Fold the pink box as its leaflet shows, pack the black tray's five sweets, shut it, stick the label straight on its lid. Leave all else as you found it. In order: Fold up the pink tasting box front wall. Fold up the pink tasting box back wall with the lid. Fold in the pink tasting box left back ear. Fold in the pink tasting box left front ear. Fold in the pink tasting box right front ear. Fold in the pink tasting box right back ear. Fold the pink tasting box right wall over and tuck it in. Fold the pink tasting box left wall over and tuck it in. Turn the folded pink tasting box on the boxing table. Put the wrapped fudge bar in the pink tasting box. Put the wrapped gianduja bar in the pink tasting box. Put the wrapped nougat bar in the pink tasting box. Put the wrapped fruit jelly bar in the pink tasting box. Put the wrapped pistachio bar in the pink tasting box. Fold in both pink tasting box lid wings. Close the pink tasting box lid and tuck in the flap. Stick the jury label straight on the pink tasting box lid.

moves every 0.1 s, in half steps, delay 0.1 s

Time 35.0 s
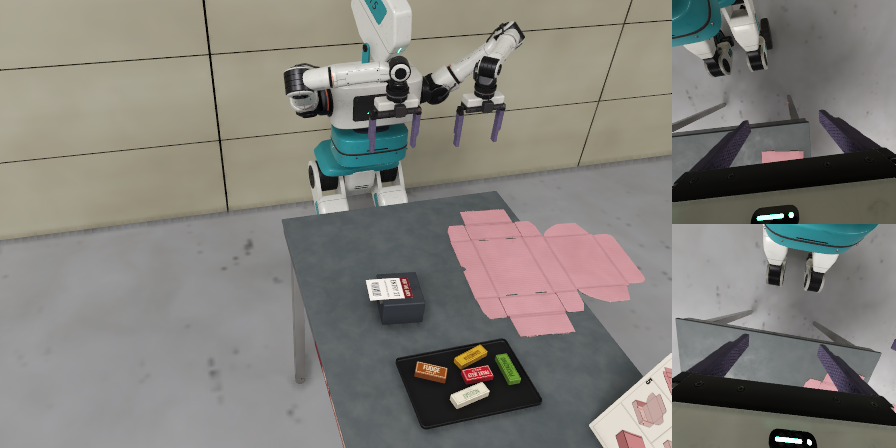C538 R548745659500600500596500527128e474691661 L621754686500600500596500527128e653687754

hold
R500494500 L500494500
R500482500e500482500 L500482500e500482500
R500464500e500464500 L500466500e500464500
R500454500e500456500 L500454500e500456500
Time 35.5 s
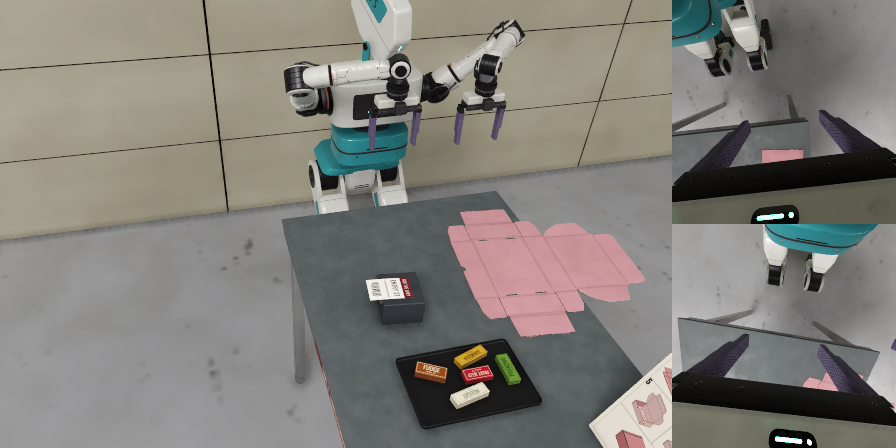C538 R548740659500600500596500527128e474687661 L621749686500600500596500527128e653683754

R500450500e501456502 L500448500e498456501
R500454500e501458502 L500452500e498458501
R500460500e500460500 L500460500e500460500
R500468500e499462498 L500470500e502462499
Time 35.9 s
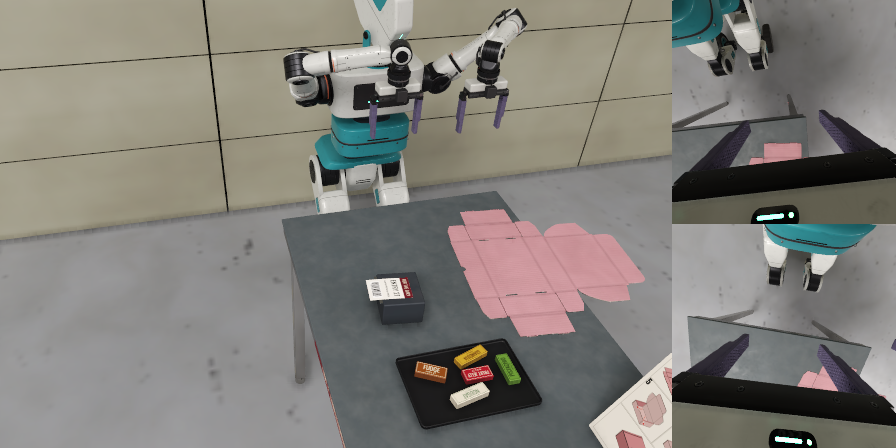C538 R548730659500600500596500527128e474677662 L621739686500600500596500527128e653674754

R500482500e497472497 L500484500e504472499
hold
L500500500
hold
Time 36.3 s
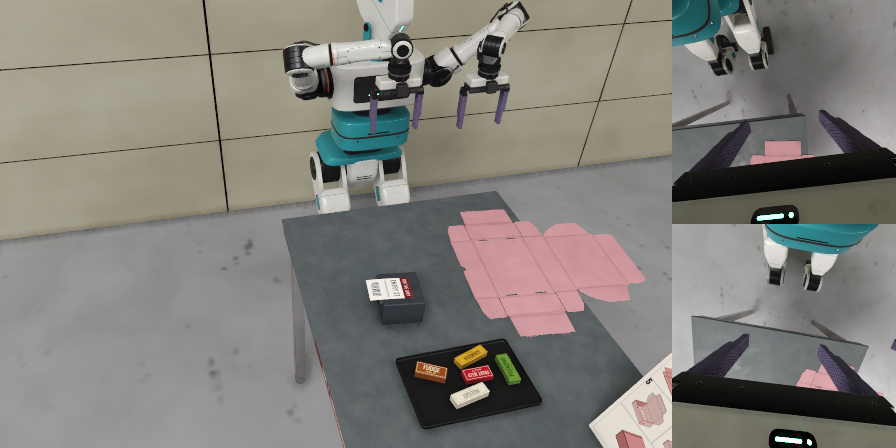C538 R548728659500600500596500527128e474674661 L621737686500600500596500527128e653670754

hold
R498504494500502500472
R488530461500508497500
R476558426502516493500
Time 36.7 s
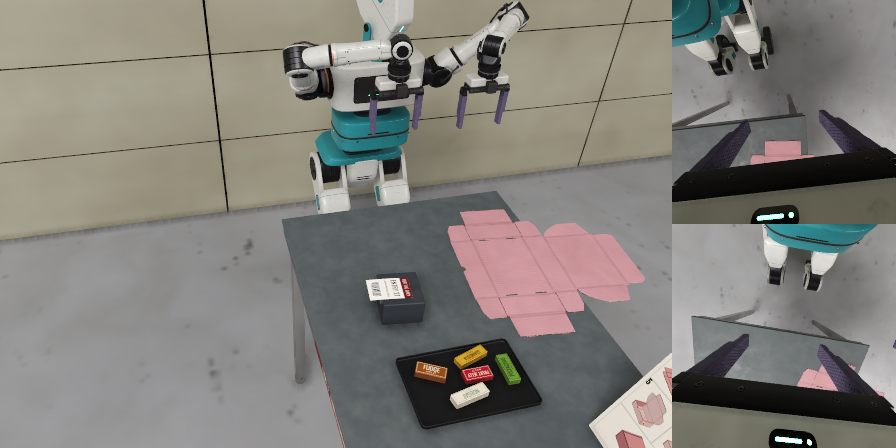C538 R547731656501600500597499524128e472676660 L621737686500600500596500527128e653670754

R471572410502522493500
R471574407500522494500
R472572408497522497500e476538484
R472570408497522500500e487530488
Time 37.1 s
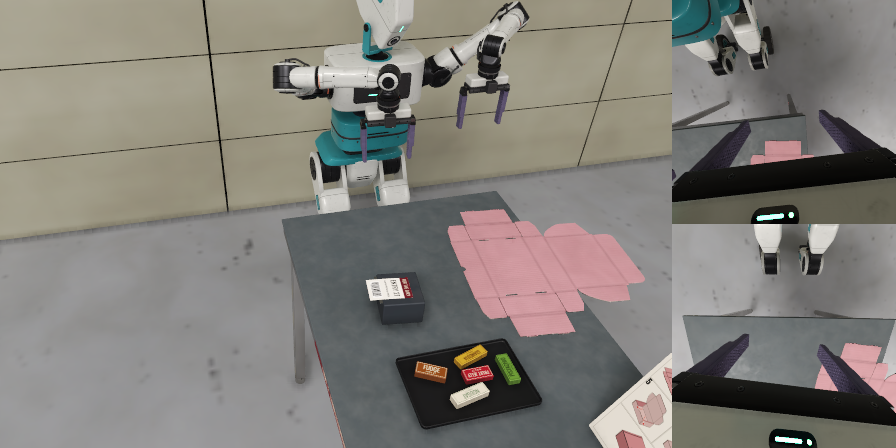C538 R542745638505600501599495510128e466684655 L621737686500600500596500527128e653670754

R471570407498524501500
R471572410498524504500
R471572410498522507500
R475566414499522508500
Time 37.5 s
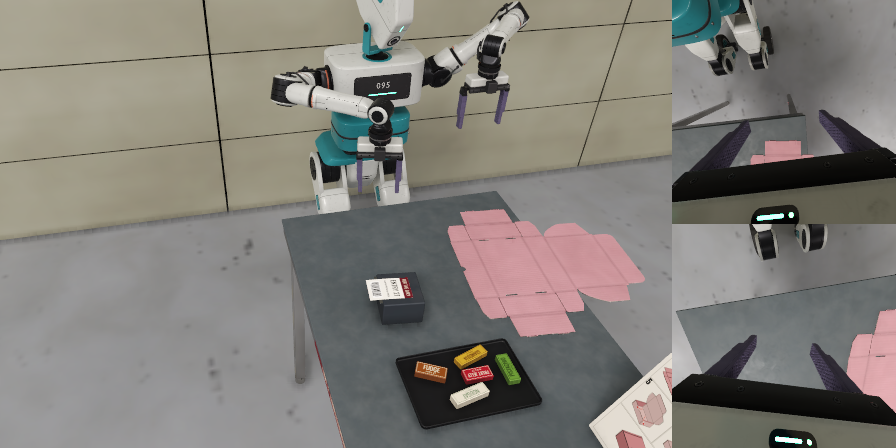C538 R534763615502600500599498490100e467695651 L621737686500600500596500527128e653670754

R485540448
R496512483498504501500
hold
hold
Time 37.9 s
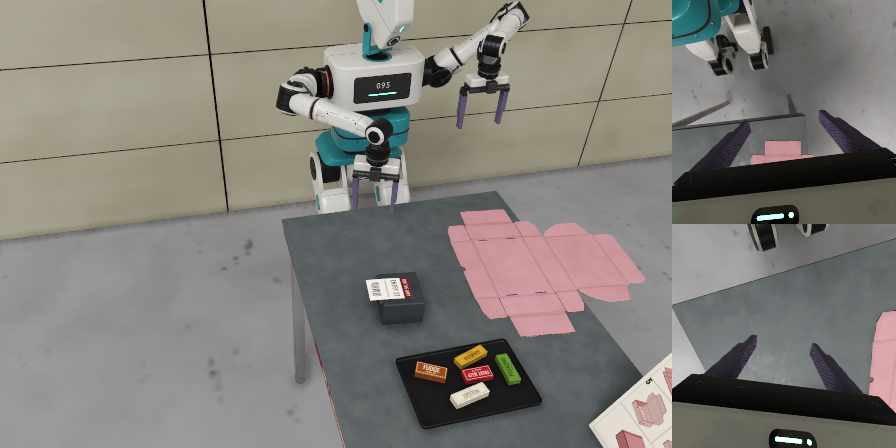C538 R532768608500600501599500484100e470698649 L621737686500600500596500527128e653670754

hold
hold
hold
L504500499498496501500
L513498497496488501500
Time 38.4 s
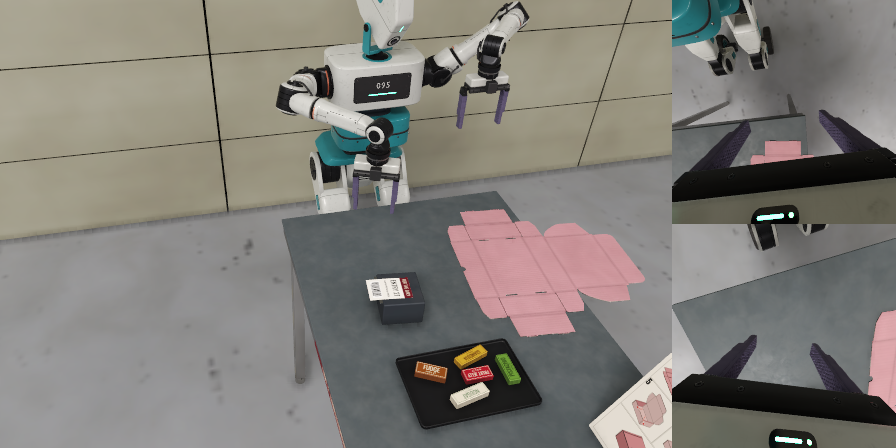C538 R532768608500600500599500484100e470698649 L622737686500600500596500528128e653670755

L523496496494480502500
L532496494493472504500
L539498493490466506500
L546500492488458508500e514522538
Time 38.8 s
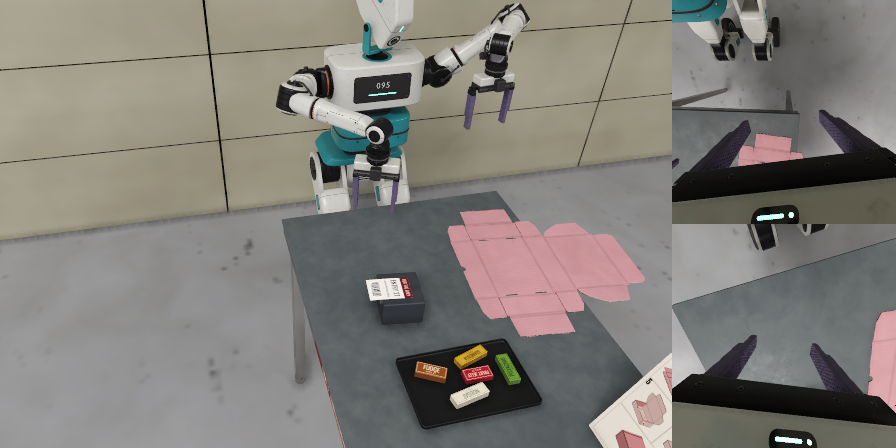C538 R532768608500600500599500484100e470698649 L628736685497600493588506547128e656674760

L553500492488452510500e514524541
L556502492488446513500e519536541
L560510491486442514500e522546542
L560516491487438519500e522554542
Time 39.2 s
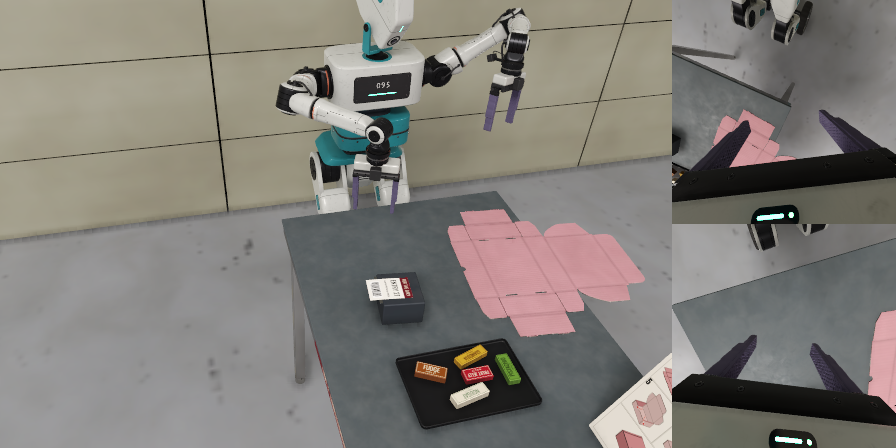C538 R532768608500600500599500484100e470698649 L641737683492598481561520577128e660682769

L558522491487436524500e522562539
L555530488489434527500e523570530
L550540481492434531500
L538548473493434535500
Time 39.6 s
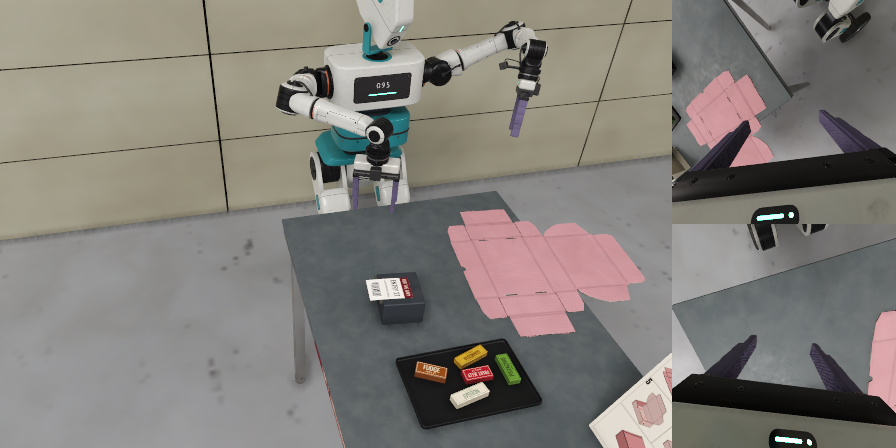C538 R532768608500600500599500484100e470698649 L652742681486594468517534592128e664694775

L523554465495436538500e520584499
L509558455500440540500e520586483
L496562446502446540500e517580467
Re500502500 L477560436505450540500e512578456
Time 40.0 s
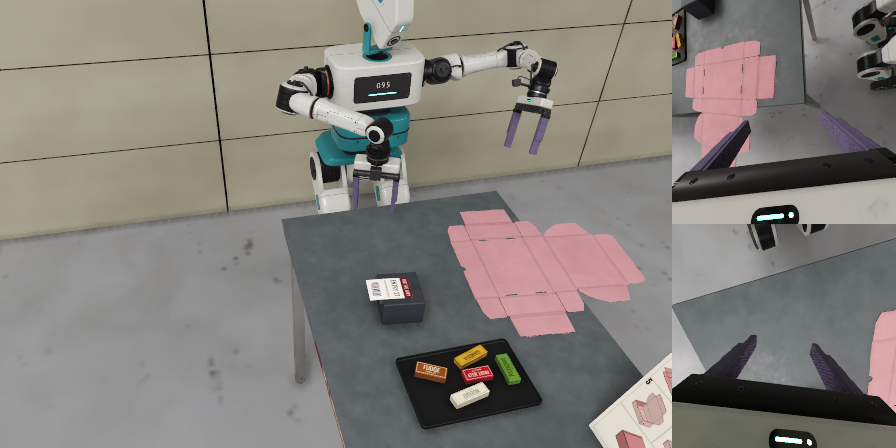C538 R532768608500600500599500484100e470698649 L656756670475586456457531585128e670717773

L459558427508454538500e510572444
L443548417508458535500e505562428
L429544413512462532500e501552423
L418536412512466529500e496538415
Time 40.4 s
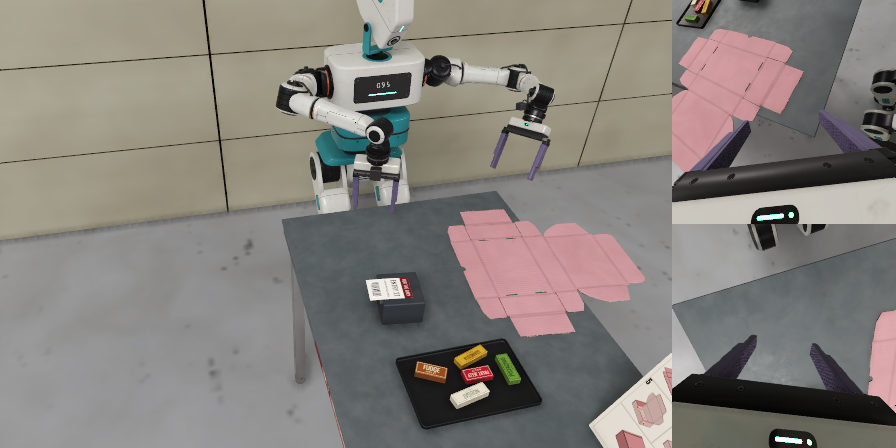C538 R532768608500600500599500484100e470698649 L643768652466581453426508567128e671732757

L409526414512470524500e491524408
L403520420513474518500e486508407
L401512424512476514500e481500406
L405506431511478509500e477486407
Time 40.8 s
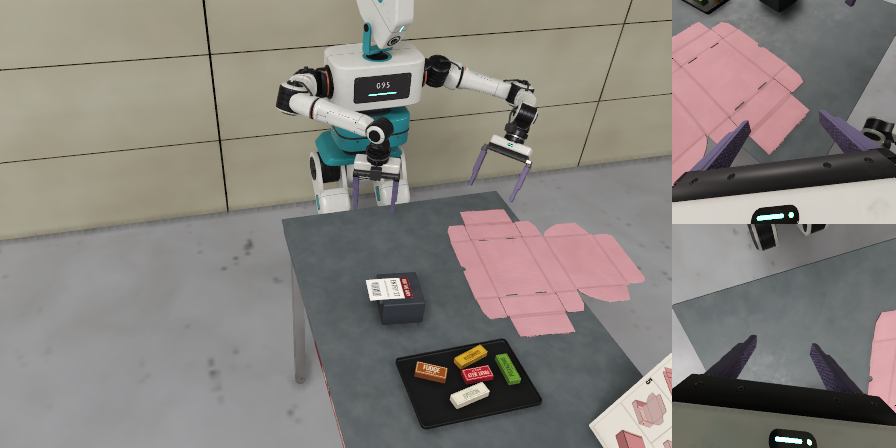C538 R532768608500600500599500484100e470698649 L625773636463581453415492552128e669735741

L410502437508480504500e473474413
L417498445504480499500e471470422
L425496451503480497500e469462429
L434494456502482496500e468456438
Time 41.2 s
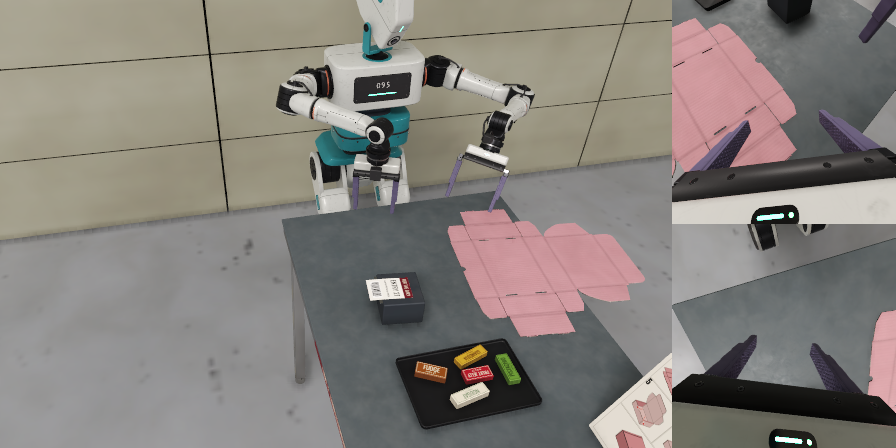C538 R532768608500600500599500484100e470698649 L603773621470583453408487536128e661728717

Re500500500 L445490460499484493500e466454445
Re500502500 L456490467496484493500e468454453
L464490470496486493500e471458462
L472488474495488494500e471456469
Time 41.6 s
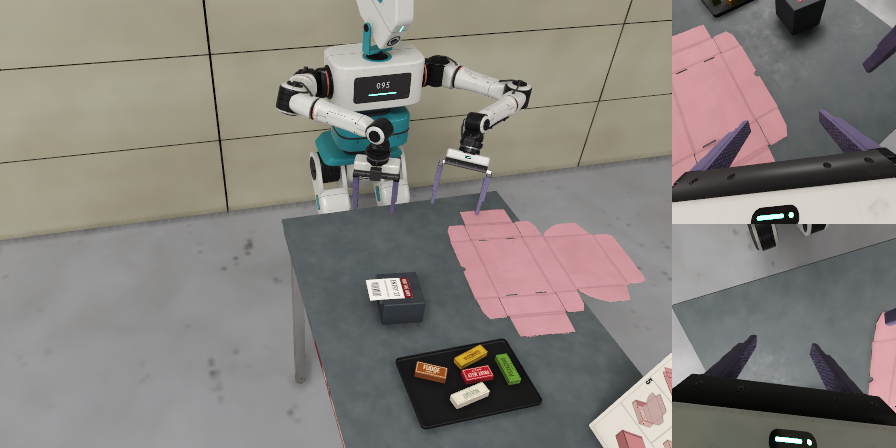C538 R532768608500600500599500484100e470697649 L593771613481584449403493525128e653718705

L479490478494490492500e474460475
L486492483495490494500e479474481
L488490486496492495500e483476486
L492494491496494495500e487482490
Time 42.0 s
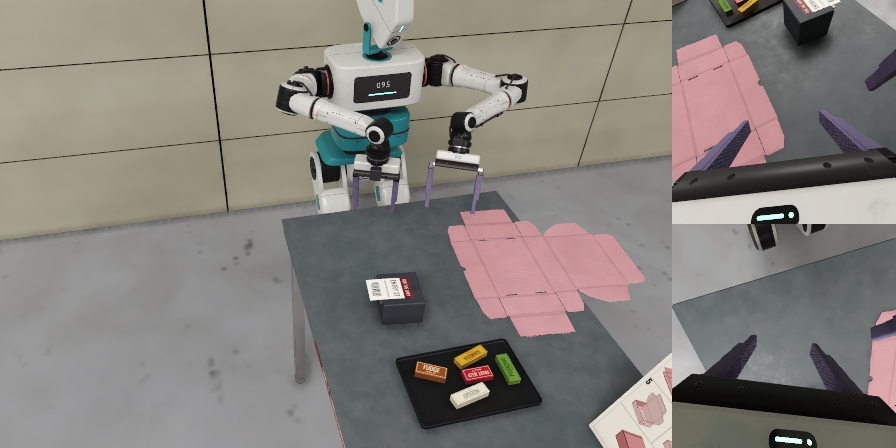C538 R532768608500600500599500484100e469698649 L590769609488583445402498518128e649712702

L496496493e489486493
L497498497
hold
L500500500
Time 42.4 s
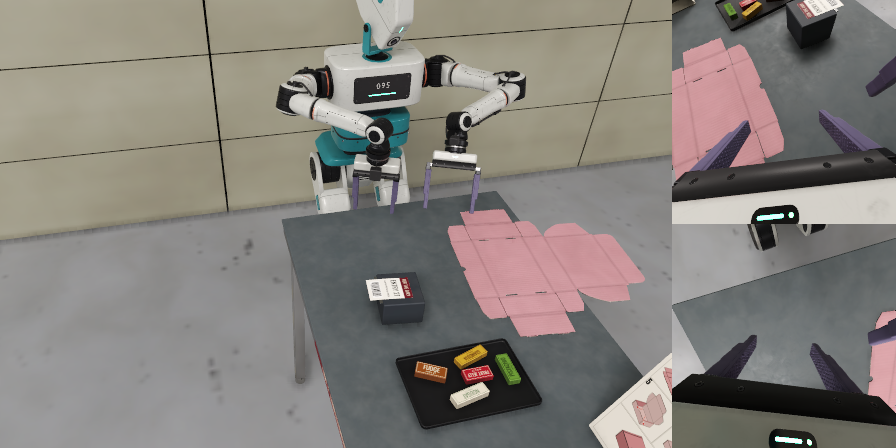C538 R532768608500600500599500484100e470698649 L589768608491582444401500516128e647709700

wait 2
B504500504
B516500515
B531501529
R505504496 L505504496 B544502541
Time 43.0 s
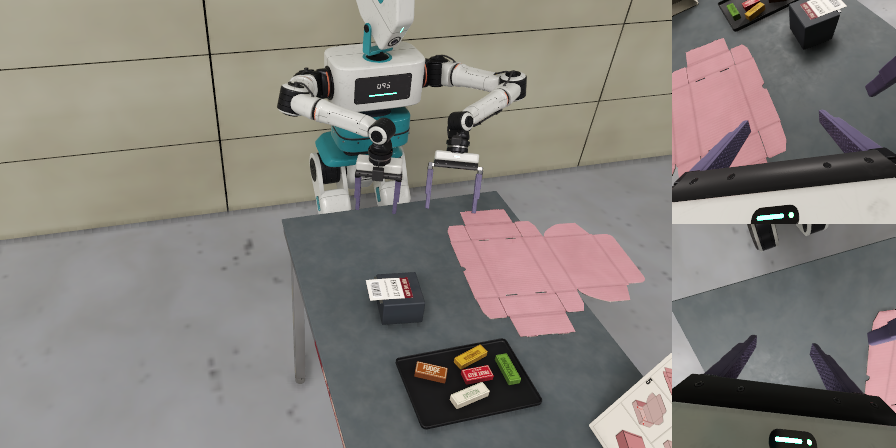C538 R538768604500600500599500487100e476698640 L594768606493582443401500513128e651709699

L504504499 B552502549
R503500500 B556502553
B556503552
B551503547
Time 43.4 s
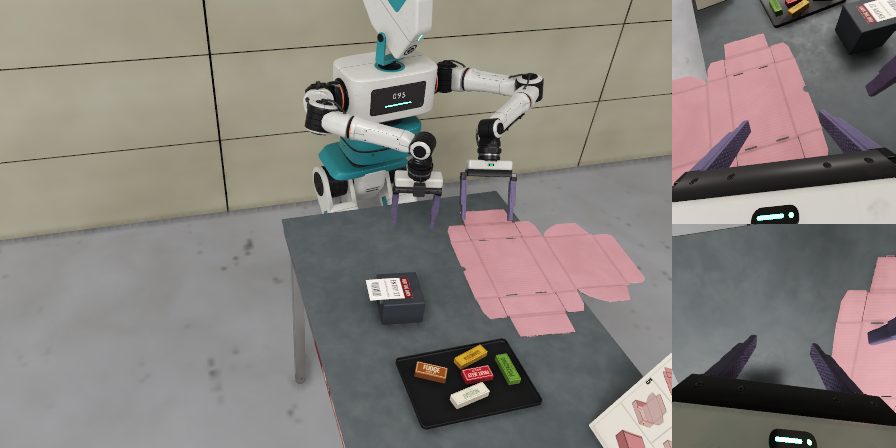C538 R569768585500600500600500502100e503698610 L624768594501582443400500498128e667709696

B541502539
B528501528
R496498501499500498500 B513500513
R496498501 L497496500
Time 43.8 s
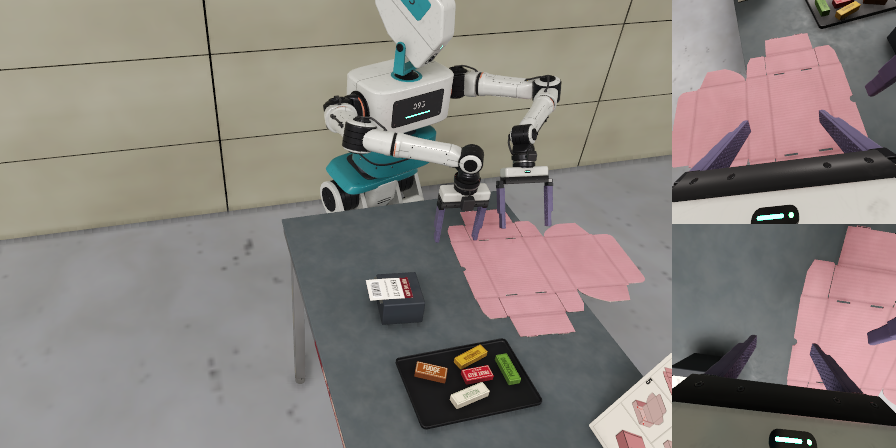C538 R592768574499600501599500513100e520698595 L646769589507582443401500488128e675709695

hold
hold
hold
L500502500
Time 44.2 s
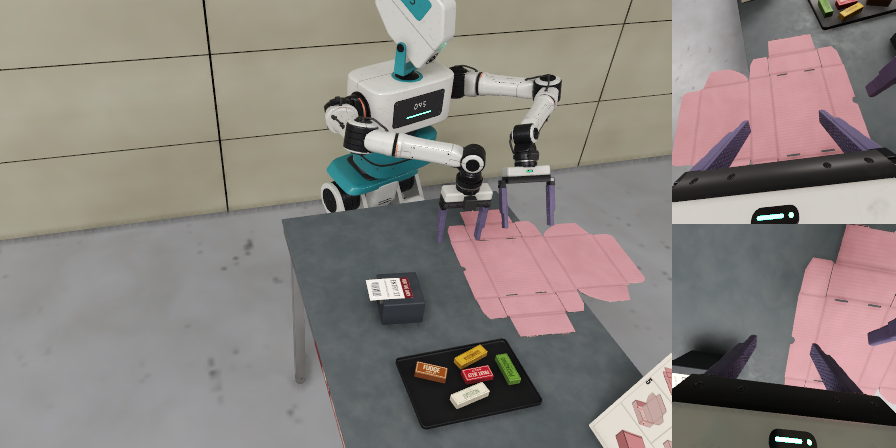C538 R591768574500600500599500513100e519698595 L645768590507582443401500488128e675709695

hold
hold
R499538511500500500460 L509544495500500500472
R500576521500500500460 L516584491
R498592523500500500460 L517590489
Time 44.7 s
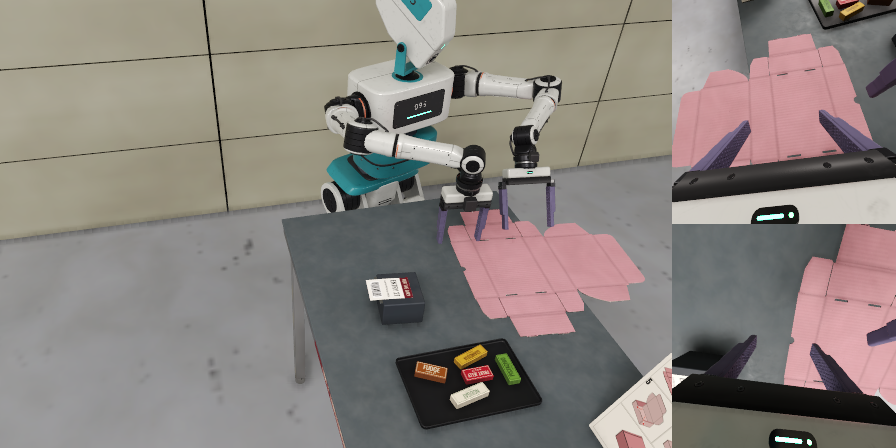C538 R591774576500600500599500513100e518702594 L646775589507582443401500488128e675714694

R498582523 L512570490
R499548517 L506552492
R500516506500500500460 L503540495
R500502500500500500460 L500532494
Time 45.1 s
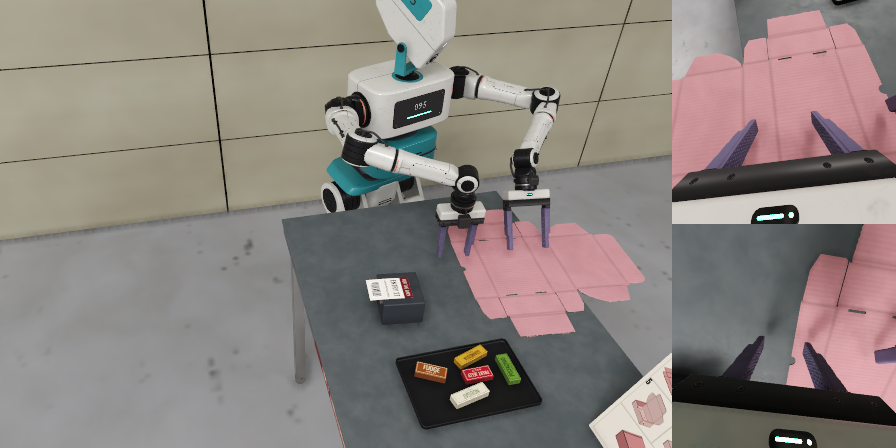C538 R591788579500600500599500513062e518706593 L649788587507582443401500488100e675719692

R500500500500500500460 L500526494
R502500499500500500460 L500524497
R500502497501500502460
R500502497501500502460
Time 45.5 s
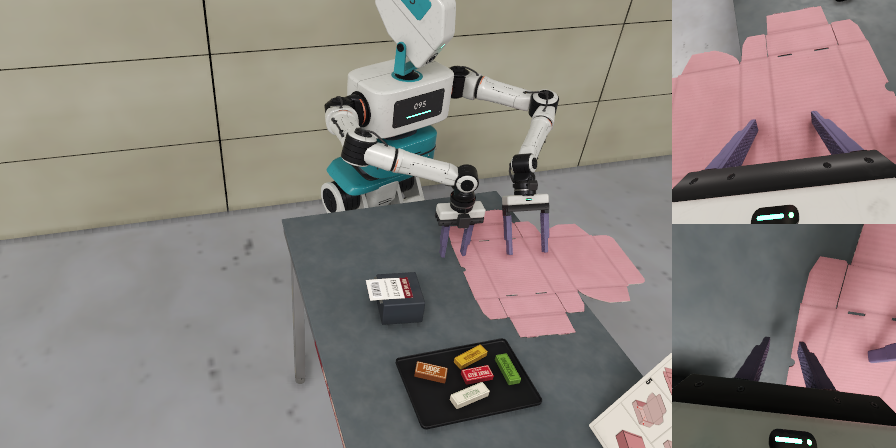C538 R591787580500600499599500512030e518706593 L649791586507581442401500488100e674721692

hold
hold
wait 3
R502504496
hold
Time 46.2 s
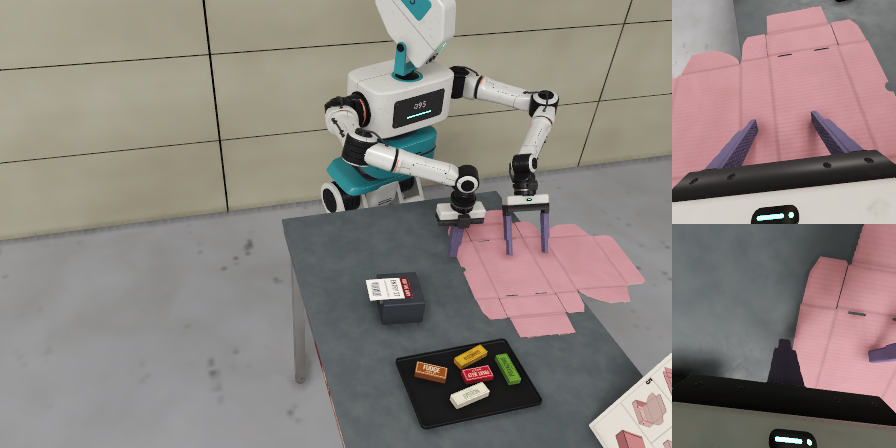C538 R591787580500600500599500512000e518706593 L649791586507581442401500488100e674721692

hold
hold
R506526495
R510544494
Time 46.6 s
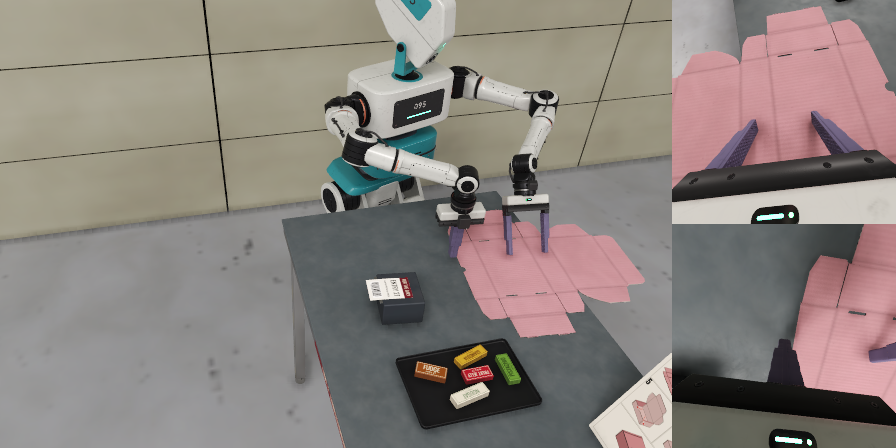C538 R591790579500600500599500512000e519708593 L649791586507581442401500488100e674721692

R513534497
R514510498
R518506500
R518504500
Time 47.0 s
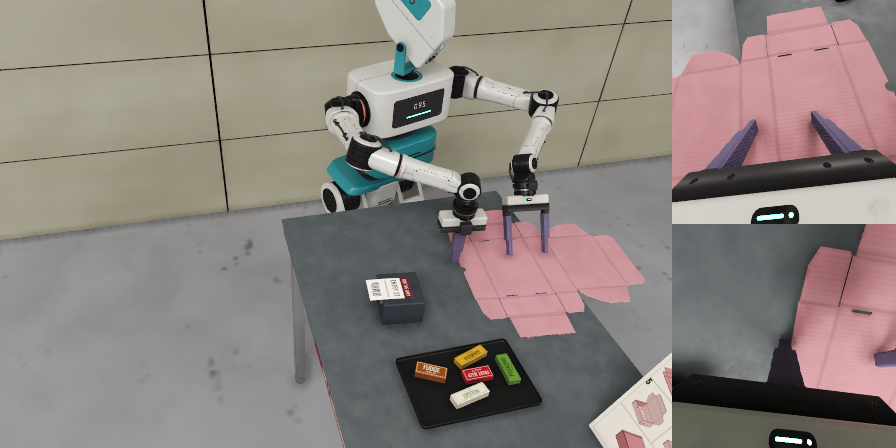C538 R593793579499600500599501512000e522710593 L649791586507581442401500488100e674721692

R516494500
R518480500
R520468502
R524464503e508478506
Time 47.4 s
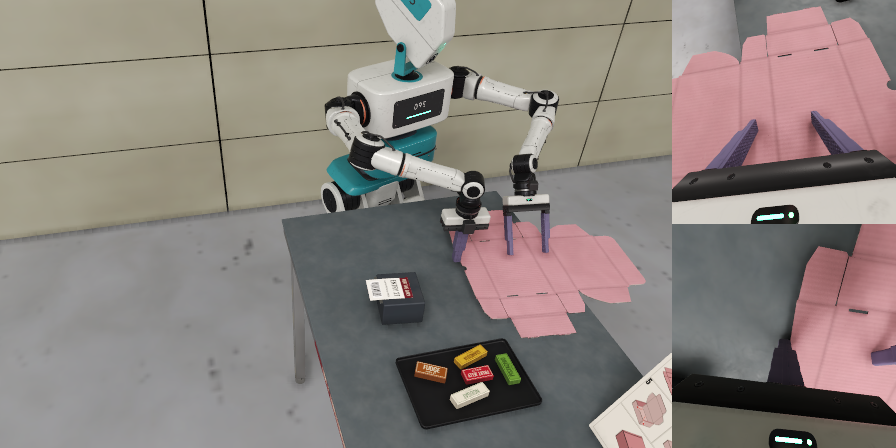C538 R594791579498600500599502512000e523709594 L649791586507581442401500488099e674721692

R532462504500498494500e514480507 Le496500493
R539458506e521480509
R548460507
R546470508
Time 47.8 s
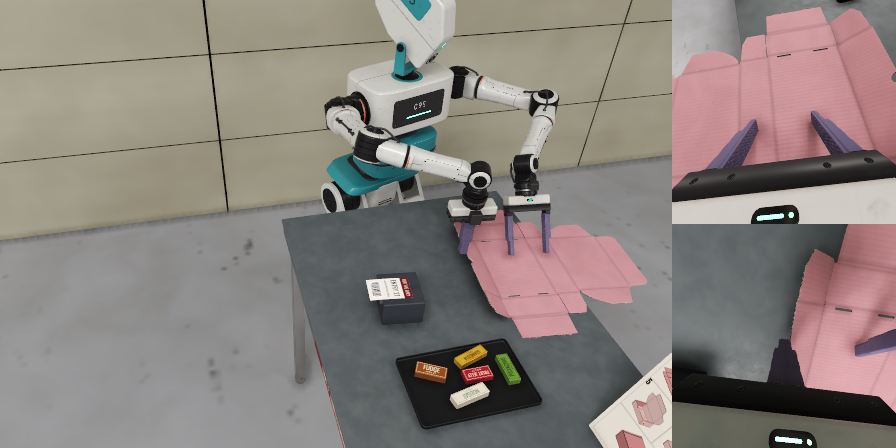C538 R599782579498600500599502513000e528704596 L650791585507581442401500487099e674721692

R507492502
R461524497
R448560494
R461578494
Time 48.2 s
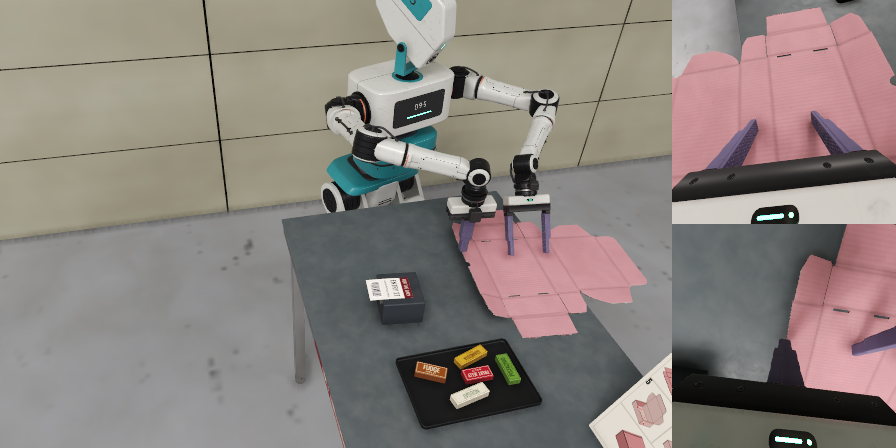C538 R594786579500600500599500513000e522706594 L650791585508581442401500487099e674721692

R481554496
R495520497
hold
hold
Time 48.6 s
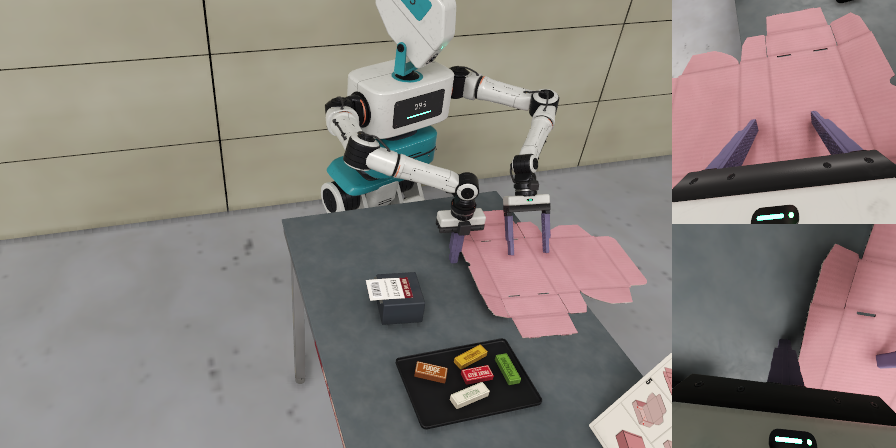C538 R592793579500600500599500513000e520709593 L650791585507581442401500487099e674721692

R521490500
R543476501
R547464502
R547458502
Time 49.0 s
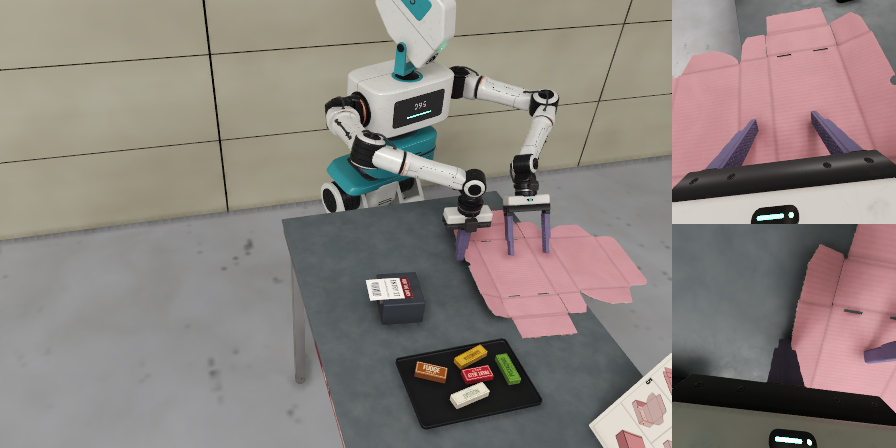C538 R597788579499600500599501513000e526708594 L650791585508581442401500487099e674721692

R559464505
R568476506
R573494506
R573514506
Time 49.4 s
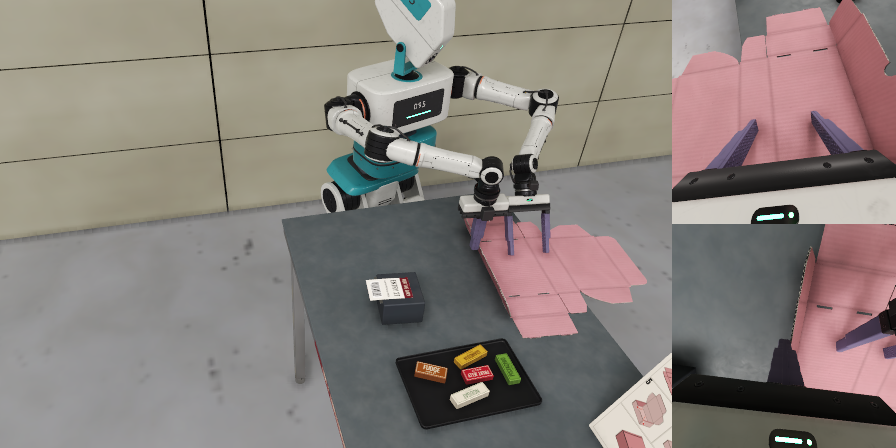C538 R608780580500600500599500513000e534706597 L650791585508581442401500487099e674721692

R566528507
R558536506
R534530503
R514516501
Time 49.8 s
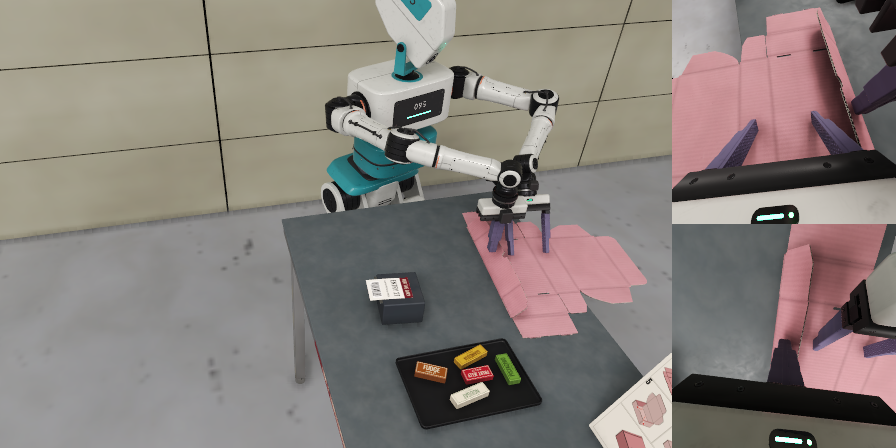C538 R620785582500600500599500513000e549711604 L650791585508581442401500487099e674721692

hold
R506504500
R500468497
R494434492499500498500 L495518504503502500500
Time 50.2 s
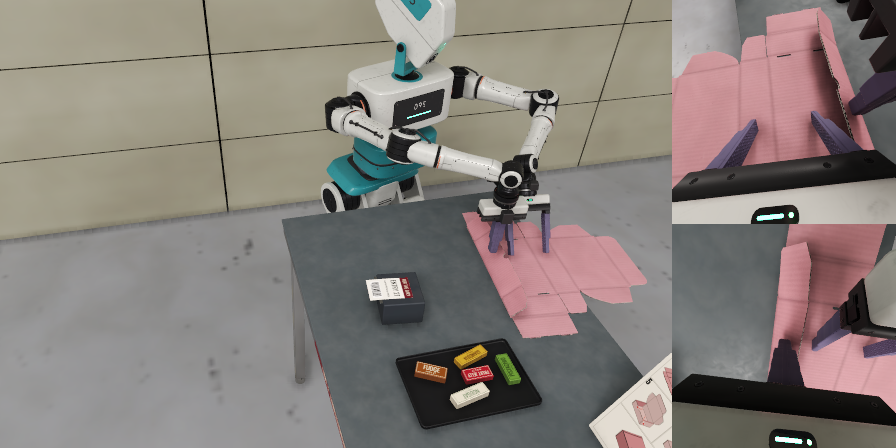C538 R620782582500600500599500513000e549710605 L650791585508581442401500487099e674721692

R486436465487500498500 L509484508500510503500
R480460436478500495540e467462489 L526448515495522504500
R475482421472500495540e464470486 L547442518485534504500
R477494423471500496540 L558468525484540506460
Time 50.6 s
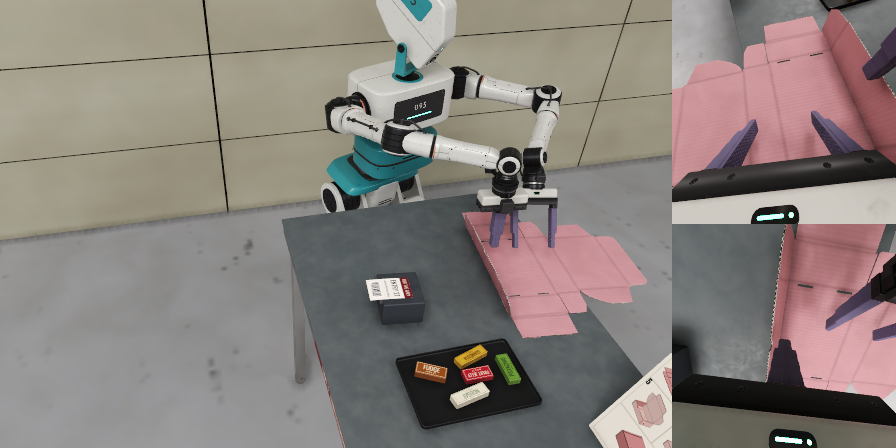C538 R616772570502599485599500513000e543702603 L655783588497578437400498503100e679719701

R485502445480500498540 L563486525482540507460
R493502477492500499540 L561486522481540506460
R499500496497500500537 L561486522481542506500e507562539
L563486522481544506460e496574517
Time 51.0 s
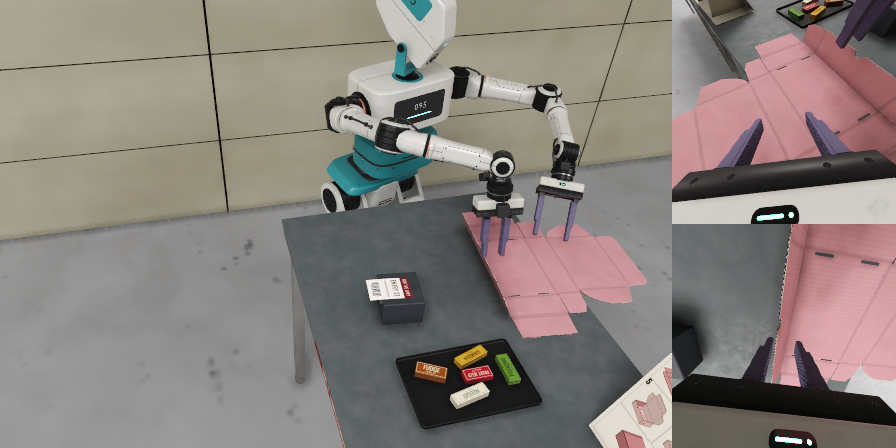C538 R614772563503597476599500513056e540701602 L669779593473568432406495533060e683728714

L566490525480544507460
L555490522481538506460
L540490516484530503463
L534492513488526502500
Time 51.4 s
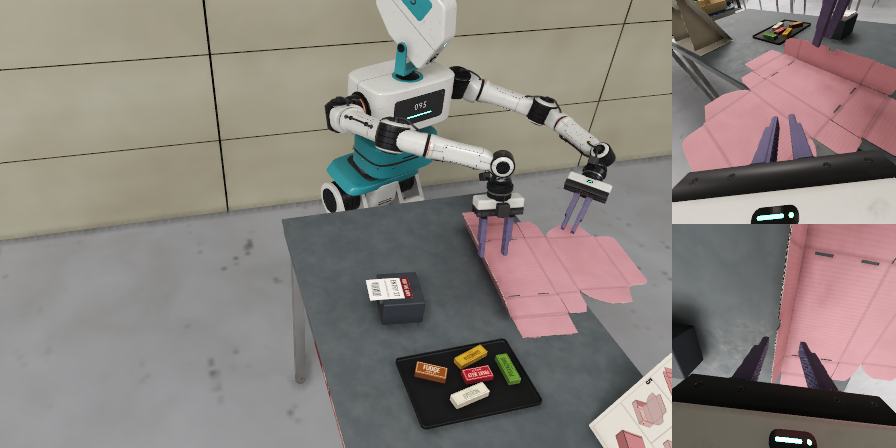C538 R614772563503597476599500513056e540701602 L681777599450557434419498559000e681737710

L534494513488524502500
L522496508493516501500
hold
hold
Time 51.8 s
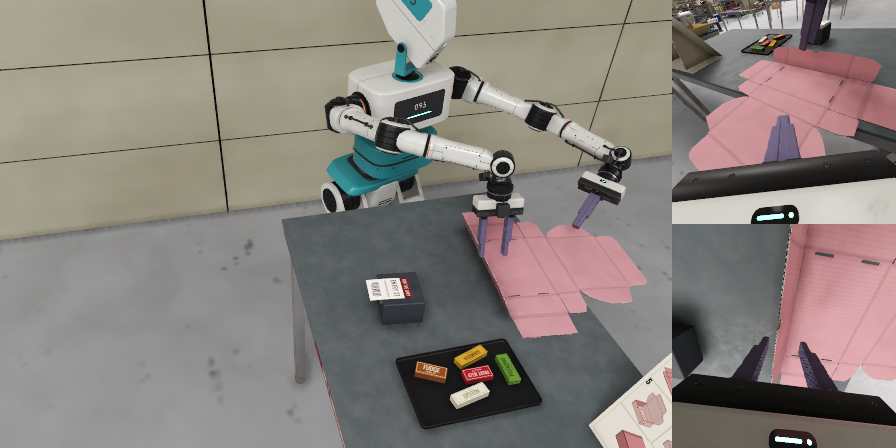C538 R614772563503597476599500513056e541701602 L686776600442552438427500569000e677736700

hold
hold
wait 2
R498500501
hold
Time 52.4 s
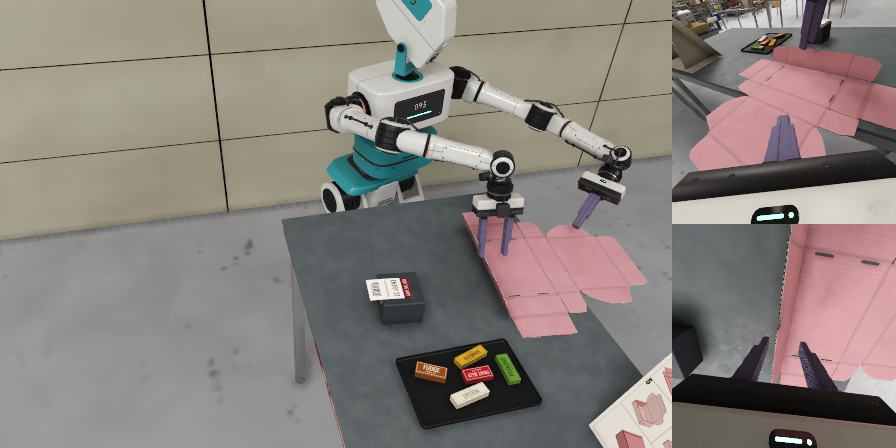C538 R614772563503597476599500513056e540701602 L686776600442553438427500568000e677736700

hold
hold
R504528502
R510556502500500500460
R513566502500500500460
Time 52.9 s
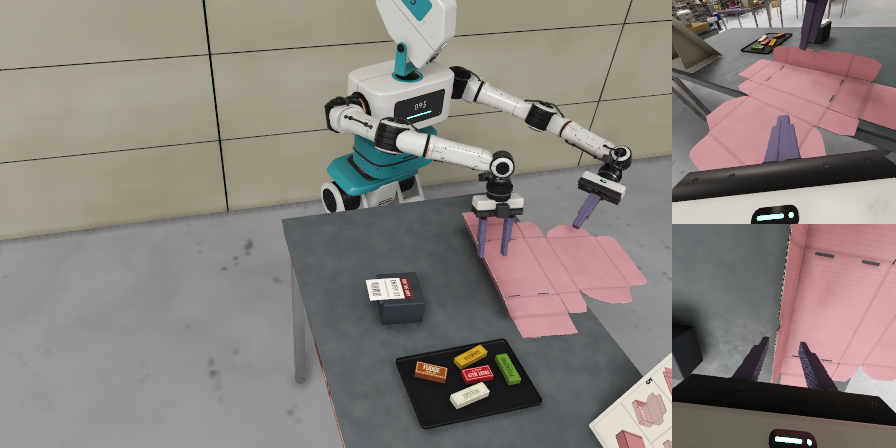C538 R614777563503597476599500513056e541704601 L686776600442553438427500568000e677736700

R511558501500500500460
R508536501
R503512500500500500461
hold
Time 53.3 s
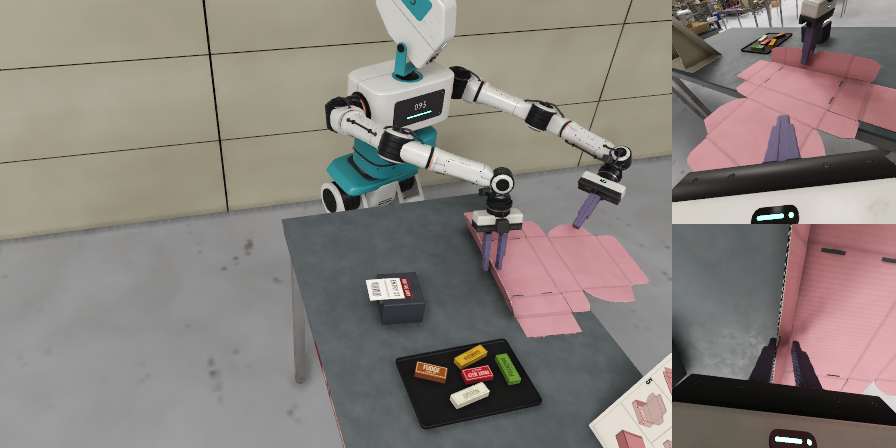C538 R617786563503597476599500513015e544709602 L686776600442553438427500568000e677736700

L500500500
R500502500
hold
hold
R487500534500518500500 L502504499498498501500
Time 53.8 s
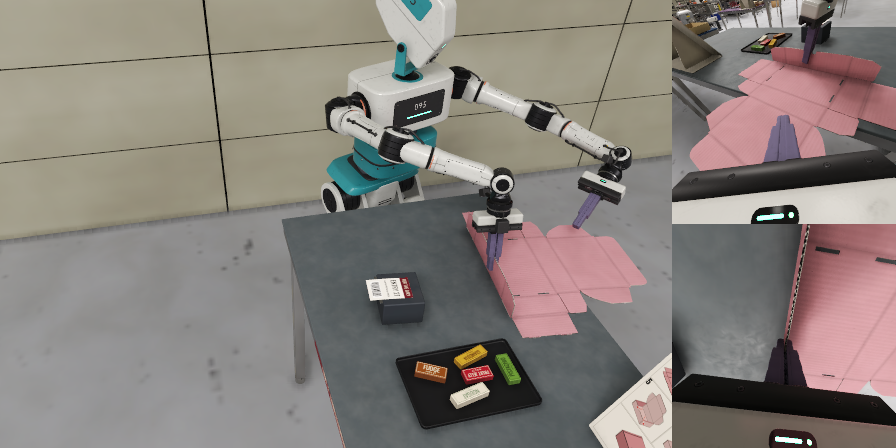C538 R617786564503597476599500513002e544709602 L686776600442553438427500568000e677736700

R477500569500534500500 L502508499497496503500
R473500583498538501500 L500508500497496503500
R472500584501540502500 L502508499497496503500
R472502581501540502500 L500510497497496503500
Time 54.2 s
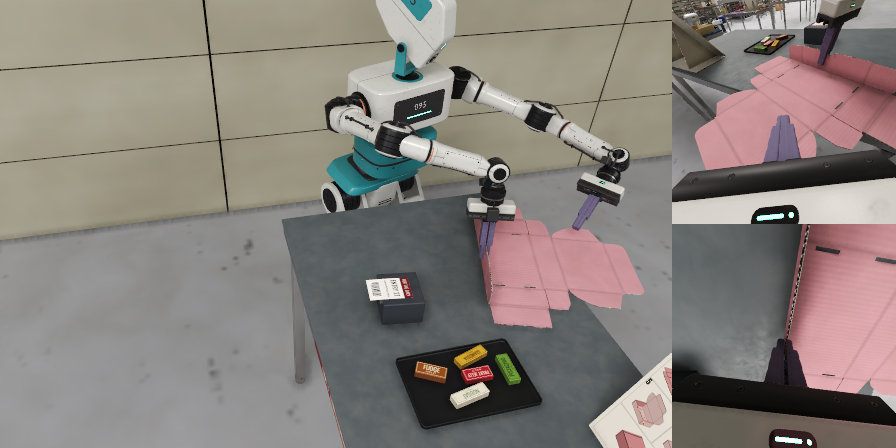C538 R612786578498597476599499488002e541704601 L686777600443551436425500566000e677737702

R472502581501540502500e503474510 L502508499497496503500
R473500583501540502500 L502508499497496503500
R473500583501540502500 L502510499497496503500
R473500583501538502500 L500510497497496503500
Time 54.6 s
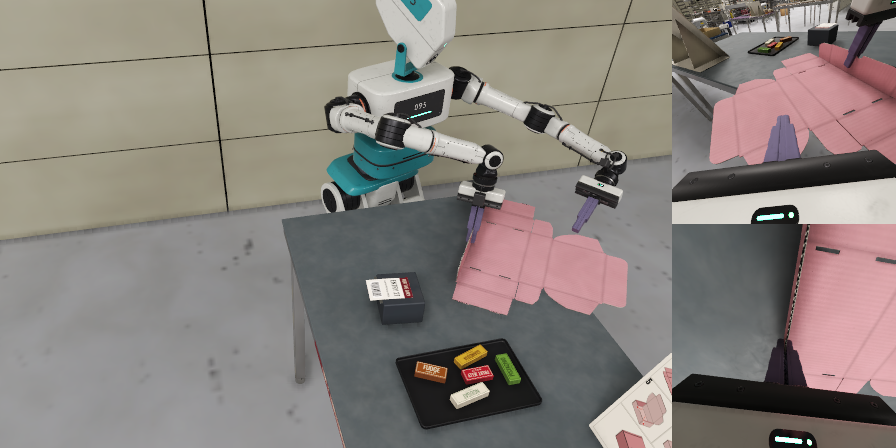C538 R605786599490597478589499454002e541697603 L687779600444548432423500564000e678740704

R473500583501538502500 L500508497498496501500
R473500583501540502500 L500508500498496501500
R473500583501540502500 L502508499497496503500
R473500583501540502500 L502510499497496503500
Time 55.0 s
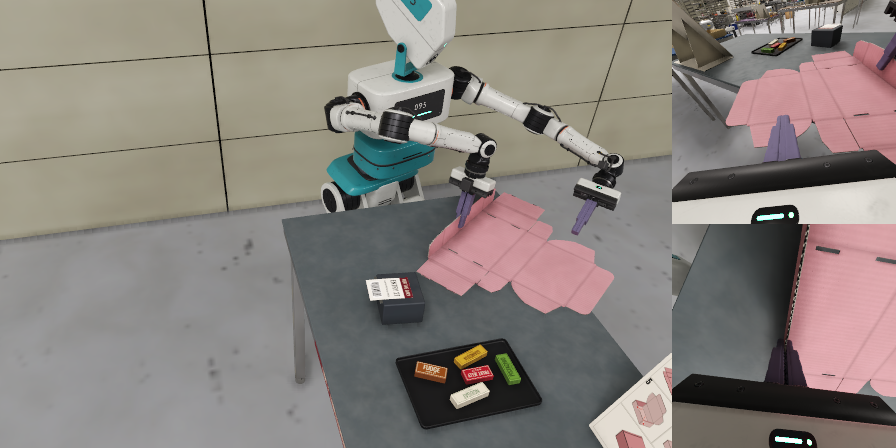C538 R599786617483597482571499429002e544694606 L687781599446546430421500561000e678742706

R474500574501536502540e513484515 L502510499497496503500
R483500545501522502540 L502508499497496503500
R494500515501508502540 L500508500497496503500
R498500501501500502540 L500510497497496503500
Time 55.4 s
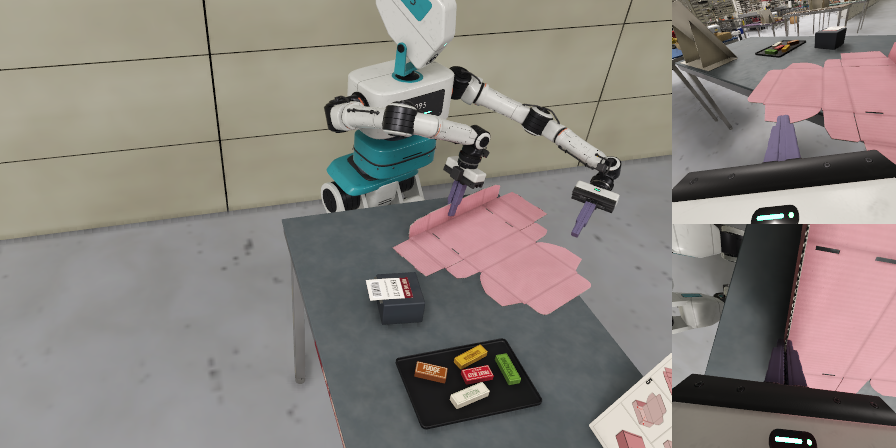C538 R595786628480597486557499418002e545692608 L687783599447544428419500559000e678744707

R499500498503500497540 L500514497497496503500
R492502491514500483540 L497534497
R486502483525500468540 L495556497
R482504479532502460540 L489564491
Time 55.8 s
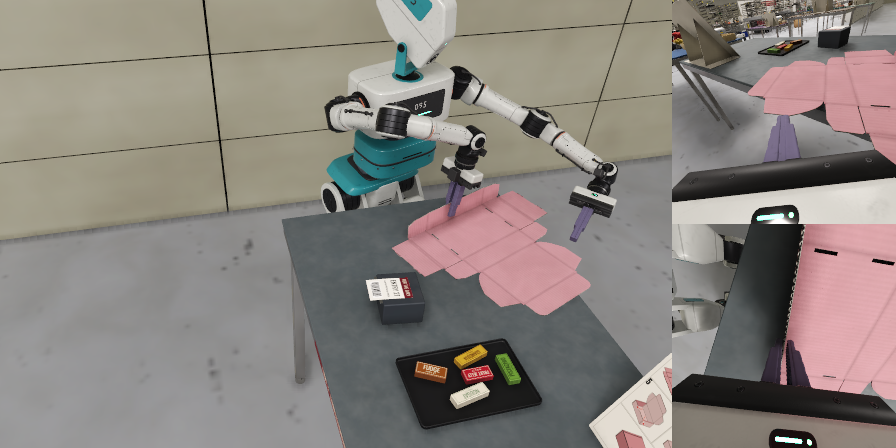C538 R594786626493600495557500418030e534693601 L686791599448542426418500558000e676748707

R483500480533502459540 L484560487
R484500482532500460540 L469532479
R484500482530502459540 L453504469
R484500482530502461540 L449482465
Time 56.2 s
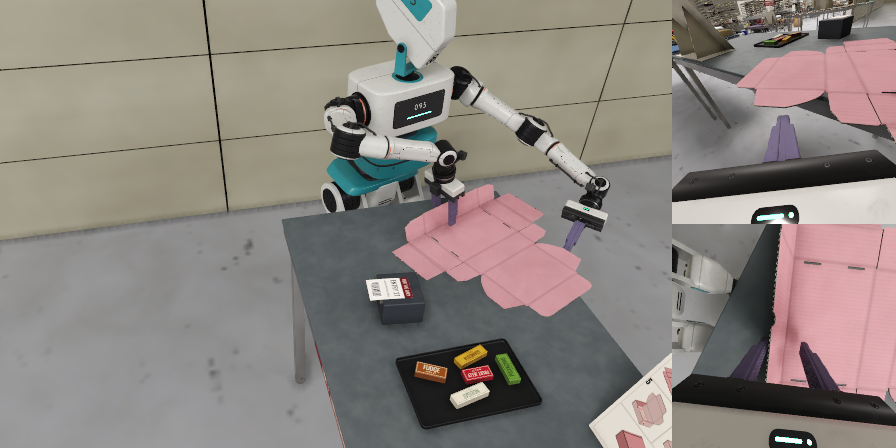C538 R591786622520597517557502418070e510701593 L681799595447542426418499558000e673752703

R483500483528500465527 L456472469
R486502483527500467500e404552513 L475480482
R487504485524502469500 L492492494
R488504486521502472500 L500498500
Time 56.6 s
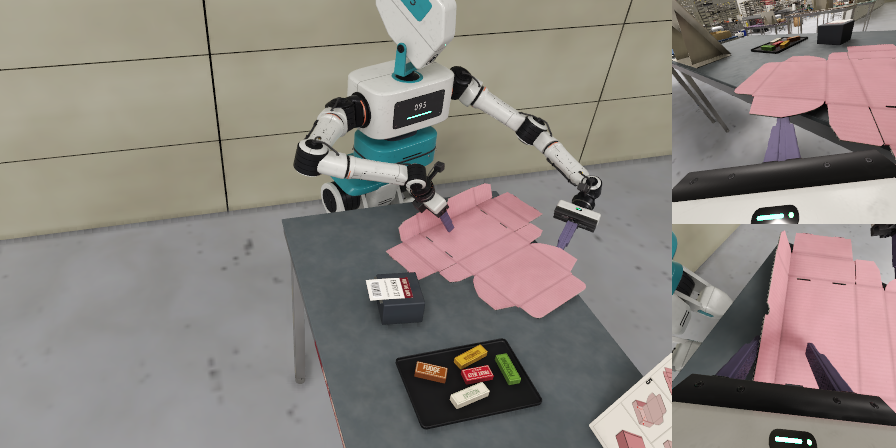C538 R587787618547580537557505418104e481717595 L673795589448542426418500557000e674752704

R490506488519502473500
R491512489518500477500
R491518489514500480500
R495526494508500488500
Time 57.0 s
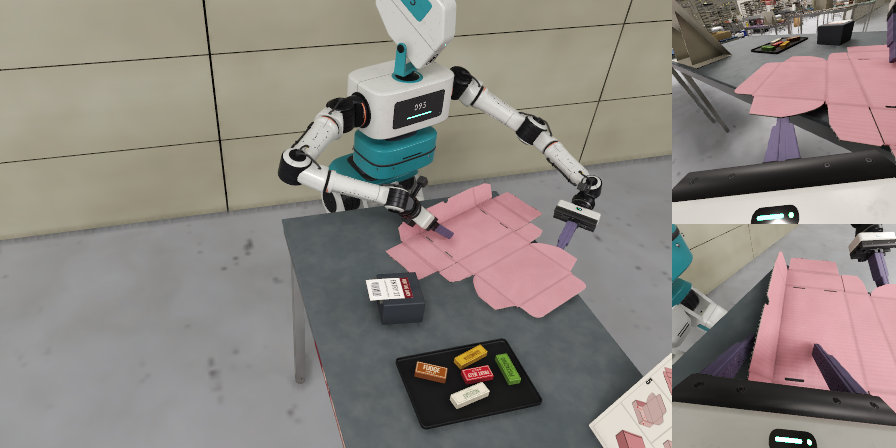C538 R585789615561564547557505418108e472726598 L673794589448542426418500557000e674752705

R499530498
R497528503503500503500
hold
hold
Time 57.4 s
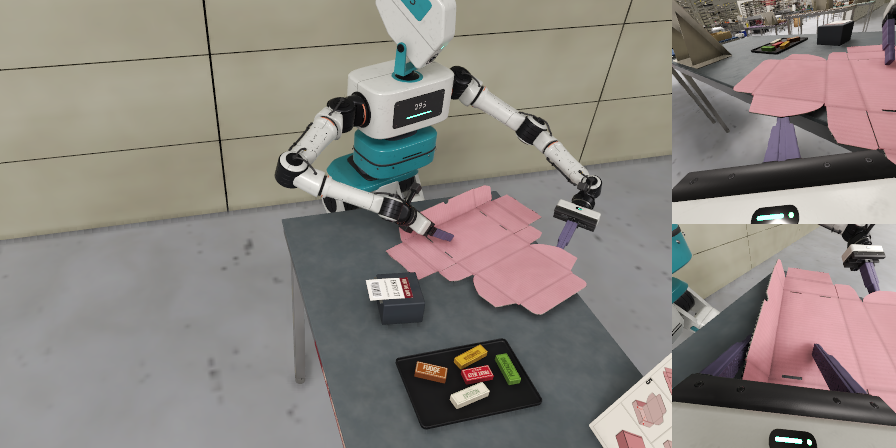C538 R585790614565561546557501418108e471728599 L673794590448542426418500557000e674752705

R492526506
hold
hold
hold
L502502496
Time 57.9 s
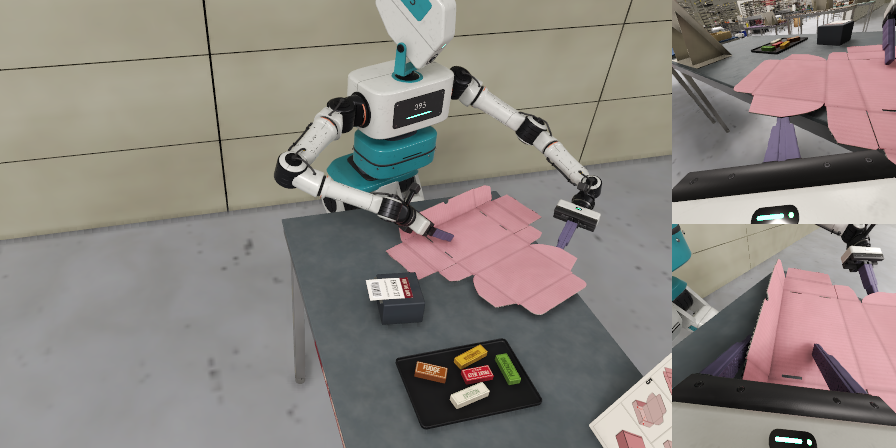C538 R585790614565561545557500418108e471728599 L673794590448542426418500557000e674752705

hold
L500500497
hold
hold
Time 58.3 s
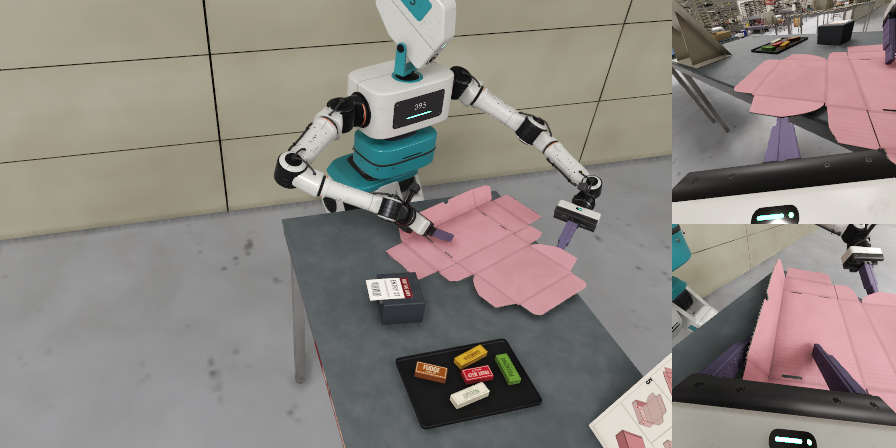C538 R585790614565561545557500418108e471728599 L673794589448542426418500557000e674752704

hold
R492506506
R490490503
R477486488
R464490473
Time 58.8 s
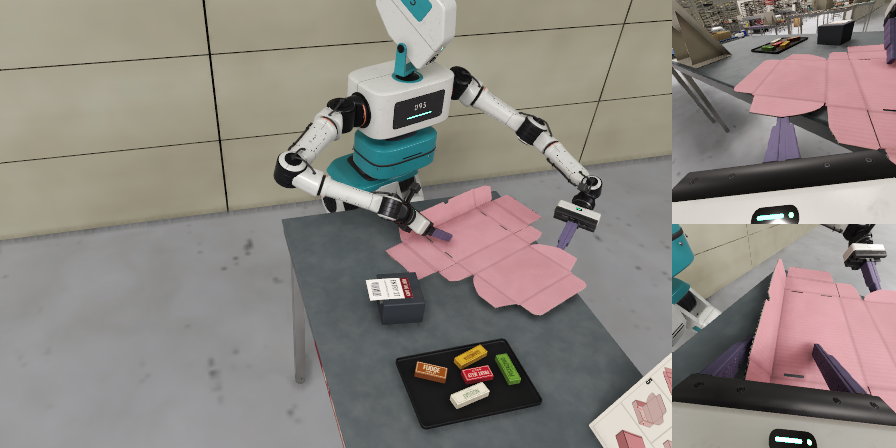C538 R583789614563562547557504418108e470727600 L673794589448542426418500558000e674752704

R472506479
R490520495
R501524502
R498528501
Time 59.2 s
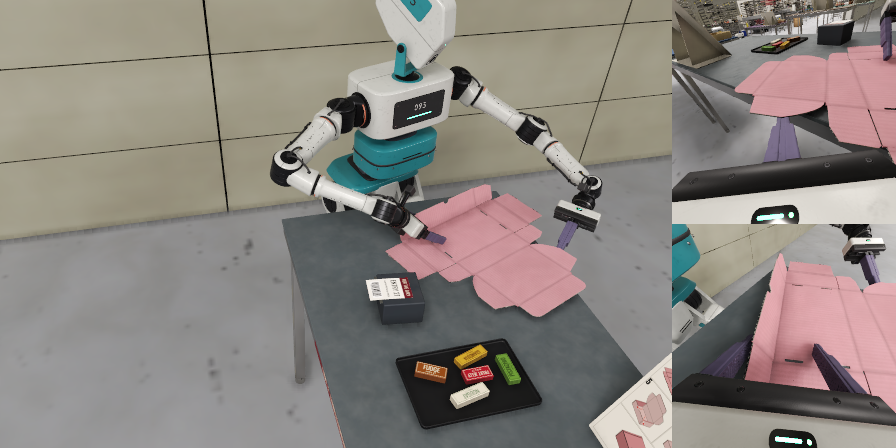C538 R579789610563562547557504418108e468728601 L673794589448542426418500558000e674752704

R495528504
hold
R494526505
hold
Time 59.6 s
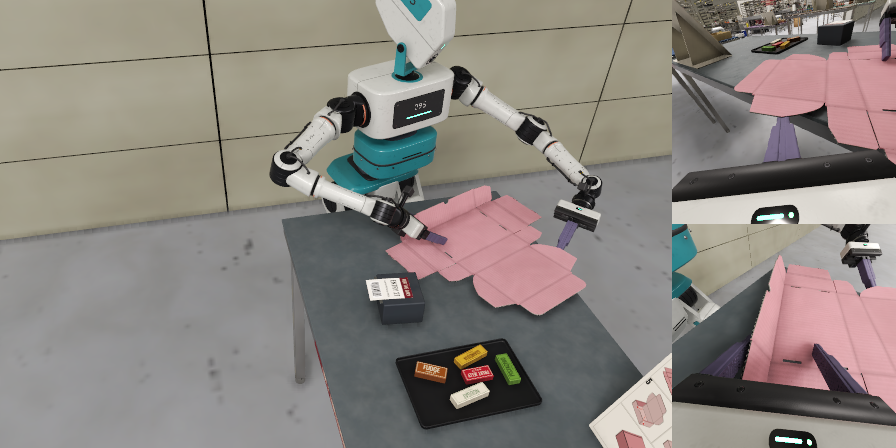C538 R580790610564561546558501418108e467728601 L673794589448542426418500557000e674752704

L496500495
L479494478
L461488460
L450486450
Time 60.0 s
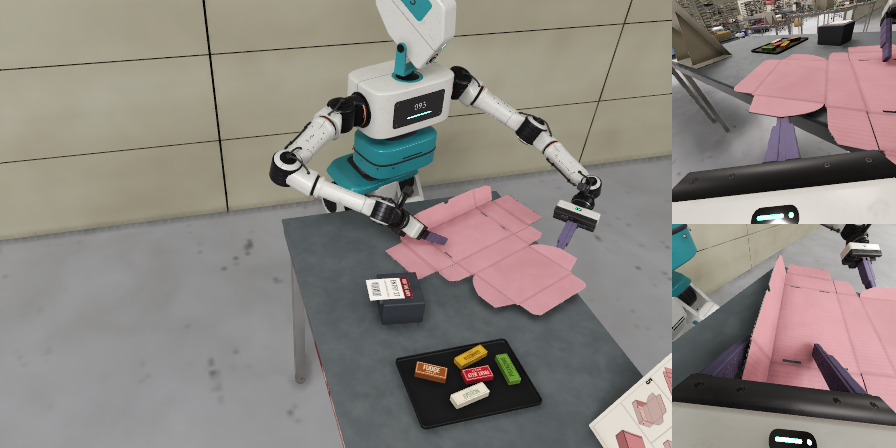C538 R580790610565561546557500418108e467728601 L672794588448542426418500557000e674752704

L450482450
L452470459500502500500
L441446455497506503500
R487524503 L433414467494512505500
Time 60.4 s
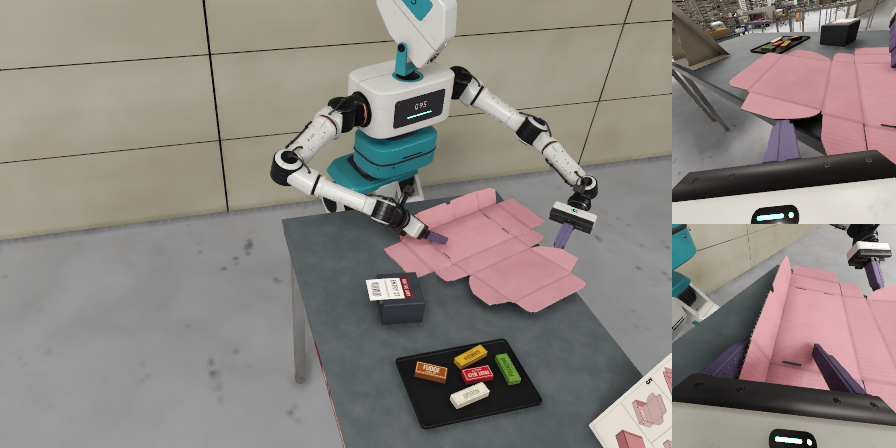C538 R580790610564561546558500418108e468729601 L668792583450545426417500556000e673750701

L448410500495516504500
R495526507 L462406542497520503500e529458531
L454400563498522501500e534456547
R494526508 L441412579500522503500
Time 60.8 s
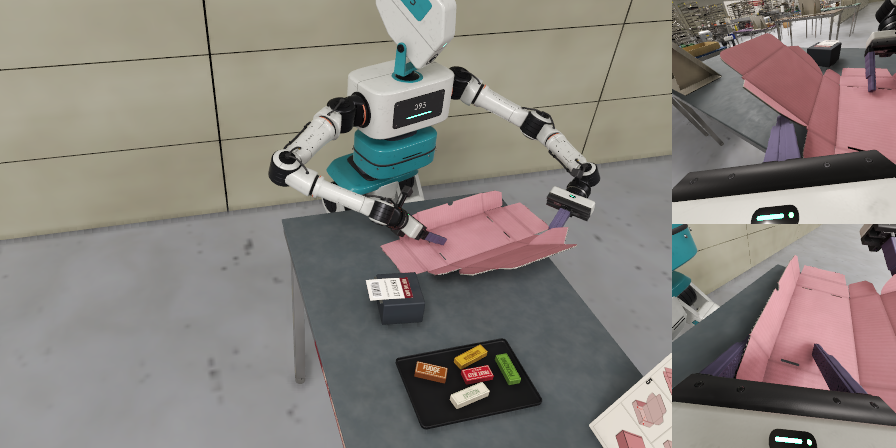C538 R579790610565561545557500418108e467728602 L655769584440543432425501566000e678739704

L433428591500522503500
L426450602500522503500
L420474607500522503500
L423506604500520503500
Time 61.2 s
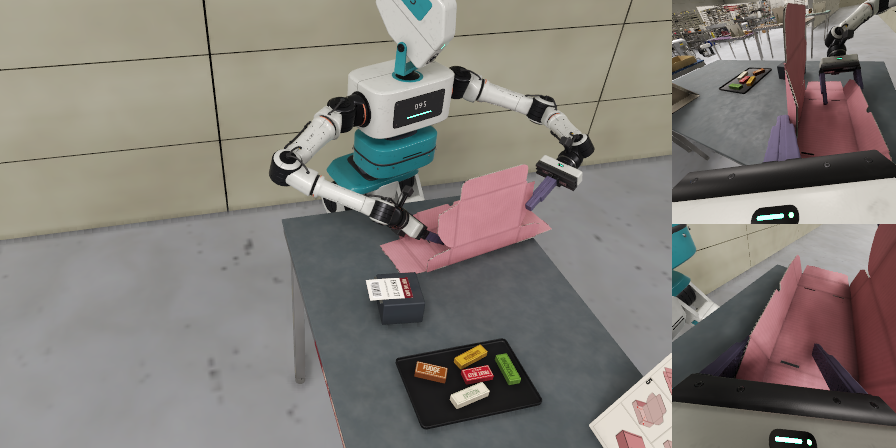C538 R579790610565561545557500418108e467728602 L641756605431543442436501577000e683736721

L428526598500516503500
L441538582
L455542562e499504551
L473528533e499498524
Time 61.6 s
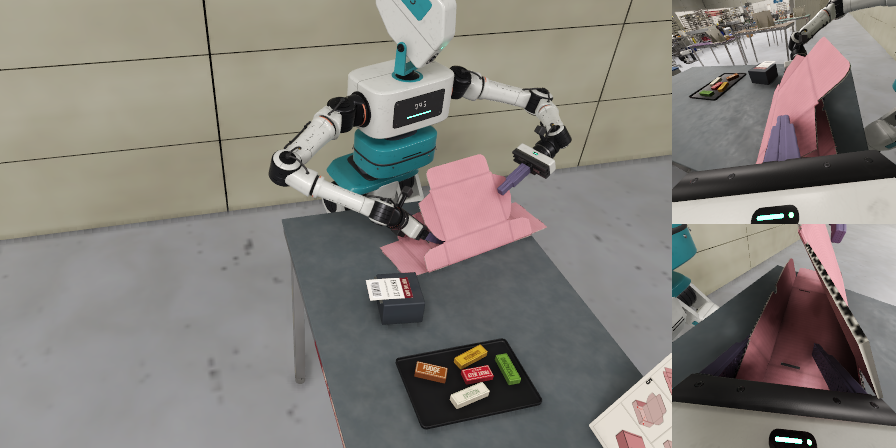C538 R579790610565560545557500418108e467728602 L628761623427542447441501581000e684738734

L494508502
L525478458
L554456418
L567462399500492500500
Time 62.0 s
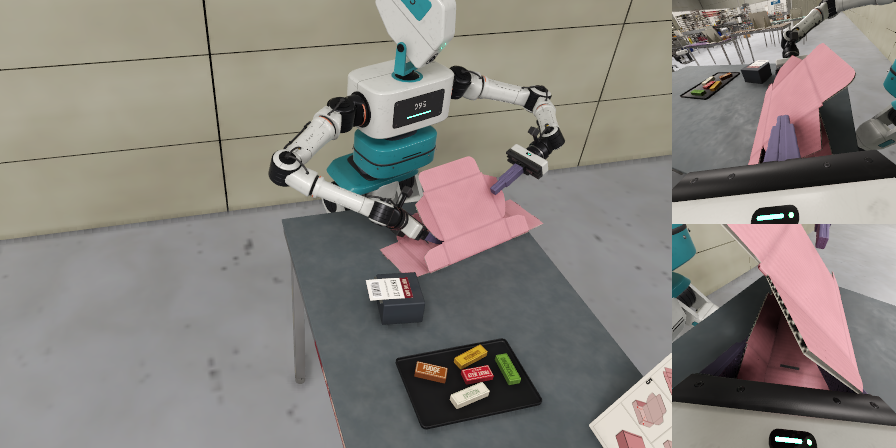C538 R579790610566560546557501418108e467729602 L629760622426542448443500582000e684738729

L571478398500484500500
L569500402500482500500
L564518409502482499500
L558532420502482499500
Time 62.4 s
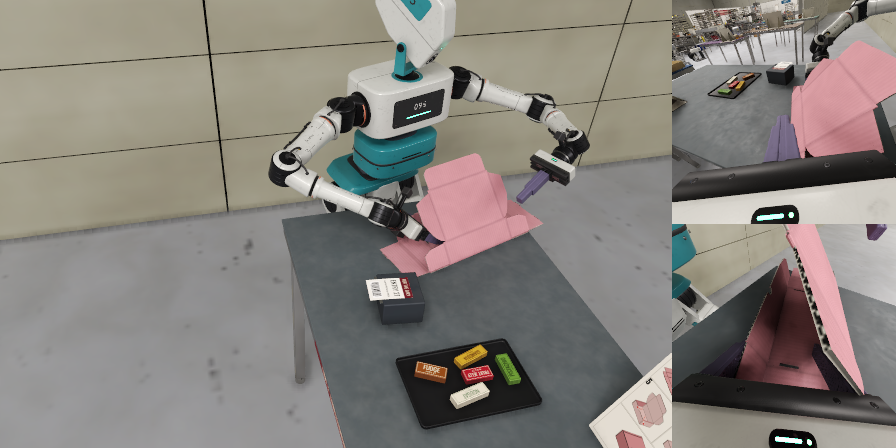C538 R579790609566560546557501418108e467729602 L643757601430542442436500576000e681738712

R496526511503498513495 L551540428499484498500
R498526510 L546548437499484498500
R499526508503498513489 L547552450500486500500
R500526506 L562542487500490500500
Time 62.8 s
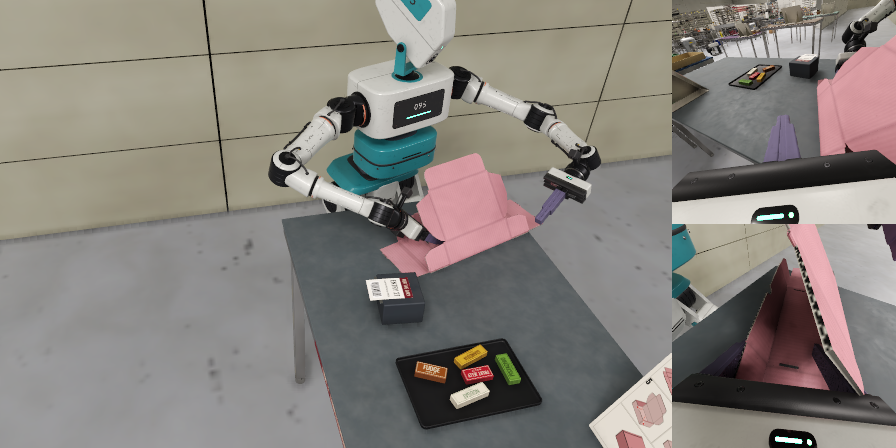C538 R579790609566560545556501417097e467729602 L653765587437542435428500569000e677741702

R501526504505496512495 L576524525500494497500e509496516
R501526504 L580510551508502491500
R501526504505498512494 L564504561516514481500
R501526504 L544504568528528468500
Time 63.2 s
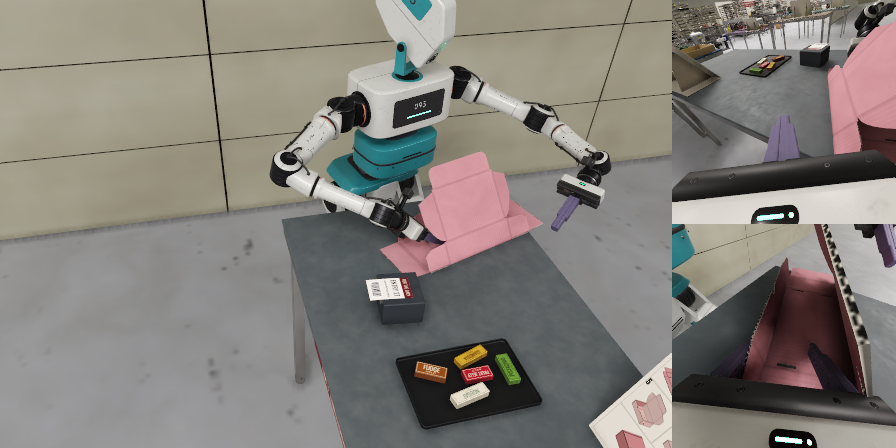C538 R580790608566560546557501418086e468729601 L669770593439547436428501569000e679737704

R500526500 L528502570536536459500
L515498545528524471500
R495526504505500512500 L506500516
L501504502503502497500
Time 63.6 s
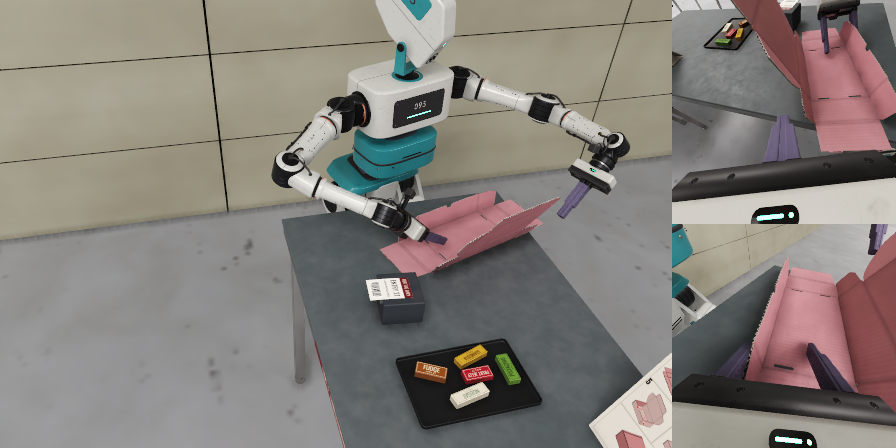C538 R581790608565561546557501418086e469729600 L674769605442570459442500582000e678727699

hold
L498506494502502499500
L489530481505504496500
L477556467506506492500
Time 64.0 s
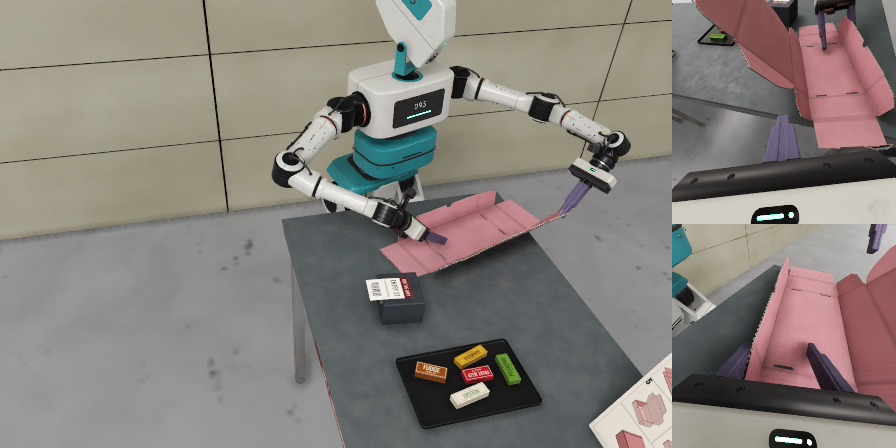C538 R581790608565561546557501418086e469729600 L674770605443571460443500582000e676727696

L472570461507508489500
L472568464507508489500
L464560476505506490500
L456550495504504492500
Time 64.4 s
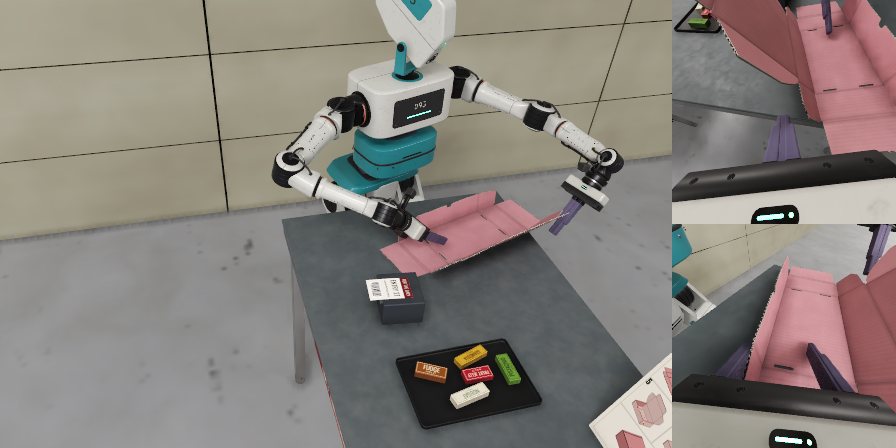C538 R581790608565561546557501418086e469729600 L667785597445577467448500586000e669731686

L465530524500502494500
L476508546498500494500
L481498555496500493500
L476492555495500491500
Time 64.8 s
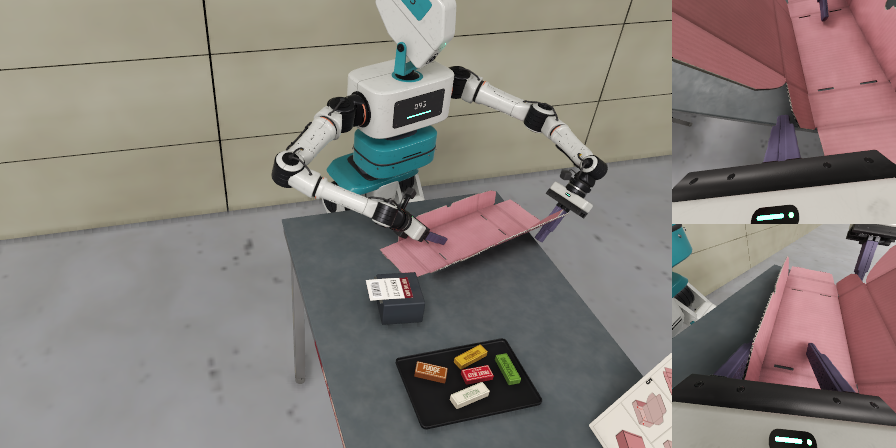C538 R581790608565561546557501418086e469729600 L660790602449580468449502586000e676734696

L462482548497500490500
L446468538495500488500e522472557
L433464520493500485500
L430470504493500480500
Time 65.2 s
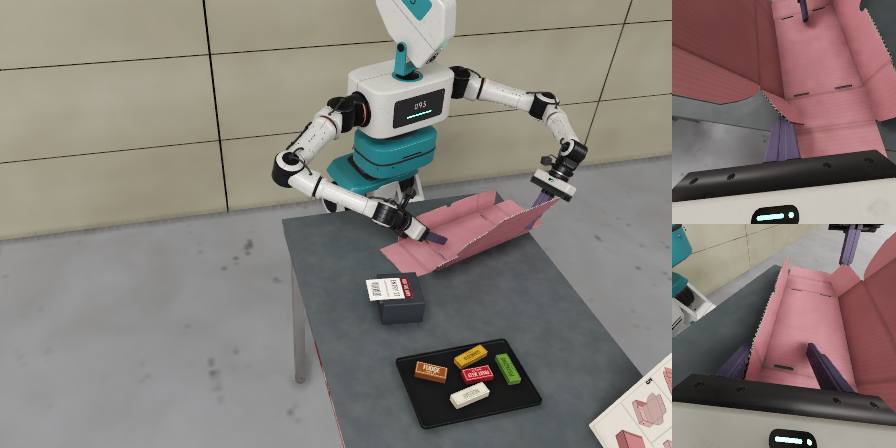C538 R581790608565561546557501418086e469729600 L650784613458583463449512585000e683729713

L432482487498498479500
L437494472503496476500
L448508457508496475500
L460518450508496475500
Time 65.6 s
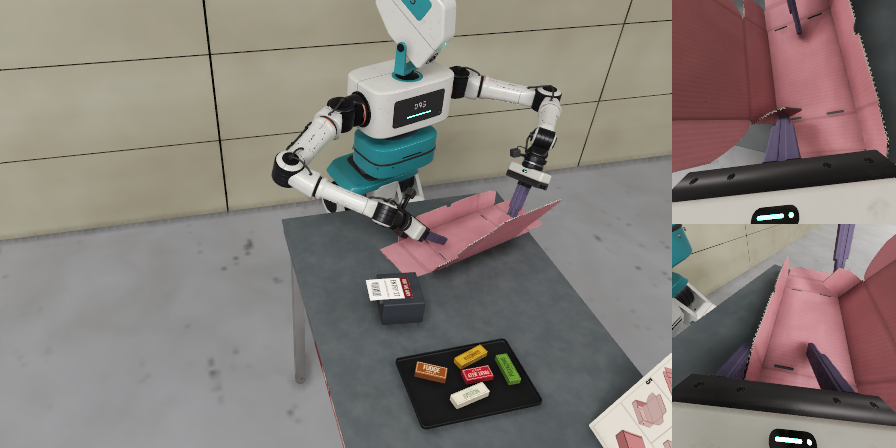C538 R581790608565561546557501418086e469729600 L636781610475589462451522584000e680723702

L477526448506494476500
L490528454504494481500
L497520471504498489500
hold
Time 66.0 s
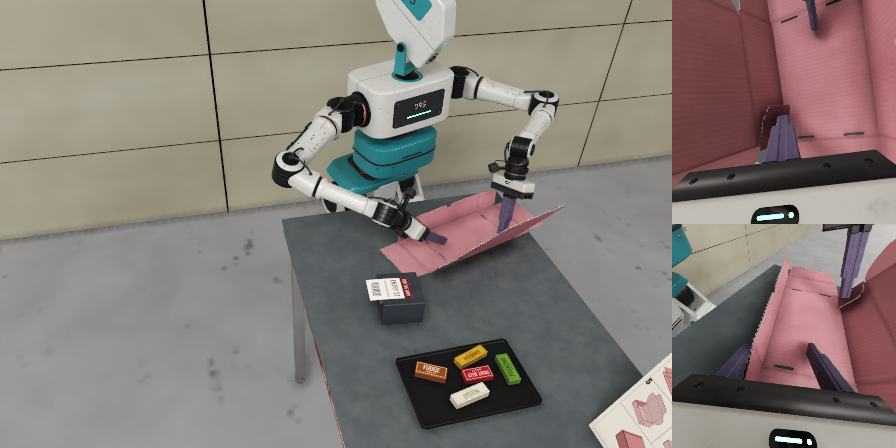C538 R581790608565561546557501418086e469729600 L631785601490593466451526583000e673721690

hold
L503494495
L518456477498500504500
L528418468498500507500
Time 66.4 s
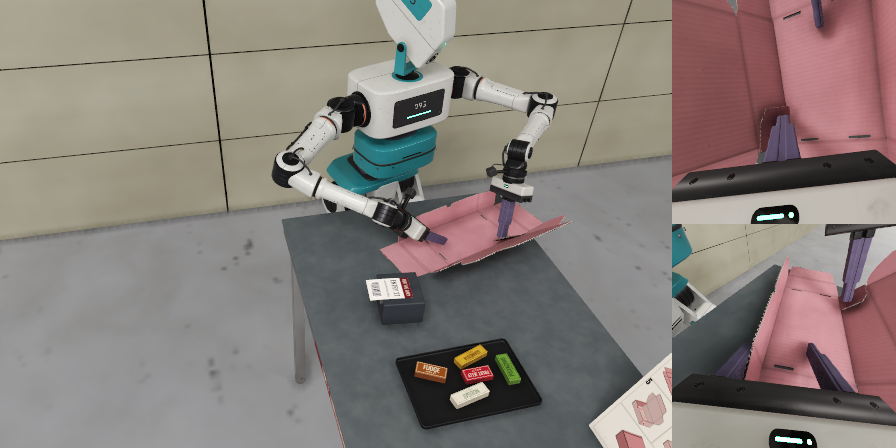C538 R581790608565561546557501418086e469729600 L632786599492594466452526584000e672721688

L527426514499502514500
L518452568500504521500
L513476605499504524500
L506490618502504524500
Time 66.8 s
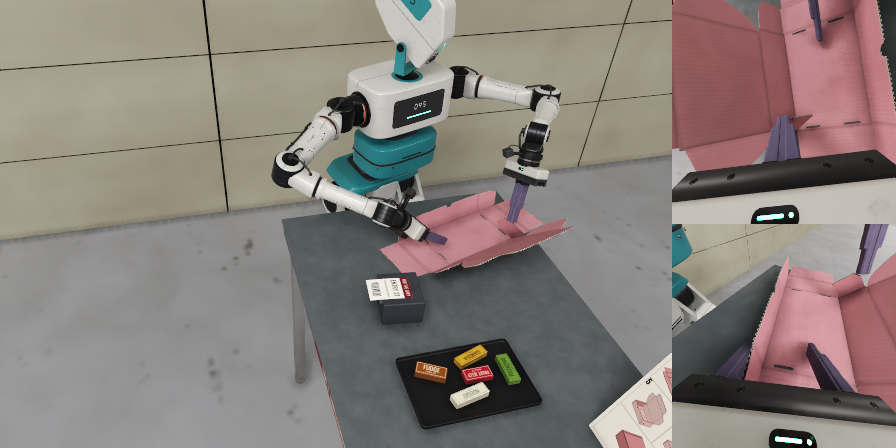C538 R581790608565561546557501418086e469729600 L637770606479591465450521584000e680718702

L498498622506504526500
L494502623513504528500e525510604
L488506622526502531500
L483510622534502531500
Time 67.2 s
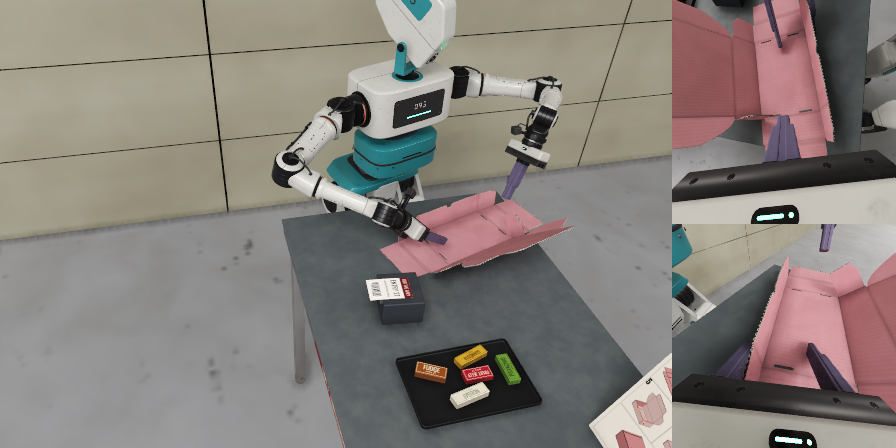C538 R581790608565561546557501418086e469729600 L637769633461587470449506586000e685721725

L473520617533502527500
L466532605527500522500
L467566560517500514500
L475596508
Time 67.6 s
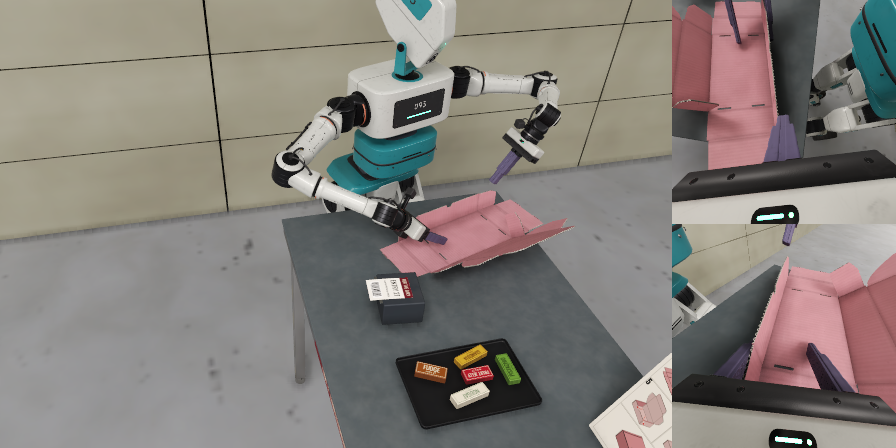C538 R581790608565561546557501418086e469729600 L630774656446583487450480584000e685725737

L496578477503502497500
L520540462500502494500e500504463
L528514453501502492500
L526502444500502487500
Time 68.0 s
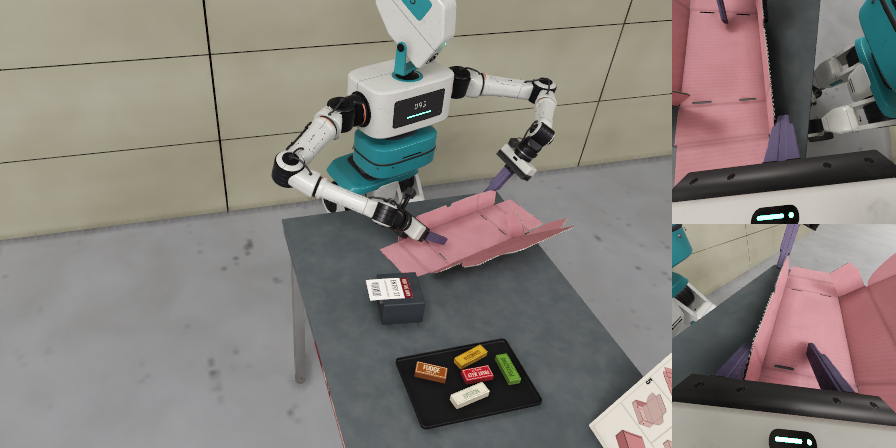C538 R581790608565561546557501418086e469729600 L631787651446584490451479585000e685728729

L514498430499502483500
L498494418498502479500
L474496423498502476500
L451498436495500475500
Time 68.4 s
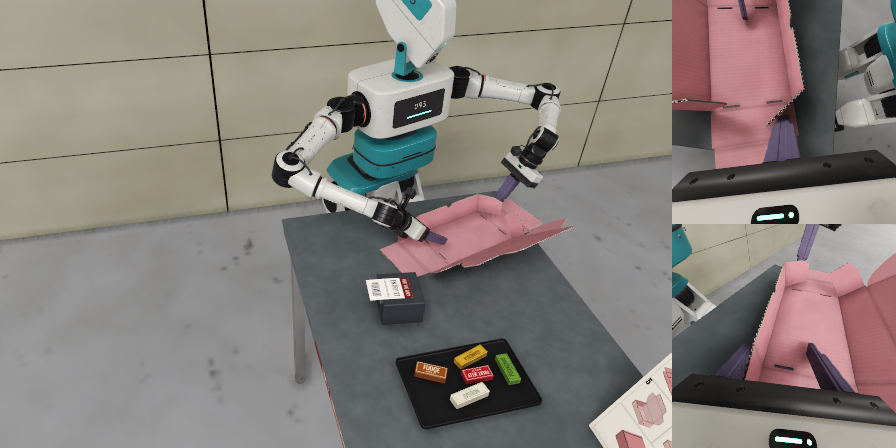C538 R581790608565561546557501418086e469729600 L632787636458590490450486586000e683726711

L437500459496500477500
L430502483496500480500
L436504502496500483500
L449506514498500486500
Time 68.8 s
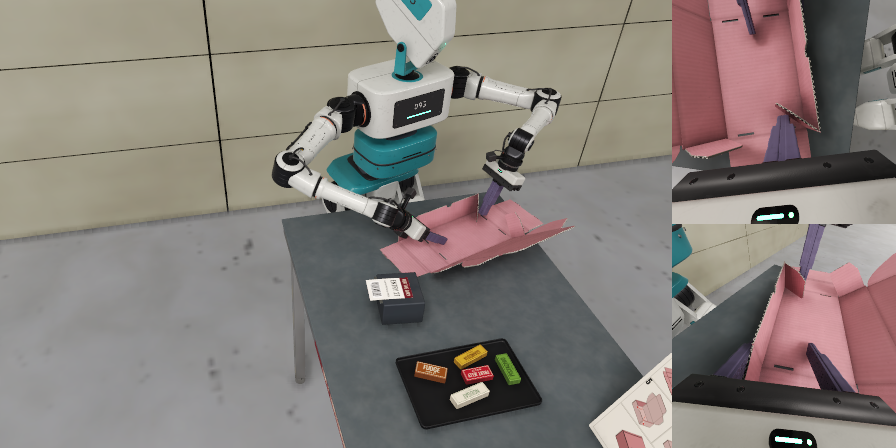C538 R581790608565561546557501418086e469729600 L618787629474596488449497586000e678722698

L471504512
L490502503
hold
L502494499
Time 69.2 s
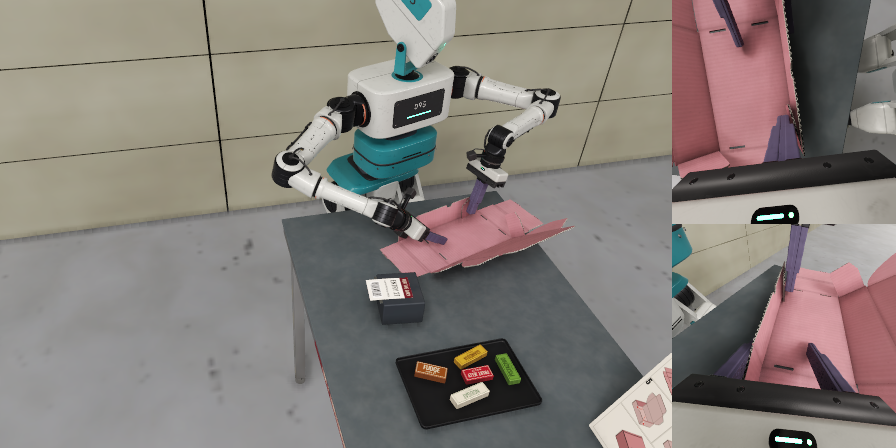C538 R581790608565561546557501418086e469729600 L613787631479597488449500586000e676722696

Re509504495 L506450498500500503500e502472506
L513408494500494503500e505450512
L524410485497468500500
L535434476495440497500
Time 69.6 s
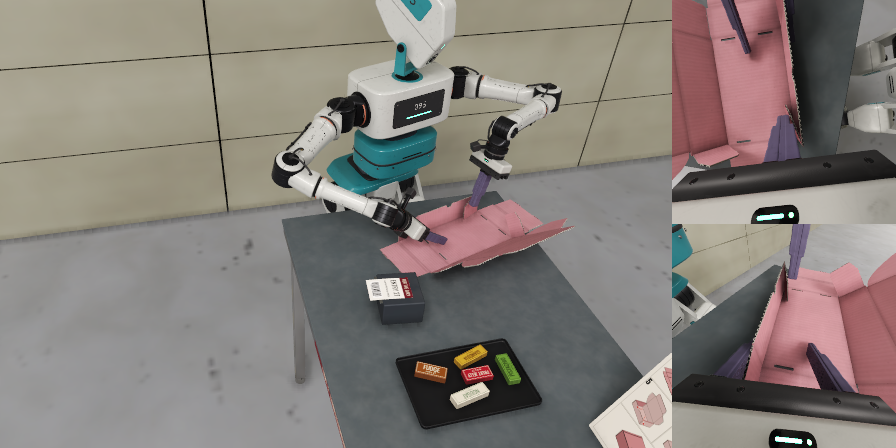C538 R581790608565561546557501418086e469728600 L615774630479597485445500583000e677713698

L539460472493426495500
L541476468493420495500
R494524502512500514500 L543484464496416495500
R494520502518500519500 L546486458499416498540
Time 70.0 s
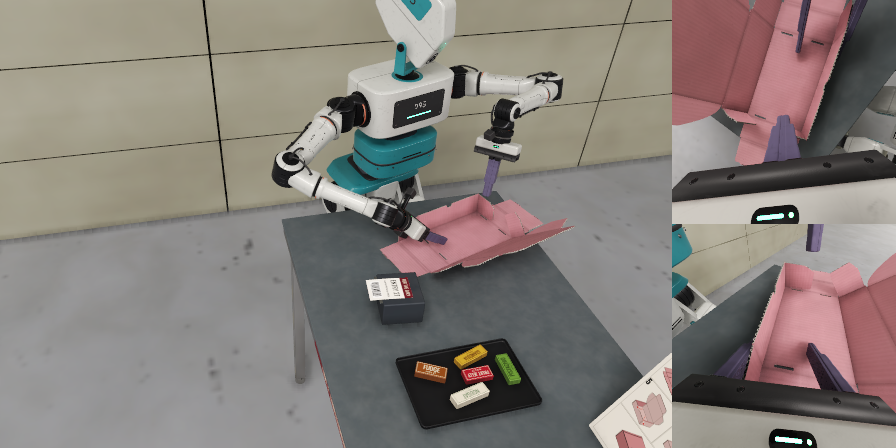C538 R581790608565561546557501418086e469729600 L622765625492596474412505547000e677708699

R496518501522498520500 L548492454500418503500
R496520501521498519500 L552494450501416507500
R495522504516500516500 L553494448502416509500e474484467
R495524504e515496493 L548496451502424509500
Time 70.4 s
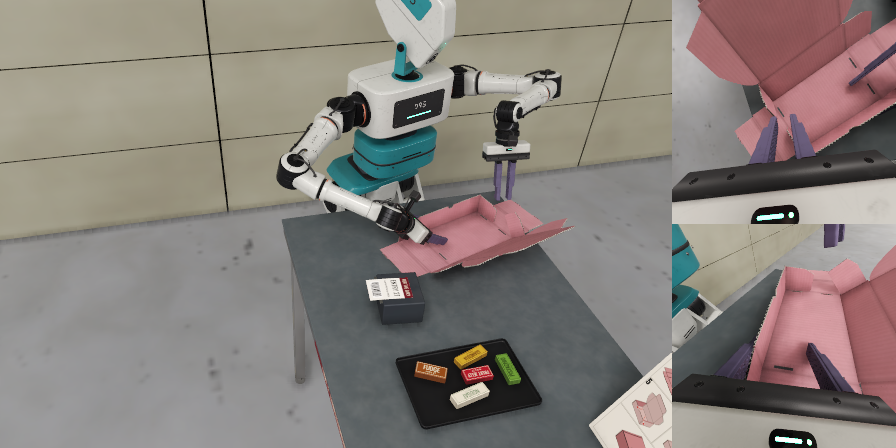C538 R581788608561559553557514419085e473729598 L635762614509596475403502476040e671703691

L528498471502454506500
L511500491501484502500
hold
L500502497
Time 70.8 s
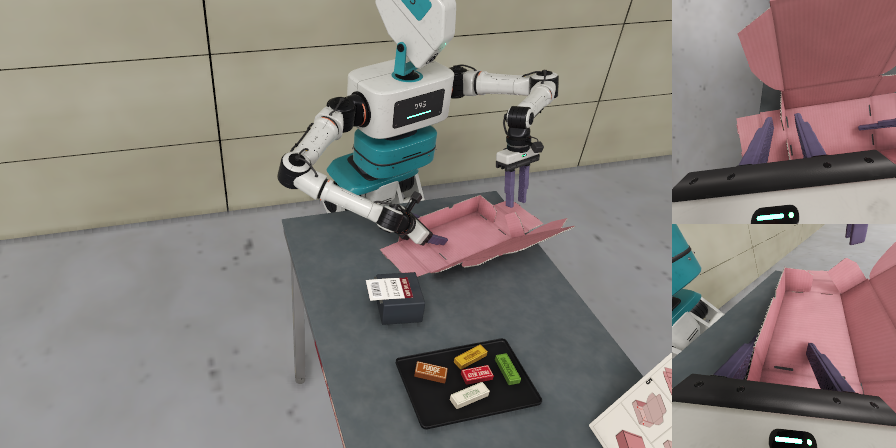C538 R581788608560559554557515419085e474728598 L640762609512597480414500449040e669702688

L502508496
L505532490
L508558485500500500460
L510568481
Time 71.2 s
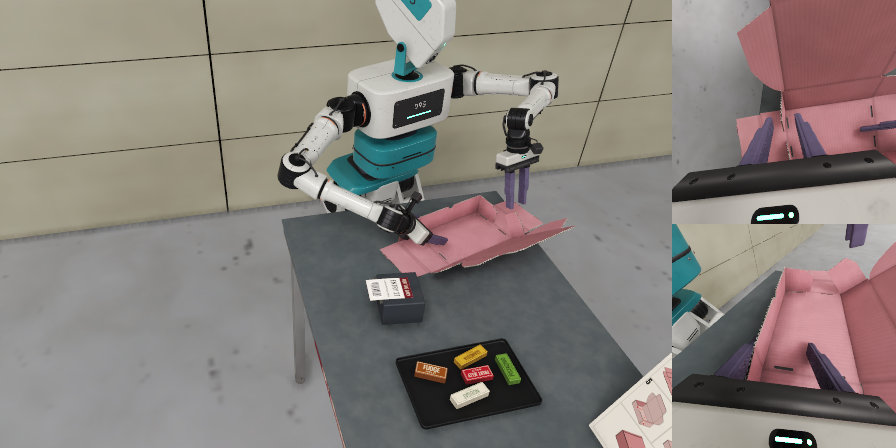C538 R581788608560559554557515419085e474728598 L640766608512597480414500449040e669706687

L510564484
L507540489
hold
L503506497499500498500
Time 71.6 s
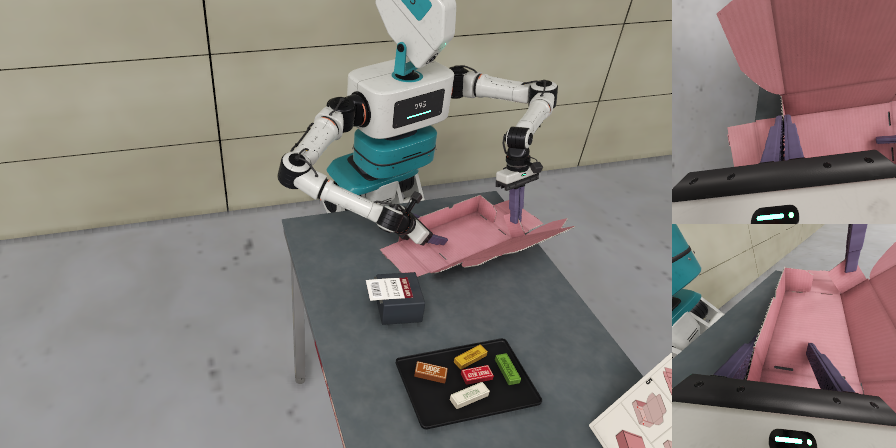C538 R581788608560559554557515419086e474728598 L642776606512597480414500449002e669710686

L502506499497500497500
L500508503489500493500
L496508508480500488500
L496510511474500485500
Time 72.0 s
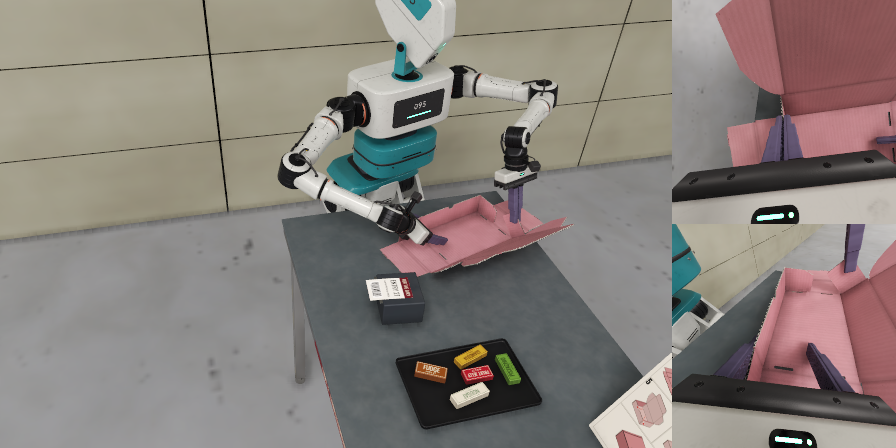C538 R581788608560559553557515419086e474728598 L641776607516595474414500449002e671709689

L496510511474500485500
L496512511477500485500
L496512511477500485500
L496514511477500485500
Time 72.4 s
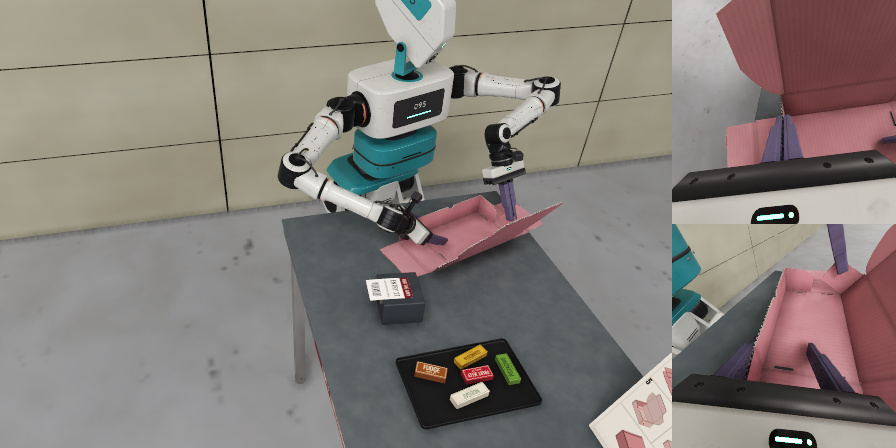C538 R581788608560559553557515419086e474728598 L639777610527585455414500449002e674710693

L498514510478500487500
L498514510478500487500e499512498
L498516510477498485500
L498516510477498485500
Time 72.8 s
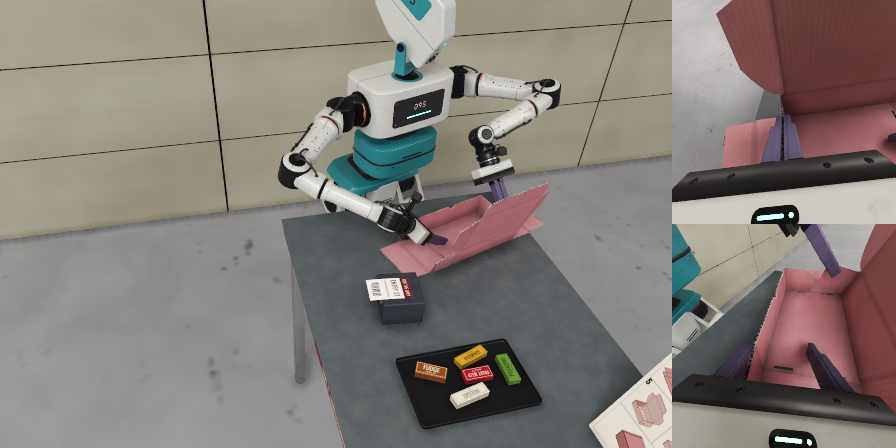C538 R581788608560559553557515419086e474728598 L638778612534573441413500450002e675712694

L498516507478500487500
L498516507478500487500
L498518507480498488500e488530479
L500520503489498493500e488512479
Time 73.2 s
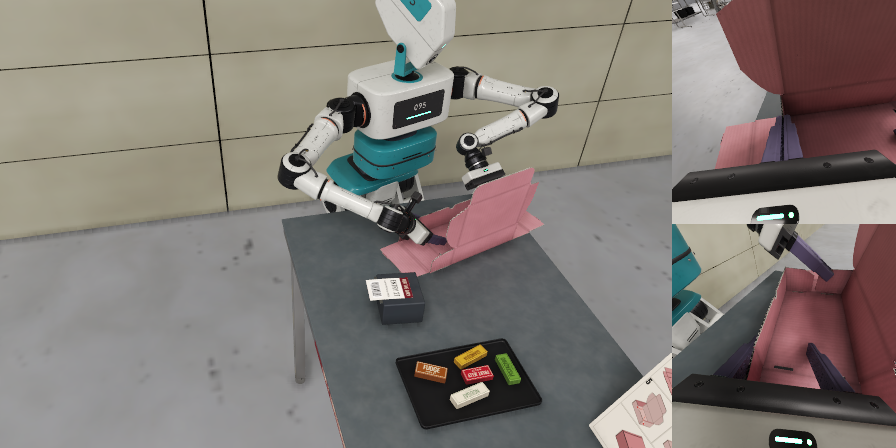C538 R581788607560559553557515419086e474728598 L636781615543553426414500450002e673721689

L503522500e491488486
L504522499504500502500e494488492
hold
hold
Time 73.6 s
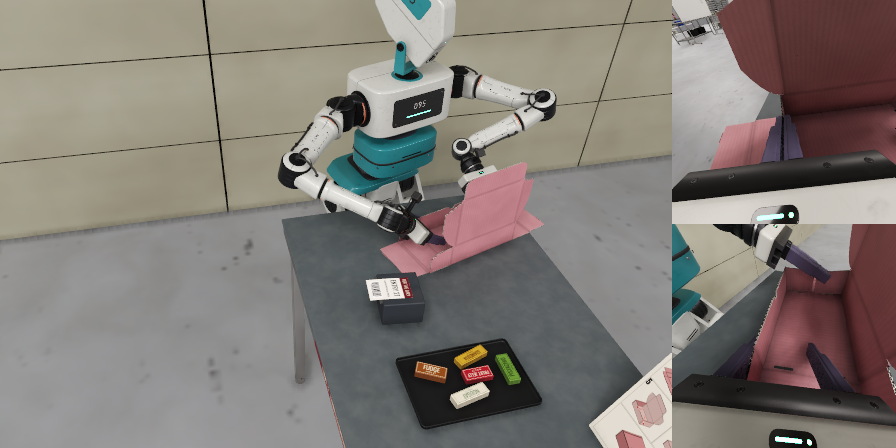C538 R581788607560559553557515419086e474728598 L636782616544548424414500449002e671719687

hold
R468482493501502520512
R440440485498504528460
R431408474493506529460 L504522499
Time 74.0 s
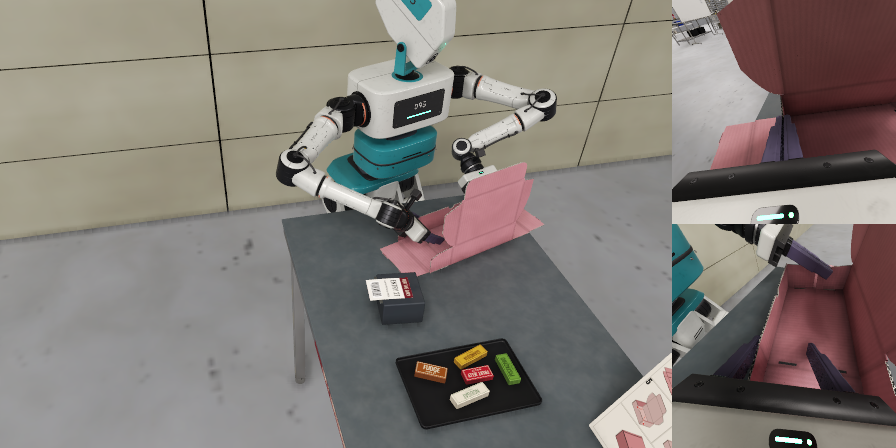C538 R575782606556565551554519418086e470723600 L636782616544548424414500450002e671719688

R427414475492506531460
R431450493492502525460
R439488515493498519460
R443504525493496516460
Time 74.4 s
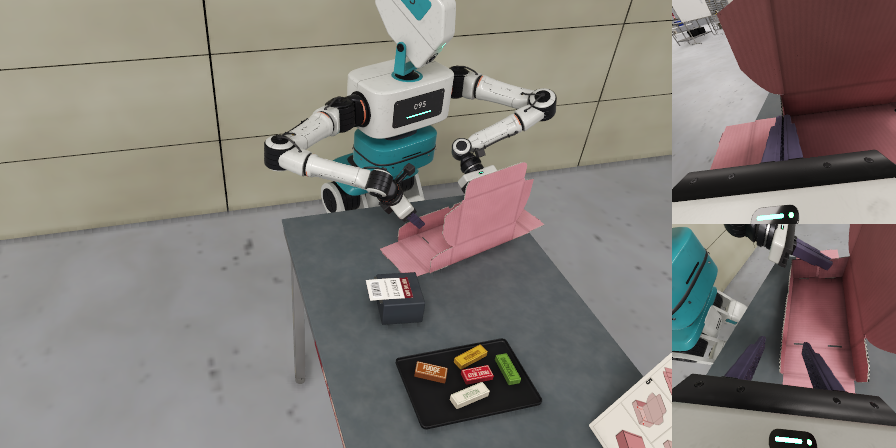C538 R560771605544578545548522415058e461717605 L636782616544548424414500449002e671719687

R448508525493496514460
R467528520496496511460
R488548513498498507460
R502560509500498503465
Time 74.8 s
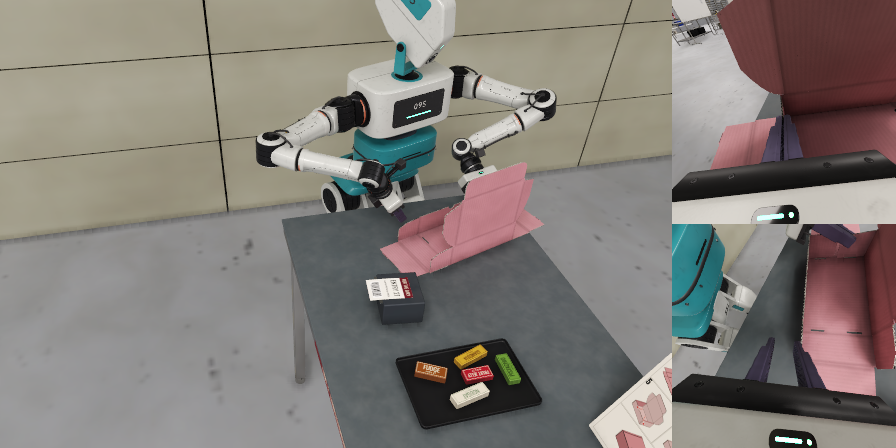C538 R552776610537583543548522415017e457718608 L636782616544548424414500449002e671719687

R511560501e515504490
R519548482498500501500
R520532462494500502500
R525520452493498504500
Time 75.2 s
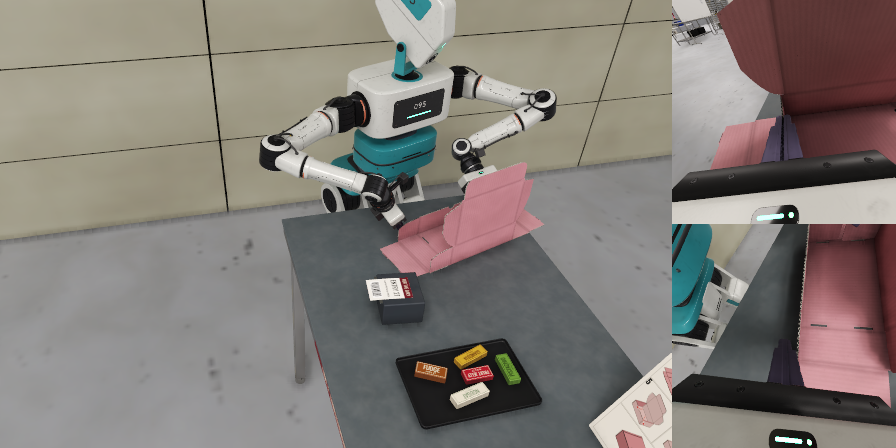C538 R555786606536584542549521415000e462719605 L636782616544548424414500449002e671719687

R537508451488498505500
R555502456484498509500
R571502463479498510500
R579502485478498508500
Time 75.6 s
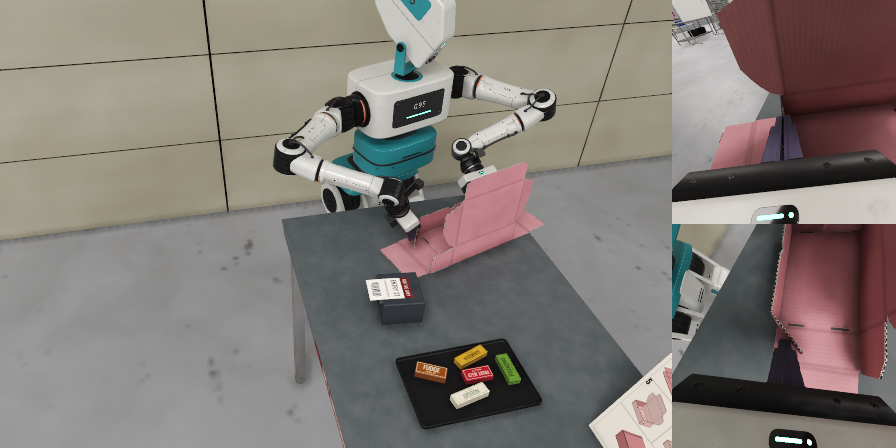C538 R564787598531589534549516415000e471718599 L636782615545548425414500449002e671719687

R577500511478498508500e576470475
R564500535478500508500
R548502551481500508500
R530502554485500507500
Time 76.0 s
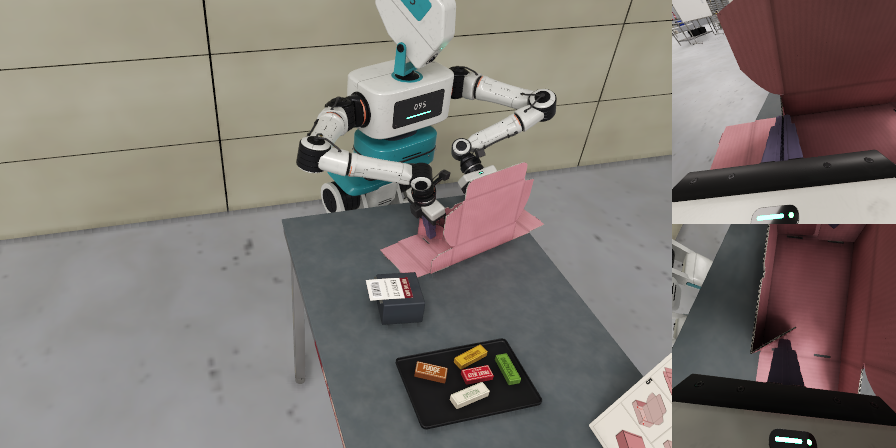C538 R580787604523596518550504413000e490711593 L636782615545548425414500449002e671719687

R514502548488500505500
R506502529494500502500
hold
hold
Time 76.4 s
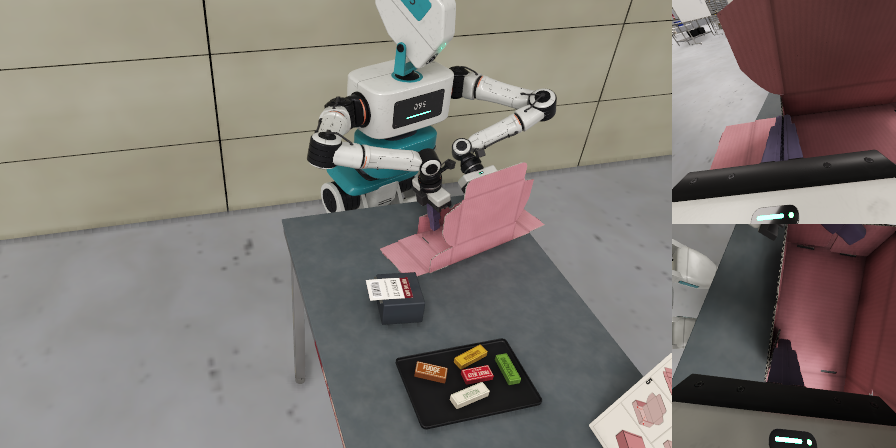C538 R582787611521597512550500413000e495708593 L636782615544548424414500450002e671719687

R500494500
R499450490502500499500
R498408476503500495500
R483416446503500485500
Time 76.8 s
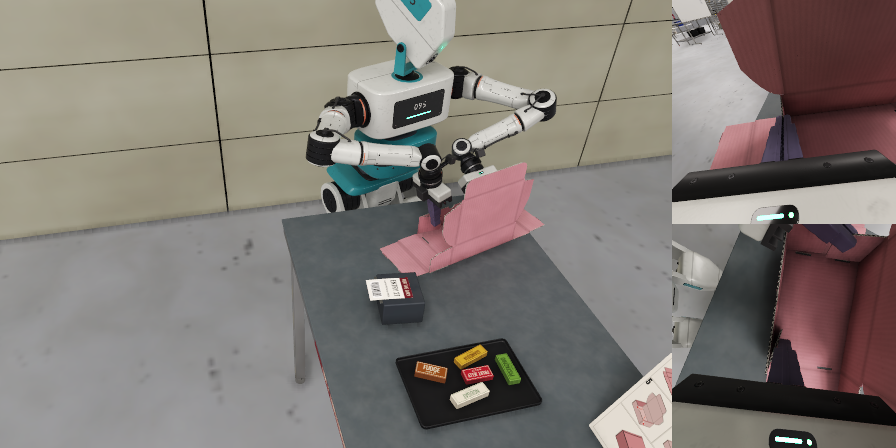C538 R582776609523596513550500413000e491705594 L636782615544548424414500450002e671719687

R468446419501498473500
R462474399502498465500e397536530
R465492391504498465500e421538527
R481502388515498474500e471532509
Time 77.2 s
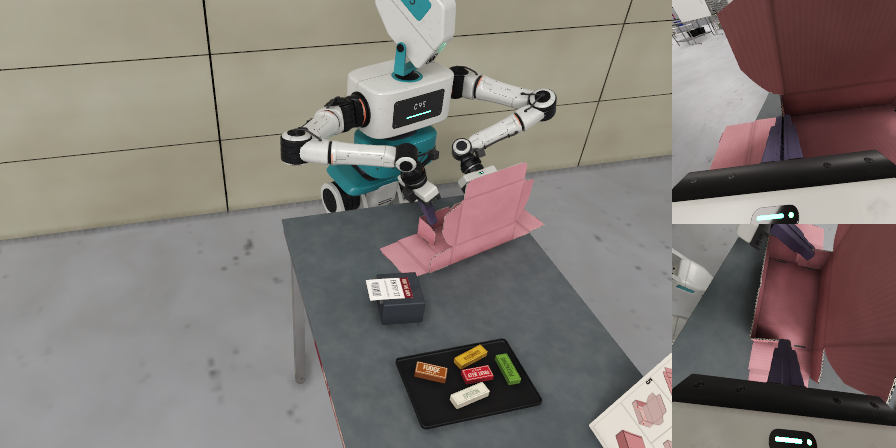C538 R574768588545588515550490414000e472711599 L636782615544548424414500450002e671719688

R499508388523500483500e530524483
R516516395521500490500e564518470
R526520404516498494500
R532550436510498497500
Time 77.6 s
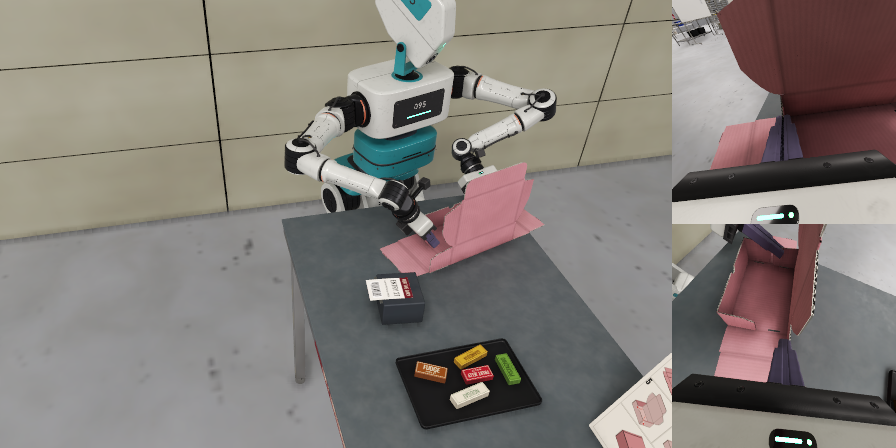C538 R576770565553579530550499413000e483716594 L636782615544548424414500450002e671719687

R533590477
R515588511494502500500
R490556532489502499500
R480526538482502497500
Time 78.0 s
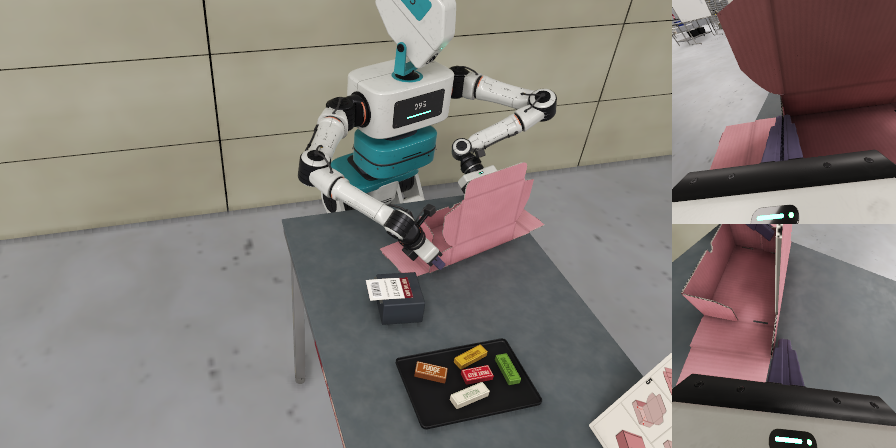C538 R578786566554579528550496413000e484723594 L636782615544548424414500450002e671719687

R481512537476500497500
R486508543473500496500
R494504549469502495500
R508504553468502493500
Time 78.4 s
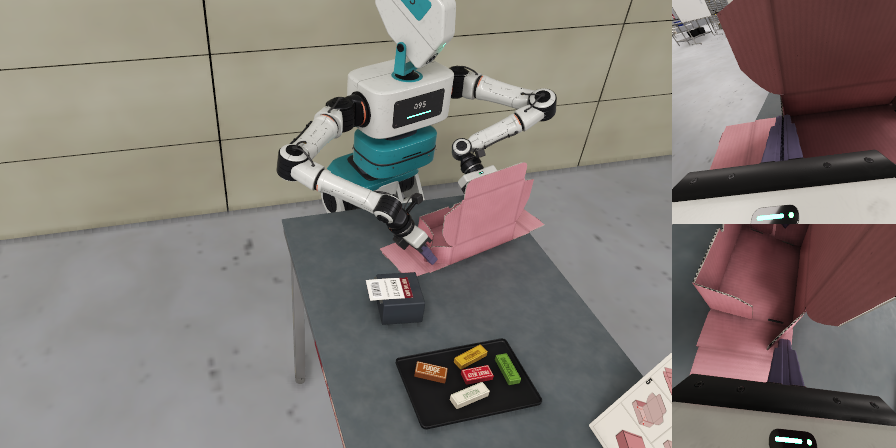C538 R575788575558581509548476416000e469721600 L636782615544548424414500450002e671719687

R524502556468502493500
R538502551470504499500e507486496
R548502541472506508500e543478477
R559502526475510511500
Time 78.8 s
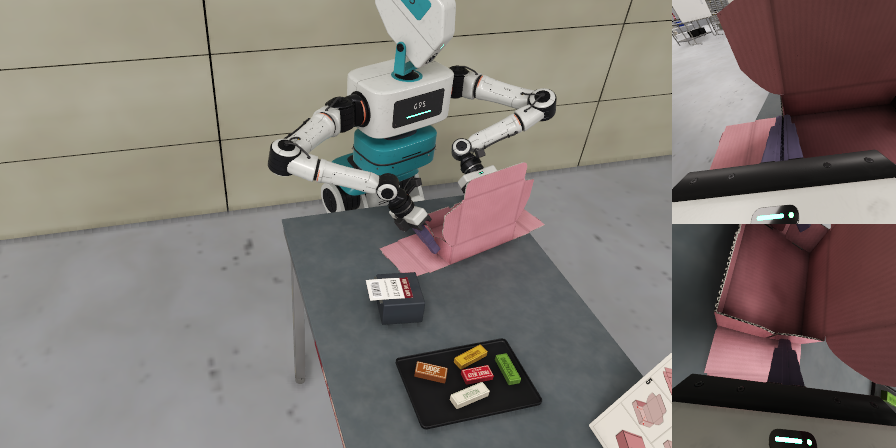C538 R582788586558581488545456422000e470718600 L636782615545548424414500449002e671719687

R565502508476512512500
R563500491479512512500
R556498479481512511500
R537500482487508506500
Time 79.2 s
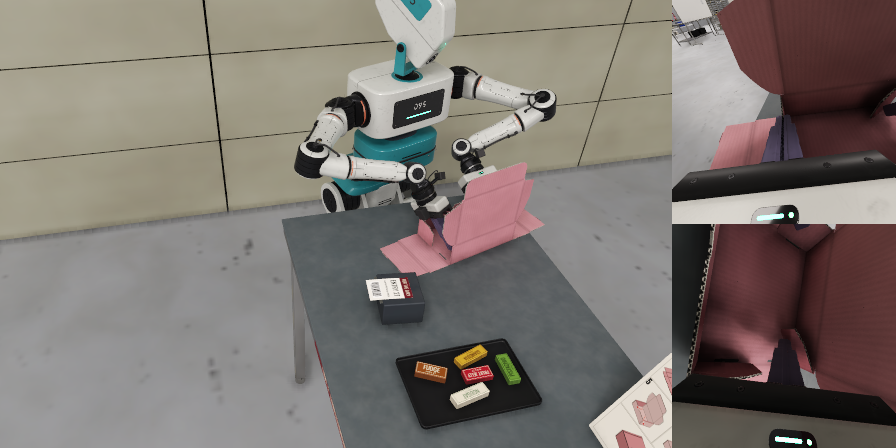C538 R595787586548582469542447427000e491716592 L636782615544548424414500449002e671719687

R516502491
R503502495
R500500497
R494466502502500499500
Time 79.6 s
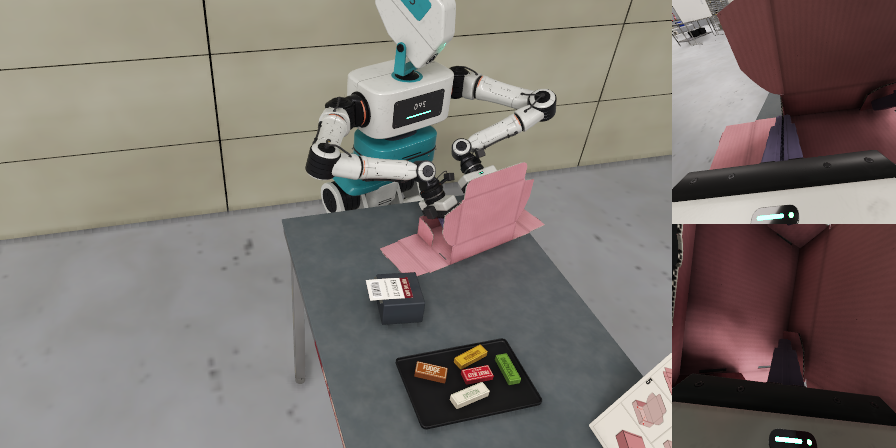C538 R597787585548581466542445427000e494716592 L636782615544548424414500449002e671719687

R486418509506500498500
R465408508519516497500e460454515
R443430507533540498500e456464516
R430458501540560500500e462480514
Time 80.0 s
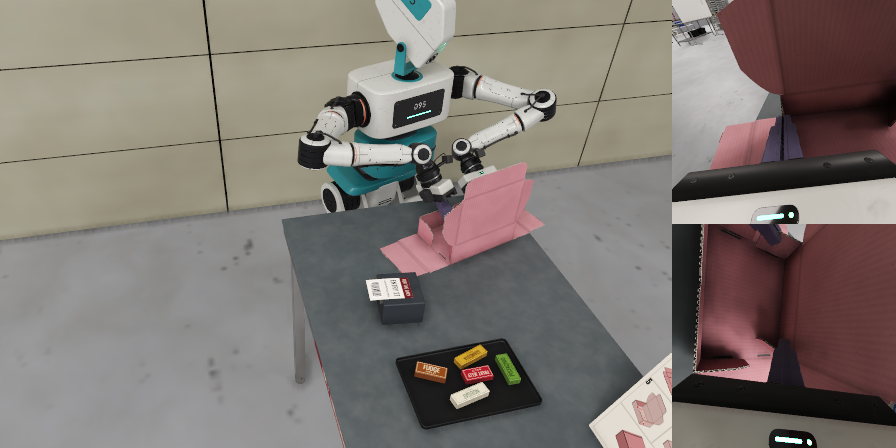C538 R589770587545584471529455416000e485708595 L636782615544548424414500449002e671719687

R425476498543568501500e465488514
R421492491544572502500e463490515
R416508482542576506500e469496513
R412526470536576512500
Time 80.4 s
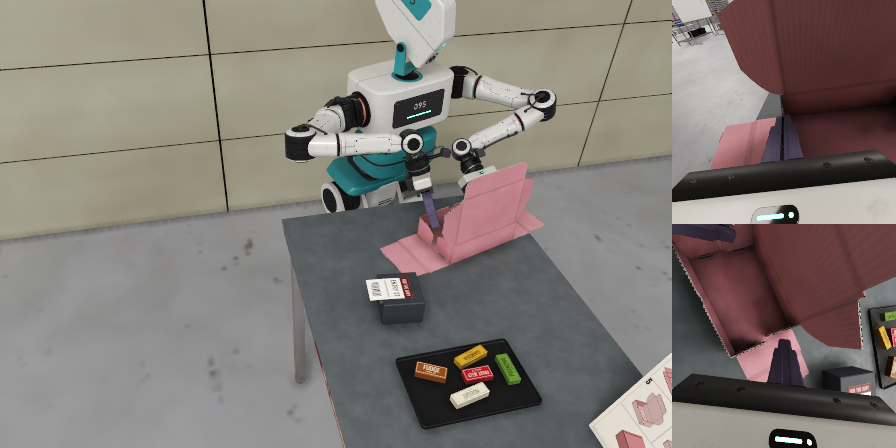C538 R574766586532592477486481403000e479706597 L636782615544548424414500449002e671719687

R408540460533576517500
R407548455531576518500
R407550453530576519500
R418562459525566518500
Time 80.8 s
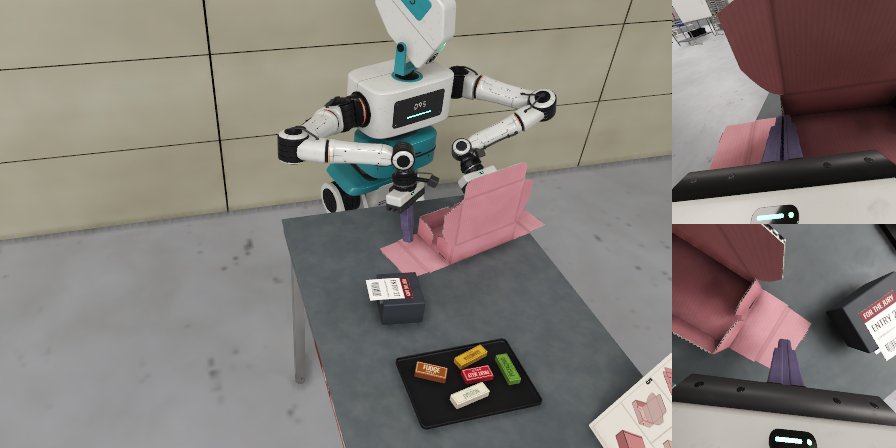C538 R551776576508599492429500430000e473710599 L636782615544548424414500449002e671719687

R437576469520550514500
R463560481511530509500
R489526491
R500506497498502501500
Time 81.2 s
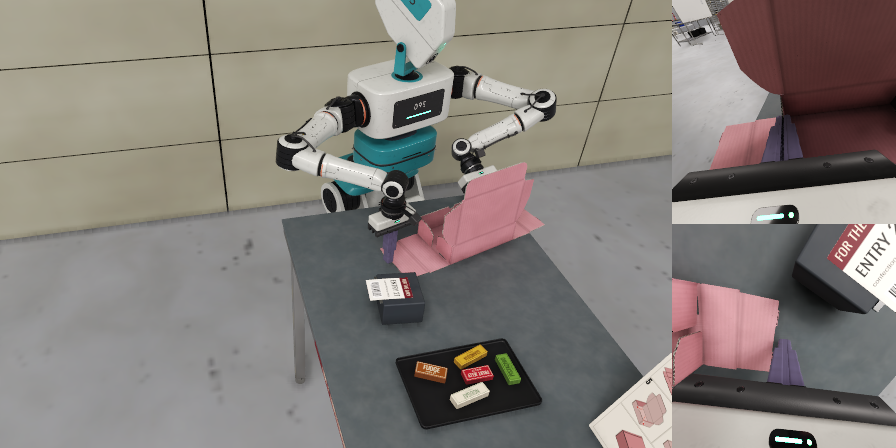C538 R542788571500600500413501450000e472714599 L636782615544548424414500449002e671719687

hold
hold
R504516502
R508538506
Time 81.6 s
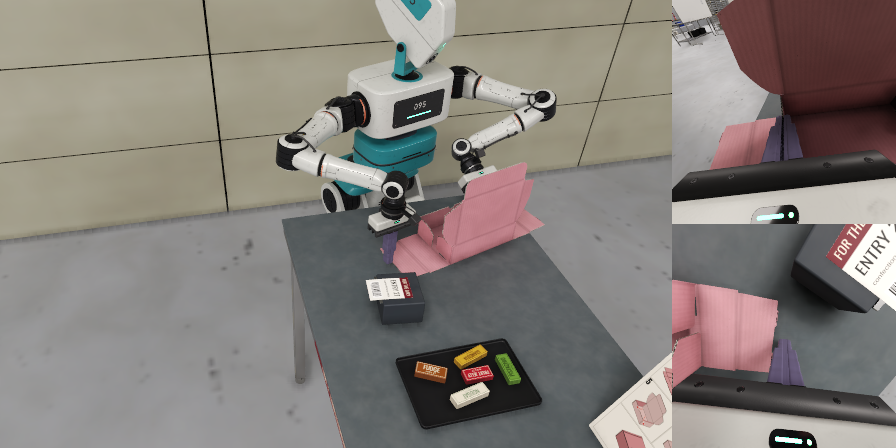C538 R542788571500600500413500451000e472714599 L636782615544548424414500449002e671719687

R511536507e507502496
R512516505
R515504506
R515504506
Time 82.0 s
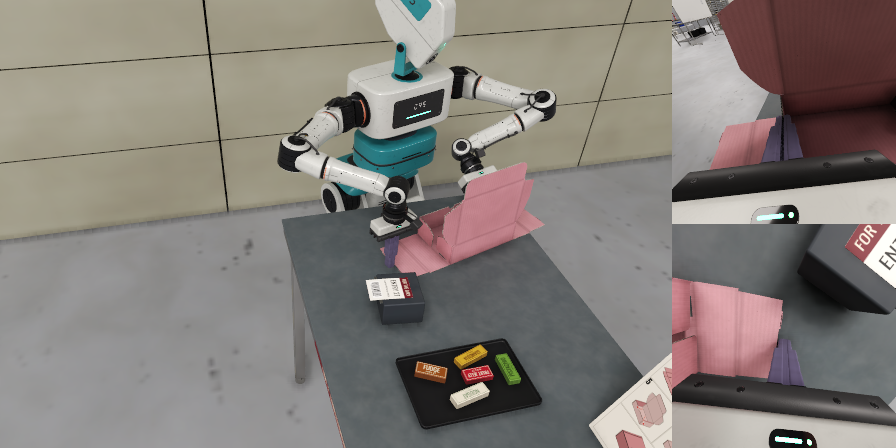C538 R544793573500600499413500451000e474714598 L636782615544548424414500449002e671719687

R512494505
R511482504502500499500
R514470504
R515464506
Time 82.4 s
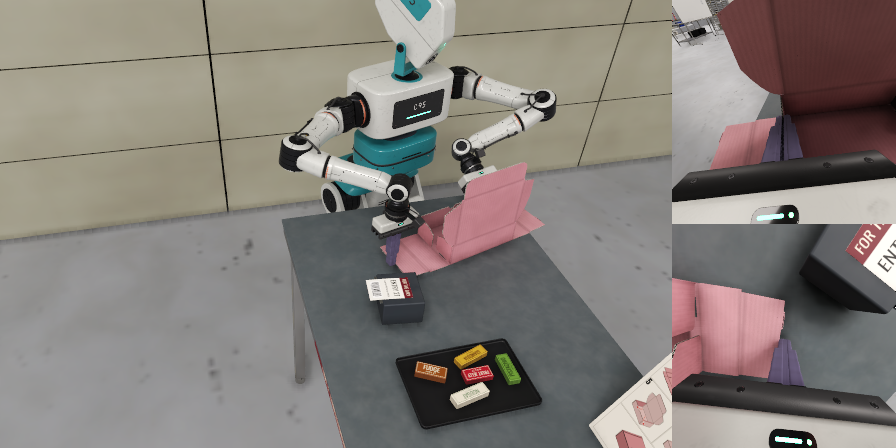C538 R545790574499600499413499451000e475713597 L636782615544548424414500449002e671719687

R518464506
R518466506
R521464509
R523462509
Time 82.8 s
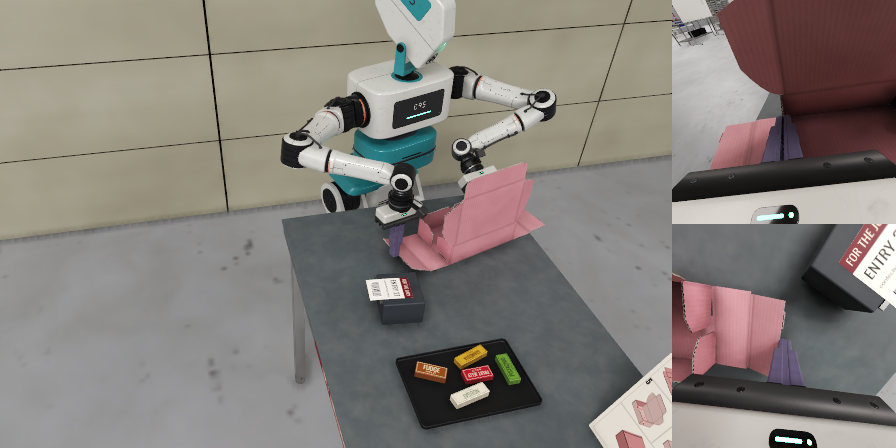C538 R547782575499600499413499451000e476710597 L636782615545548424414500449002e671719687

R525462511
R526460512
R530462514
R530464514
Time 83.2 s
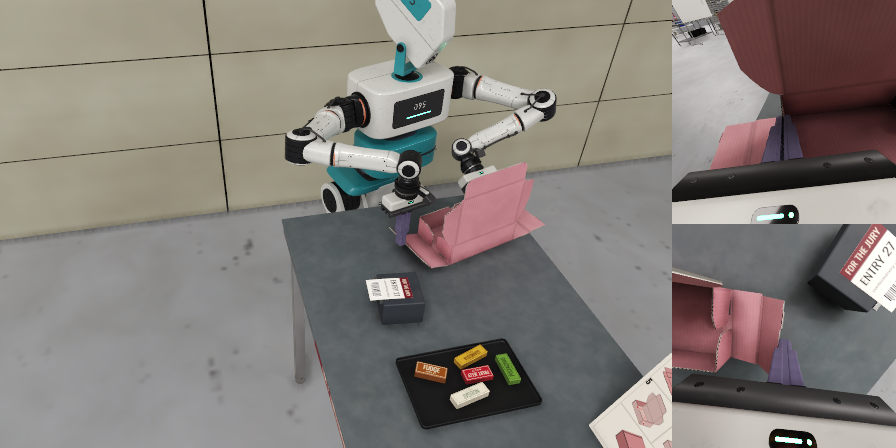C538 R552773578499600500413499451000e480707596 L636782615544548424414500449002e671719687

R530476514510500481500
R526494512525500458500
R525506511533500443500e425540526
R527510514533500440540
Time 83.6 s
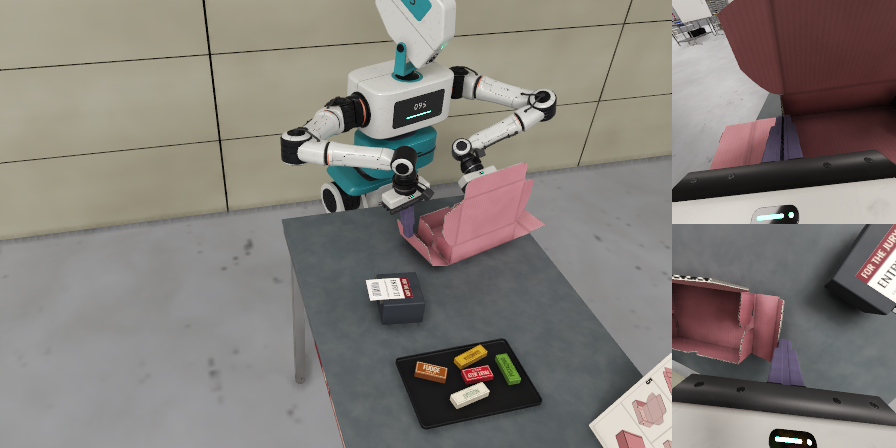C538 R557770581525596515417529453000e471711599 L636782615544548424414500449002e671719687

R530514514529500441540
R530520514526498444540
R537524516513498450540
R548526520497498456536
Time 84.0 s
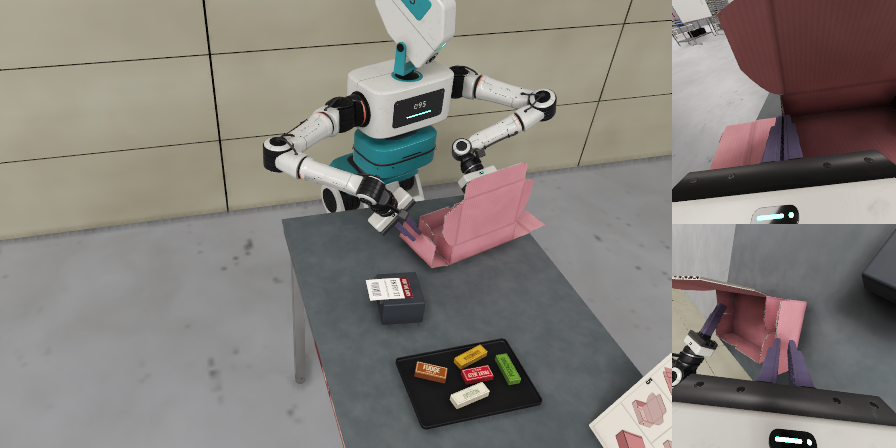C538 R564774584561573530438568460036e461721605 L636782615544548424414500449002e671719687

R553518523488498468500
R555506524487498482500
R553498523488500492500
R547496521490500498500
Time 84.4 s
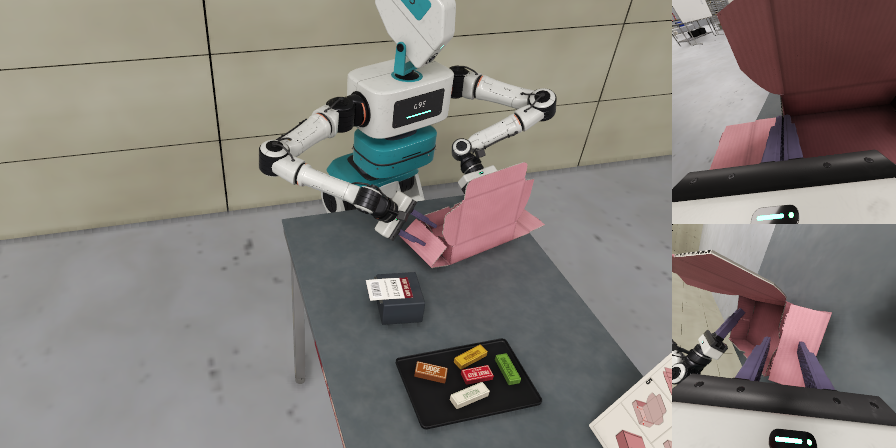C538 R575775589573565524450573453051e460723606 L636782615545548425414500449002e671719687

R533500517494500500500
R518504509
hold
hold
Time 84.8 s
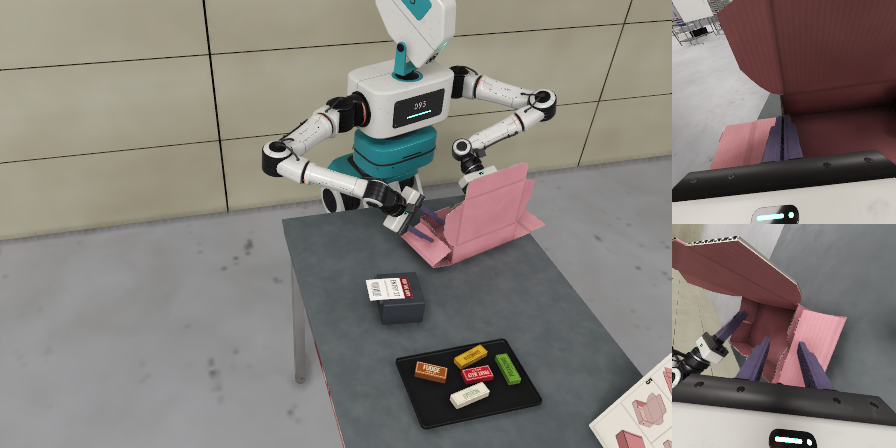C538 R579775591573565522450572451050e461723605 L636782615545548425414500449002e671719687

hold
hold
R473486484508500504500
R443472467515500511469
R431478459519500516500
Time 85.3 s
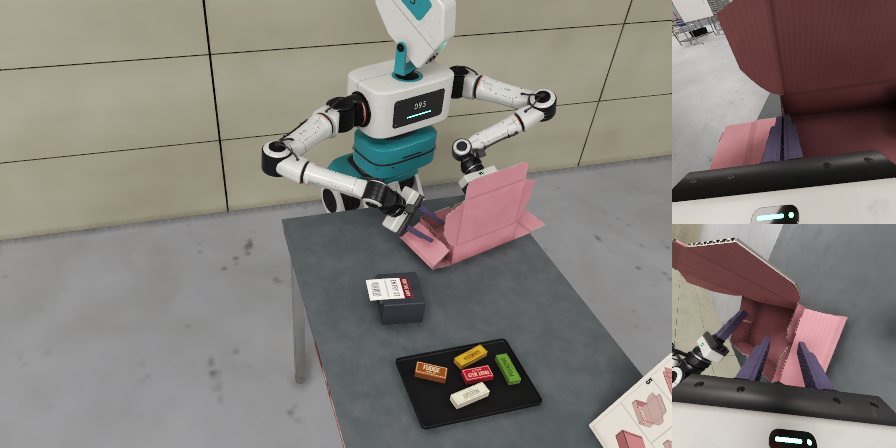C538 R577774590572566524449572453050e460723605 L636782615545548425414500449002e671719687

R427496460522500520500e504488499
R428518461517500517500e502494499
R435538463512500511500e496502501
R447558469
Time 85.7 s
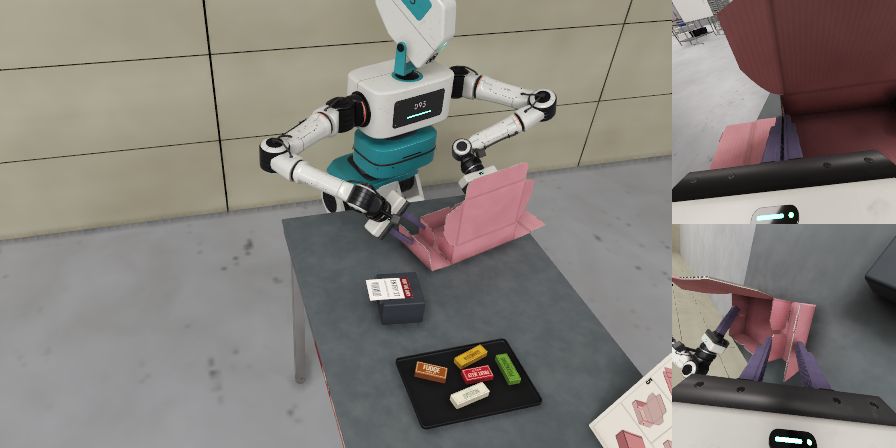C538 R559773581563570534440571463023e459721606 L636782615545548425414500449002e671719687

R464566476503500503500
R481546487
hold
R502502499
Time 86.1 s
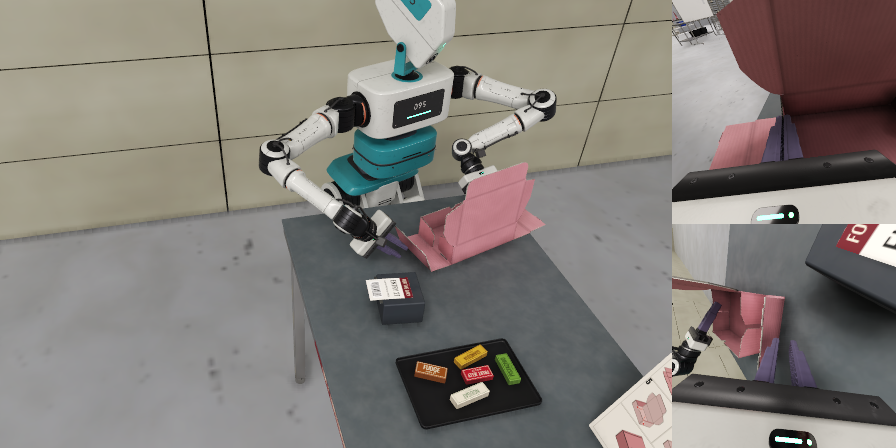C538 R552784577562570535439571465019e459723606 L636782615545548425414500449002e671719687

hold
R502502499498500501480
R508512501498500504500
R514522504497500505500
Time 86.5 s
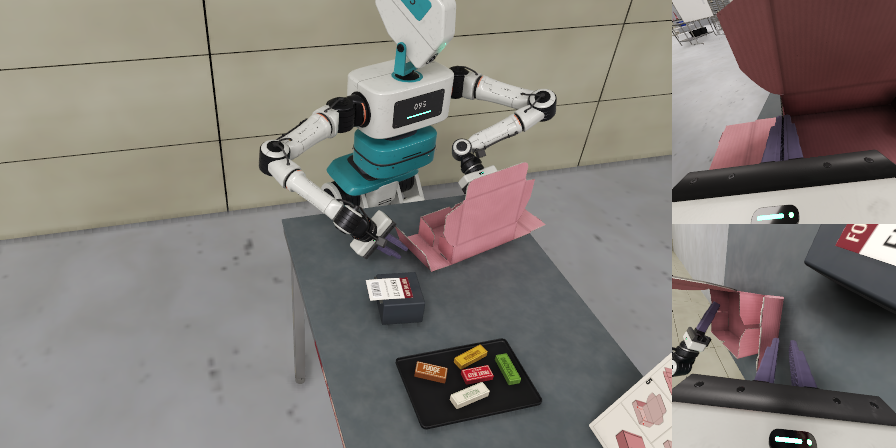C538 R552784577561571535439571465019e459723606 L636782615545548425414500449002e671719687

R515526506497500505500
R516524507498500507500
R516524507496500508500
R515524506495500507500
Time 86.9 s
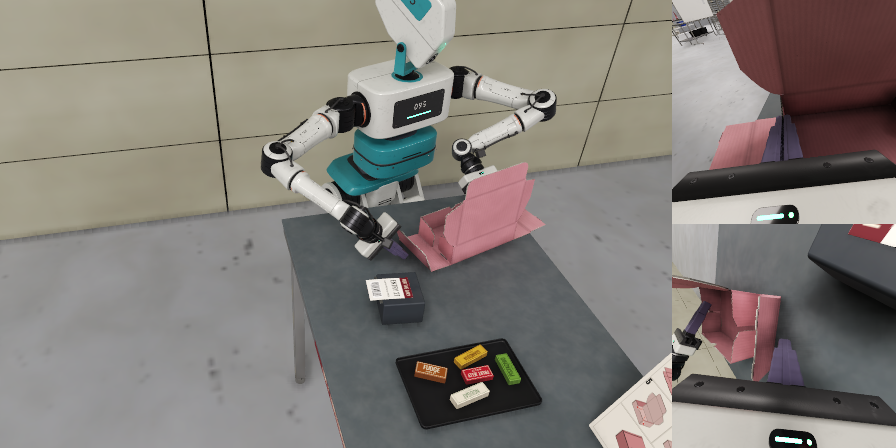C538 R556789579558575533435566463000e462724605 L636782615545548425414500449002e671719687

R516516507
R518506509
R521504509
R521502509
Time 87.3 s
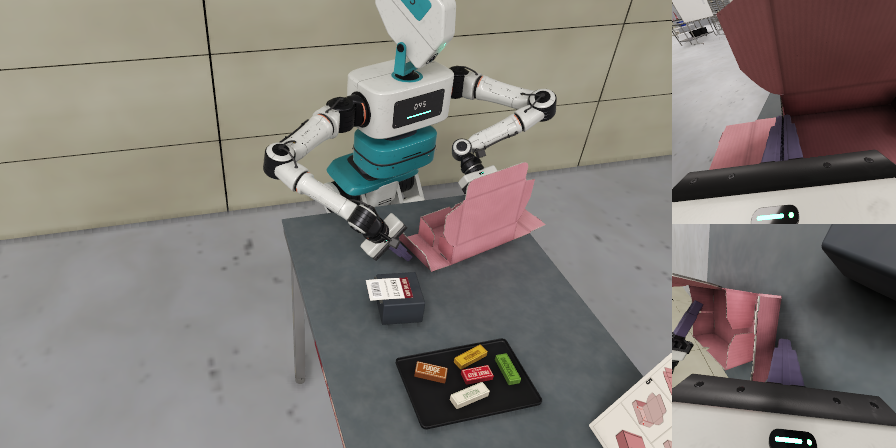C538 R559791581556577532434564462000e463724603 L636782615545548425414500449002e671719687

R515494508502500499500
R510482502503500497500
R512472505505500493500
R519466507505500490500
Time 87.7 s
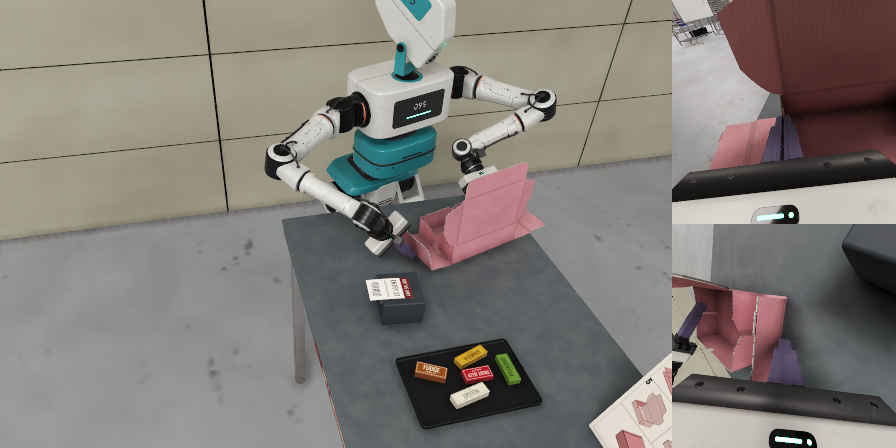C538 R562790582556576532434565462000e464724603 L636782615545548425414500449002e671719687

R526462512505500490500
R534460516507500489500
R541466520507500489500
R546472524505500490500
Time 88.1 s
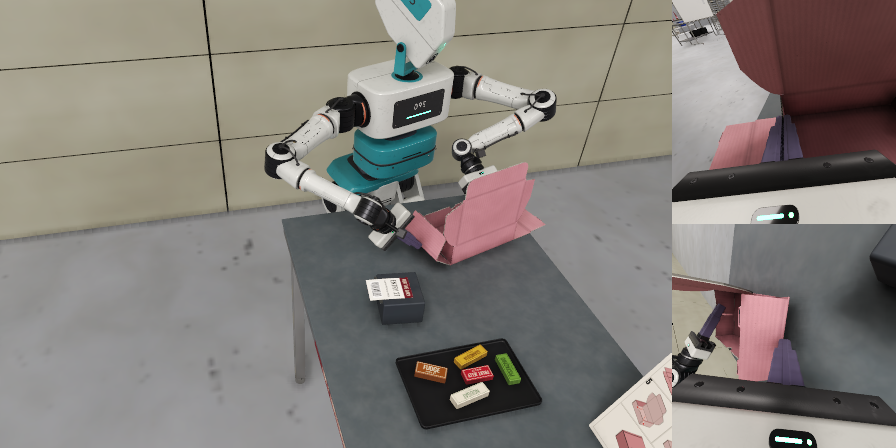C538 R566782585561571535438571465000e464723603 L636782615545548425414500449002e671719687

R550482525504500492500
R550490525502500493540e515496490
R539494515491500492540
R525494505478500490540
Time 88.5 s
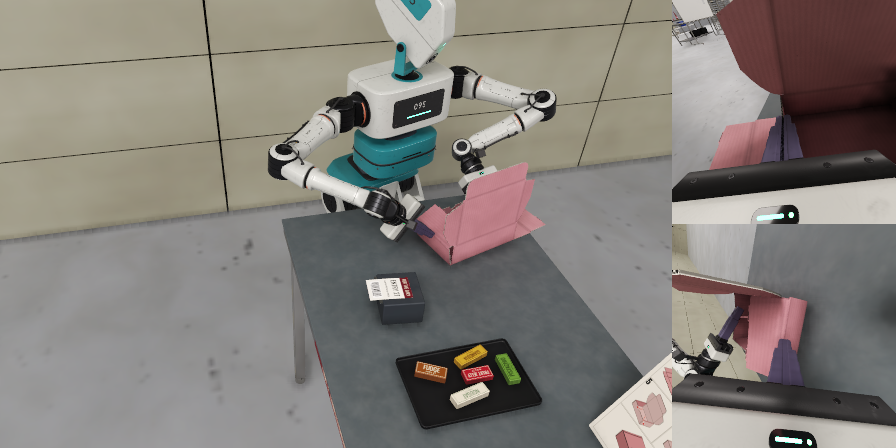C538 R576776590566566536443575467000e466723602 L636782615545548425414500449002e671719687

R521488500473500486540
R518486500473500486539
R510492499484500490500
R503498497
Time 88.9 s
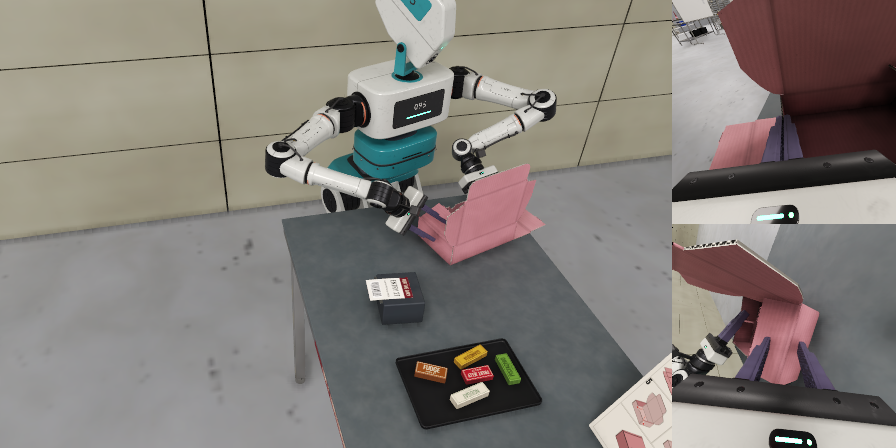C538 R580774592571566524450572453061e463722603 L636782615545548425414500449002e671719687

hold
hold
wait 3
R503502497
hold
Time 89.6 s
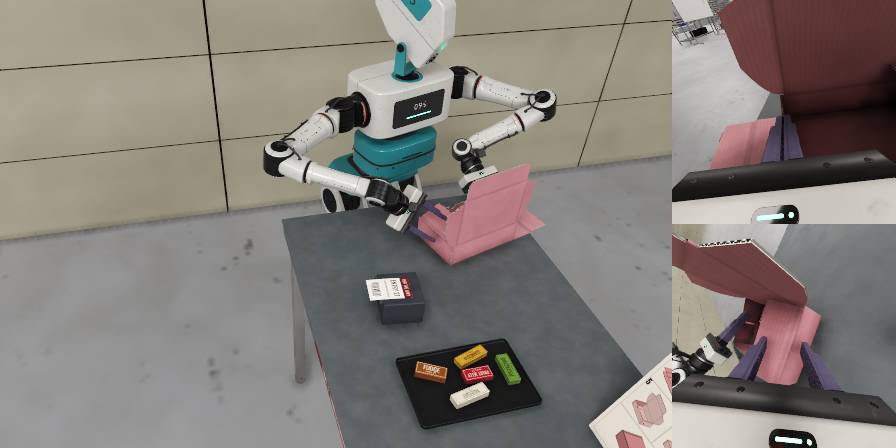C538 R581773592573565523451572451062e463722604 L636782615545548425414500449002e671719687

hold
R500502497
hold
R507508502493504511500
R515518508483508530500 L500518500
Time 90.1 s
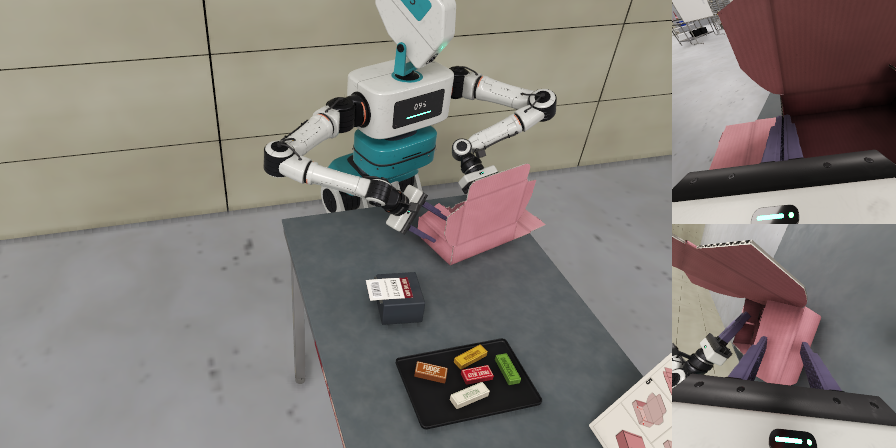C538 R581774592571567521448570450062e463722603 L636782615545548425414500449002e671719687

R516522507473512536500 L500516500
R509522498462514527500
R501522492454514520500e527464488
R494524490449518520500e537464485
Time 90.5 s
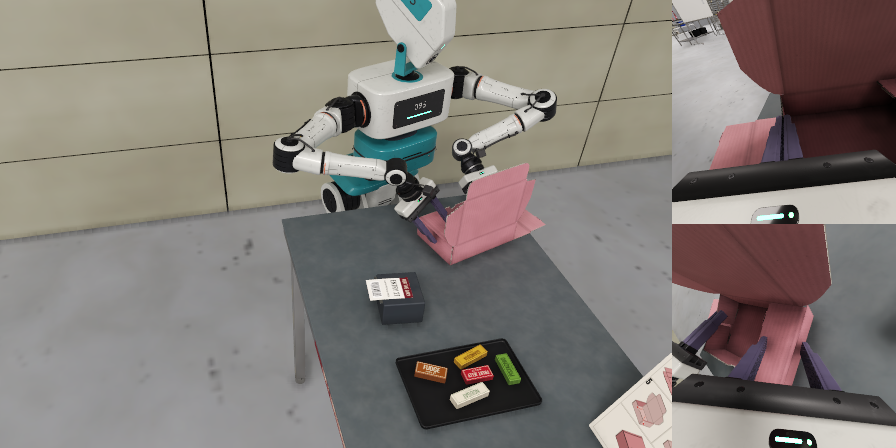C538 R583778592556583493431542441063e471714599 L636782615545548425414500449002e671719688

R488532489446522522485
R488530489444526521500
R487536488449528517500
R489538491461522510500
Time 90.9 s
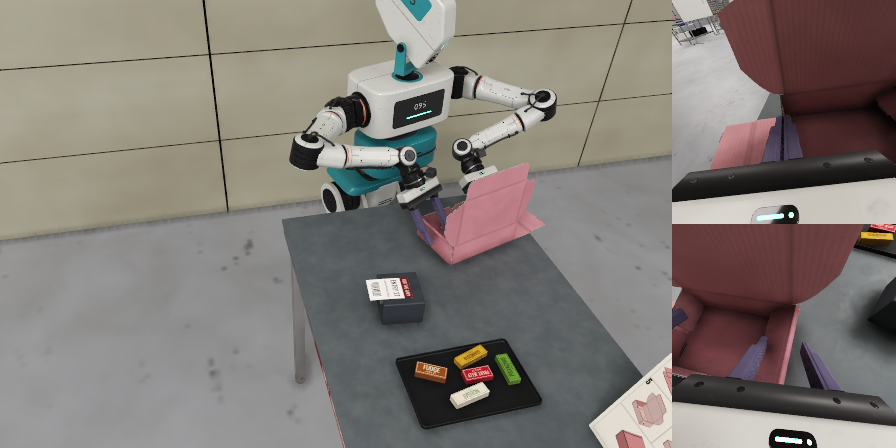C538 R581783591540577450416508446062e488712593 L636782615545548425414500449002e671719688

R495536494473514505500
R496524495487506503460
R496512498497502503460
R493506495500502503473
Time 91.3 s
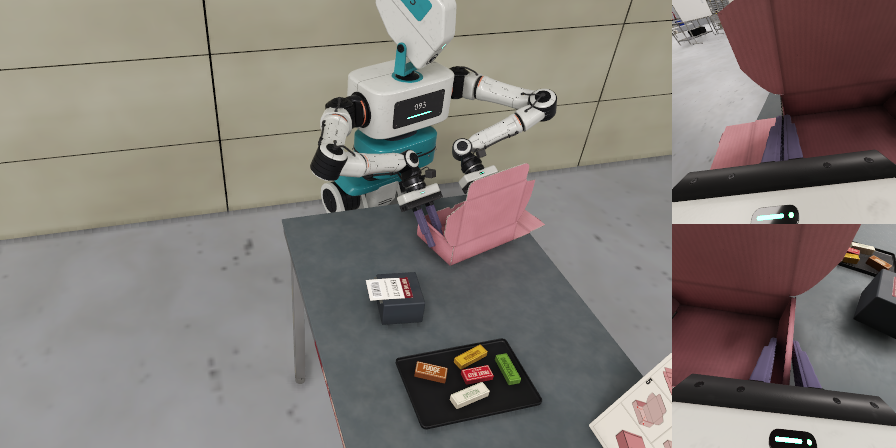C538 R581787590536570439414501450022e498716591 L636782615544548424414500450002e671719688

hold
hold
hold
hold
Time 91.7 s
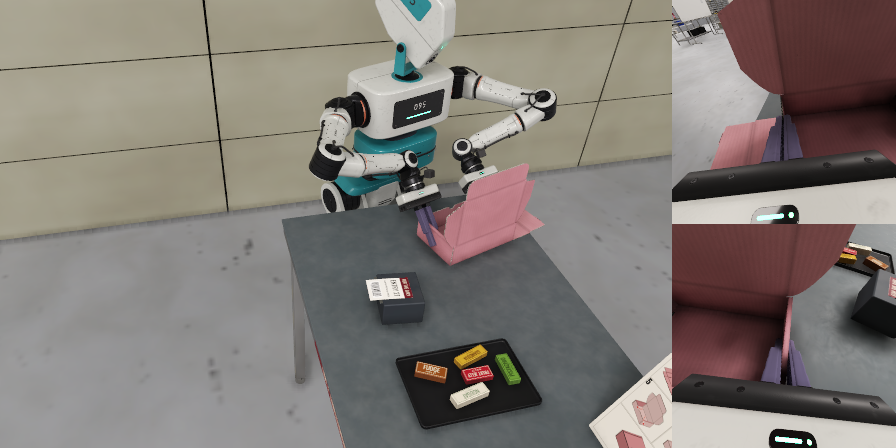C538 R580787590536570438413500450009e497716591 L636782615544548425414500449002e671719688

R503506500
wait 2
R503506500501500502507 L501512502504500502507
L501506502504500502522
hold
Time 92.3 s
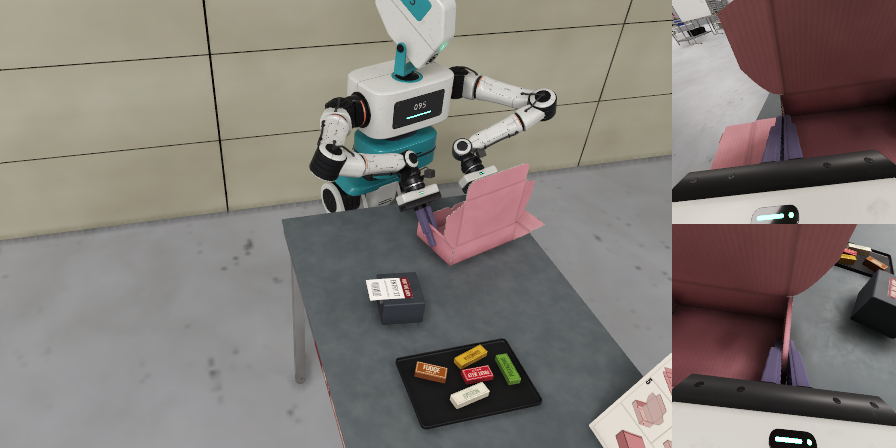C538 R580787590535570438413500450008e497716591 L636782615544549425414500449002e671719688

R503506500
R503506500503502500507
L500492503
L490456513500502500500
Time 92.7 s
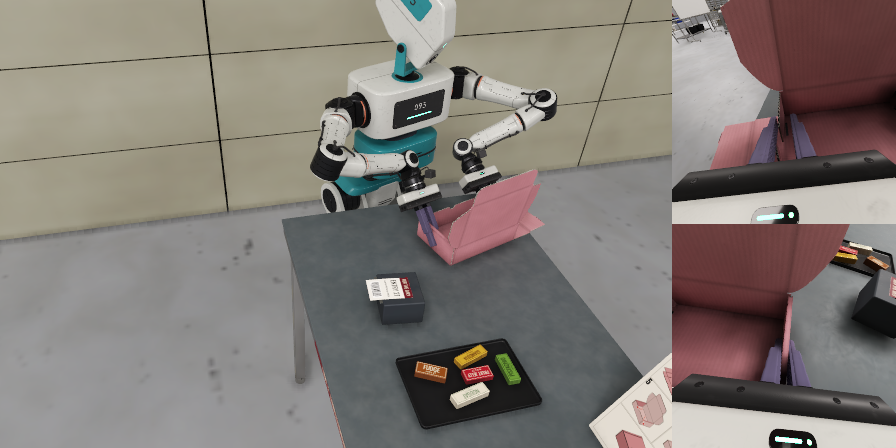C538 R580787590535570438413500450009e498716591 L636782615544550425414500449024e672718688

L480422522502506499497e509446516
L471438512518528490500e509428529
L461474494537550479500
L459490485545560475500
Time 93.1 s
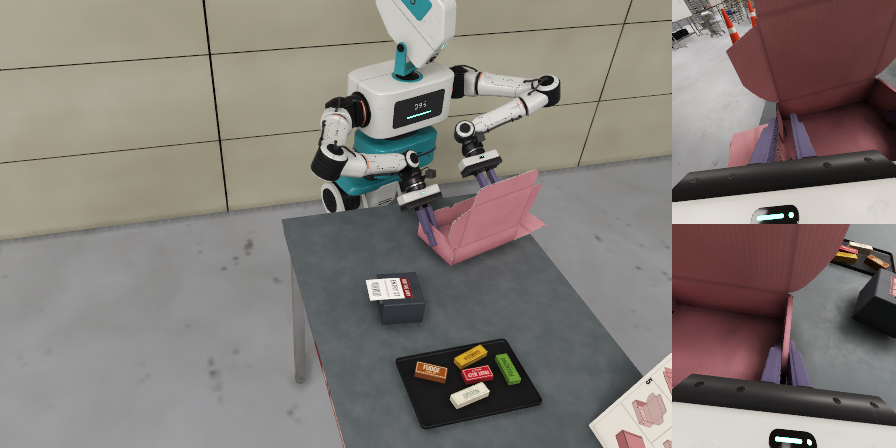C538 R581787590535570438413500451009e498716591 L630770618533558425406513469021e673704694

L457494484546564477497
L457494486546564477500e484432519
L457492486545564475497
L457492486545564475500
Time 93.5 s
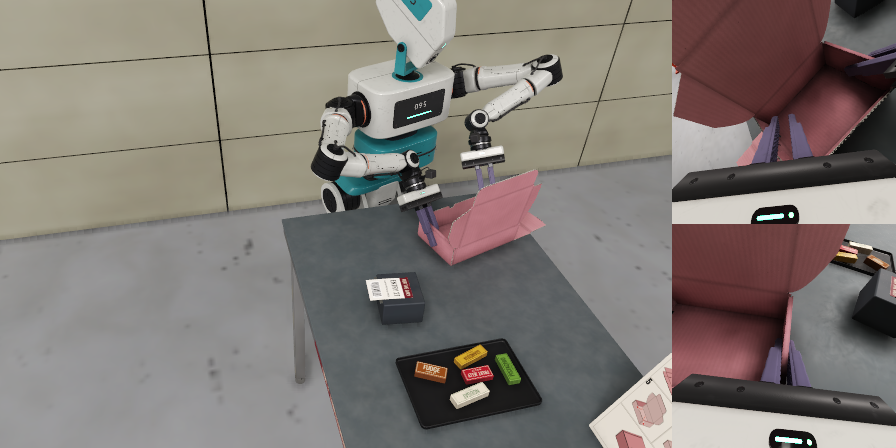C538 R581787590535570438413500451009e498716591 L620768614512578438409533524015e670690697

L456492485544562478497
L455492483540564476500
L456494482536570475497
L456498479527574477500
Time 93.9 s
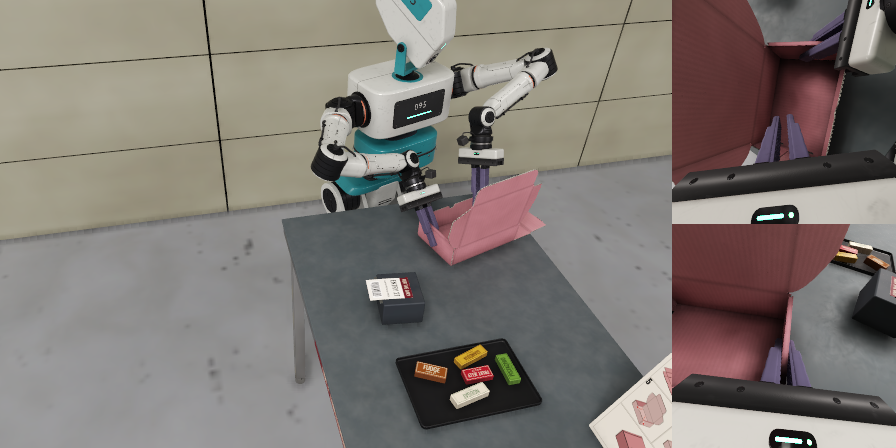C538 R581787590535570438413500451009e498716591 L612766611504591459434533568009e663685691

L455502475514576480497
L459504470501578483500
L460506465492580488497
L461506463485580492500
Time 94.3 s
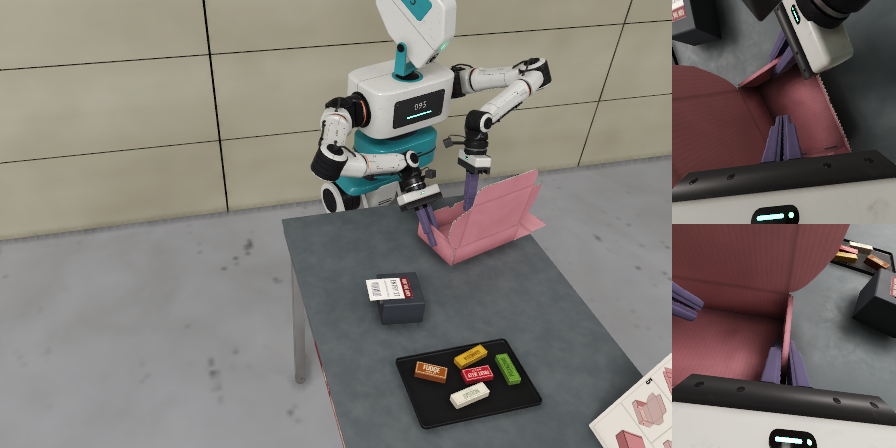C538 R581787590535570438413500451009e498716591 L602766605496594467488532594000e656689681

L461508463484578493500
L459508461484578493500e500534484
L455510459484578493500
L439516452485566494500
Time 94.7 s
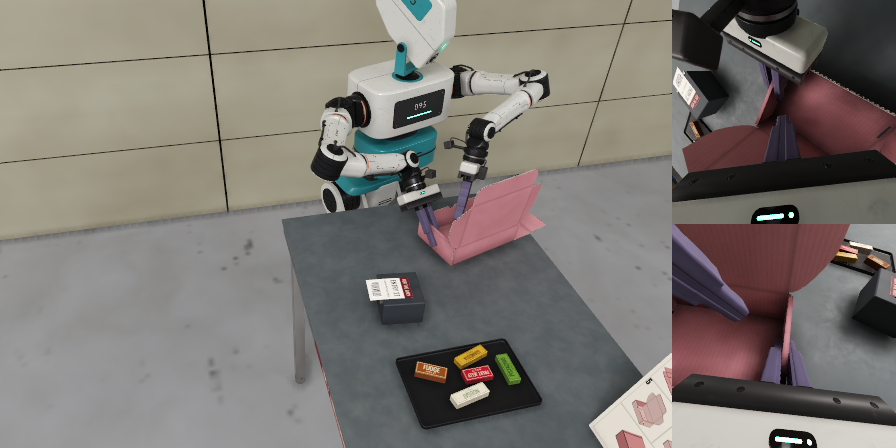C538 R581787590535570438413500451009e498716591 L592768595478590464551543575000e656700675

L429526450489548496500
L452532468495526497500
L485534489
L502534499
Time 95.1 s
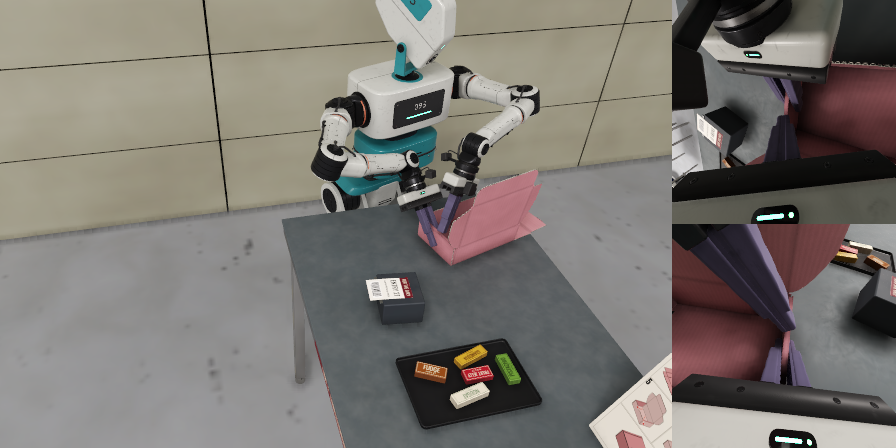C538 R581787590535571438413500451009e498716591 L581774588471589466567544559000e649707668

R499506498 L503536500
R499514498 L504538502
R500522500
R497530500501500502507 L504538502
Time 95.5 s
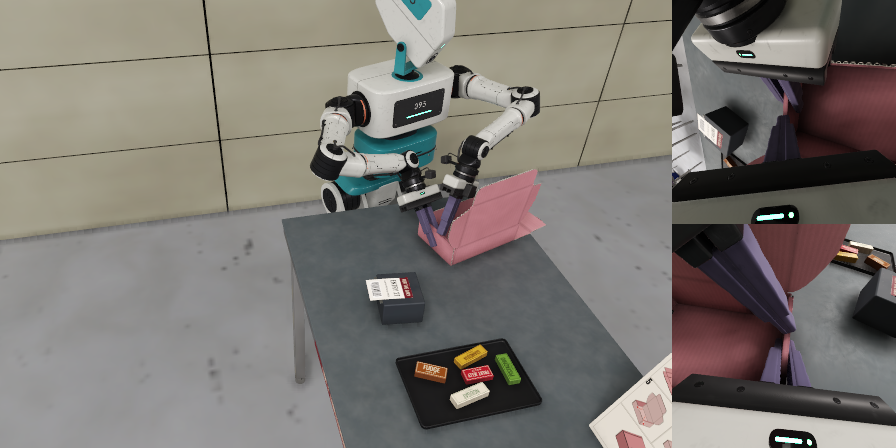C538 R581788590536570438413501451009e498716591 L581775588470588464566547558000e650708669

R497536500 L504542502
R499530498 L504542502505500496500
R500524497498500501500
hold
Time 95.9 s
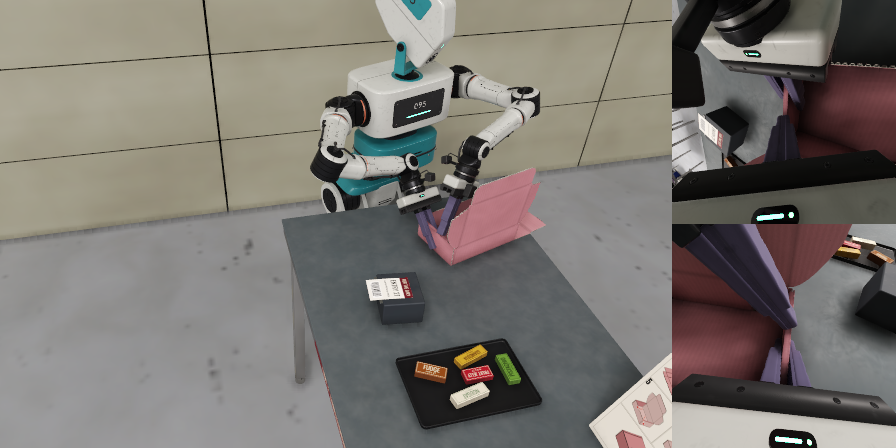C538 R580790590535571439413501450009e498718591 L581775588469588463566547558000e651708669

hold
hold
hold
R499520498501500502490 L517498511507484496500
L533460524512466498500
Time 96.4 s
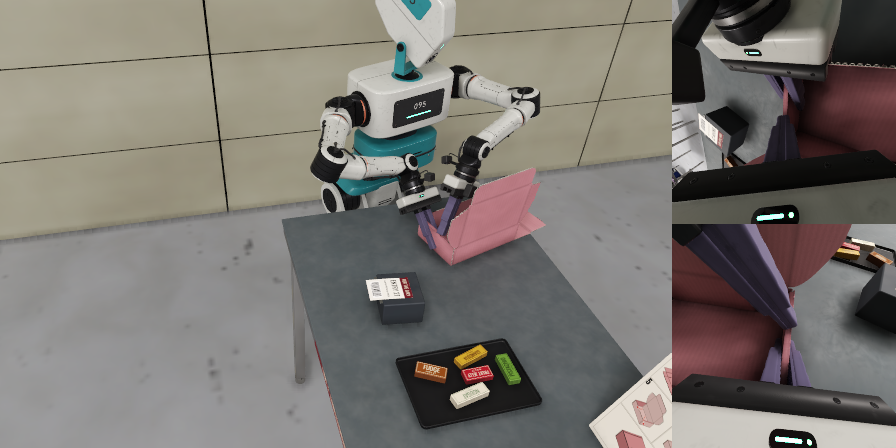C538 R580790590536570438413500450009e498718591 L582775588470588463565547559000e651709669

L545450535513442502500
L557472546518424506500e514436532
L561490548519416507500
L561494548518414506500
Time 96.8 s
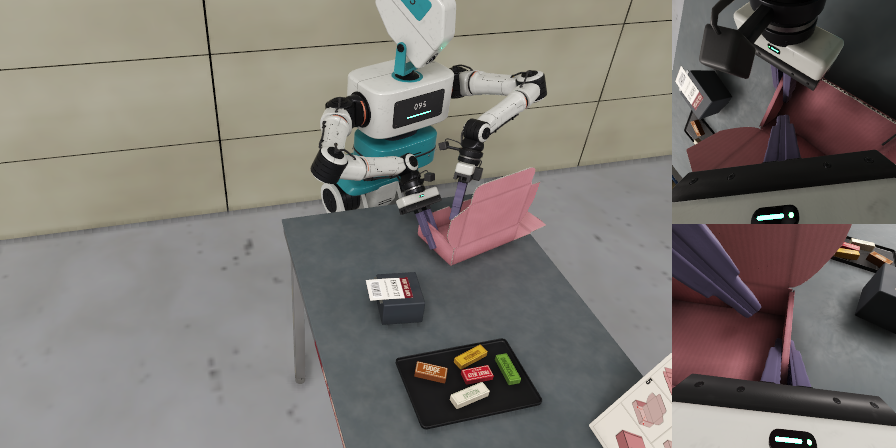C538 R580790590536570438413501450009e498718591 L594767599487592464520538590000e655694676

L560494546516414507500
L560494546518414509500
L565496549517414511500e509470526
L570498551517416514500e518476534
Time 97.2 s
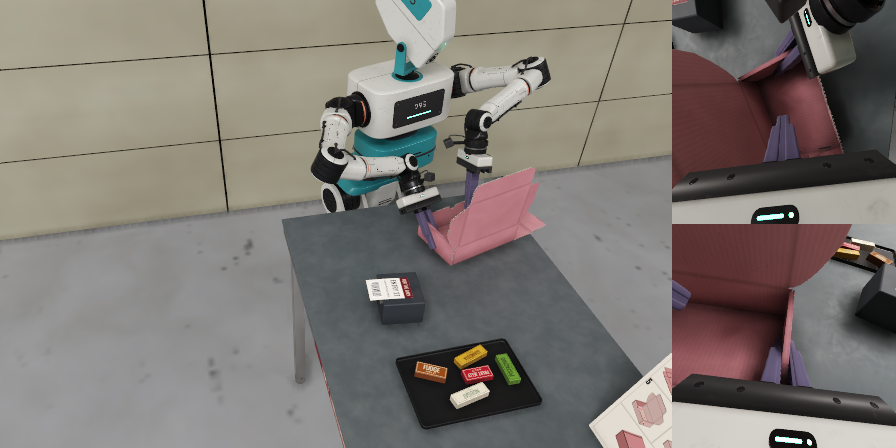C538 R580790590536570438413501451009e498718591 L608766610502596472457526587000e657687682

L578502552514416517500
L582506551514416520500
L585506551512418521500
L586504553512418521500
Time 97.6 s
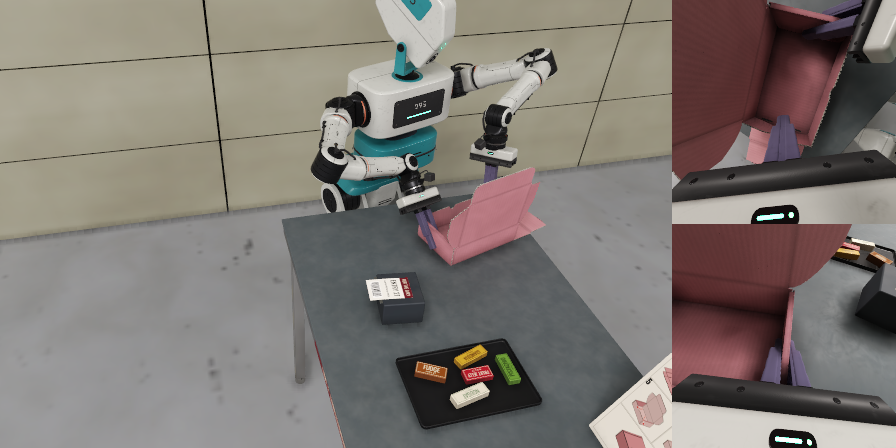C538 R580790590536570438413501451009e498718591 L626766622502599484411509544000e666686694

L585504551512416521500
L585506551514416520540e534504565
L585506551514418520540
L587508550511422522540
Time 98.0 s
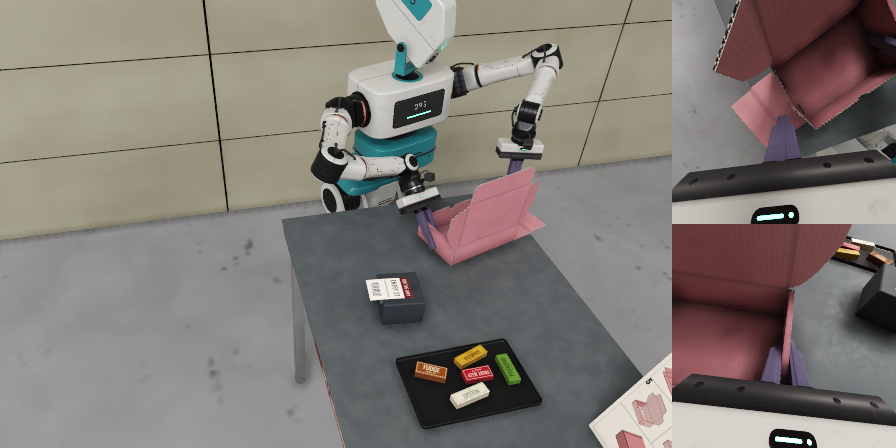C538 R580790590536570438413501450009e498718591 L645767634493599491402491481000e674688709

L584526544505442527540
L582544535496466532540
L580556527489484533536
L572562520483496533500
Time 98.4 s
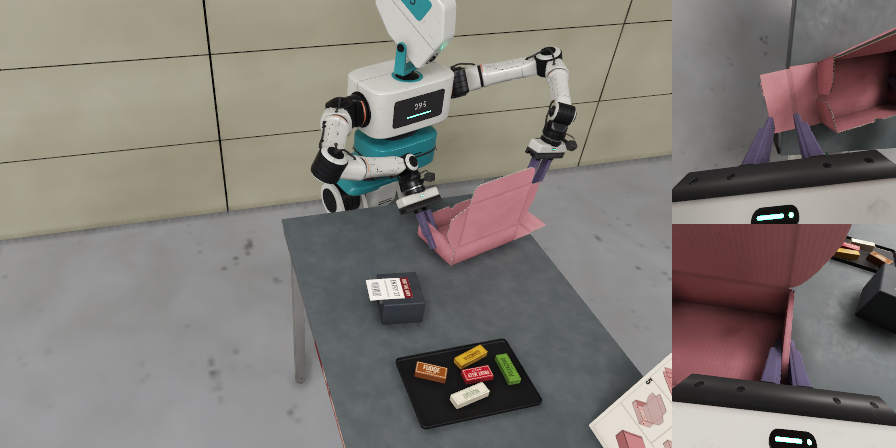C538 R580790590536570438413501451009e498718591 L661773642475596486416472453047e681697723

L564566517480500535500
L556570513479500537500
L532582504479500537500
L507586496479500537500e504562489
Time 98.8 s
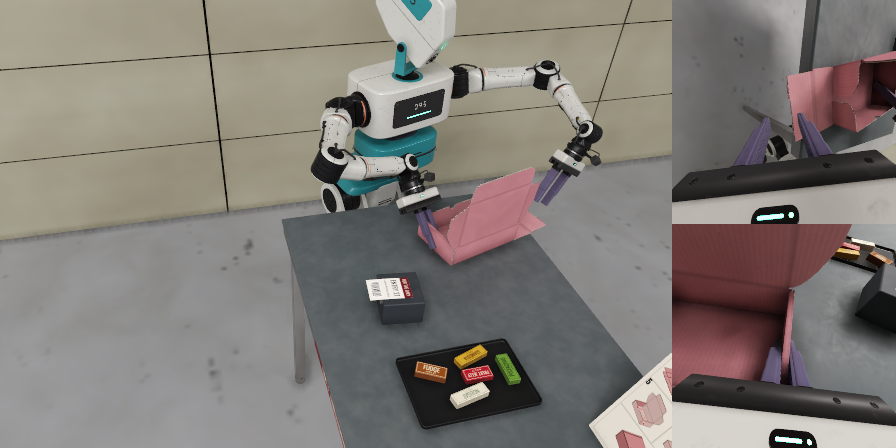C538 R580790590536570438413501451009e498718591 L674791645447580470431439461051e686717733

L499556496487500522500
L500520497
L499502498499500498500
hold
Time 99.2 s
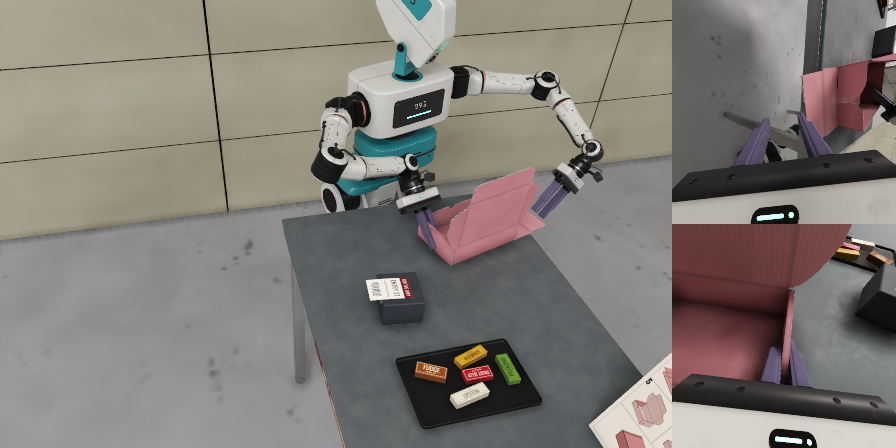C538 R580790590536570438413501451009e498718591 L674798645440572466437431465051e686722732

L499506498500500500500
L487528490500500503500
L473548484
L465540480
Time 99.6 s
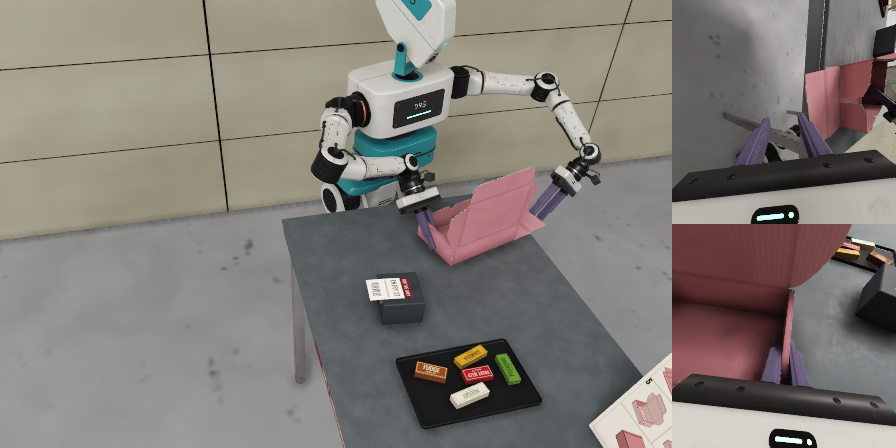C538 R580790590536570438413501451009e498718591 L671803644439571465438430465051e686724730

L463516479
L477486485
L491464492498500501500
L492450494498500504500
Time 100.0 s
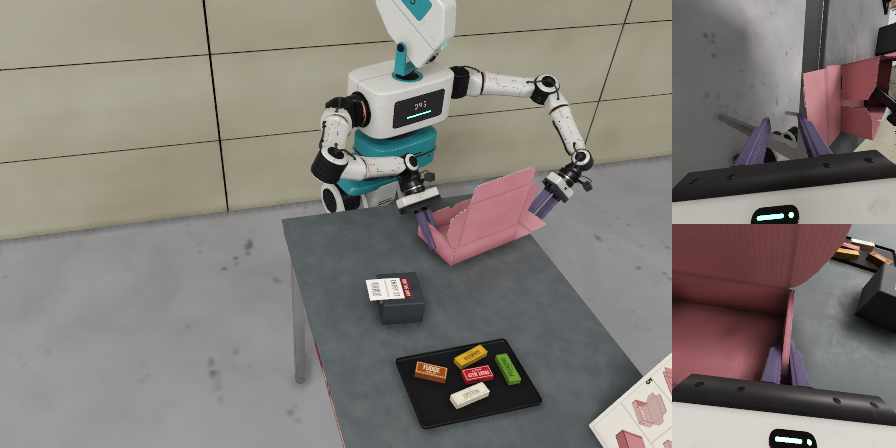C538 R580790590536570438413501451009e498718591 L666801641439571465438429465050e686723730

L484444490496500508500
L477440485493500511500
R499520498 L469438482493500514500e501488504
Re503504500 L462440477492500515500e500486500
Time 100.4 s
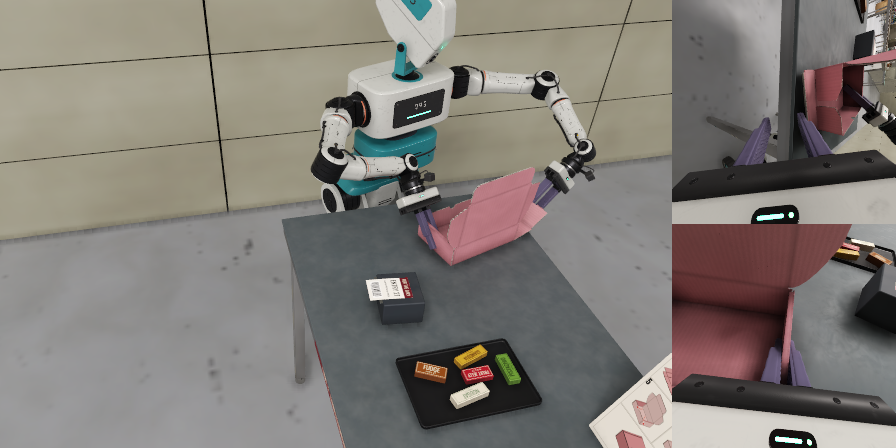C538 R580790590536570438413501451009e498719591 L662790639435565462443424468050e686721732

L458446475495500512500
L454462473500502503500
L451476470502502493500
L453486469494500484500
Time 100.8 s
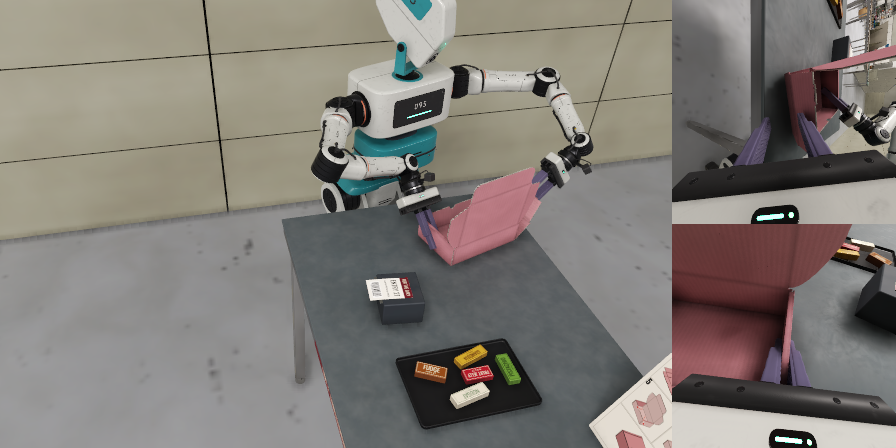C538 R580790590536570438413501451009e498718591 L652779633431561461447421470050e686718731

L454488468484500482500
L453490469480500486500
L452492468481500490500
L450494469485502492500
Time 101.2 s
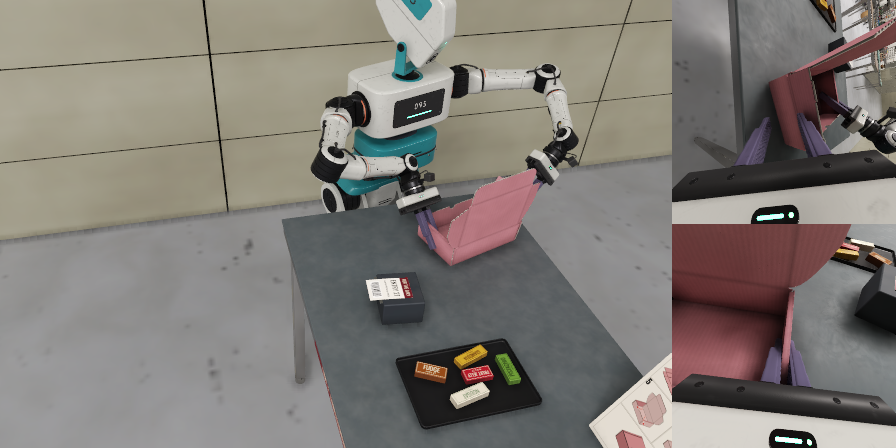C538 R580790590536570438413501451009e498718591 L642775626440564451437425480050e686715732

L450500472491502492500
L468502477496500493500
L472502482500500494500
L478502487
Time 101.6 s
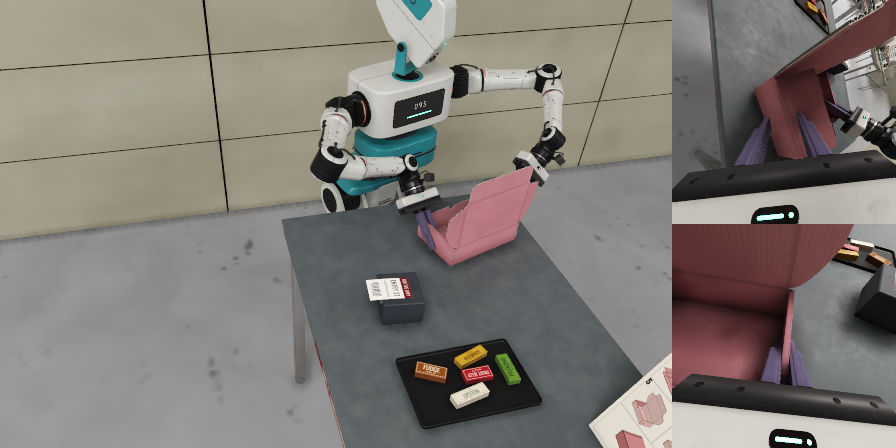C538 R580790590536570438413500451009e498718591 L634775621444565449433428483050e685713727

hold
hold
hold
L485506489513494481512e487446463
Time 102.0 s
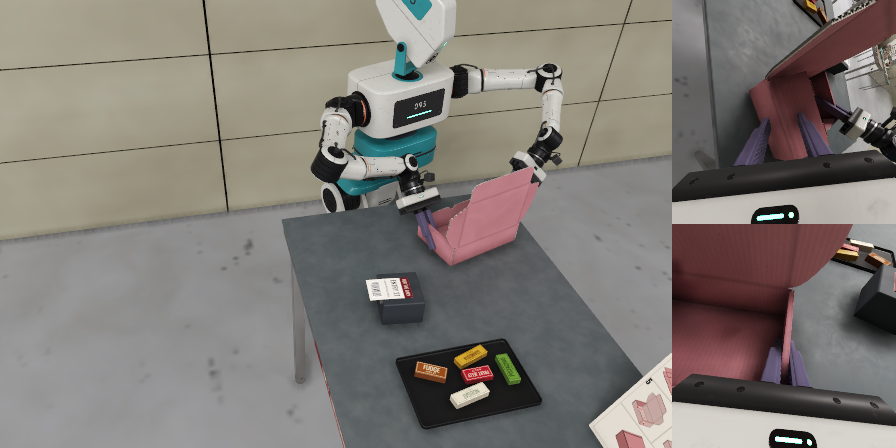C538 R580790590535570438413500451009e498718591 L633775621443565449433428483050e685713726

L476510481520488462500e468394428
L487516482511486454500e461396436
L504522489498486452500e463418456
L510520497492486454500e461432460
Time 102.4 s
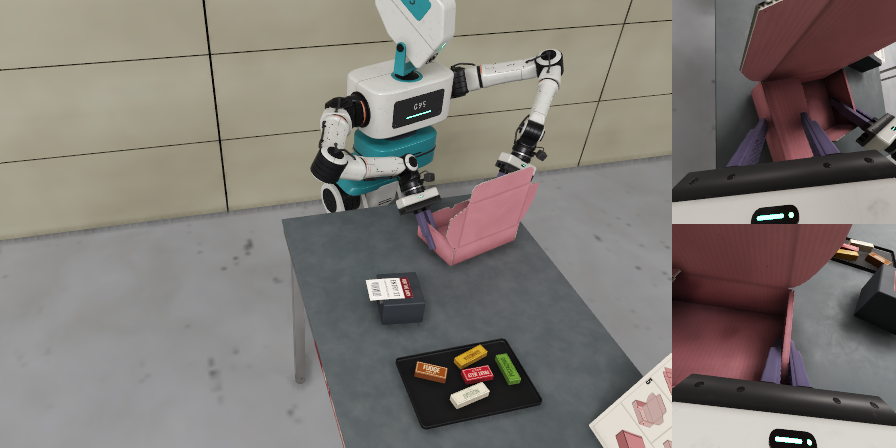C538 R580790590535570438413500451009e498718591 L629778618472582450416454472062e678693714

L511518501494486458500e459444458
L513518502494484458486e473478455
L515524503491480452500e489526441
L518528503487474448500e476538413
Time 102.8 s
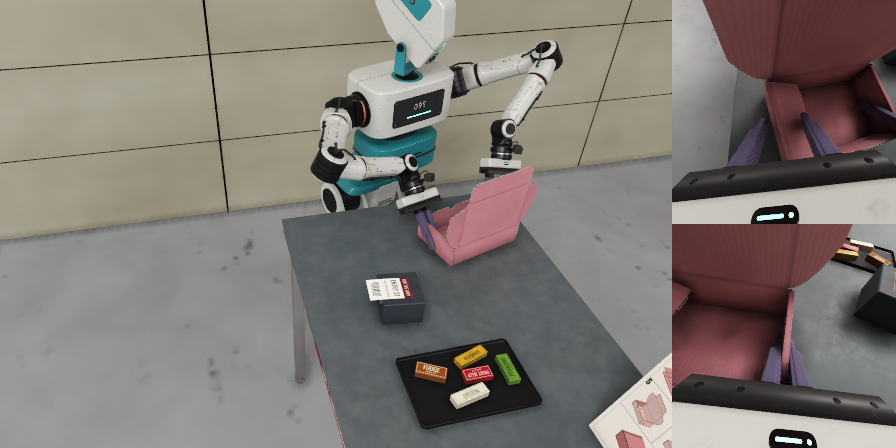C538 R580790590535570438413500451009e498718591 L631781619502583444409478465062e673686707

L517530501485474455500
L510534499486482468460
L507530499491490484460
L508518501498494494471
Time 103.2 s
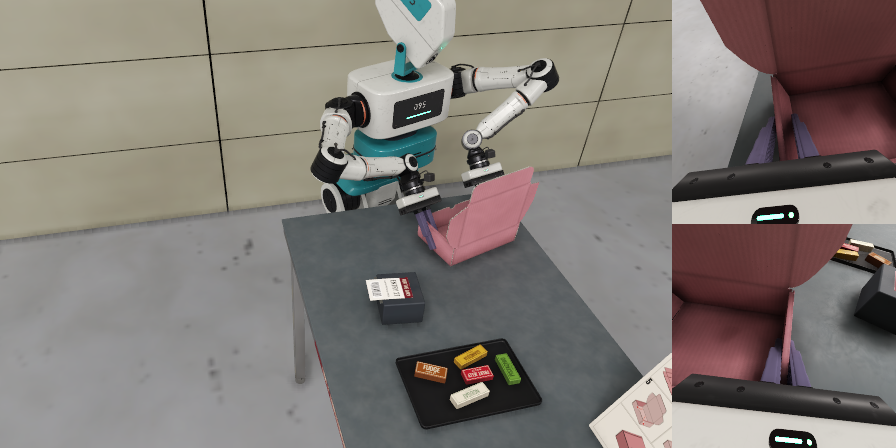C538 R580790590536570438413501451009e498718591 L632786619533570437412498452024e665695687

hold
hold
hold
hold
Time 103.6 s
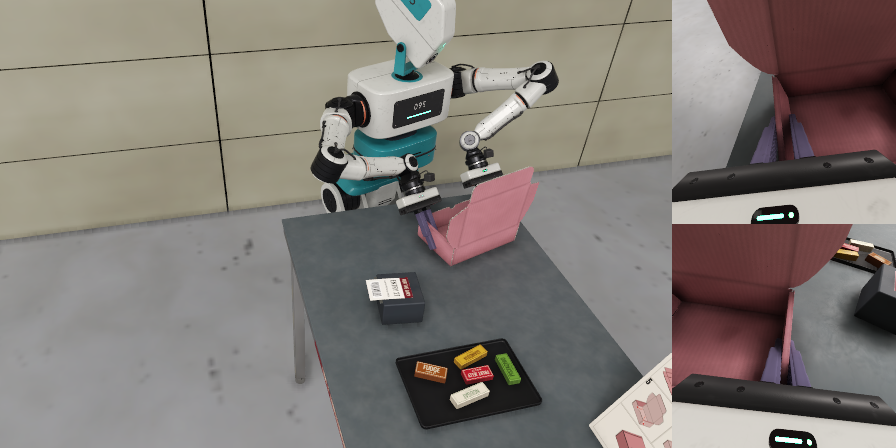C538 R580790590536570438413500451009e498718591 L633786619533569436413497451020e666695687

hold
R501510502 L506510500
R501504502503500503527 L506502500
R501502502 L506500500
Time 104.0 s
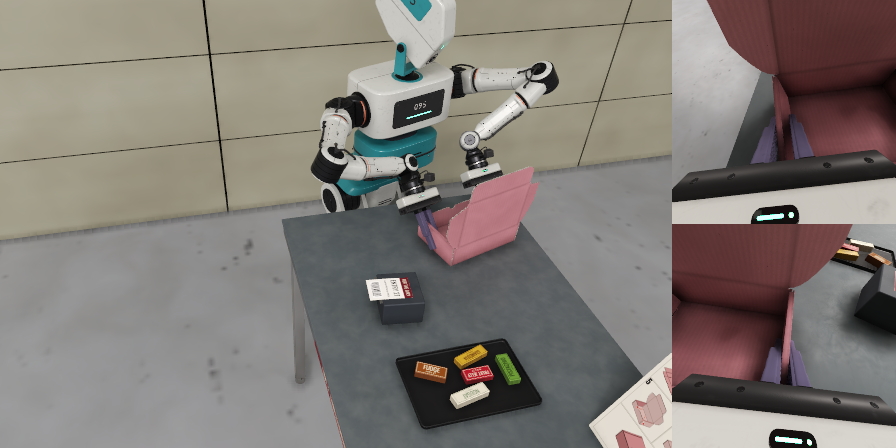C538 R580790590535570438413500451009e498718591 L633786619534570437413498451018e665695687

hold
R501502502
hold
hold
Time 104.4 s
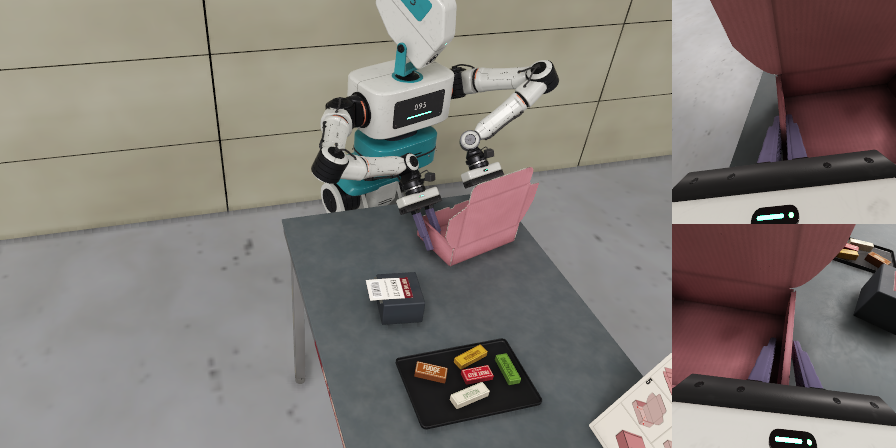C538 R580790590535571438413500451036e499718591 L633785619535570438413500451009e665694687

R502494499
R502456499e491466502
R500416500501496502500e478442508
R502406506512478514500
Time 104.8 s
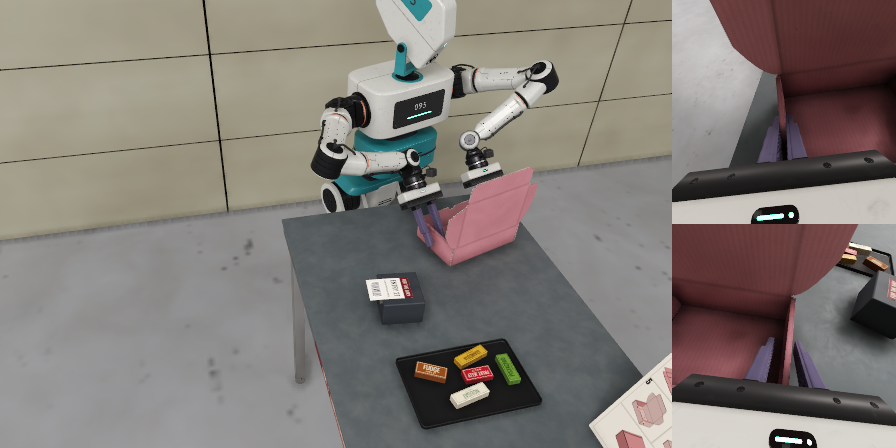C538 R581780590535571439414500449036e496711592 L633785619535570438413500451009e665694687

R507418515521458524500
R522442523516440531500
R535468526506430535500
R542486528496426535500
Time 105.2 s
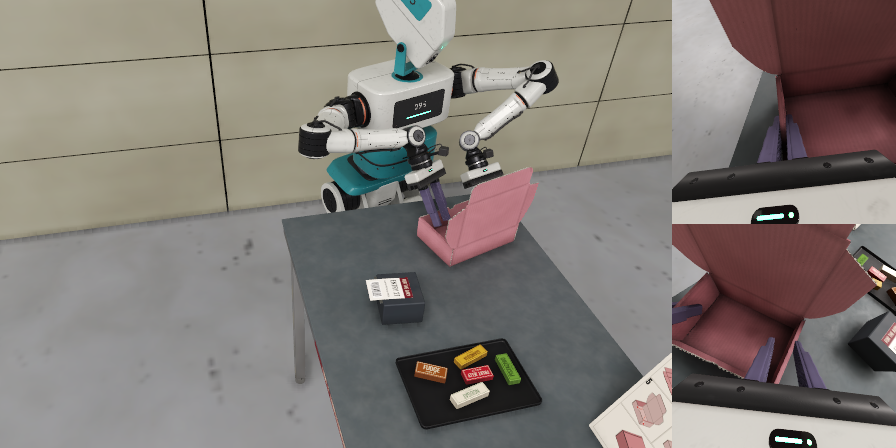C538 R585767594538585462443489419036e489700595 L633785619535570438413500451009e665694687

R543494529493426535500e548472498
R542498528493426535500e560476499
R542498528492426533464e565482500
R542500528490424532500e568490500
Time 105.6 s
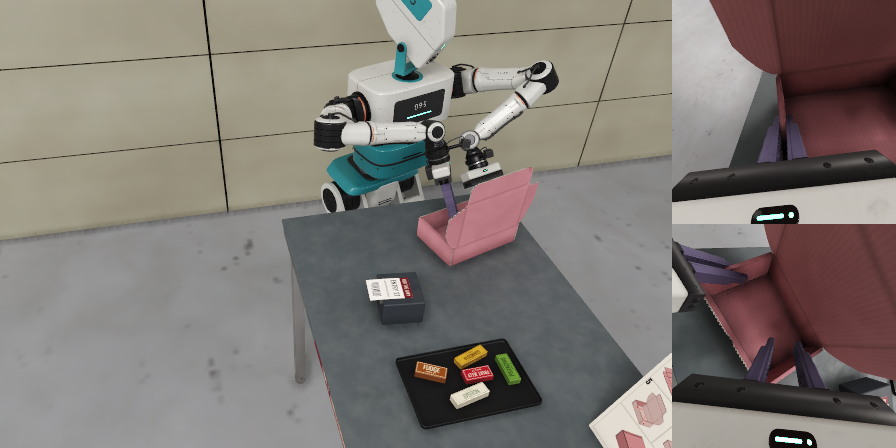C538 R594766601531592477500476403036e502695595 L633785619535570438413500451009e665694687

R543500526488424529500e568492503
R546502524486422520500e558498503
R551502523485420513500
R551504520484420503500
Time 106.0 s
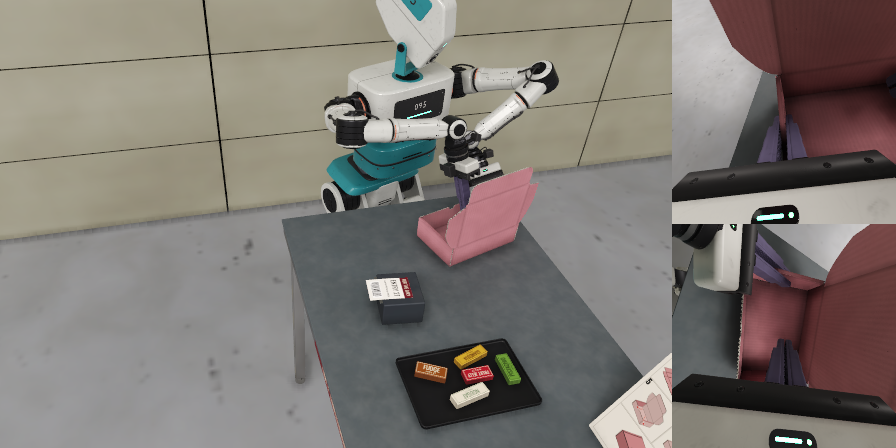C538 R605766607526595484559471424000e515694596 L633785619535570438413500451009e665694687

R553506516485420494500
R553506513485420492500
R554506514485420489500
R554508514485420489500
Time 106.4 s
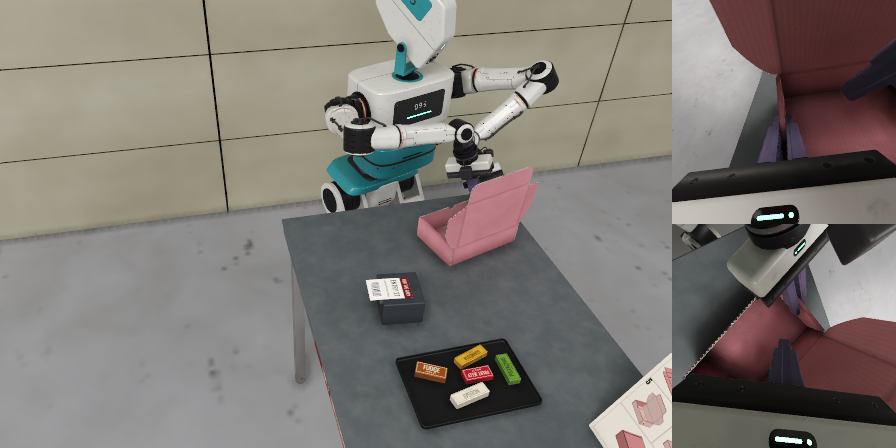C538 R615767610537593492587463468000e518699595 L633785619535570438413500451009e665694687

R557510518487422490500e524528498
R571518529488434492500
R581522537491450492500
R553516526495472494500
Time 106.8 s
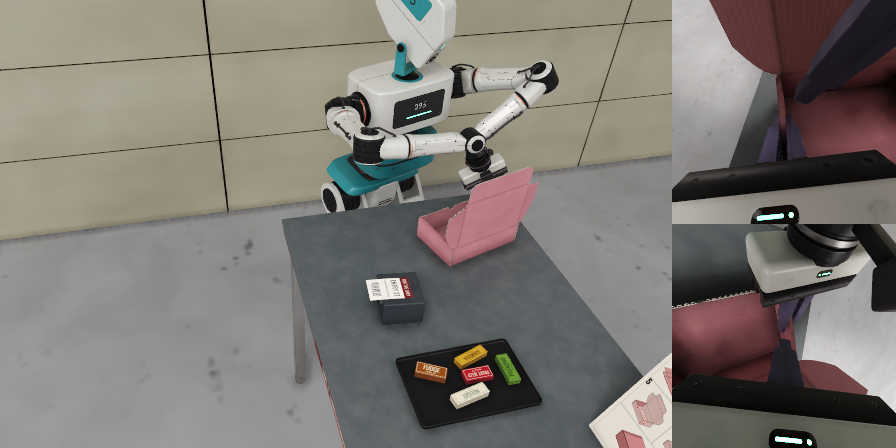C538 R629770615544590505588456520000e525706594 L633785619535570438413500451009e665694687

R518506509
hold
hold
hold
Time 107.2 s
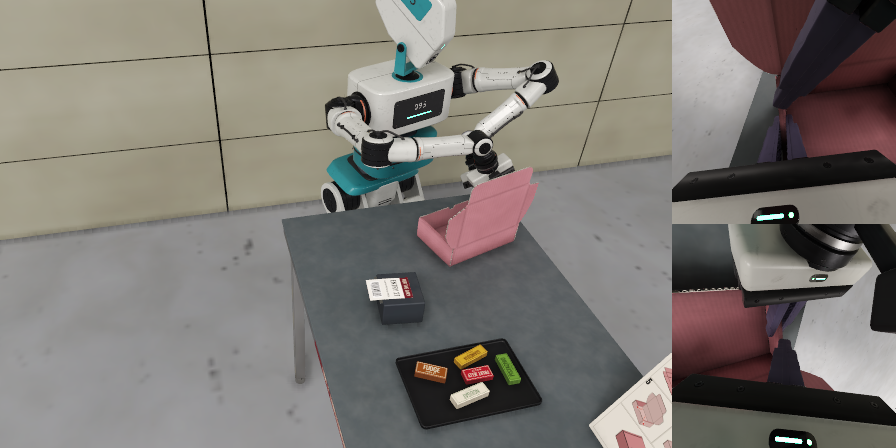C538 R634771617545589507585455528000e531708596 L633785619535570438413500451009e665694687

hold
hold
R499498498
hold
R500500500
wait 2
R500516497 L500504500503500500507
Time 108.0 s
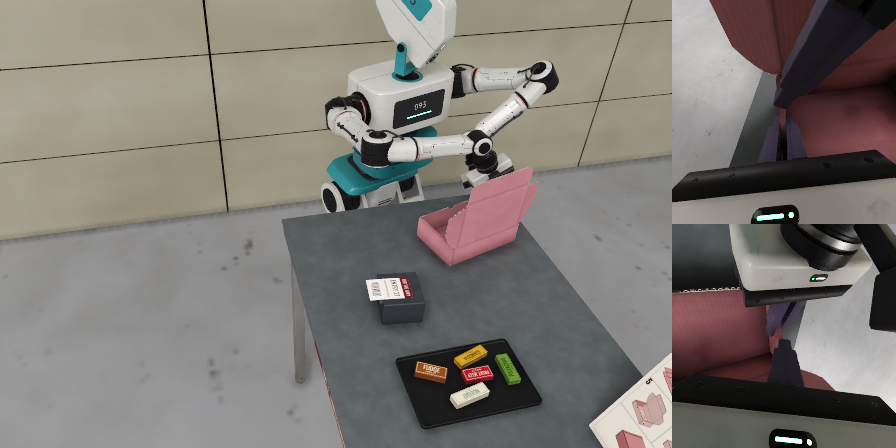C538 R634771617545589507585455527000e530708596 L633785619535570438413500451009e665694687

R499530496
R499536496
R499536496498502501500
R498536494 L500512500500500500507
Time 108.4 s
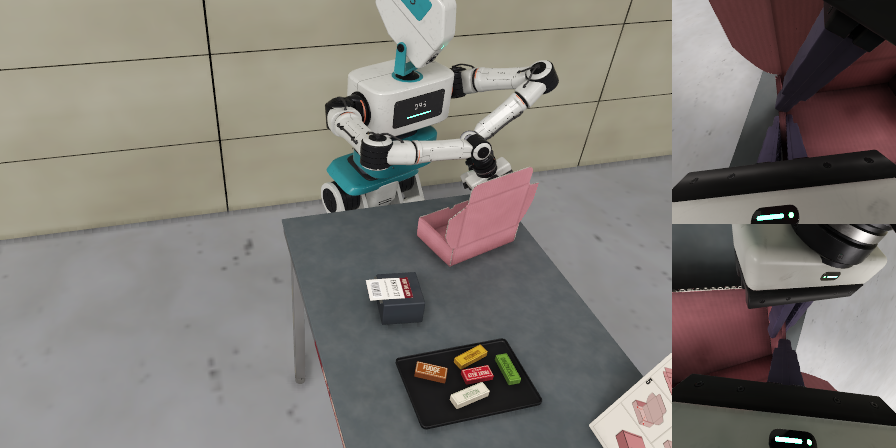C538 R634774617546588507584454527000e530710595 L633786619535571438413500451010e665694687

R499536496 L500522500
R499538496500500506500 L500530500
R499540496 L500536500
L502532499
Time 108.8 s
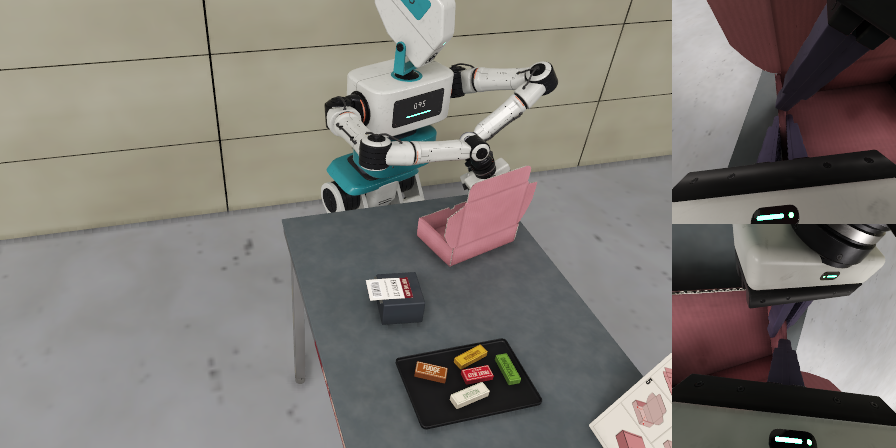C538 R634775617547588507584453527000e530711595 L633788620535570438413500451010e665697686

hold
hold
hold
R499504496 L502508496500500500490e492494494
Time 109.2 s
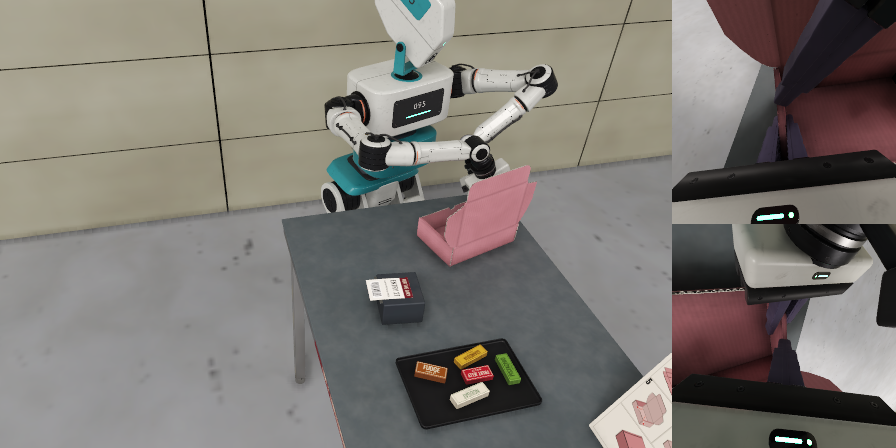C538 R634775617547588508584453527000e529711595 L633789620535571438413500451010e666698686

R497472497498500507520 L502502496500500500526e495494497
R500464500
hold
hold
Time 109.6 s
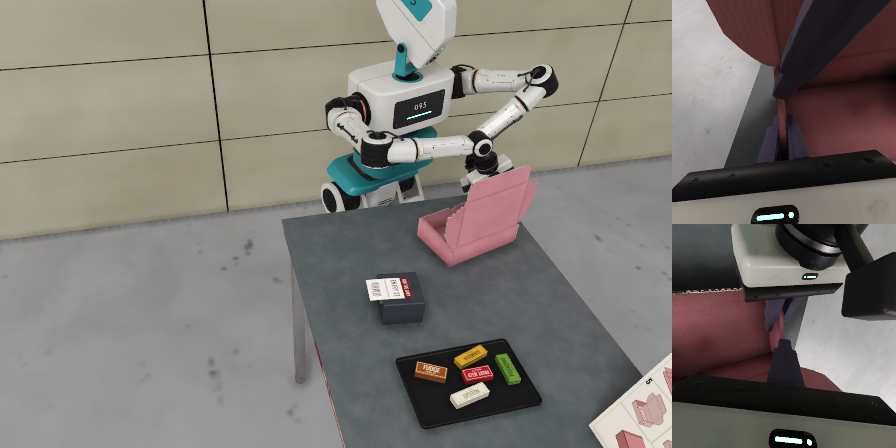C538 R633770617544589507585456527018e530708596 L633790620534571439413500451033e665697685

R496498495500506500500
R470494486508534504500
R439490478516564510518 L500492500
R424490472519578513500e456460498 L500454500
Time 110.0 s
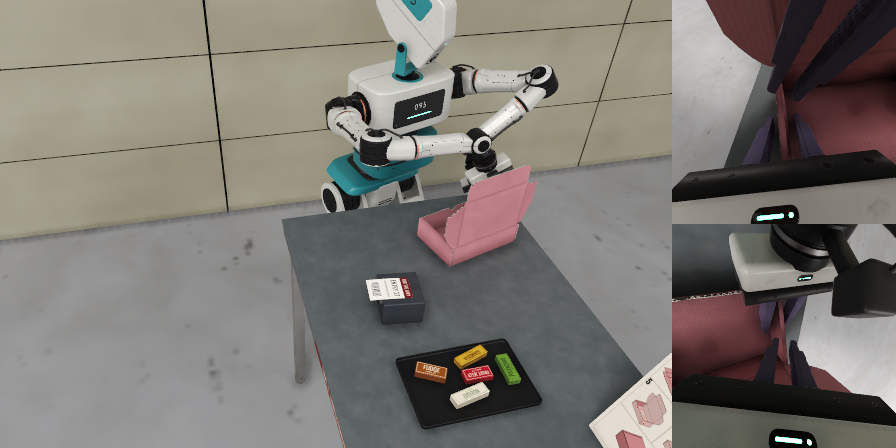C538 R629769615543590503590457509030e525705595 L633790619535571438413500451036e665697686

R426490471519582513500 L500414500503502500500
R427488473519580513500 L495410507515514506500e510426570
R424490472519580513500 L490424513526524512500e514432588
R427490473519582510500 L490440540530522517500e518452592
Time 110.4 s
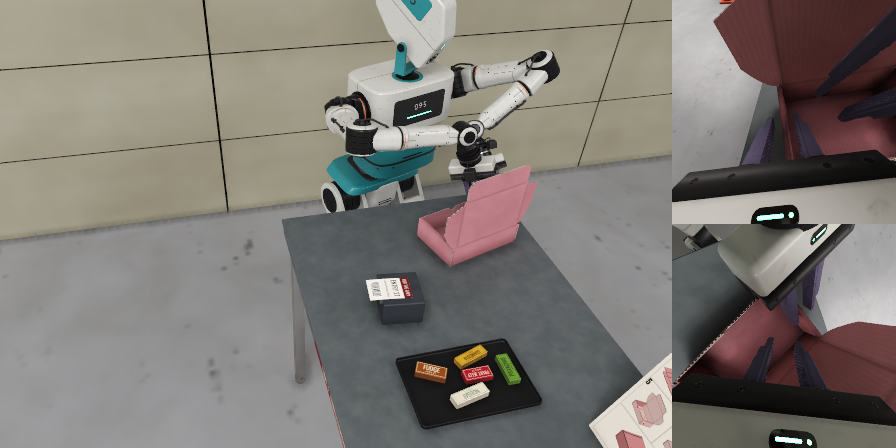C538 R612767608533594493580468450038e516697595 L633773620528576442410501457036e667682700

R431492474518582509500 L493456572531514518500e522472588
R435494479517580504500 L497472592531506515500e522488578
R439500481513582497500 L499482601530502514500e519498573
R445502481509582492500 L500488602530498514500
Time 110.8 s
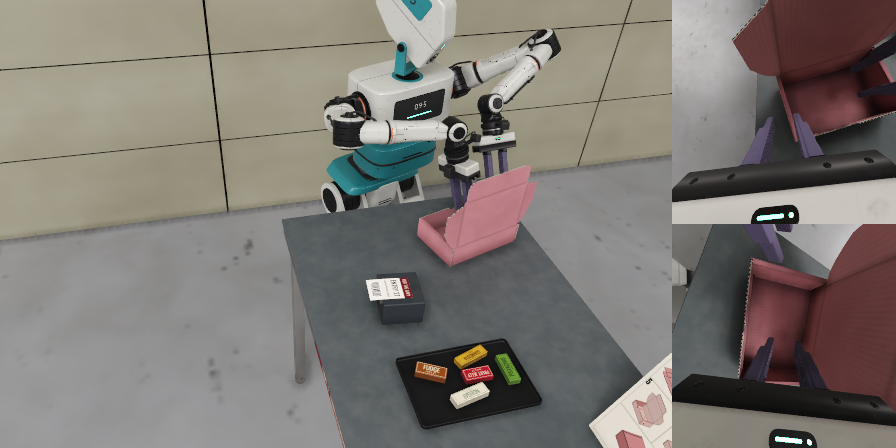C538 R597765603523596488535480408038e506694595 L631764636513590458406498466036e672678719

R450502484508582491500 L503488602532498513500
R451504486508582491500 L506488603532498513500
R451506486508582491500e467488507 L503488597529498512500
R454510486508582488500 L502494561518498506500
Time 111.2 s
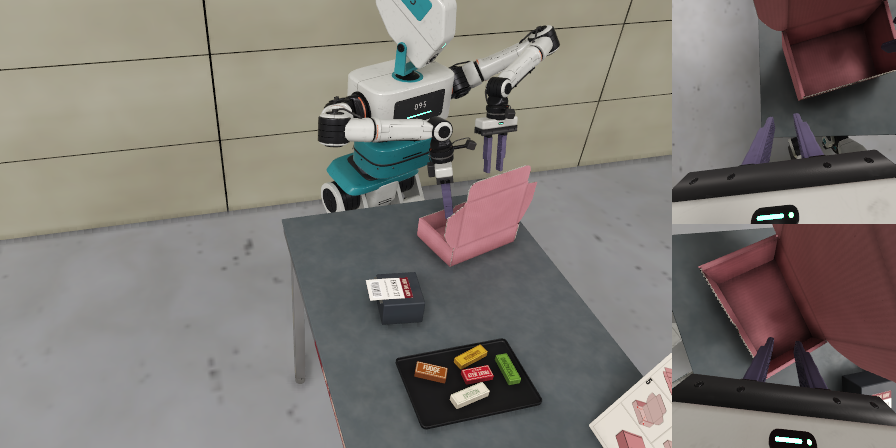C538 R585766599520596480472486405038e498692597 L631760658503598478407495464036e676683733

R460514484507582486500 L502500521508498501500
R466522482508582485500
R473524484507576486500
R485516492504548492500
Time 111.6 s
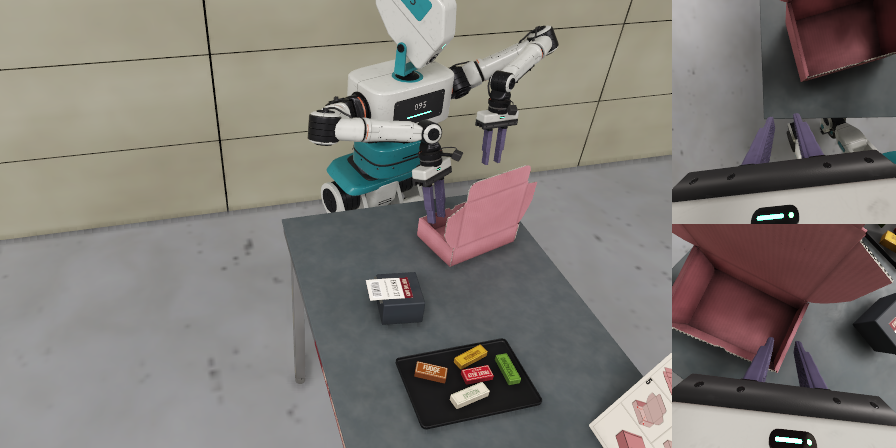C538 R577769596517595474421497439038e494694597 L631760663501599484407495463036e676683734

hold
hold
hold
hold
hold
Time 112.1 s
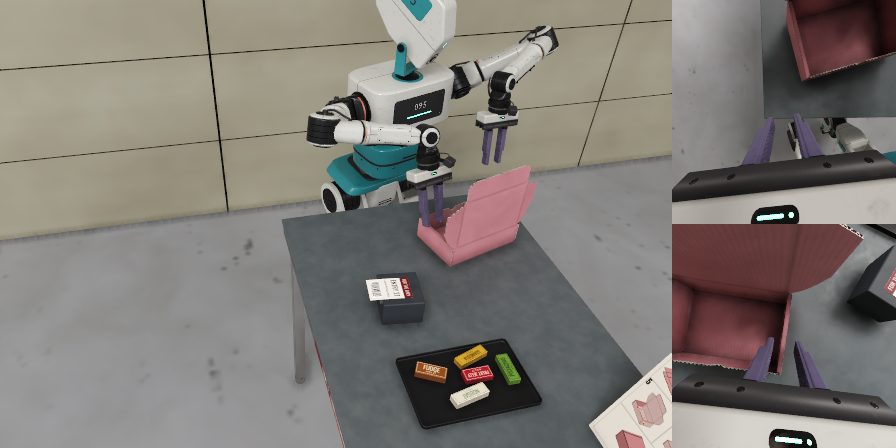C538 R576771595515595473413500451038e494694597 L632760664502599484407496463036e676683733

L500500503
hold
hold
hold
R503526495e506504498
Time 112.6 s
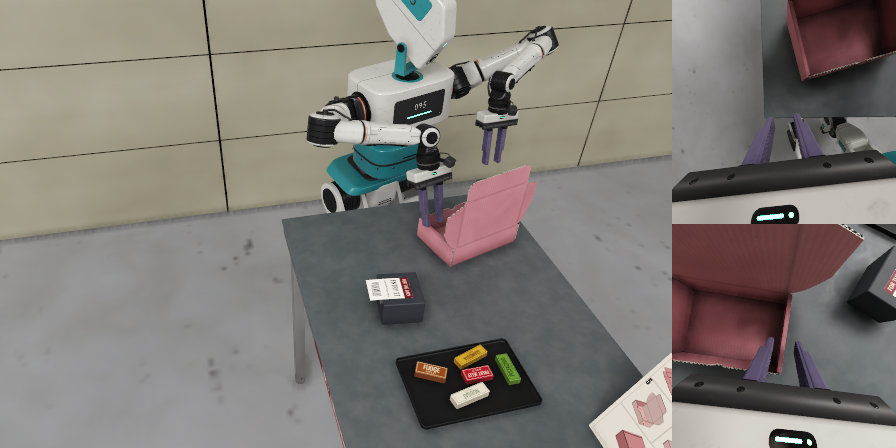C538 R576771595515595473413500450038e494694597 L632760664502599484407496463036e676683734

R507552489502500499462e512516492
R508562488
R507556489500502500500
R502534493
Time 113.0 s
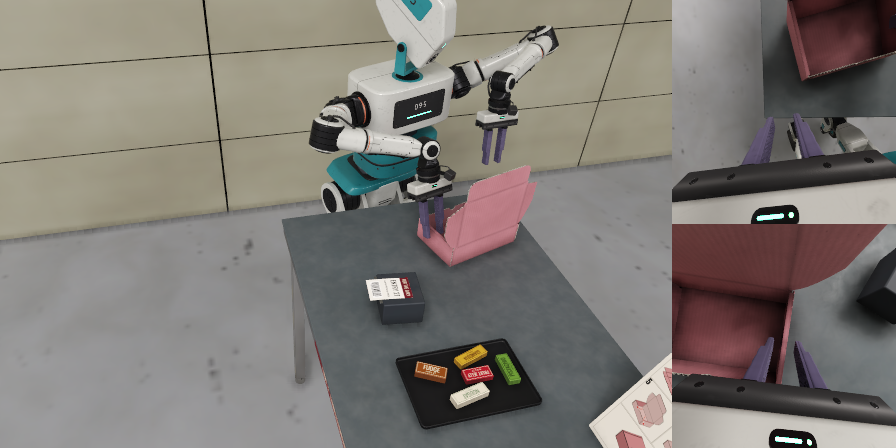C538 R578783592515595473413500451034e497698595 L631760664502599484407496463036e676683734

R502510499
R500500500
hold
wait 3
R477500482500478500500
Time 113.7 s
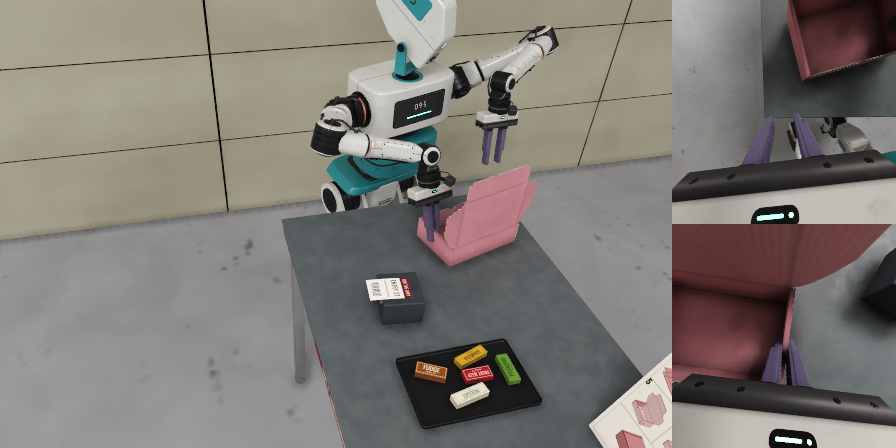C538 R578784592515595473413500451008e497699594 L632760664502599484407496463036e676683734

R456500464500456500500
R447500459500450500500
R448500460500452500500
R450500459500452500500
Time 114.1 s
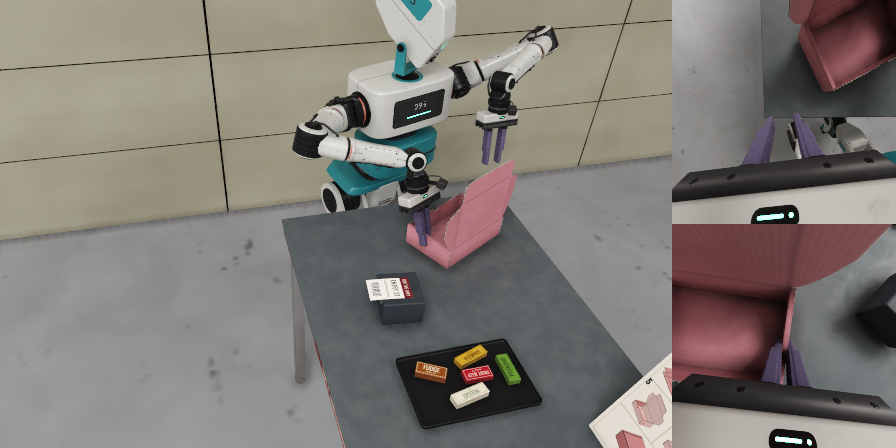C538 R570784586522595478429500430008e482703597 L631760664502599484407496463036e676683734

R450500459500450500500
R448500460500450500500e444518527
R448500460500452500500e457514523
R450500459498452501500
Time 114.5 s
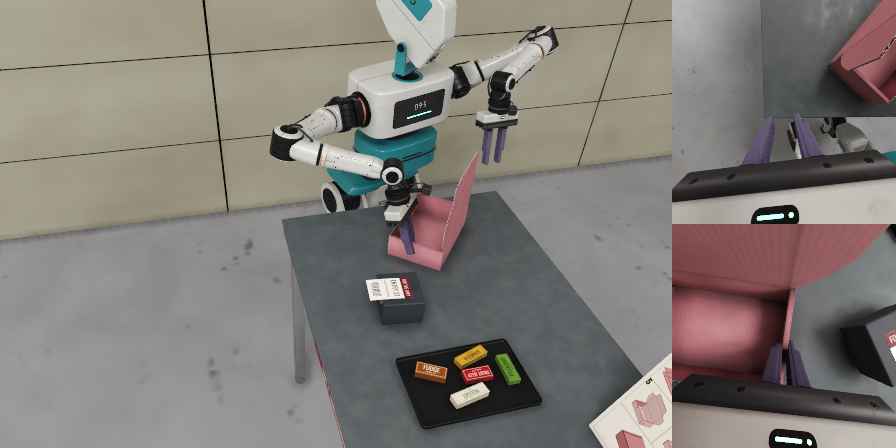C538 R557784576529595490464501407008e465709604 L631760664502599484407495463036e676683734

R450500459498450501500
R448500460500450500500
R450498459500450500500
R450500459500452500500
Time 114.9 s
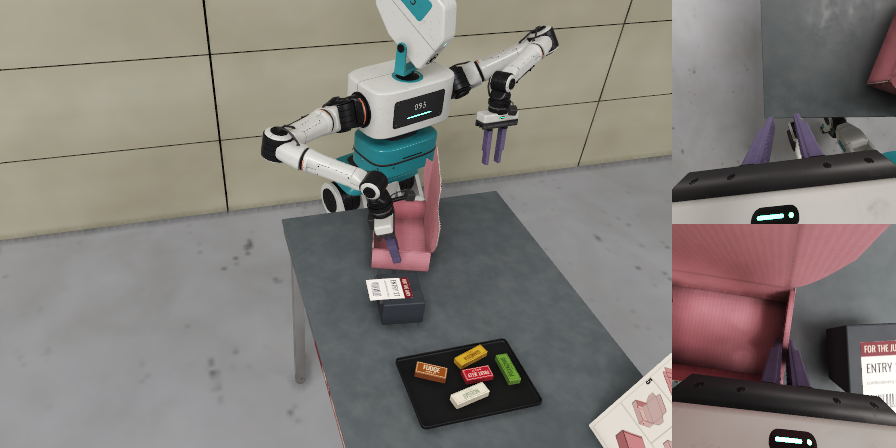C538 R546784567531595501502500400008e461712606 L631760664502599484407496463036e676683734

R453500463500454500500
R472500479498472501500
R492500494
hold
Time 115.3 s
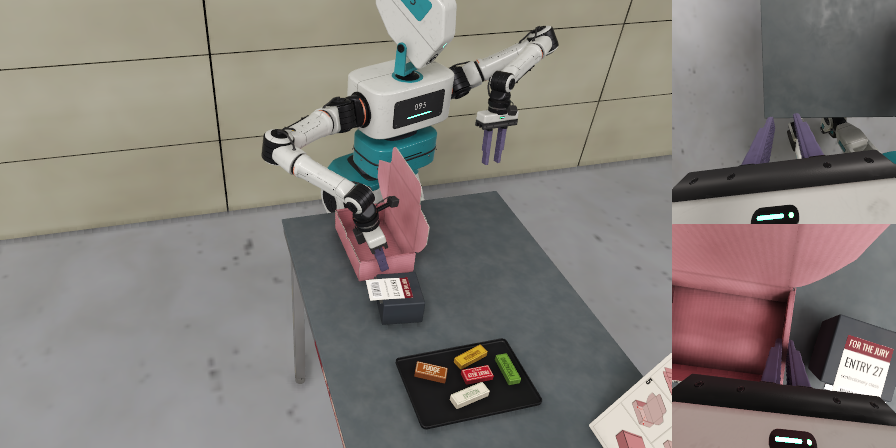C538 R538784561530595509528500404008e462713605 L631760664502599484407496463036e676683734

hold
R500500500500500500517
hold
hold
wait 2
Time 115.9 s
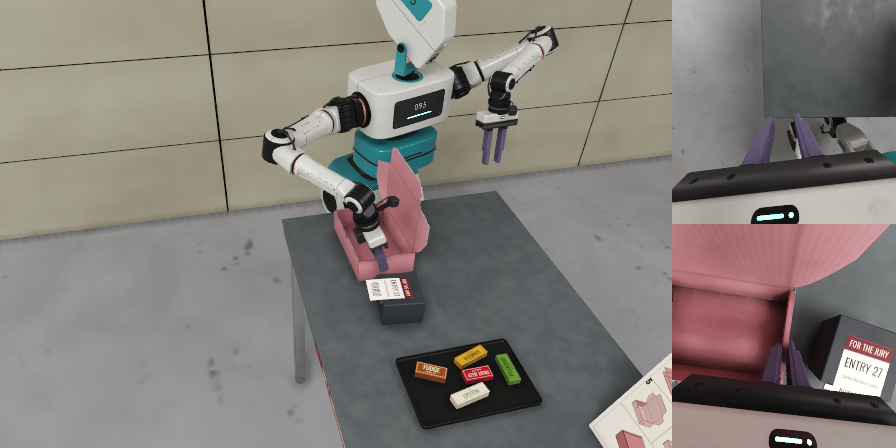C538 R538784561529595509528500404025e462713605 L632760664502599484407496463036e676683734

hold
R500492500
R499452498
R499414498499504498500e495476507
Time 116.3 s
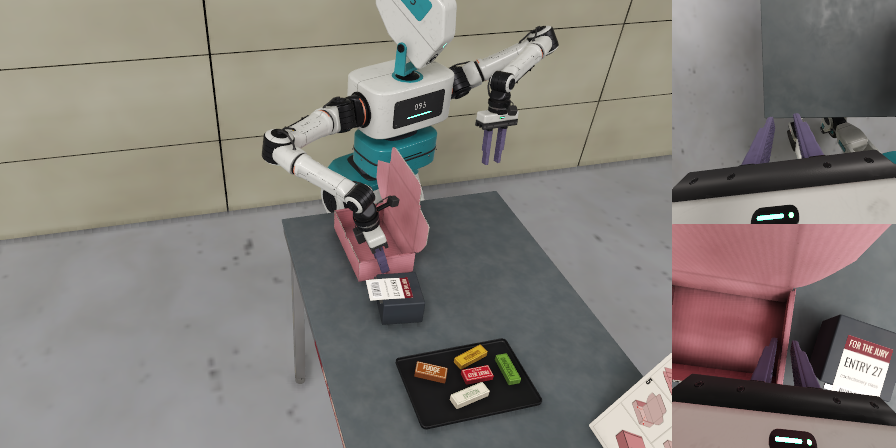C538 R538782561529595509528500404025e462712605 L632760664502599484407496463036e676683734

R486424502497530497500e471484525
R473456505498558494531
R465480506495574491500
R464492504494576492500
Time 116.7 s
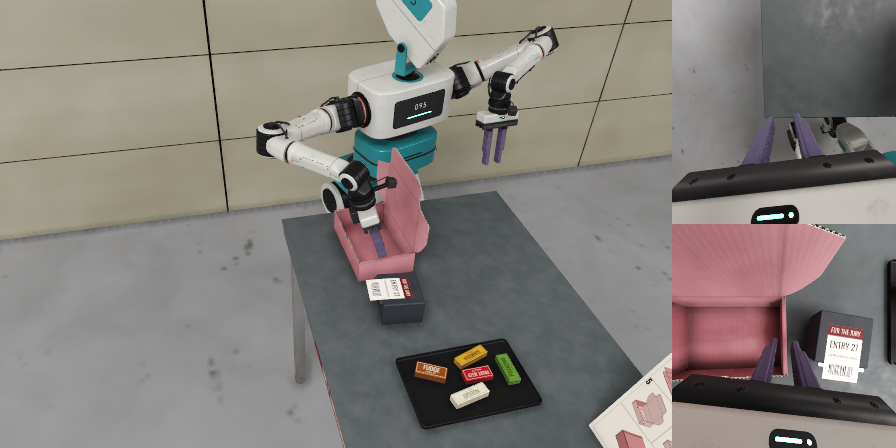C538 R535769561533594500505498400025e456711610 L632760664502599484407496463036e676683734

R464496504495576491500
R464496504495578491500
R464496504495578491500
R465496506495578491500
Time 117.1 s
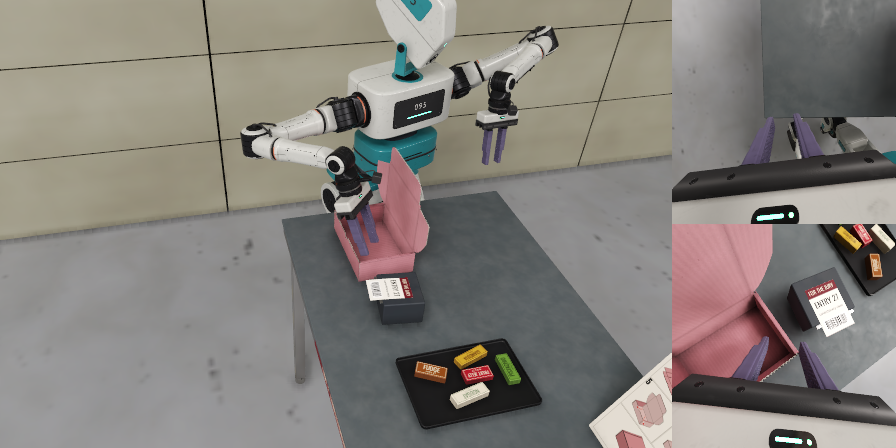C538 R525767562531591472442495419056e443720623 L631760664502599484407496463036e676683734

R463498505495578491500
R463496505495578491500
R464496504496578493500
R467496504495572494500
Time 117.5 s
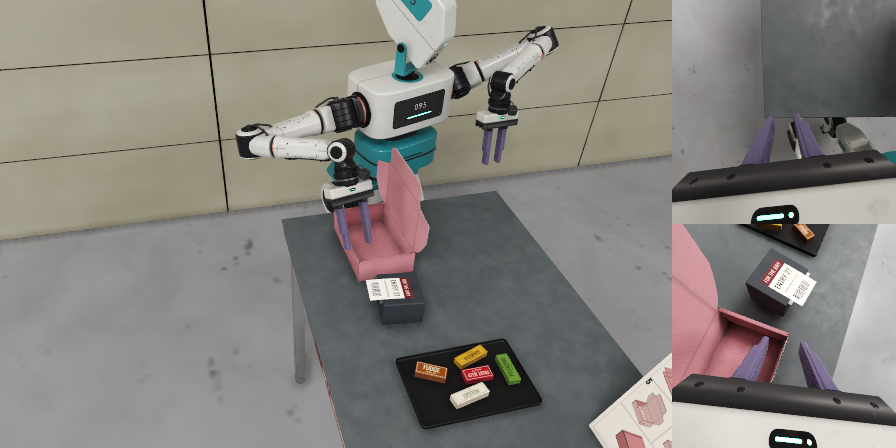C538 R518766563517588456409497459056e441722626 L631760664502599484407496463036e676683734

R480500504496544495500
R493500501499516498500
hold
hold
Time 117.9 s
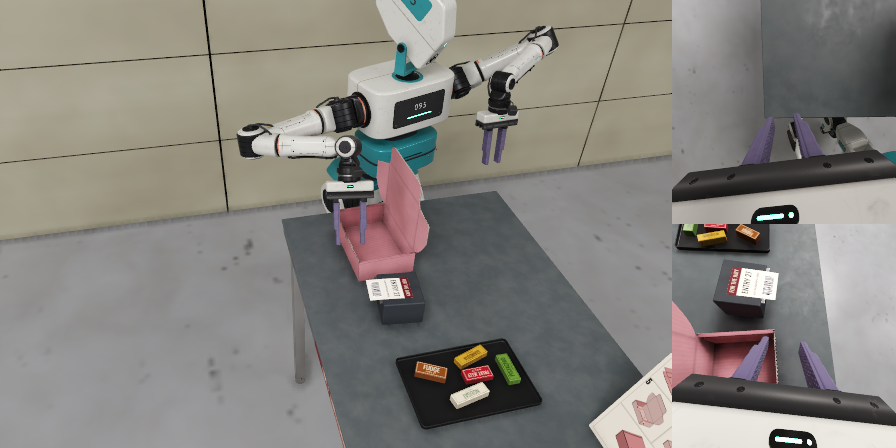C538 R514765564503586450400500493056e442721624 L631760664502599484407496463036e676683734

hold
B499500497
B497500491
B496500485
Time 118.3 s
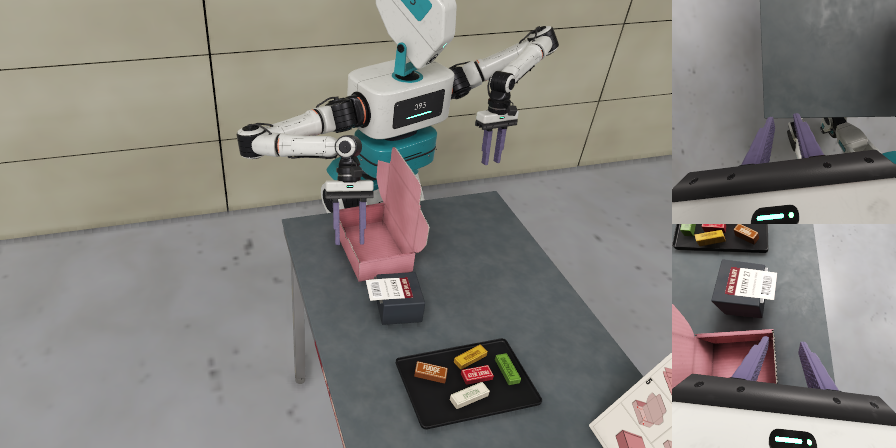C538 R512766564503586450400500494056e441721626 L631760663501599484407496464036e676683733

B495500480
B494500474
R498500501 B492500468
L499500498 B491501462
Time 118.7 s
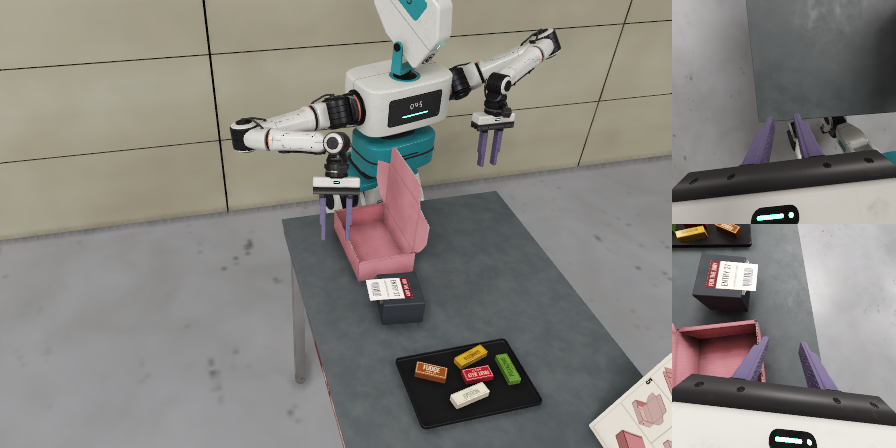C538 R499766570499586450400500502056e433721637 L625760659500599484404496472036e676683725

B489501457
B488500452
B487500447
B486501443
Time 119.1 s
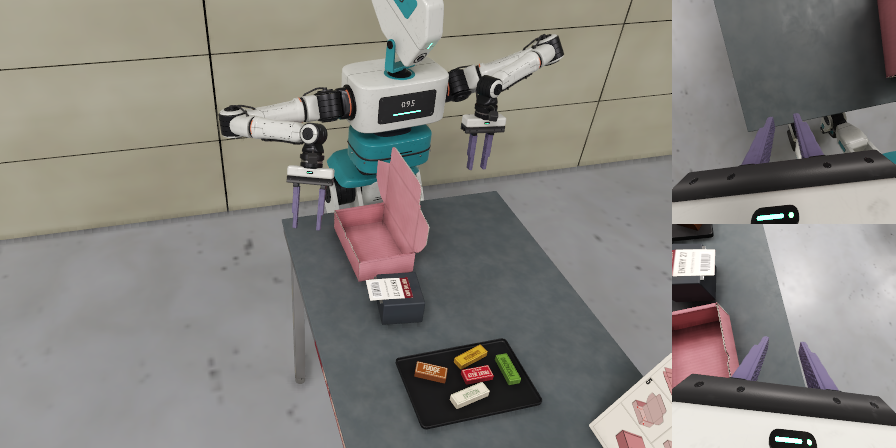C538 R479765582493586450401500514056e424721653 L616760654498599484401496484036e674683715

R498500501 B485501439
B484501434
B483501431
B483501428
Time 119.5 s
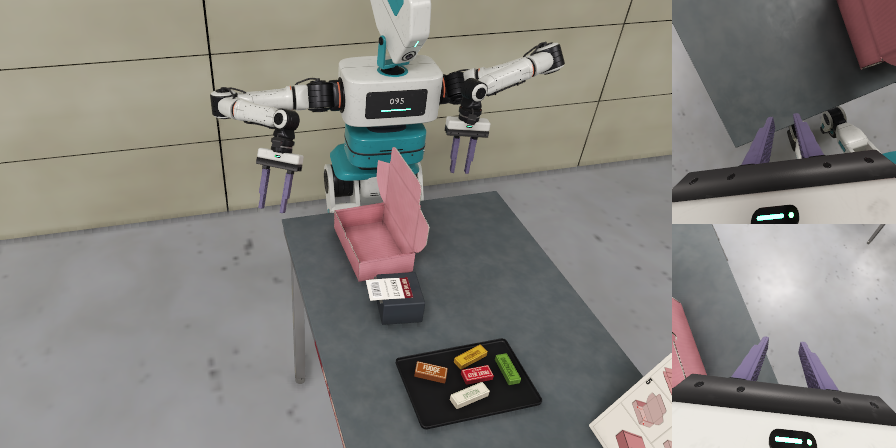C538 R452766605483586453406500533056e412721684 L600760649495599485400496504036e670683697

L500500500500502500500 B482501425
B481502422
B480502421
B480502419
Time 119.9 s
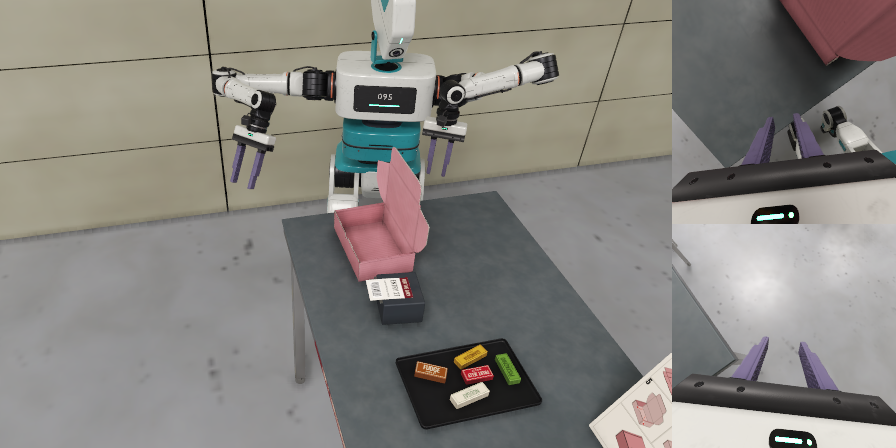C538 R424766643471586459418500557056e407721735 L578760646491599487405496531036e657683672

B480501418
B480501417
B480502417
B480502417
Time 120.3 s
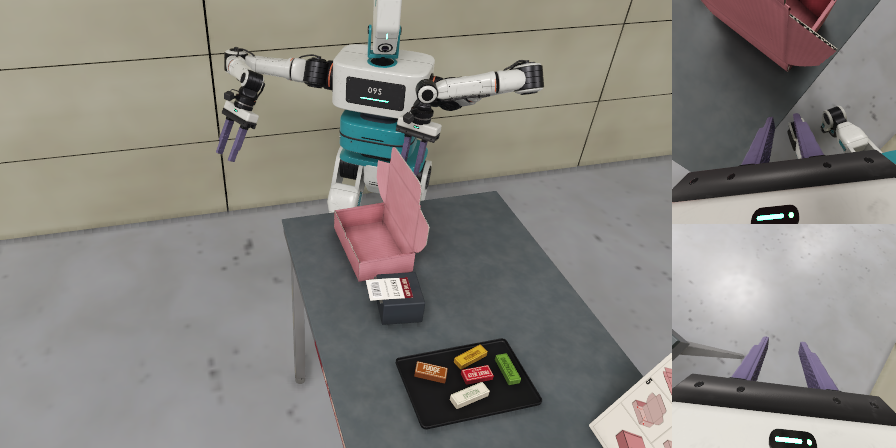C538 R407766686462586467435500576056e414721779 L557760649488599489416496554036e639683655

B480501418
B480501419
B481502420
B481502422
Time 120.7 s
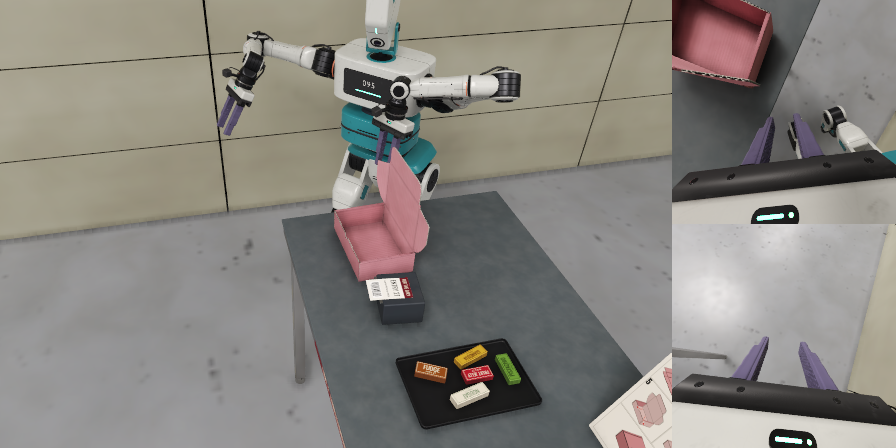C538 R401766731455586478457500590056e431721820 L537760658486599493432496573036e618683642

B482501424
B482501427
B483501430
B484501434
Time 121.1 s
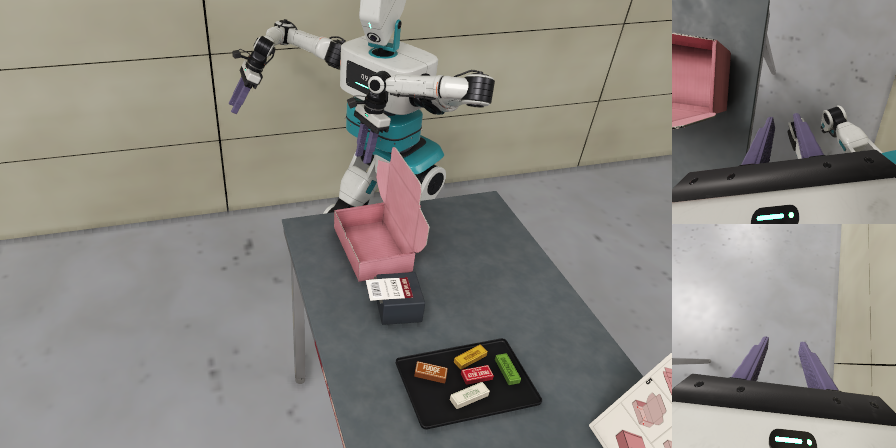C538 R406766772451586489478500598056e456721851 L522760669485599496451496587036e597683636

B485501438
B486501442
B487501446
B488500450
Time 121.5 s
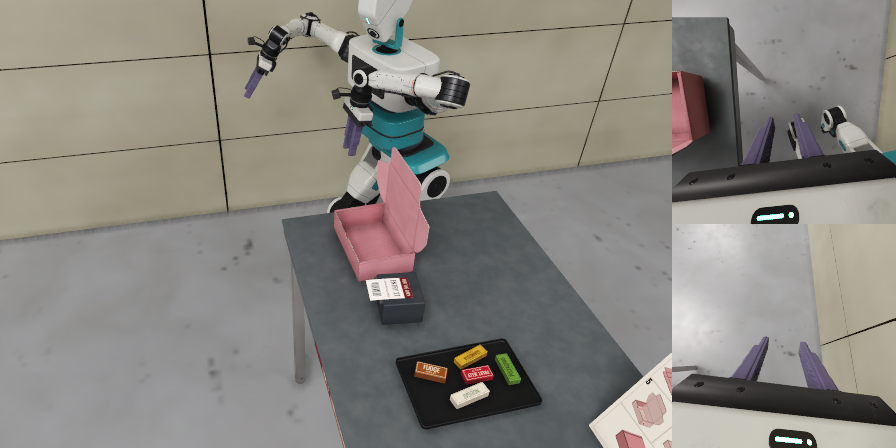C538 R417765803450586498496500600056e480721872 L512760681484599499467496594036e580683634

R499500498 B489500455
B490500461
B492500467
L502500499 B493500473
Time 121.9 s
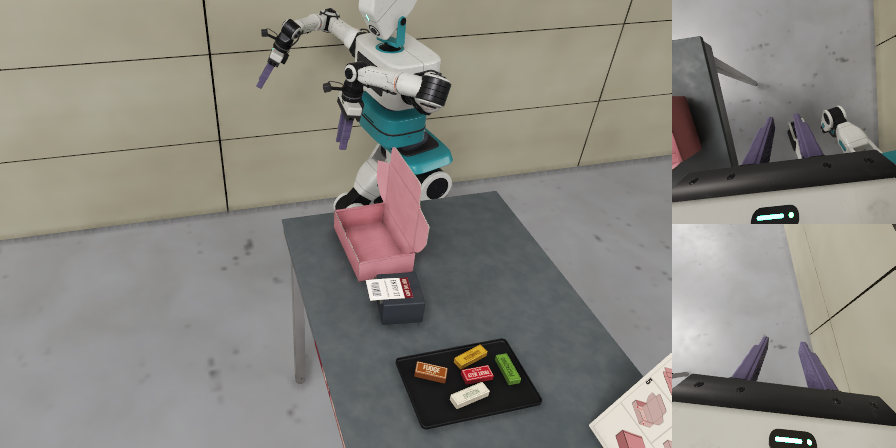C538 R426765821450586504508500600056e495721881 L507760689484599501478496598036e570683635

L502500499500498500500 B495501478
R500500497 B496500484
B498500490
hold
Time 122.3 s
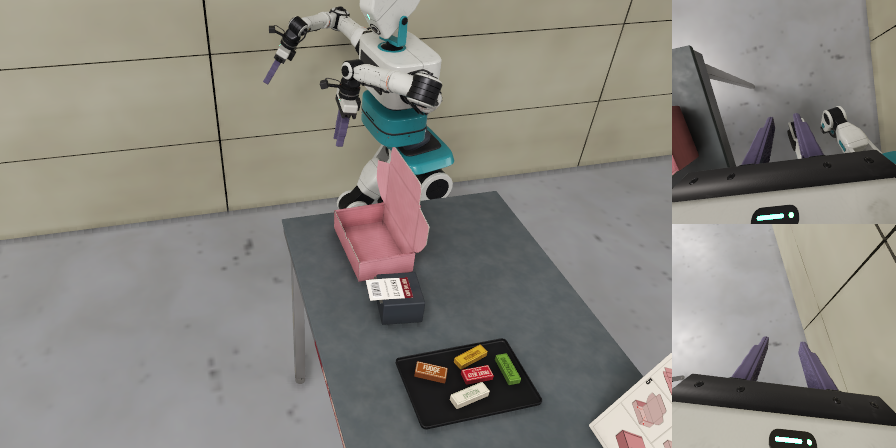C538 R432765829450586507514500599056e505721886 L505760693484599501483496599036e564683635

B502500500
B506500502
B511500503
B516500504
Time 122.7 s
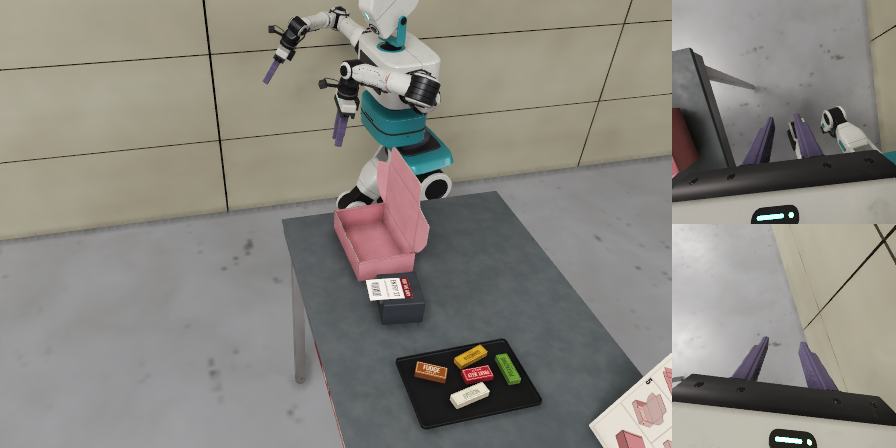C538 R429765828450586507514500599056e503721886 L503760692484599501483496599036e562683634

L499500498 B521500506
B526500507
B531500508
B535500510
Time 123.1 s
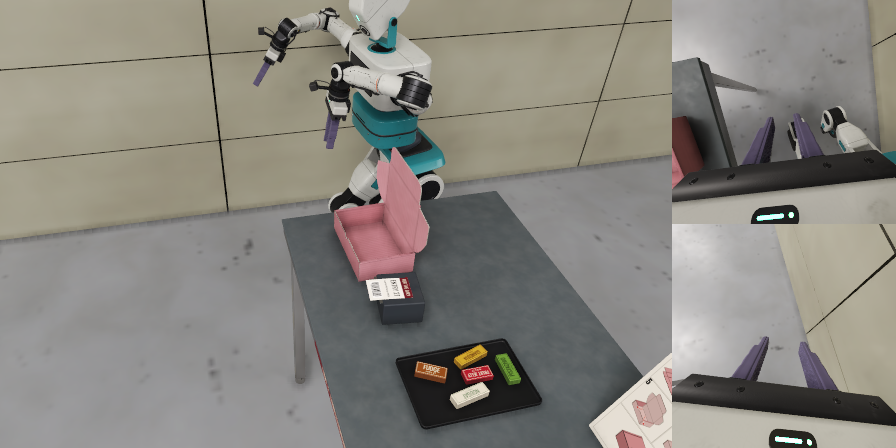C538 R417765822450586506512500599056e490721880 L494760687484599501481496598036e554683630

B539501511
B543501512
B547501513
B551500514
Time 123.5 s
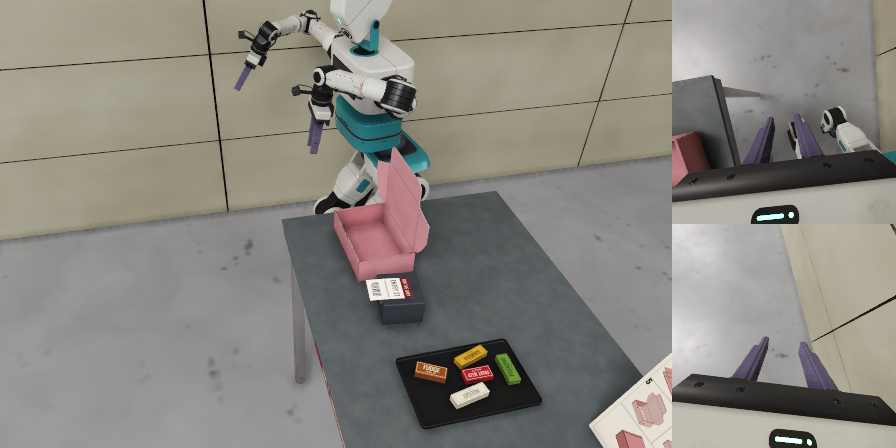C538 R398765809450586504508500600056e468721870 L479760677484599501478496597036e541683623

B554500515
B557501516
B560501517
B563501518
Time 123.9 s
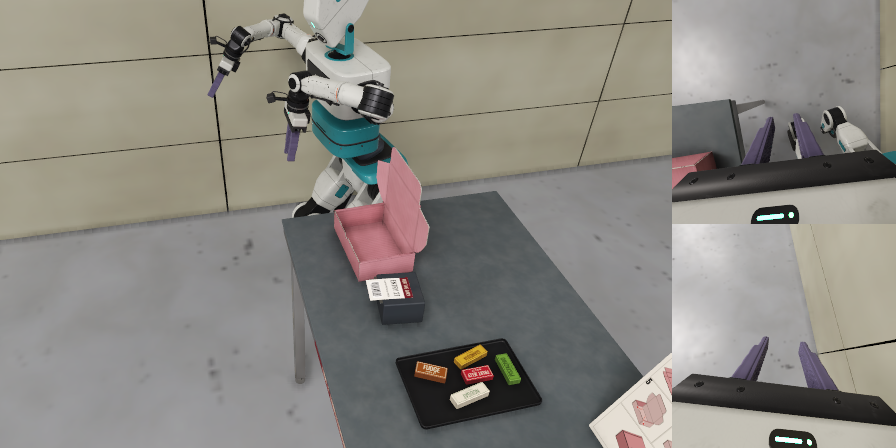C538 R372765791450586502503500600056e439721856 L459760664484599500473496596036e524683613

B566501518
B568501519
B569501519
R499500498 B570502520
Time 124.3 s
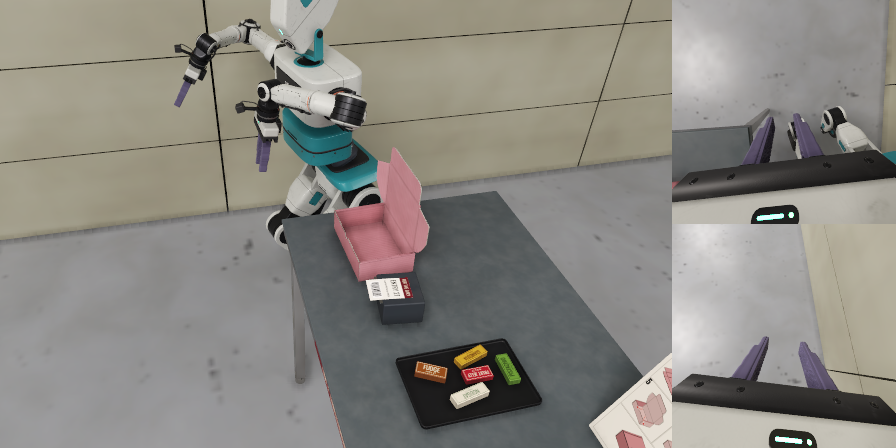C538 R346766772450586499498500600056e414721843 L440760649484599499468496595036e510683603

B571502520
B572501520
B573501520
B573501521
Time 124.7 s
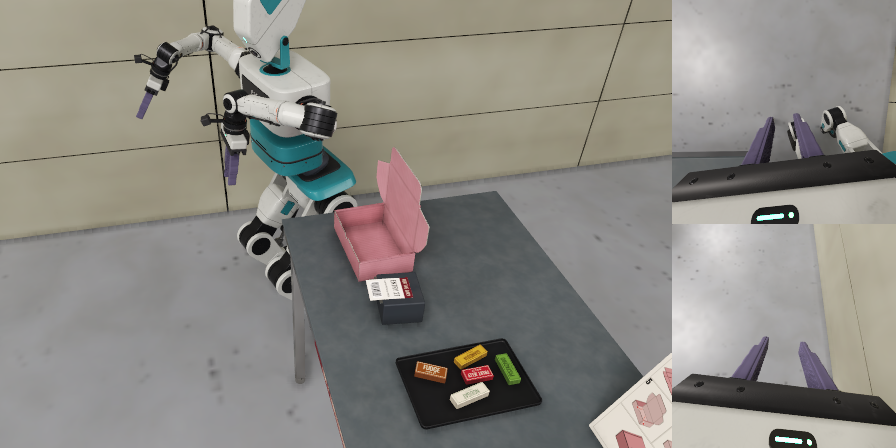C538 R316766746450586496492500600056e380720821 L418760629484599498462496592036e490683588

B573502521
B572502520
B571501519
B570501519
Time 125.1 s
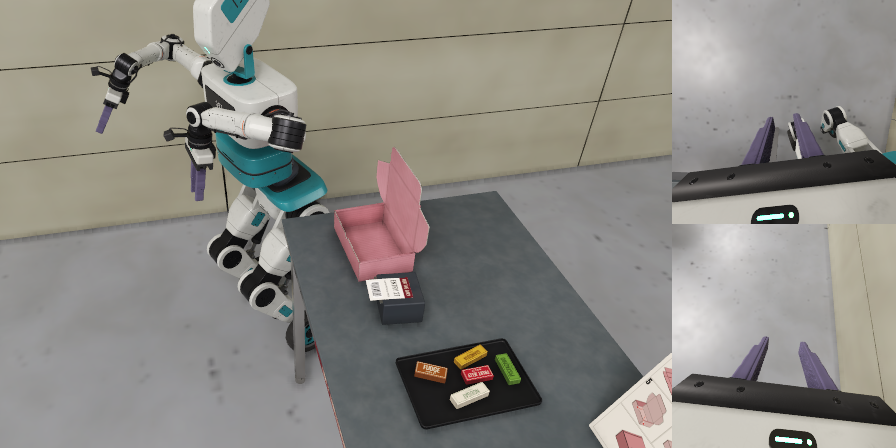C538 R284766714450587493485500599056e338720791 L394760605484599497456496590036e467683567

B568501519
B566501519
R501500502 B564501519
B562501518
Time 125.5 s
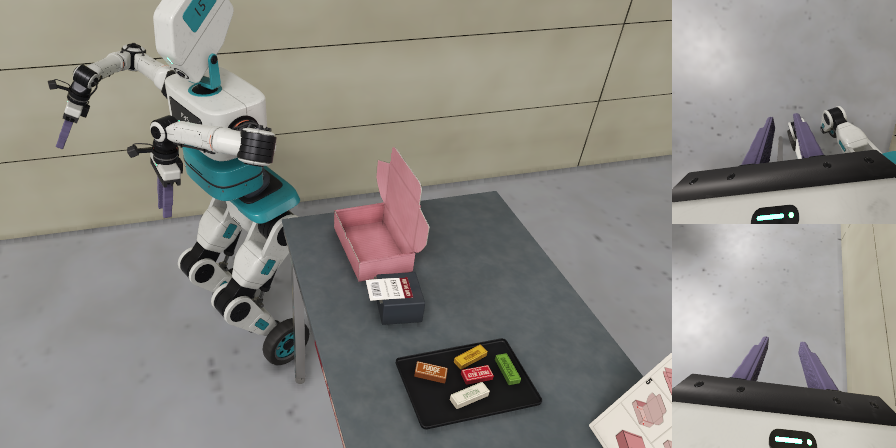C538 R262766690451587490480500598056e316720772 L378760587485599496451496587036e454683555

B560501516
B557501515
B553501515
B549501514
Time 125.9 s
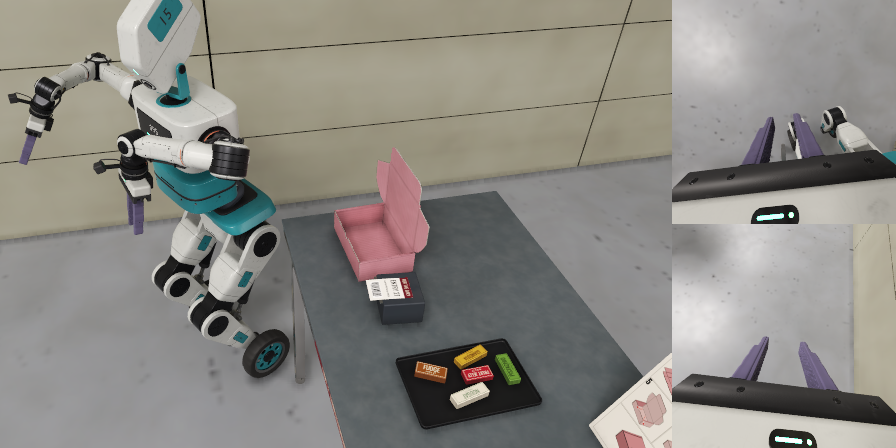C538 R240766663452587487474500597056e285721744 L361760566485599495446496584036e438683536

B545500513
B541500512
B538500510
B534501509
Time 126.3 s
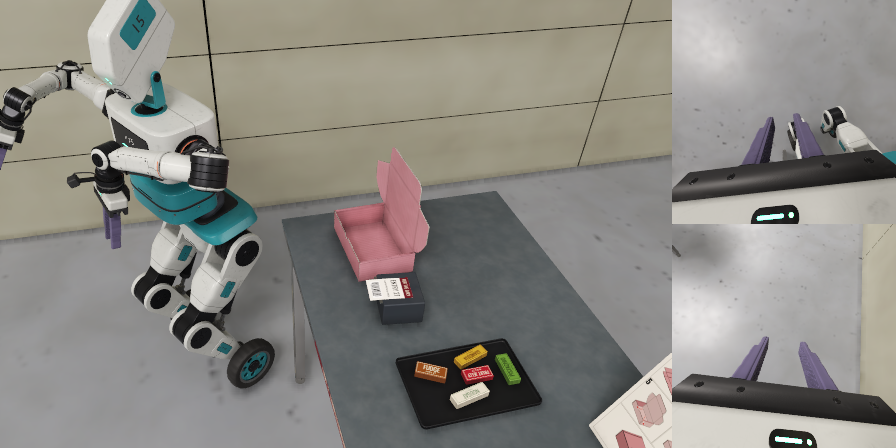C538 R226766644452587485470500596056e269721727 L350760552485599495443496582036e428683525

B529500508
B524500507
B519500506
B514500504
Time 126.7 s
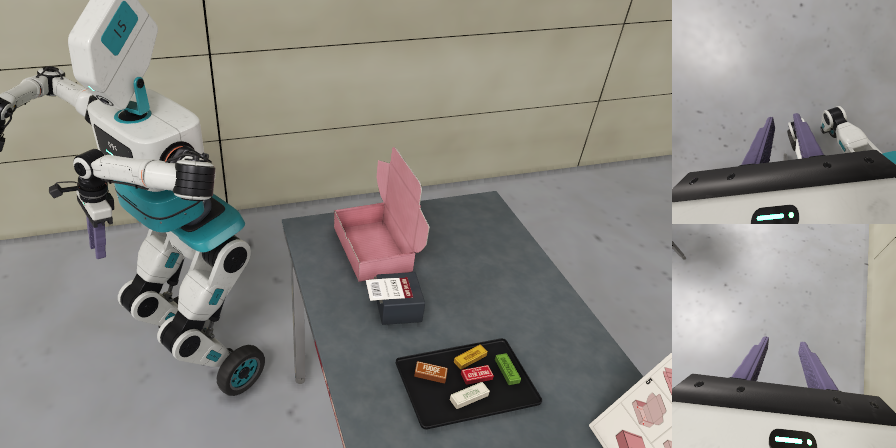C538 R218766633452587484468500595056e259721717 L345760543485599494441496581036e423683518

B509500502
B505500501
hold
hold
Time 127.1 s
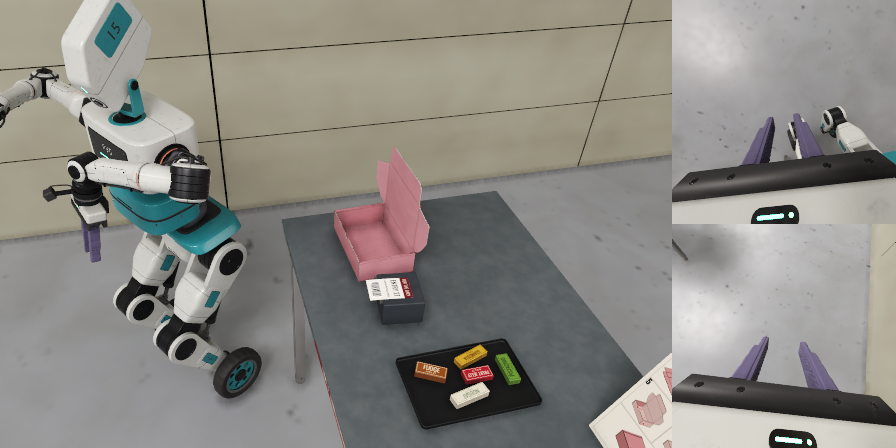C538 R216766630452586484468500595056e257721714 L343760541485599494441496581036e422683516

hold
B501500501
B502500504
B503500509
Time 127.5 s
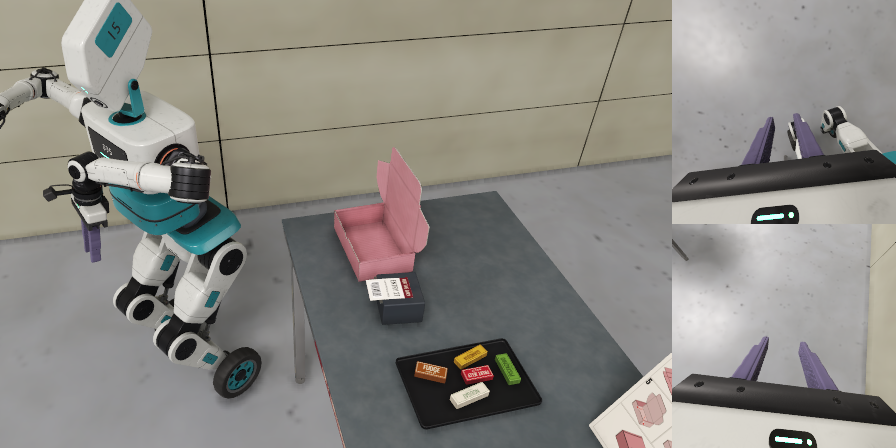C538 R216766629452586484467500595056e256721714 L344760541485599494441496580036e422683516

B504500514
B506500518
B507500521
B508500525
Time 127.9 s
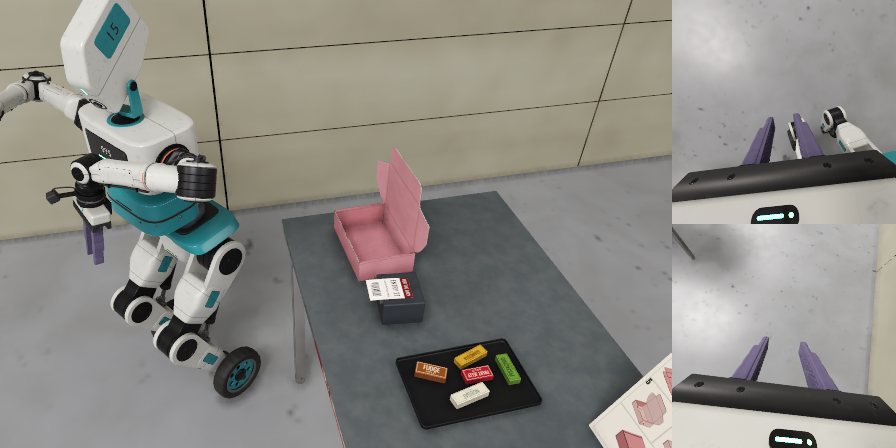C538 R215766621453586482463500593056e252721708 L346760538486599493437496578036e425683517

R500500497 B509500530
B511501535
L502500499 B512501538
B513500542
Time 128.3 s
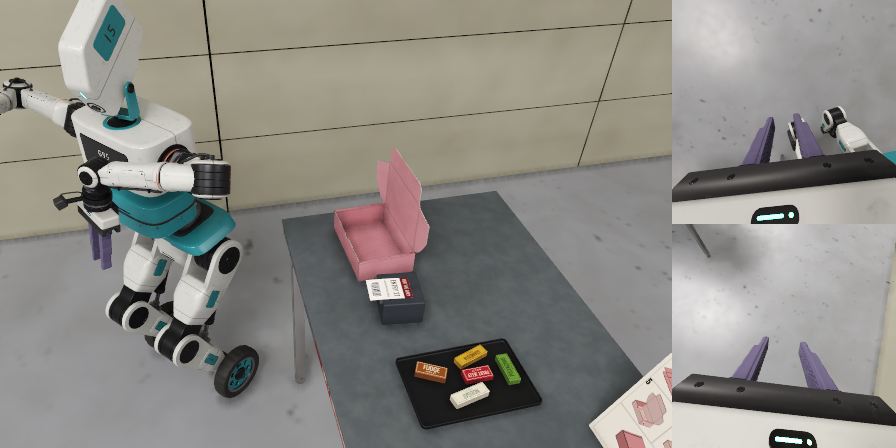C538 R214766599456586477453500588056e240720689 L354760532486599492429496570036e436683520

B514500546
B516501549
B517501552
B518501556
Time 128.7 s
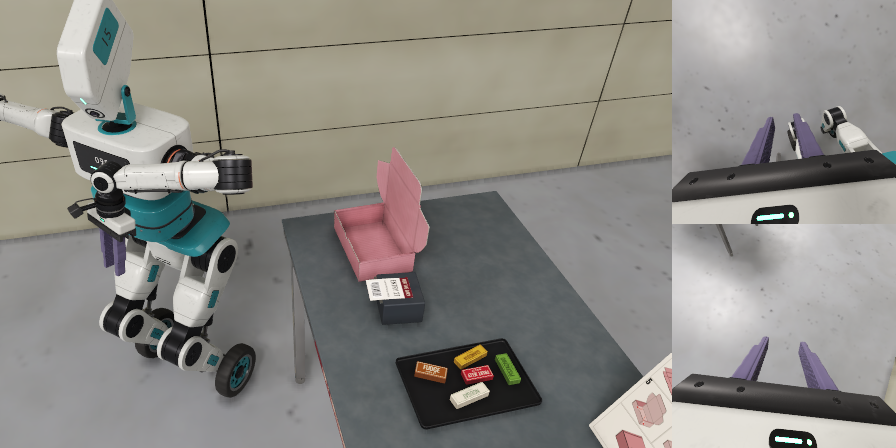C538 R217766571460587470440500580056e229720664 L365760526488599490419496558036e447683527

B518501560
B519501562
B520501565
B522501568
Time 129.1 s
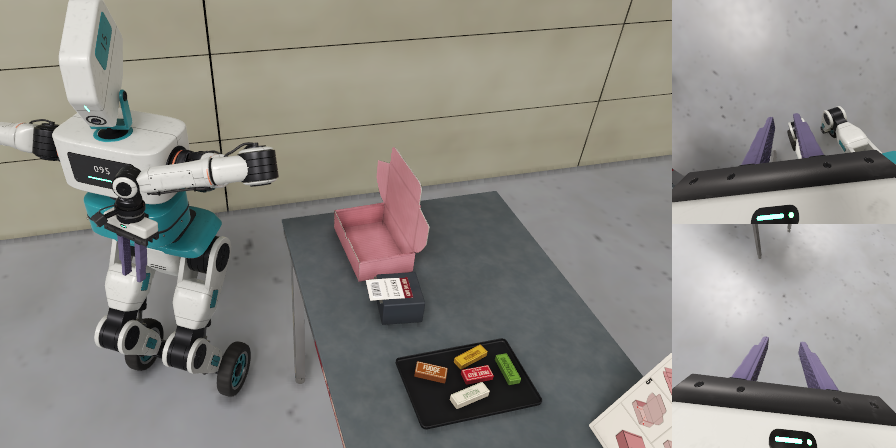C538 R224766541465587464428500569056e221720639 L378760521489599488410496544036e457683534

R502500499 B523502571
B523502573
B523502575
L501500502 B524501577
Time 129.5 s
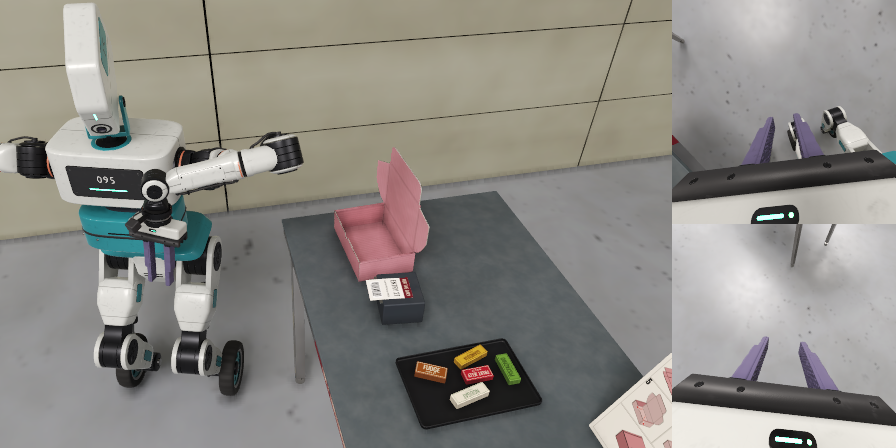C538 R245766498475587456413500549056e218720587 L398760518493599486402496520036e474683552

B525501578
B525502580
B525502582
B526502583
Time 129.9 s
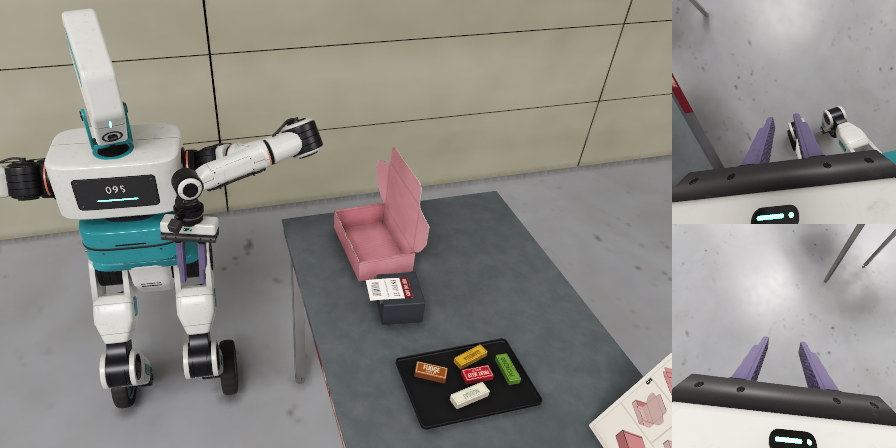C538 R275766463487587452403500526056e227720543 L419760520496599484400496495036e483683572

B527502583
B527502584
B526502585
B526502585
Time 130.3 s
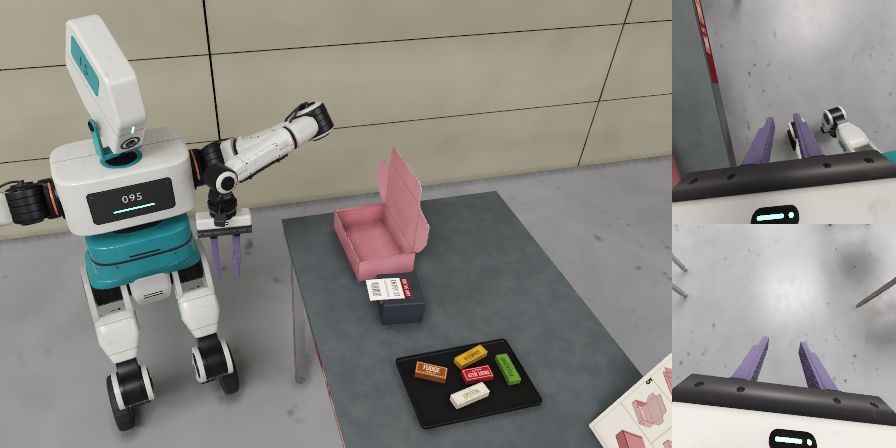C538 R315766435500587450400500500056e248720499 L439760527501599484405496470036e488683594

B527502585
B527502585
B527502585
B526502584
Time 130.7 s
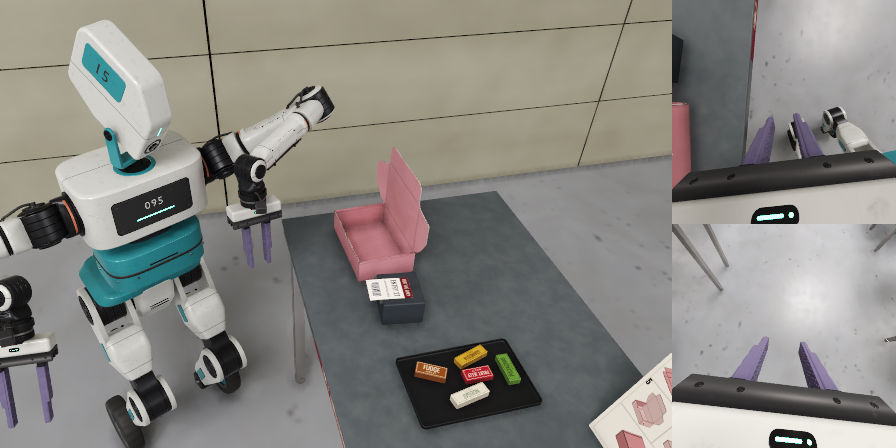C538 R362766418513587452404500473056e280720462 L457760540505599485416496446036e487683617

B526502583
B526502582
B525502580
B525502579
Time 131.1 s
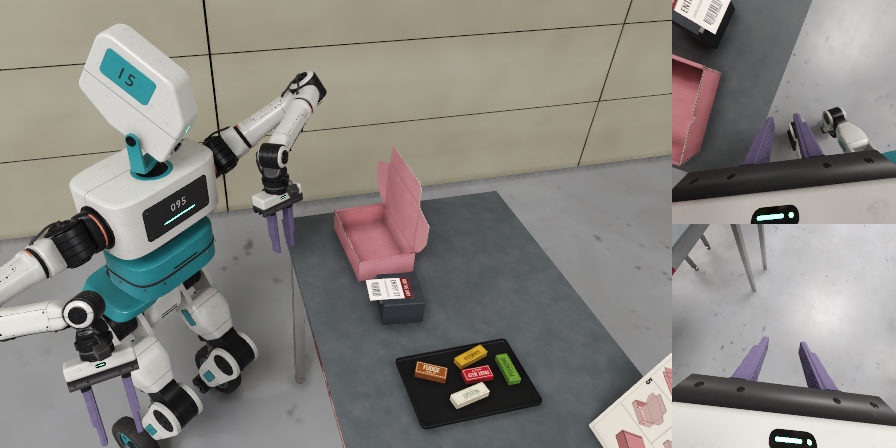C538 R410766414525587457413500450056e319720436 L471760556508599487433496426036e480683638

B524502578
B524502576
B523502573
B522501571
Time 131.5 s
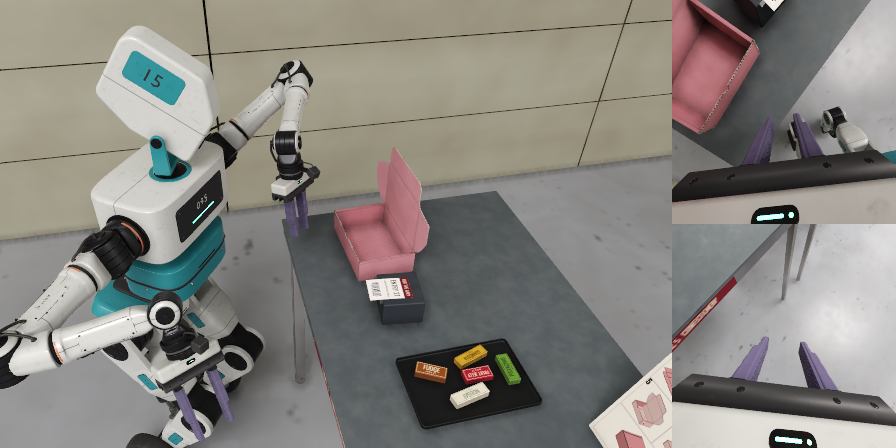C538 R453766421534587464428500431056e360720422 L480760574511599489452496412036e469683656

B521501568
B521501566
B520501563
B519501560
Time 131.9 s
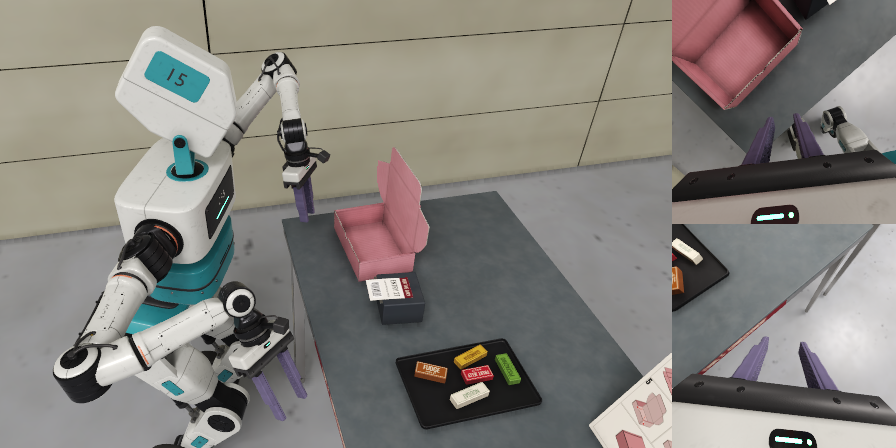C538 R489766436541587471443500418056e398720417 L484760590513599491471496404036e456683668

B518501557
B517501554
B516501550
B514501546
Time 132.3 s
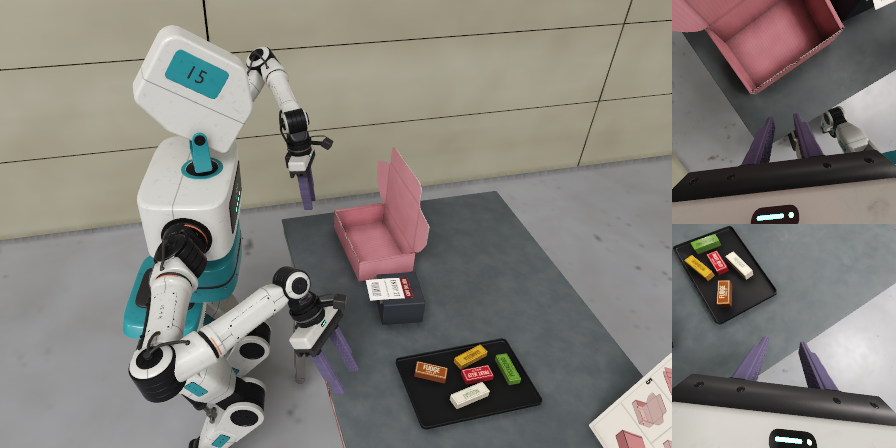C538 R516766453545587479458500409056e429720419 L484760604515599494488496401036e444683677

R499500498 B513501543
B512500539
L502500499 B511500535
B510500531
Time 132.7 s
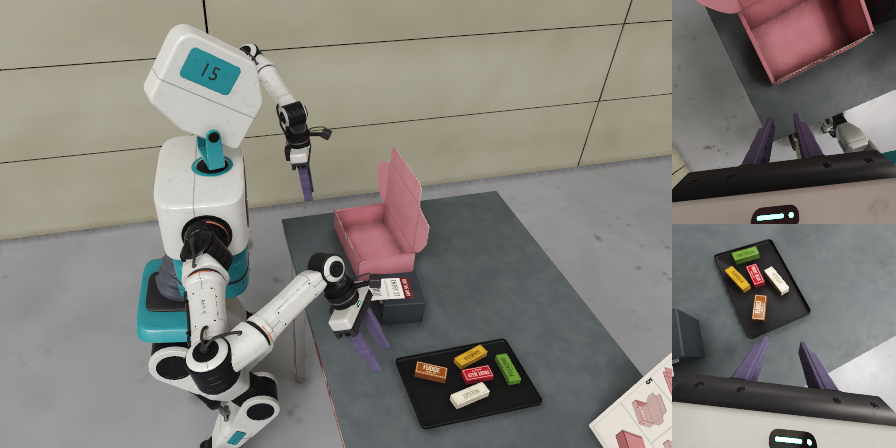C538 R533766468548587484470500405056e451720424 L483760615515599496500496400036e434683681

B509500527
B507500523
R499500498 B506500518
R497498497 B504500514
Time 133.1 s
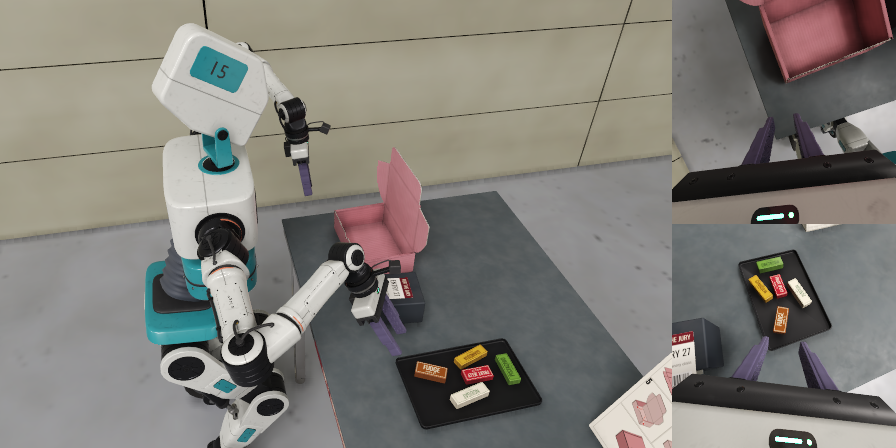C538 R541766477549587488476500403056e461720427 L482760620516599497507496400036e430683683

B503500510
R500500500 B502500506
hold
L502500499
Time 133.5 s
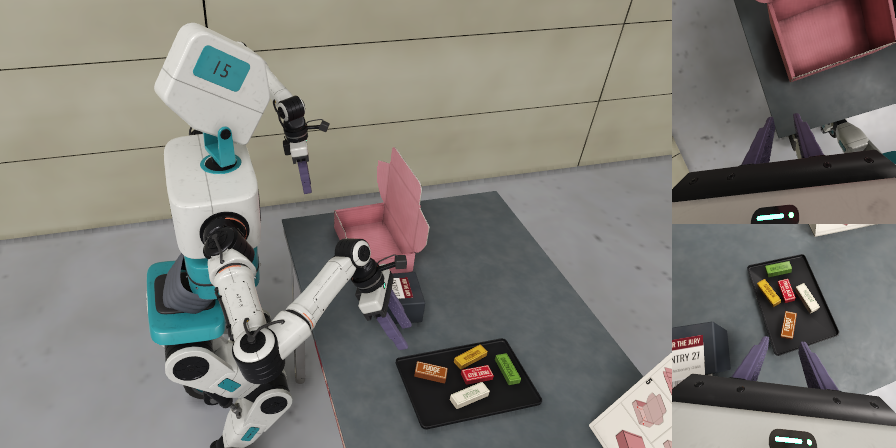C538 R545766481549586489479500402056e467721429 L482760622516599497509496401036e427683684

hold
hold
hold
R516512494500502503503 L530500529491526489500
R532526486501504504500 L558498559481554477500
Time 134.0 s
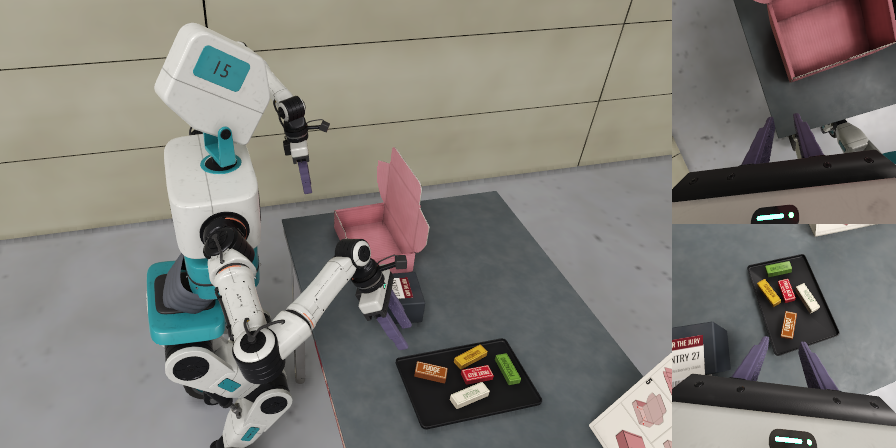C538 R545766480549587489479500402056e467720429 L483760622517599496506495400036e424687687

R537530487502502506500 L565502574477562473500
R535530486502502506500 L566500572480562473500
R538530483501504504500 L567498569481564471500
R540530485501504504500 L563500565482558473500
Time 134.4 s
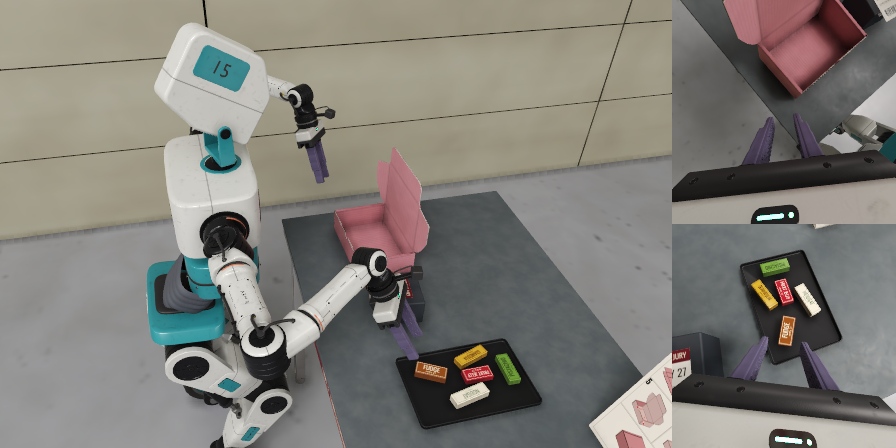C538 R552772477545589489477500403059e470719430 L495759636527592472464483408036e413703694

R535530486501504504500 L538500541490536482500e504526505
R532526486501504504500 L512500514
R521516490
hold
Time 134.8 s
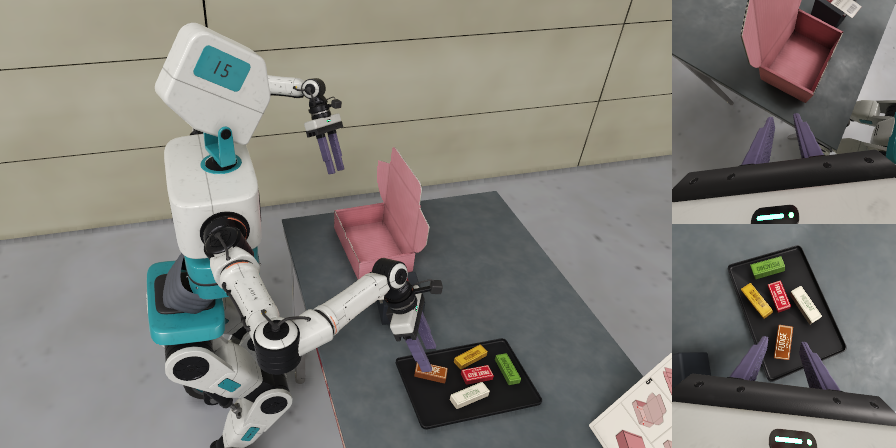C538 R561779474540591488473500404059e476718433 L504760646528585456438481424036e413709695

L500500500500500500500
hold
hold
R500522500
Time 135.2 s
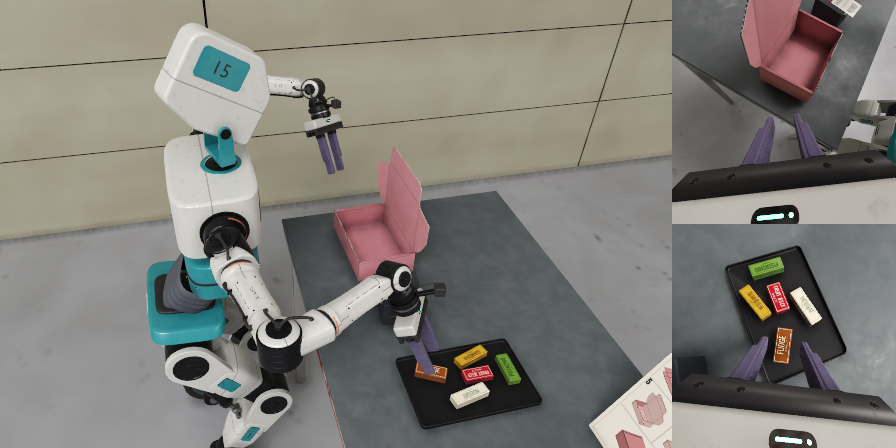C538 R561779474541591489473500404059e476718433 L504759646528585456438482424036e413709695

R500544500
R500552500
R500546500
R500528500
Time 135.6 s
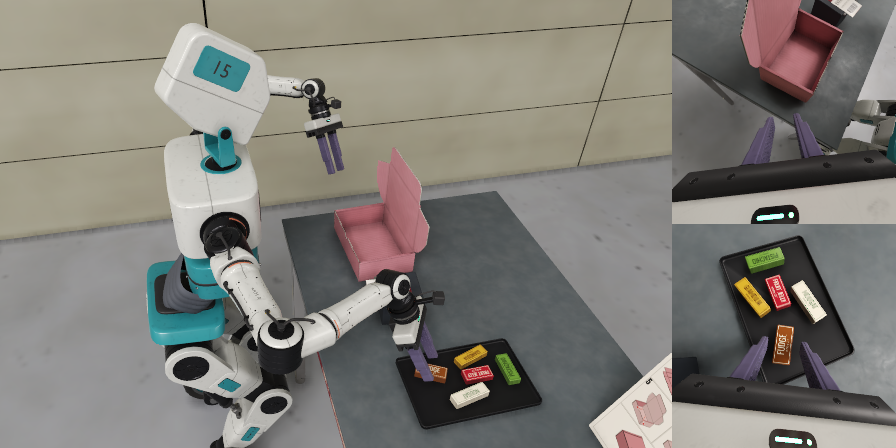C538 R561787474541591488473500404059e477719433 L504759646528585456438482424036e413709695

hold
hold
R500498500500500500460
R500500500500500500460
R500500500500500500460
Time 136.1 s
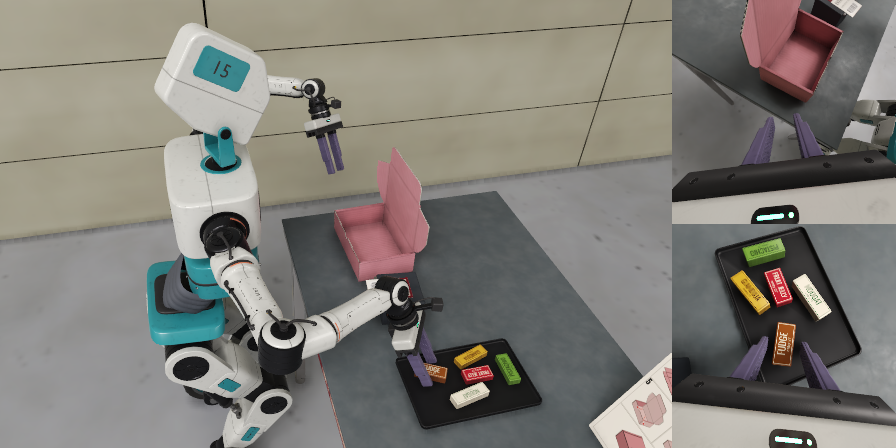C538 R561790474541591488473500404059e477719433 L504759646528585456438482424036e413709695

hold
R500500500500500500460
hold
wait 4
R500444503
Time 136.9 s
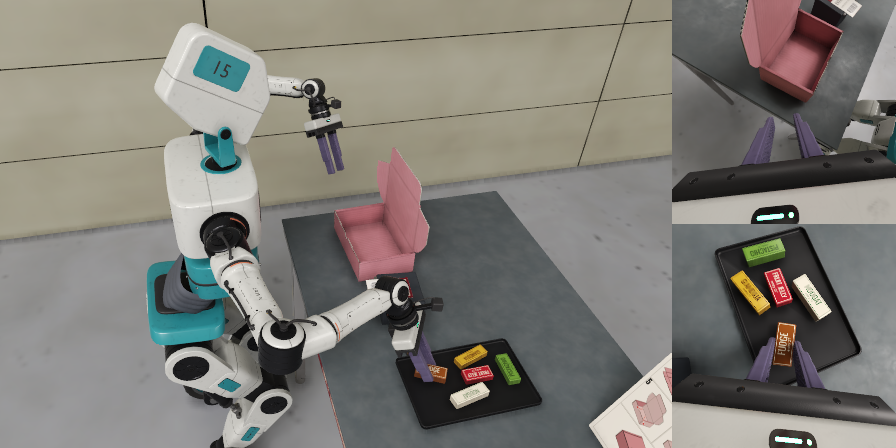C538 R561790474541590488473500404033e477719433 L504759646528585456438482424036e413709695

R499392511501498502500
R486388543501494502500
R478412576500488500500e528470518 L500500500
R473438601499484498500e538460526
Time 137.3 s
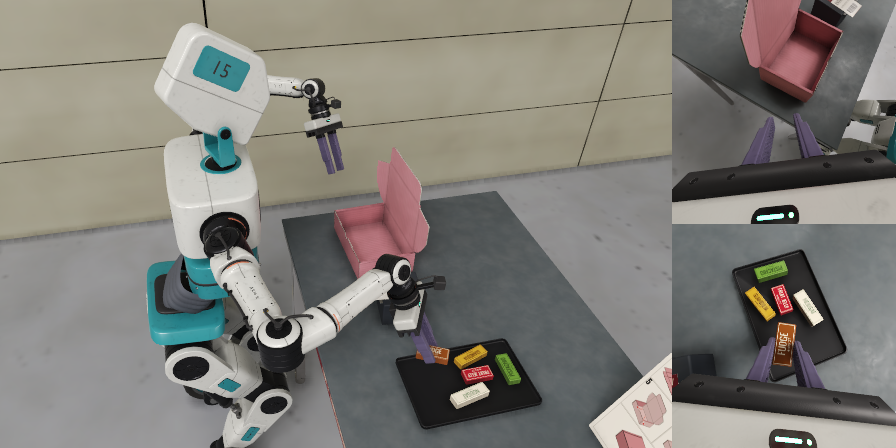C538 R559771480541591491477501403033e479715435 L504759646528585456438482424036e413709695

R466456615500482500500e547462534
R465466619500482500500e553468541
R464474622501482502500e556464547
R464484622501482502500e556460557
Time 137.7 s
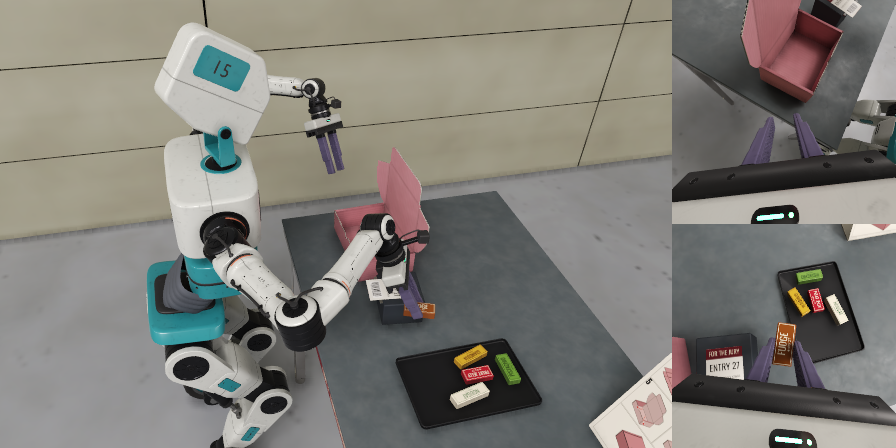C538 R552761505543590495490500401033e490707444 L504759646528585456438482424036e413709695

R463492623501482502500e557460567
R463498623500482500500
R466498623502482499500
R470502625503482500500
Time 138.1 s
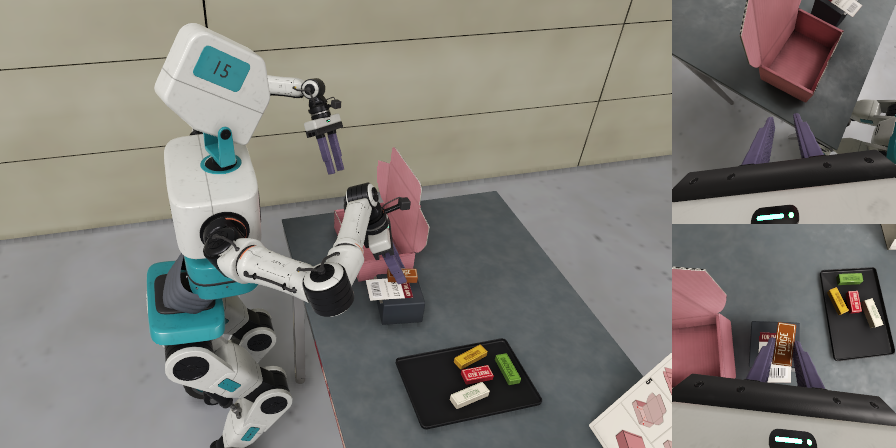C538 R544760533543590501503499400033e503699461 L504759646528585456438482424036e413709695

R477502627501484502500e547474602
R484504626501488502500e540476613
R488504628502488499500e533486613
R491506628502488499500e525494613
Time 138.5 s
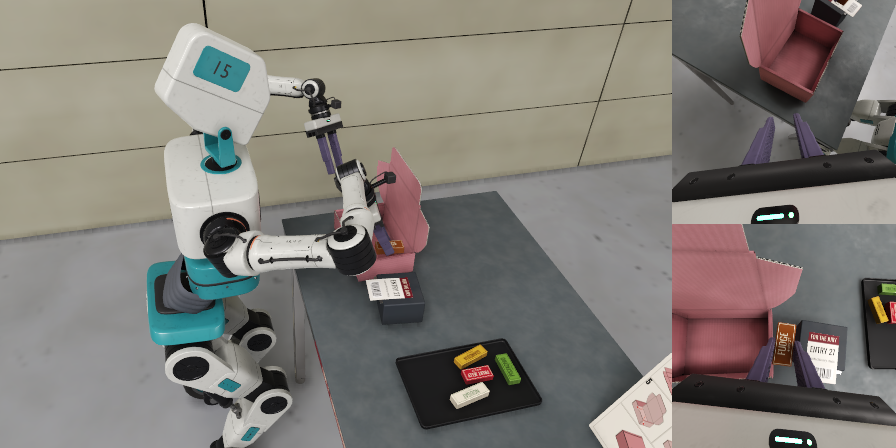C538 R538760561541591505514499401033e513694486 L504759646528585457438482424036e413709695

R491506628502488499500e515498613
R491506628502488499500e506504613
R492506627502488499500e498508612
R493516621502490499500
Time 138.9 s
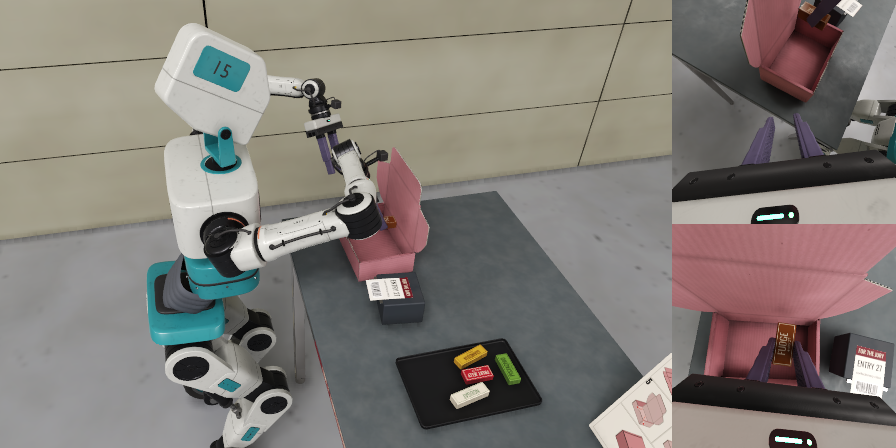C538 R536762586541591508522499402033e515694506 L504759646528585457438482424036e413709695

R494530610503490497500
R497558574
R500580537503496500500
R503584513
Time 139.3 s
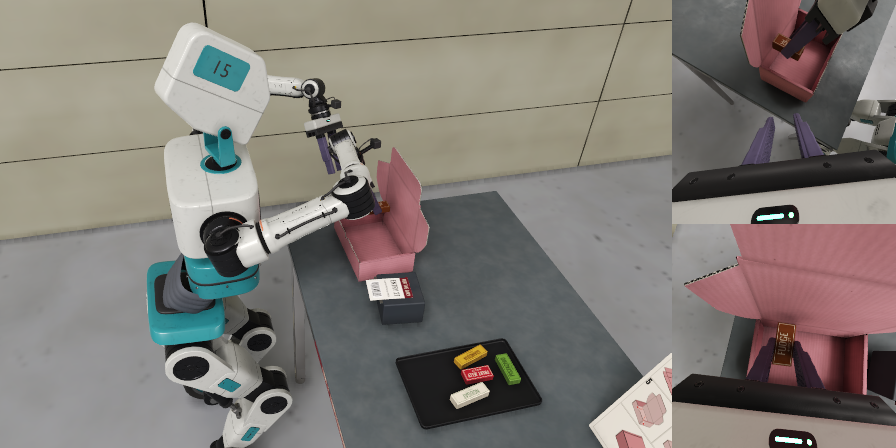C538 R534772610540591511528499404033e513702529 L504759646528585456438482424036e413709695

R504576502
R503562497
R502548499
R500526500
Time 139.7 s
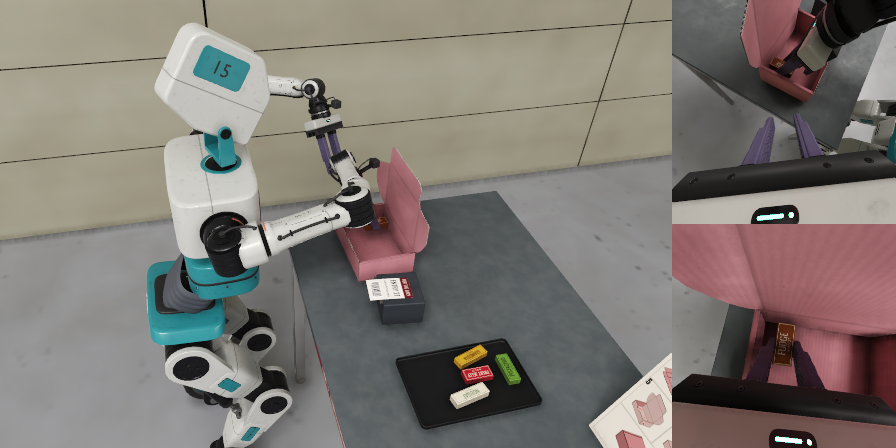C538 R534788611540591512529500404033e514710530 L504759646528585456438482424036e413709695

hold
hold
R502500499
R502500499500500500510
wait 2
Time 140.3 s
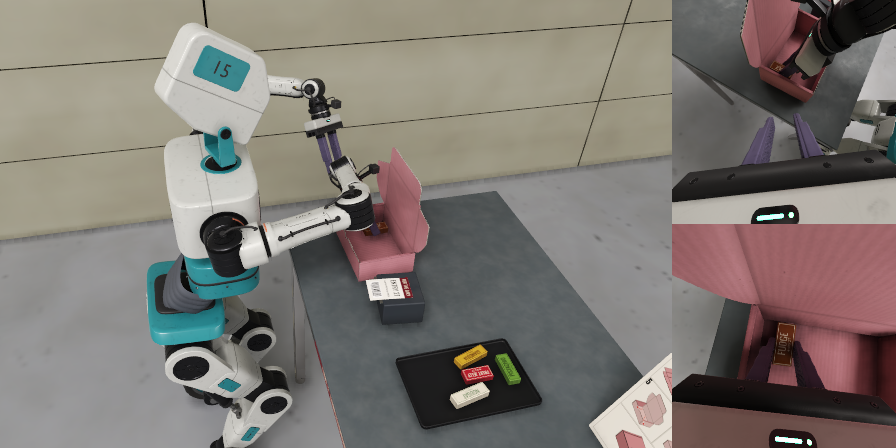C538 R534790611540591512529500404033e514710530 L504759646528585456438482424036e413709695

hold
hold
hold
R500490500
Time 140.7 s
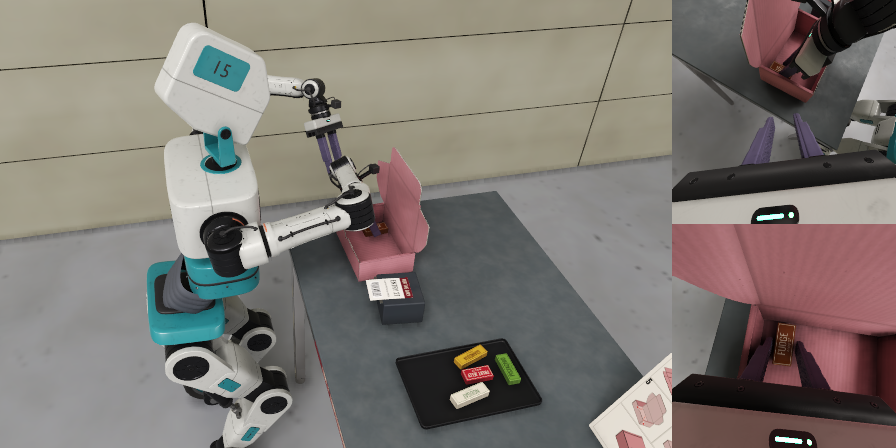C538 R534790611540591512529500404043e514710530 L504759646528585456438482424036e413709695

R500442500
R499392496
R502380472
R505396444498498501500e501440439
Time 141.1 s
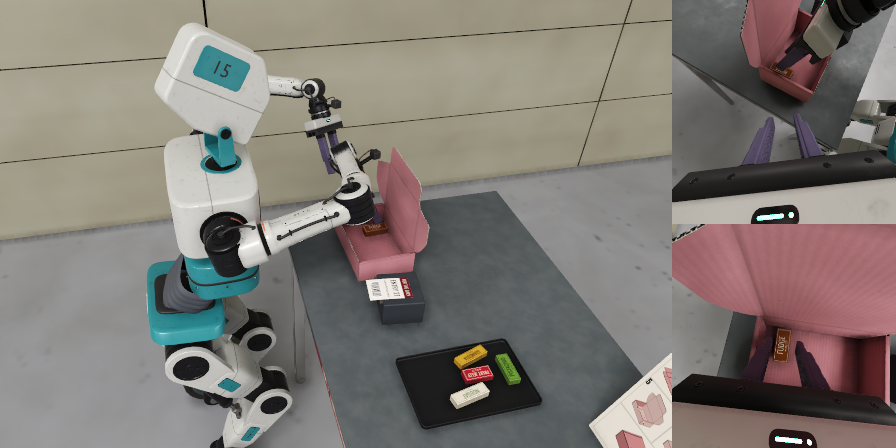C538 R535771608540591513529500404043e513701525 L504759646528585456438482424036e413709695

R508436407497496505500e508458407
R510472379496496508500
R513492366496496508500
R510496363496494508500
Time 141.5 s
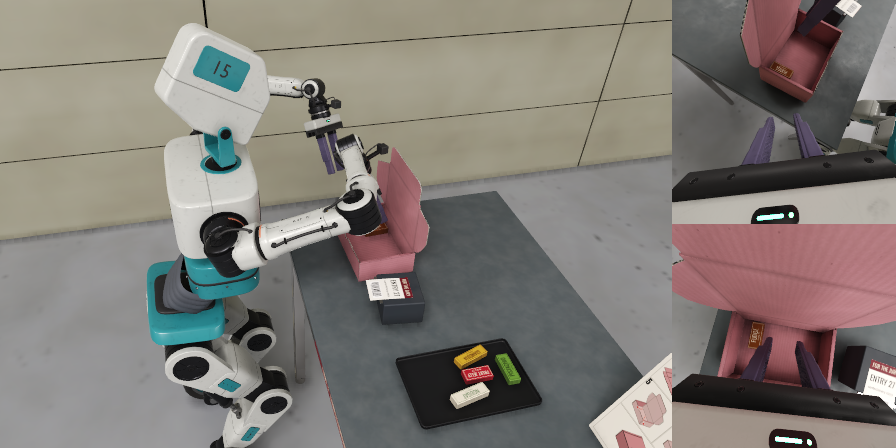C538 R536761588537592513532500405043e515695508 L504759646528585456438482424036e413709695

R510496363496494508500
R513496363496496508500
R517498365496496508500e462516380
R527498367494494508500e455518391
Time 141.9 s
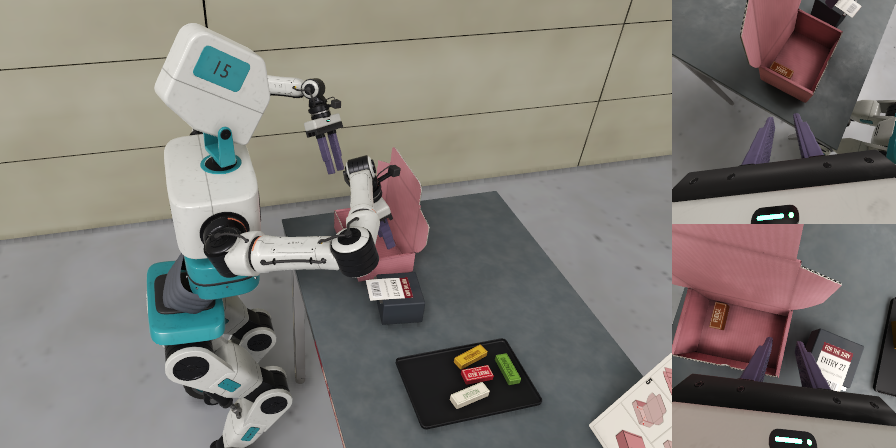C538 R539760558531594513536501407043e512698478 L504759646528585456438482424036e413709695

R547500376495494510500e459524414
R568502385493494511500e467522439
R581508392493492511500
R588510397493492511500
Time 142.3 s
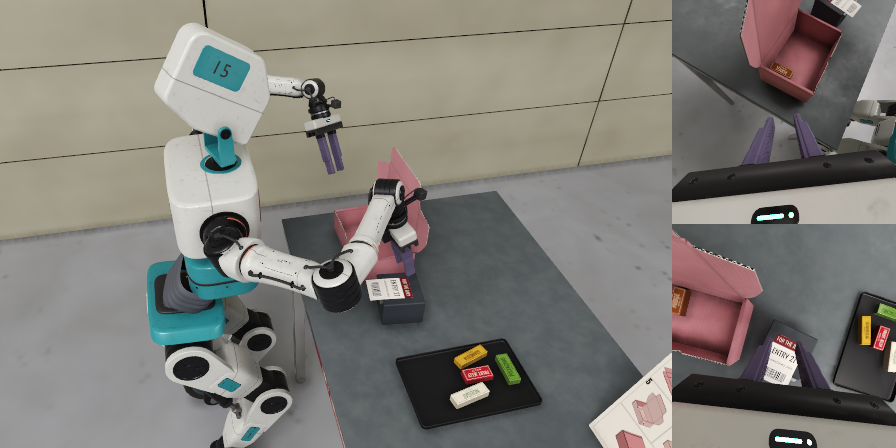C538 R554760529523597511541501409043e502704456 L504760646528585456438482424036e413709695

R589514398493492511500
R588516399492492509500
R588518399492492509500
R588520402494492508500
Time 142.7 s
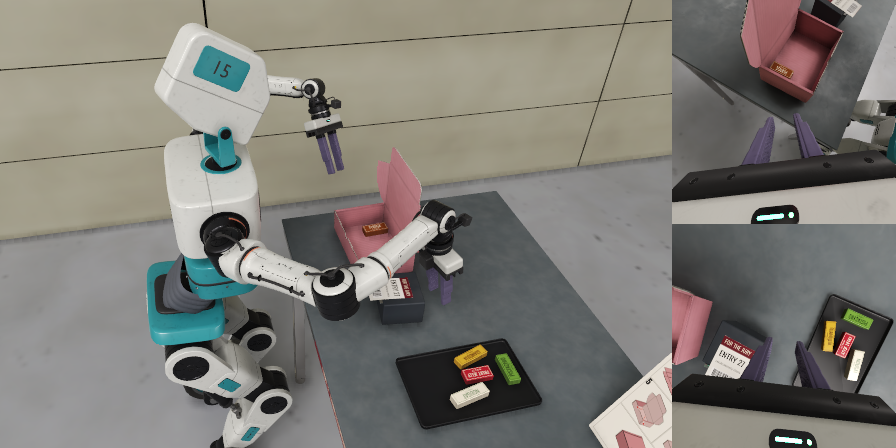C538 R573763506513599508547501412043e504707458 L504759646528585456438482424036e413709695

R580524412495494507500
R570528422494494505500
R554544444493496504500
R532568470
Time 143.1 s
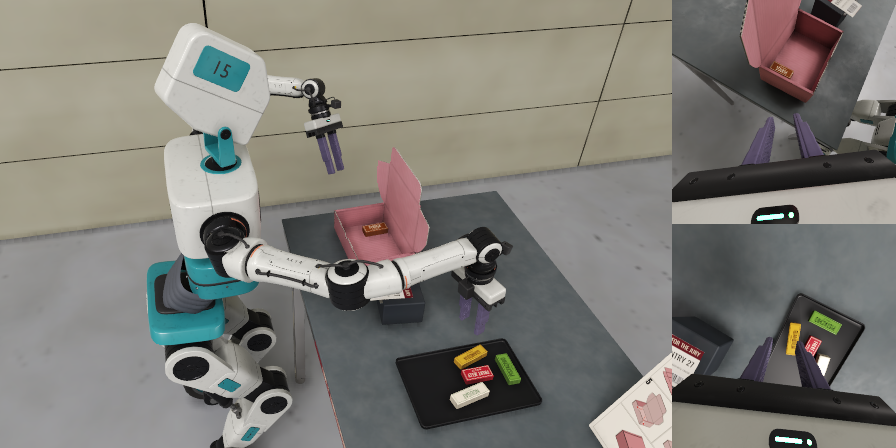C538 R588770490507600506551502414043e511710468 L504759646528585456438482424036e413709695

R517560489
R507528496
R503504500499498498500
hold
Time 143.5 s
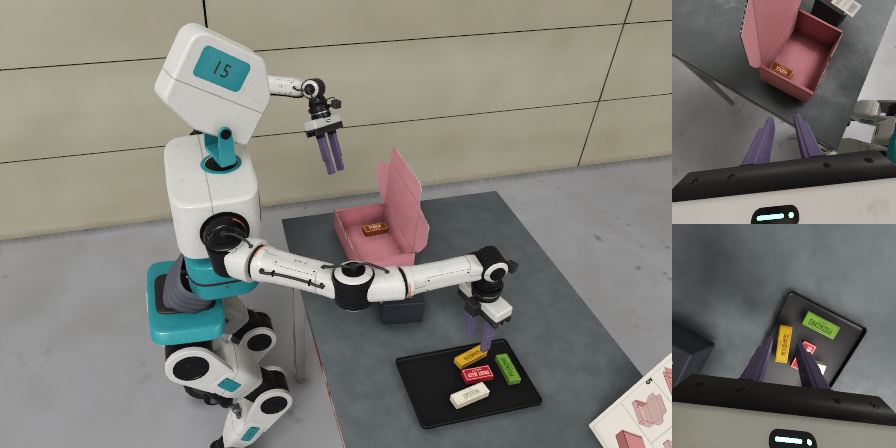C538 R590778488507600505552500414043e512714469 L504759646528585456438482424036e413709695

hold
R500504500
R500522500
R501542502
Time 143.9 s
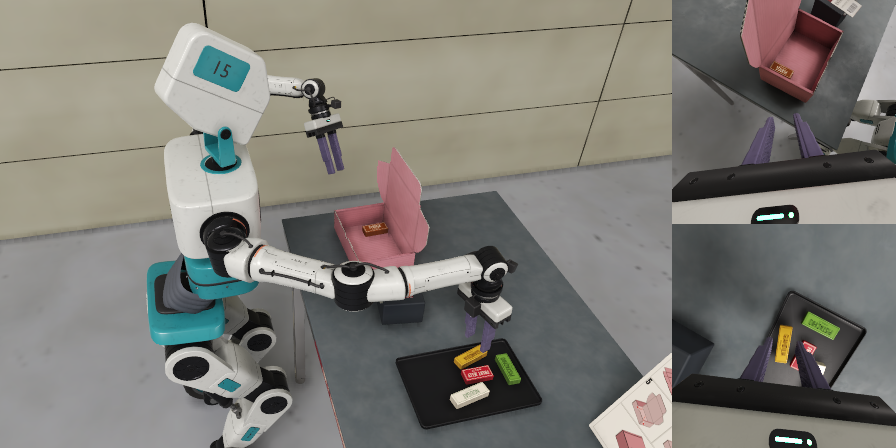C538 R590780488508600505552500415043e512715469 L504759646528585456438482424036e413709695

R503552500
R503548500500498500500
R501528502
hold
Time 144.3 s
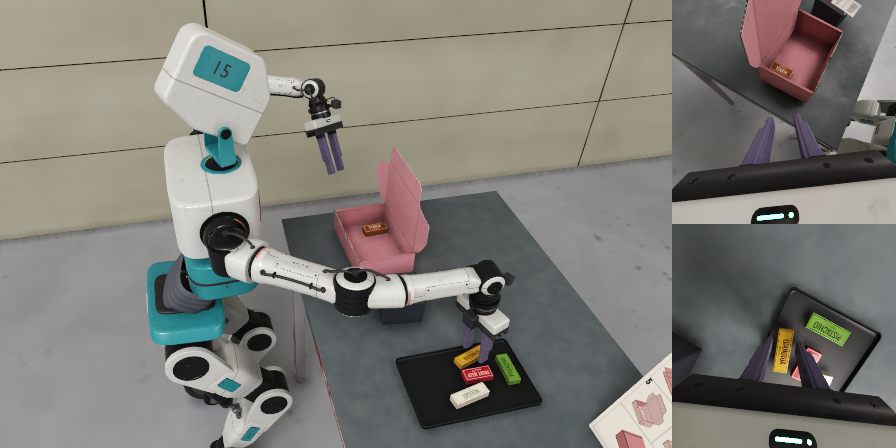C538 R591789488507600505553500415043e512719470 L504759646528585456438482424036e413709695

hold
R499500498500500500460
R499500498500500500460
R500500500500500500460
hold
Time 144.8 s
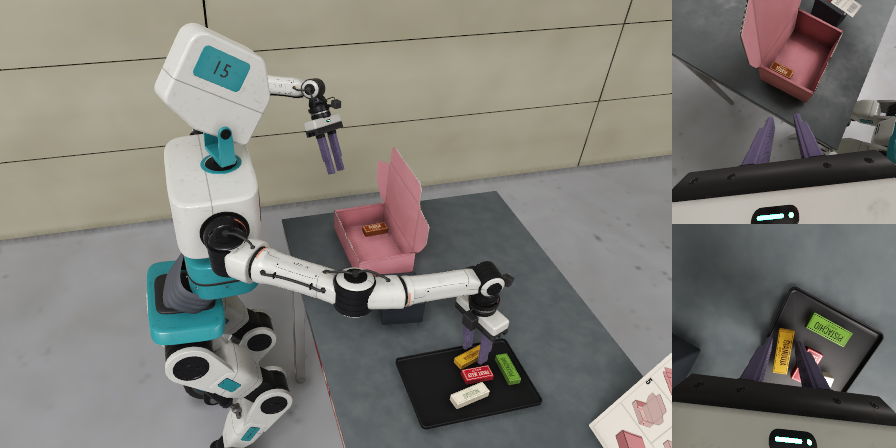C538 R591789488507600505553500415043e512719470 L504759646528585456438482424036e413709695

hold
hold
R500500500500500500469
hold
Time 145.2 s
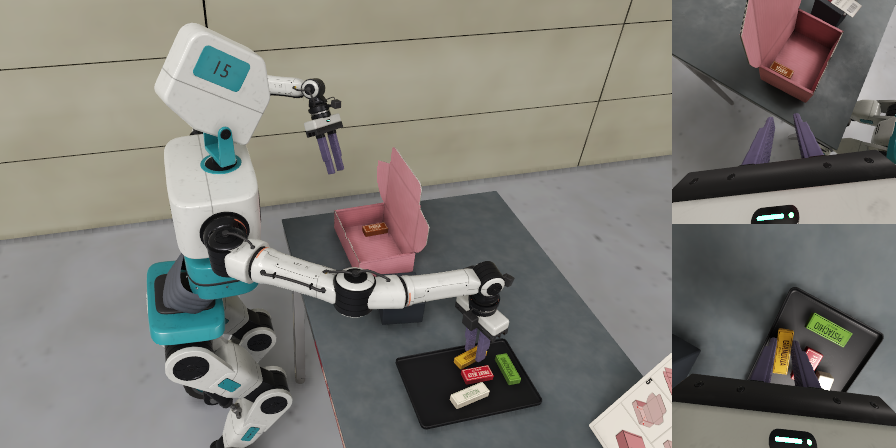C538 R591789488507600505553500415027e512719470 L504759646528585456438482424036e413709695

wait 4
R498444501e497466500
R494394508500496500500
R469392534500484500500
R444422563500470500500
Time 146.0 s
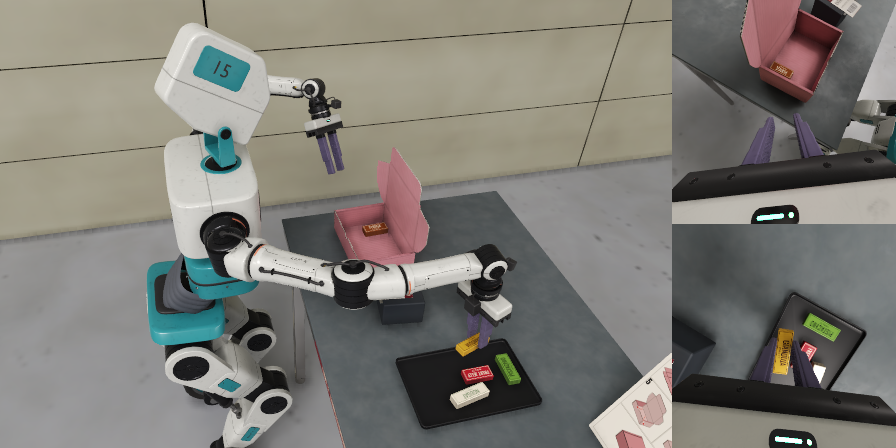C538 R588772492508600505557500418027e510710468 L504759646528585456438482424036e413709695

R427450580498460501500
R417470591500456503500
R415478595503456503500
R414478596503454503500
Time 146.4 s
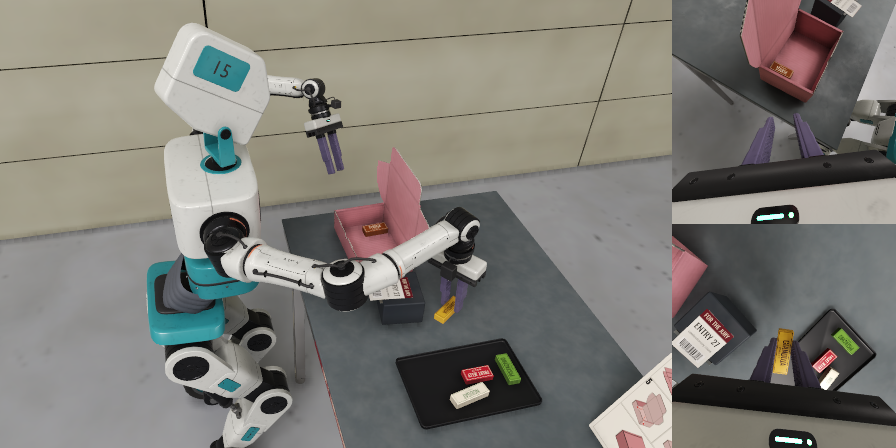C538 R573764508507600506578499437027e507707463 L504759646528585456438482424036e413709695

R414480596501454502500
R414484596501454502500
R412490598500454503500e512484527
R414496599500456503500e517486535
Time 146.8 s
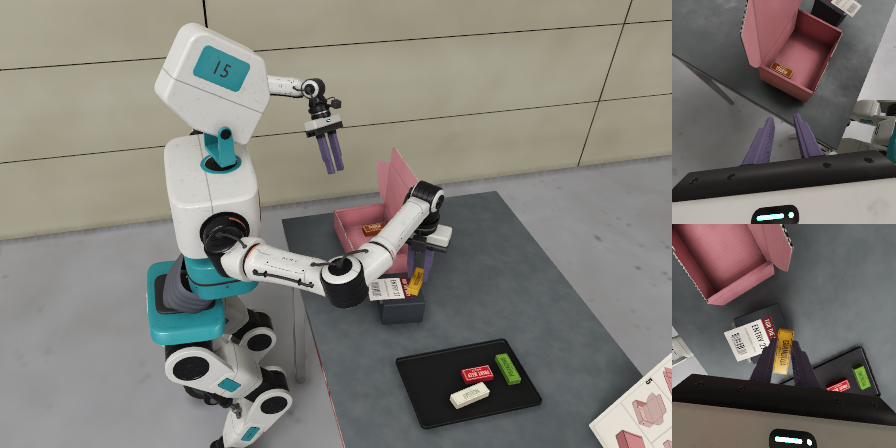C538 R552760531504600508596499471027e507704465 L504759645528585456438482424036e413709695

R422500606501458502500e523488549
R431504611503462503500e527490563
R441504616501466502500e529492578
R449506616501470502500e527492590
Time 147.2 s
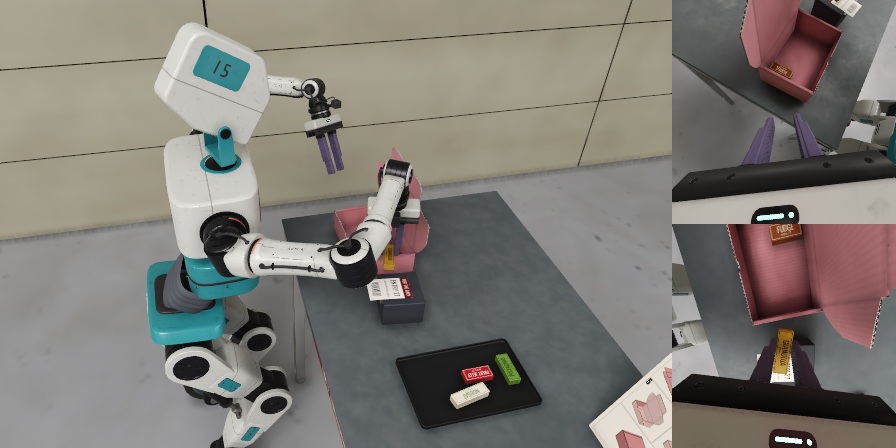C538 R536760555500600508600500501027e513701479 L504760646528585456438482424036e413709695

R453506618501472502500
R455506620502474499500
R455516614502476499500
R460530602503478500500
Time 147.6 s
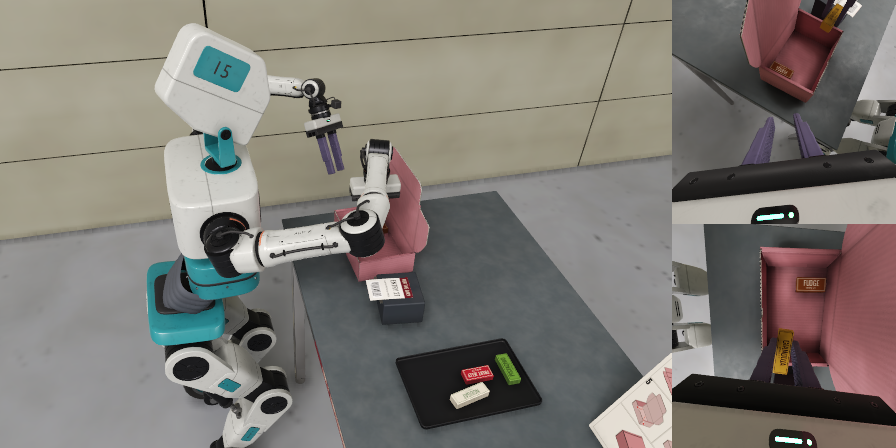C538 R525762581498600508598500521027e517701502 L504759646528585456438482424036e413709695

R474560569503484500500
R487582534502492499500
R498584513
R501576502
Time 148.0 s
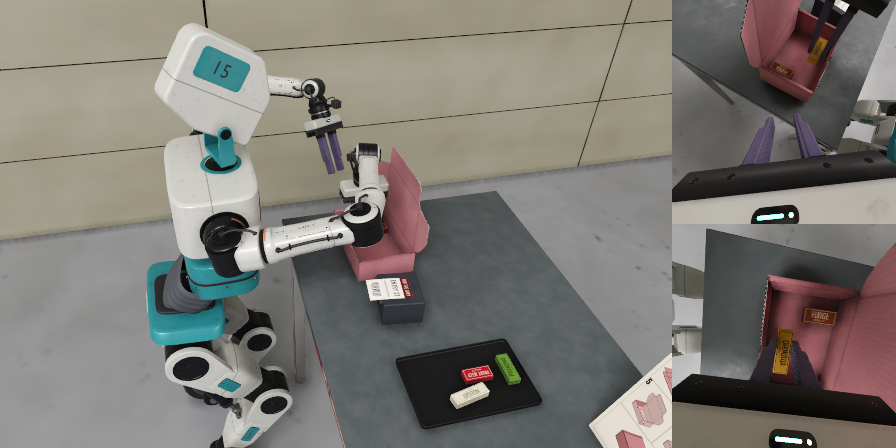C538 R521778592498600508596500529027e518708511 L504759646528585456438482424036e413709695

R500562500
R499548498
R499526498
R502508499
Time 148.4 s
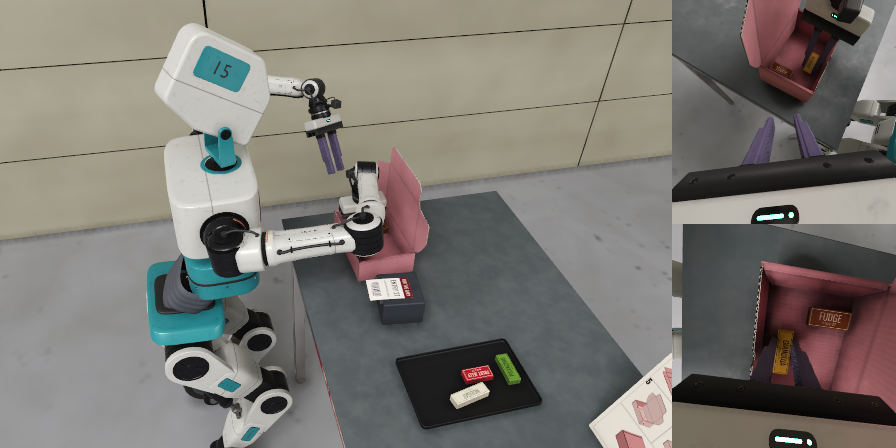C538 R521789592498600508596500528027e519714511 L504759646528585456438482424036e413709695

hold
hold
R500500500500500500510
hold
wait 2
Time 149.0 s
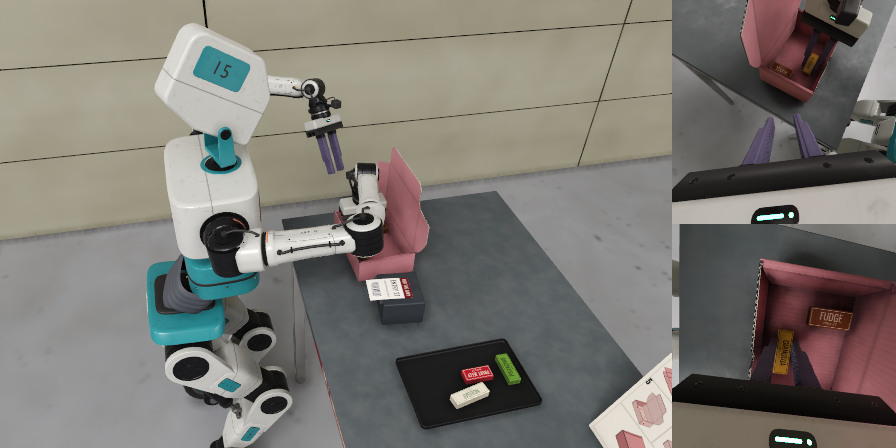C538 R522789592498600509596500528037e519714511 L504759646528585456438482424036e413709695

R500492500
R500446500e496466498
R502396496
R509382479501504502500
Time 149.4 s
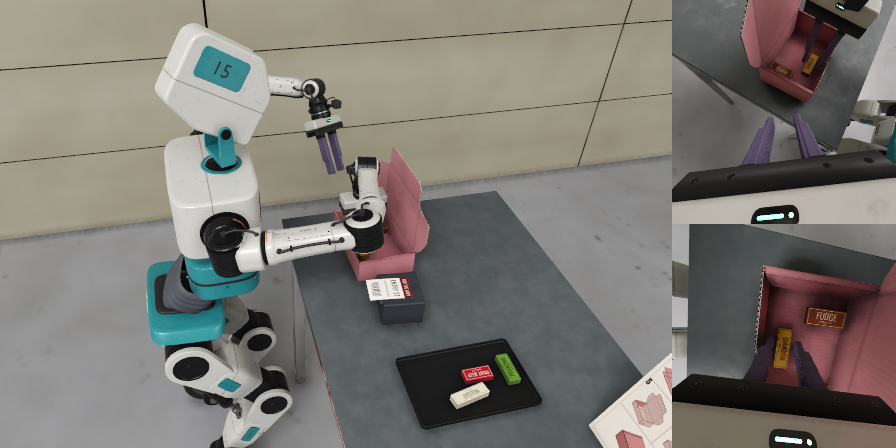C538 R522777591498600509596499528037e518707510 L504759646528585456438482424036e413709695

R518396456501508502500
R531434422503516500500
R540470395504522502517
R544488382505524503500
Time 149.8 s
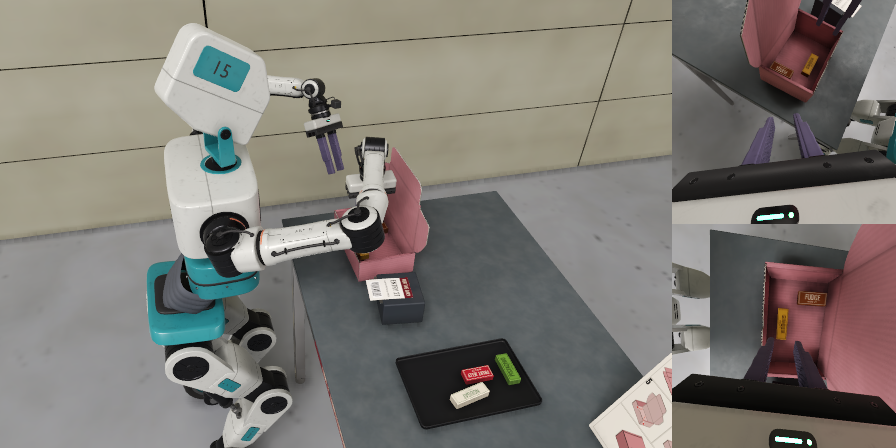C538 R528761575499599512599499517037e516701493 L504759646528585456438482424036e413709695

R545494380506524500500e476506384
R547496382506526500500
R547496382504528502500
R547498382506530500500
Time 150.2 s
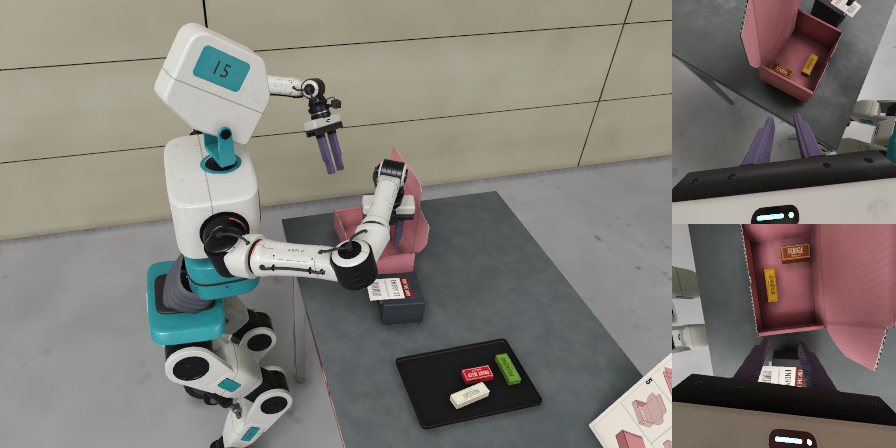C538 R539760549501599517600500497054e510704468 L504759646528585456438482424036e413709695

R548500383507534499500
R551500384507538499500
R554502384507540499500
R554506384507540496500e447516440
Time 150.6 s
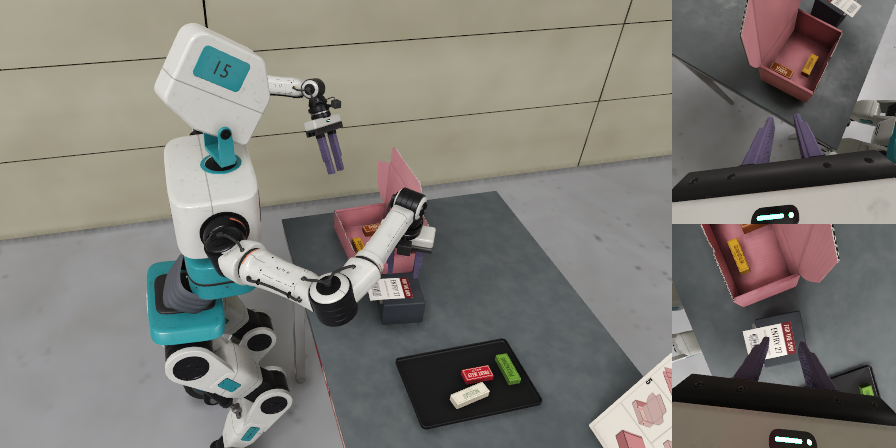C538 R550760523507597523595500469054e498710451 L504759646528585456438482424036e413709695

R552510385508540494500e448514447
R552512385506542492500
R552516385505542493500
R552518385506542492500
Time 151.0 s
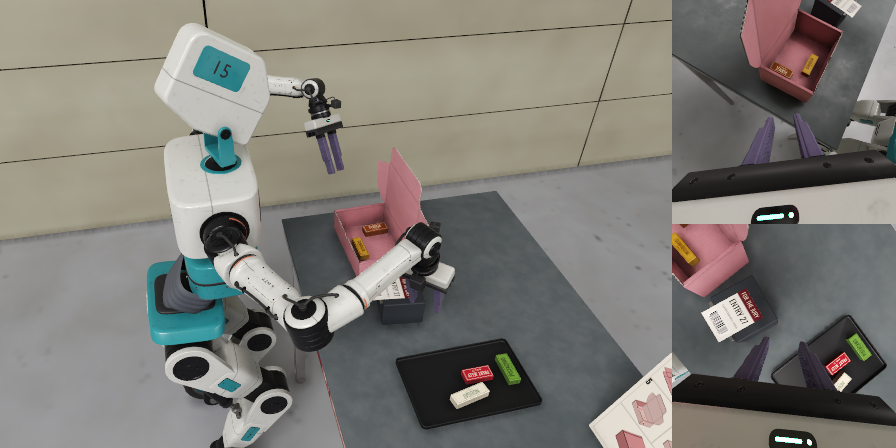C538 R560762500518595524583499444054e490713442 L504759646528585456438482424036e413709695

R552518385506540492500
R552514385506540492500
R552516388506540492500
R551522394506538492500
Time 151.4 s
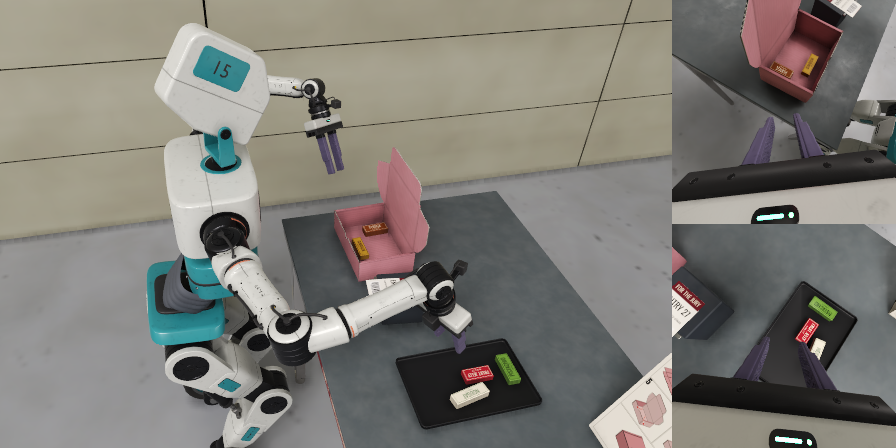C538 R573766472531592522558499419054e481717436 L504759646528585456438482424036e413709695

R546534406505536493500
R535554442502524496500
R525566477500510497500
R513544497
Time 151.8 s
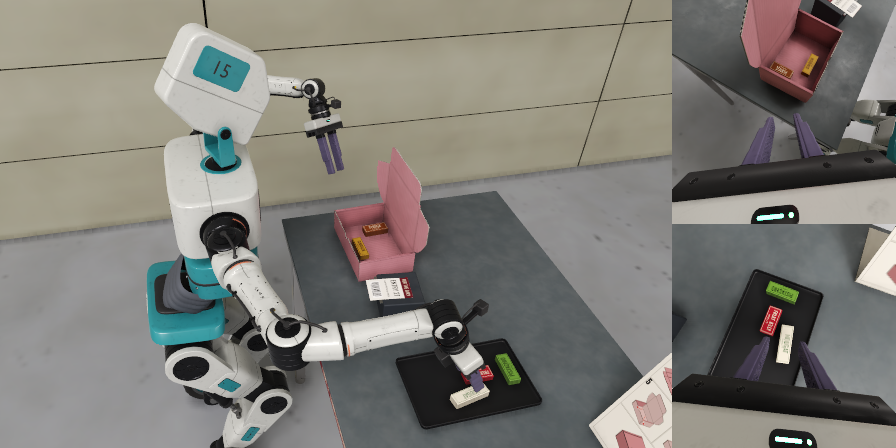C538 R581775458537591518543501410054e481719435 L504759646528585456438482424036e413709695

R504514502
hold
hold
hold
hold
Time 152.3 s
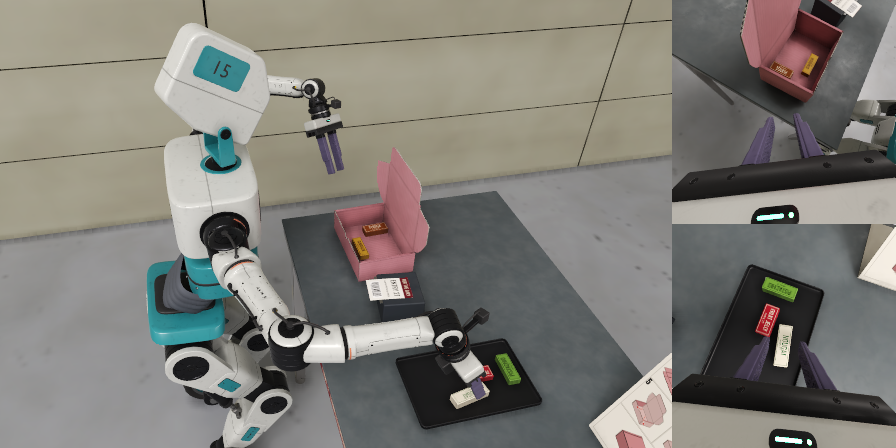C538 R582779458538591518543500410054e482720436 L504759646528585456438482424036e413709695

hold
R500498503e500492503
hold
hold
hold
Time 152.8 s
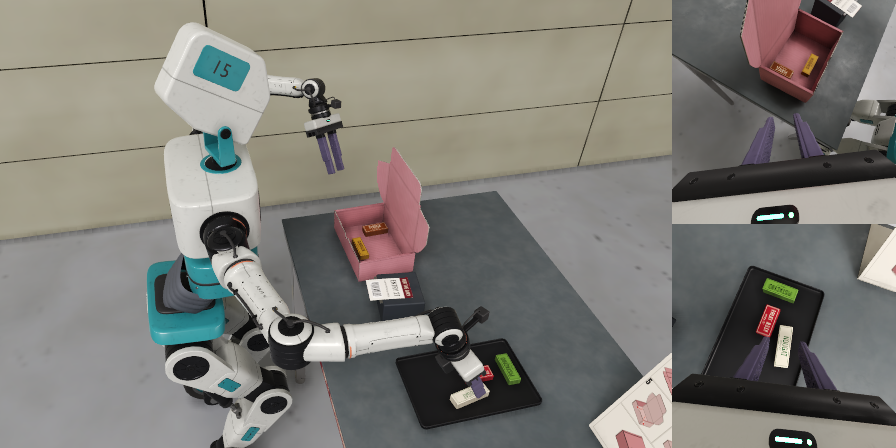C538 R582779458538591518543500410054e481719436 L504759646528585456438482424036e413709695

hold
R500522500
R500544497
R500554497
R500548500
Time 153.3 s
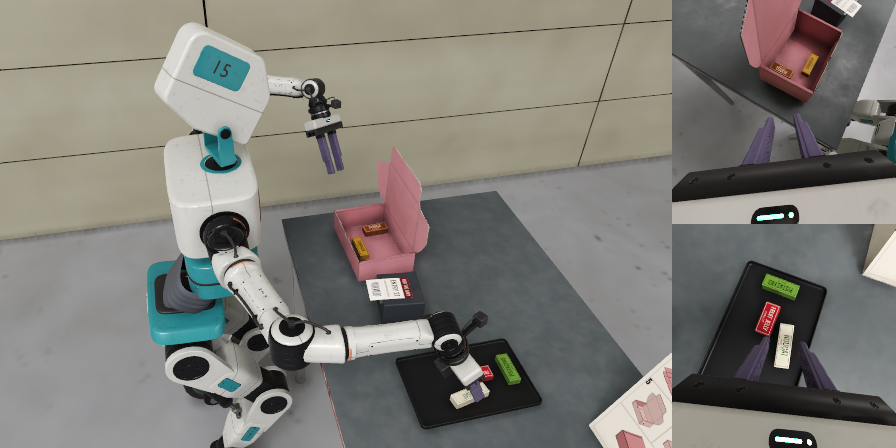C538 R582785458538591518543500410054e482720436 L504759646528585456438482424036e413709695

R500528500
hold
R499500498500502500500
R500500500500502500460
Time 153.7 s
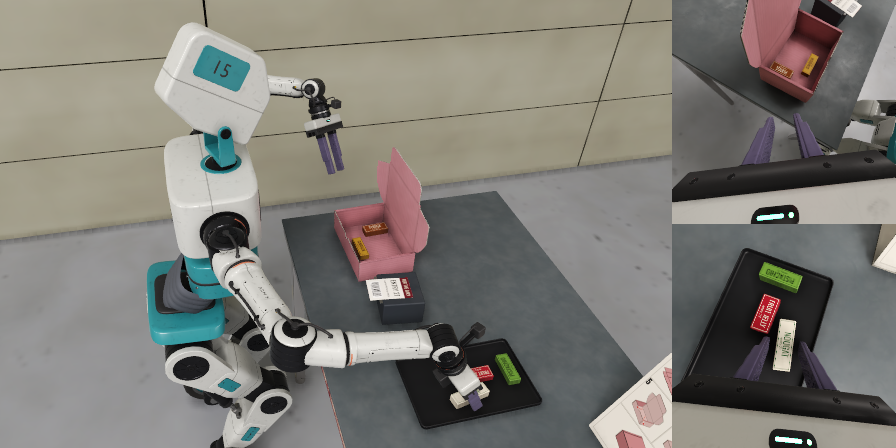C538 R582790458538591518543500410054e482721436 L504759646528585456438482424036e413709695

R500500500500500500460
R500500500500500500460
hold
R500500500500500500460
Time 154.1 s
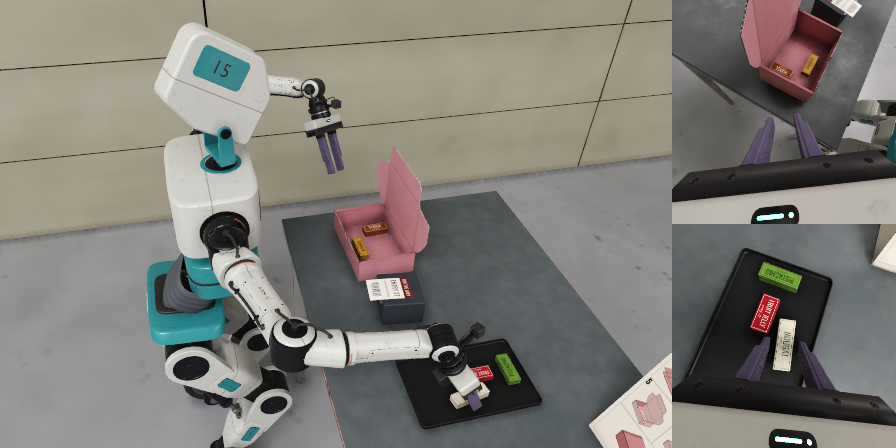C538 R582790458538591518542500409041e482721436 L504759646528585456438482424036e413709695

R500500500500500500490
R500500500500500500490
R500500500500500500490
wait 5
R498442504
R493390514
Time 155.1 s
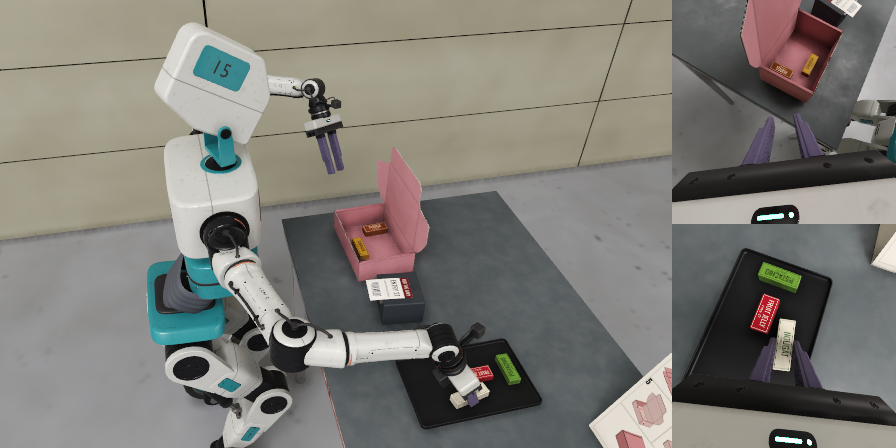C538 R582786458538591518542500409029e481720436 L504759645528585456438482424036e413709695

R478390548
R462422585500502500500
R450452608500504500500
R443470619501504502500
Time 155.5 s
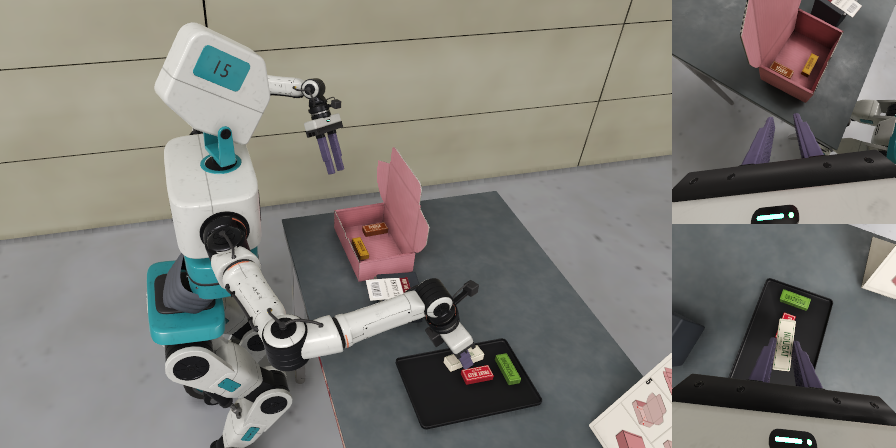C538 R574767474539590517540499408029e479718434 L504759646528585456438482424036e413709695

R443478622501504502500e509486508
R443478622501504502500
R440478621501504502500
R442480623501504502500
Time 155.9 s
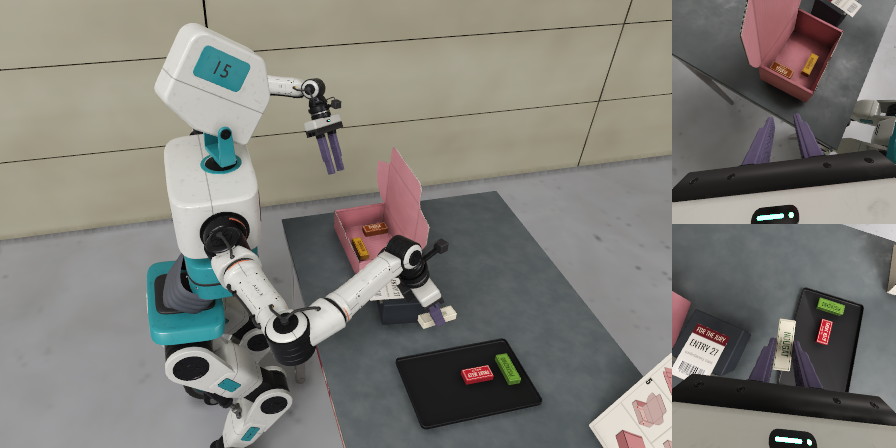C538 R563763497540590515537499407029e481716436 L504759646528585456438482424036e413709695

R443482622501504502500
R443488622e558470550
R443492622501504502500e563466562
R444496623e567466577
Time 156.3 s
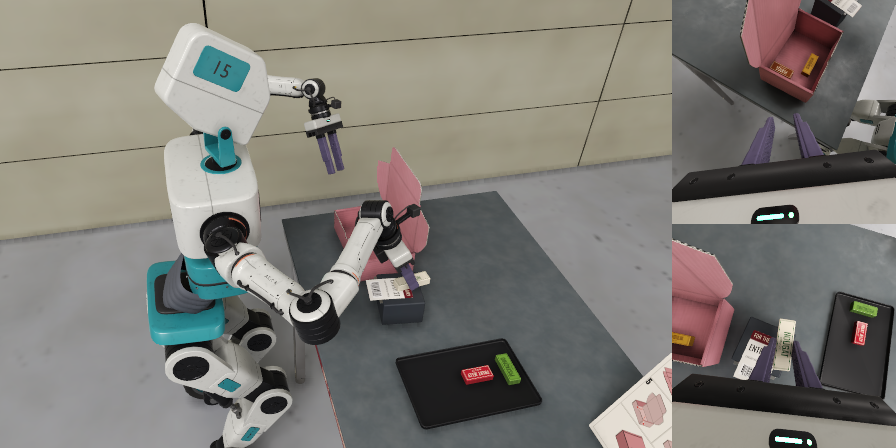C538 R548759528540591514534500406029e496709448 L504759646528585456438482424036e413709695

R453500627500504500500e570466592
R464504628e568468608
R476506630503502500500e560478620
R485508634503502500500e549482626
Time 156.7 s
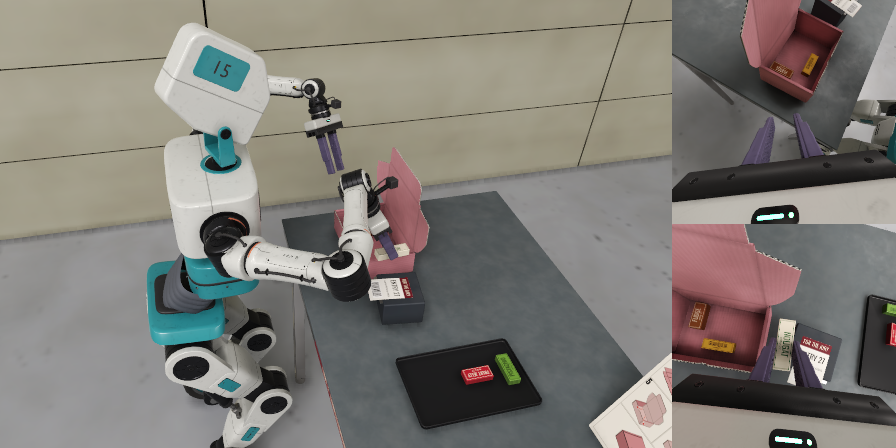C538 R540760556540591513531499405029e511702472 L504759646528585456438482424036e413709695

R490508634502502499500e537486634
R493508634502502499500e524492634
R493514631503502500500
R493524621503502500500
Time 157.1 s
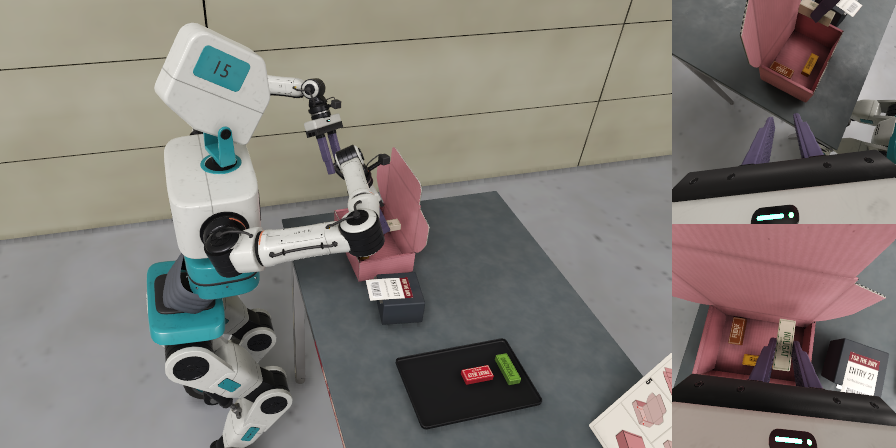C538 R537763586540591512529500404029e517700503 L504759646528585457438482424036e413709695

R496554588
R500584550
R503590519
R503580503502500499500
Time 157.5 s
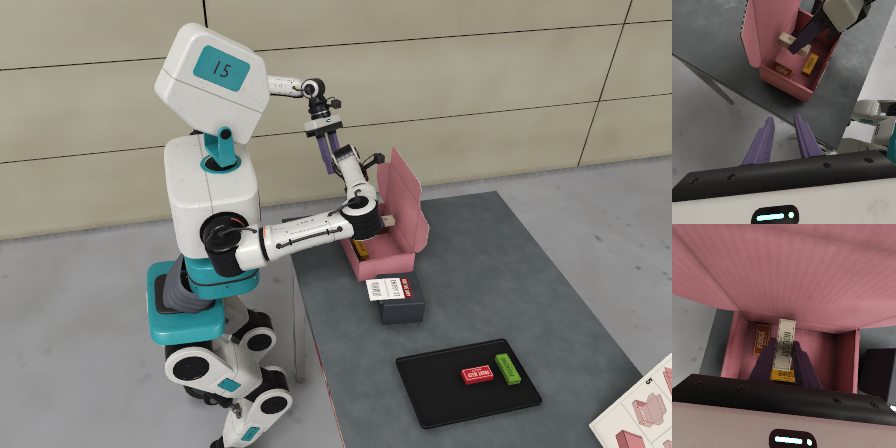C538 R536776599540591512528500404029e517705516 L504759646528585456438482424036e413709695

R502566499
R502554499
R502530499
hold
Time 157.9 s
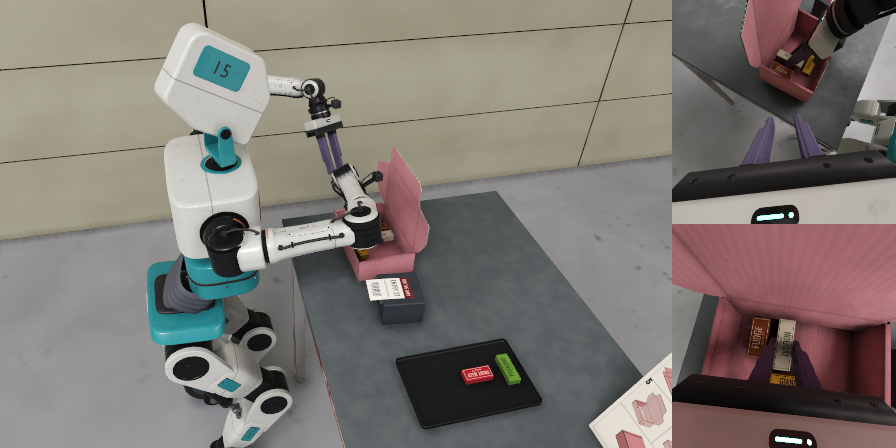C538 R537790599540591512528500404029e518714518 L504759646528585456438482424036e413709695

R499500498
hold
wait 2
R502498499
hold
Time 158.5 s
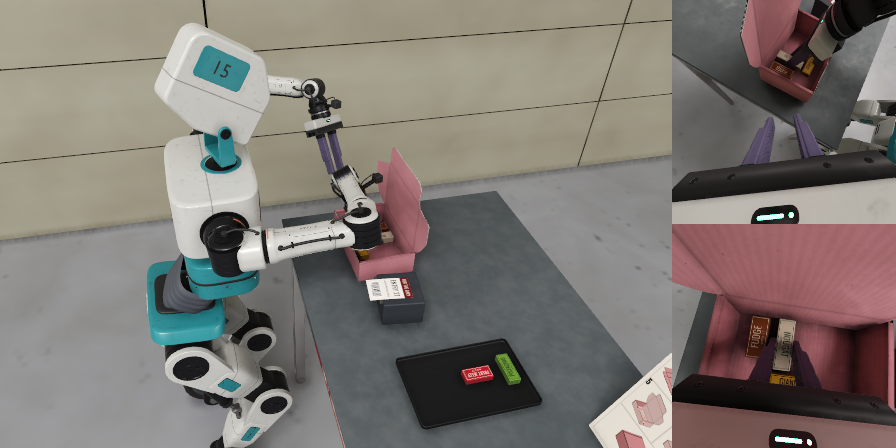C538 R537790599540591512528500404029e518714517 L504759646528585456438482424036e413709695

hold
R500500500
hold
hold
R500500500500500500510
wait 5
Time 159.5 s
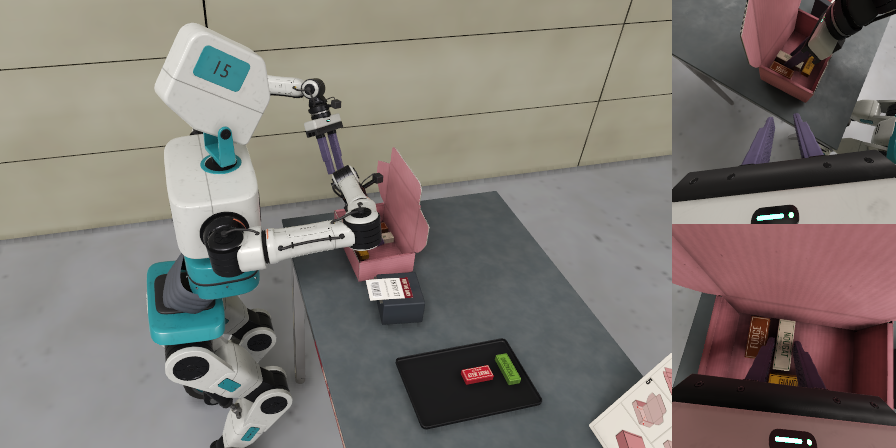C538 R537790599540591512528500404039e518714517 L504759646528585456438482424036e413709695

R500470500
R500414500e495450494
R501382486e493434477
R502384459e494438455
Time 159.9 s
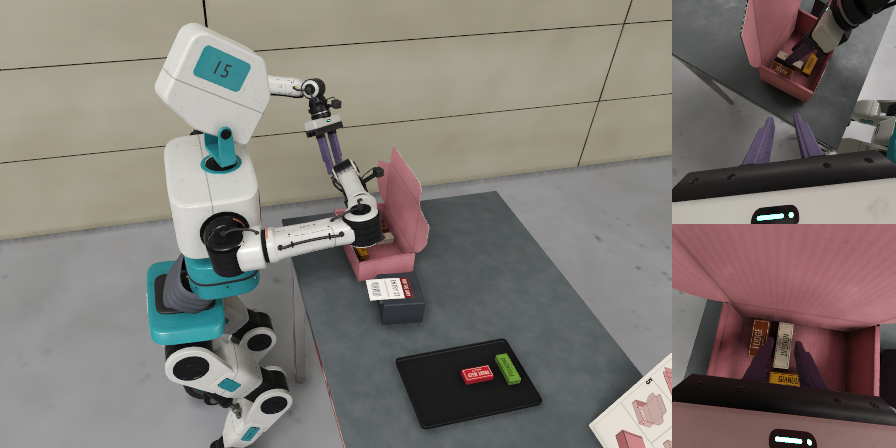C538 R537777599541590513529500404039e517705515 L504759646528585456438482424036e413709695

R505414425
R508454391
R509482372498502501519
R508492364498502501500
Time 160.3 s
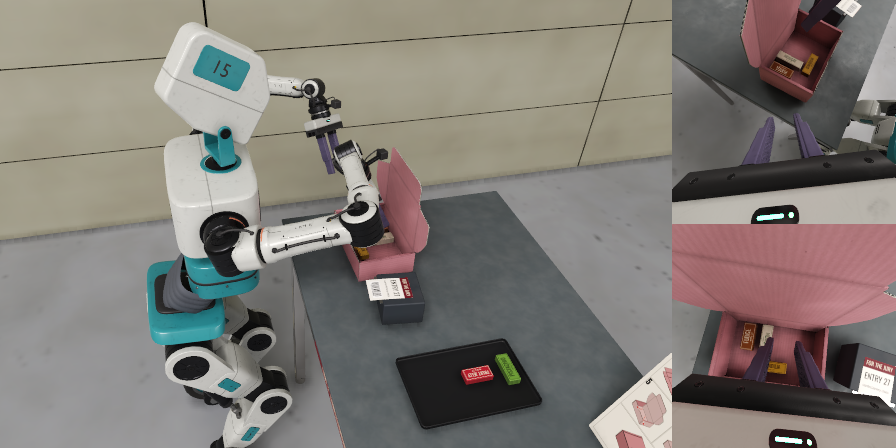C538 R538761580541590513529501404039e516700492 L504759646528585456438482424036e413709695

R510494366
R513496366
R522498368498502501500e445518379
R539500373e439520394
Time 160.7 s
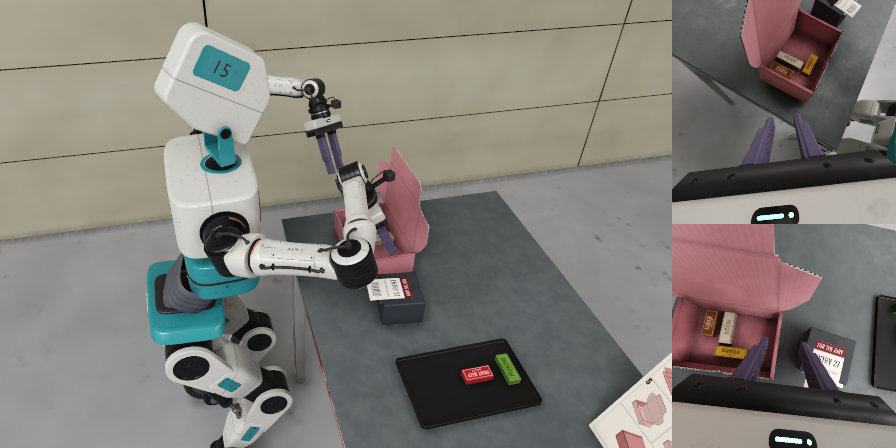C538 R541760550541590513528501404058e507703464 L504759646528585456438482424036e413709695

R554502378e441526411
R565504382498502501500
R569508387
R572512390
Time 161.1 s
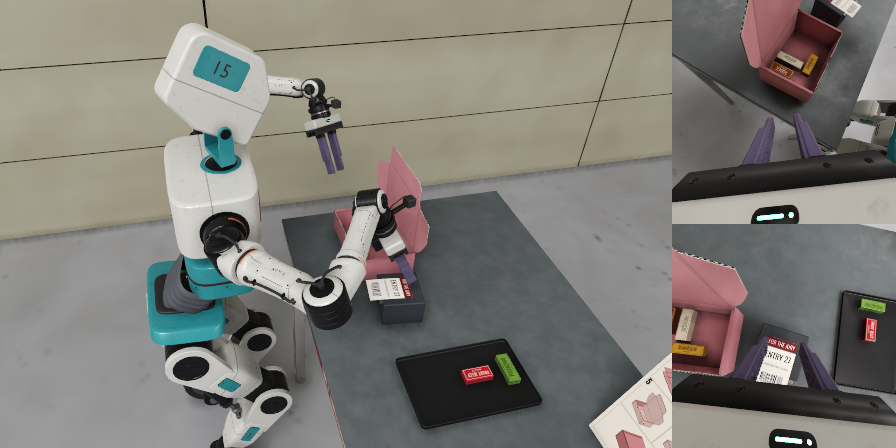C538 R554760523540591512527501404058e494710446 L504759646528585456438482424036e413709695

R573516388499502498500
R572518387
R570520388499502498500
R572520390e487502490
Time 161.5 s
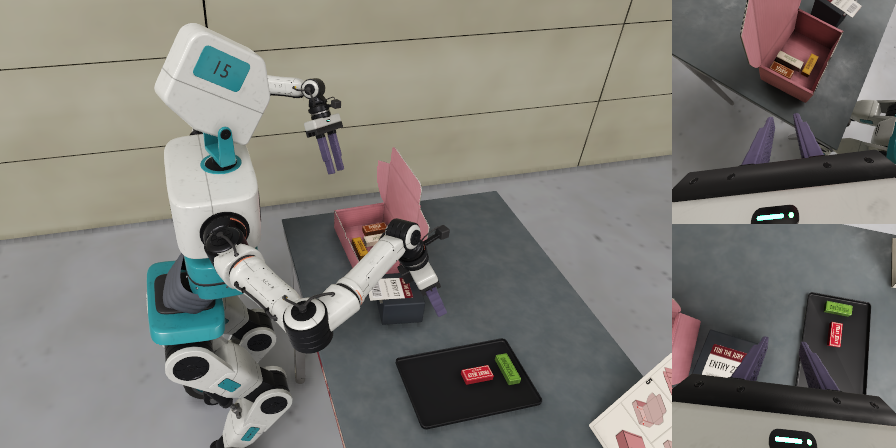C538 R568763502540591512527501404058e489714441 L504759646528585456438482424036e413709695

R571522392499502498500e499502498
R569526399499502498500e507504505
R556544424e512510508
R540564461
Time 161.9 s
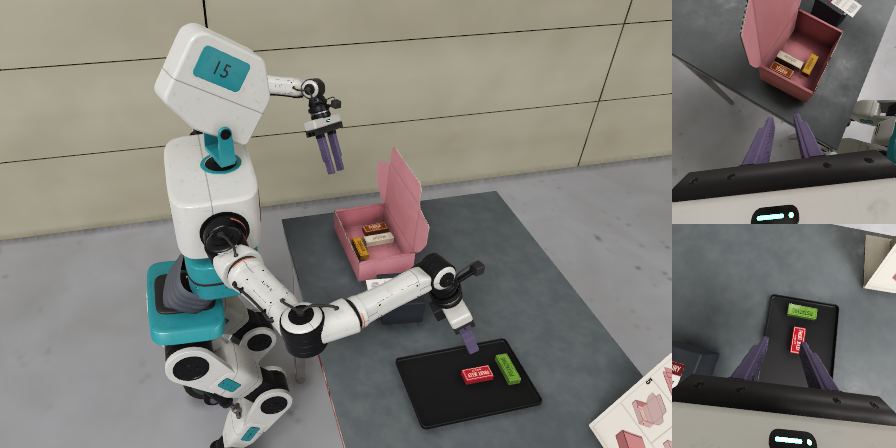C538 R585769476540591511525501403058e489716441 L504759646528585456438482424036e413709695

R524560488
R509532498
R501506502
hold
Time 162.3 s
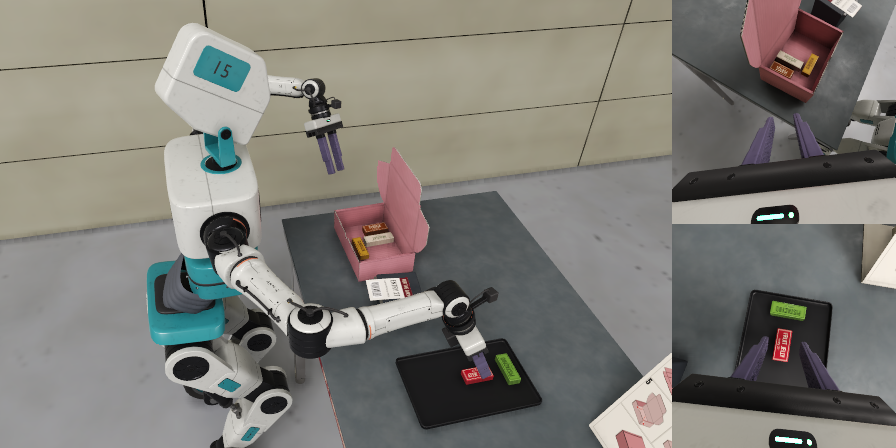C538 R589779472541591511525500403058e490718442 L504759646528585456438482424036e413709695

hold
hold
hold
R500500503
hold
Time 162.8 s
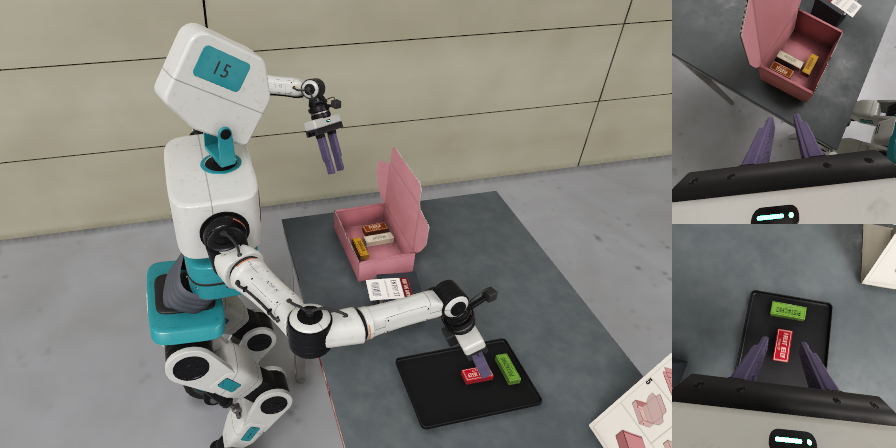C538 R589779473541591511525500403058e490718442 L504759646528585456438482424036e413709695

hold
hold
R500522500500502500500
R500544500500504500500
R500552500500504500500
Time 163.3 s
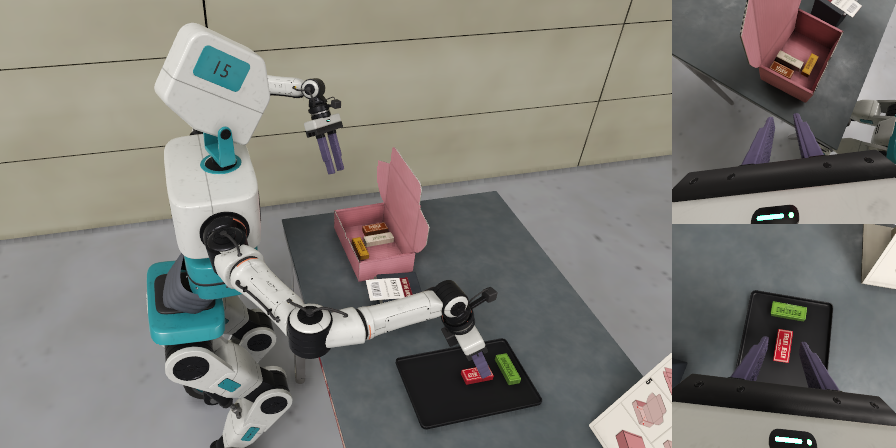C538 R589782473541591510524500403058e490719442 L504759646528585456438482424036e413709695

R501546502
R501528502500502500500
R500510500
hold
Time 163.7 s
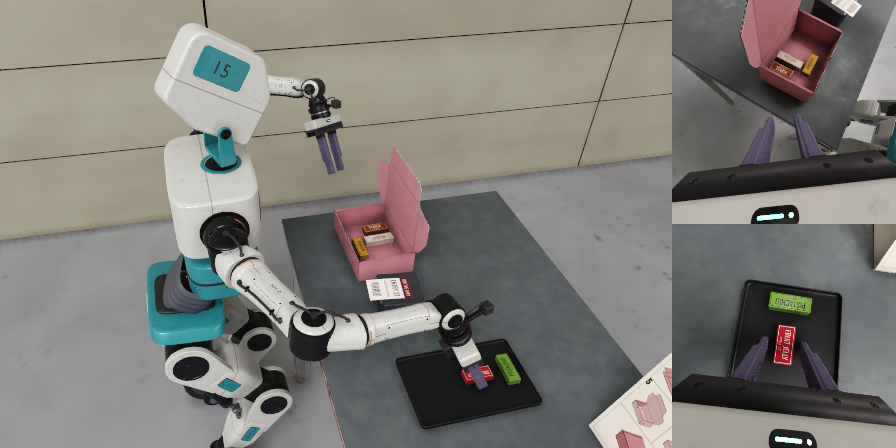C538 R589790473541591509522500403058e491721442 L504759646528585456438482424036e413709695

R500500500500500500460
R500500500500500500460
R500500500500500500460
hold
R500500500500500500460
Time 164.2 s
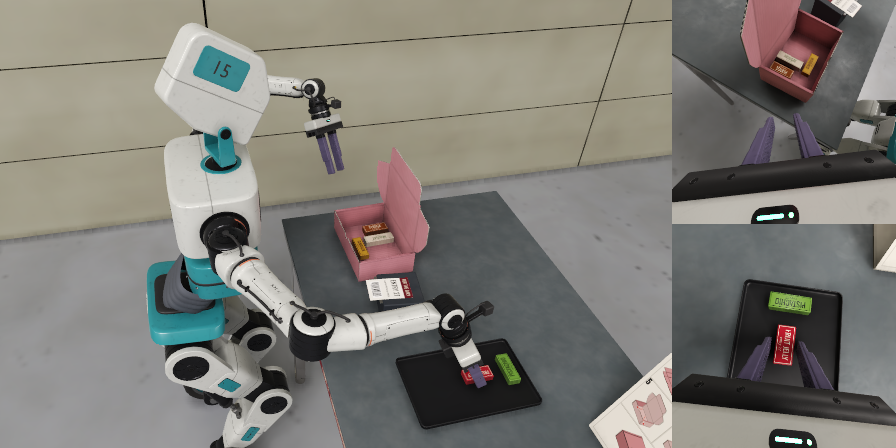C538 R589790473541591509522500402033e491721442 L504759646528585456438482424036e413709695

R500500500500500500490
R500500500500500500490
R500500500500500500490
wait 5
R497442503
R492390512
R471390543500498500500
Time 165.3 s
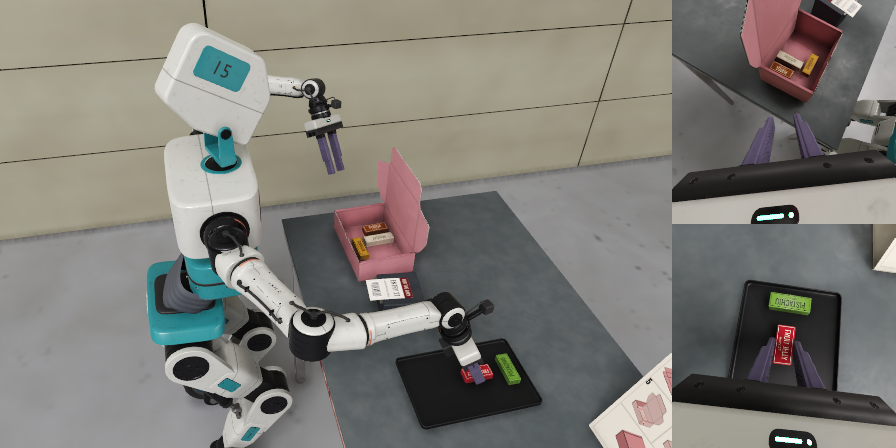C538 R589782474541590510522500403033e490718442 L504759645528585456438482424036e413709695

R450422574e490474495
R435450594
R429468605501498502500
R426478610501496502500
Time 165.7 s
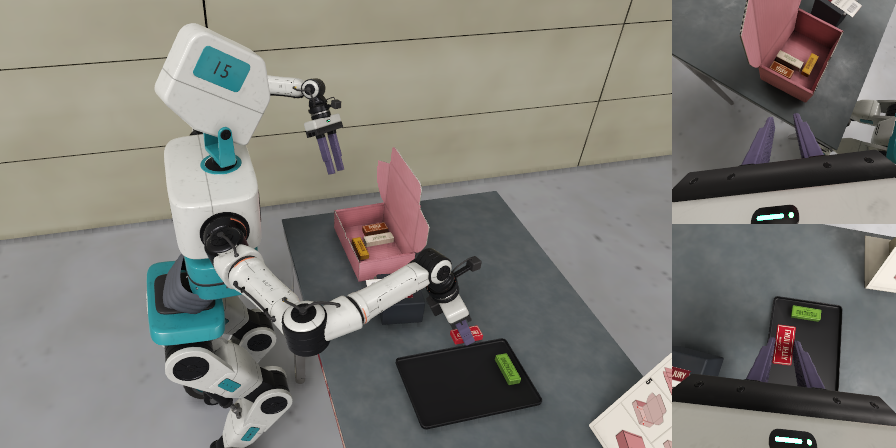C538 R577766490542590510523500403033e488714441 L504759646528585456438482424036e413709695

R426478610
R426478610501498502500
R424480611501496502500e534474534
R425484613e541472542
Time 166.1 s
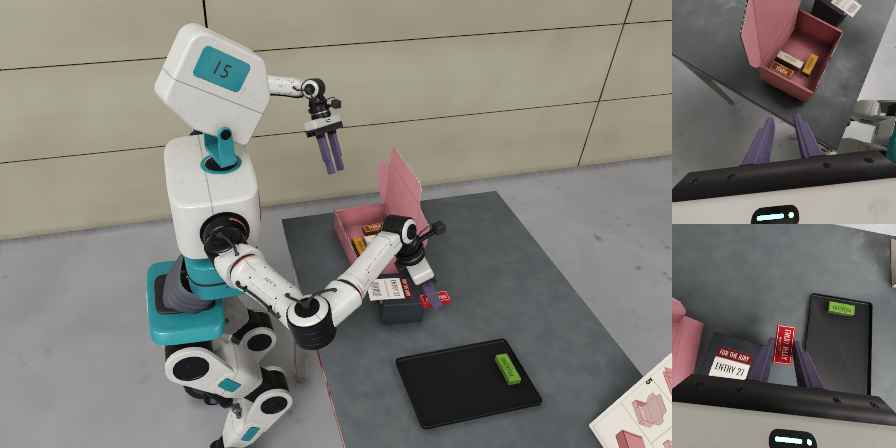C538 R561761514542590510525500403033e494710446 L504759646528585456438482424036e413709695

R427490612e548470556
R432498615500498503500e554468570
R445502617501496502500
R471506624
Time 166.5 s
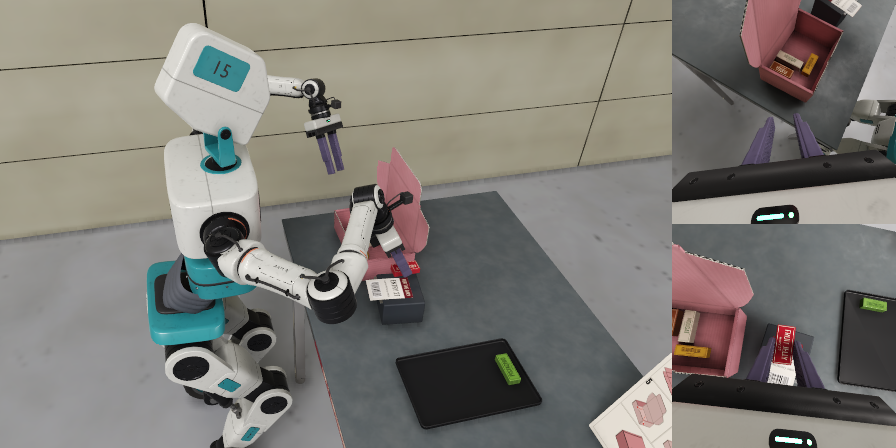C538 R547760536541591511526500403033e502705456 L504760645528585456438482424036e413709695

R496512629500498500500
R513520627500498500500
R519532615e534506608
R516560581e522522576
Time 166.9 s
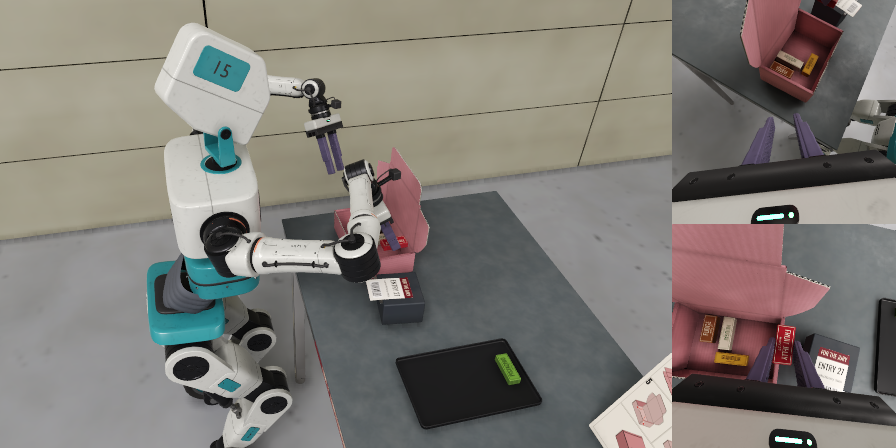C538 R544762564540591511527499404033e514702482 L504759646528585456438482424036e413709695

R511584543e515538540
R506588516e510542515
R503580503502498499500e506536500
R502566499
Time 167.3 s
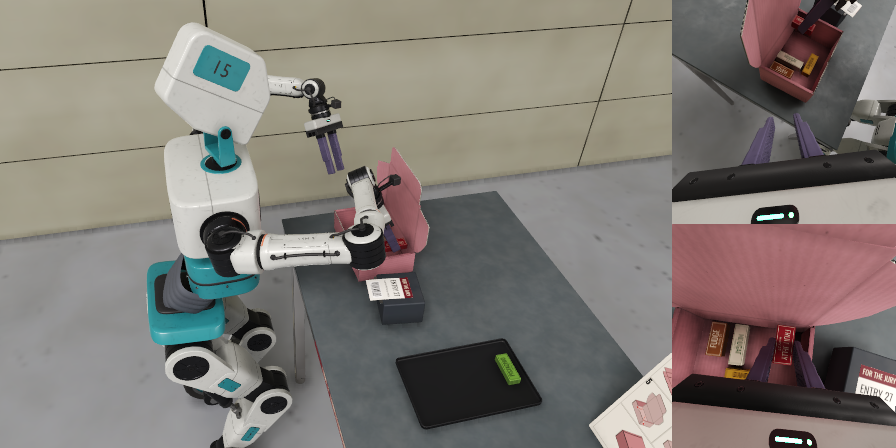C538 R546781576540591511528500404033e518711494 L504759645528585456438482424036e413709695

R500552497
R499528498
R499510498
R500500500
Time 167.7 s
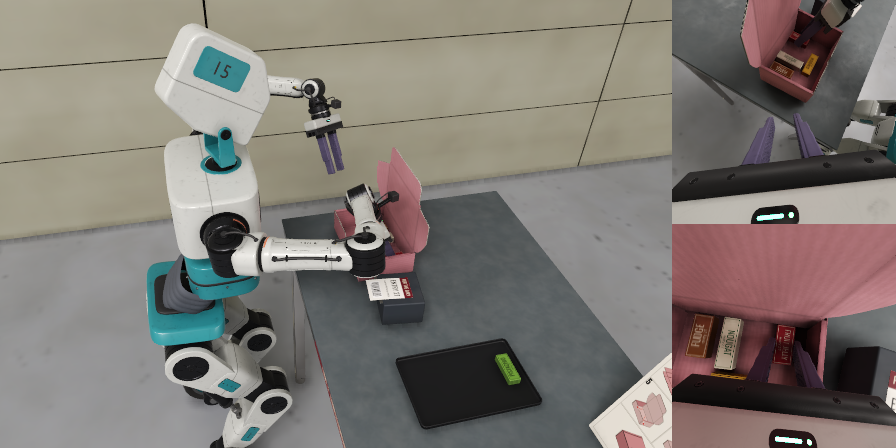C538 R546790576541591512528500404033e519714494 L504759646528585456438482424036e413709695

hold
hold
hold
R500500500500500500510
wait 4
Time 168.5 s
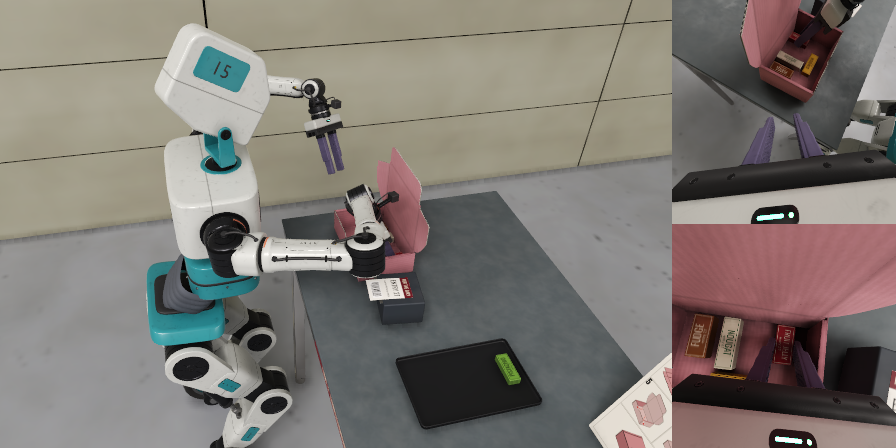C538 R546790576541591512528500404033e519714494 L504759646528585456438482424036e413709695

hold
R502468499
R502414499
R497382487500504500500
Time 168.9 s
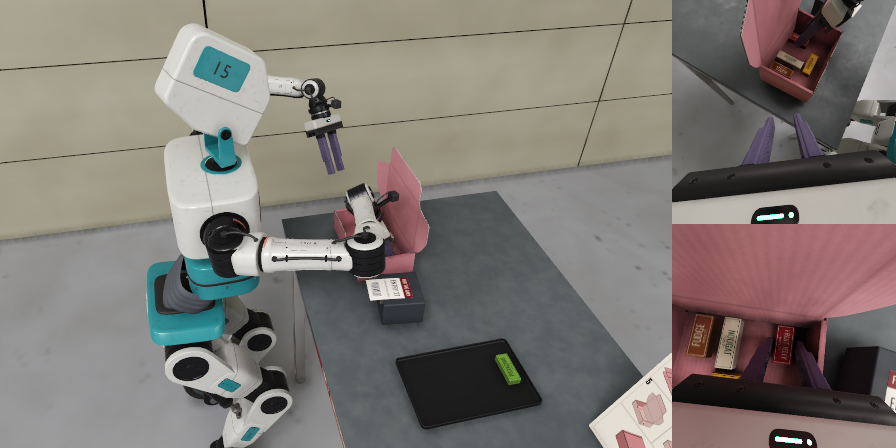C538 R546787576541591512528500404043e519713494 L504760646528585456438482424036e413709695

R493384464501510502500
R487412429504518502500e478454440
R482450395504526502500
R486476375506534500508
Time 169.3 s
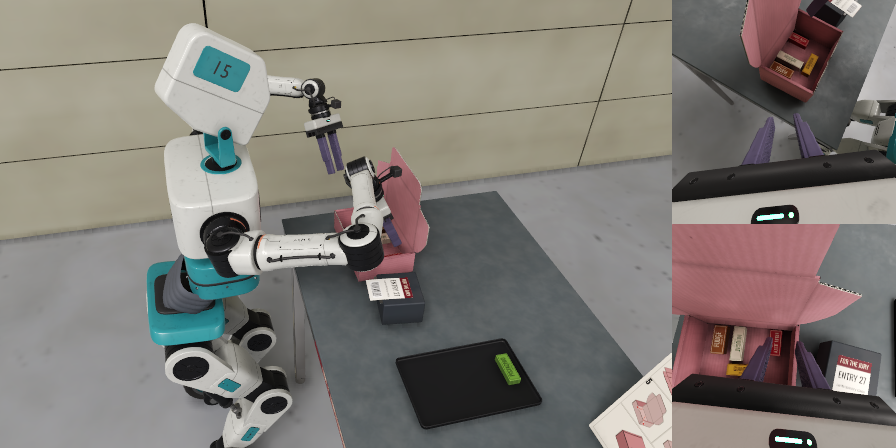C538 R544762565542590510519502402043e513701480 L504759646528585456438481424036e413709695

R504488371506542500500
R532494376506548500500
R563500389507552499500
R585502399509556498500e478510461
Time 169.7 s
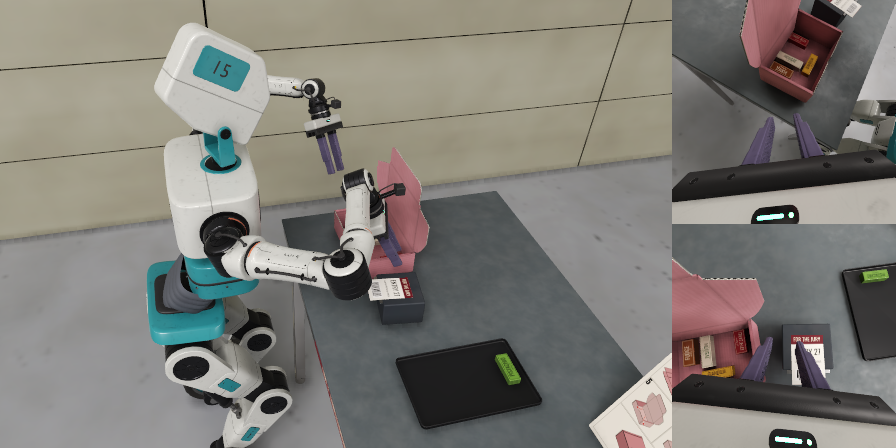C538 R548759538544590502486508401051e506704461 L504759646528585456438482424036e413709695

R593502403509556498500
R595502404507556496500
R595506404508556494500
R596508406506556492500
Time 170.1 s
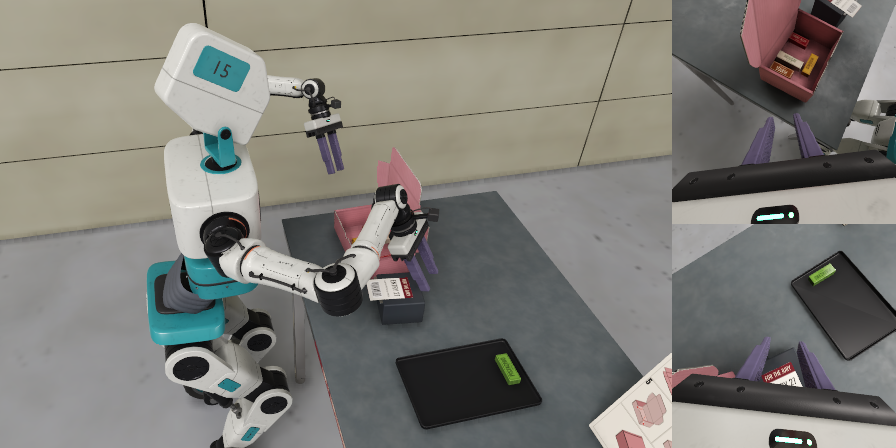C538 R568760516543590489447516417051e504707458 L504759646528585456438482424036e413709695

R596514406506556492500e512506514
R596518409505556490500e518504524
R596518409504556489500
R593522411504552489500
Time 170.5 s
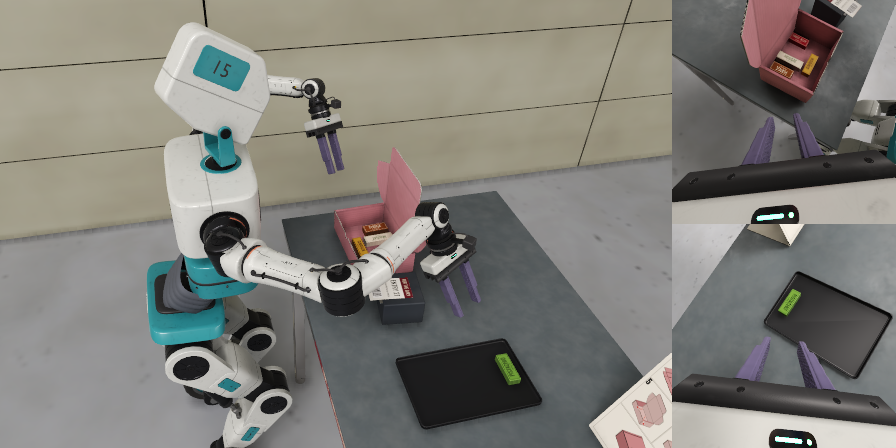C538 R589763496540588476418523447051e508708463 L504759645528585456438482424036e413709695

R588528415502548490500
R571542432501538492500
R545564457500522494500
R525558477
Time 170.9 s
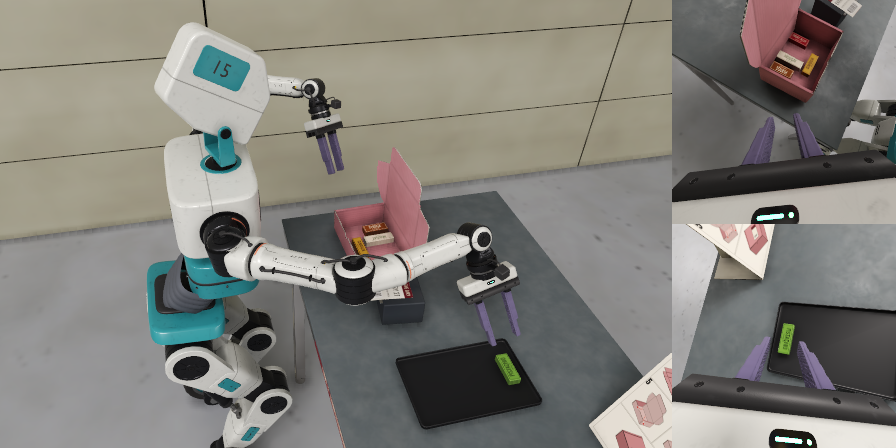C538 R605769480535587466407527475051e513712472 L504759646528585456438482424036e413709695

R512530492
hold
R501500502499500498500
hold
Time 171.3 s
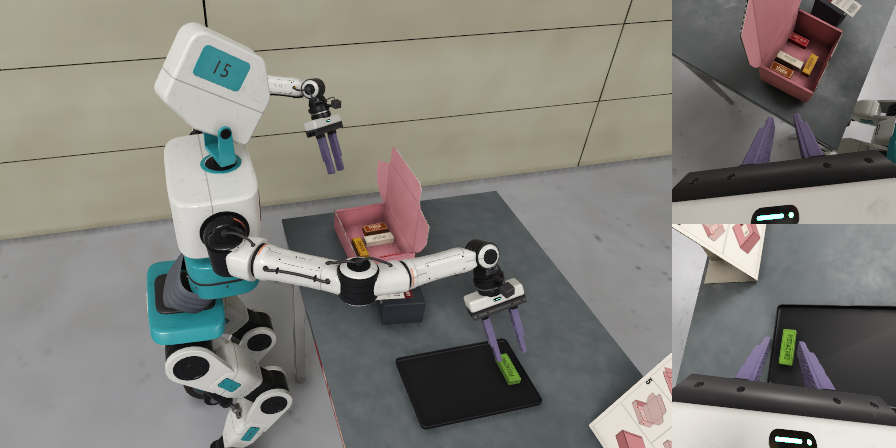C538 R608776477535587465407529478051e514716475 L504759646528585456438482424036e413709695

R501512502
R501534502
R503548500
R503550500
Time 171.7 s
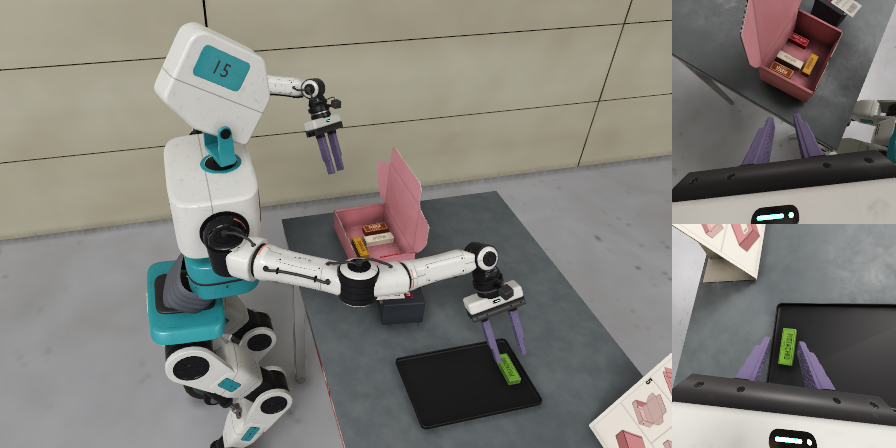C538 R609781477535587465407529478051e515719475 L504759646528585456438482424036e413709695

R503538503
R501518502
hold
hold
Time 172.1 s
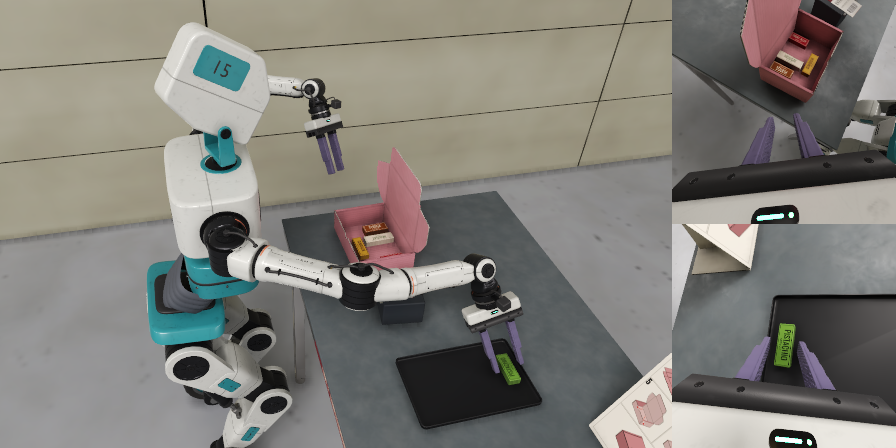C538 R609788477535587465407529479051e515721476 L504759646528585456438482424036e413709695

R500500500500500500460
R500500500500500500460
R498500501500500500460
R498500501500500500460
R500500500500500500469
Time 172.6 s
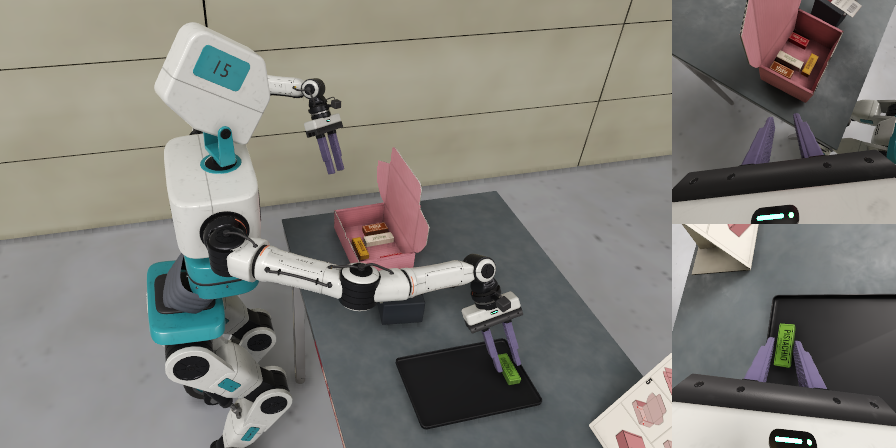C538 R609788478535587465407529478031e515721476 L504759646528585456438482424036e413709695

hold
hold
R500500500
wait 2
R497442503500498500500
R492390509500494500500
R467396533501482502500
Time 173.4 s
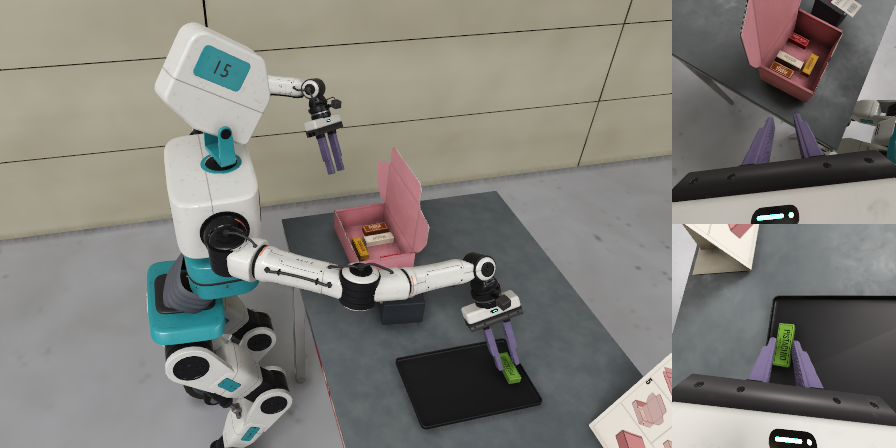C538 R609779478536587465407529477030e514716474 L504760645528585456438482424036e413709695

R443430553500472500500
R428454569500462500500
R414468584501452502500
R406476593501448502500
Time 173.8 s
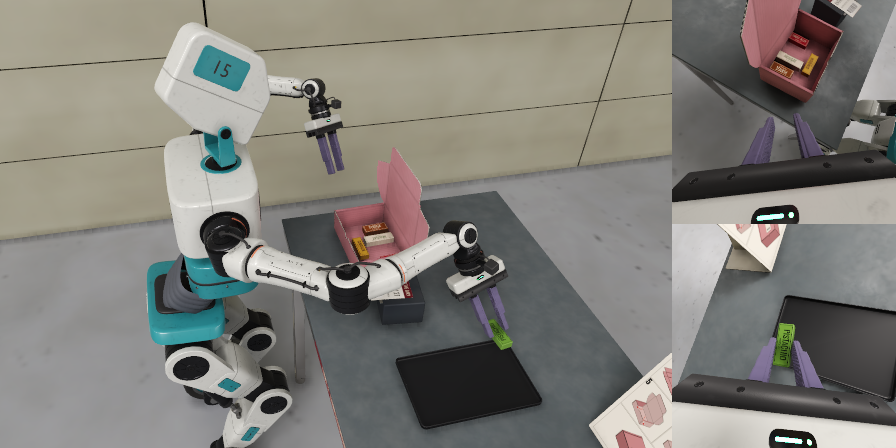C538 R595764491544586475416530455030e506711459 L504759646528585456438482424036e413709695

R403480595500448503500
R401484597500448503500
R401490597500448503500
R403496595503446503500
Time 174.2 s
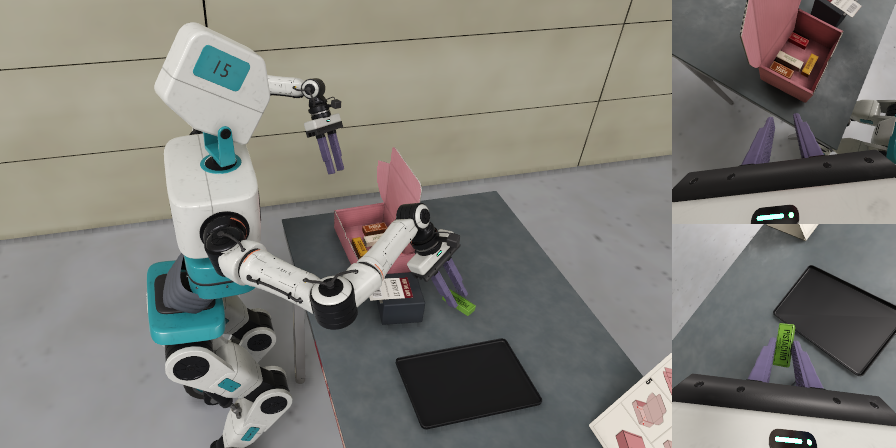C538 R574760512551586493440530426030e500711452 L504759646528585456438481424036e413709695

R403500595503446503500
R401502597500448503500
R402502601500446503500
R417502609501448502500e520488527
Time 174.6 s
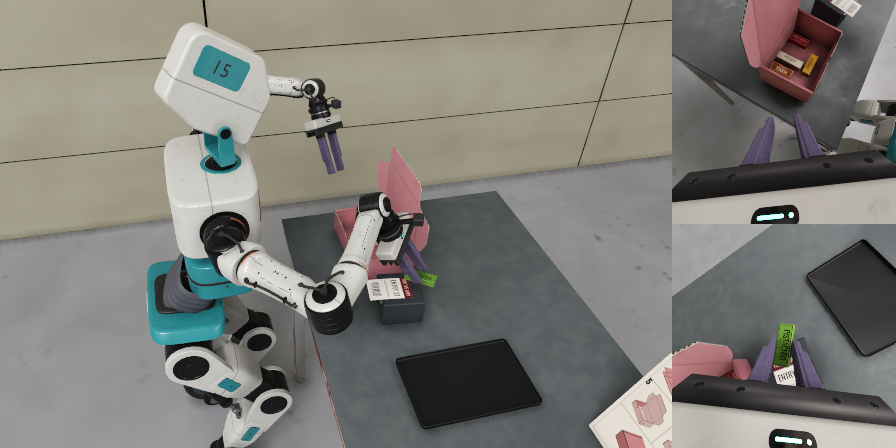C538 R552759532549586513474529408030e500711452 L504759646528585456438482424036e413709695

R439502620501452502500e537486550
R466502631501458502500e550488575
R489504635501464502500e553490591
R500508636501468502500e550498599
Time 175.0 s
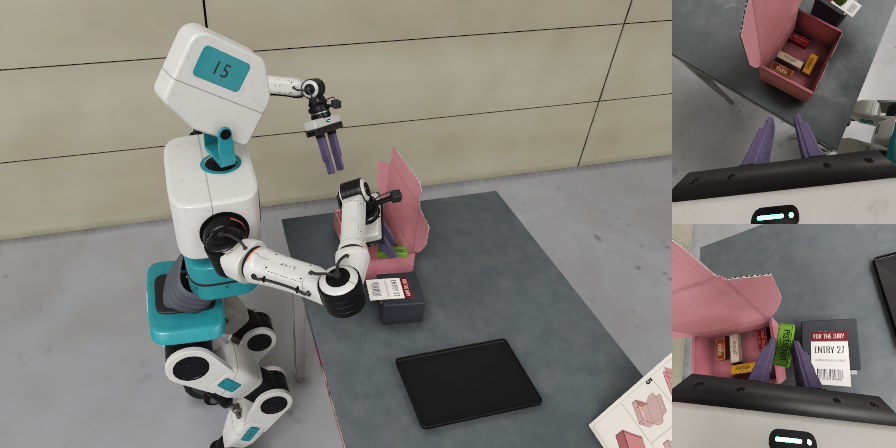C538 R541760559540587528506529404030e510707468 L504759646528585456438482424036e413709695

R503514634503470500500e541504601
R502538608502476499500
R502570567502484499500
R502588533504492499500
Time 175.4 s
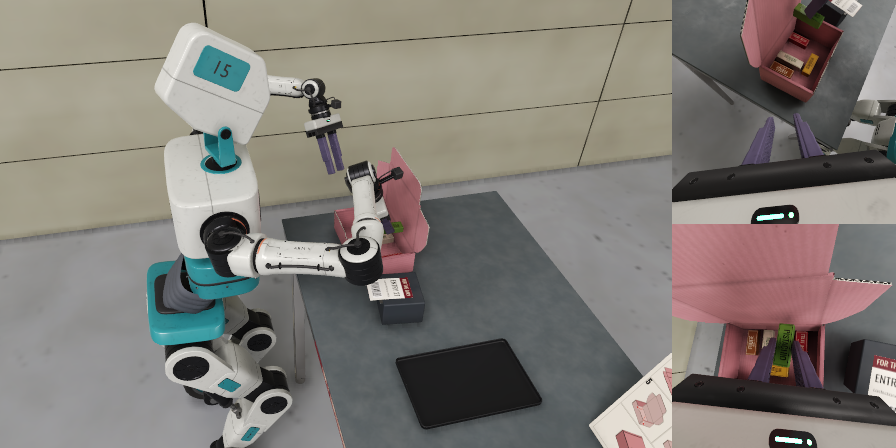C538 R541764583534587535523528407030e516709484 L504760646528585456438482424036e413709695

R502588512
R498576501
R499560498
R500540500500500500500e501516502
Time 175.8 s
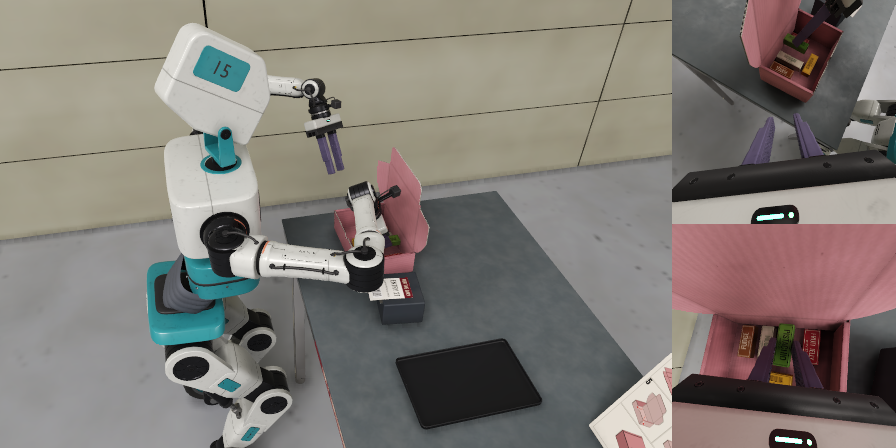C538 R541784587533587538527530408030e518720487 L504759646528585456438482424036e413709695

Re500502503
R500502500
hold
hold
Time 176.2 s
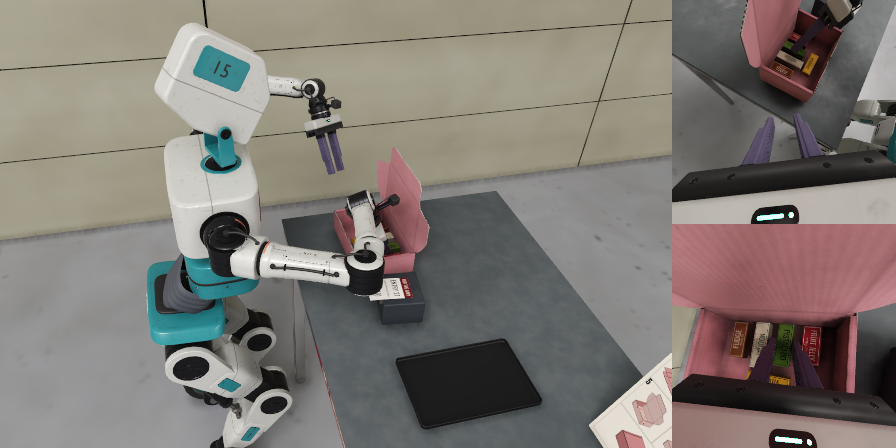C538 R541787587533587538527530408030e518721487 L504759646528585456438482424036e413709695

hold
R500500500500500500510
hold
hold
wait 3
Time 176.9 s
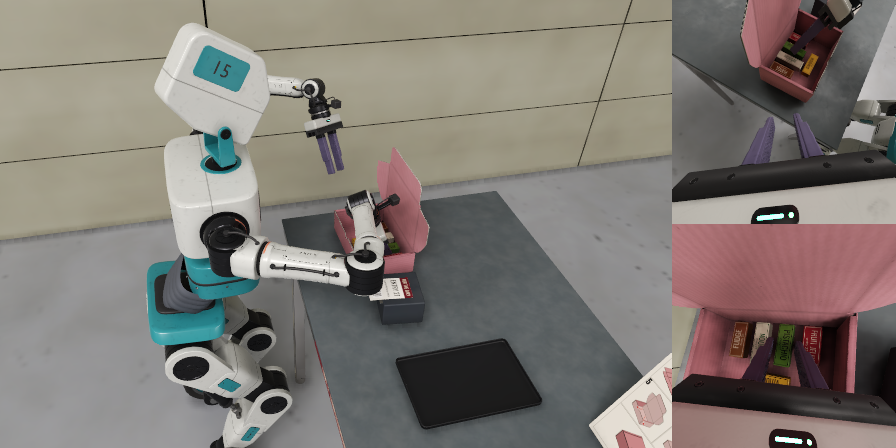C538 R541787587533587538527530408040e518721487 L504759646528585456438482424036e413709695

R502488499 L503498500
R502446499 L514494498508506504500
R500402500500498500500 L524488498516512507500
R499388493497494500500 L529486497518514509500
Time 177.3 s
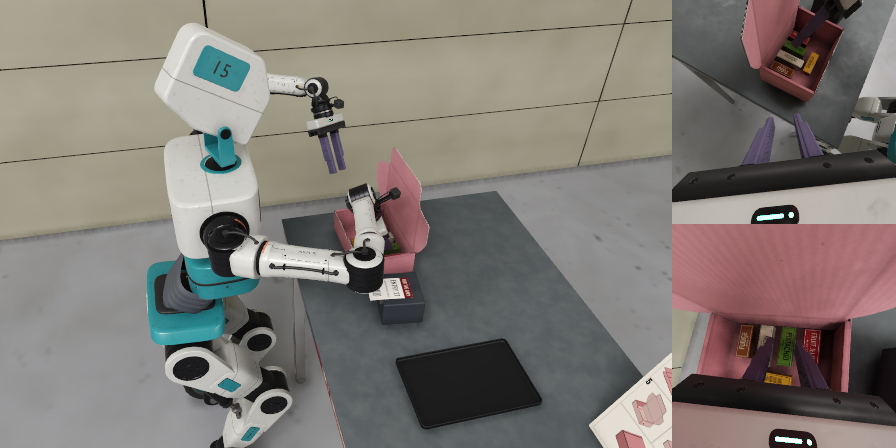C538 R542776587533586538528530409040e518716487 L507758645524589460435484426036e419705694

R499394480494486502500e490444485 L529486497518512509500
R496424446487460506500 L527486498518512509500
R493452414481436508500 L527486498518512509500
R491470400478426508500 L529486497518512509500
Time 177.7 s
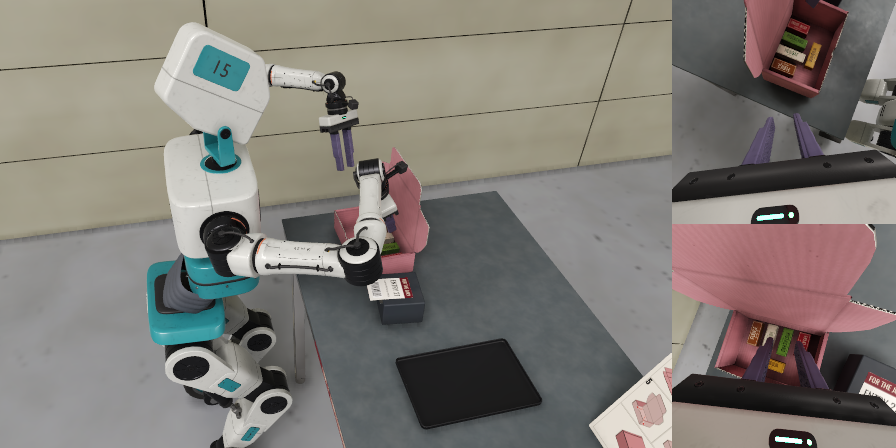C538 R541758576519591537552523418040e514708478 L513755645514595471429489431036e433698689

R494478400475422508500 L529486497519514507500
R500480403475422508500 L528488500519514507500
R512482412474422506488 L530488498519512510492
R536484425473422499500 L530488498519512510500
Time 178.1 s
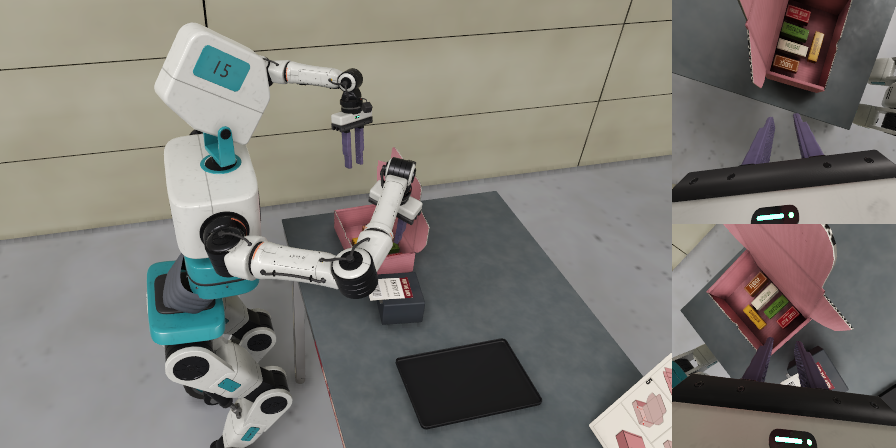C538 R541753555496597524589514458040e512707473 L519752644505599484423493437036e446692681

R559486442474422494500 L531490497519512507500
R573490456474422491500 L534492497518512506500
R583494474475424489500e512466576 L539492496518512506500
R595498506478430487500e509466597 L543496492516512507500
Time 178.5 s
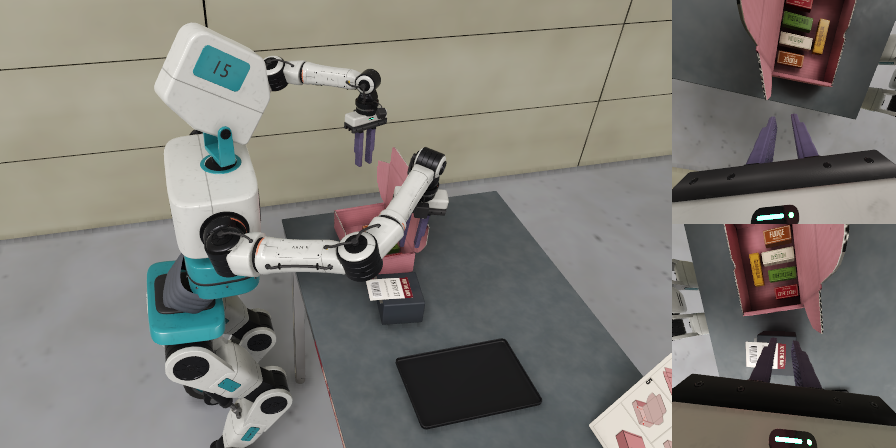C538 R556750546493600503599507514028e516702486 L527750644498600497417497444028e458689670

R594502531484442484500e509480610 L540502492514510504500
R557506527491466489500 L525504495508506501500
R521502509495490494500
hold
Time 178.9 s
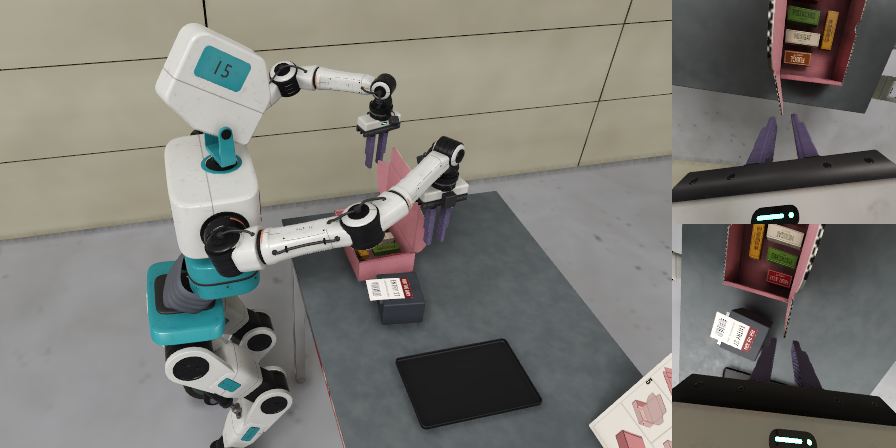C538 R568750550499600495592503540028e517700502 L533750642495600504415498448028e464689663

hold
hold
hold
R502502499
hold
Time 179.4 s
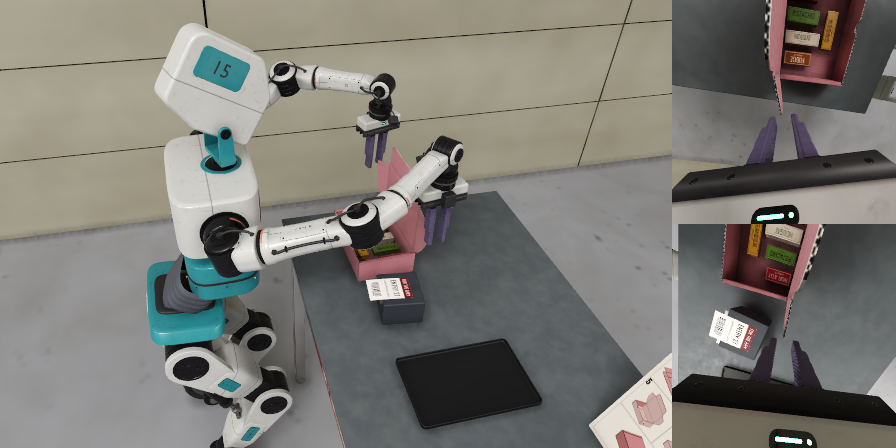C538 R569750550500600495592502540028e517700502 L532750642496600504415499448028e464689663

hold
hold
R490502519500502500500 L510500484
R481502537500504500472 L521500466500500500472
R478500545500504500500 L525500458500500503500
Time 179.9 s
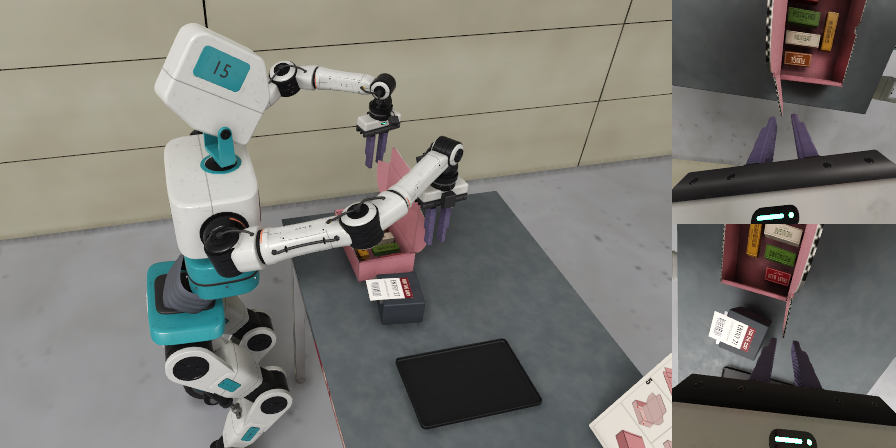C538 R567750553500600495592502539028e517700504 L534750640496600504415499448028e466689660

R480500541500504500500 L522500461
R487500524 L512500477
L505500493
R498498501501500502500
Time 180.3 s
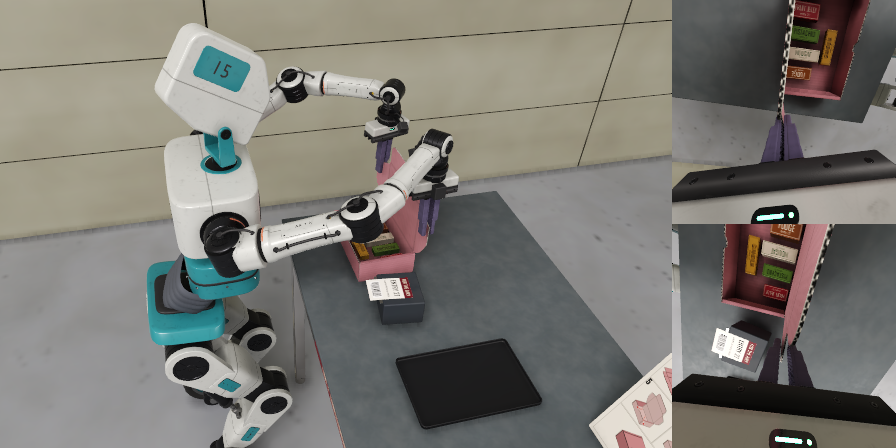C538 R564750559500600494593502537002e516699507 L538750634495600504415498448002e470689654

R498498501501506502500 L500500497499496498500
R492498499502534499500 L496500495500474497500e494488502
R484498500502562496500 L494500490500450497500
R480498501502576496500 L493500485502438496500
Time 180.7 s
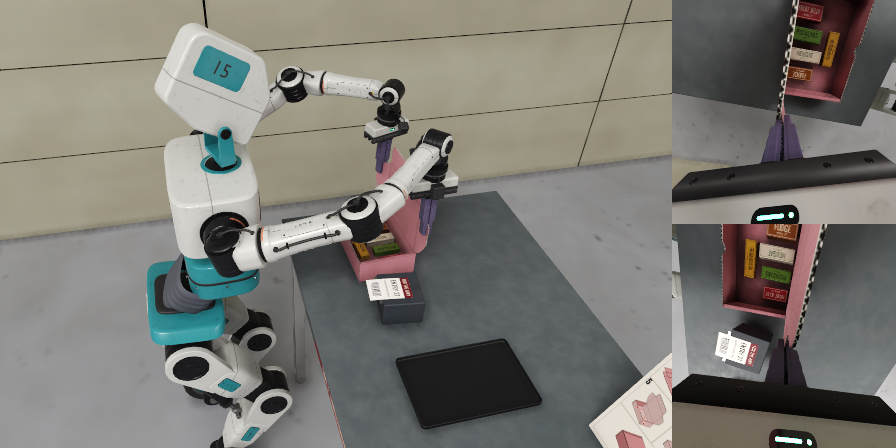C538 R562750559500600494598501519002e516699505 L537750633495600504423499437002e469688655

R480498504502578496500 L493500482499436496500
R482500510502578496500 L497500481499438496500
R482500513503580497500 L500500482499438496500
R483500517503580497500 L503500479499438496500
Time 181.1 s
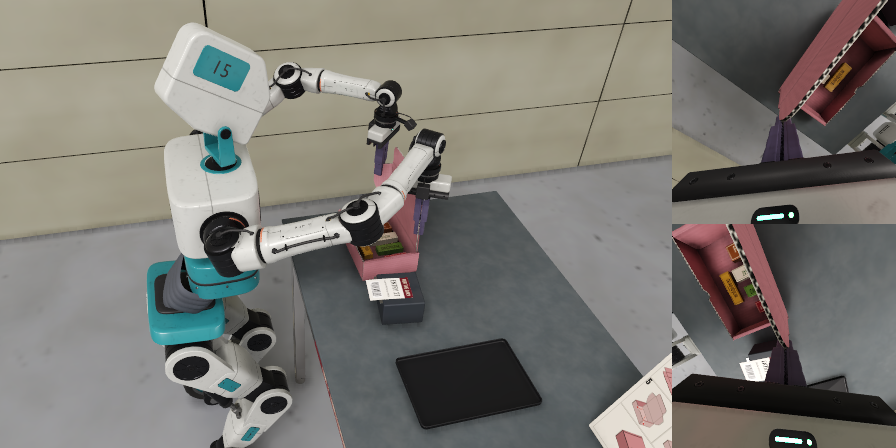C538 R558750560500600495592499461002e516698503 L536750629497600503461501408002e468686655

R486500520505578496500 L506500479499438496500
R488500523505578496500 L507502481498438494500e498486488
R492500525505578496500 L509502479498438494500
R496500527506578498500 L512500480498436494500
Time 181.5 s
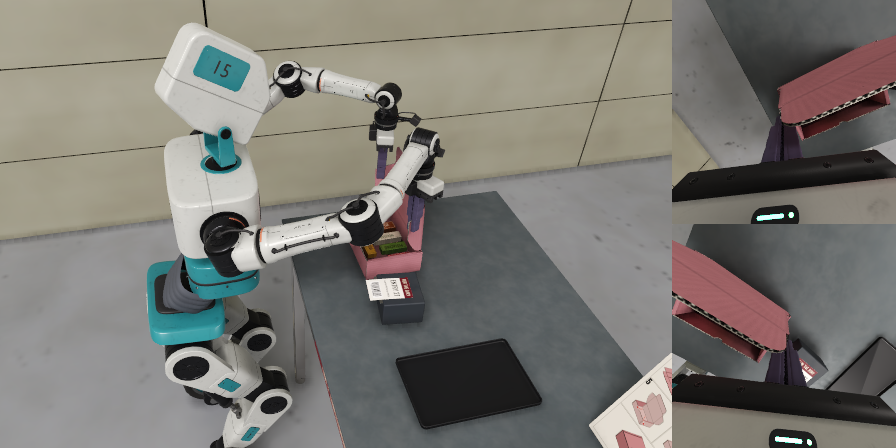C538 R555751564500600498560498420002e516698503 L537750625499600501502501400002e468684653

R499502527506574495500 L513502481499440493500
R489508512509546482500e496486464 L498508488503464479500
R476514497510516468500 L478516492508488467500
R467520489512502461500 L468520493510498460500
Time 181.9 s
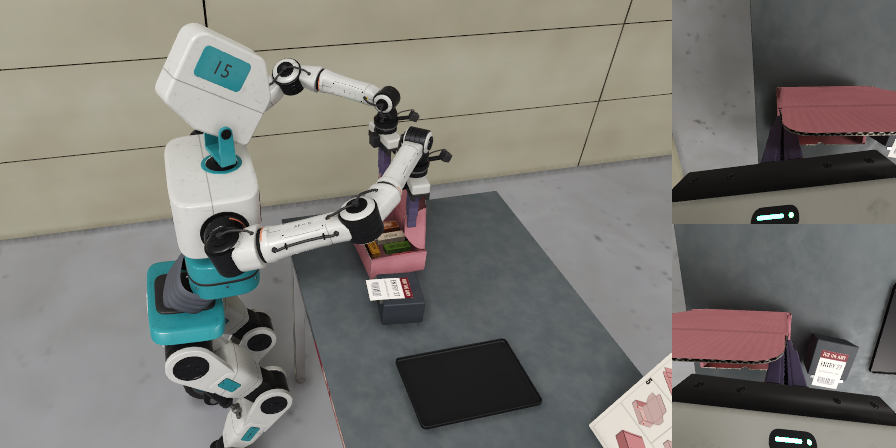C538 R554752569507600503515502401002e516696501 L539751621507600501540499408002e466680653

R468528487512500456500 L468528493515500456500
R468534487512502456500 L466534494515498456500
R468538487512502456500 L466538497515498456500e468484512
R473542486508496454500 L469542500519504455500e496510514
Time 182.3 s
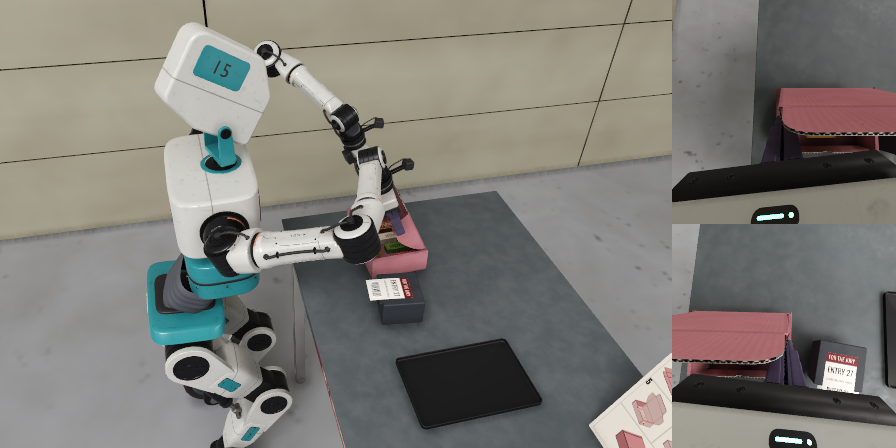C538 R546758567544589513516507402002e512696482 L531758619544589512538493408002e451671661

R480546483499484449500 L475544508529514457500e519520504
R484536484495482457500 L482534507527516467500e530526498
R492520491 L493516504514506486500e520518499
R497506497499498496500 L500504503503500497500
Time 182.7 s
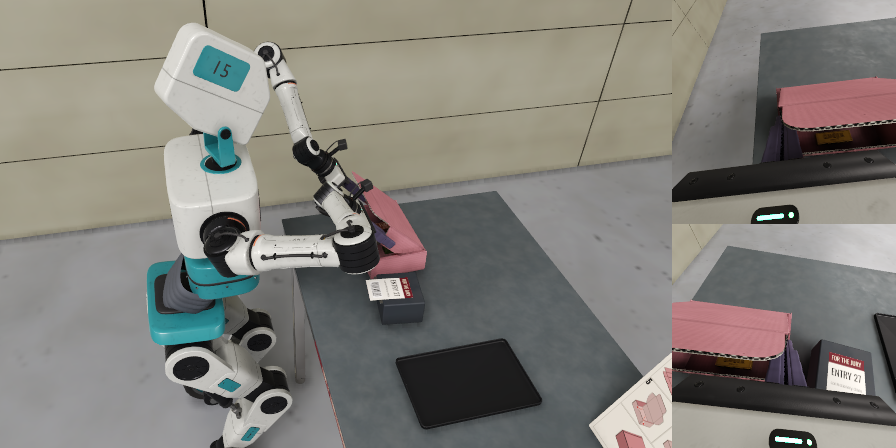C538 R542766564568571519527501404002e513699480 L526766619569570519528499404002e454675662

hold
R500500500
R500500500502500499528
L501498502
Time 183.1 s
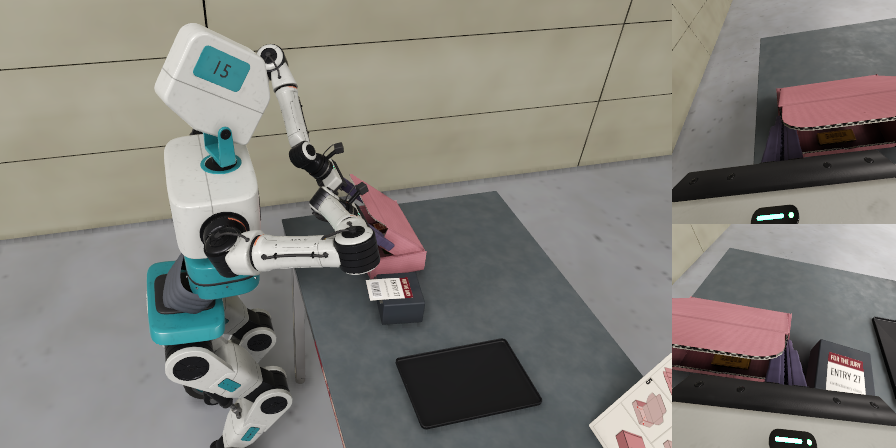C538 R542767564569570519527499404002e513699481 L526767619569569519527500404002e455676662

hold
hold
R502500499
hold
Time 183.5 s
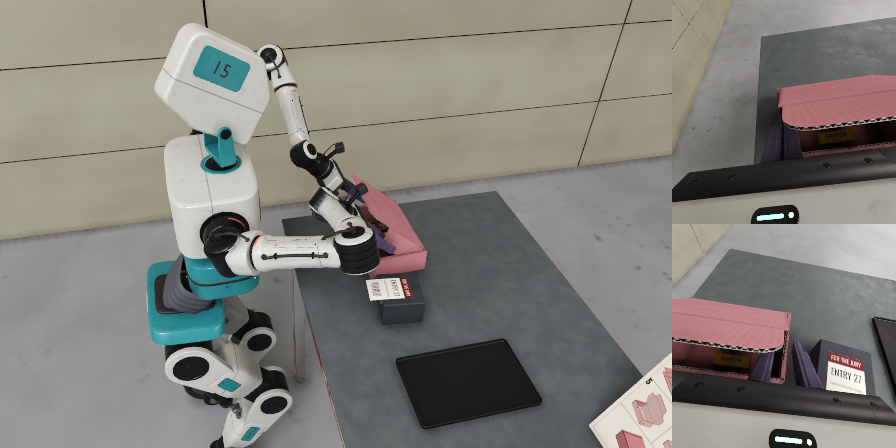C538 R542767564569569520527500404030e513699480 L526767619569570519527500404002e454676662

R489488496
R464464491
R452448483
R454450476e482466479
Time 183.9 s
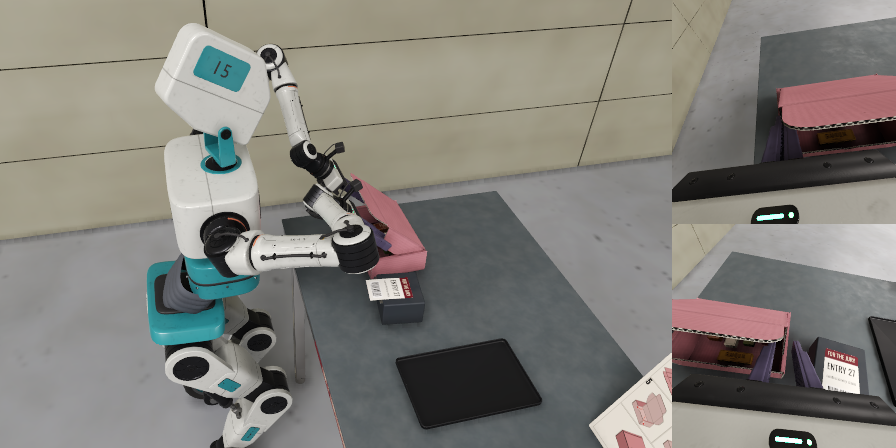C538 R535760562570569520528500404030e511696479 L526767619569570519527500404002e455676662

R475466461501498510500e469482442
R511488438506494526500e447520382
R539500435511492538500
R553498458514490541500
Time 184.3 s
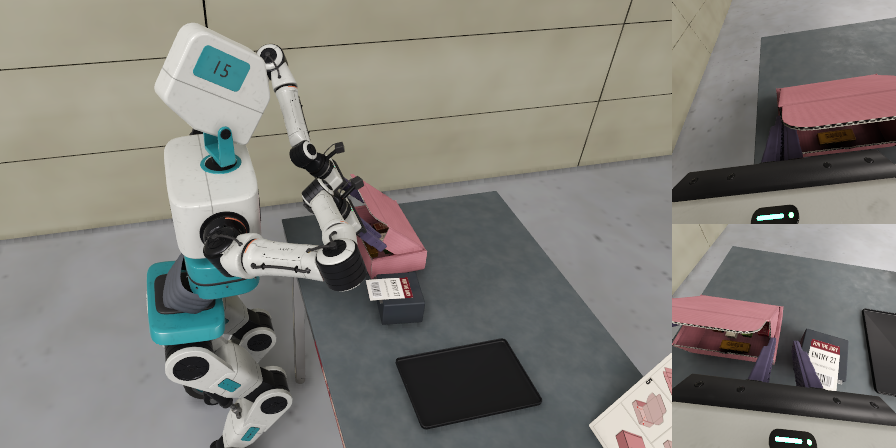C538 R536756550556579526530509405030e501698458 L526766619569570519527500404002e455676662

R561492488515488542500
R567488508515488542500
R569488520513488544500
R570488524512490542500
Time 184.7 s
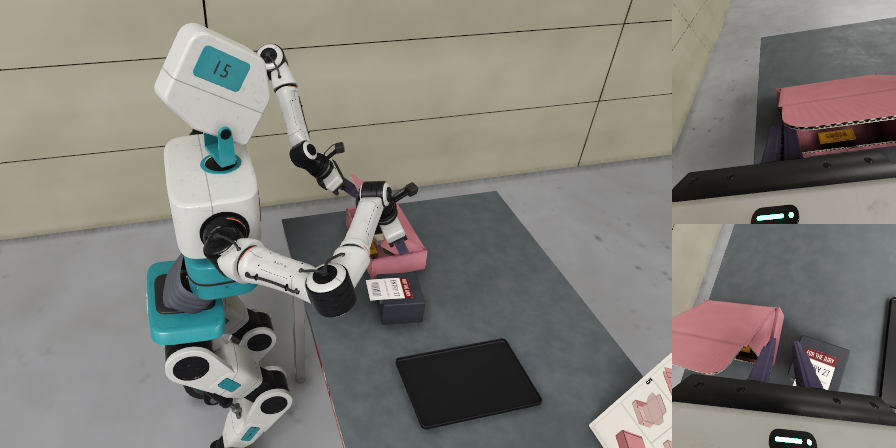C538 R551753551525589539532530410030e502703457 L526766619569570520527500404002e455676662

R562488539514490538500
R541492567512492532500
R520496595508494522500
R501500612506498513500
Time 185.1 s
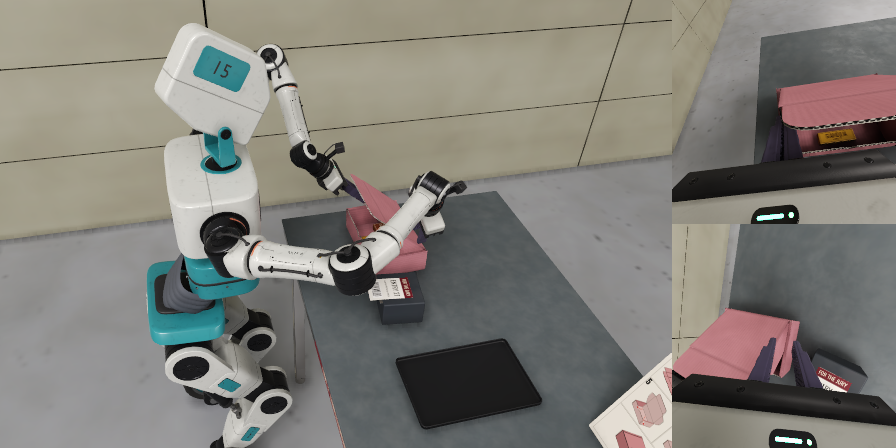C538 R560752565498588547528545416030e513704477 L526767619569570520527500404002e455676662

R487504618504500507500e525490594
R480510619501500504500e518496592
R476522614501500504500e511506585
R470540604501500502500
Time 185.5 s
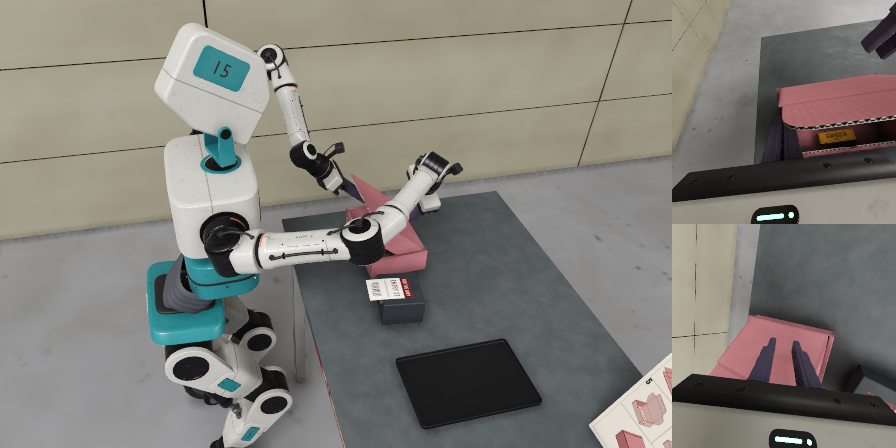C538 R556753588493588548527548416030e517704493 L526767619569570520527500404002e455676662

R473548580
R483550545
R494540518 L500498500500500497528
hold
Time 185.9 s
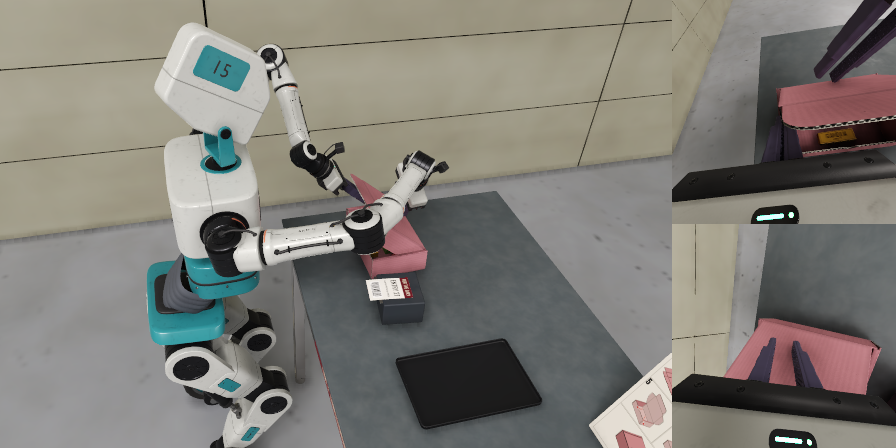C538 R552763603493587548526548417030e518708506 L526767620568570520528500404002e455676662

R497512500 L502496499500500497500
hold
hold
hold
hold
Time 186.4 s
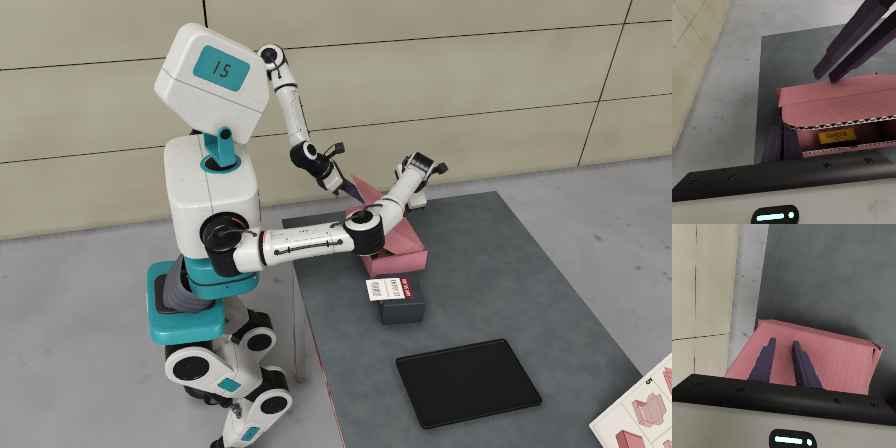C538 R552764603493587548527548416030e518708506 L526766619569570520528500404014e455675662

hold
L487492498e495504510
L465468490e480500520
L450450490
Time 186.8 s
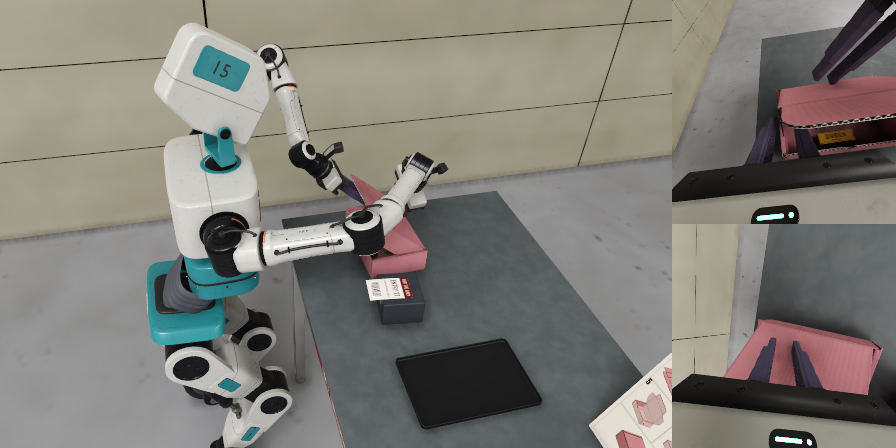C538 R552764603493587548527548417030e518708506 L524764619569569520528500404030e453676664

L449450499
L443454498492502512500e439492539
L426448481476508533500e425532579
L427436460463514549470e438550576
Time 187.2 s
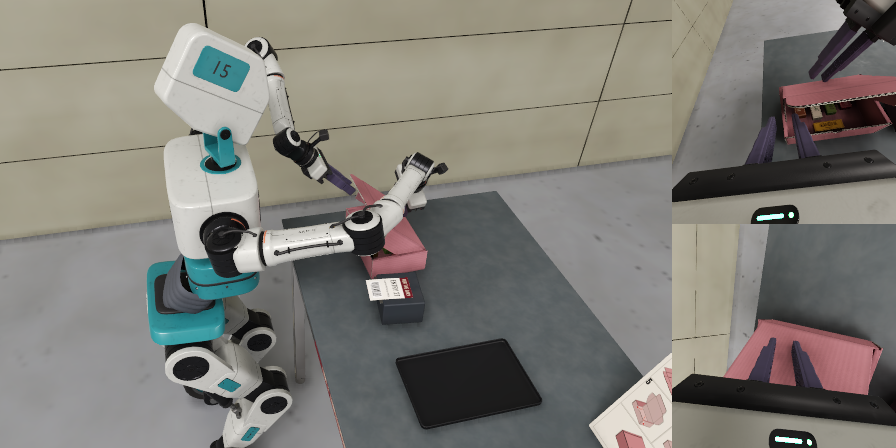C538 R552764603493587548527548417030e518708506 L511753617565575516526497404030e439676674

L460420440462516551500e482526531
L498420420467514544500e530496483
L527444401476510531500e565478447
L535472408486506520500e569480439
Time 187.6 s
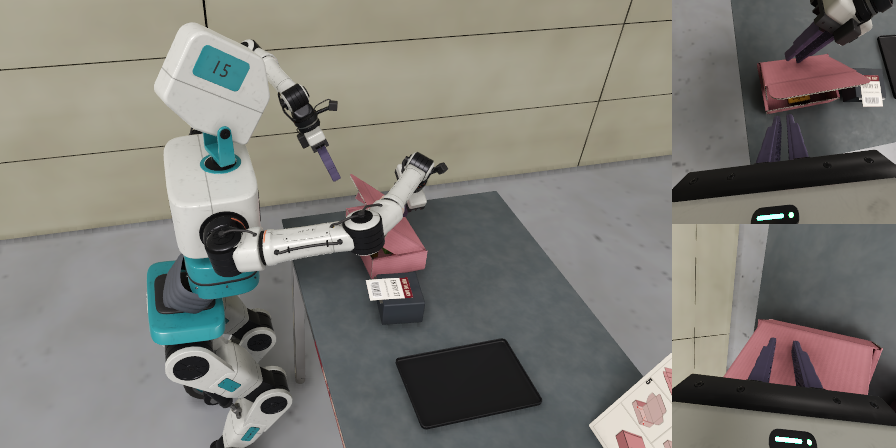C538 R552764603493587548527548417030e518708506 L504736602536592488520480404000e443677673

L521490448
hold
hold
hold
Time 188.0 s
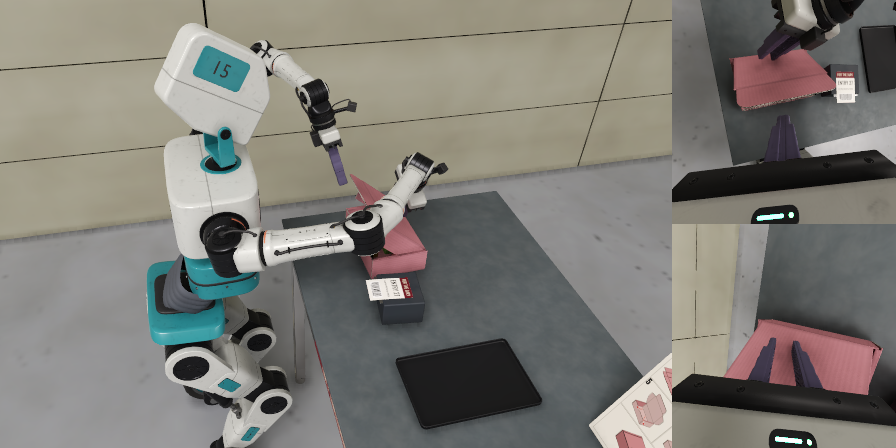C538 R552764603493587548527548417030e518708506 L508734593530594484520477405000e448675668

hold
hold
L504502502
hold
hold
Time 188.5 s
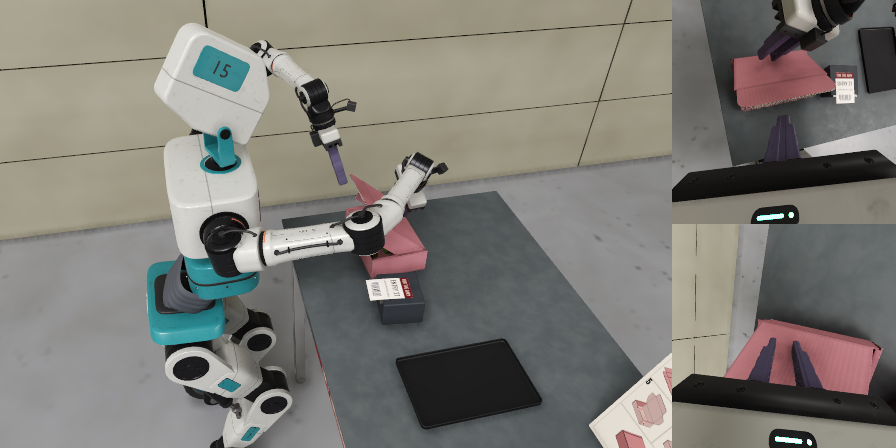C538 R552764603493587548527548417030e518708506 L508734593531594484520477405000e448675668

hold
R493514501500498500500 L498518501500498497500
R488520502500496500500 L497540500502496493500
R487524503 L496558501500498494500
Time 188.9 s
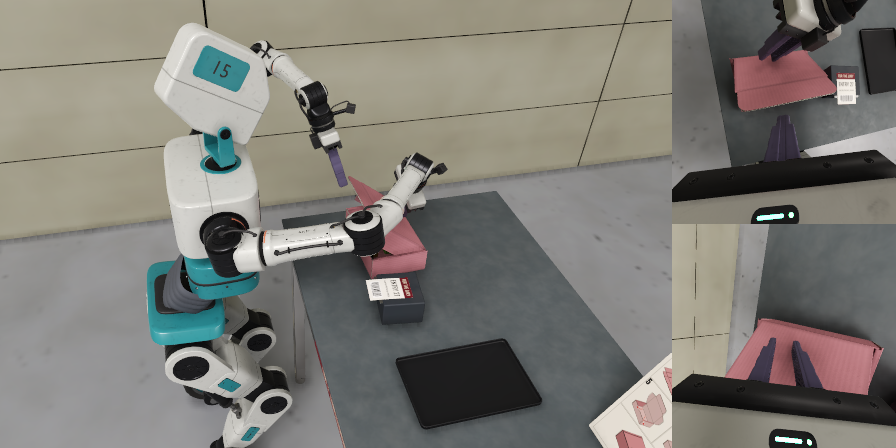C538 R551765603493587548528548417030e518708505 L508739593533593485521477405000e448676668

R488526502 L494570500
R490530501 L492582499
R492532499 L493590498
R494530500 L493592498e523520496
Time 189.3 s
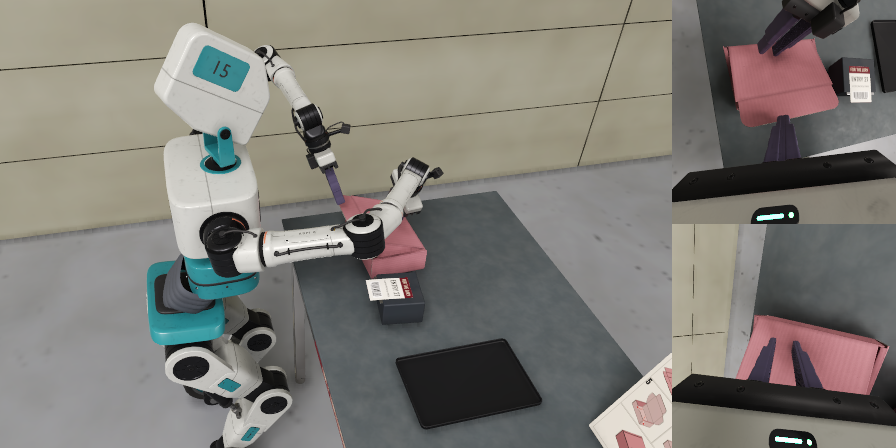C538 R549769603493587548528548417030e519710504 L506756592534593485521477405000e452681670

R497526500 L493588498
R508508504 L494566500
R523494509 L496542501
R546496514 L497522500
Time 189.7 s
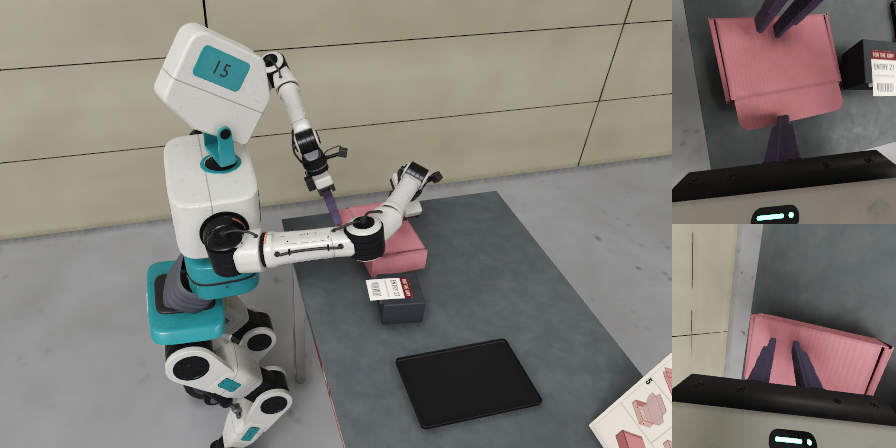C538 R550771604492587548528548417030e519711506 L505771592534593484521477405000e456685669

R557506515 L499514498
R537520510 L499516498
R513528502 L499520498
R503526497 L497532500
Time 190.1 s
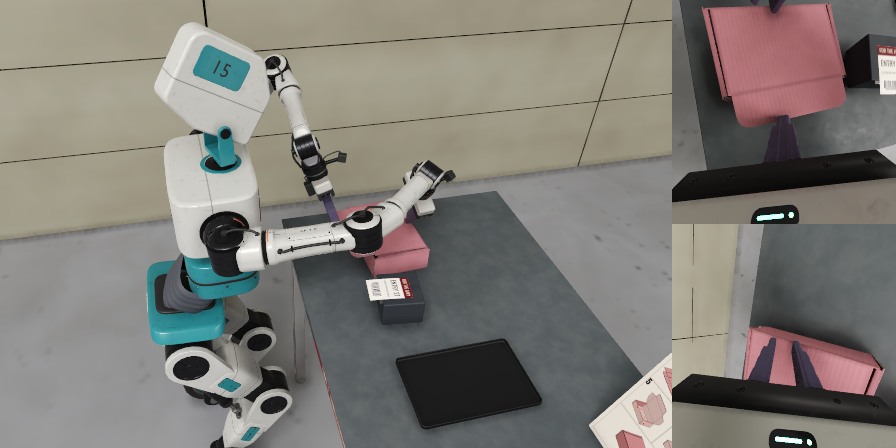C538 R558772606492587548528549417029e518714513 L505774592534593485520477405000e457686669

L501544502
L503550503500500506500e516520494
L501552502498500510500e516522494
L500554503498500513500
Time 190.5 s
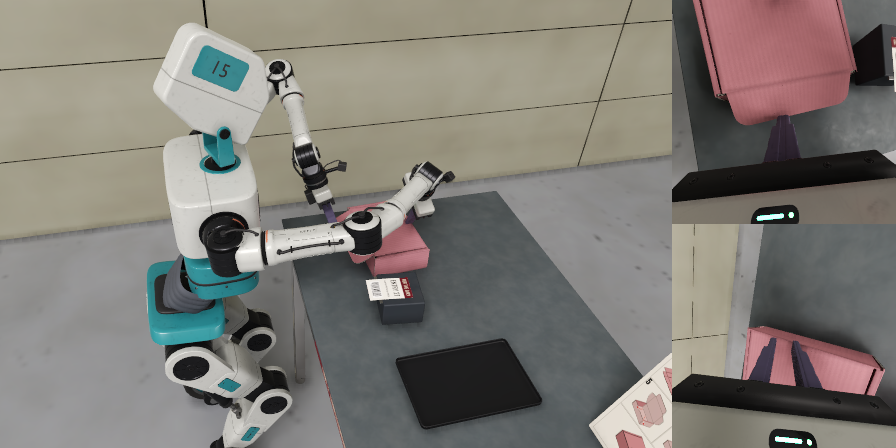C538 R558772606492587549528549417029e518714513 L505784592532593484521476405000e461691668

L504552502498500510500
L513532502498500501500
L515514506502500496500
L512504505502498496500
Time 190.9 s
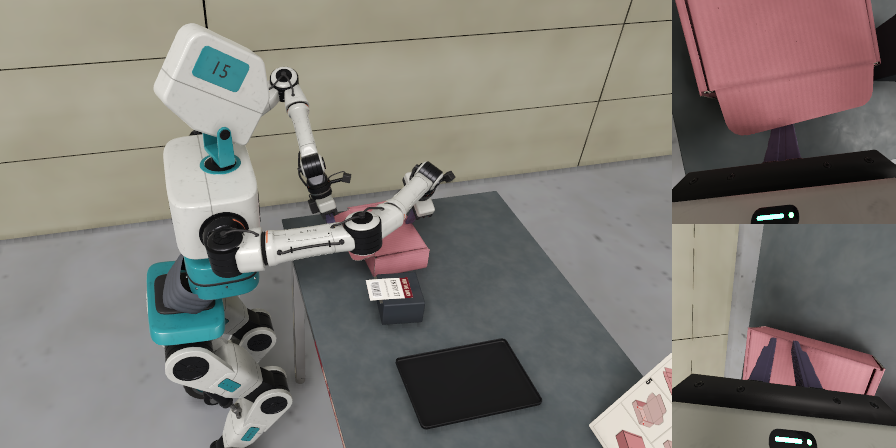C538 R558772606493587549528549417029e518714513 L506791592530594484521477405000e464696668

hold
hold
hold
R502524499 L496490501
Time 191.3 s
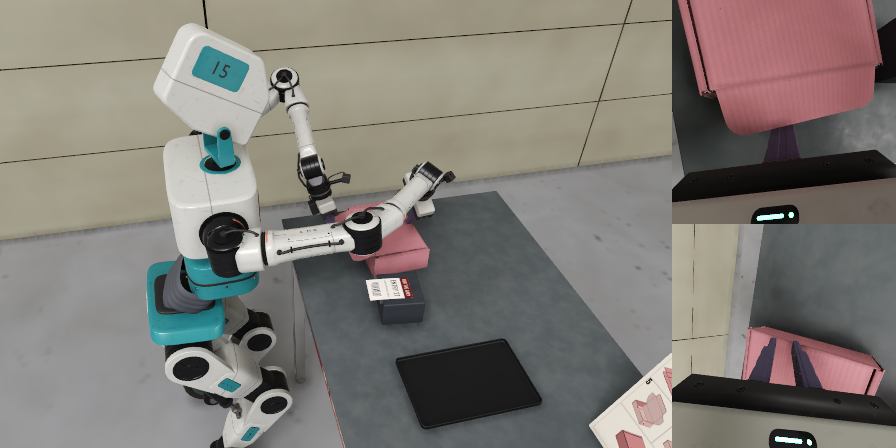C538 R558772606493587549528549417029e518714513 L506791593531594484522477405000e464696668

R502526499 L483474501
L475446498
L478422495e469450503
L492416496
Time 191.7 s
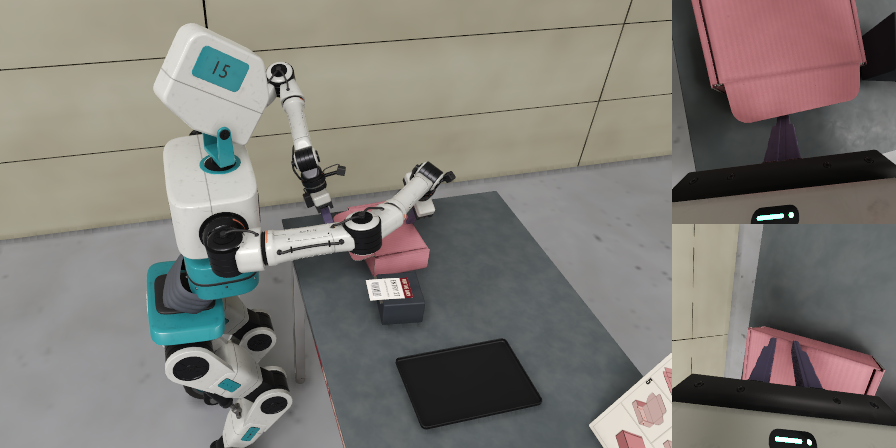C538 R558772606492587549528549417029e518714513 L502780592531594484522477405000e459689669

R502528499 L506428500
L507460502
L506488500
L504500502
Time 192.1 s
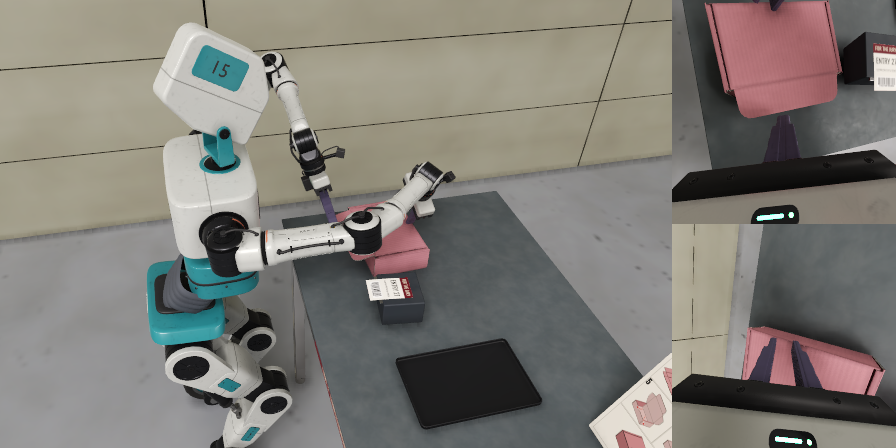C538 R558773606492587549528549417029e518714513 L502770592531594484522477405000e455685670

hold
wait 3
L506504500
hold
hold
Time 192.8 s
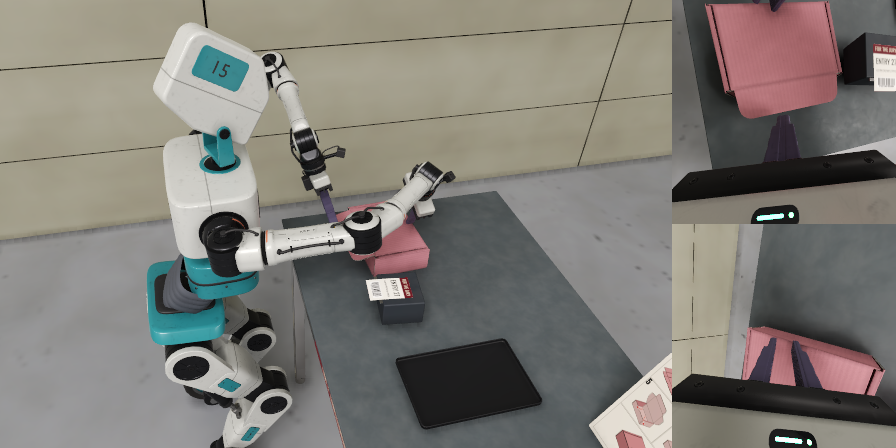C538 R558773606493587549528549417029e518714513 L502770592531594484522477405000e455685670

hold
R502510499 L522510508502500496500
R502496499 L540518513502500493500
R508496504 L532522510
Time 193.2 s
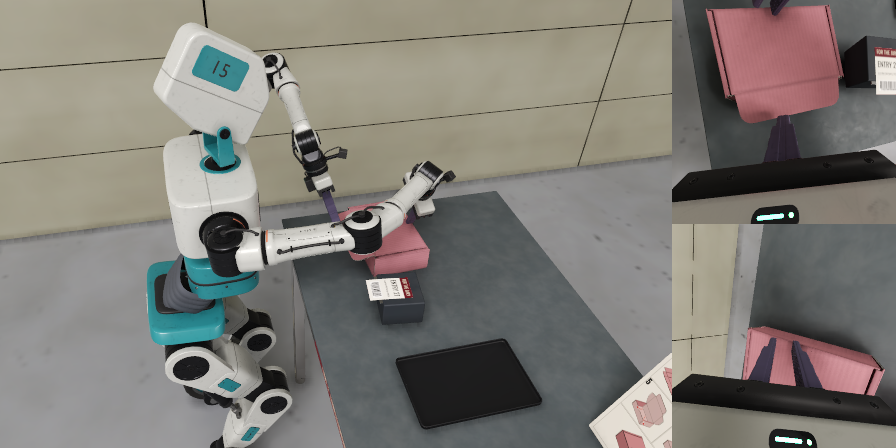C538 R558772606492587548528548417030e518714514 L507772593533593485521477405000e456686670

R512502508500498500500 L517522504
R508516509 L507520502
R504526505 L503520500
R500526500 L500528500e509506495
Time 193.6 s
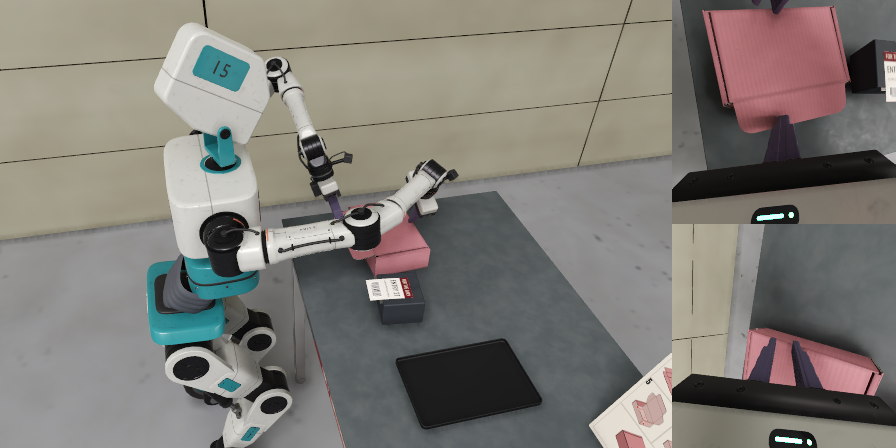C538 R560772607492587548528548417029e518715517 L509776594534593485521477405000e458689669

R500526500 L501540502e510510494
L501548502498500504500
R501524502 L498554501498500507500
L500558503499500508500
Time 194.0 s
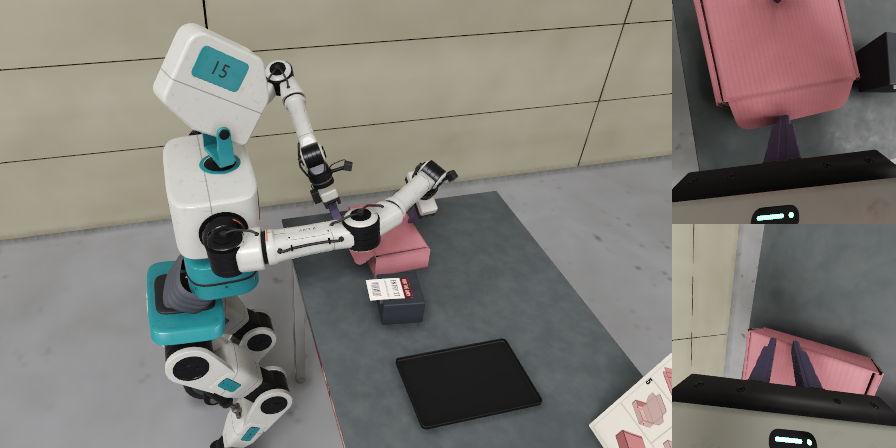C538 R560772607492587548528548417029e518715517 L510783594534593484521476405000e461692669

L500560503
L500546503500498506500
L498538504
hold
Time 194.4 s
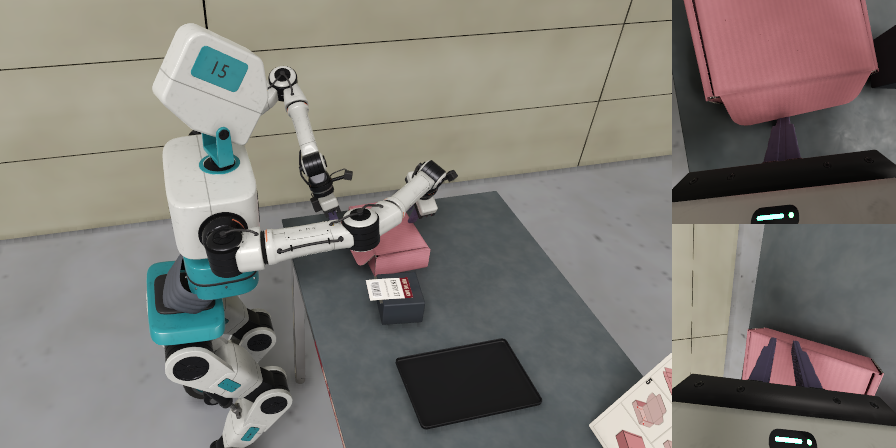C538 R560772607492587548528548417029e518715517 L509791594531594484522477405000e464696668

hold
R503520500 L517490504502500487500
R506516500 L529478507508500475500
R504516499 L528458505508500478500e494472492
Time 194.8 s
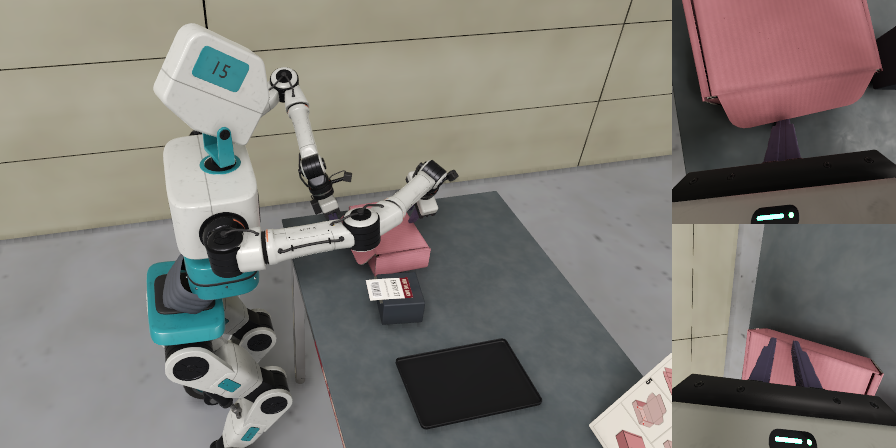C538 R561772608492587548529548417029e518715518 L511790595539591487520477405000e464695668

R499514498 L522444505502500487500e482462500
R499514498 L519438504498500501500
R499514498 L522440505496498517500
L529452507492498528500
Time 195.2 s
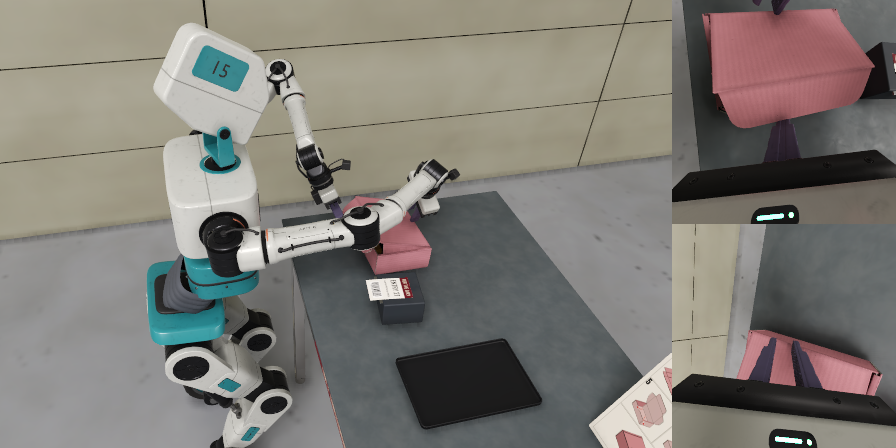C538 R562771608493587549529549418029e518715518 L514778595538592487521478405000e460688668

R496516498 L535464510489500533500
L539480509489500533500
L537496510489500530500
L525512505493502516500
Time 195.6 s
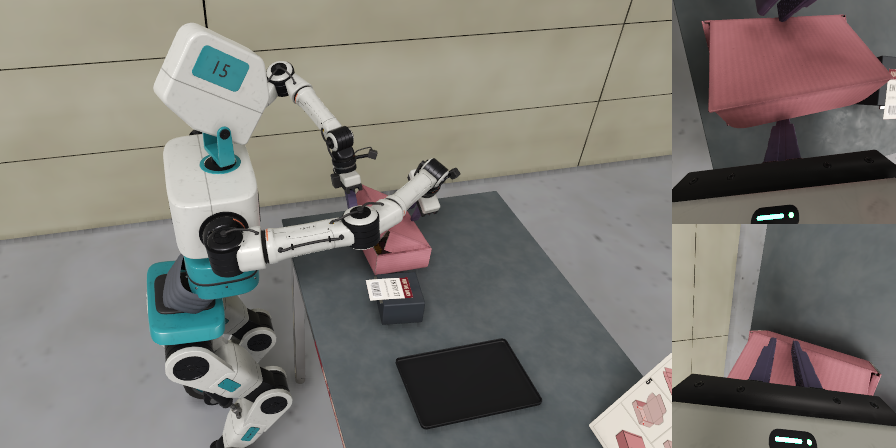C538 R562771608493587549529549418029e518714518 L520773597514597480527476407000e463693667

R495518497 L514524501
R496500498 L508518501499500498500
R492480496
R470466489
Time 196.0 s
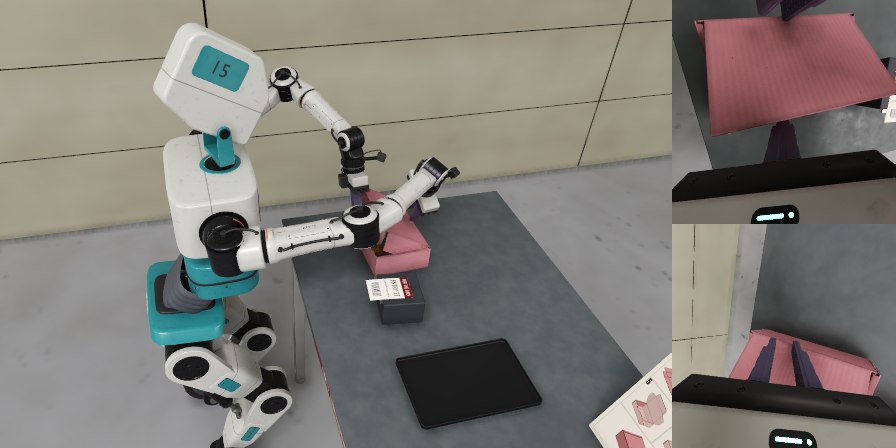C538 R561769607492587548529548417030e518713518 L521775597512597478527476407000e464695667

R450466484
R458494488
R478524492
R486534496
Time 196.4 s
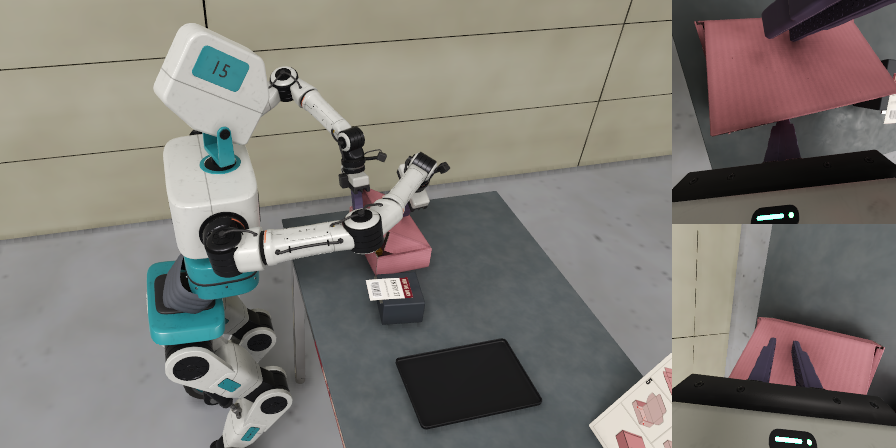C538 R553765605494587549529549418029e519710508 L522775597512597478527476407000e464695667

R486538496 L503508500502500499500
R490536498 L500502500506500482500
R493534498 L493490495510500468524
R496530498 L465466474501500476500
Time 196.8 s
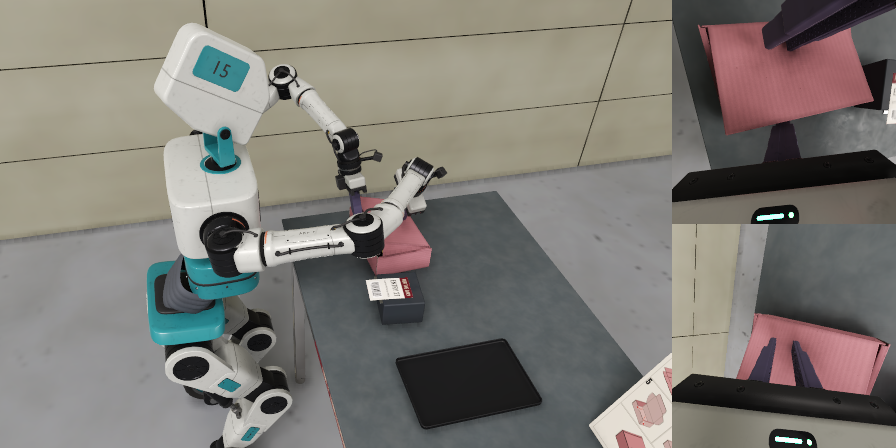C538 R551769605492587548529548417029e519711507 L520775597524595483524477406000e462691667

R497532500 L442442450489500491500
R499532498 L441432430482502500500e477468501
R499528498 L453430417476504502500
R500526500 L462442406470506502500
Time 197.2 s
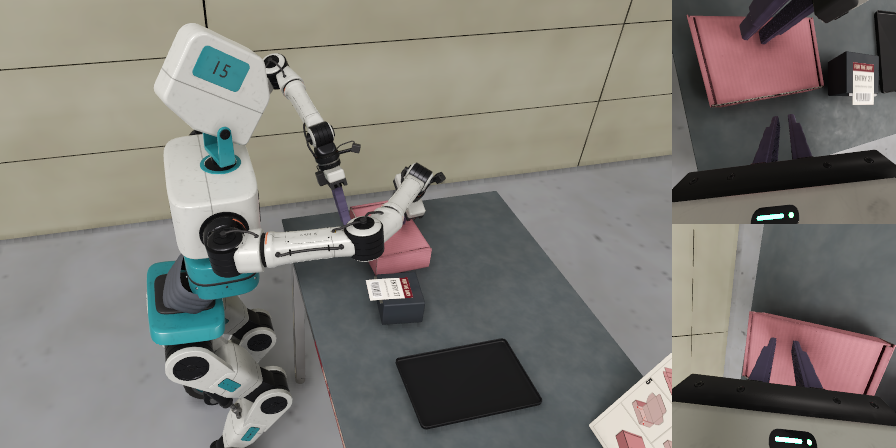C538 R551773604492587549529549418029e519713507 L509760582528591471521464409024e456684668

R499520498 L470460397466506503500
R502488496492500499500 L491480390459506504500
R502454490483500499500 L514498386454508502500
R507434484471502493500 L544516400453508500500e551570486
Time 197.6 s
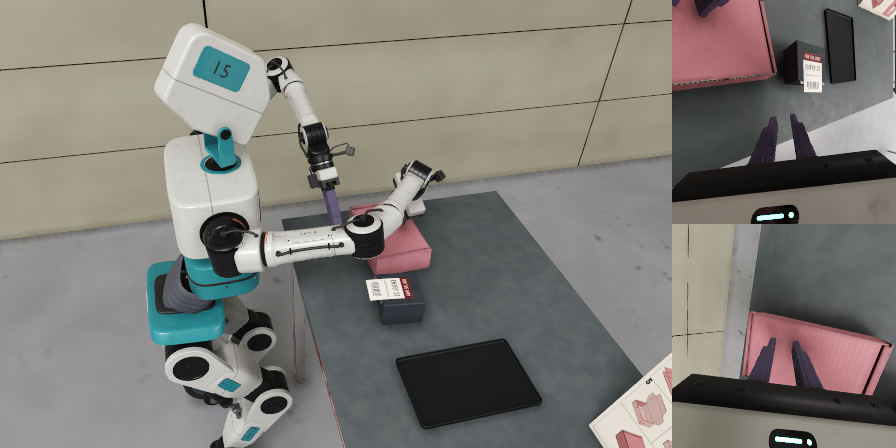C538 R551768603493590543529543415030e518709509 L507755559525579444518440422024e463690665

R510440471455502491510 L568532416455506499500
R513448463444502490500 L582552436457506499500
R512452464443502488500 L581562453465504498500
R506468476464502491500 L552544475480500498500
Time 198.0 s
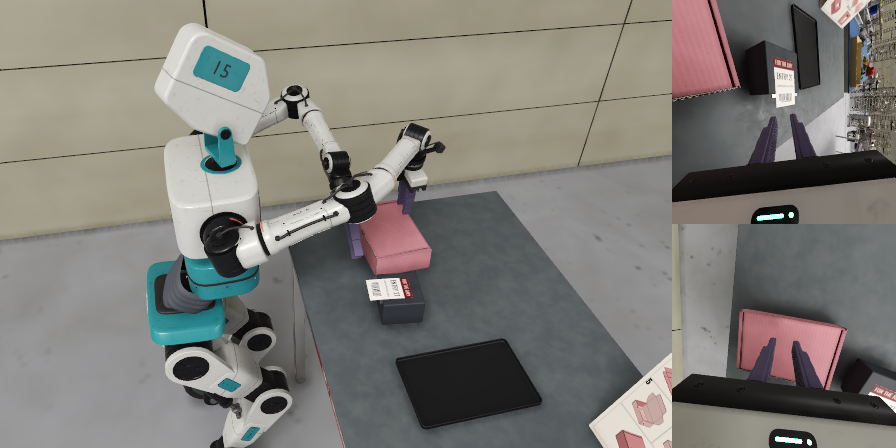C538 R554756596501600507530506405040e511698530 L522765543521559422515419443024e473714662

R501488492486502496500 L520518493493500498500
L506504500
hold
hold
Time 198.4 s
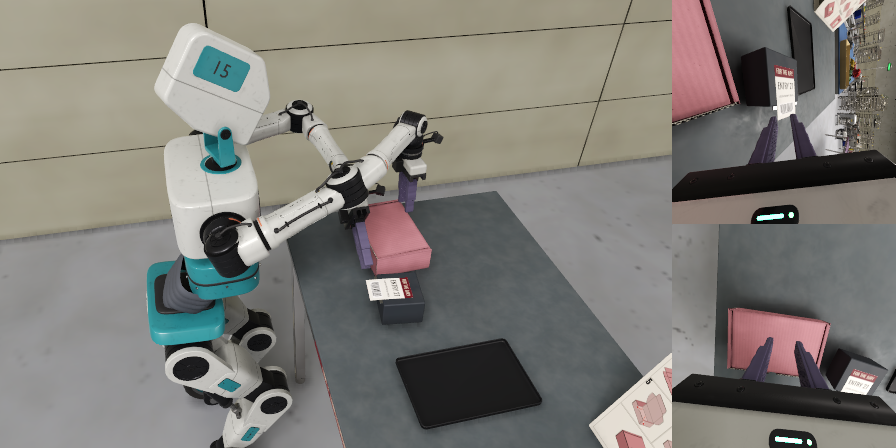C538 R554754595503600501529500404040e509697534 L525767542522556420515417446024e474719661

R500500500
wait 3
L499500498
L497498497
R497500500
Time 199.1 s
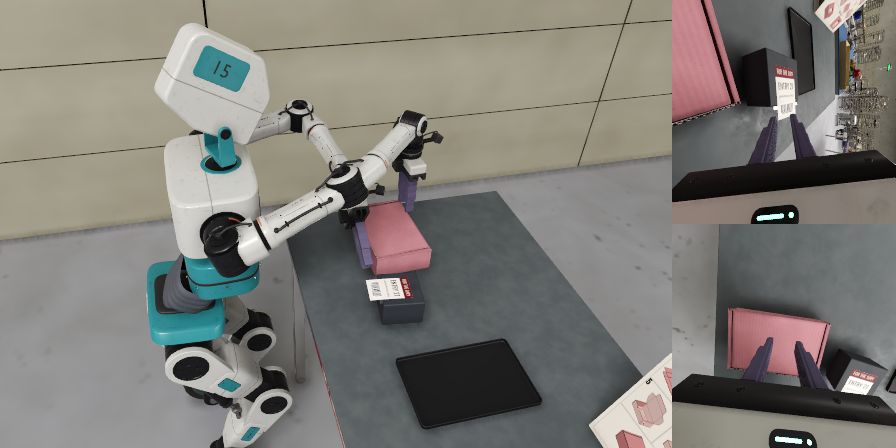C538 R554754595503600501529500404040e509697534 L525767542522556420515417446024e474718661

hold
hold
hold
L499510496488492495500
L495520488477484491500e493508511
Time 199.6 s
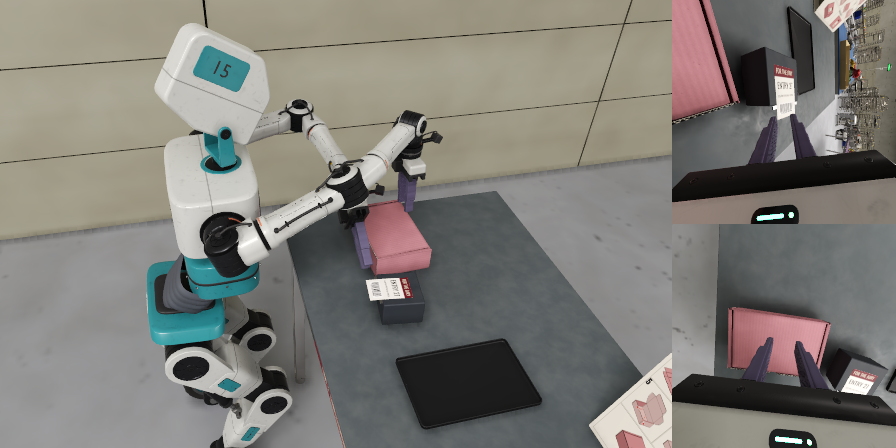C538 R554754595503600501529500404040e509697534 L525767542523555420514416447024e474719662

Re500496500 L488520486478486492500e489550515
L491514489481490493500e480596520
R501500502 L500514494481488493500e472614516
L501514486479486491500e463634500
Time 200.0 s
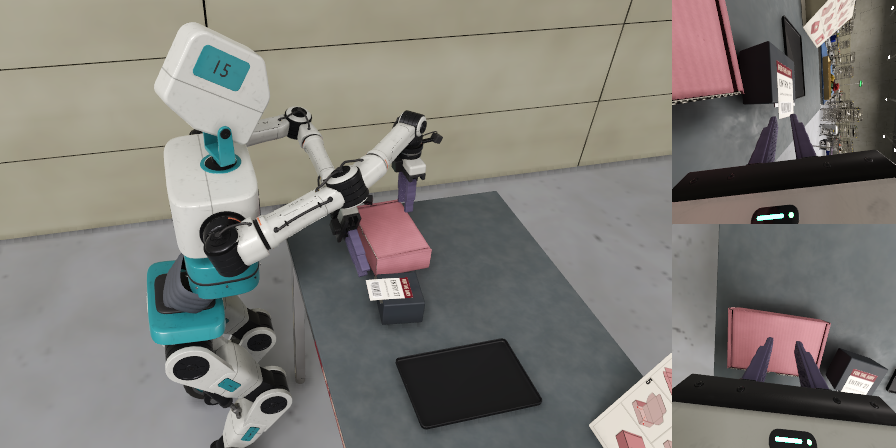C538 R554755595503600501529500404040e509697534 L523771539534539415514408463024e470736665

L505518475477486491476e455648481
L516518463484490493500e474612459
L527512451495494497500e504556446
L519506460e513520460
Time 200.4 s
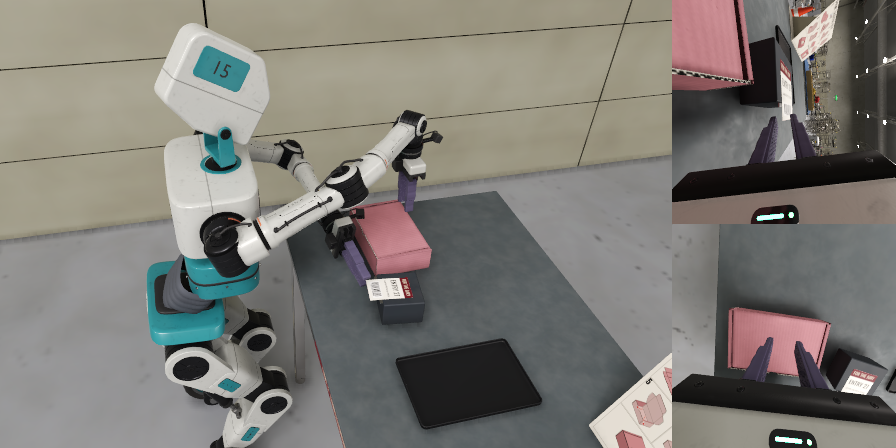C538 R554754595503600501529500404040e509697534 L525775533543526414512404476018e465758657

L506502485
hold
L503504497
L503490497
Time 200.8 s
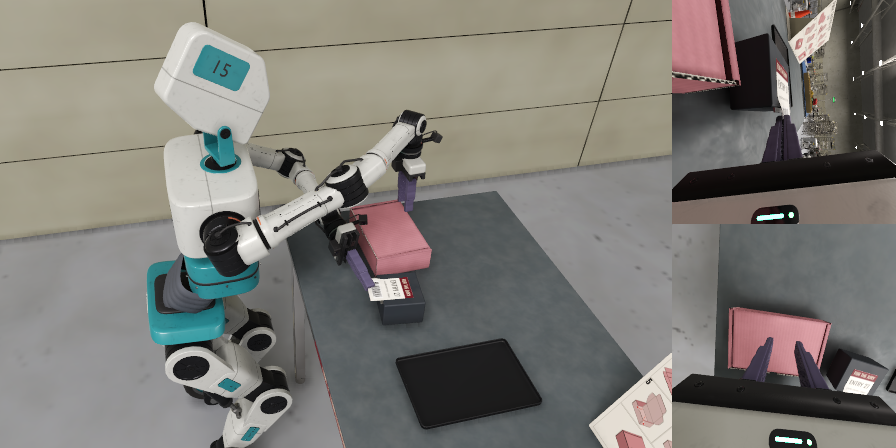C538 R554754595503600501529500404040e509696534 L527774530544525414511403477001e466759656

L503470497
L503456497
L500454500e514474504
L498452501500500500500e514472504
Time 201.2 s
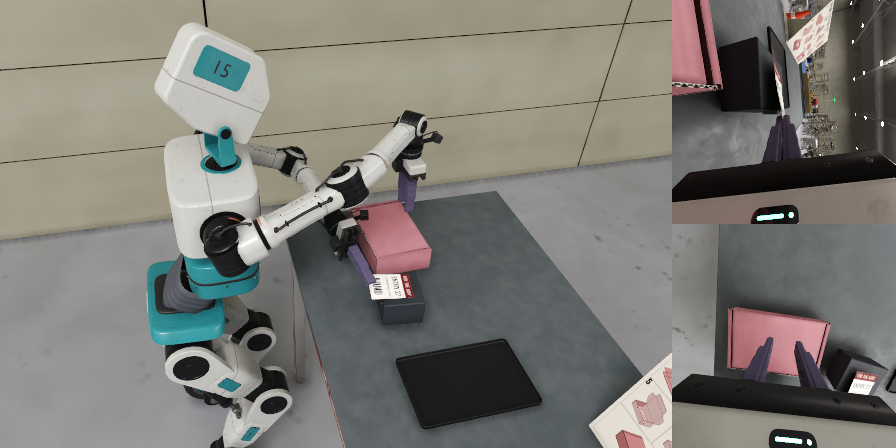C538 R554754595503600501529500404040e509697534 L527767529544526414512404476000e468755656

L500454500e511476504
L500470500e507484502
Le503494500
hold
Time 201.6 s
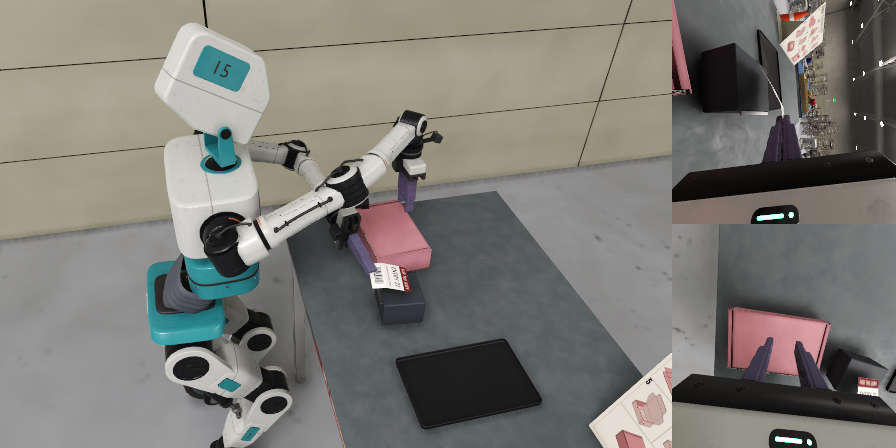C538 R554754595503600501529500404040e509697534 L527760529544526414512403477000e470751656

hold
L494484549500498500500
L487470600500496500500e457452589
L486470619500496500500e442436602
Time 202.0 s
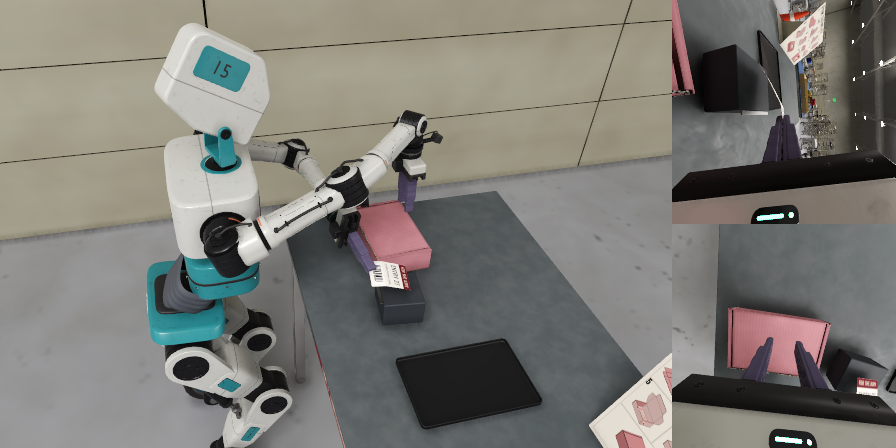C538 R554754595503600501529500404040e509697534 L526757536545526415512404477000e465747666

L489478617500496500500e433434594
L491488604500496500500e436434576
L494496592500496500500e441430560
L500500589500496500500e439450549
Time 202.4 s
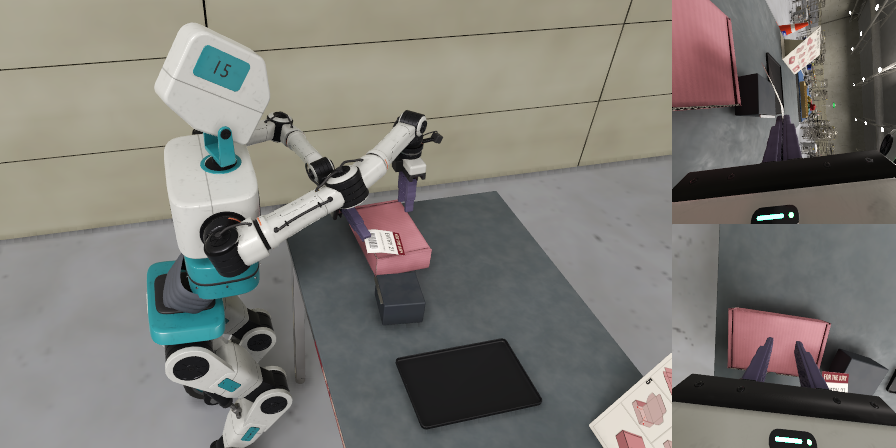C538 R554754595503600501529500404040e509697534 L524753561548526416513404477000e451733683

L509498592500494500500e431502540
L516500594500494500500e433540526
L531510592500492500500
L551520591500490500500
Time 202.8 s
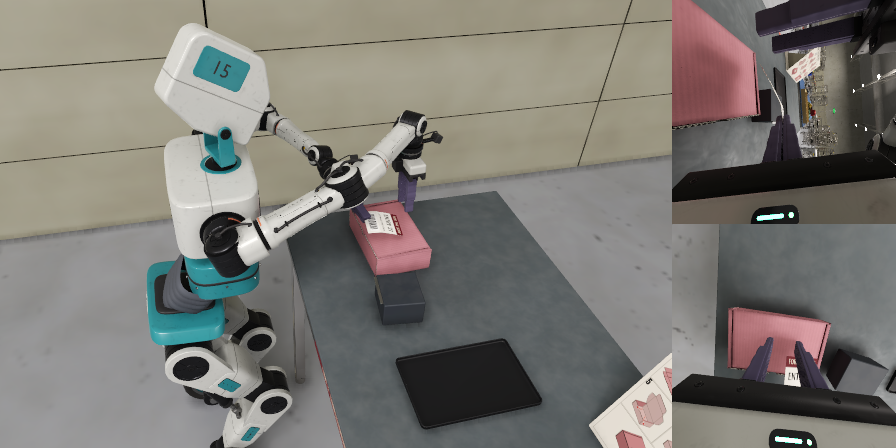C538 R554754595503600501529500404040e509696534 L527753581552526419514403478000e437737689

L543520563500492500500
L519510526
hold
hold
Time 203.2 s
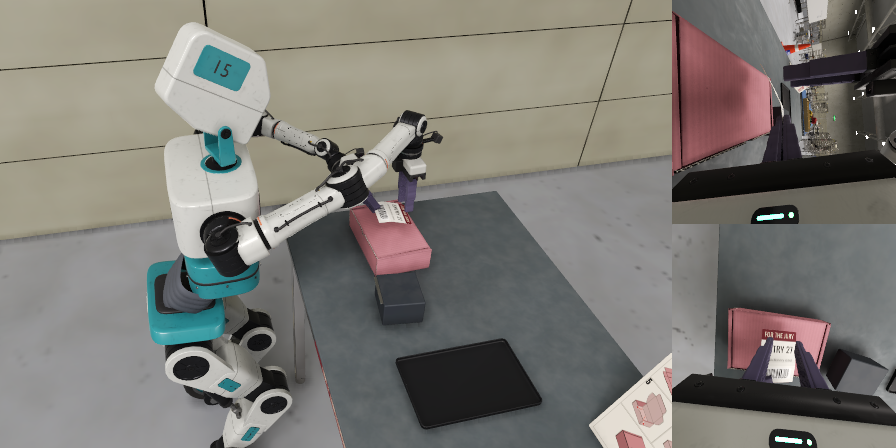C538 R554754595503600501529500404040e509696534 L533757592556526421515403479000e435740689

R502530499 L499528498
R505560496 L497556500
R507572496 L496566498
R506568498 L495560497
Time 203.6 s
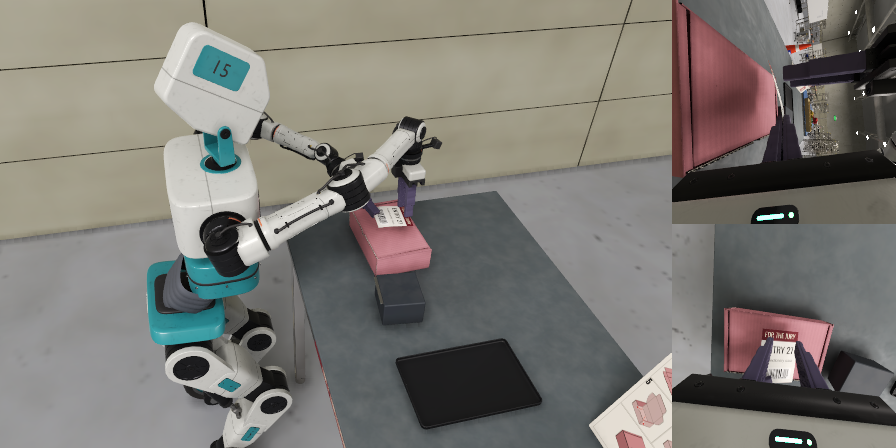C538 R554763595503600501529500404040e511701532 L533765592556526421515403478000e433745688

R502554499 L496536498
R502540499 L500512500
R502534499
R500530500 L500500500500500500514
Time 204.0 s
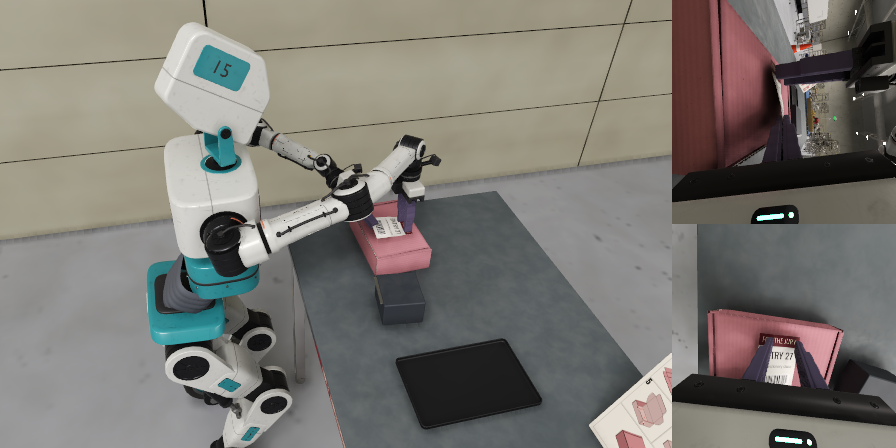C538 R555774594503600501529500404040e513705531 L533771592556526421515403479000e433748687

R502526499
R502522499
hold
hold
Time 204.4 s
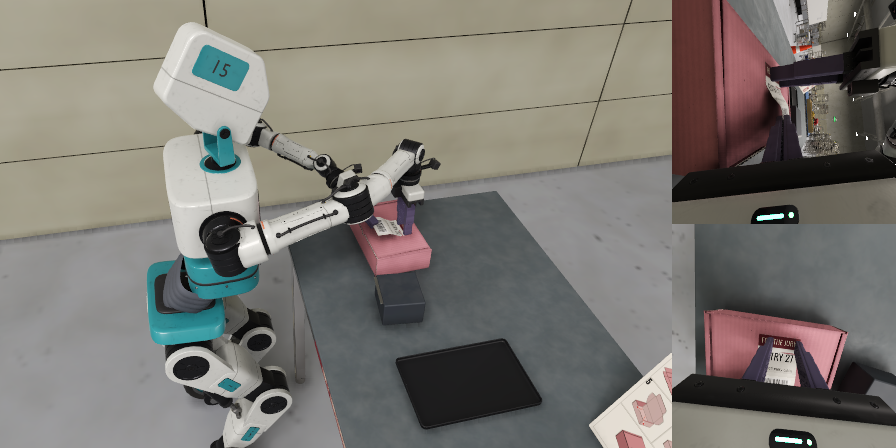C538 R555775594503600502529501404040e513705530 L533771592556526422515403479001e433749687

hold
L497502500
L489502496
L479502494
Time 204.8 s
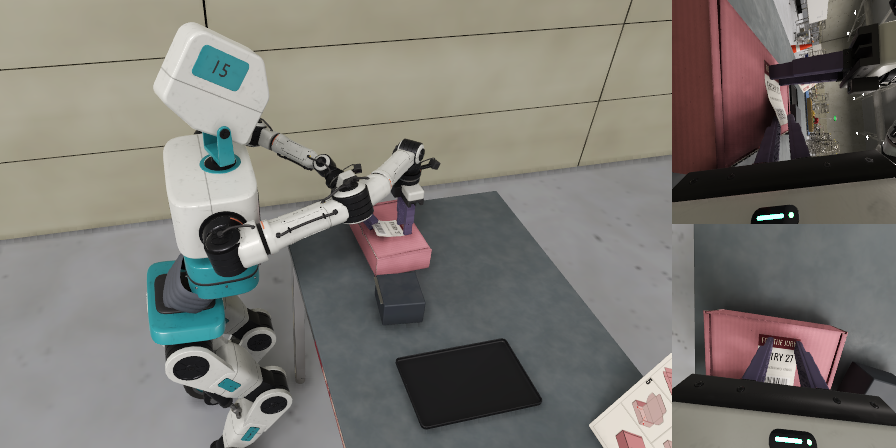C538 R555775594503600501529500404040e513706531 L532771592556526421514403478014e432748688

L476500494
R502516499 L475498498
R495500497 L473486530
R488484495 L472472566
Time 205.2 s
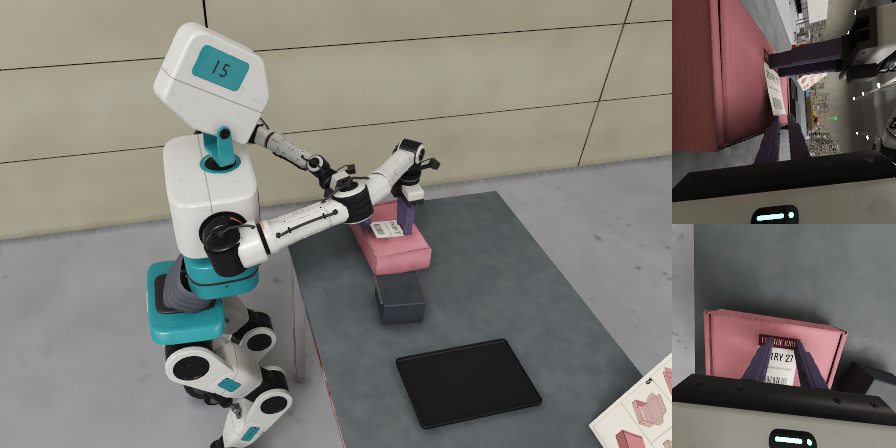C538 R555775594503600501529500404040e513705530 L526770591556526421515403479014e426746690

R472484492 L469464578501502502500
R464498491 L469462578507502505540
R476520494 L473466580516500513540
R492532496 L479468583525500518540
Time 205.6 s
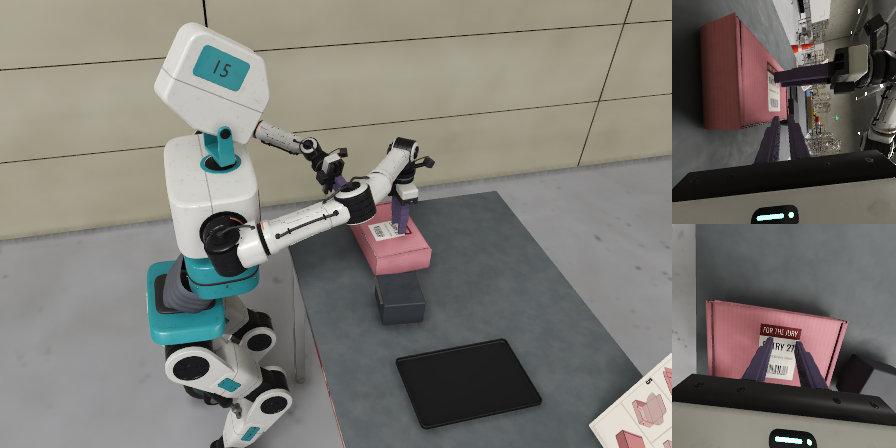C538 R549774593503600501529500404040e514702525 L520764607555529422517404476014e416740694

R499522498 L480470585531502521540
R499518498 L480474588532500523500
R493500498 L481474586531500524500
R485482494 L482474581529500522500
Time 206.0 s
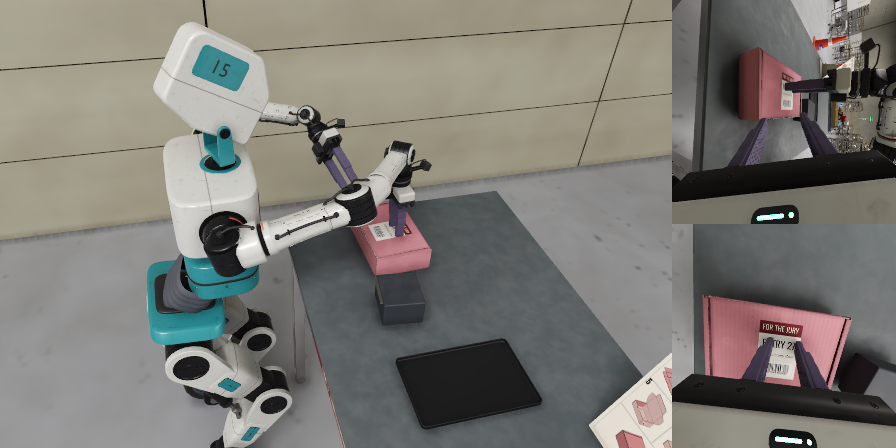C538 R548775592503600501529500404040e514703524 L514756628548556433532417454060e411728696

R472484492 L489482549519500513500
R464498488e501480476 L497492515507500505500
R476520494 L501500502
R493530498
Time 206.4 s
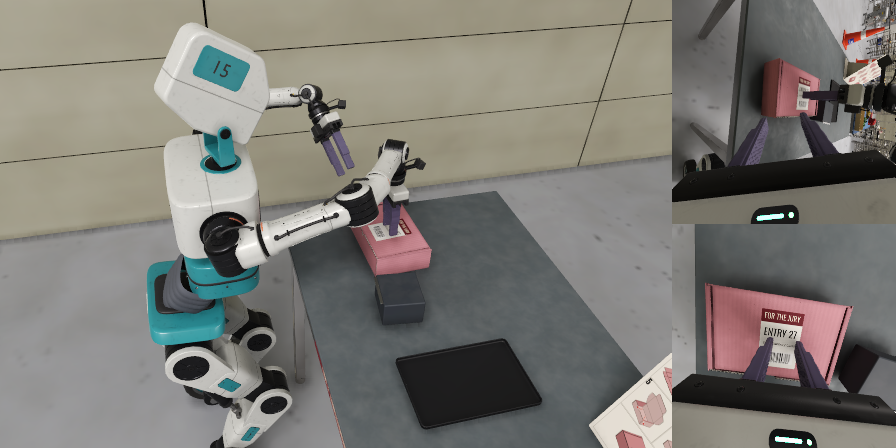C538 R542774590503600501529500404040e514699520 L512753636543567439539426445060e412726696

R500522500
R500516500
R495498497
R485482494
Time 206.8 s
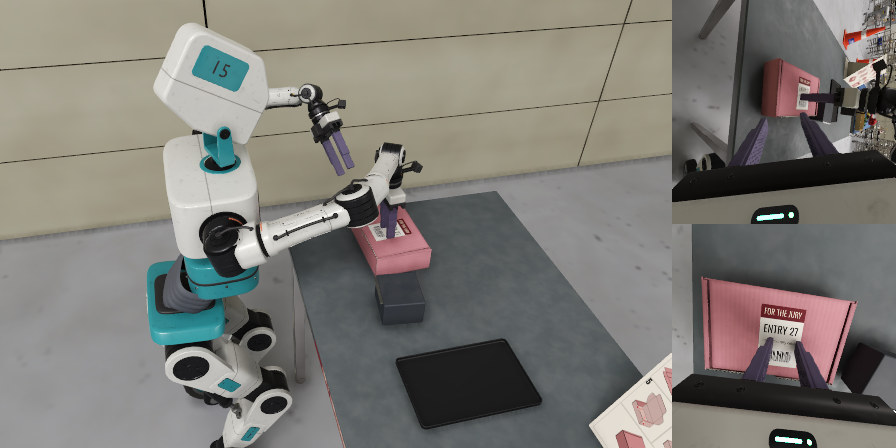C538 R542776591503600501529500404040e515700520 L512753636543567439539426445060e412726696

R472482492
R465498490
R478520495
R493530498
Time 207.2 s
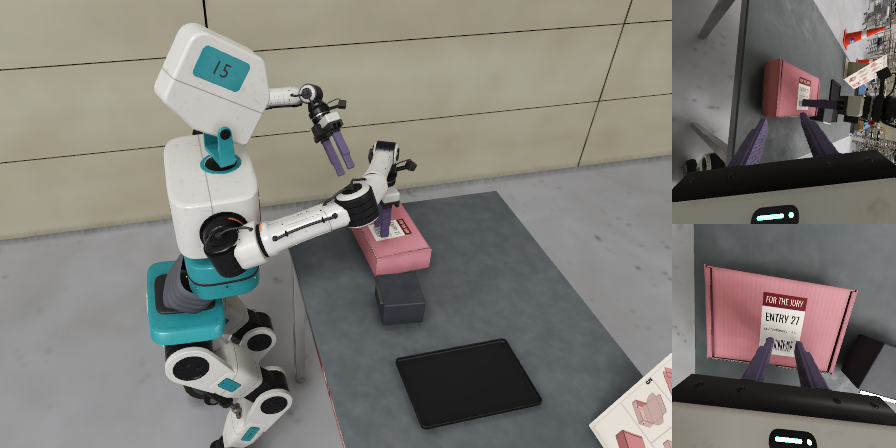C538 R536774589503600501529500404040e515698516 L512753636543567439539426445060e412726696

R500522500
R500518500
hold
hold
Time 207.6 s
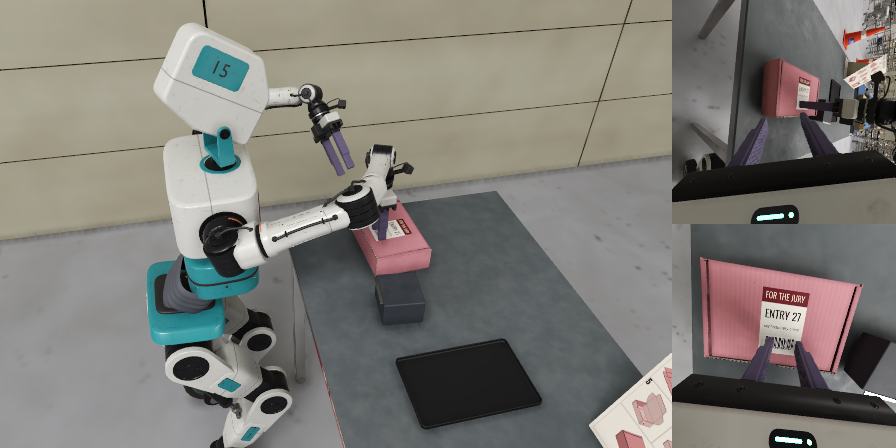C538 R536776589503600501529500404040e515698516 L512753636543567439538426445060e412726696

hold
hold
hold
L504502502
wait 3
R504470486503498500500
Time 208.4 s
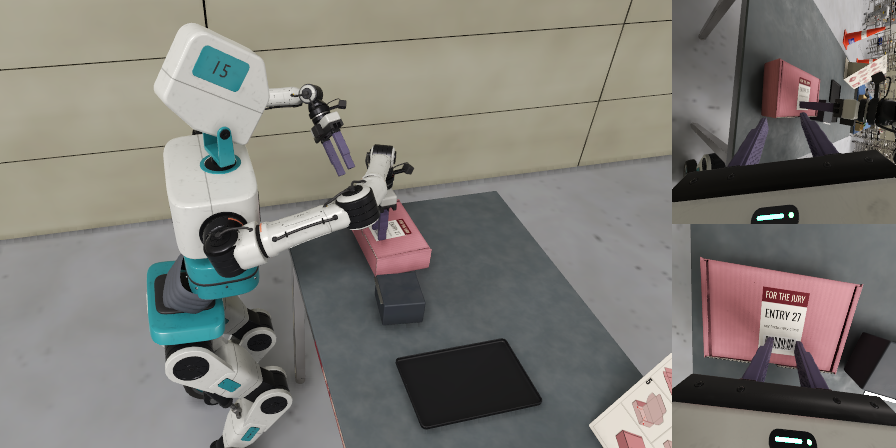C538 R536776589503600501529500404040e515698516 L512753636543567439539426445060e413726696

R510428468507494499520
R519422439517490496500
R524450411525484495500
R530468399526482494500
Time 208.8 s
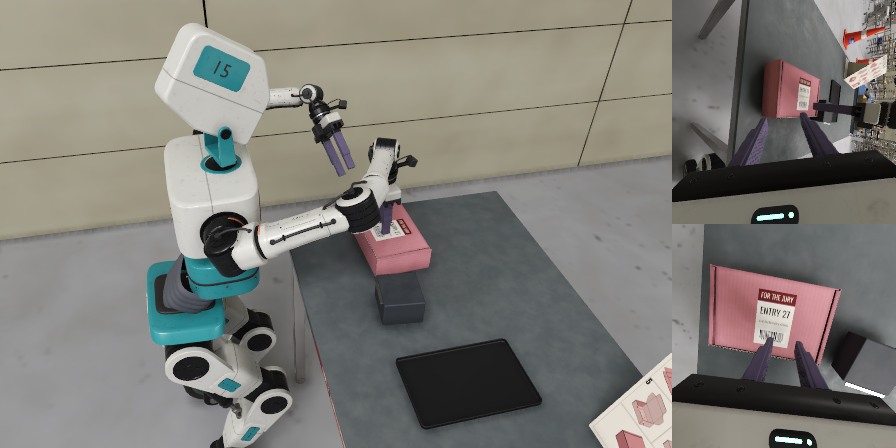C538 R538763579505599510535508407058e514694495 L512753637543567439539425446060e412726696

R530472396526482494500e471518354
R528474397527480495500e460528363
R530476396527480495500
R533476396526482494500
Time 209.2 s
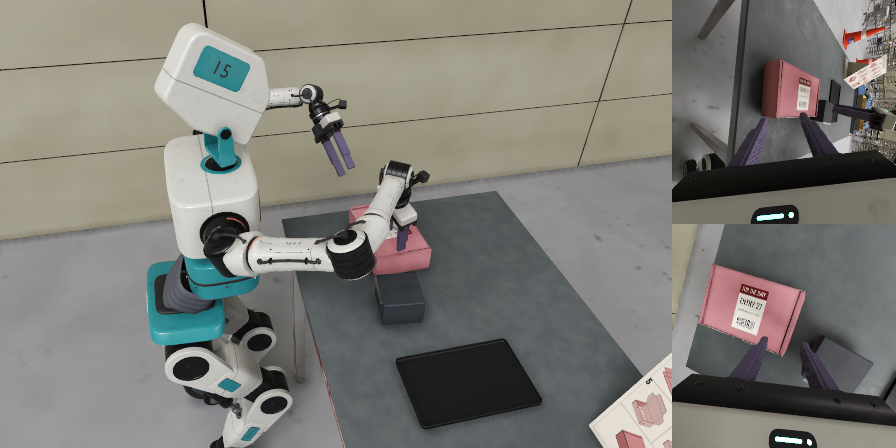C538 R545757556507594532549525417060e506700463 L512753636543567439539425446060e412726696

R528476403525484495500
R516486442513490497500
R506498482
R501500502
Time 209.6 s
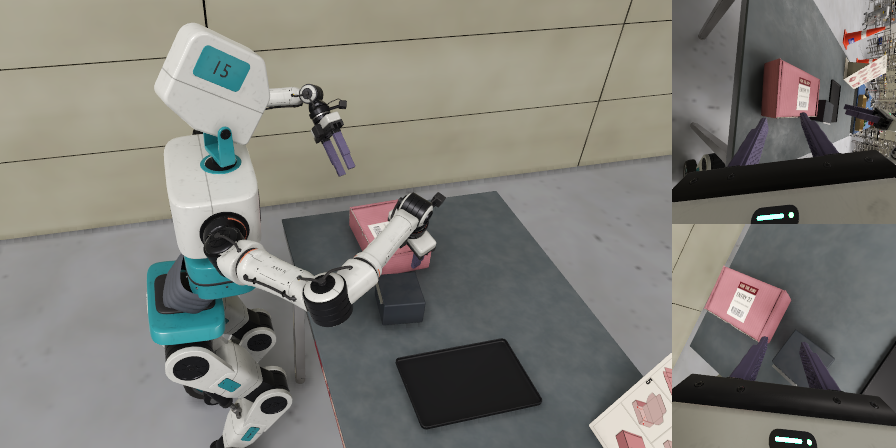C538 R550753539506588546558535426060e498706451 L512753636543567439539426445060e412726696

hold
R500500500500500500500
hold
hold
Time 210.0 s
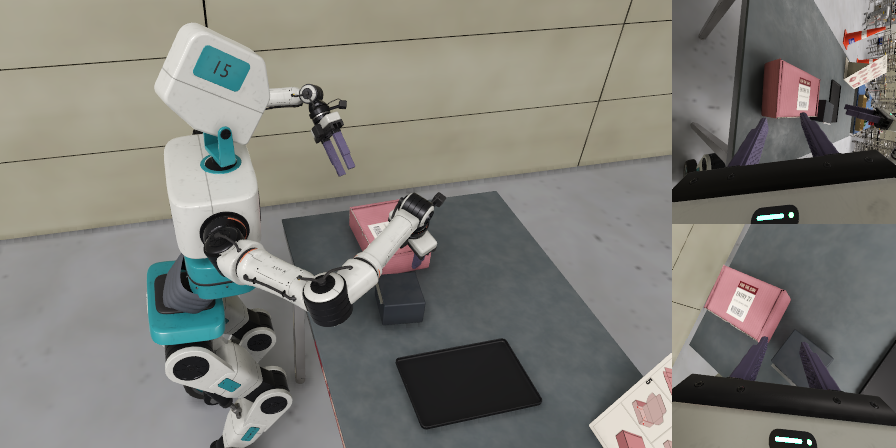C538 R550753539506589546558534426060e498706452 L512753636543567439539426445060e413726696

hold
hold
hold
hold
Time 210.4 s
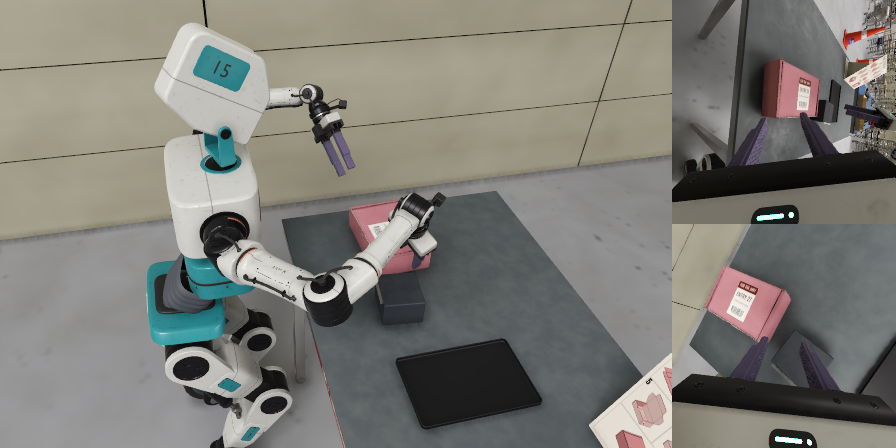C538 R550753539506589546558534426060e499706452 L512753636543567439539426445060e413726696

hold
hold
hold
hold
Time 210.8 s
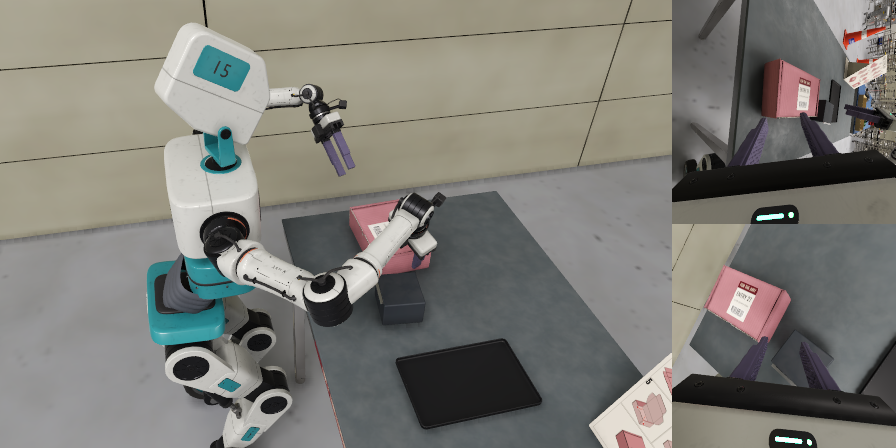C538 R550753539506589546558534426060e499706452 L512753636543567439539426445060e413726696

done
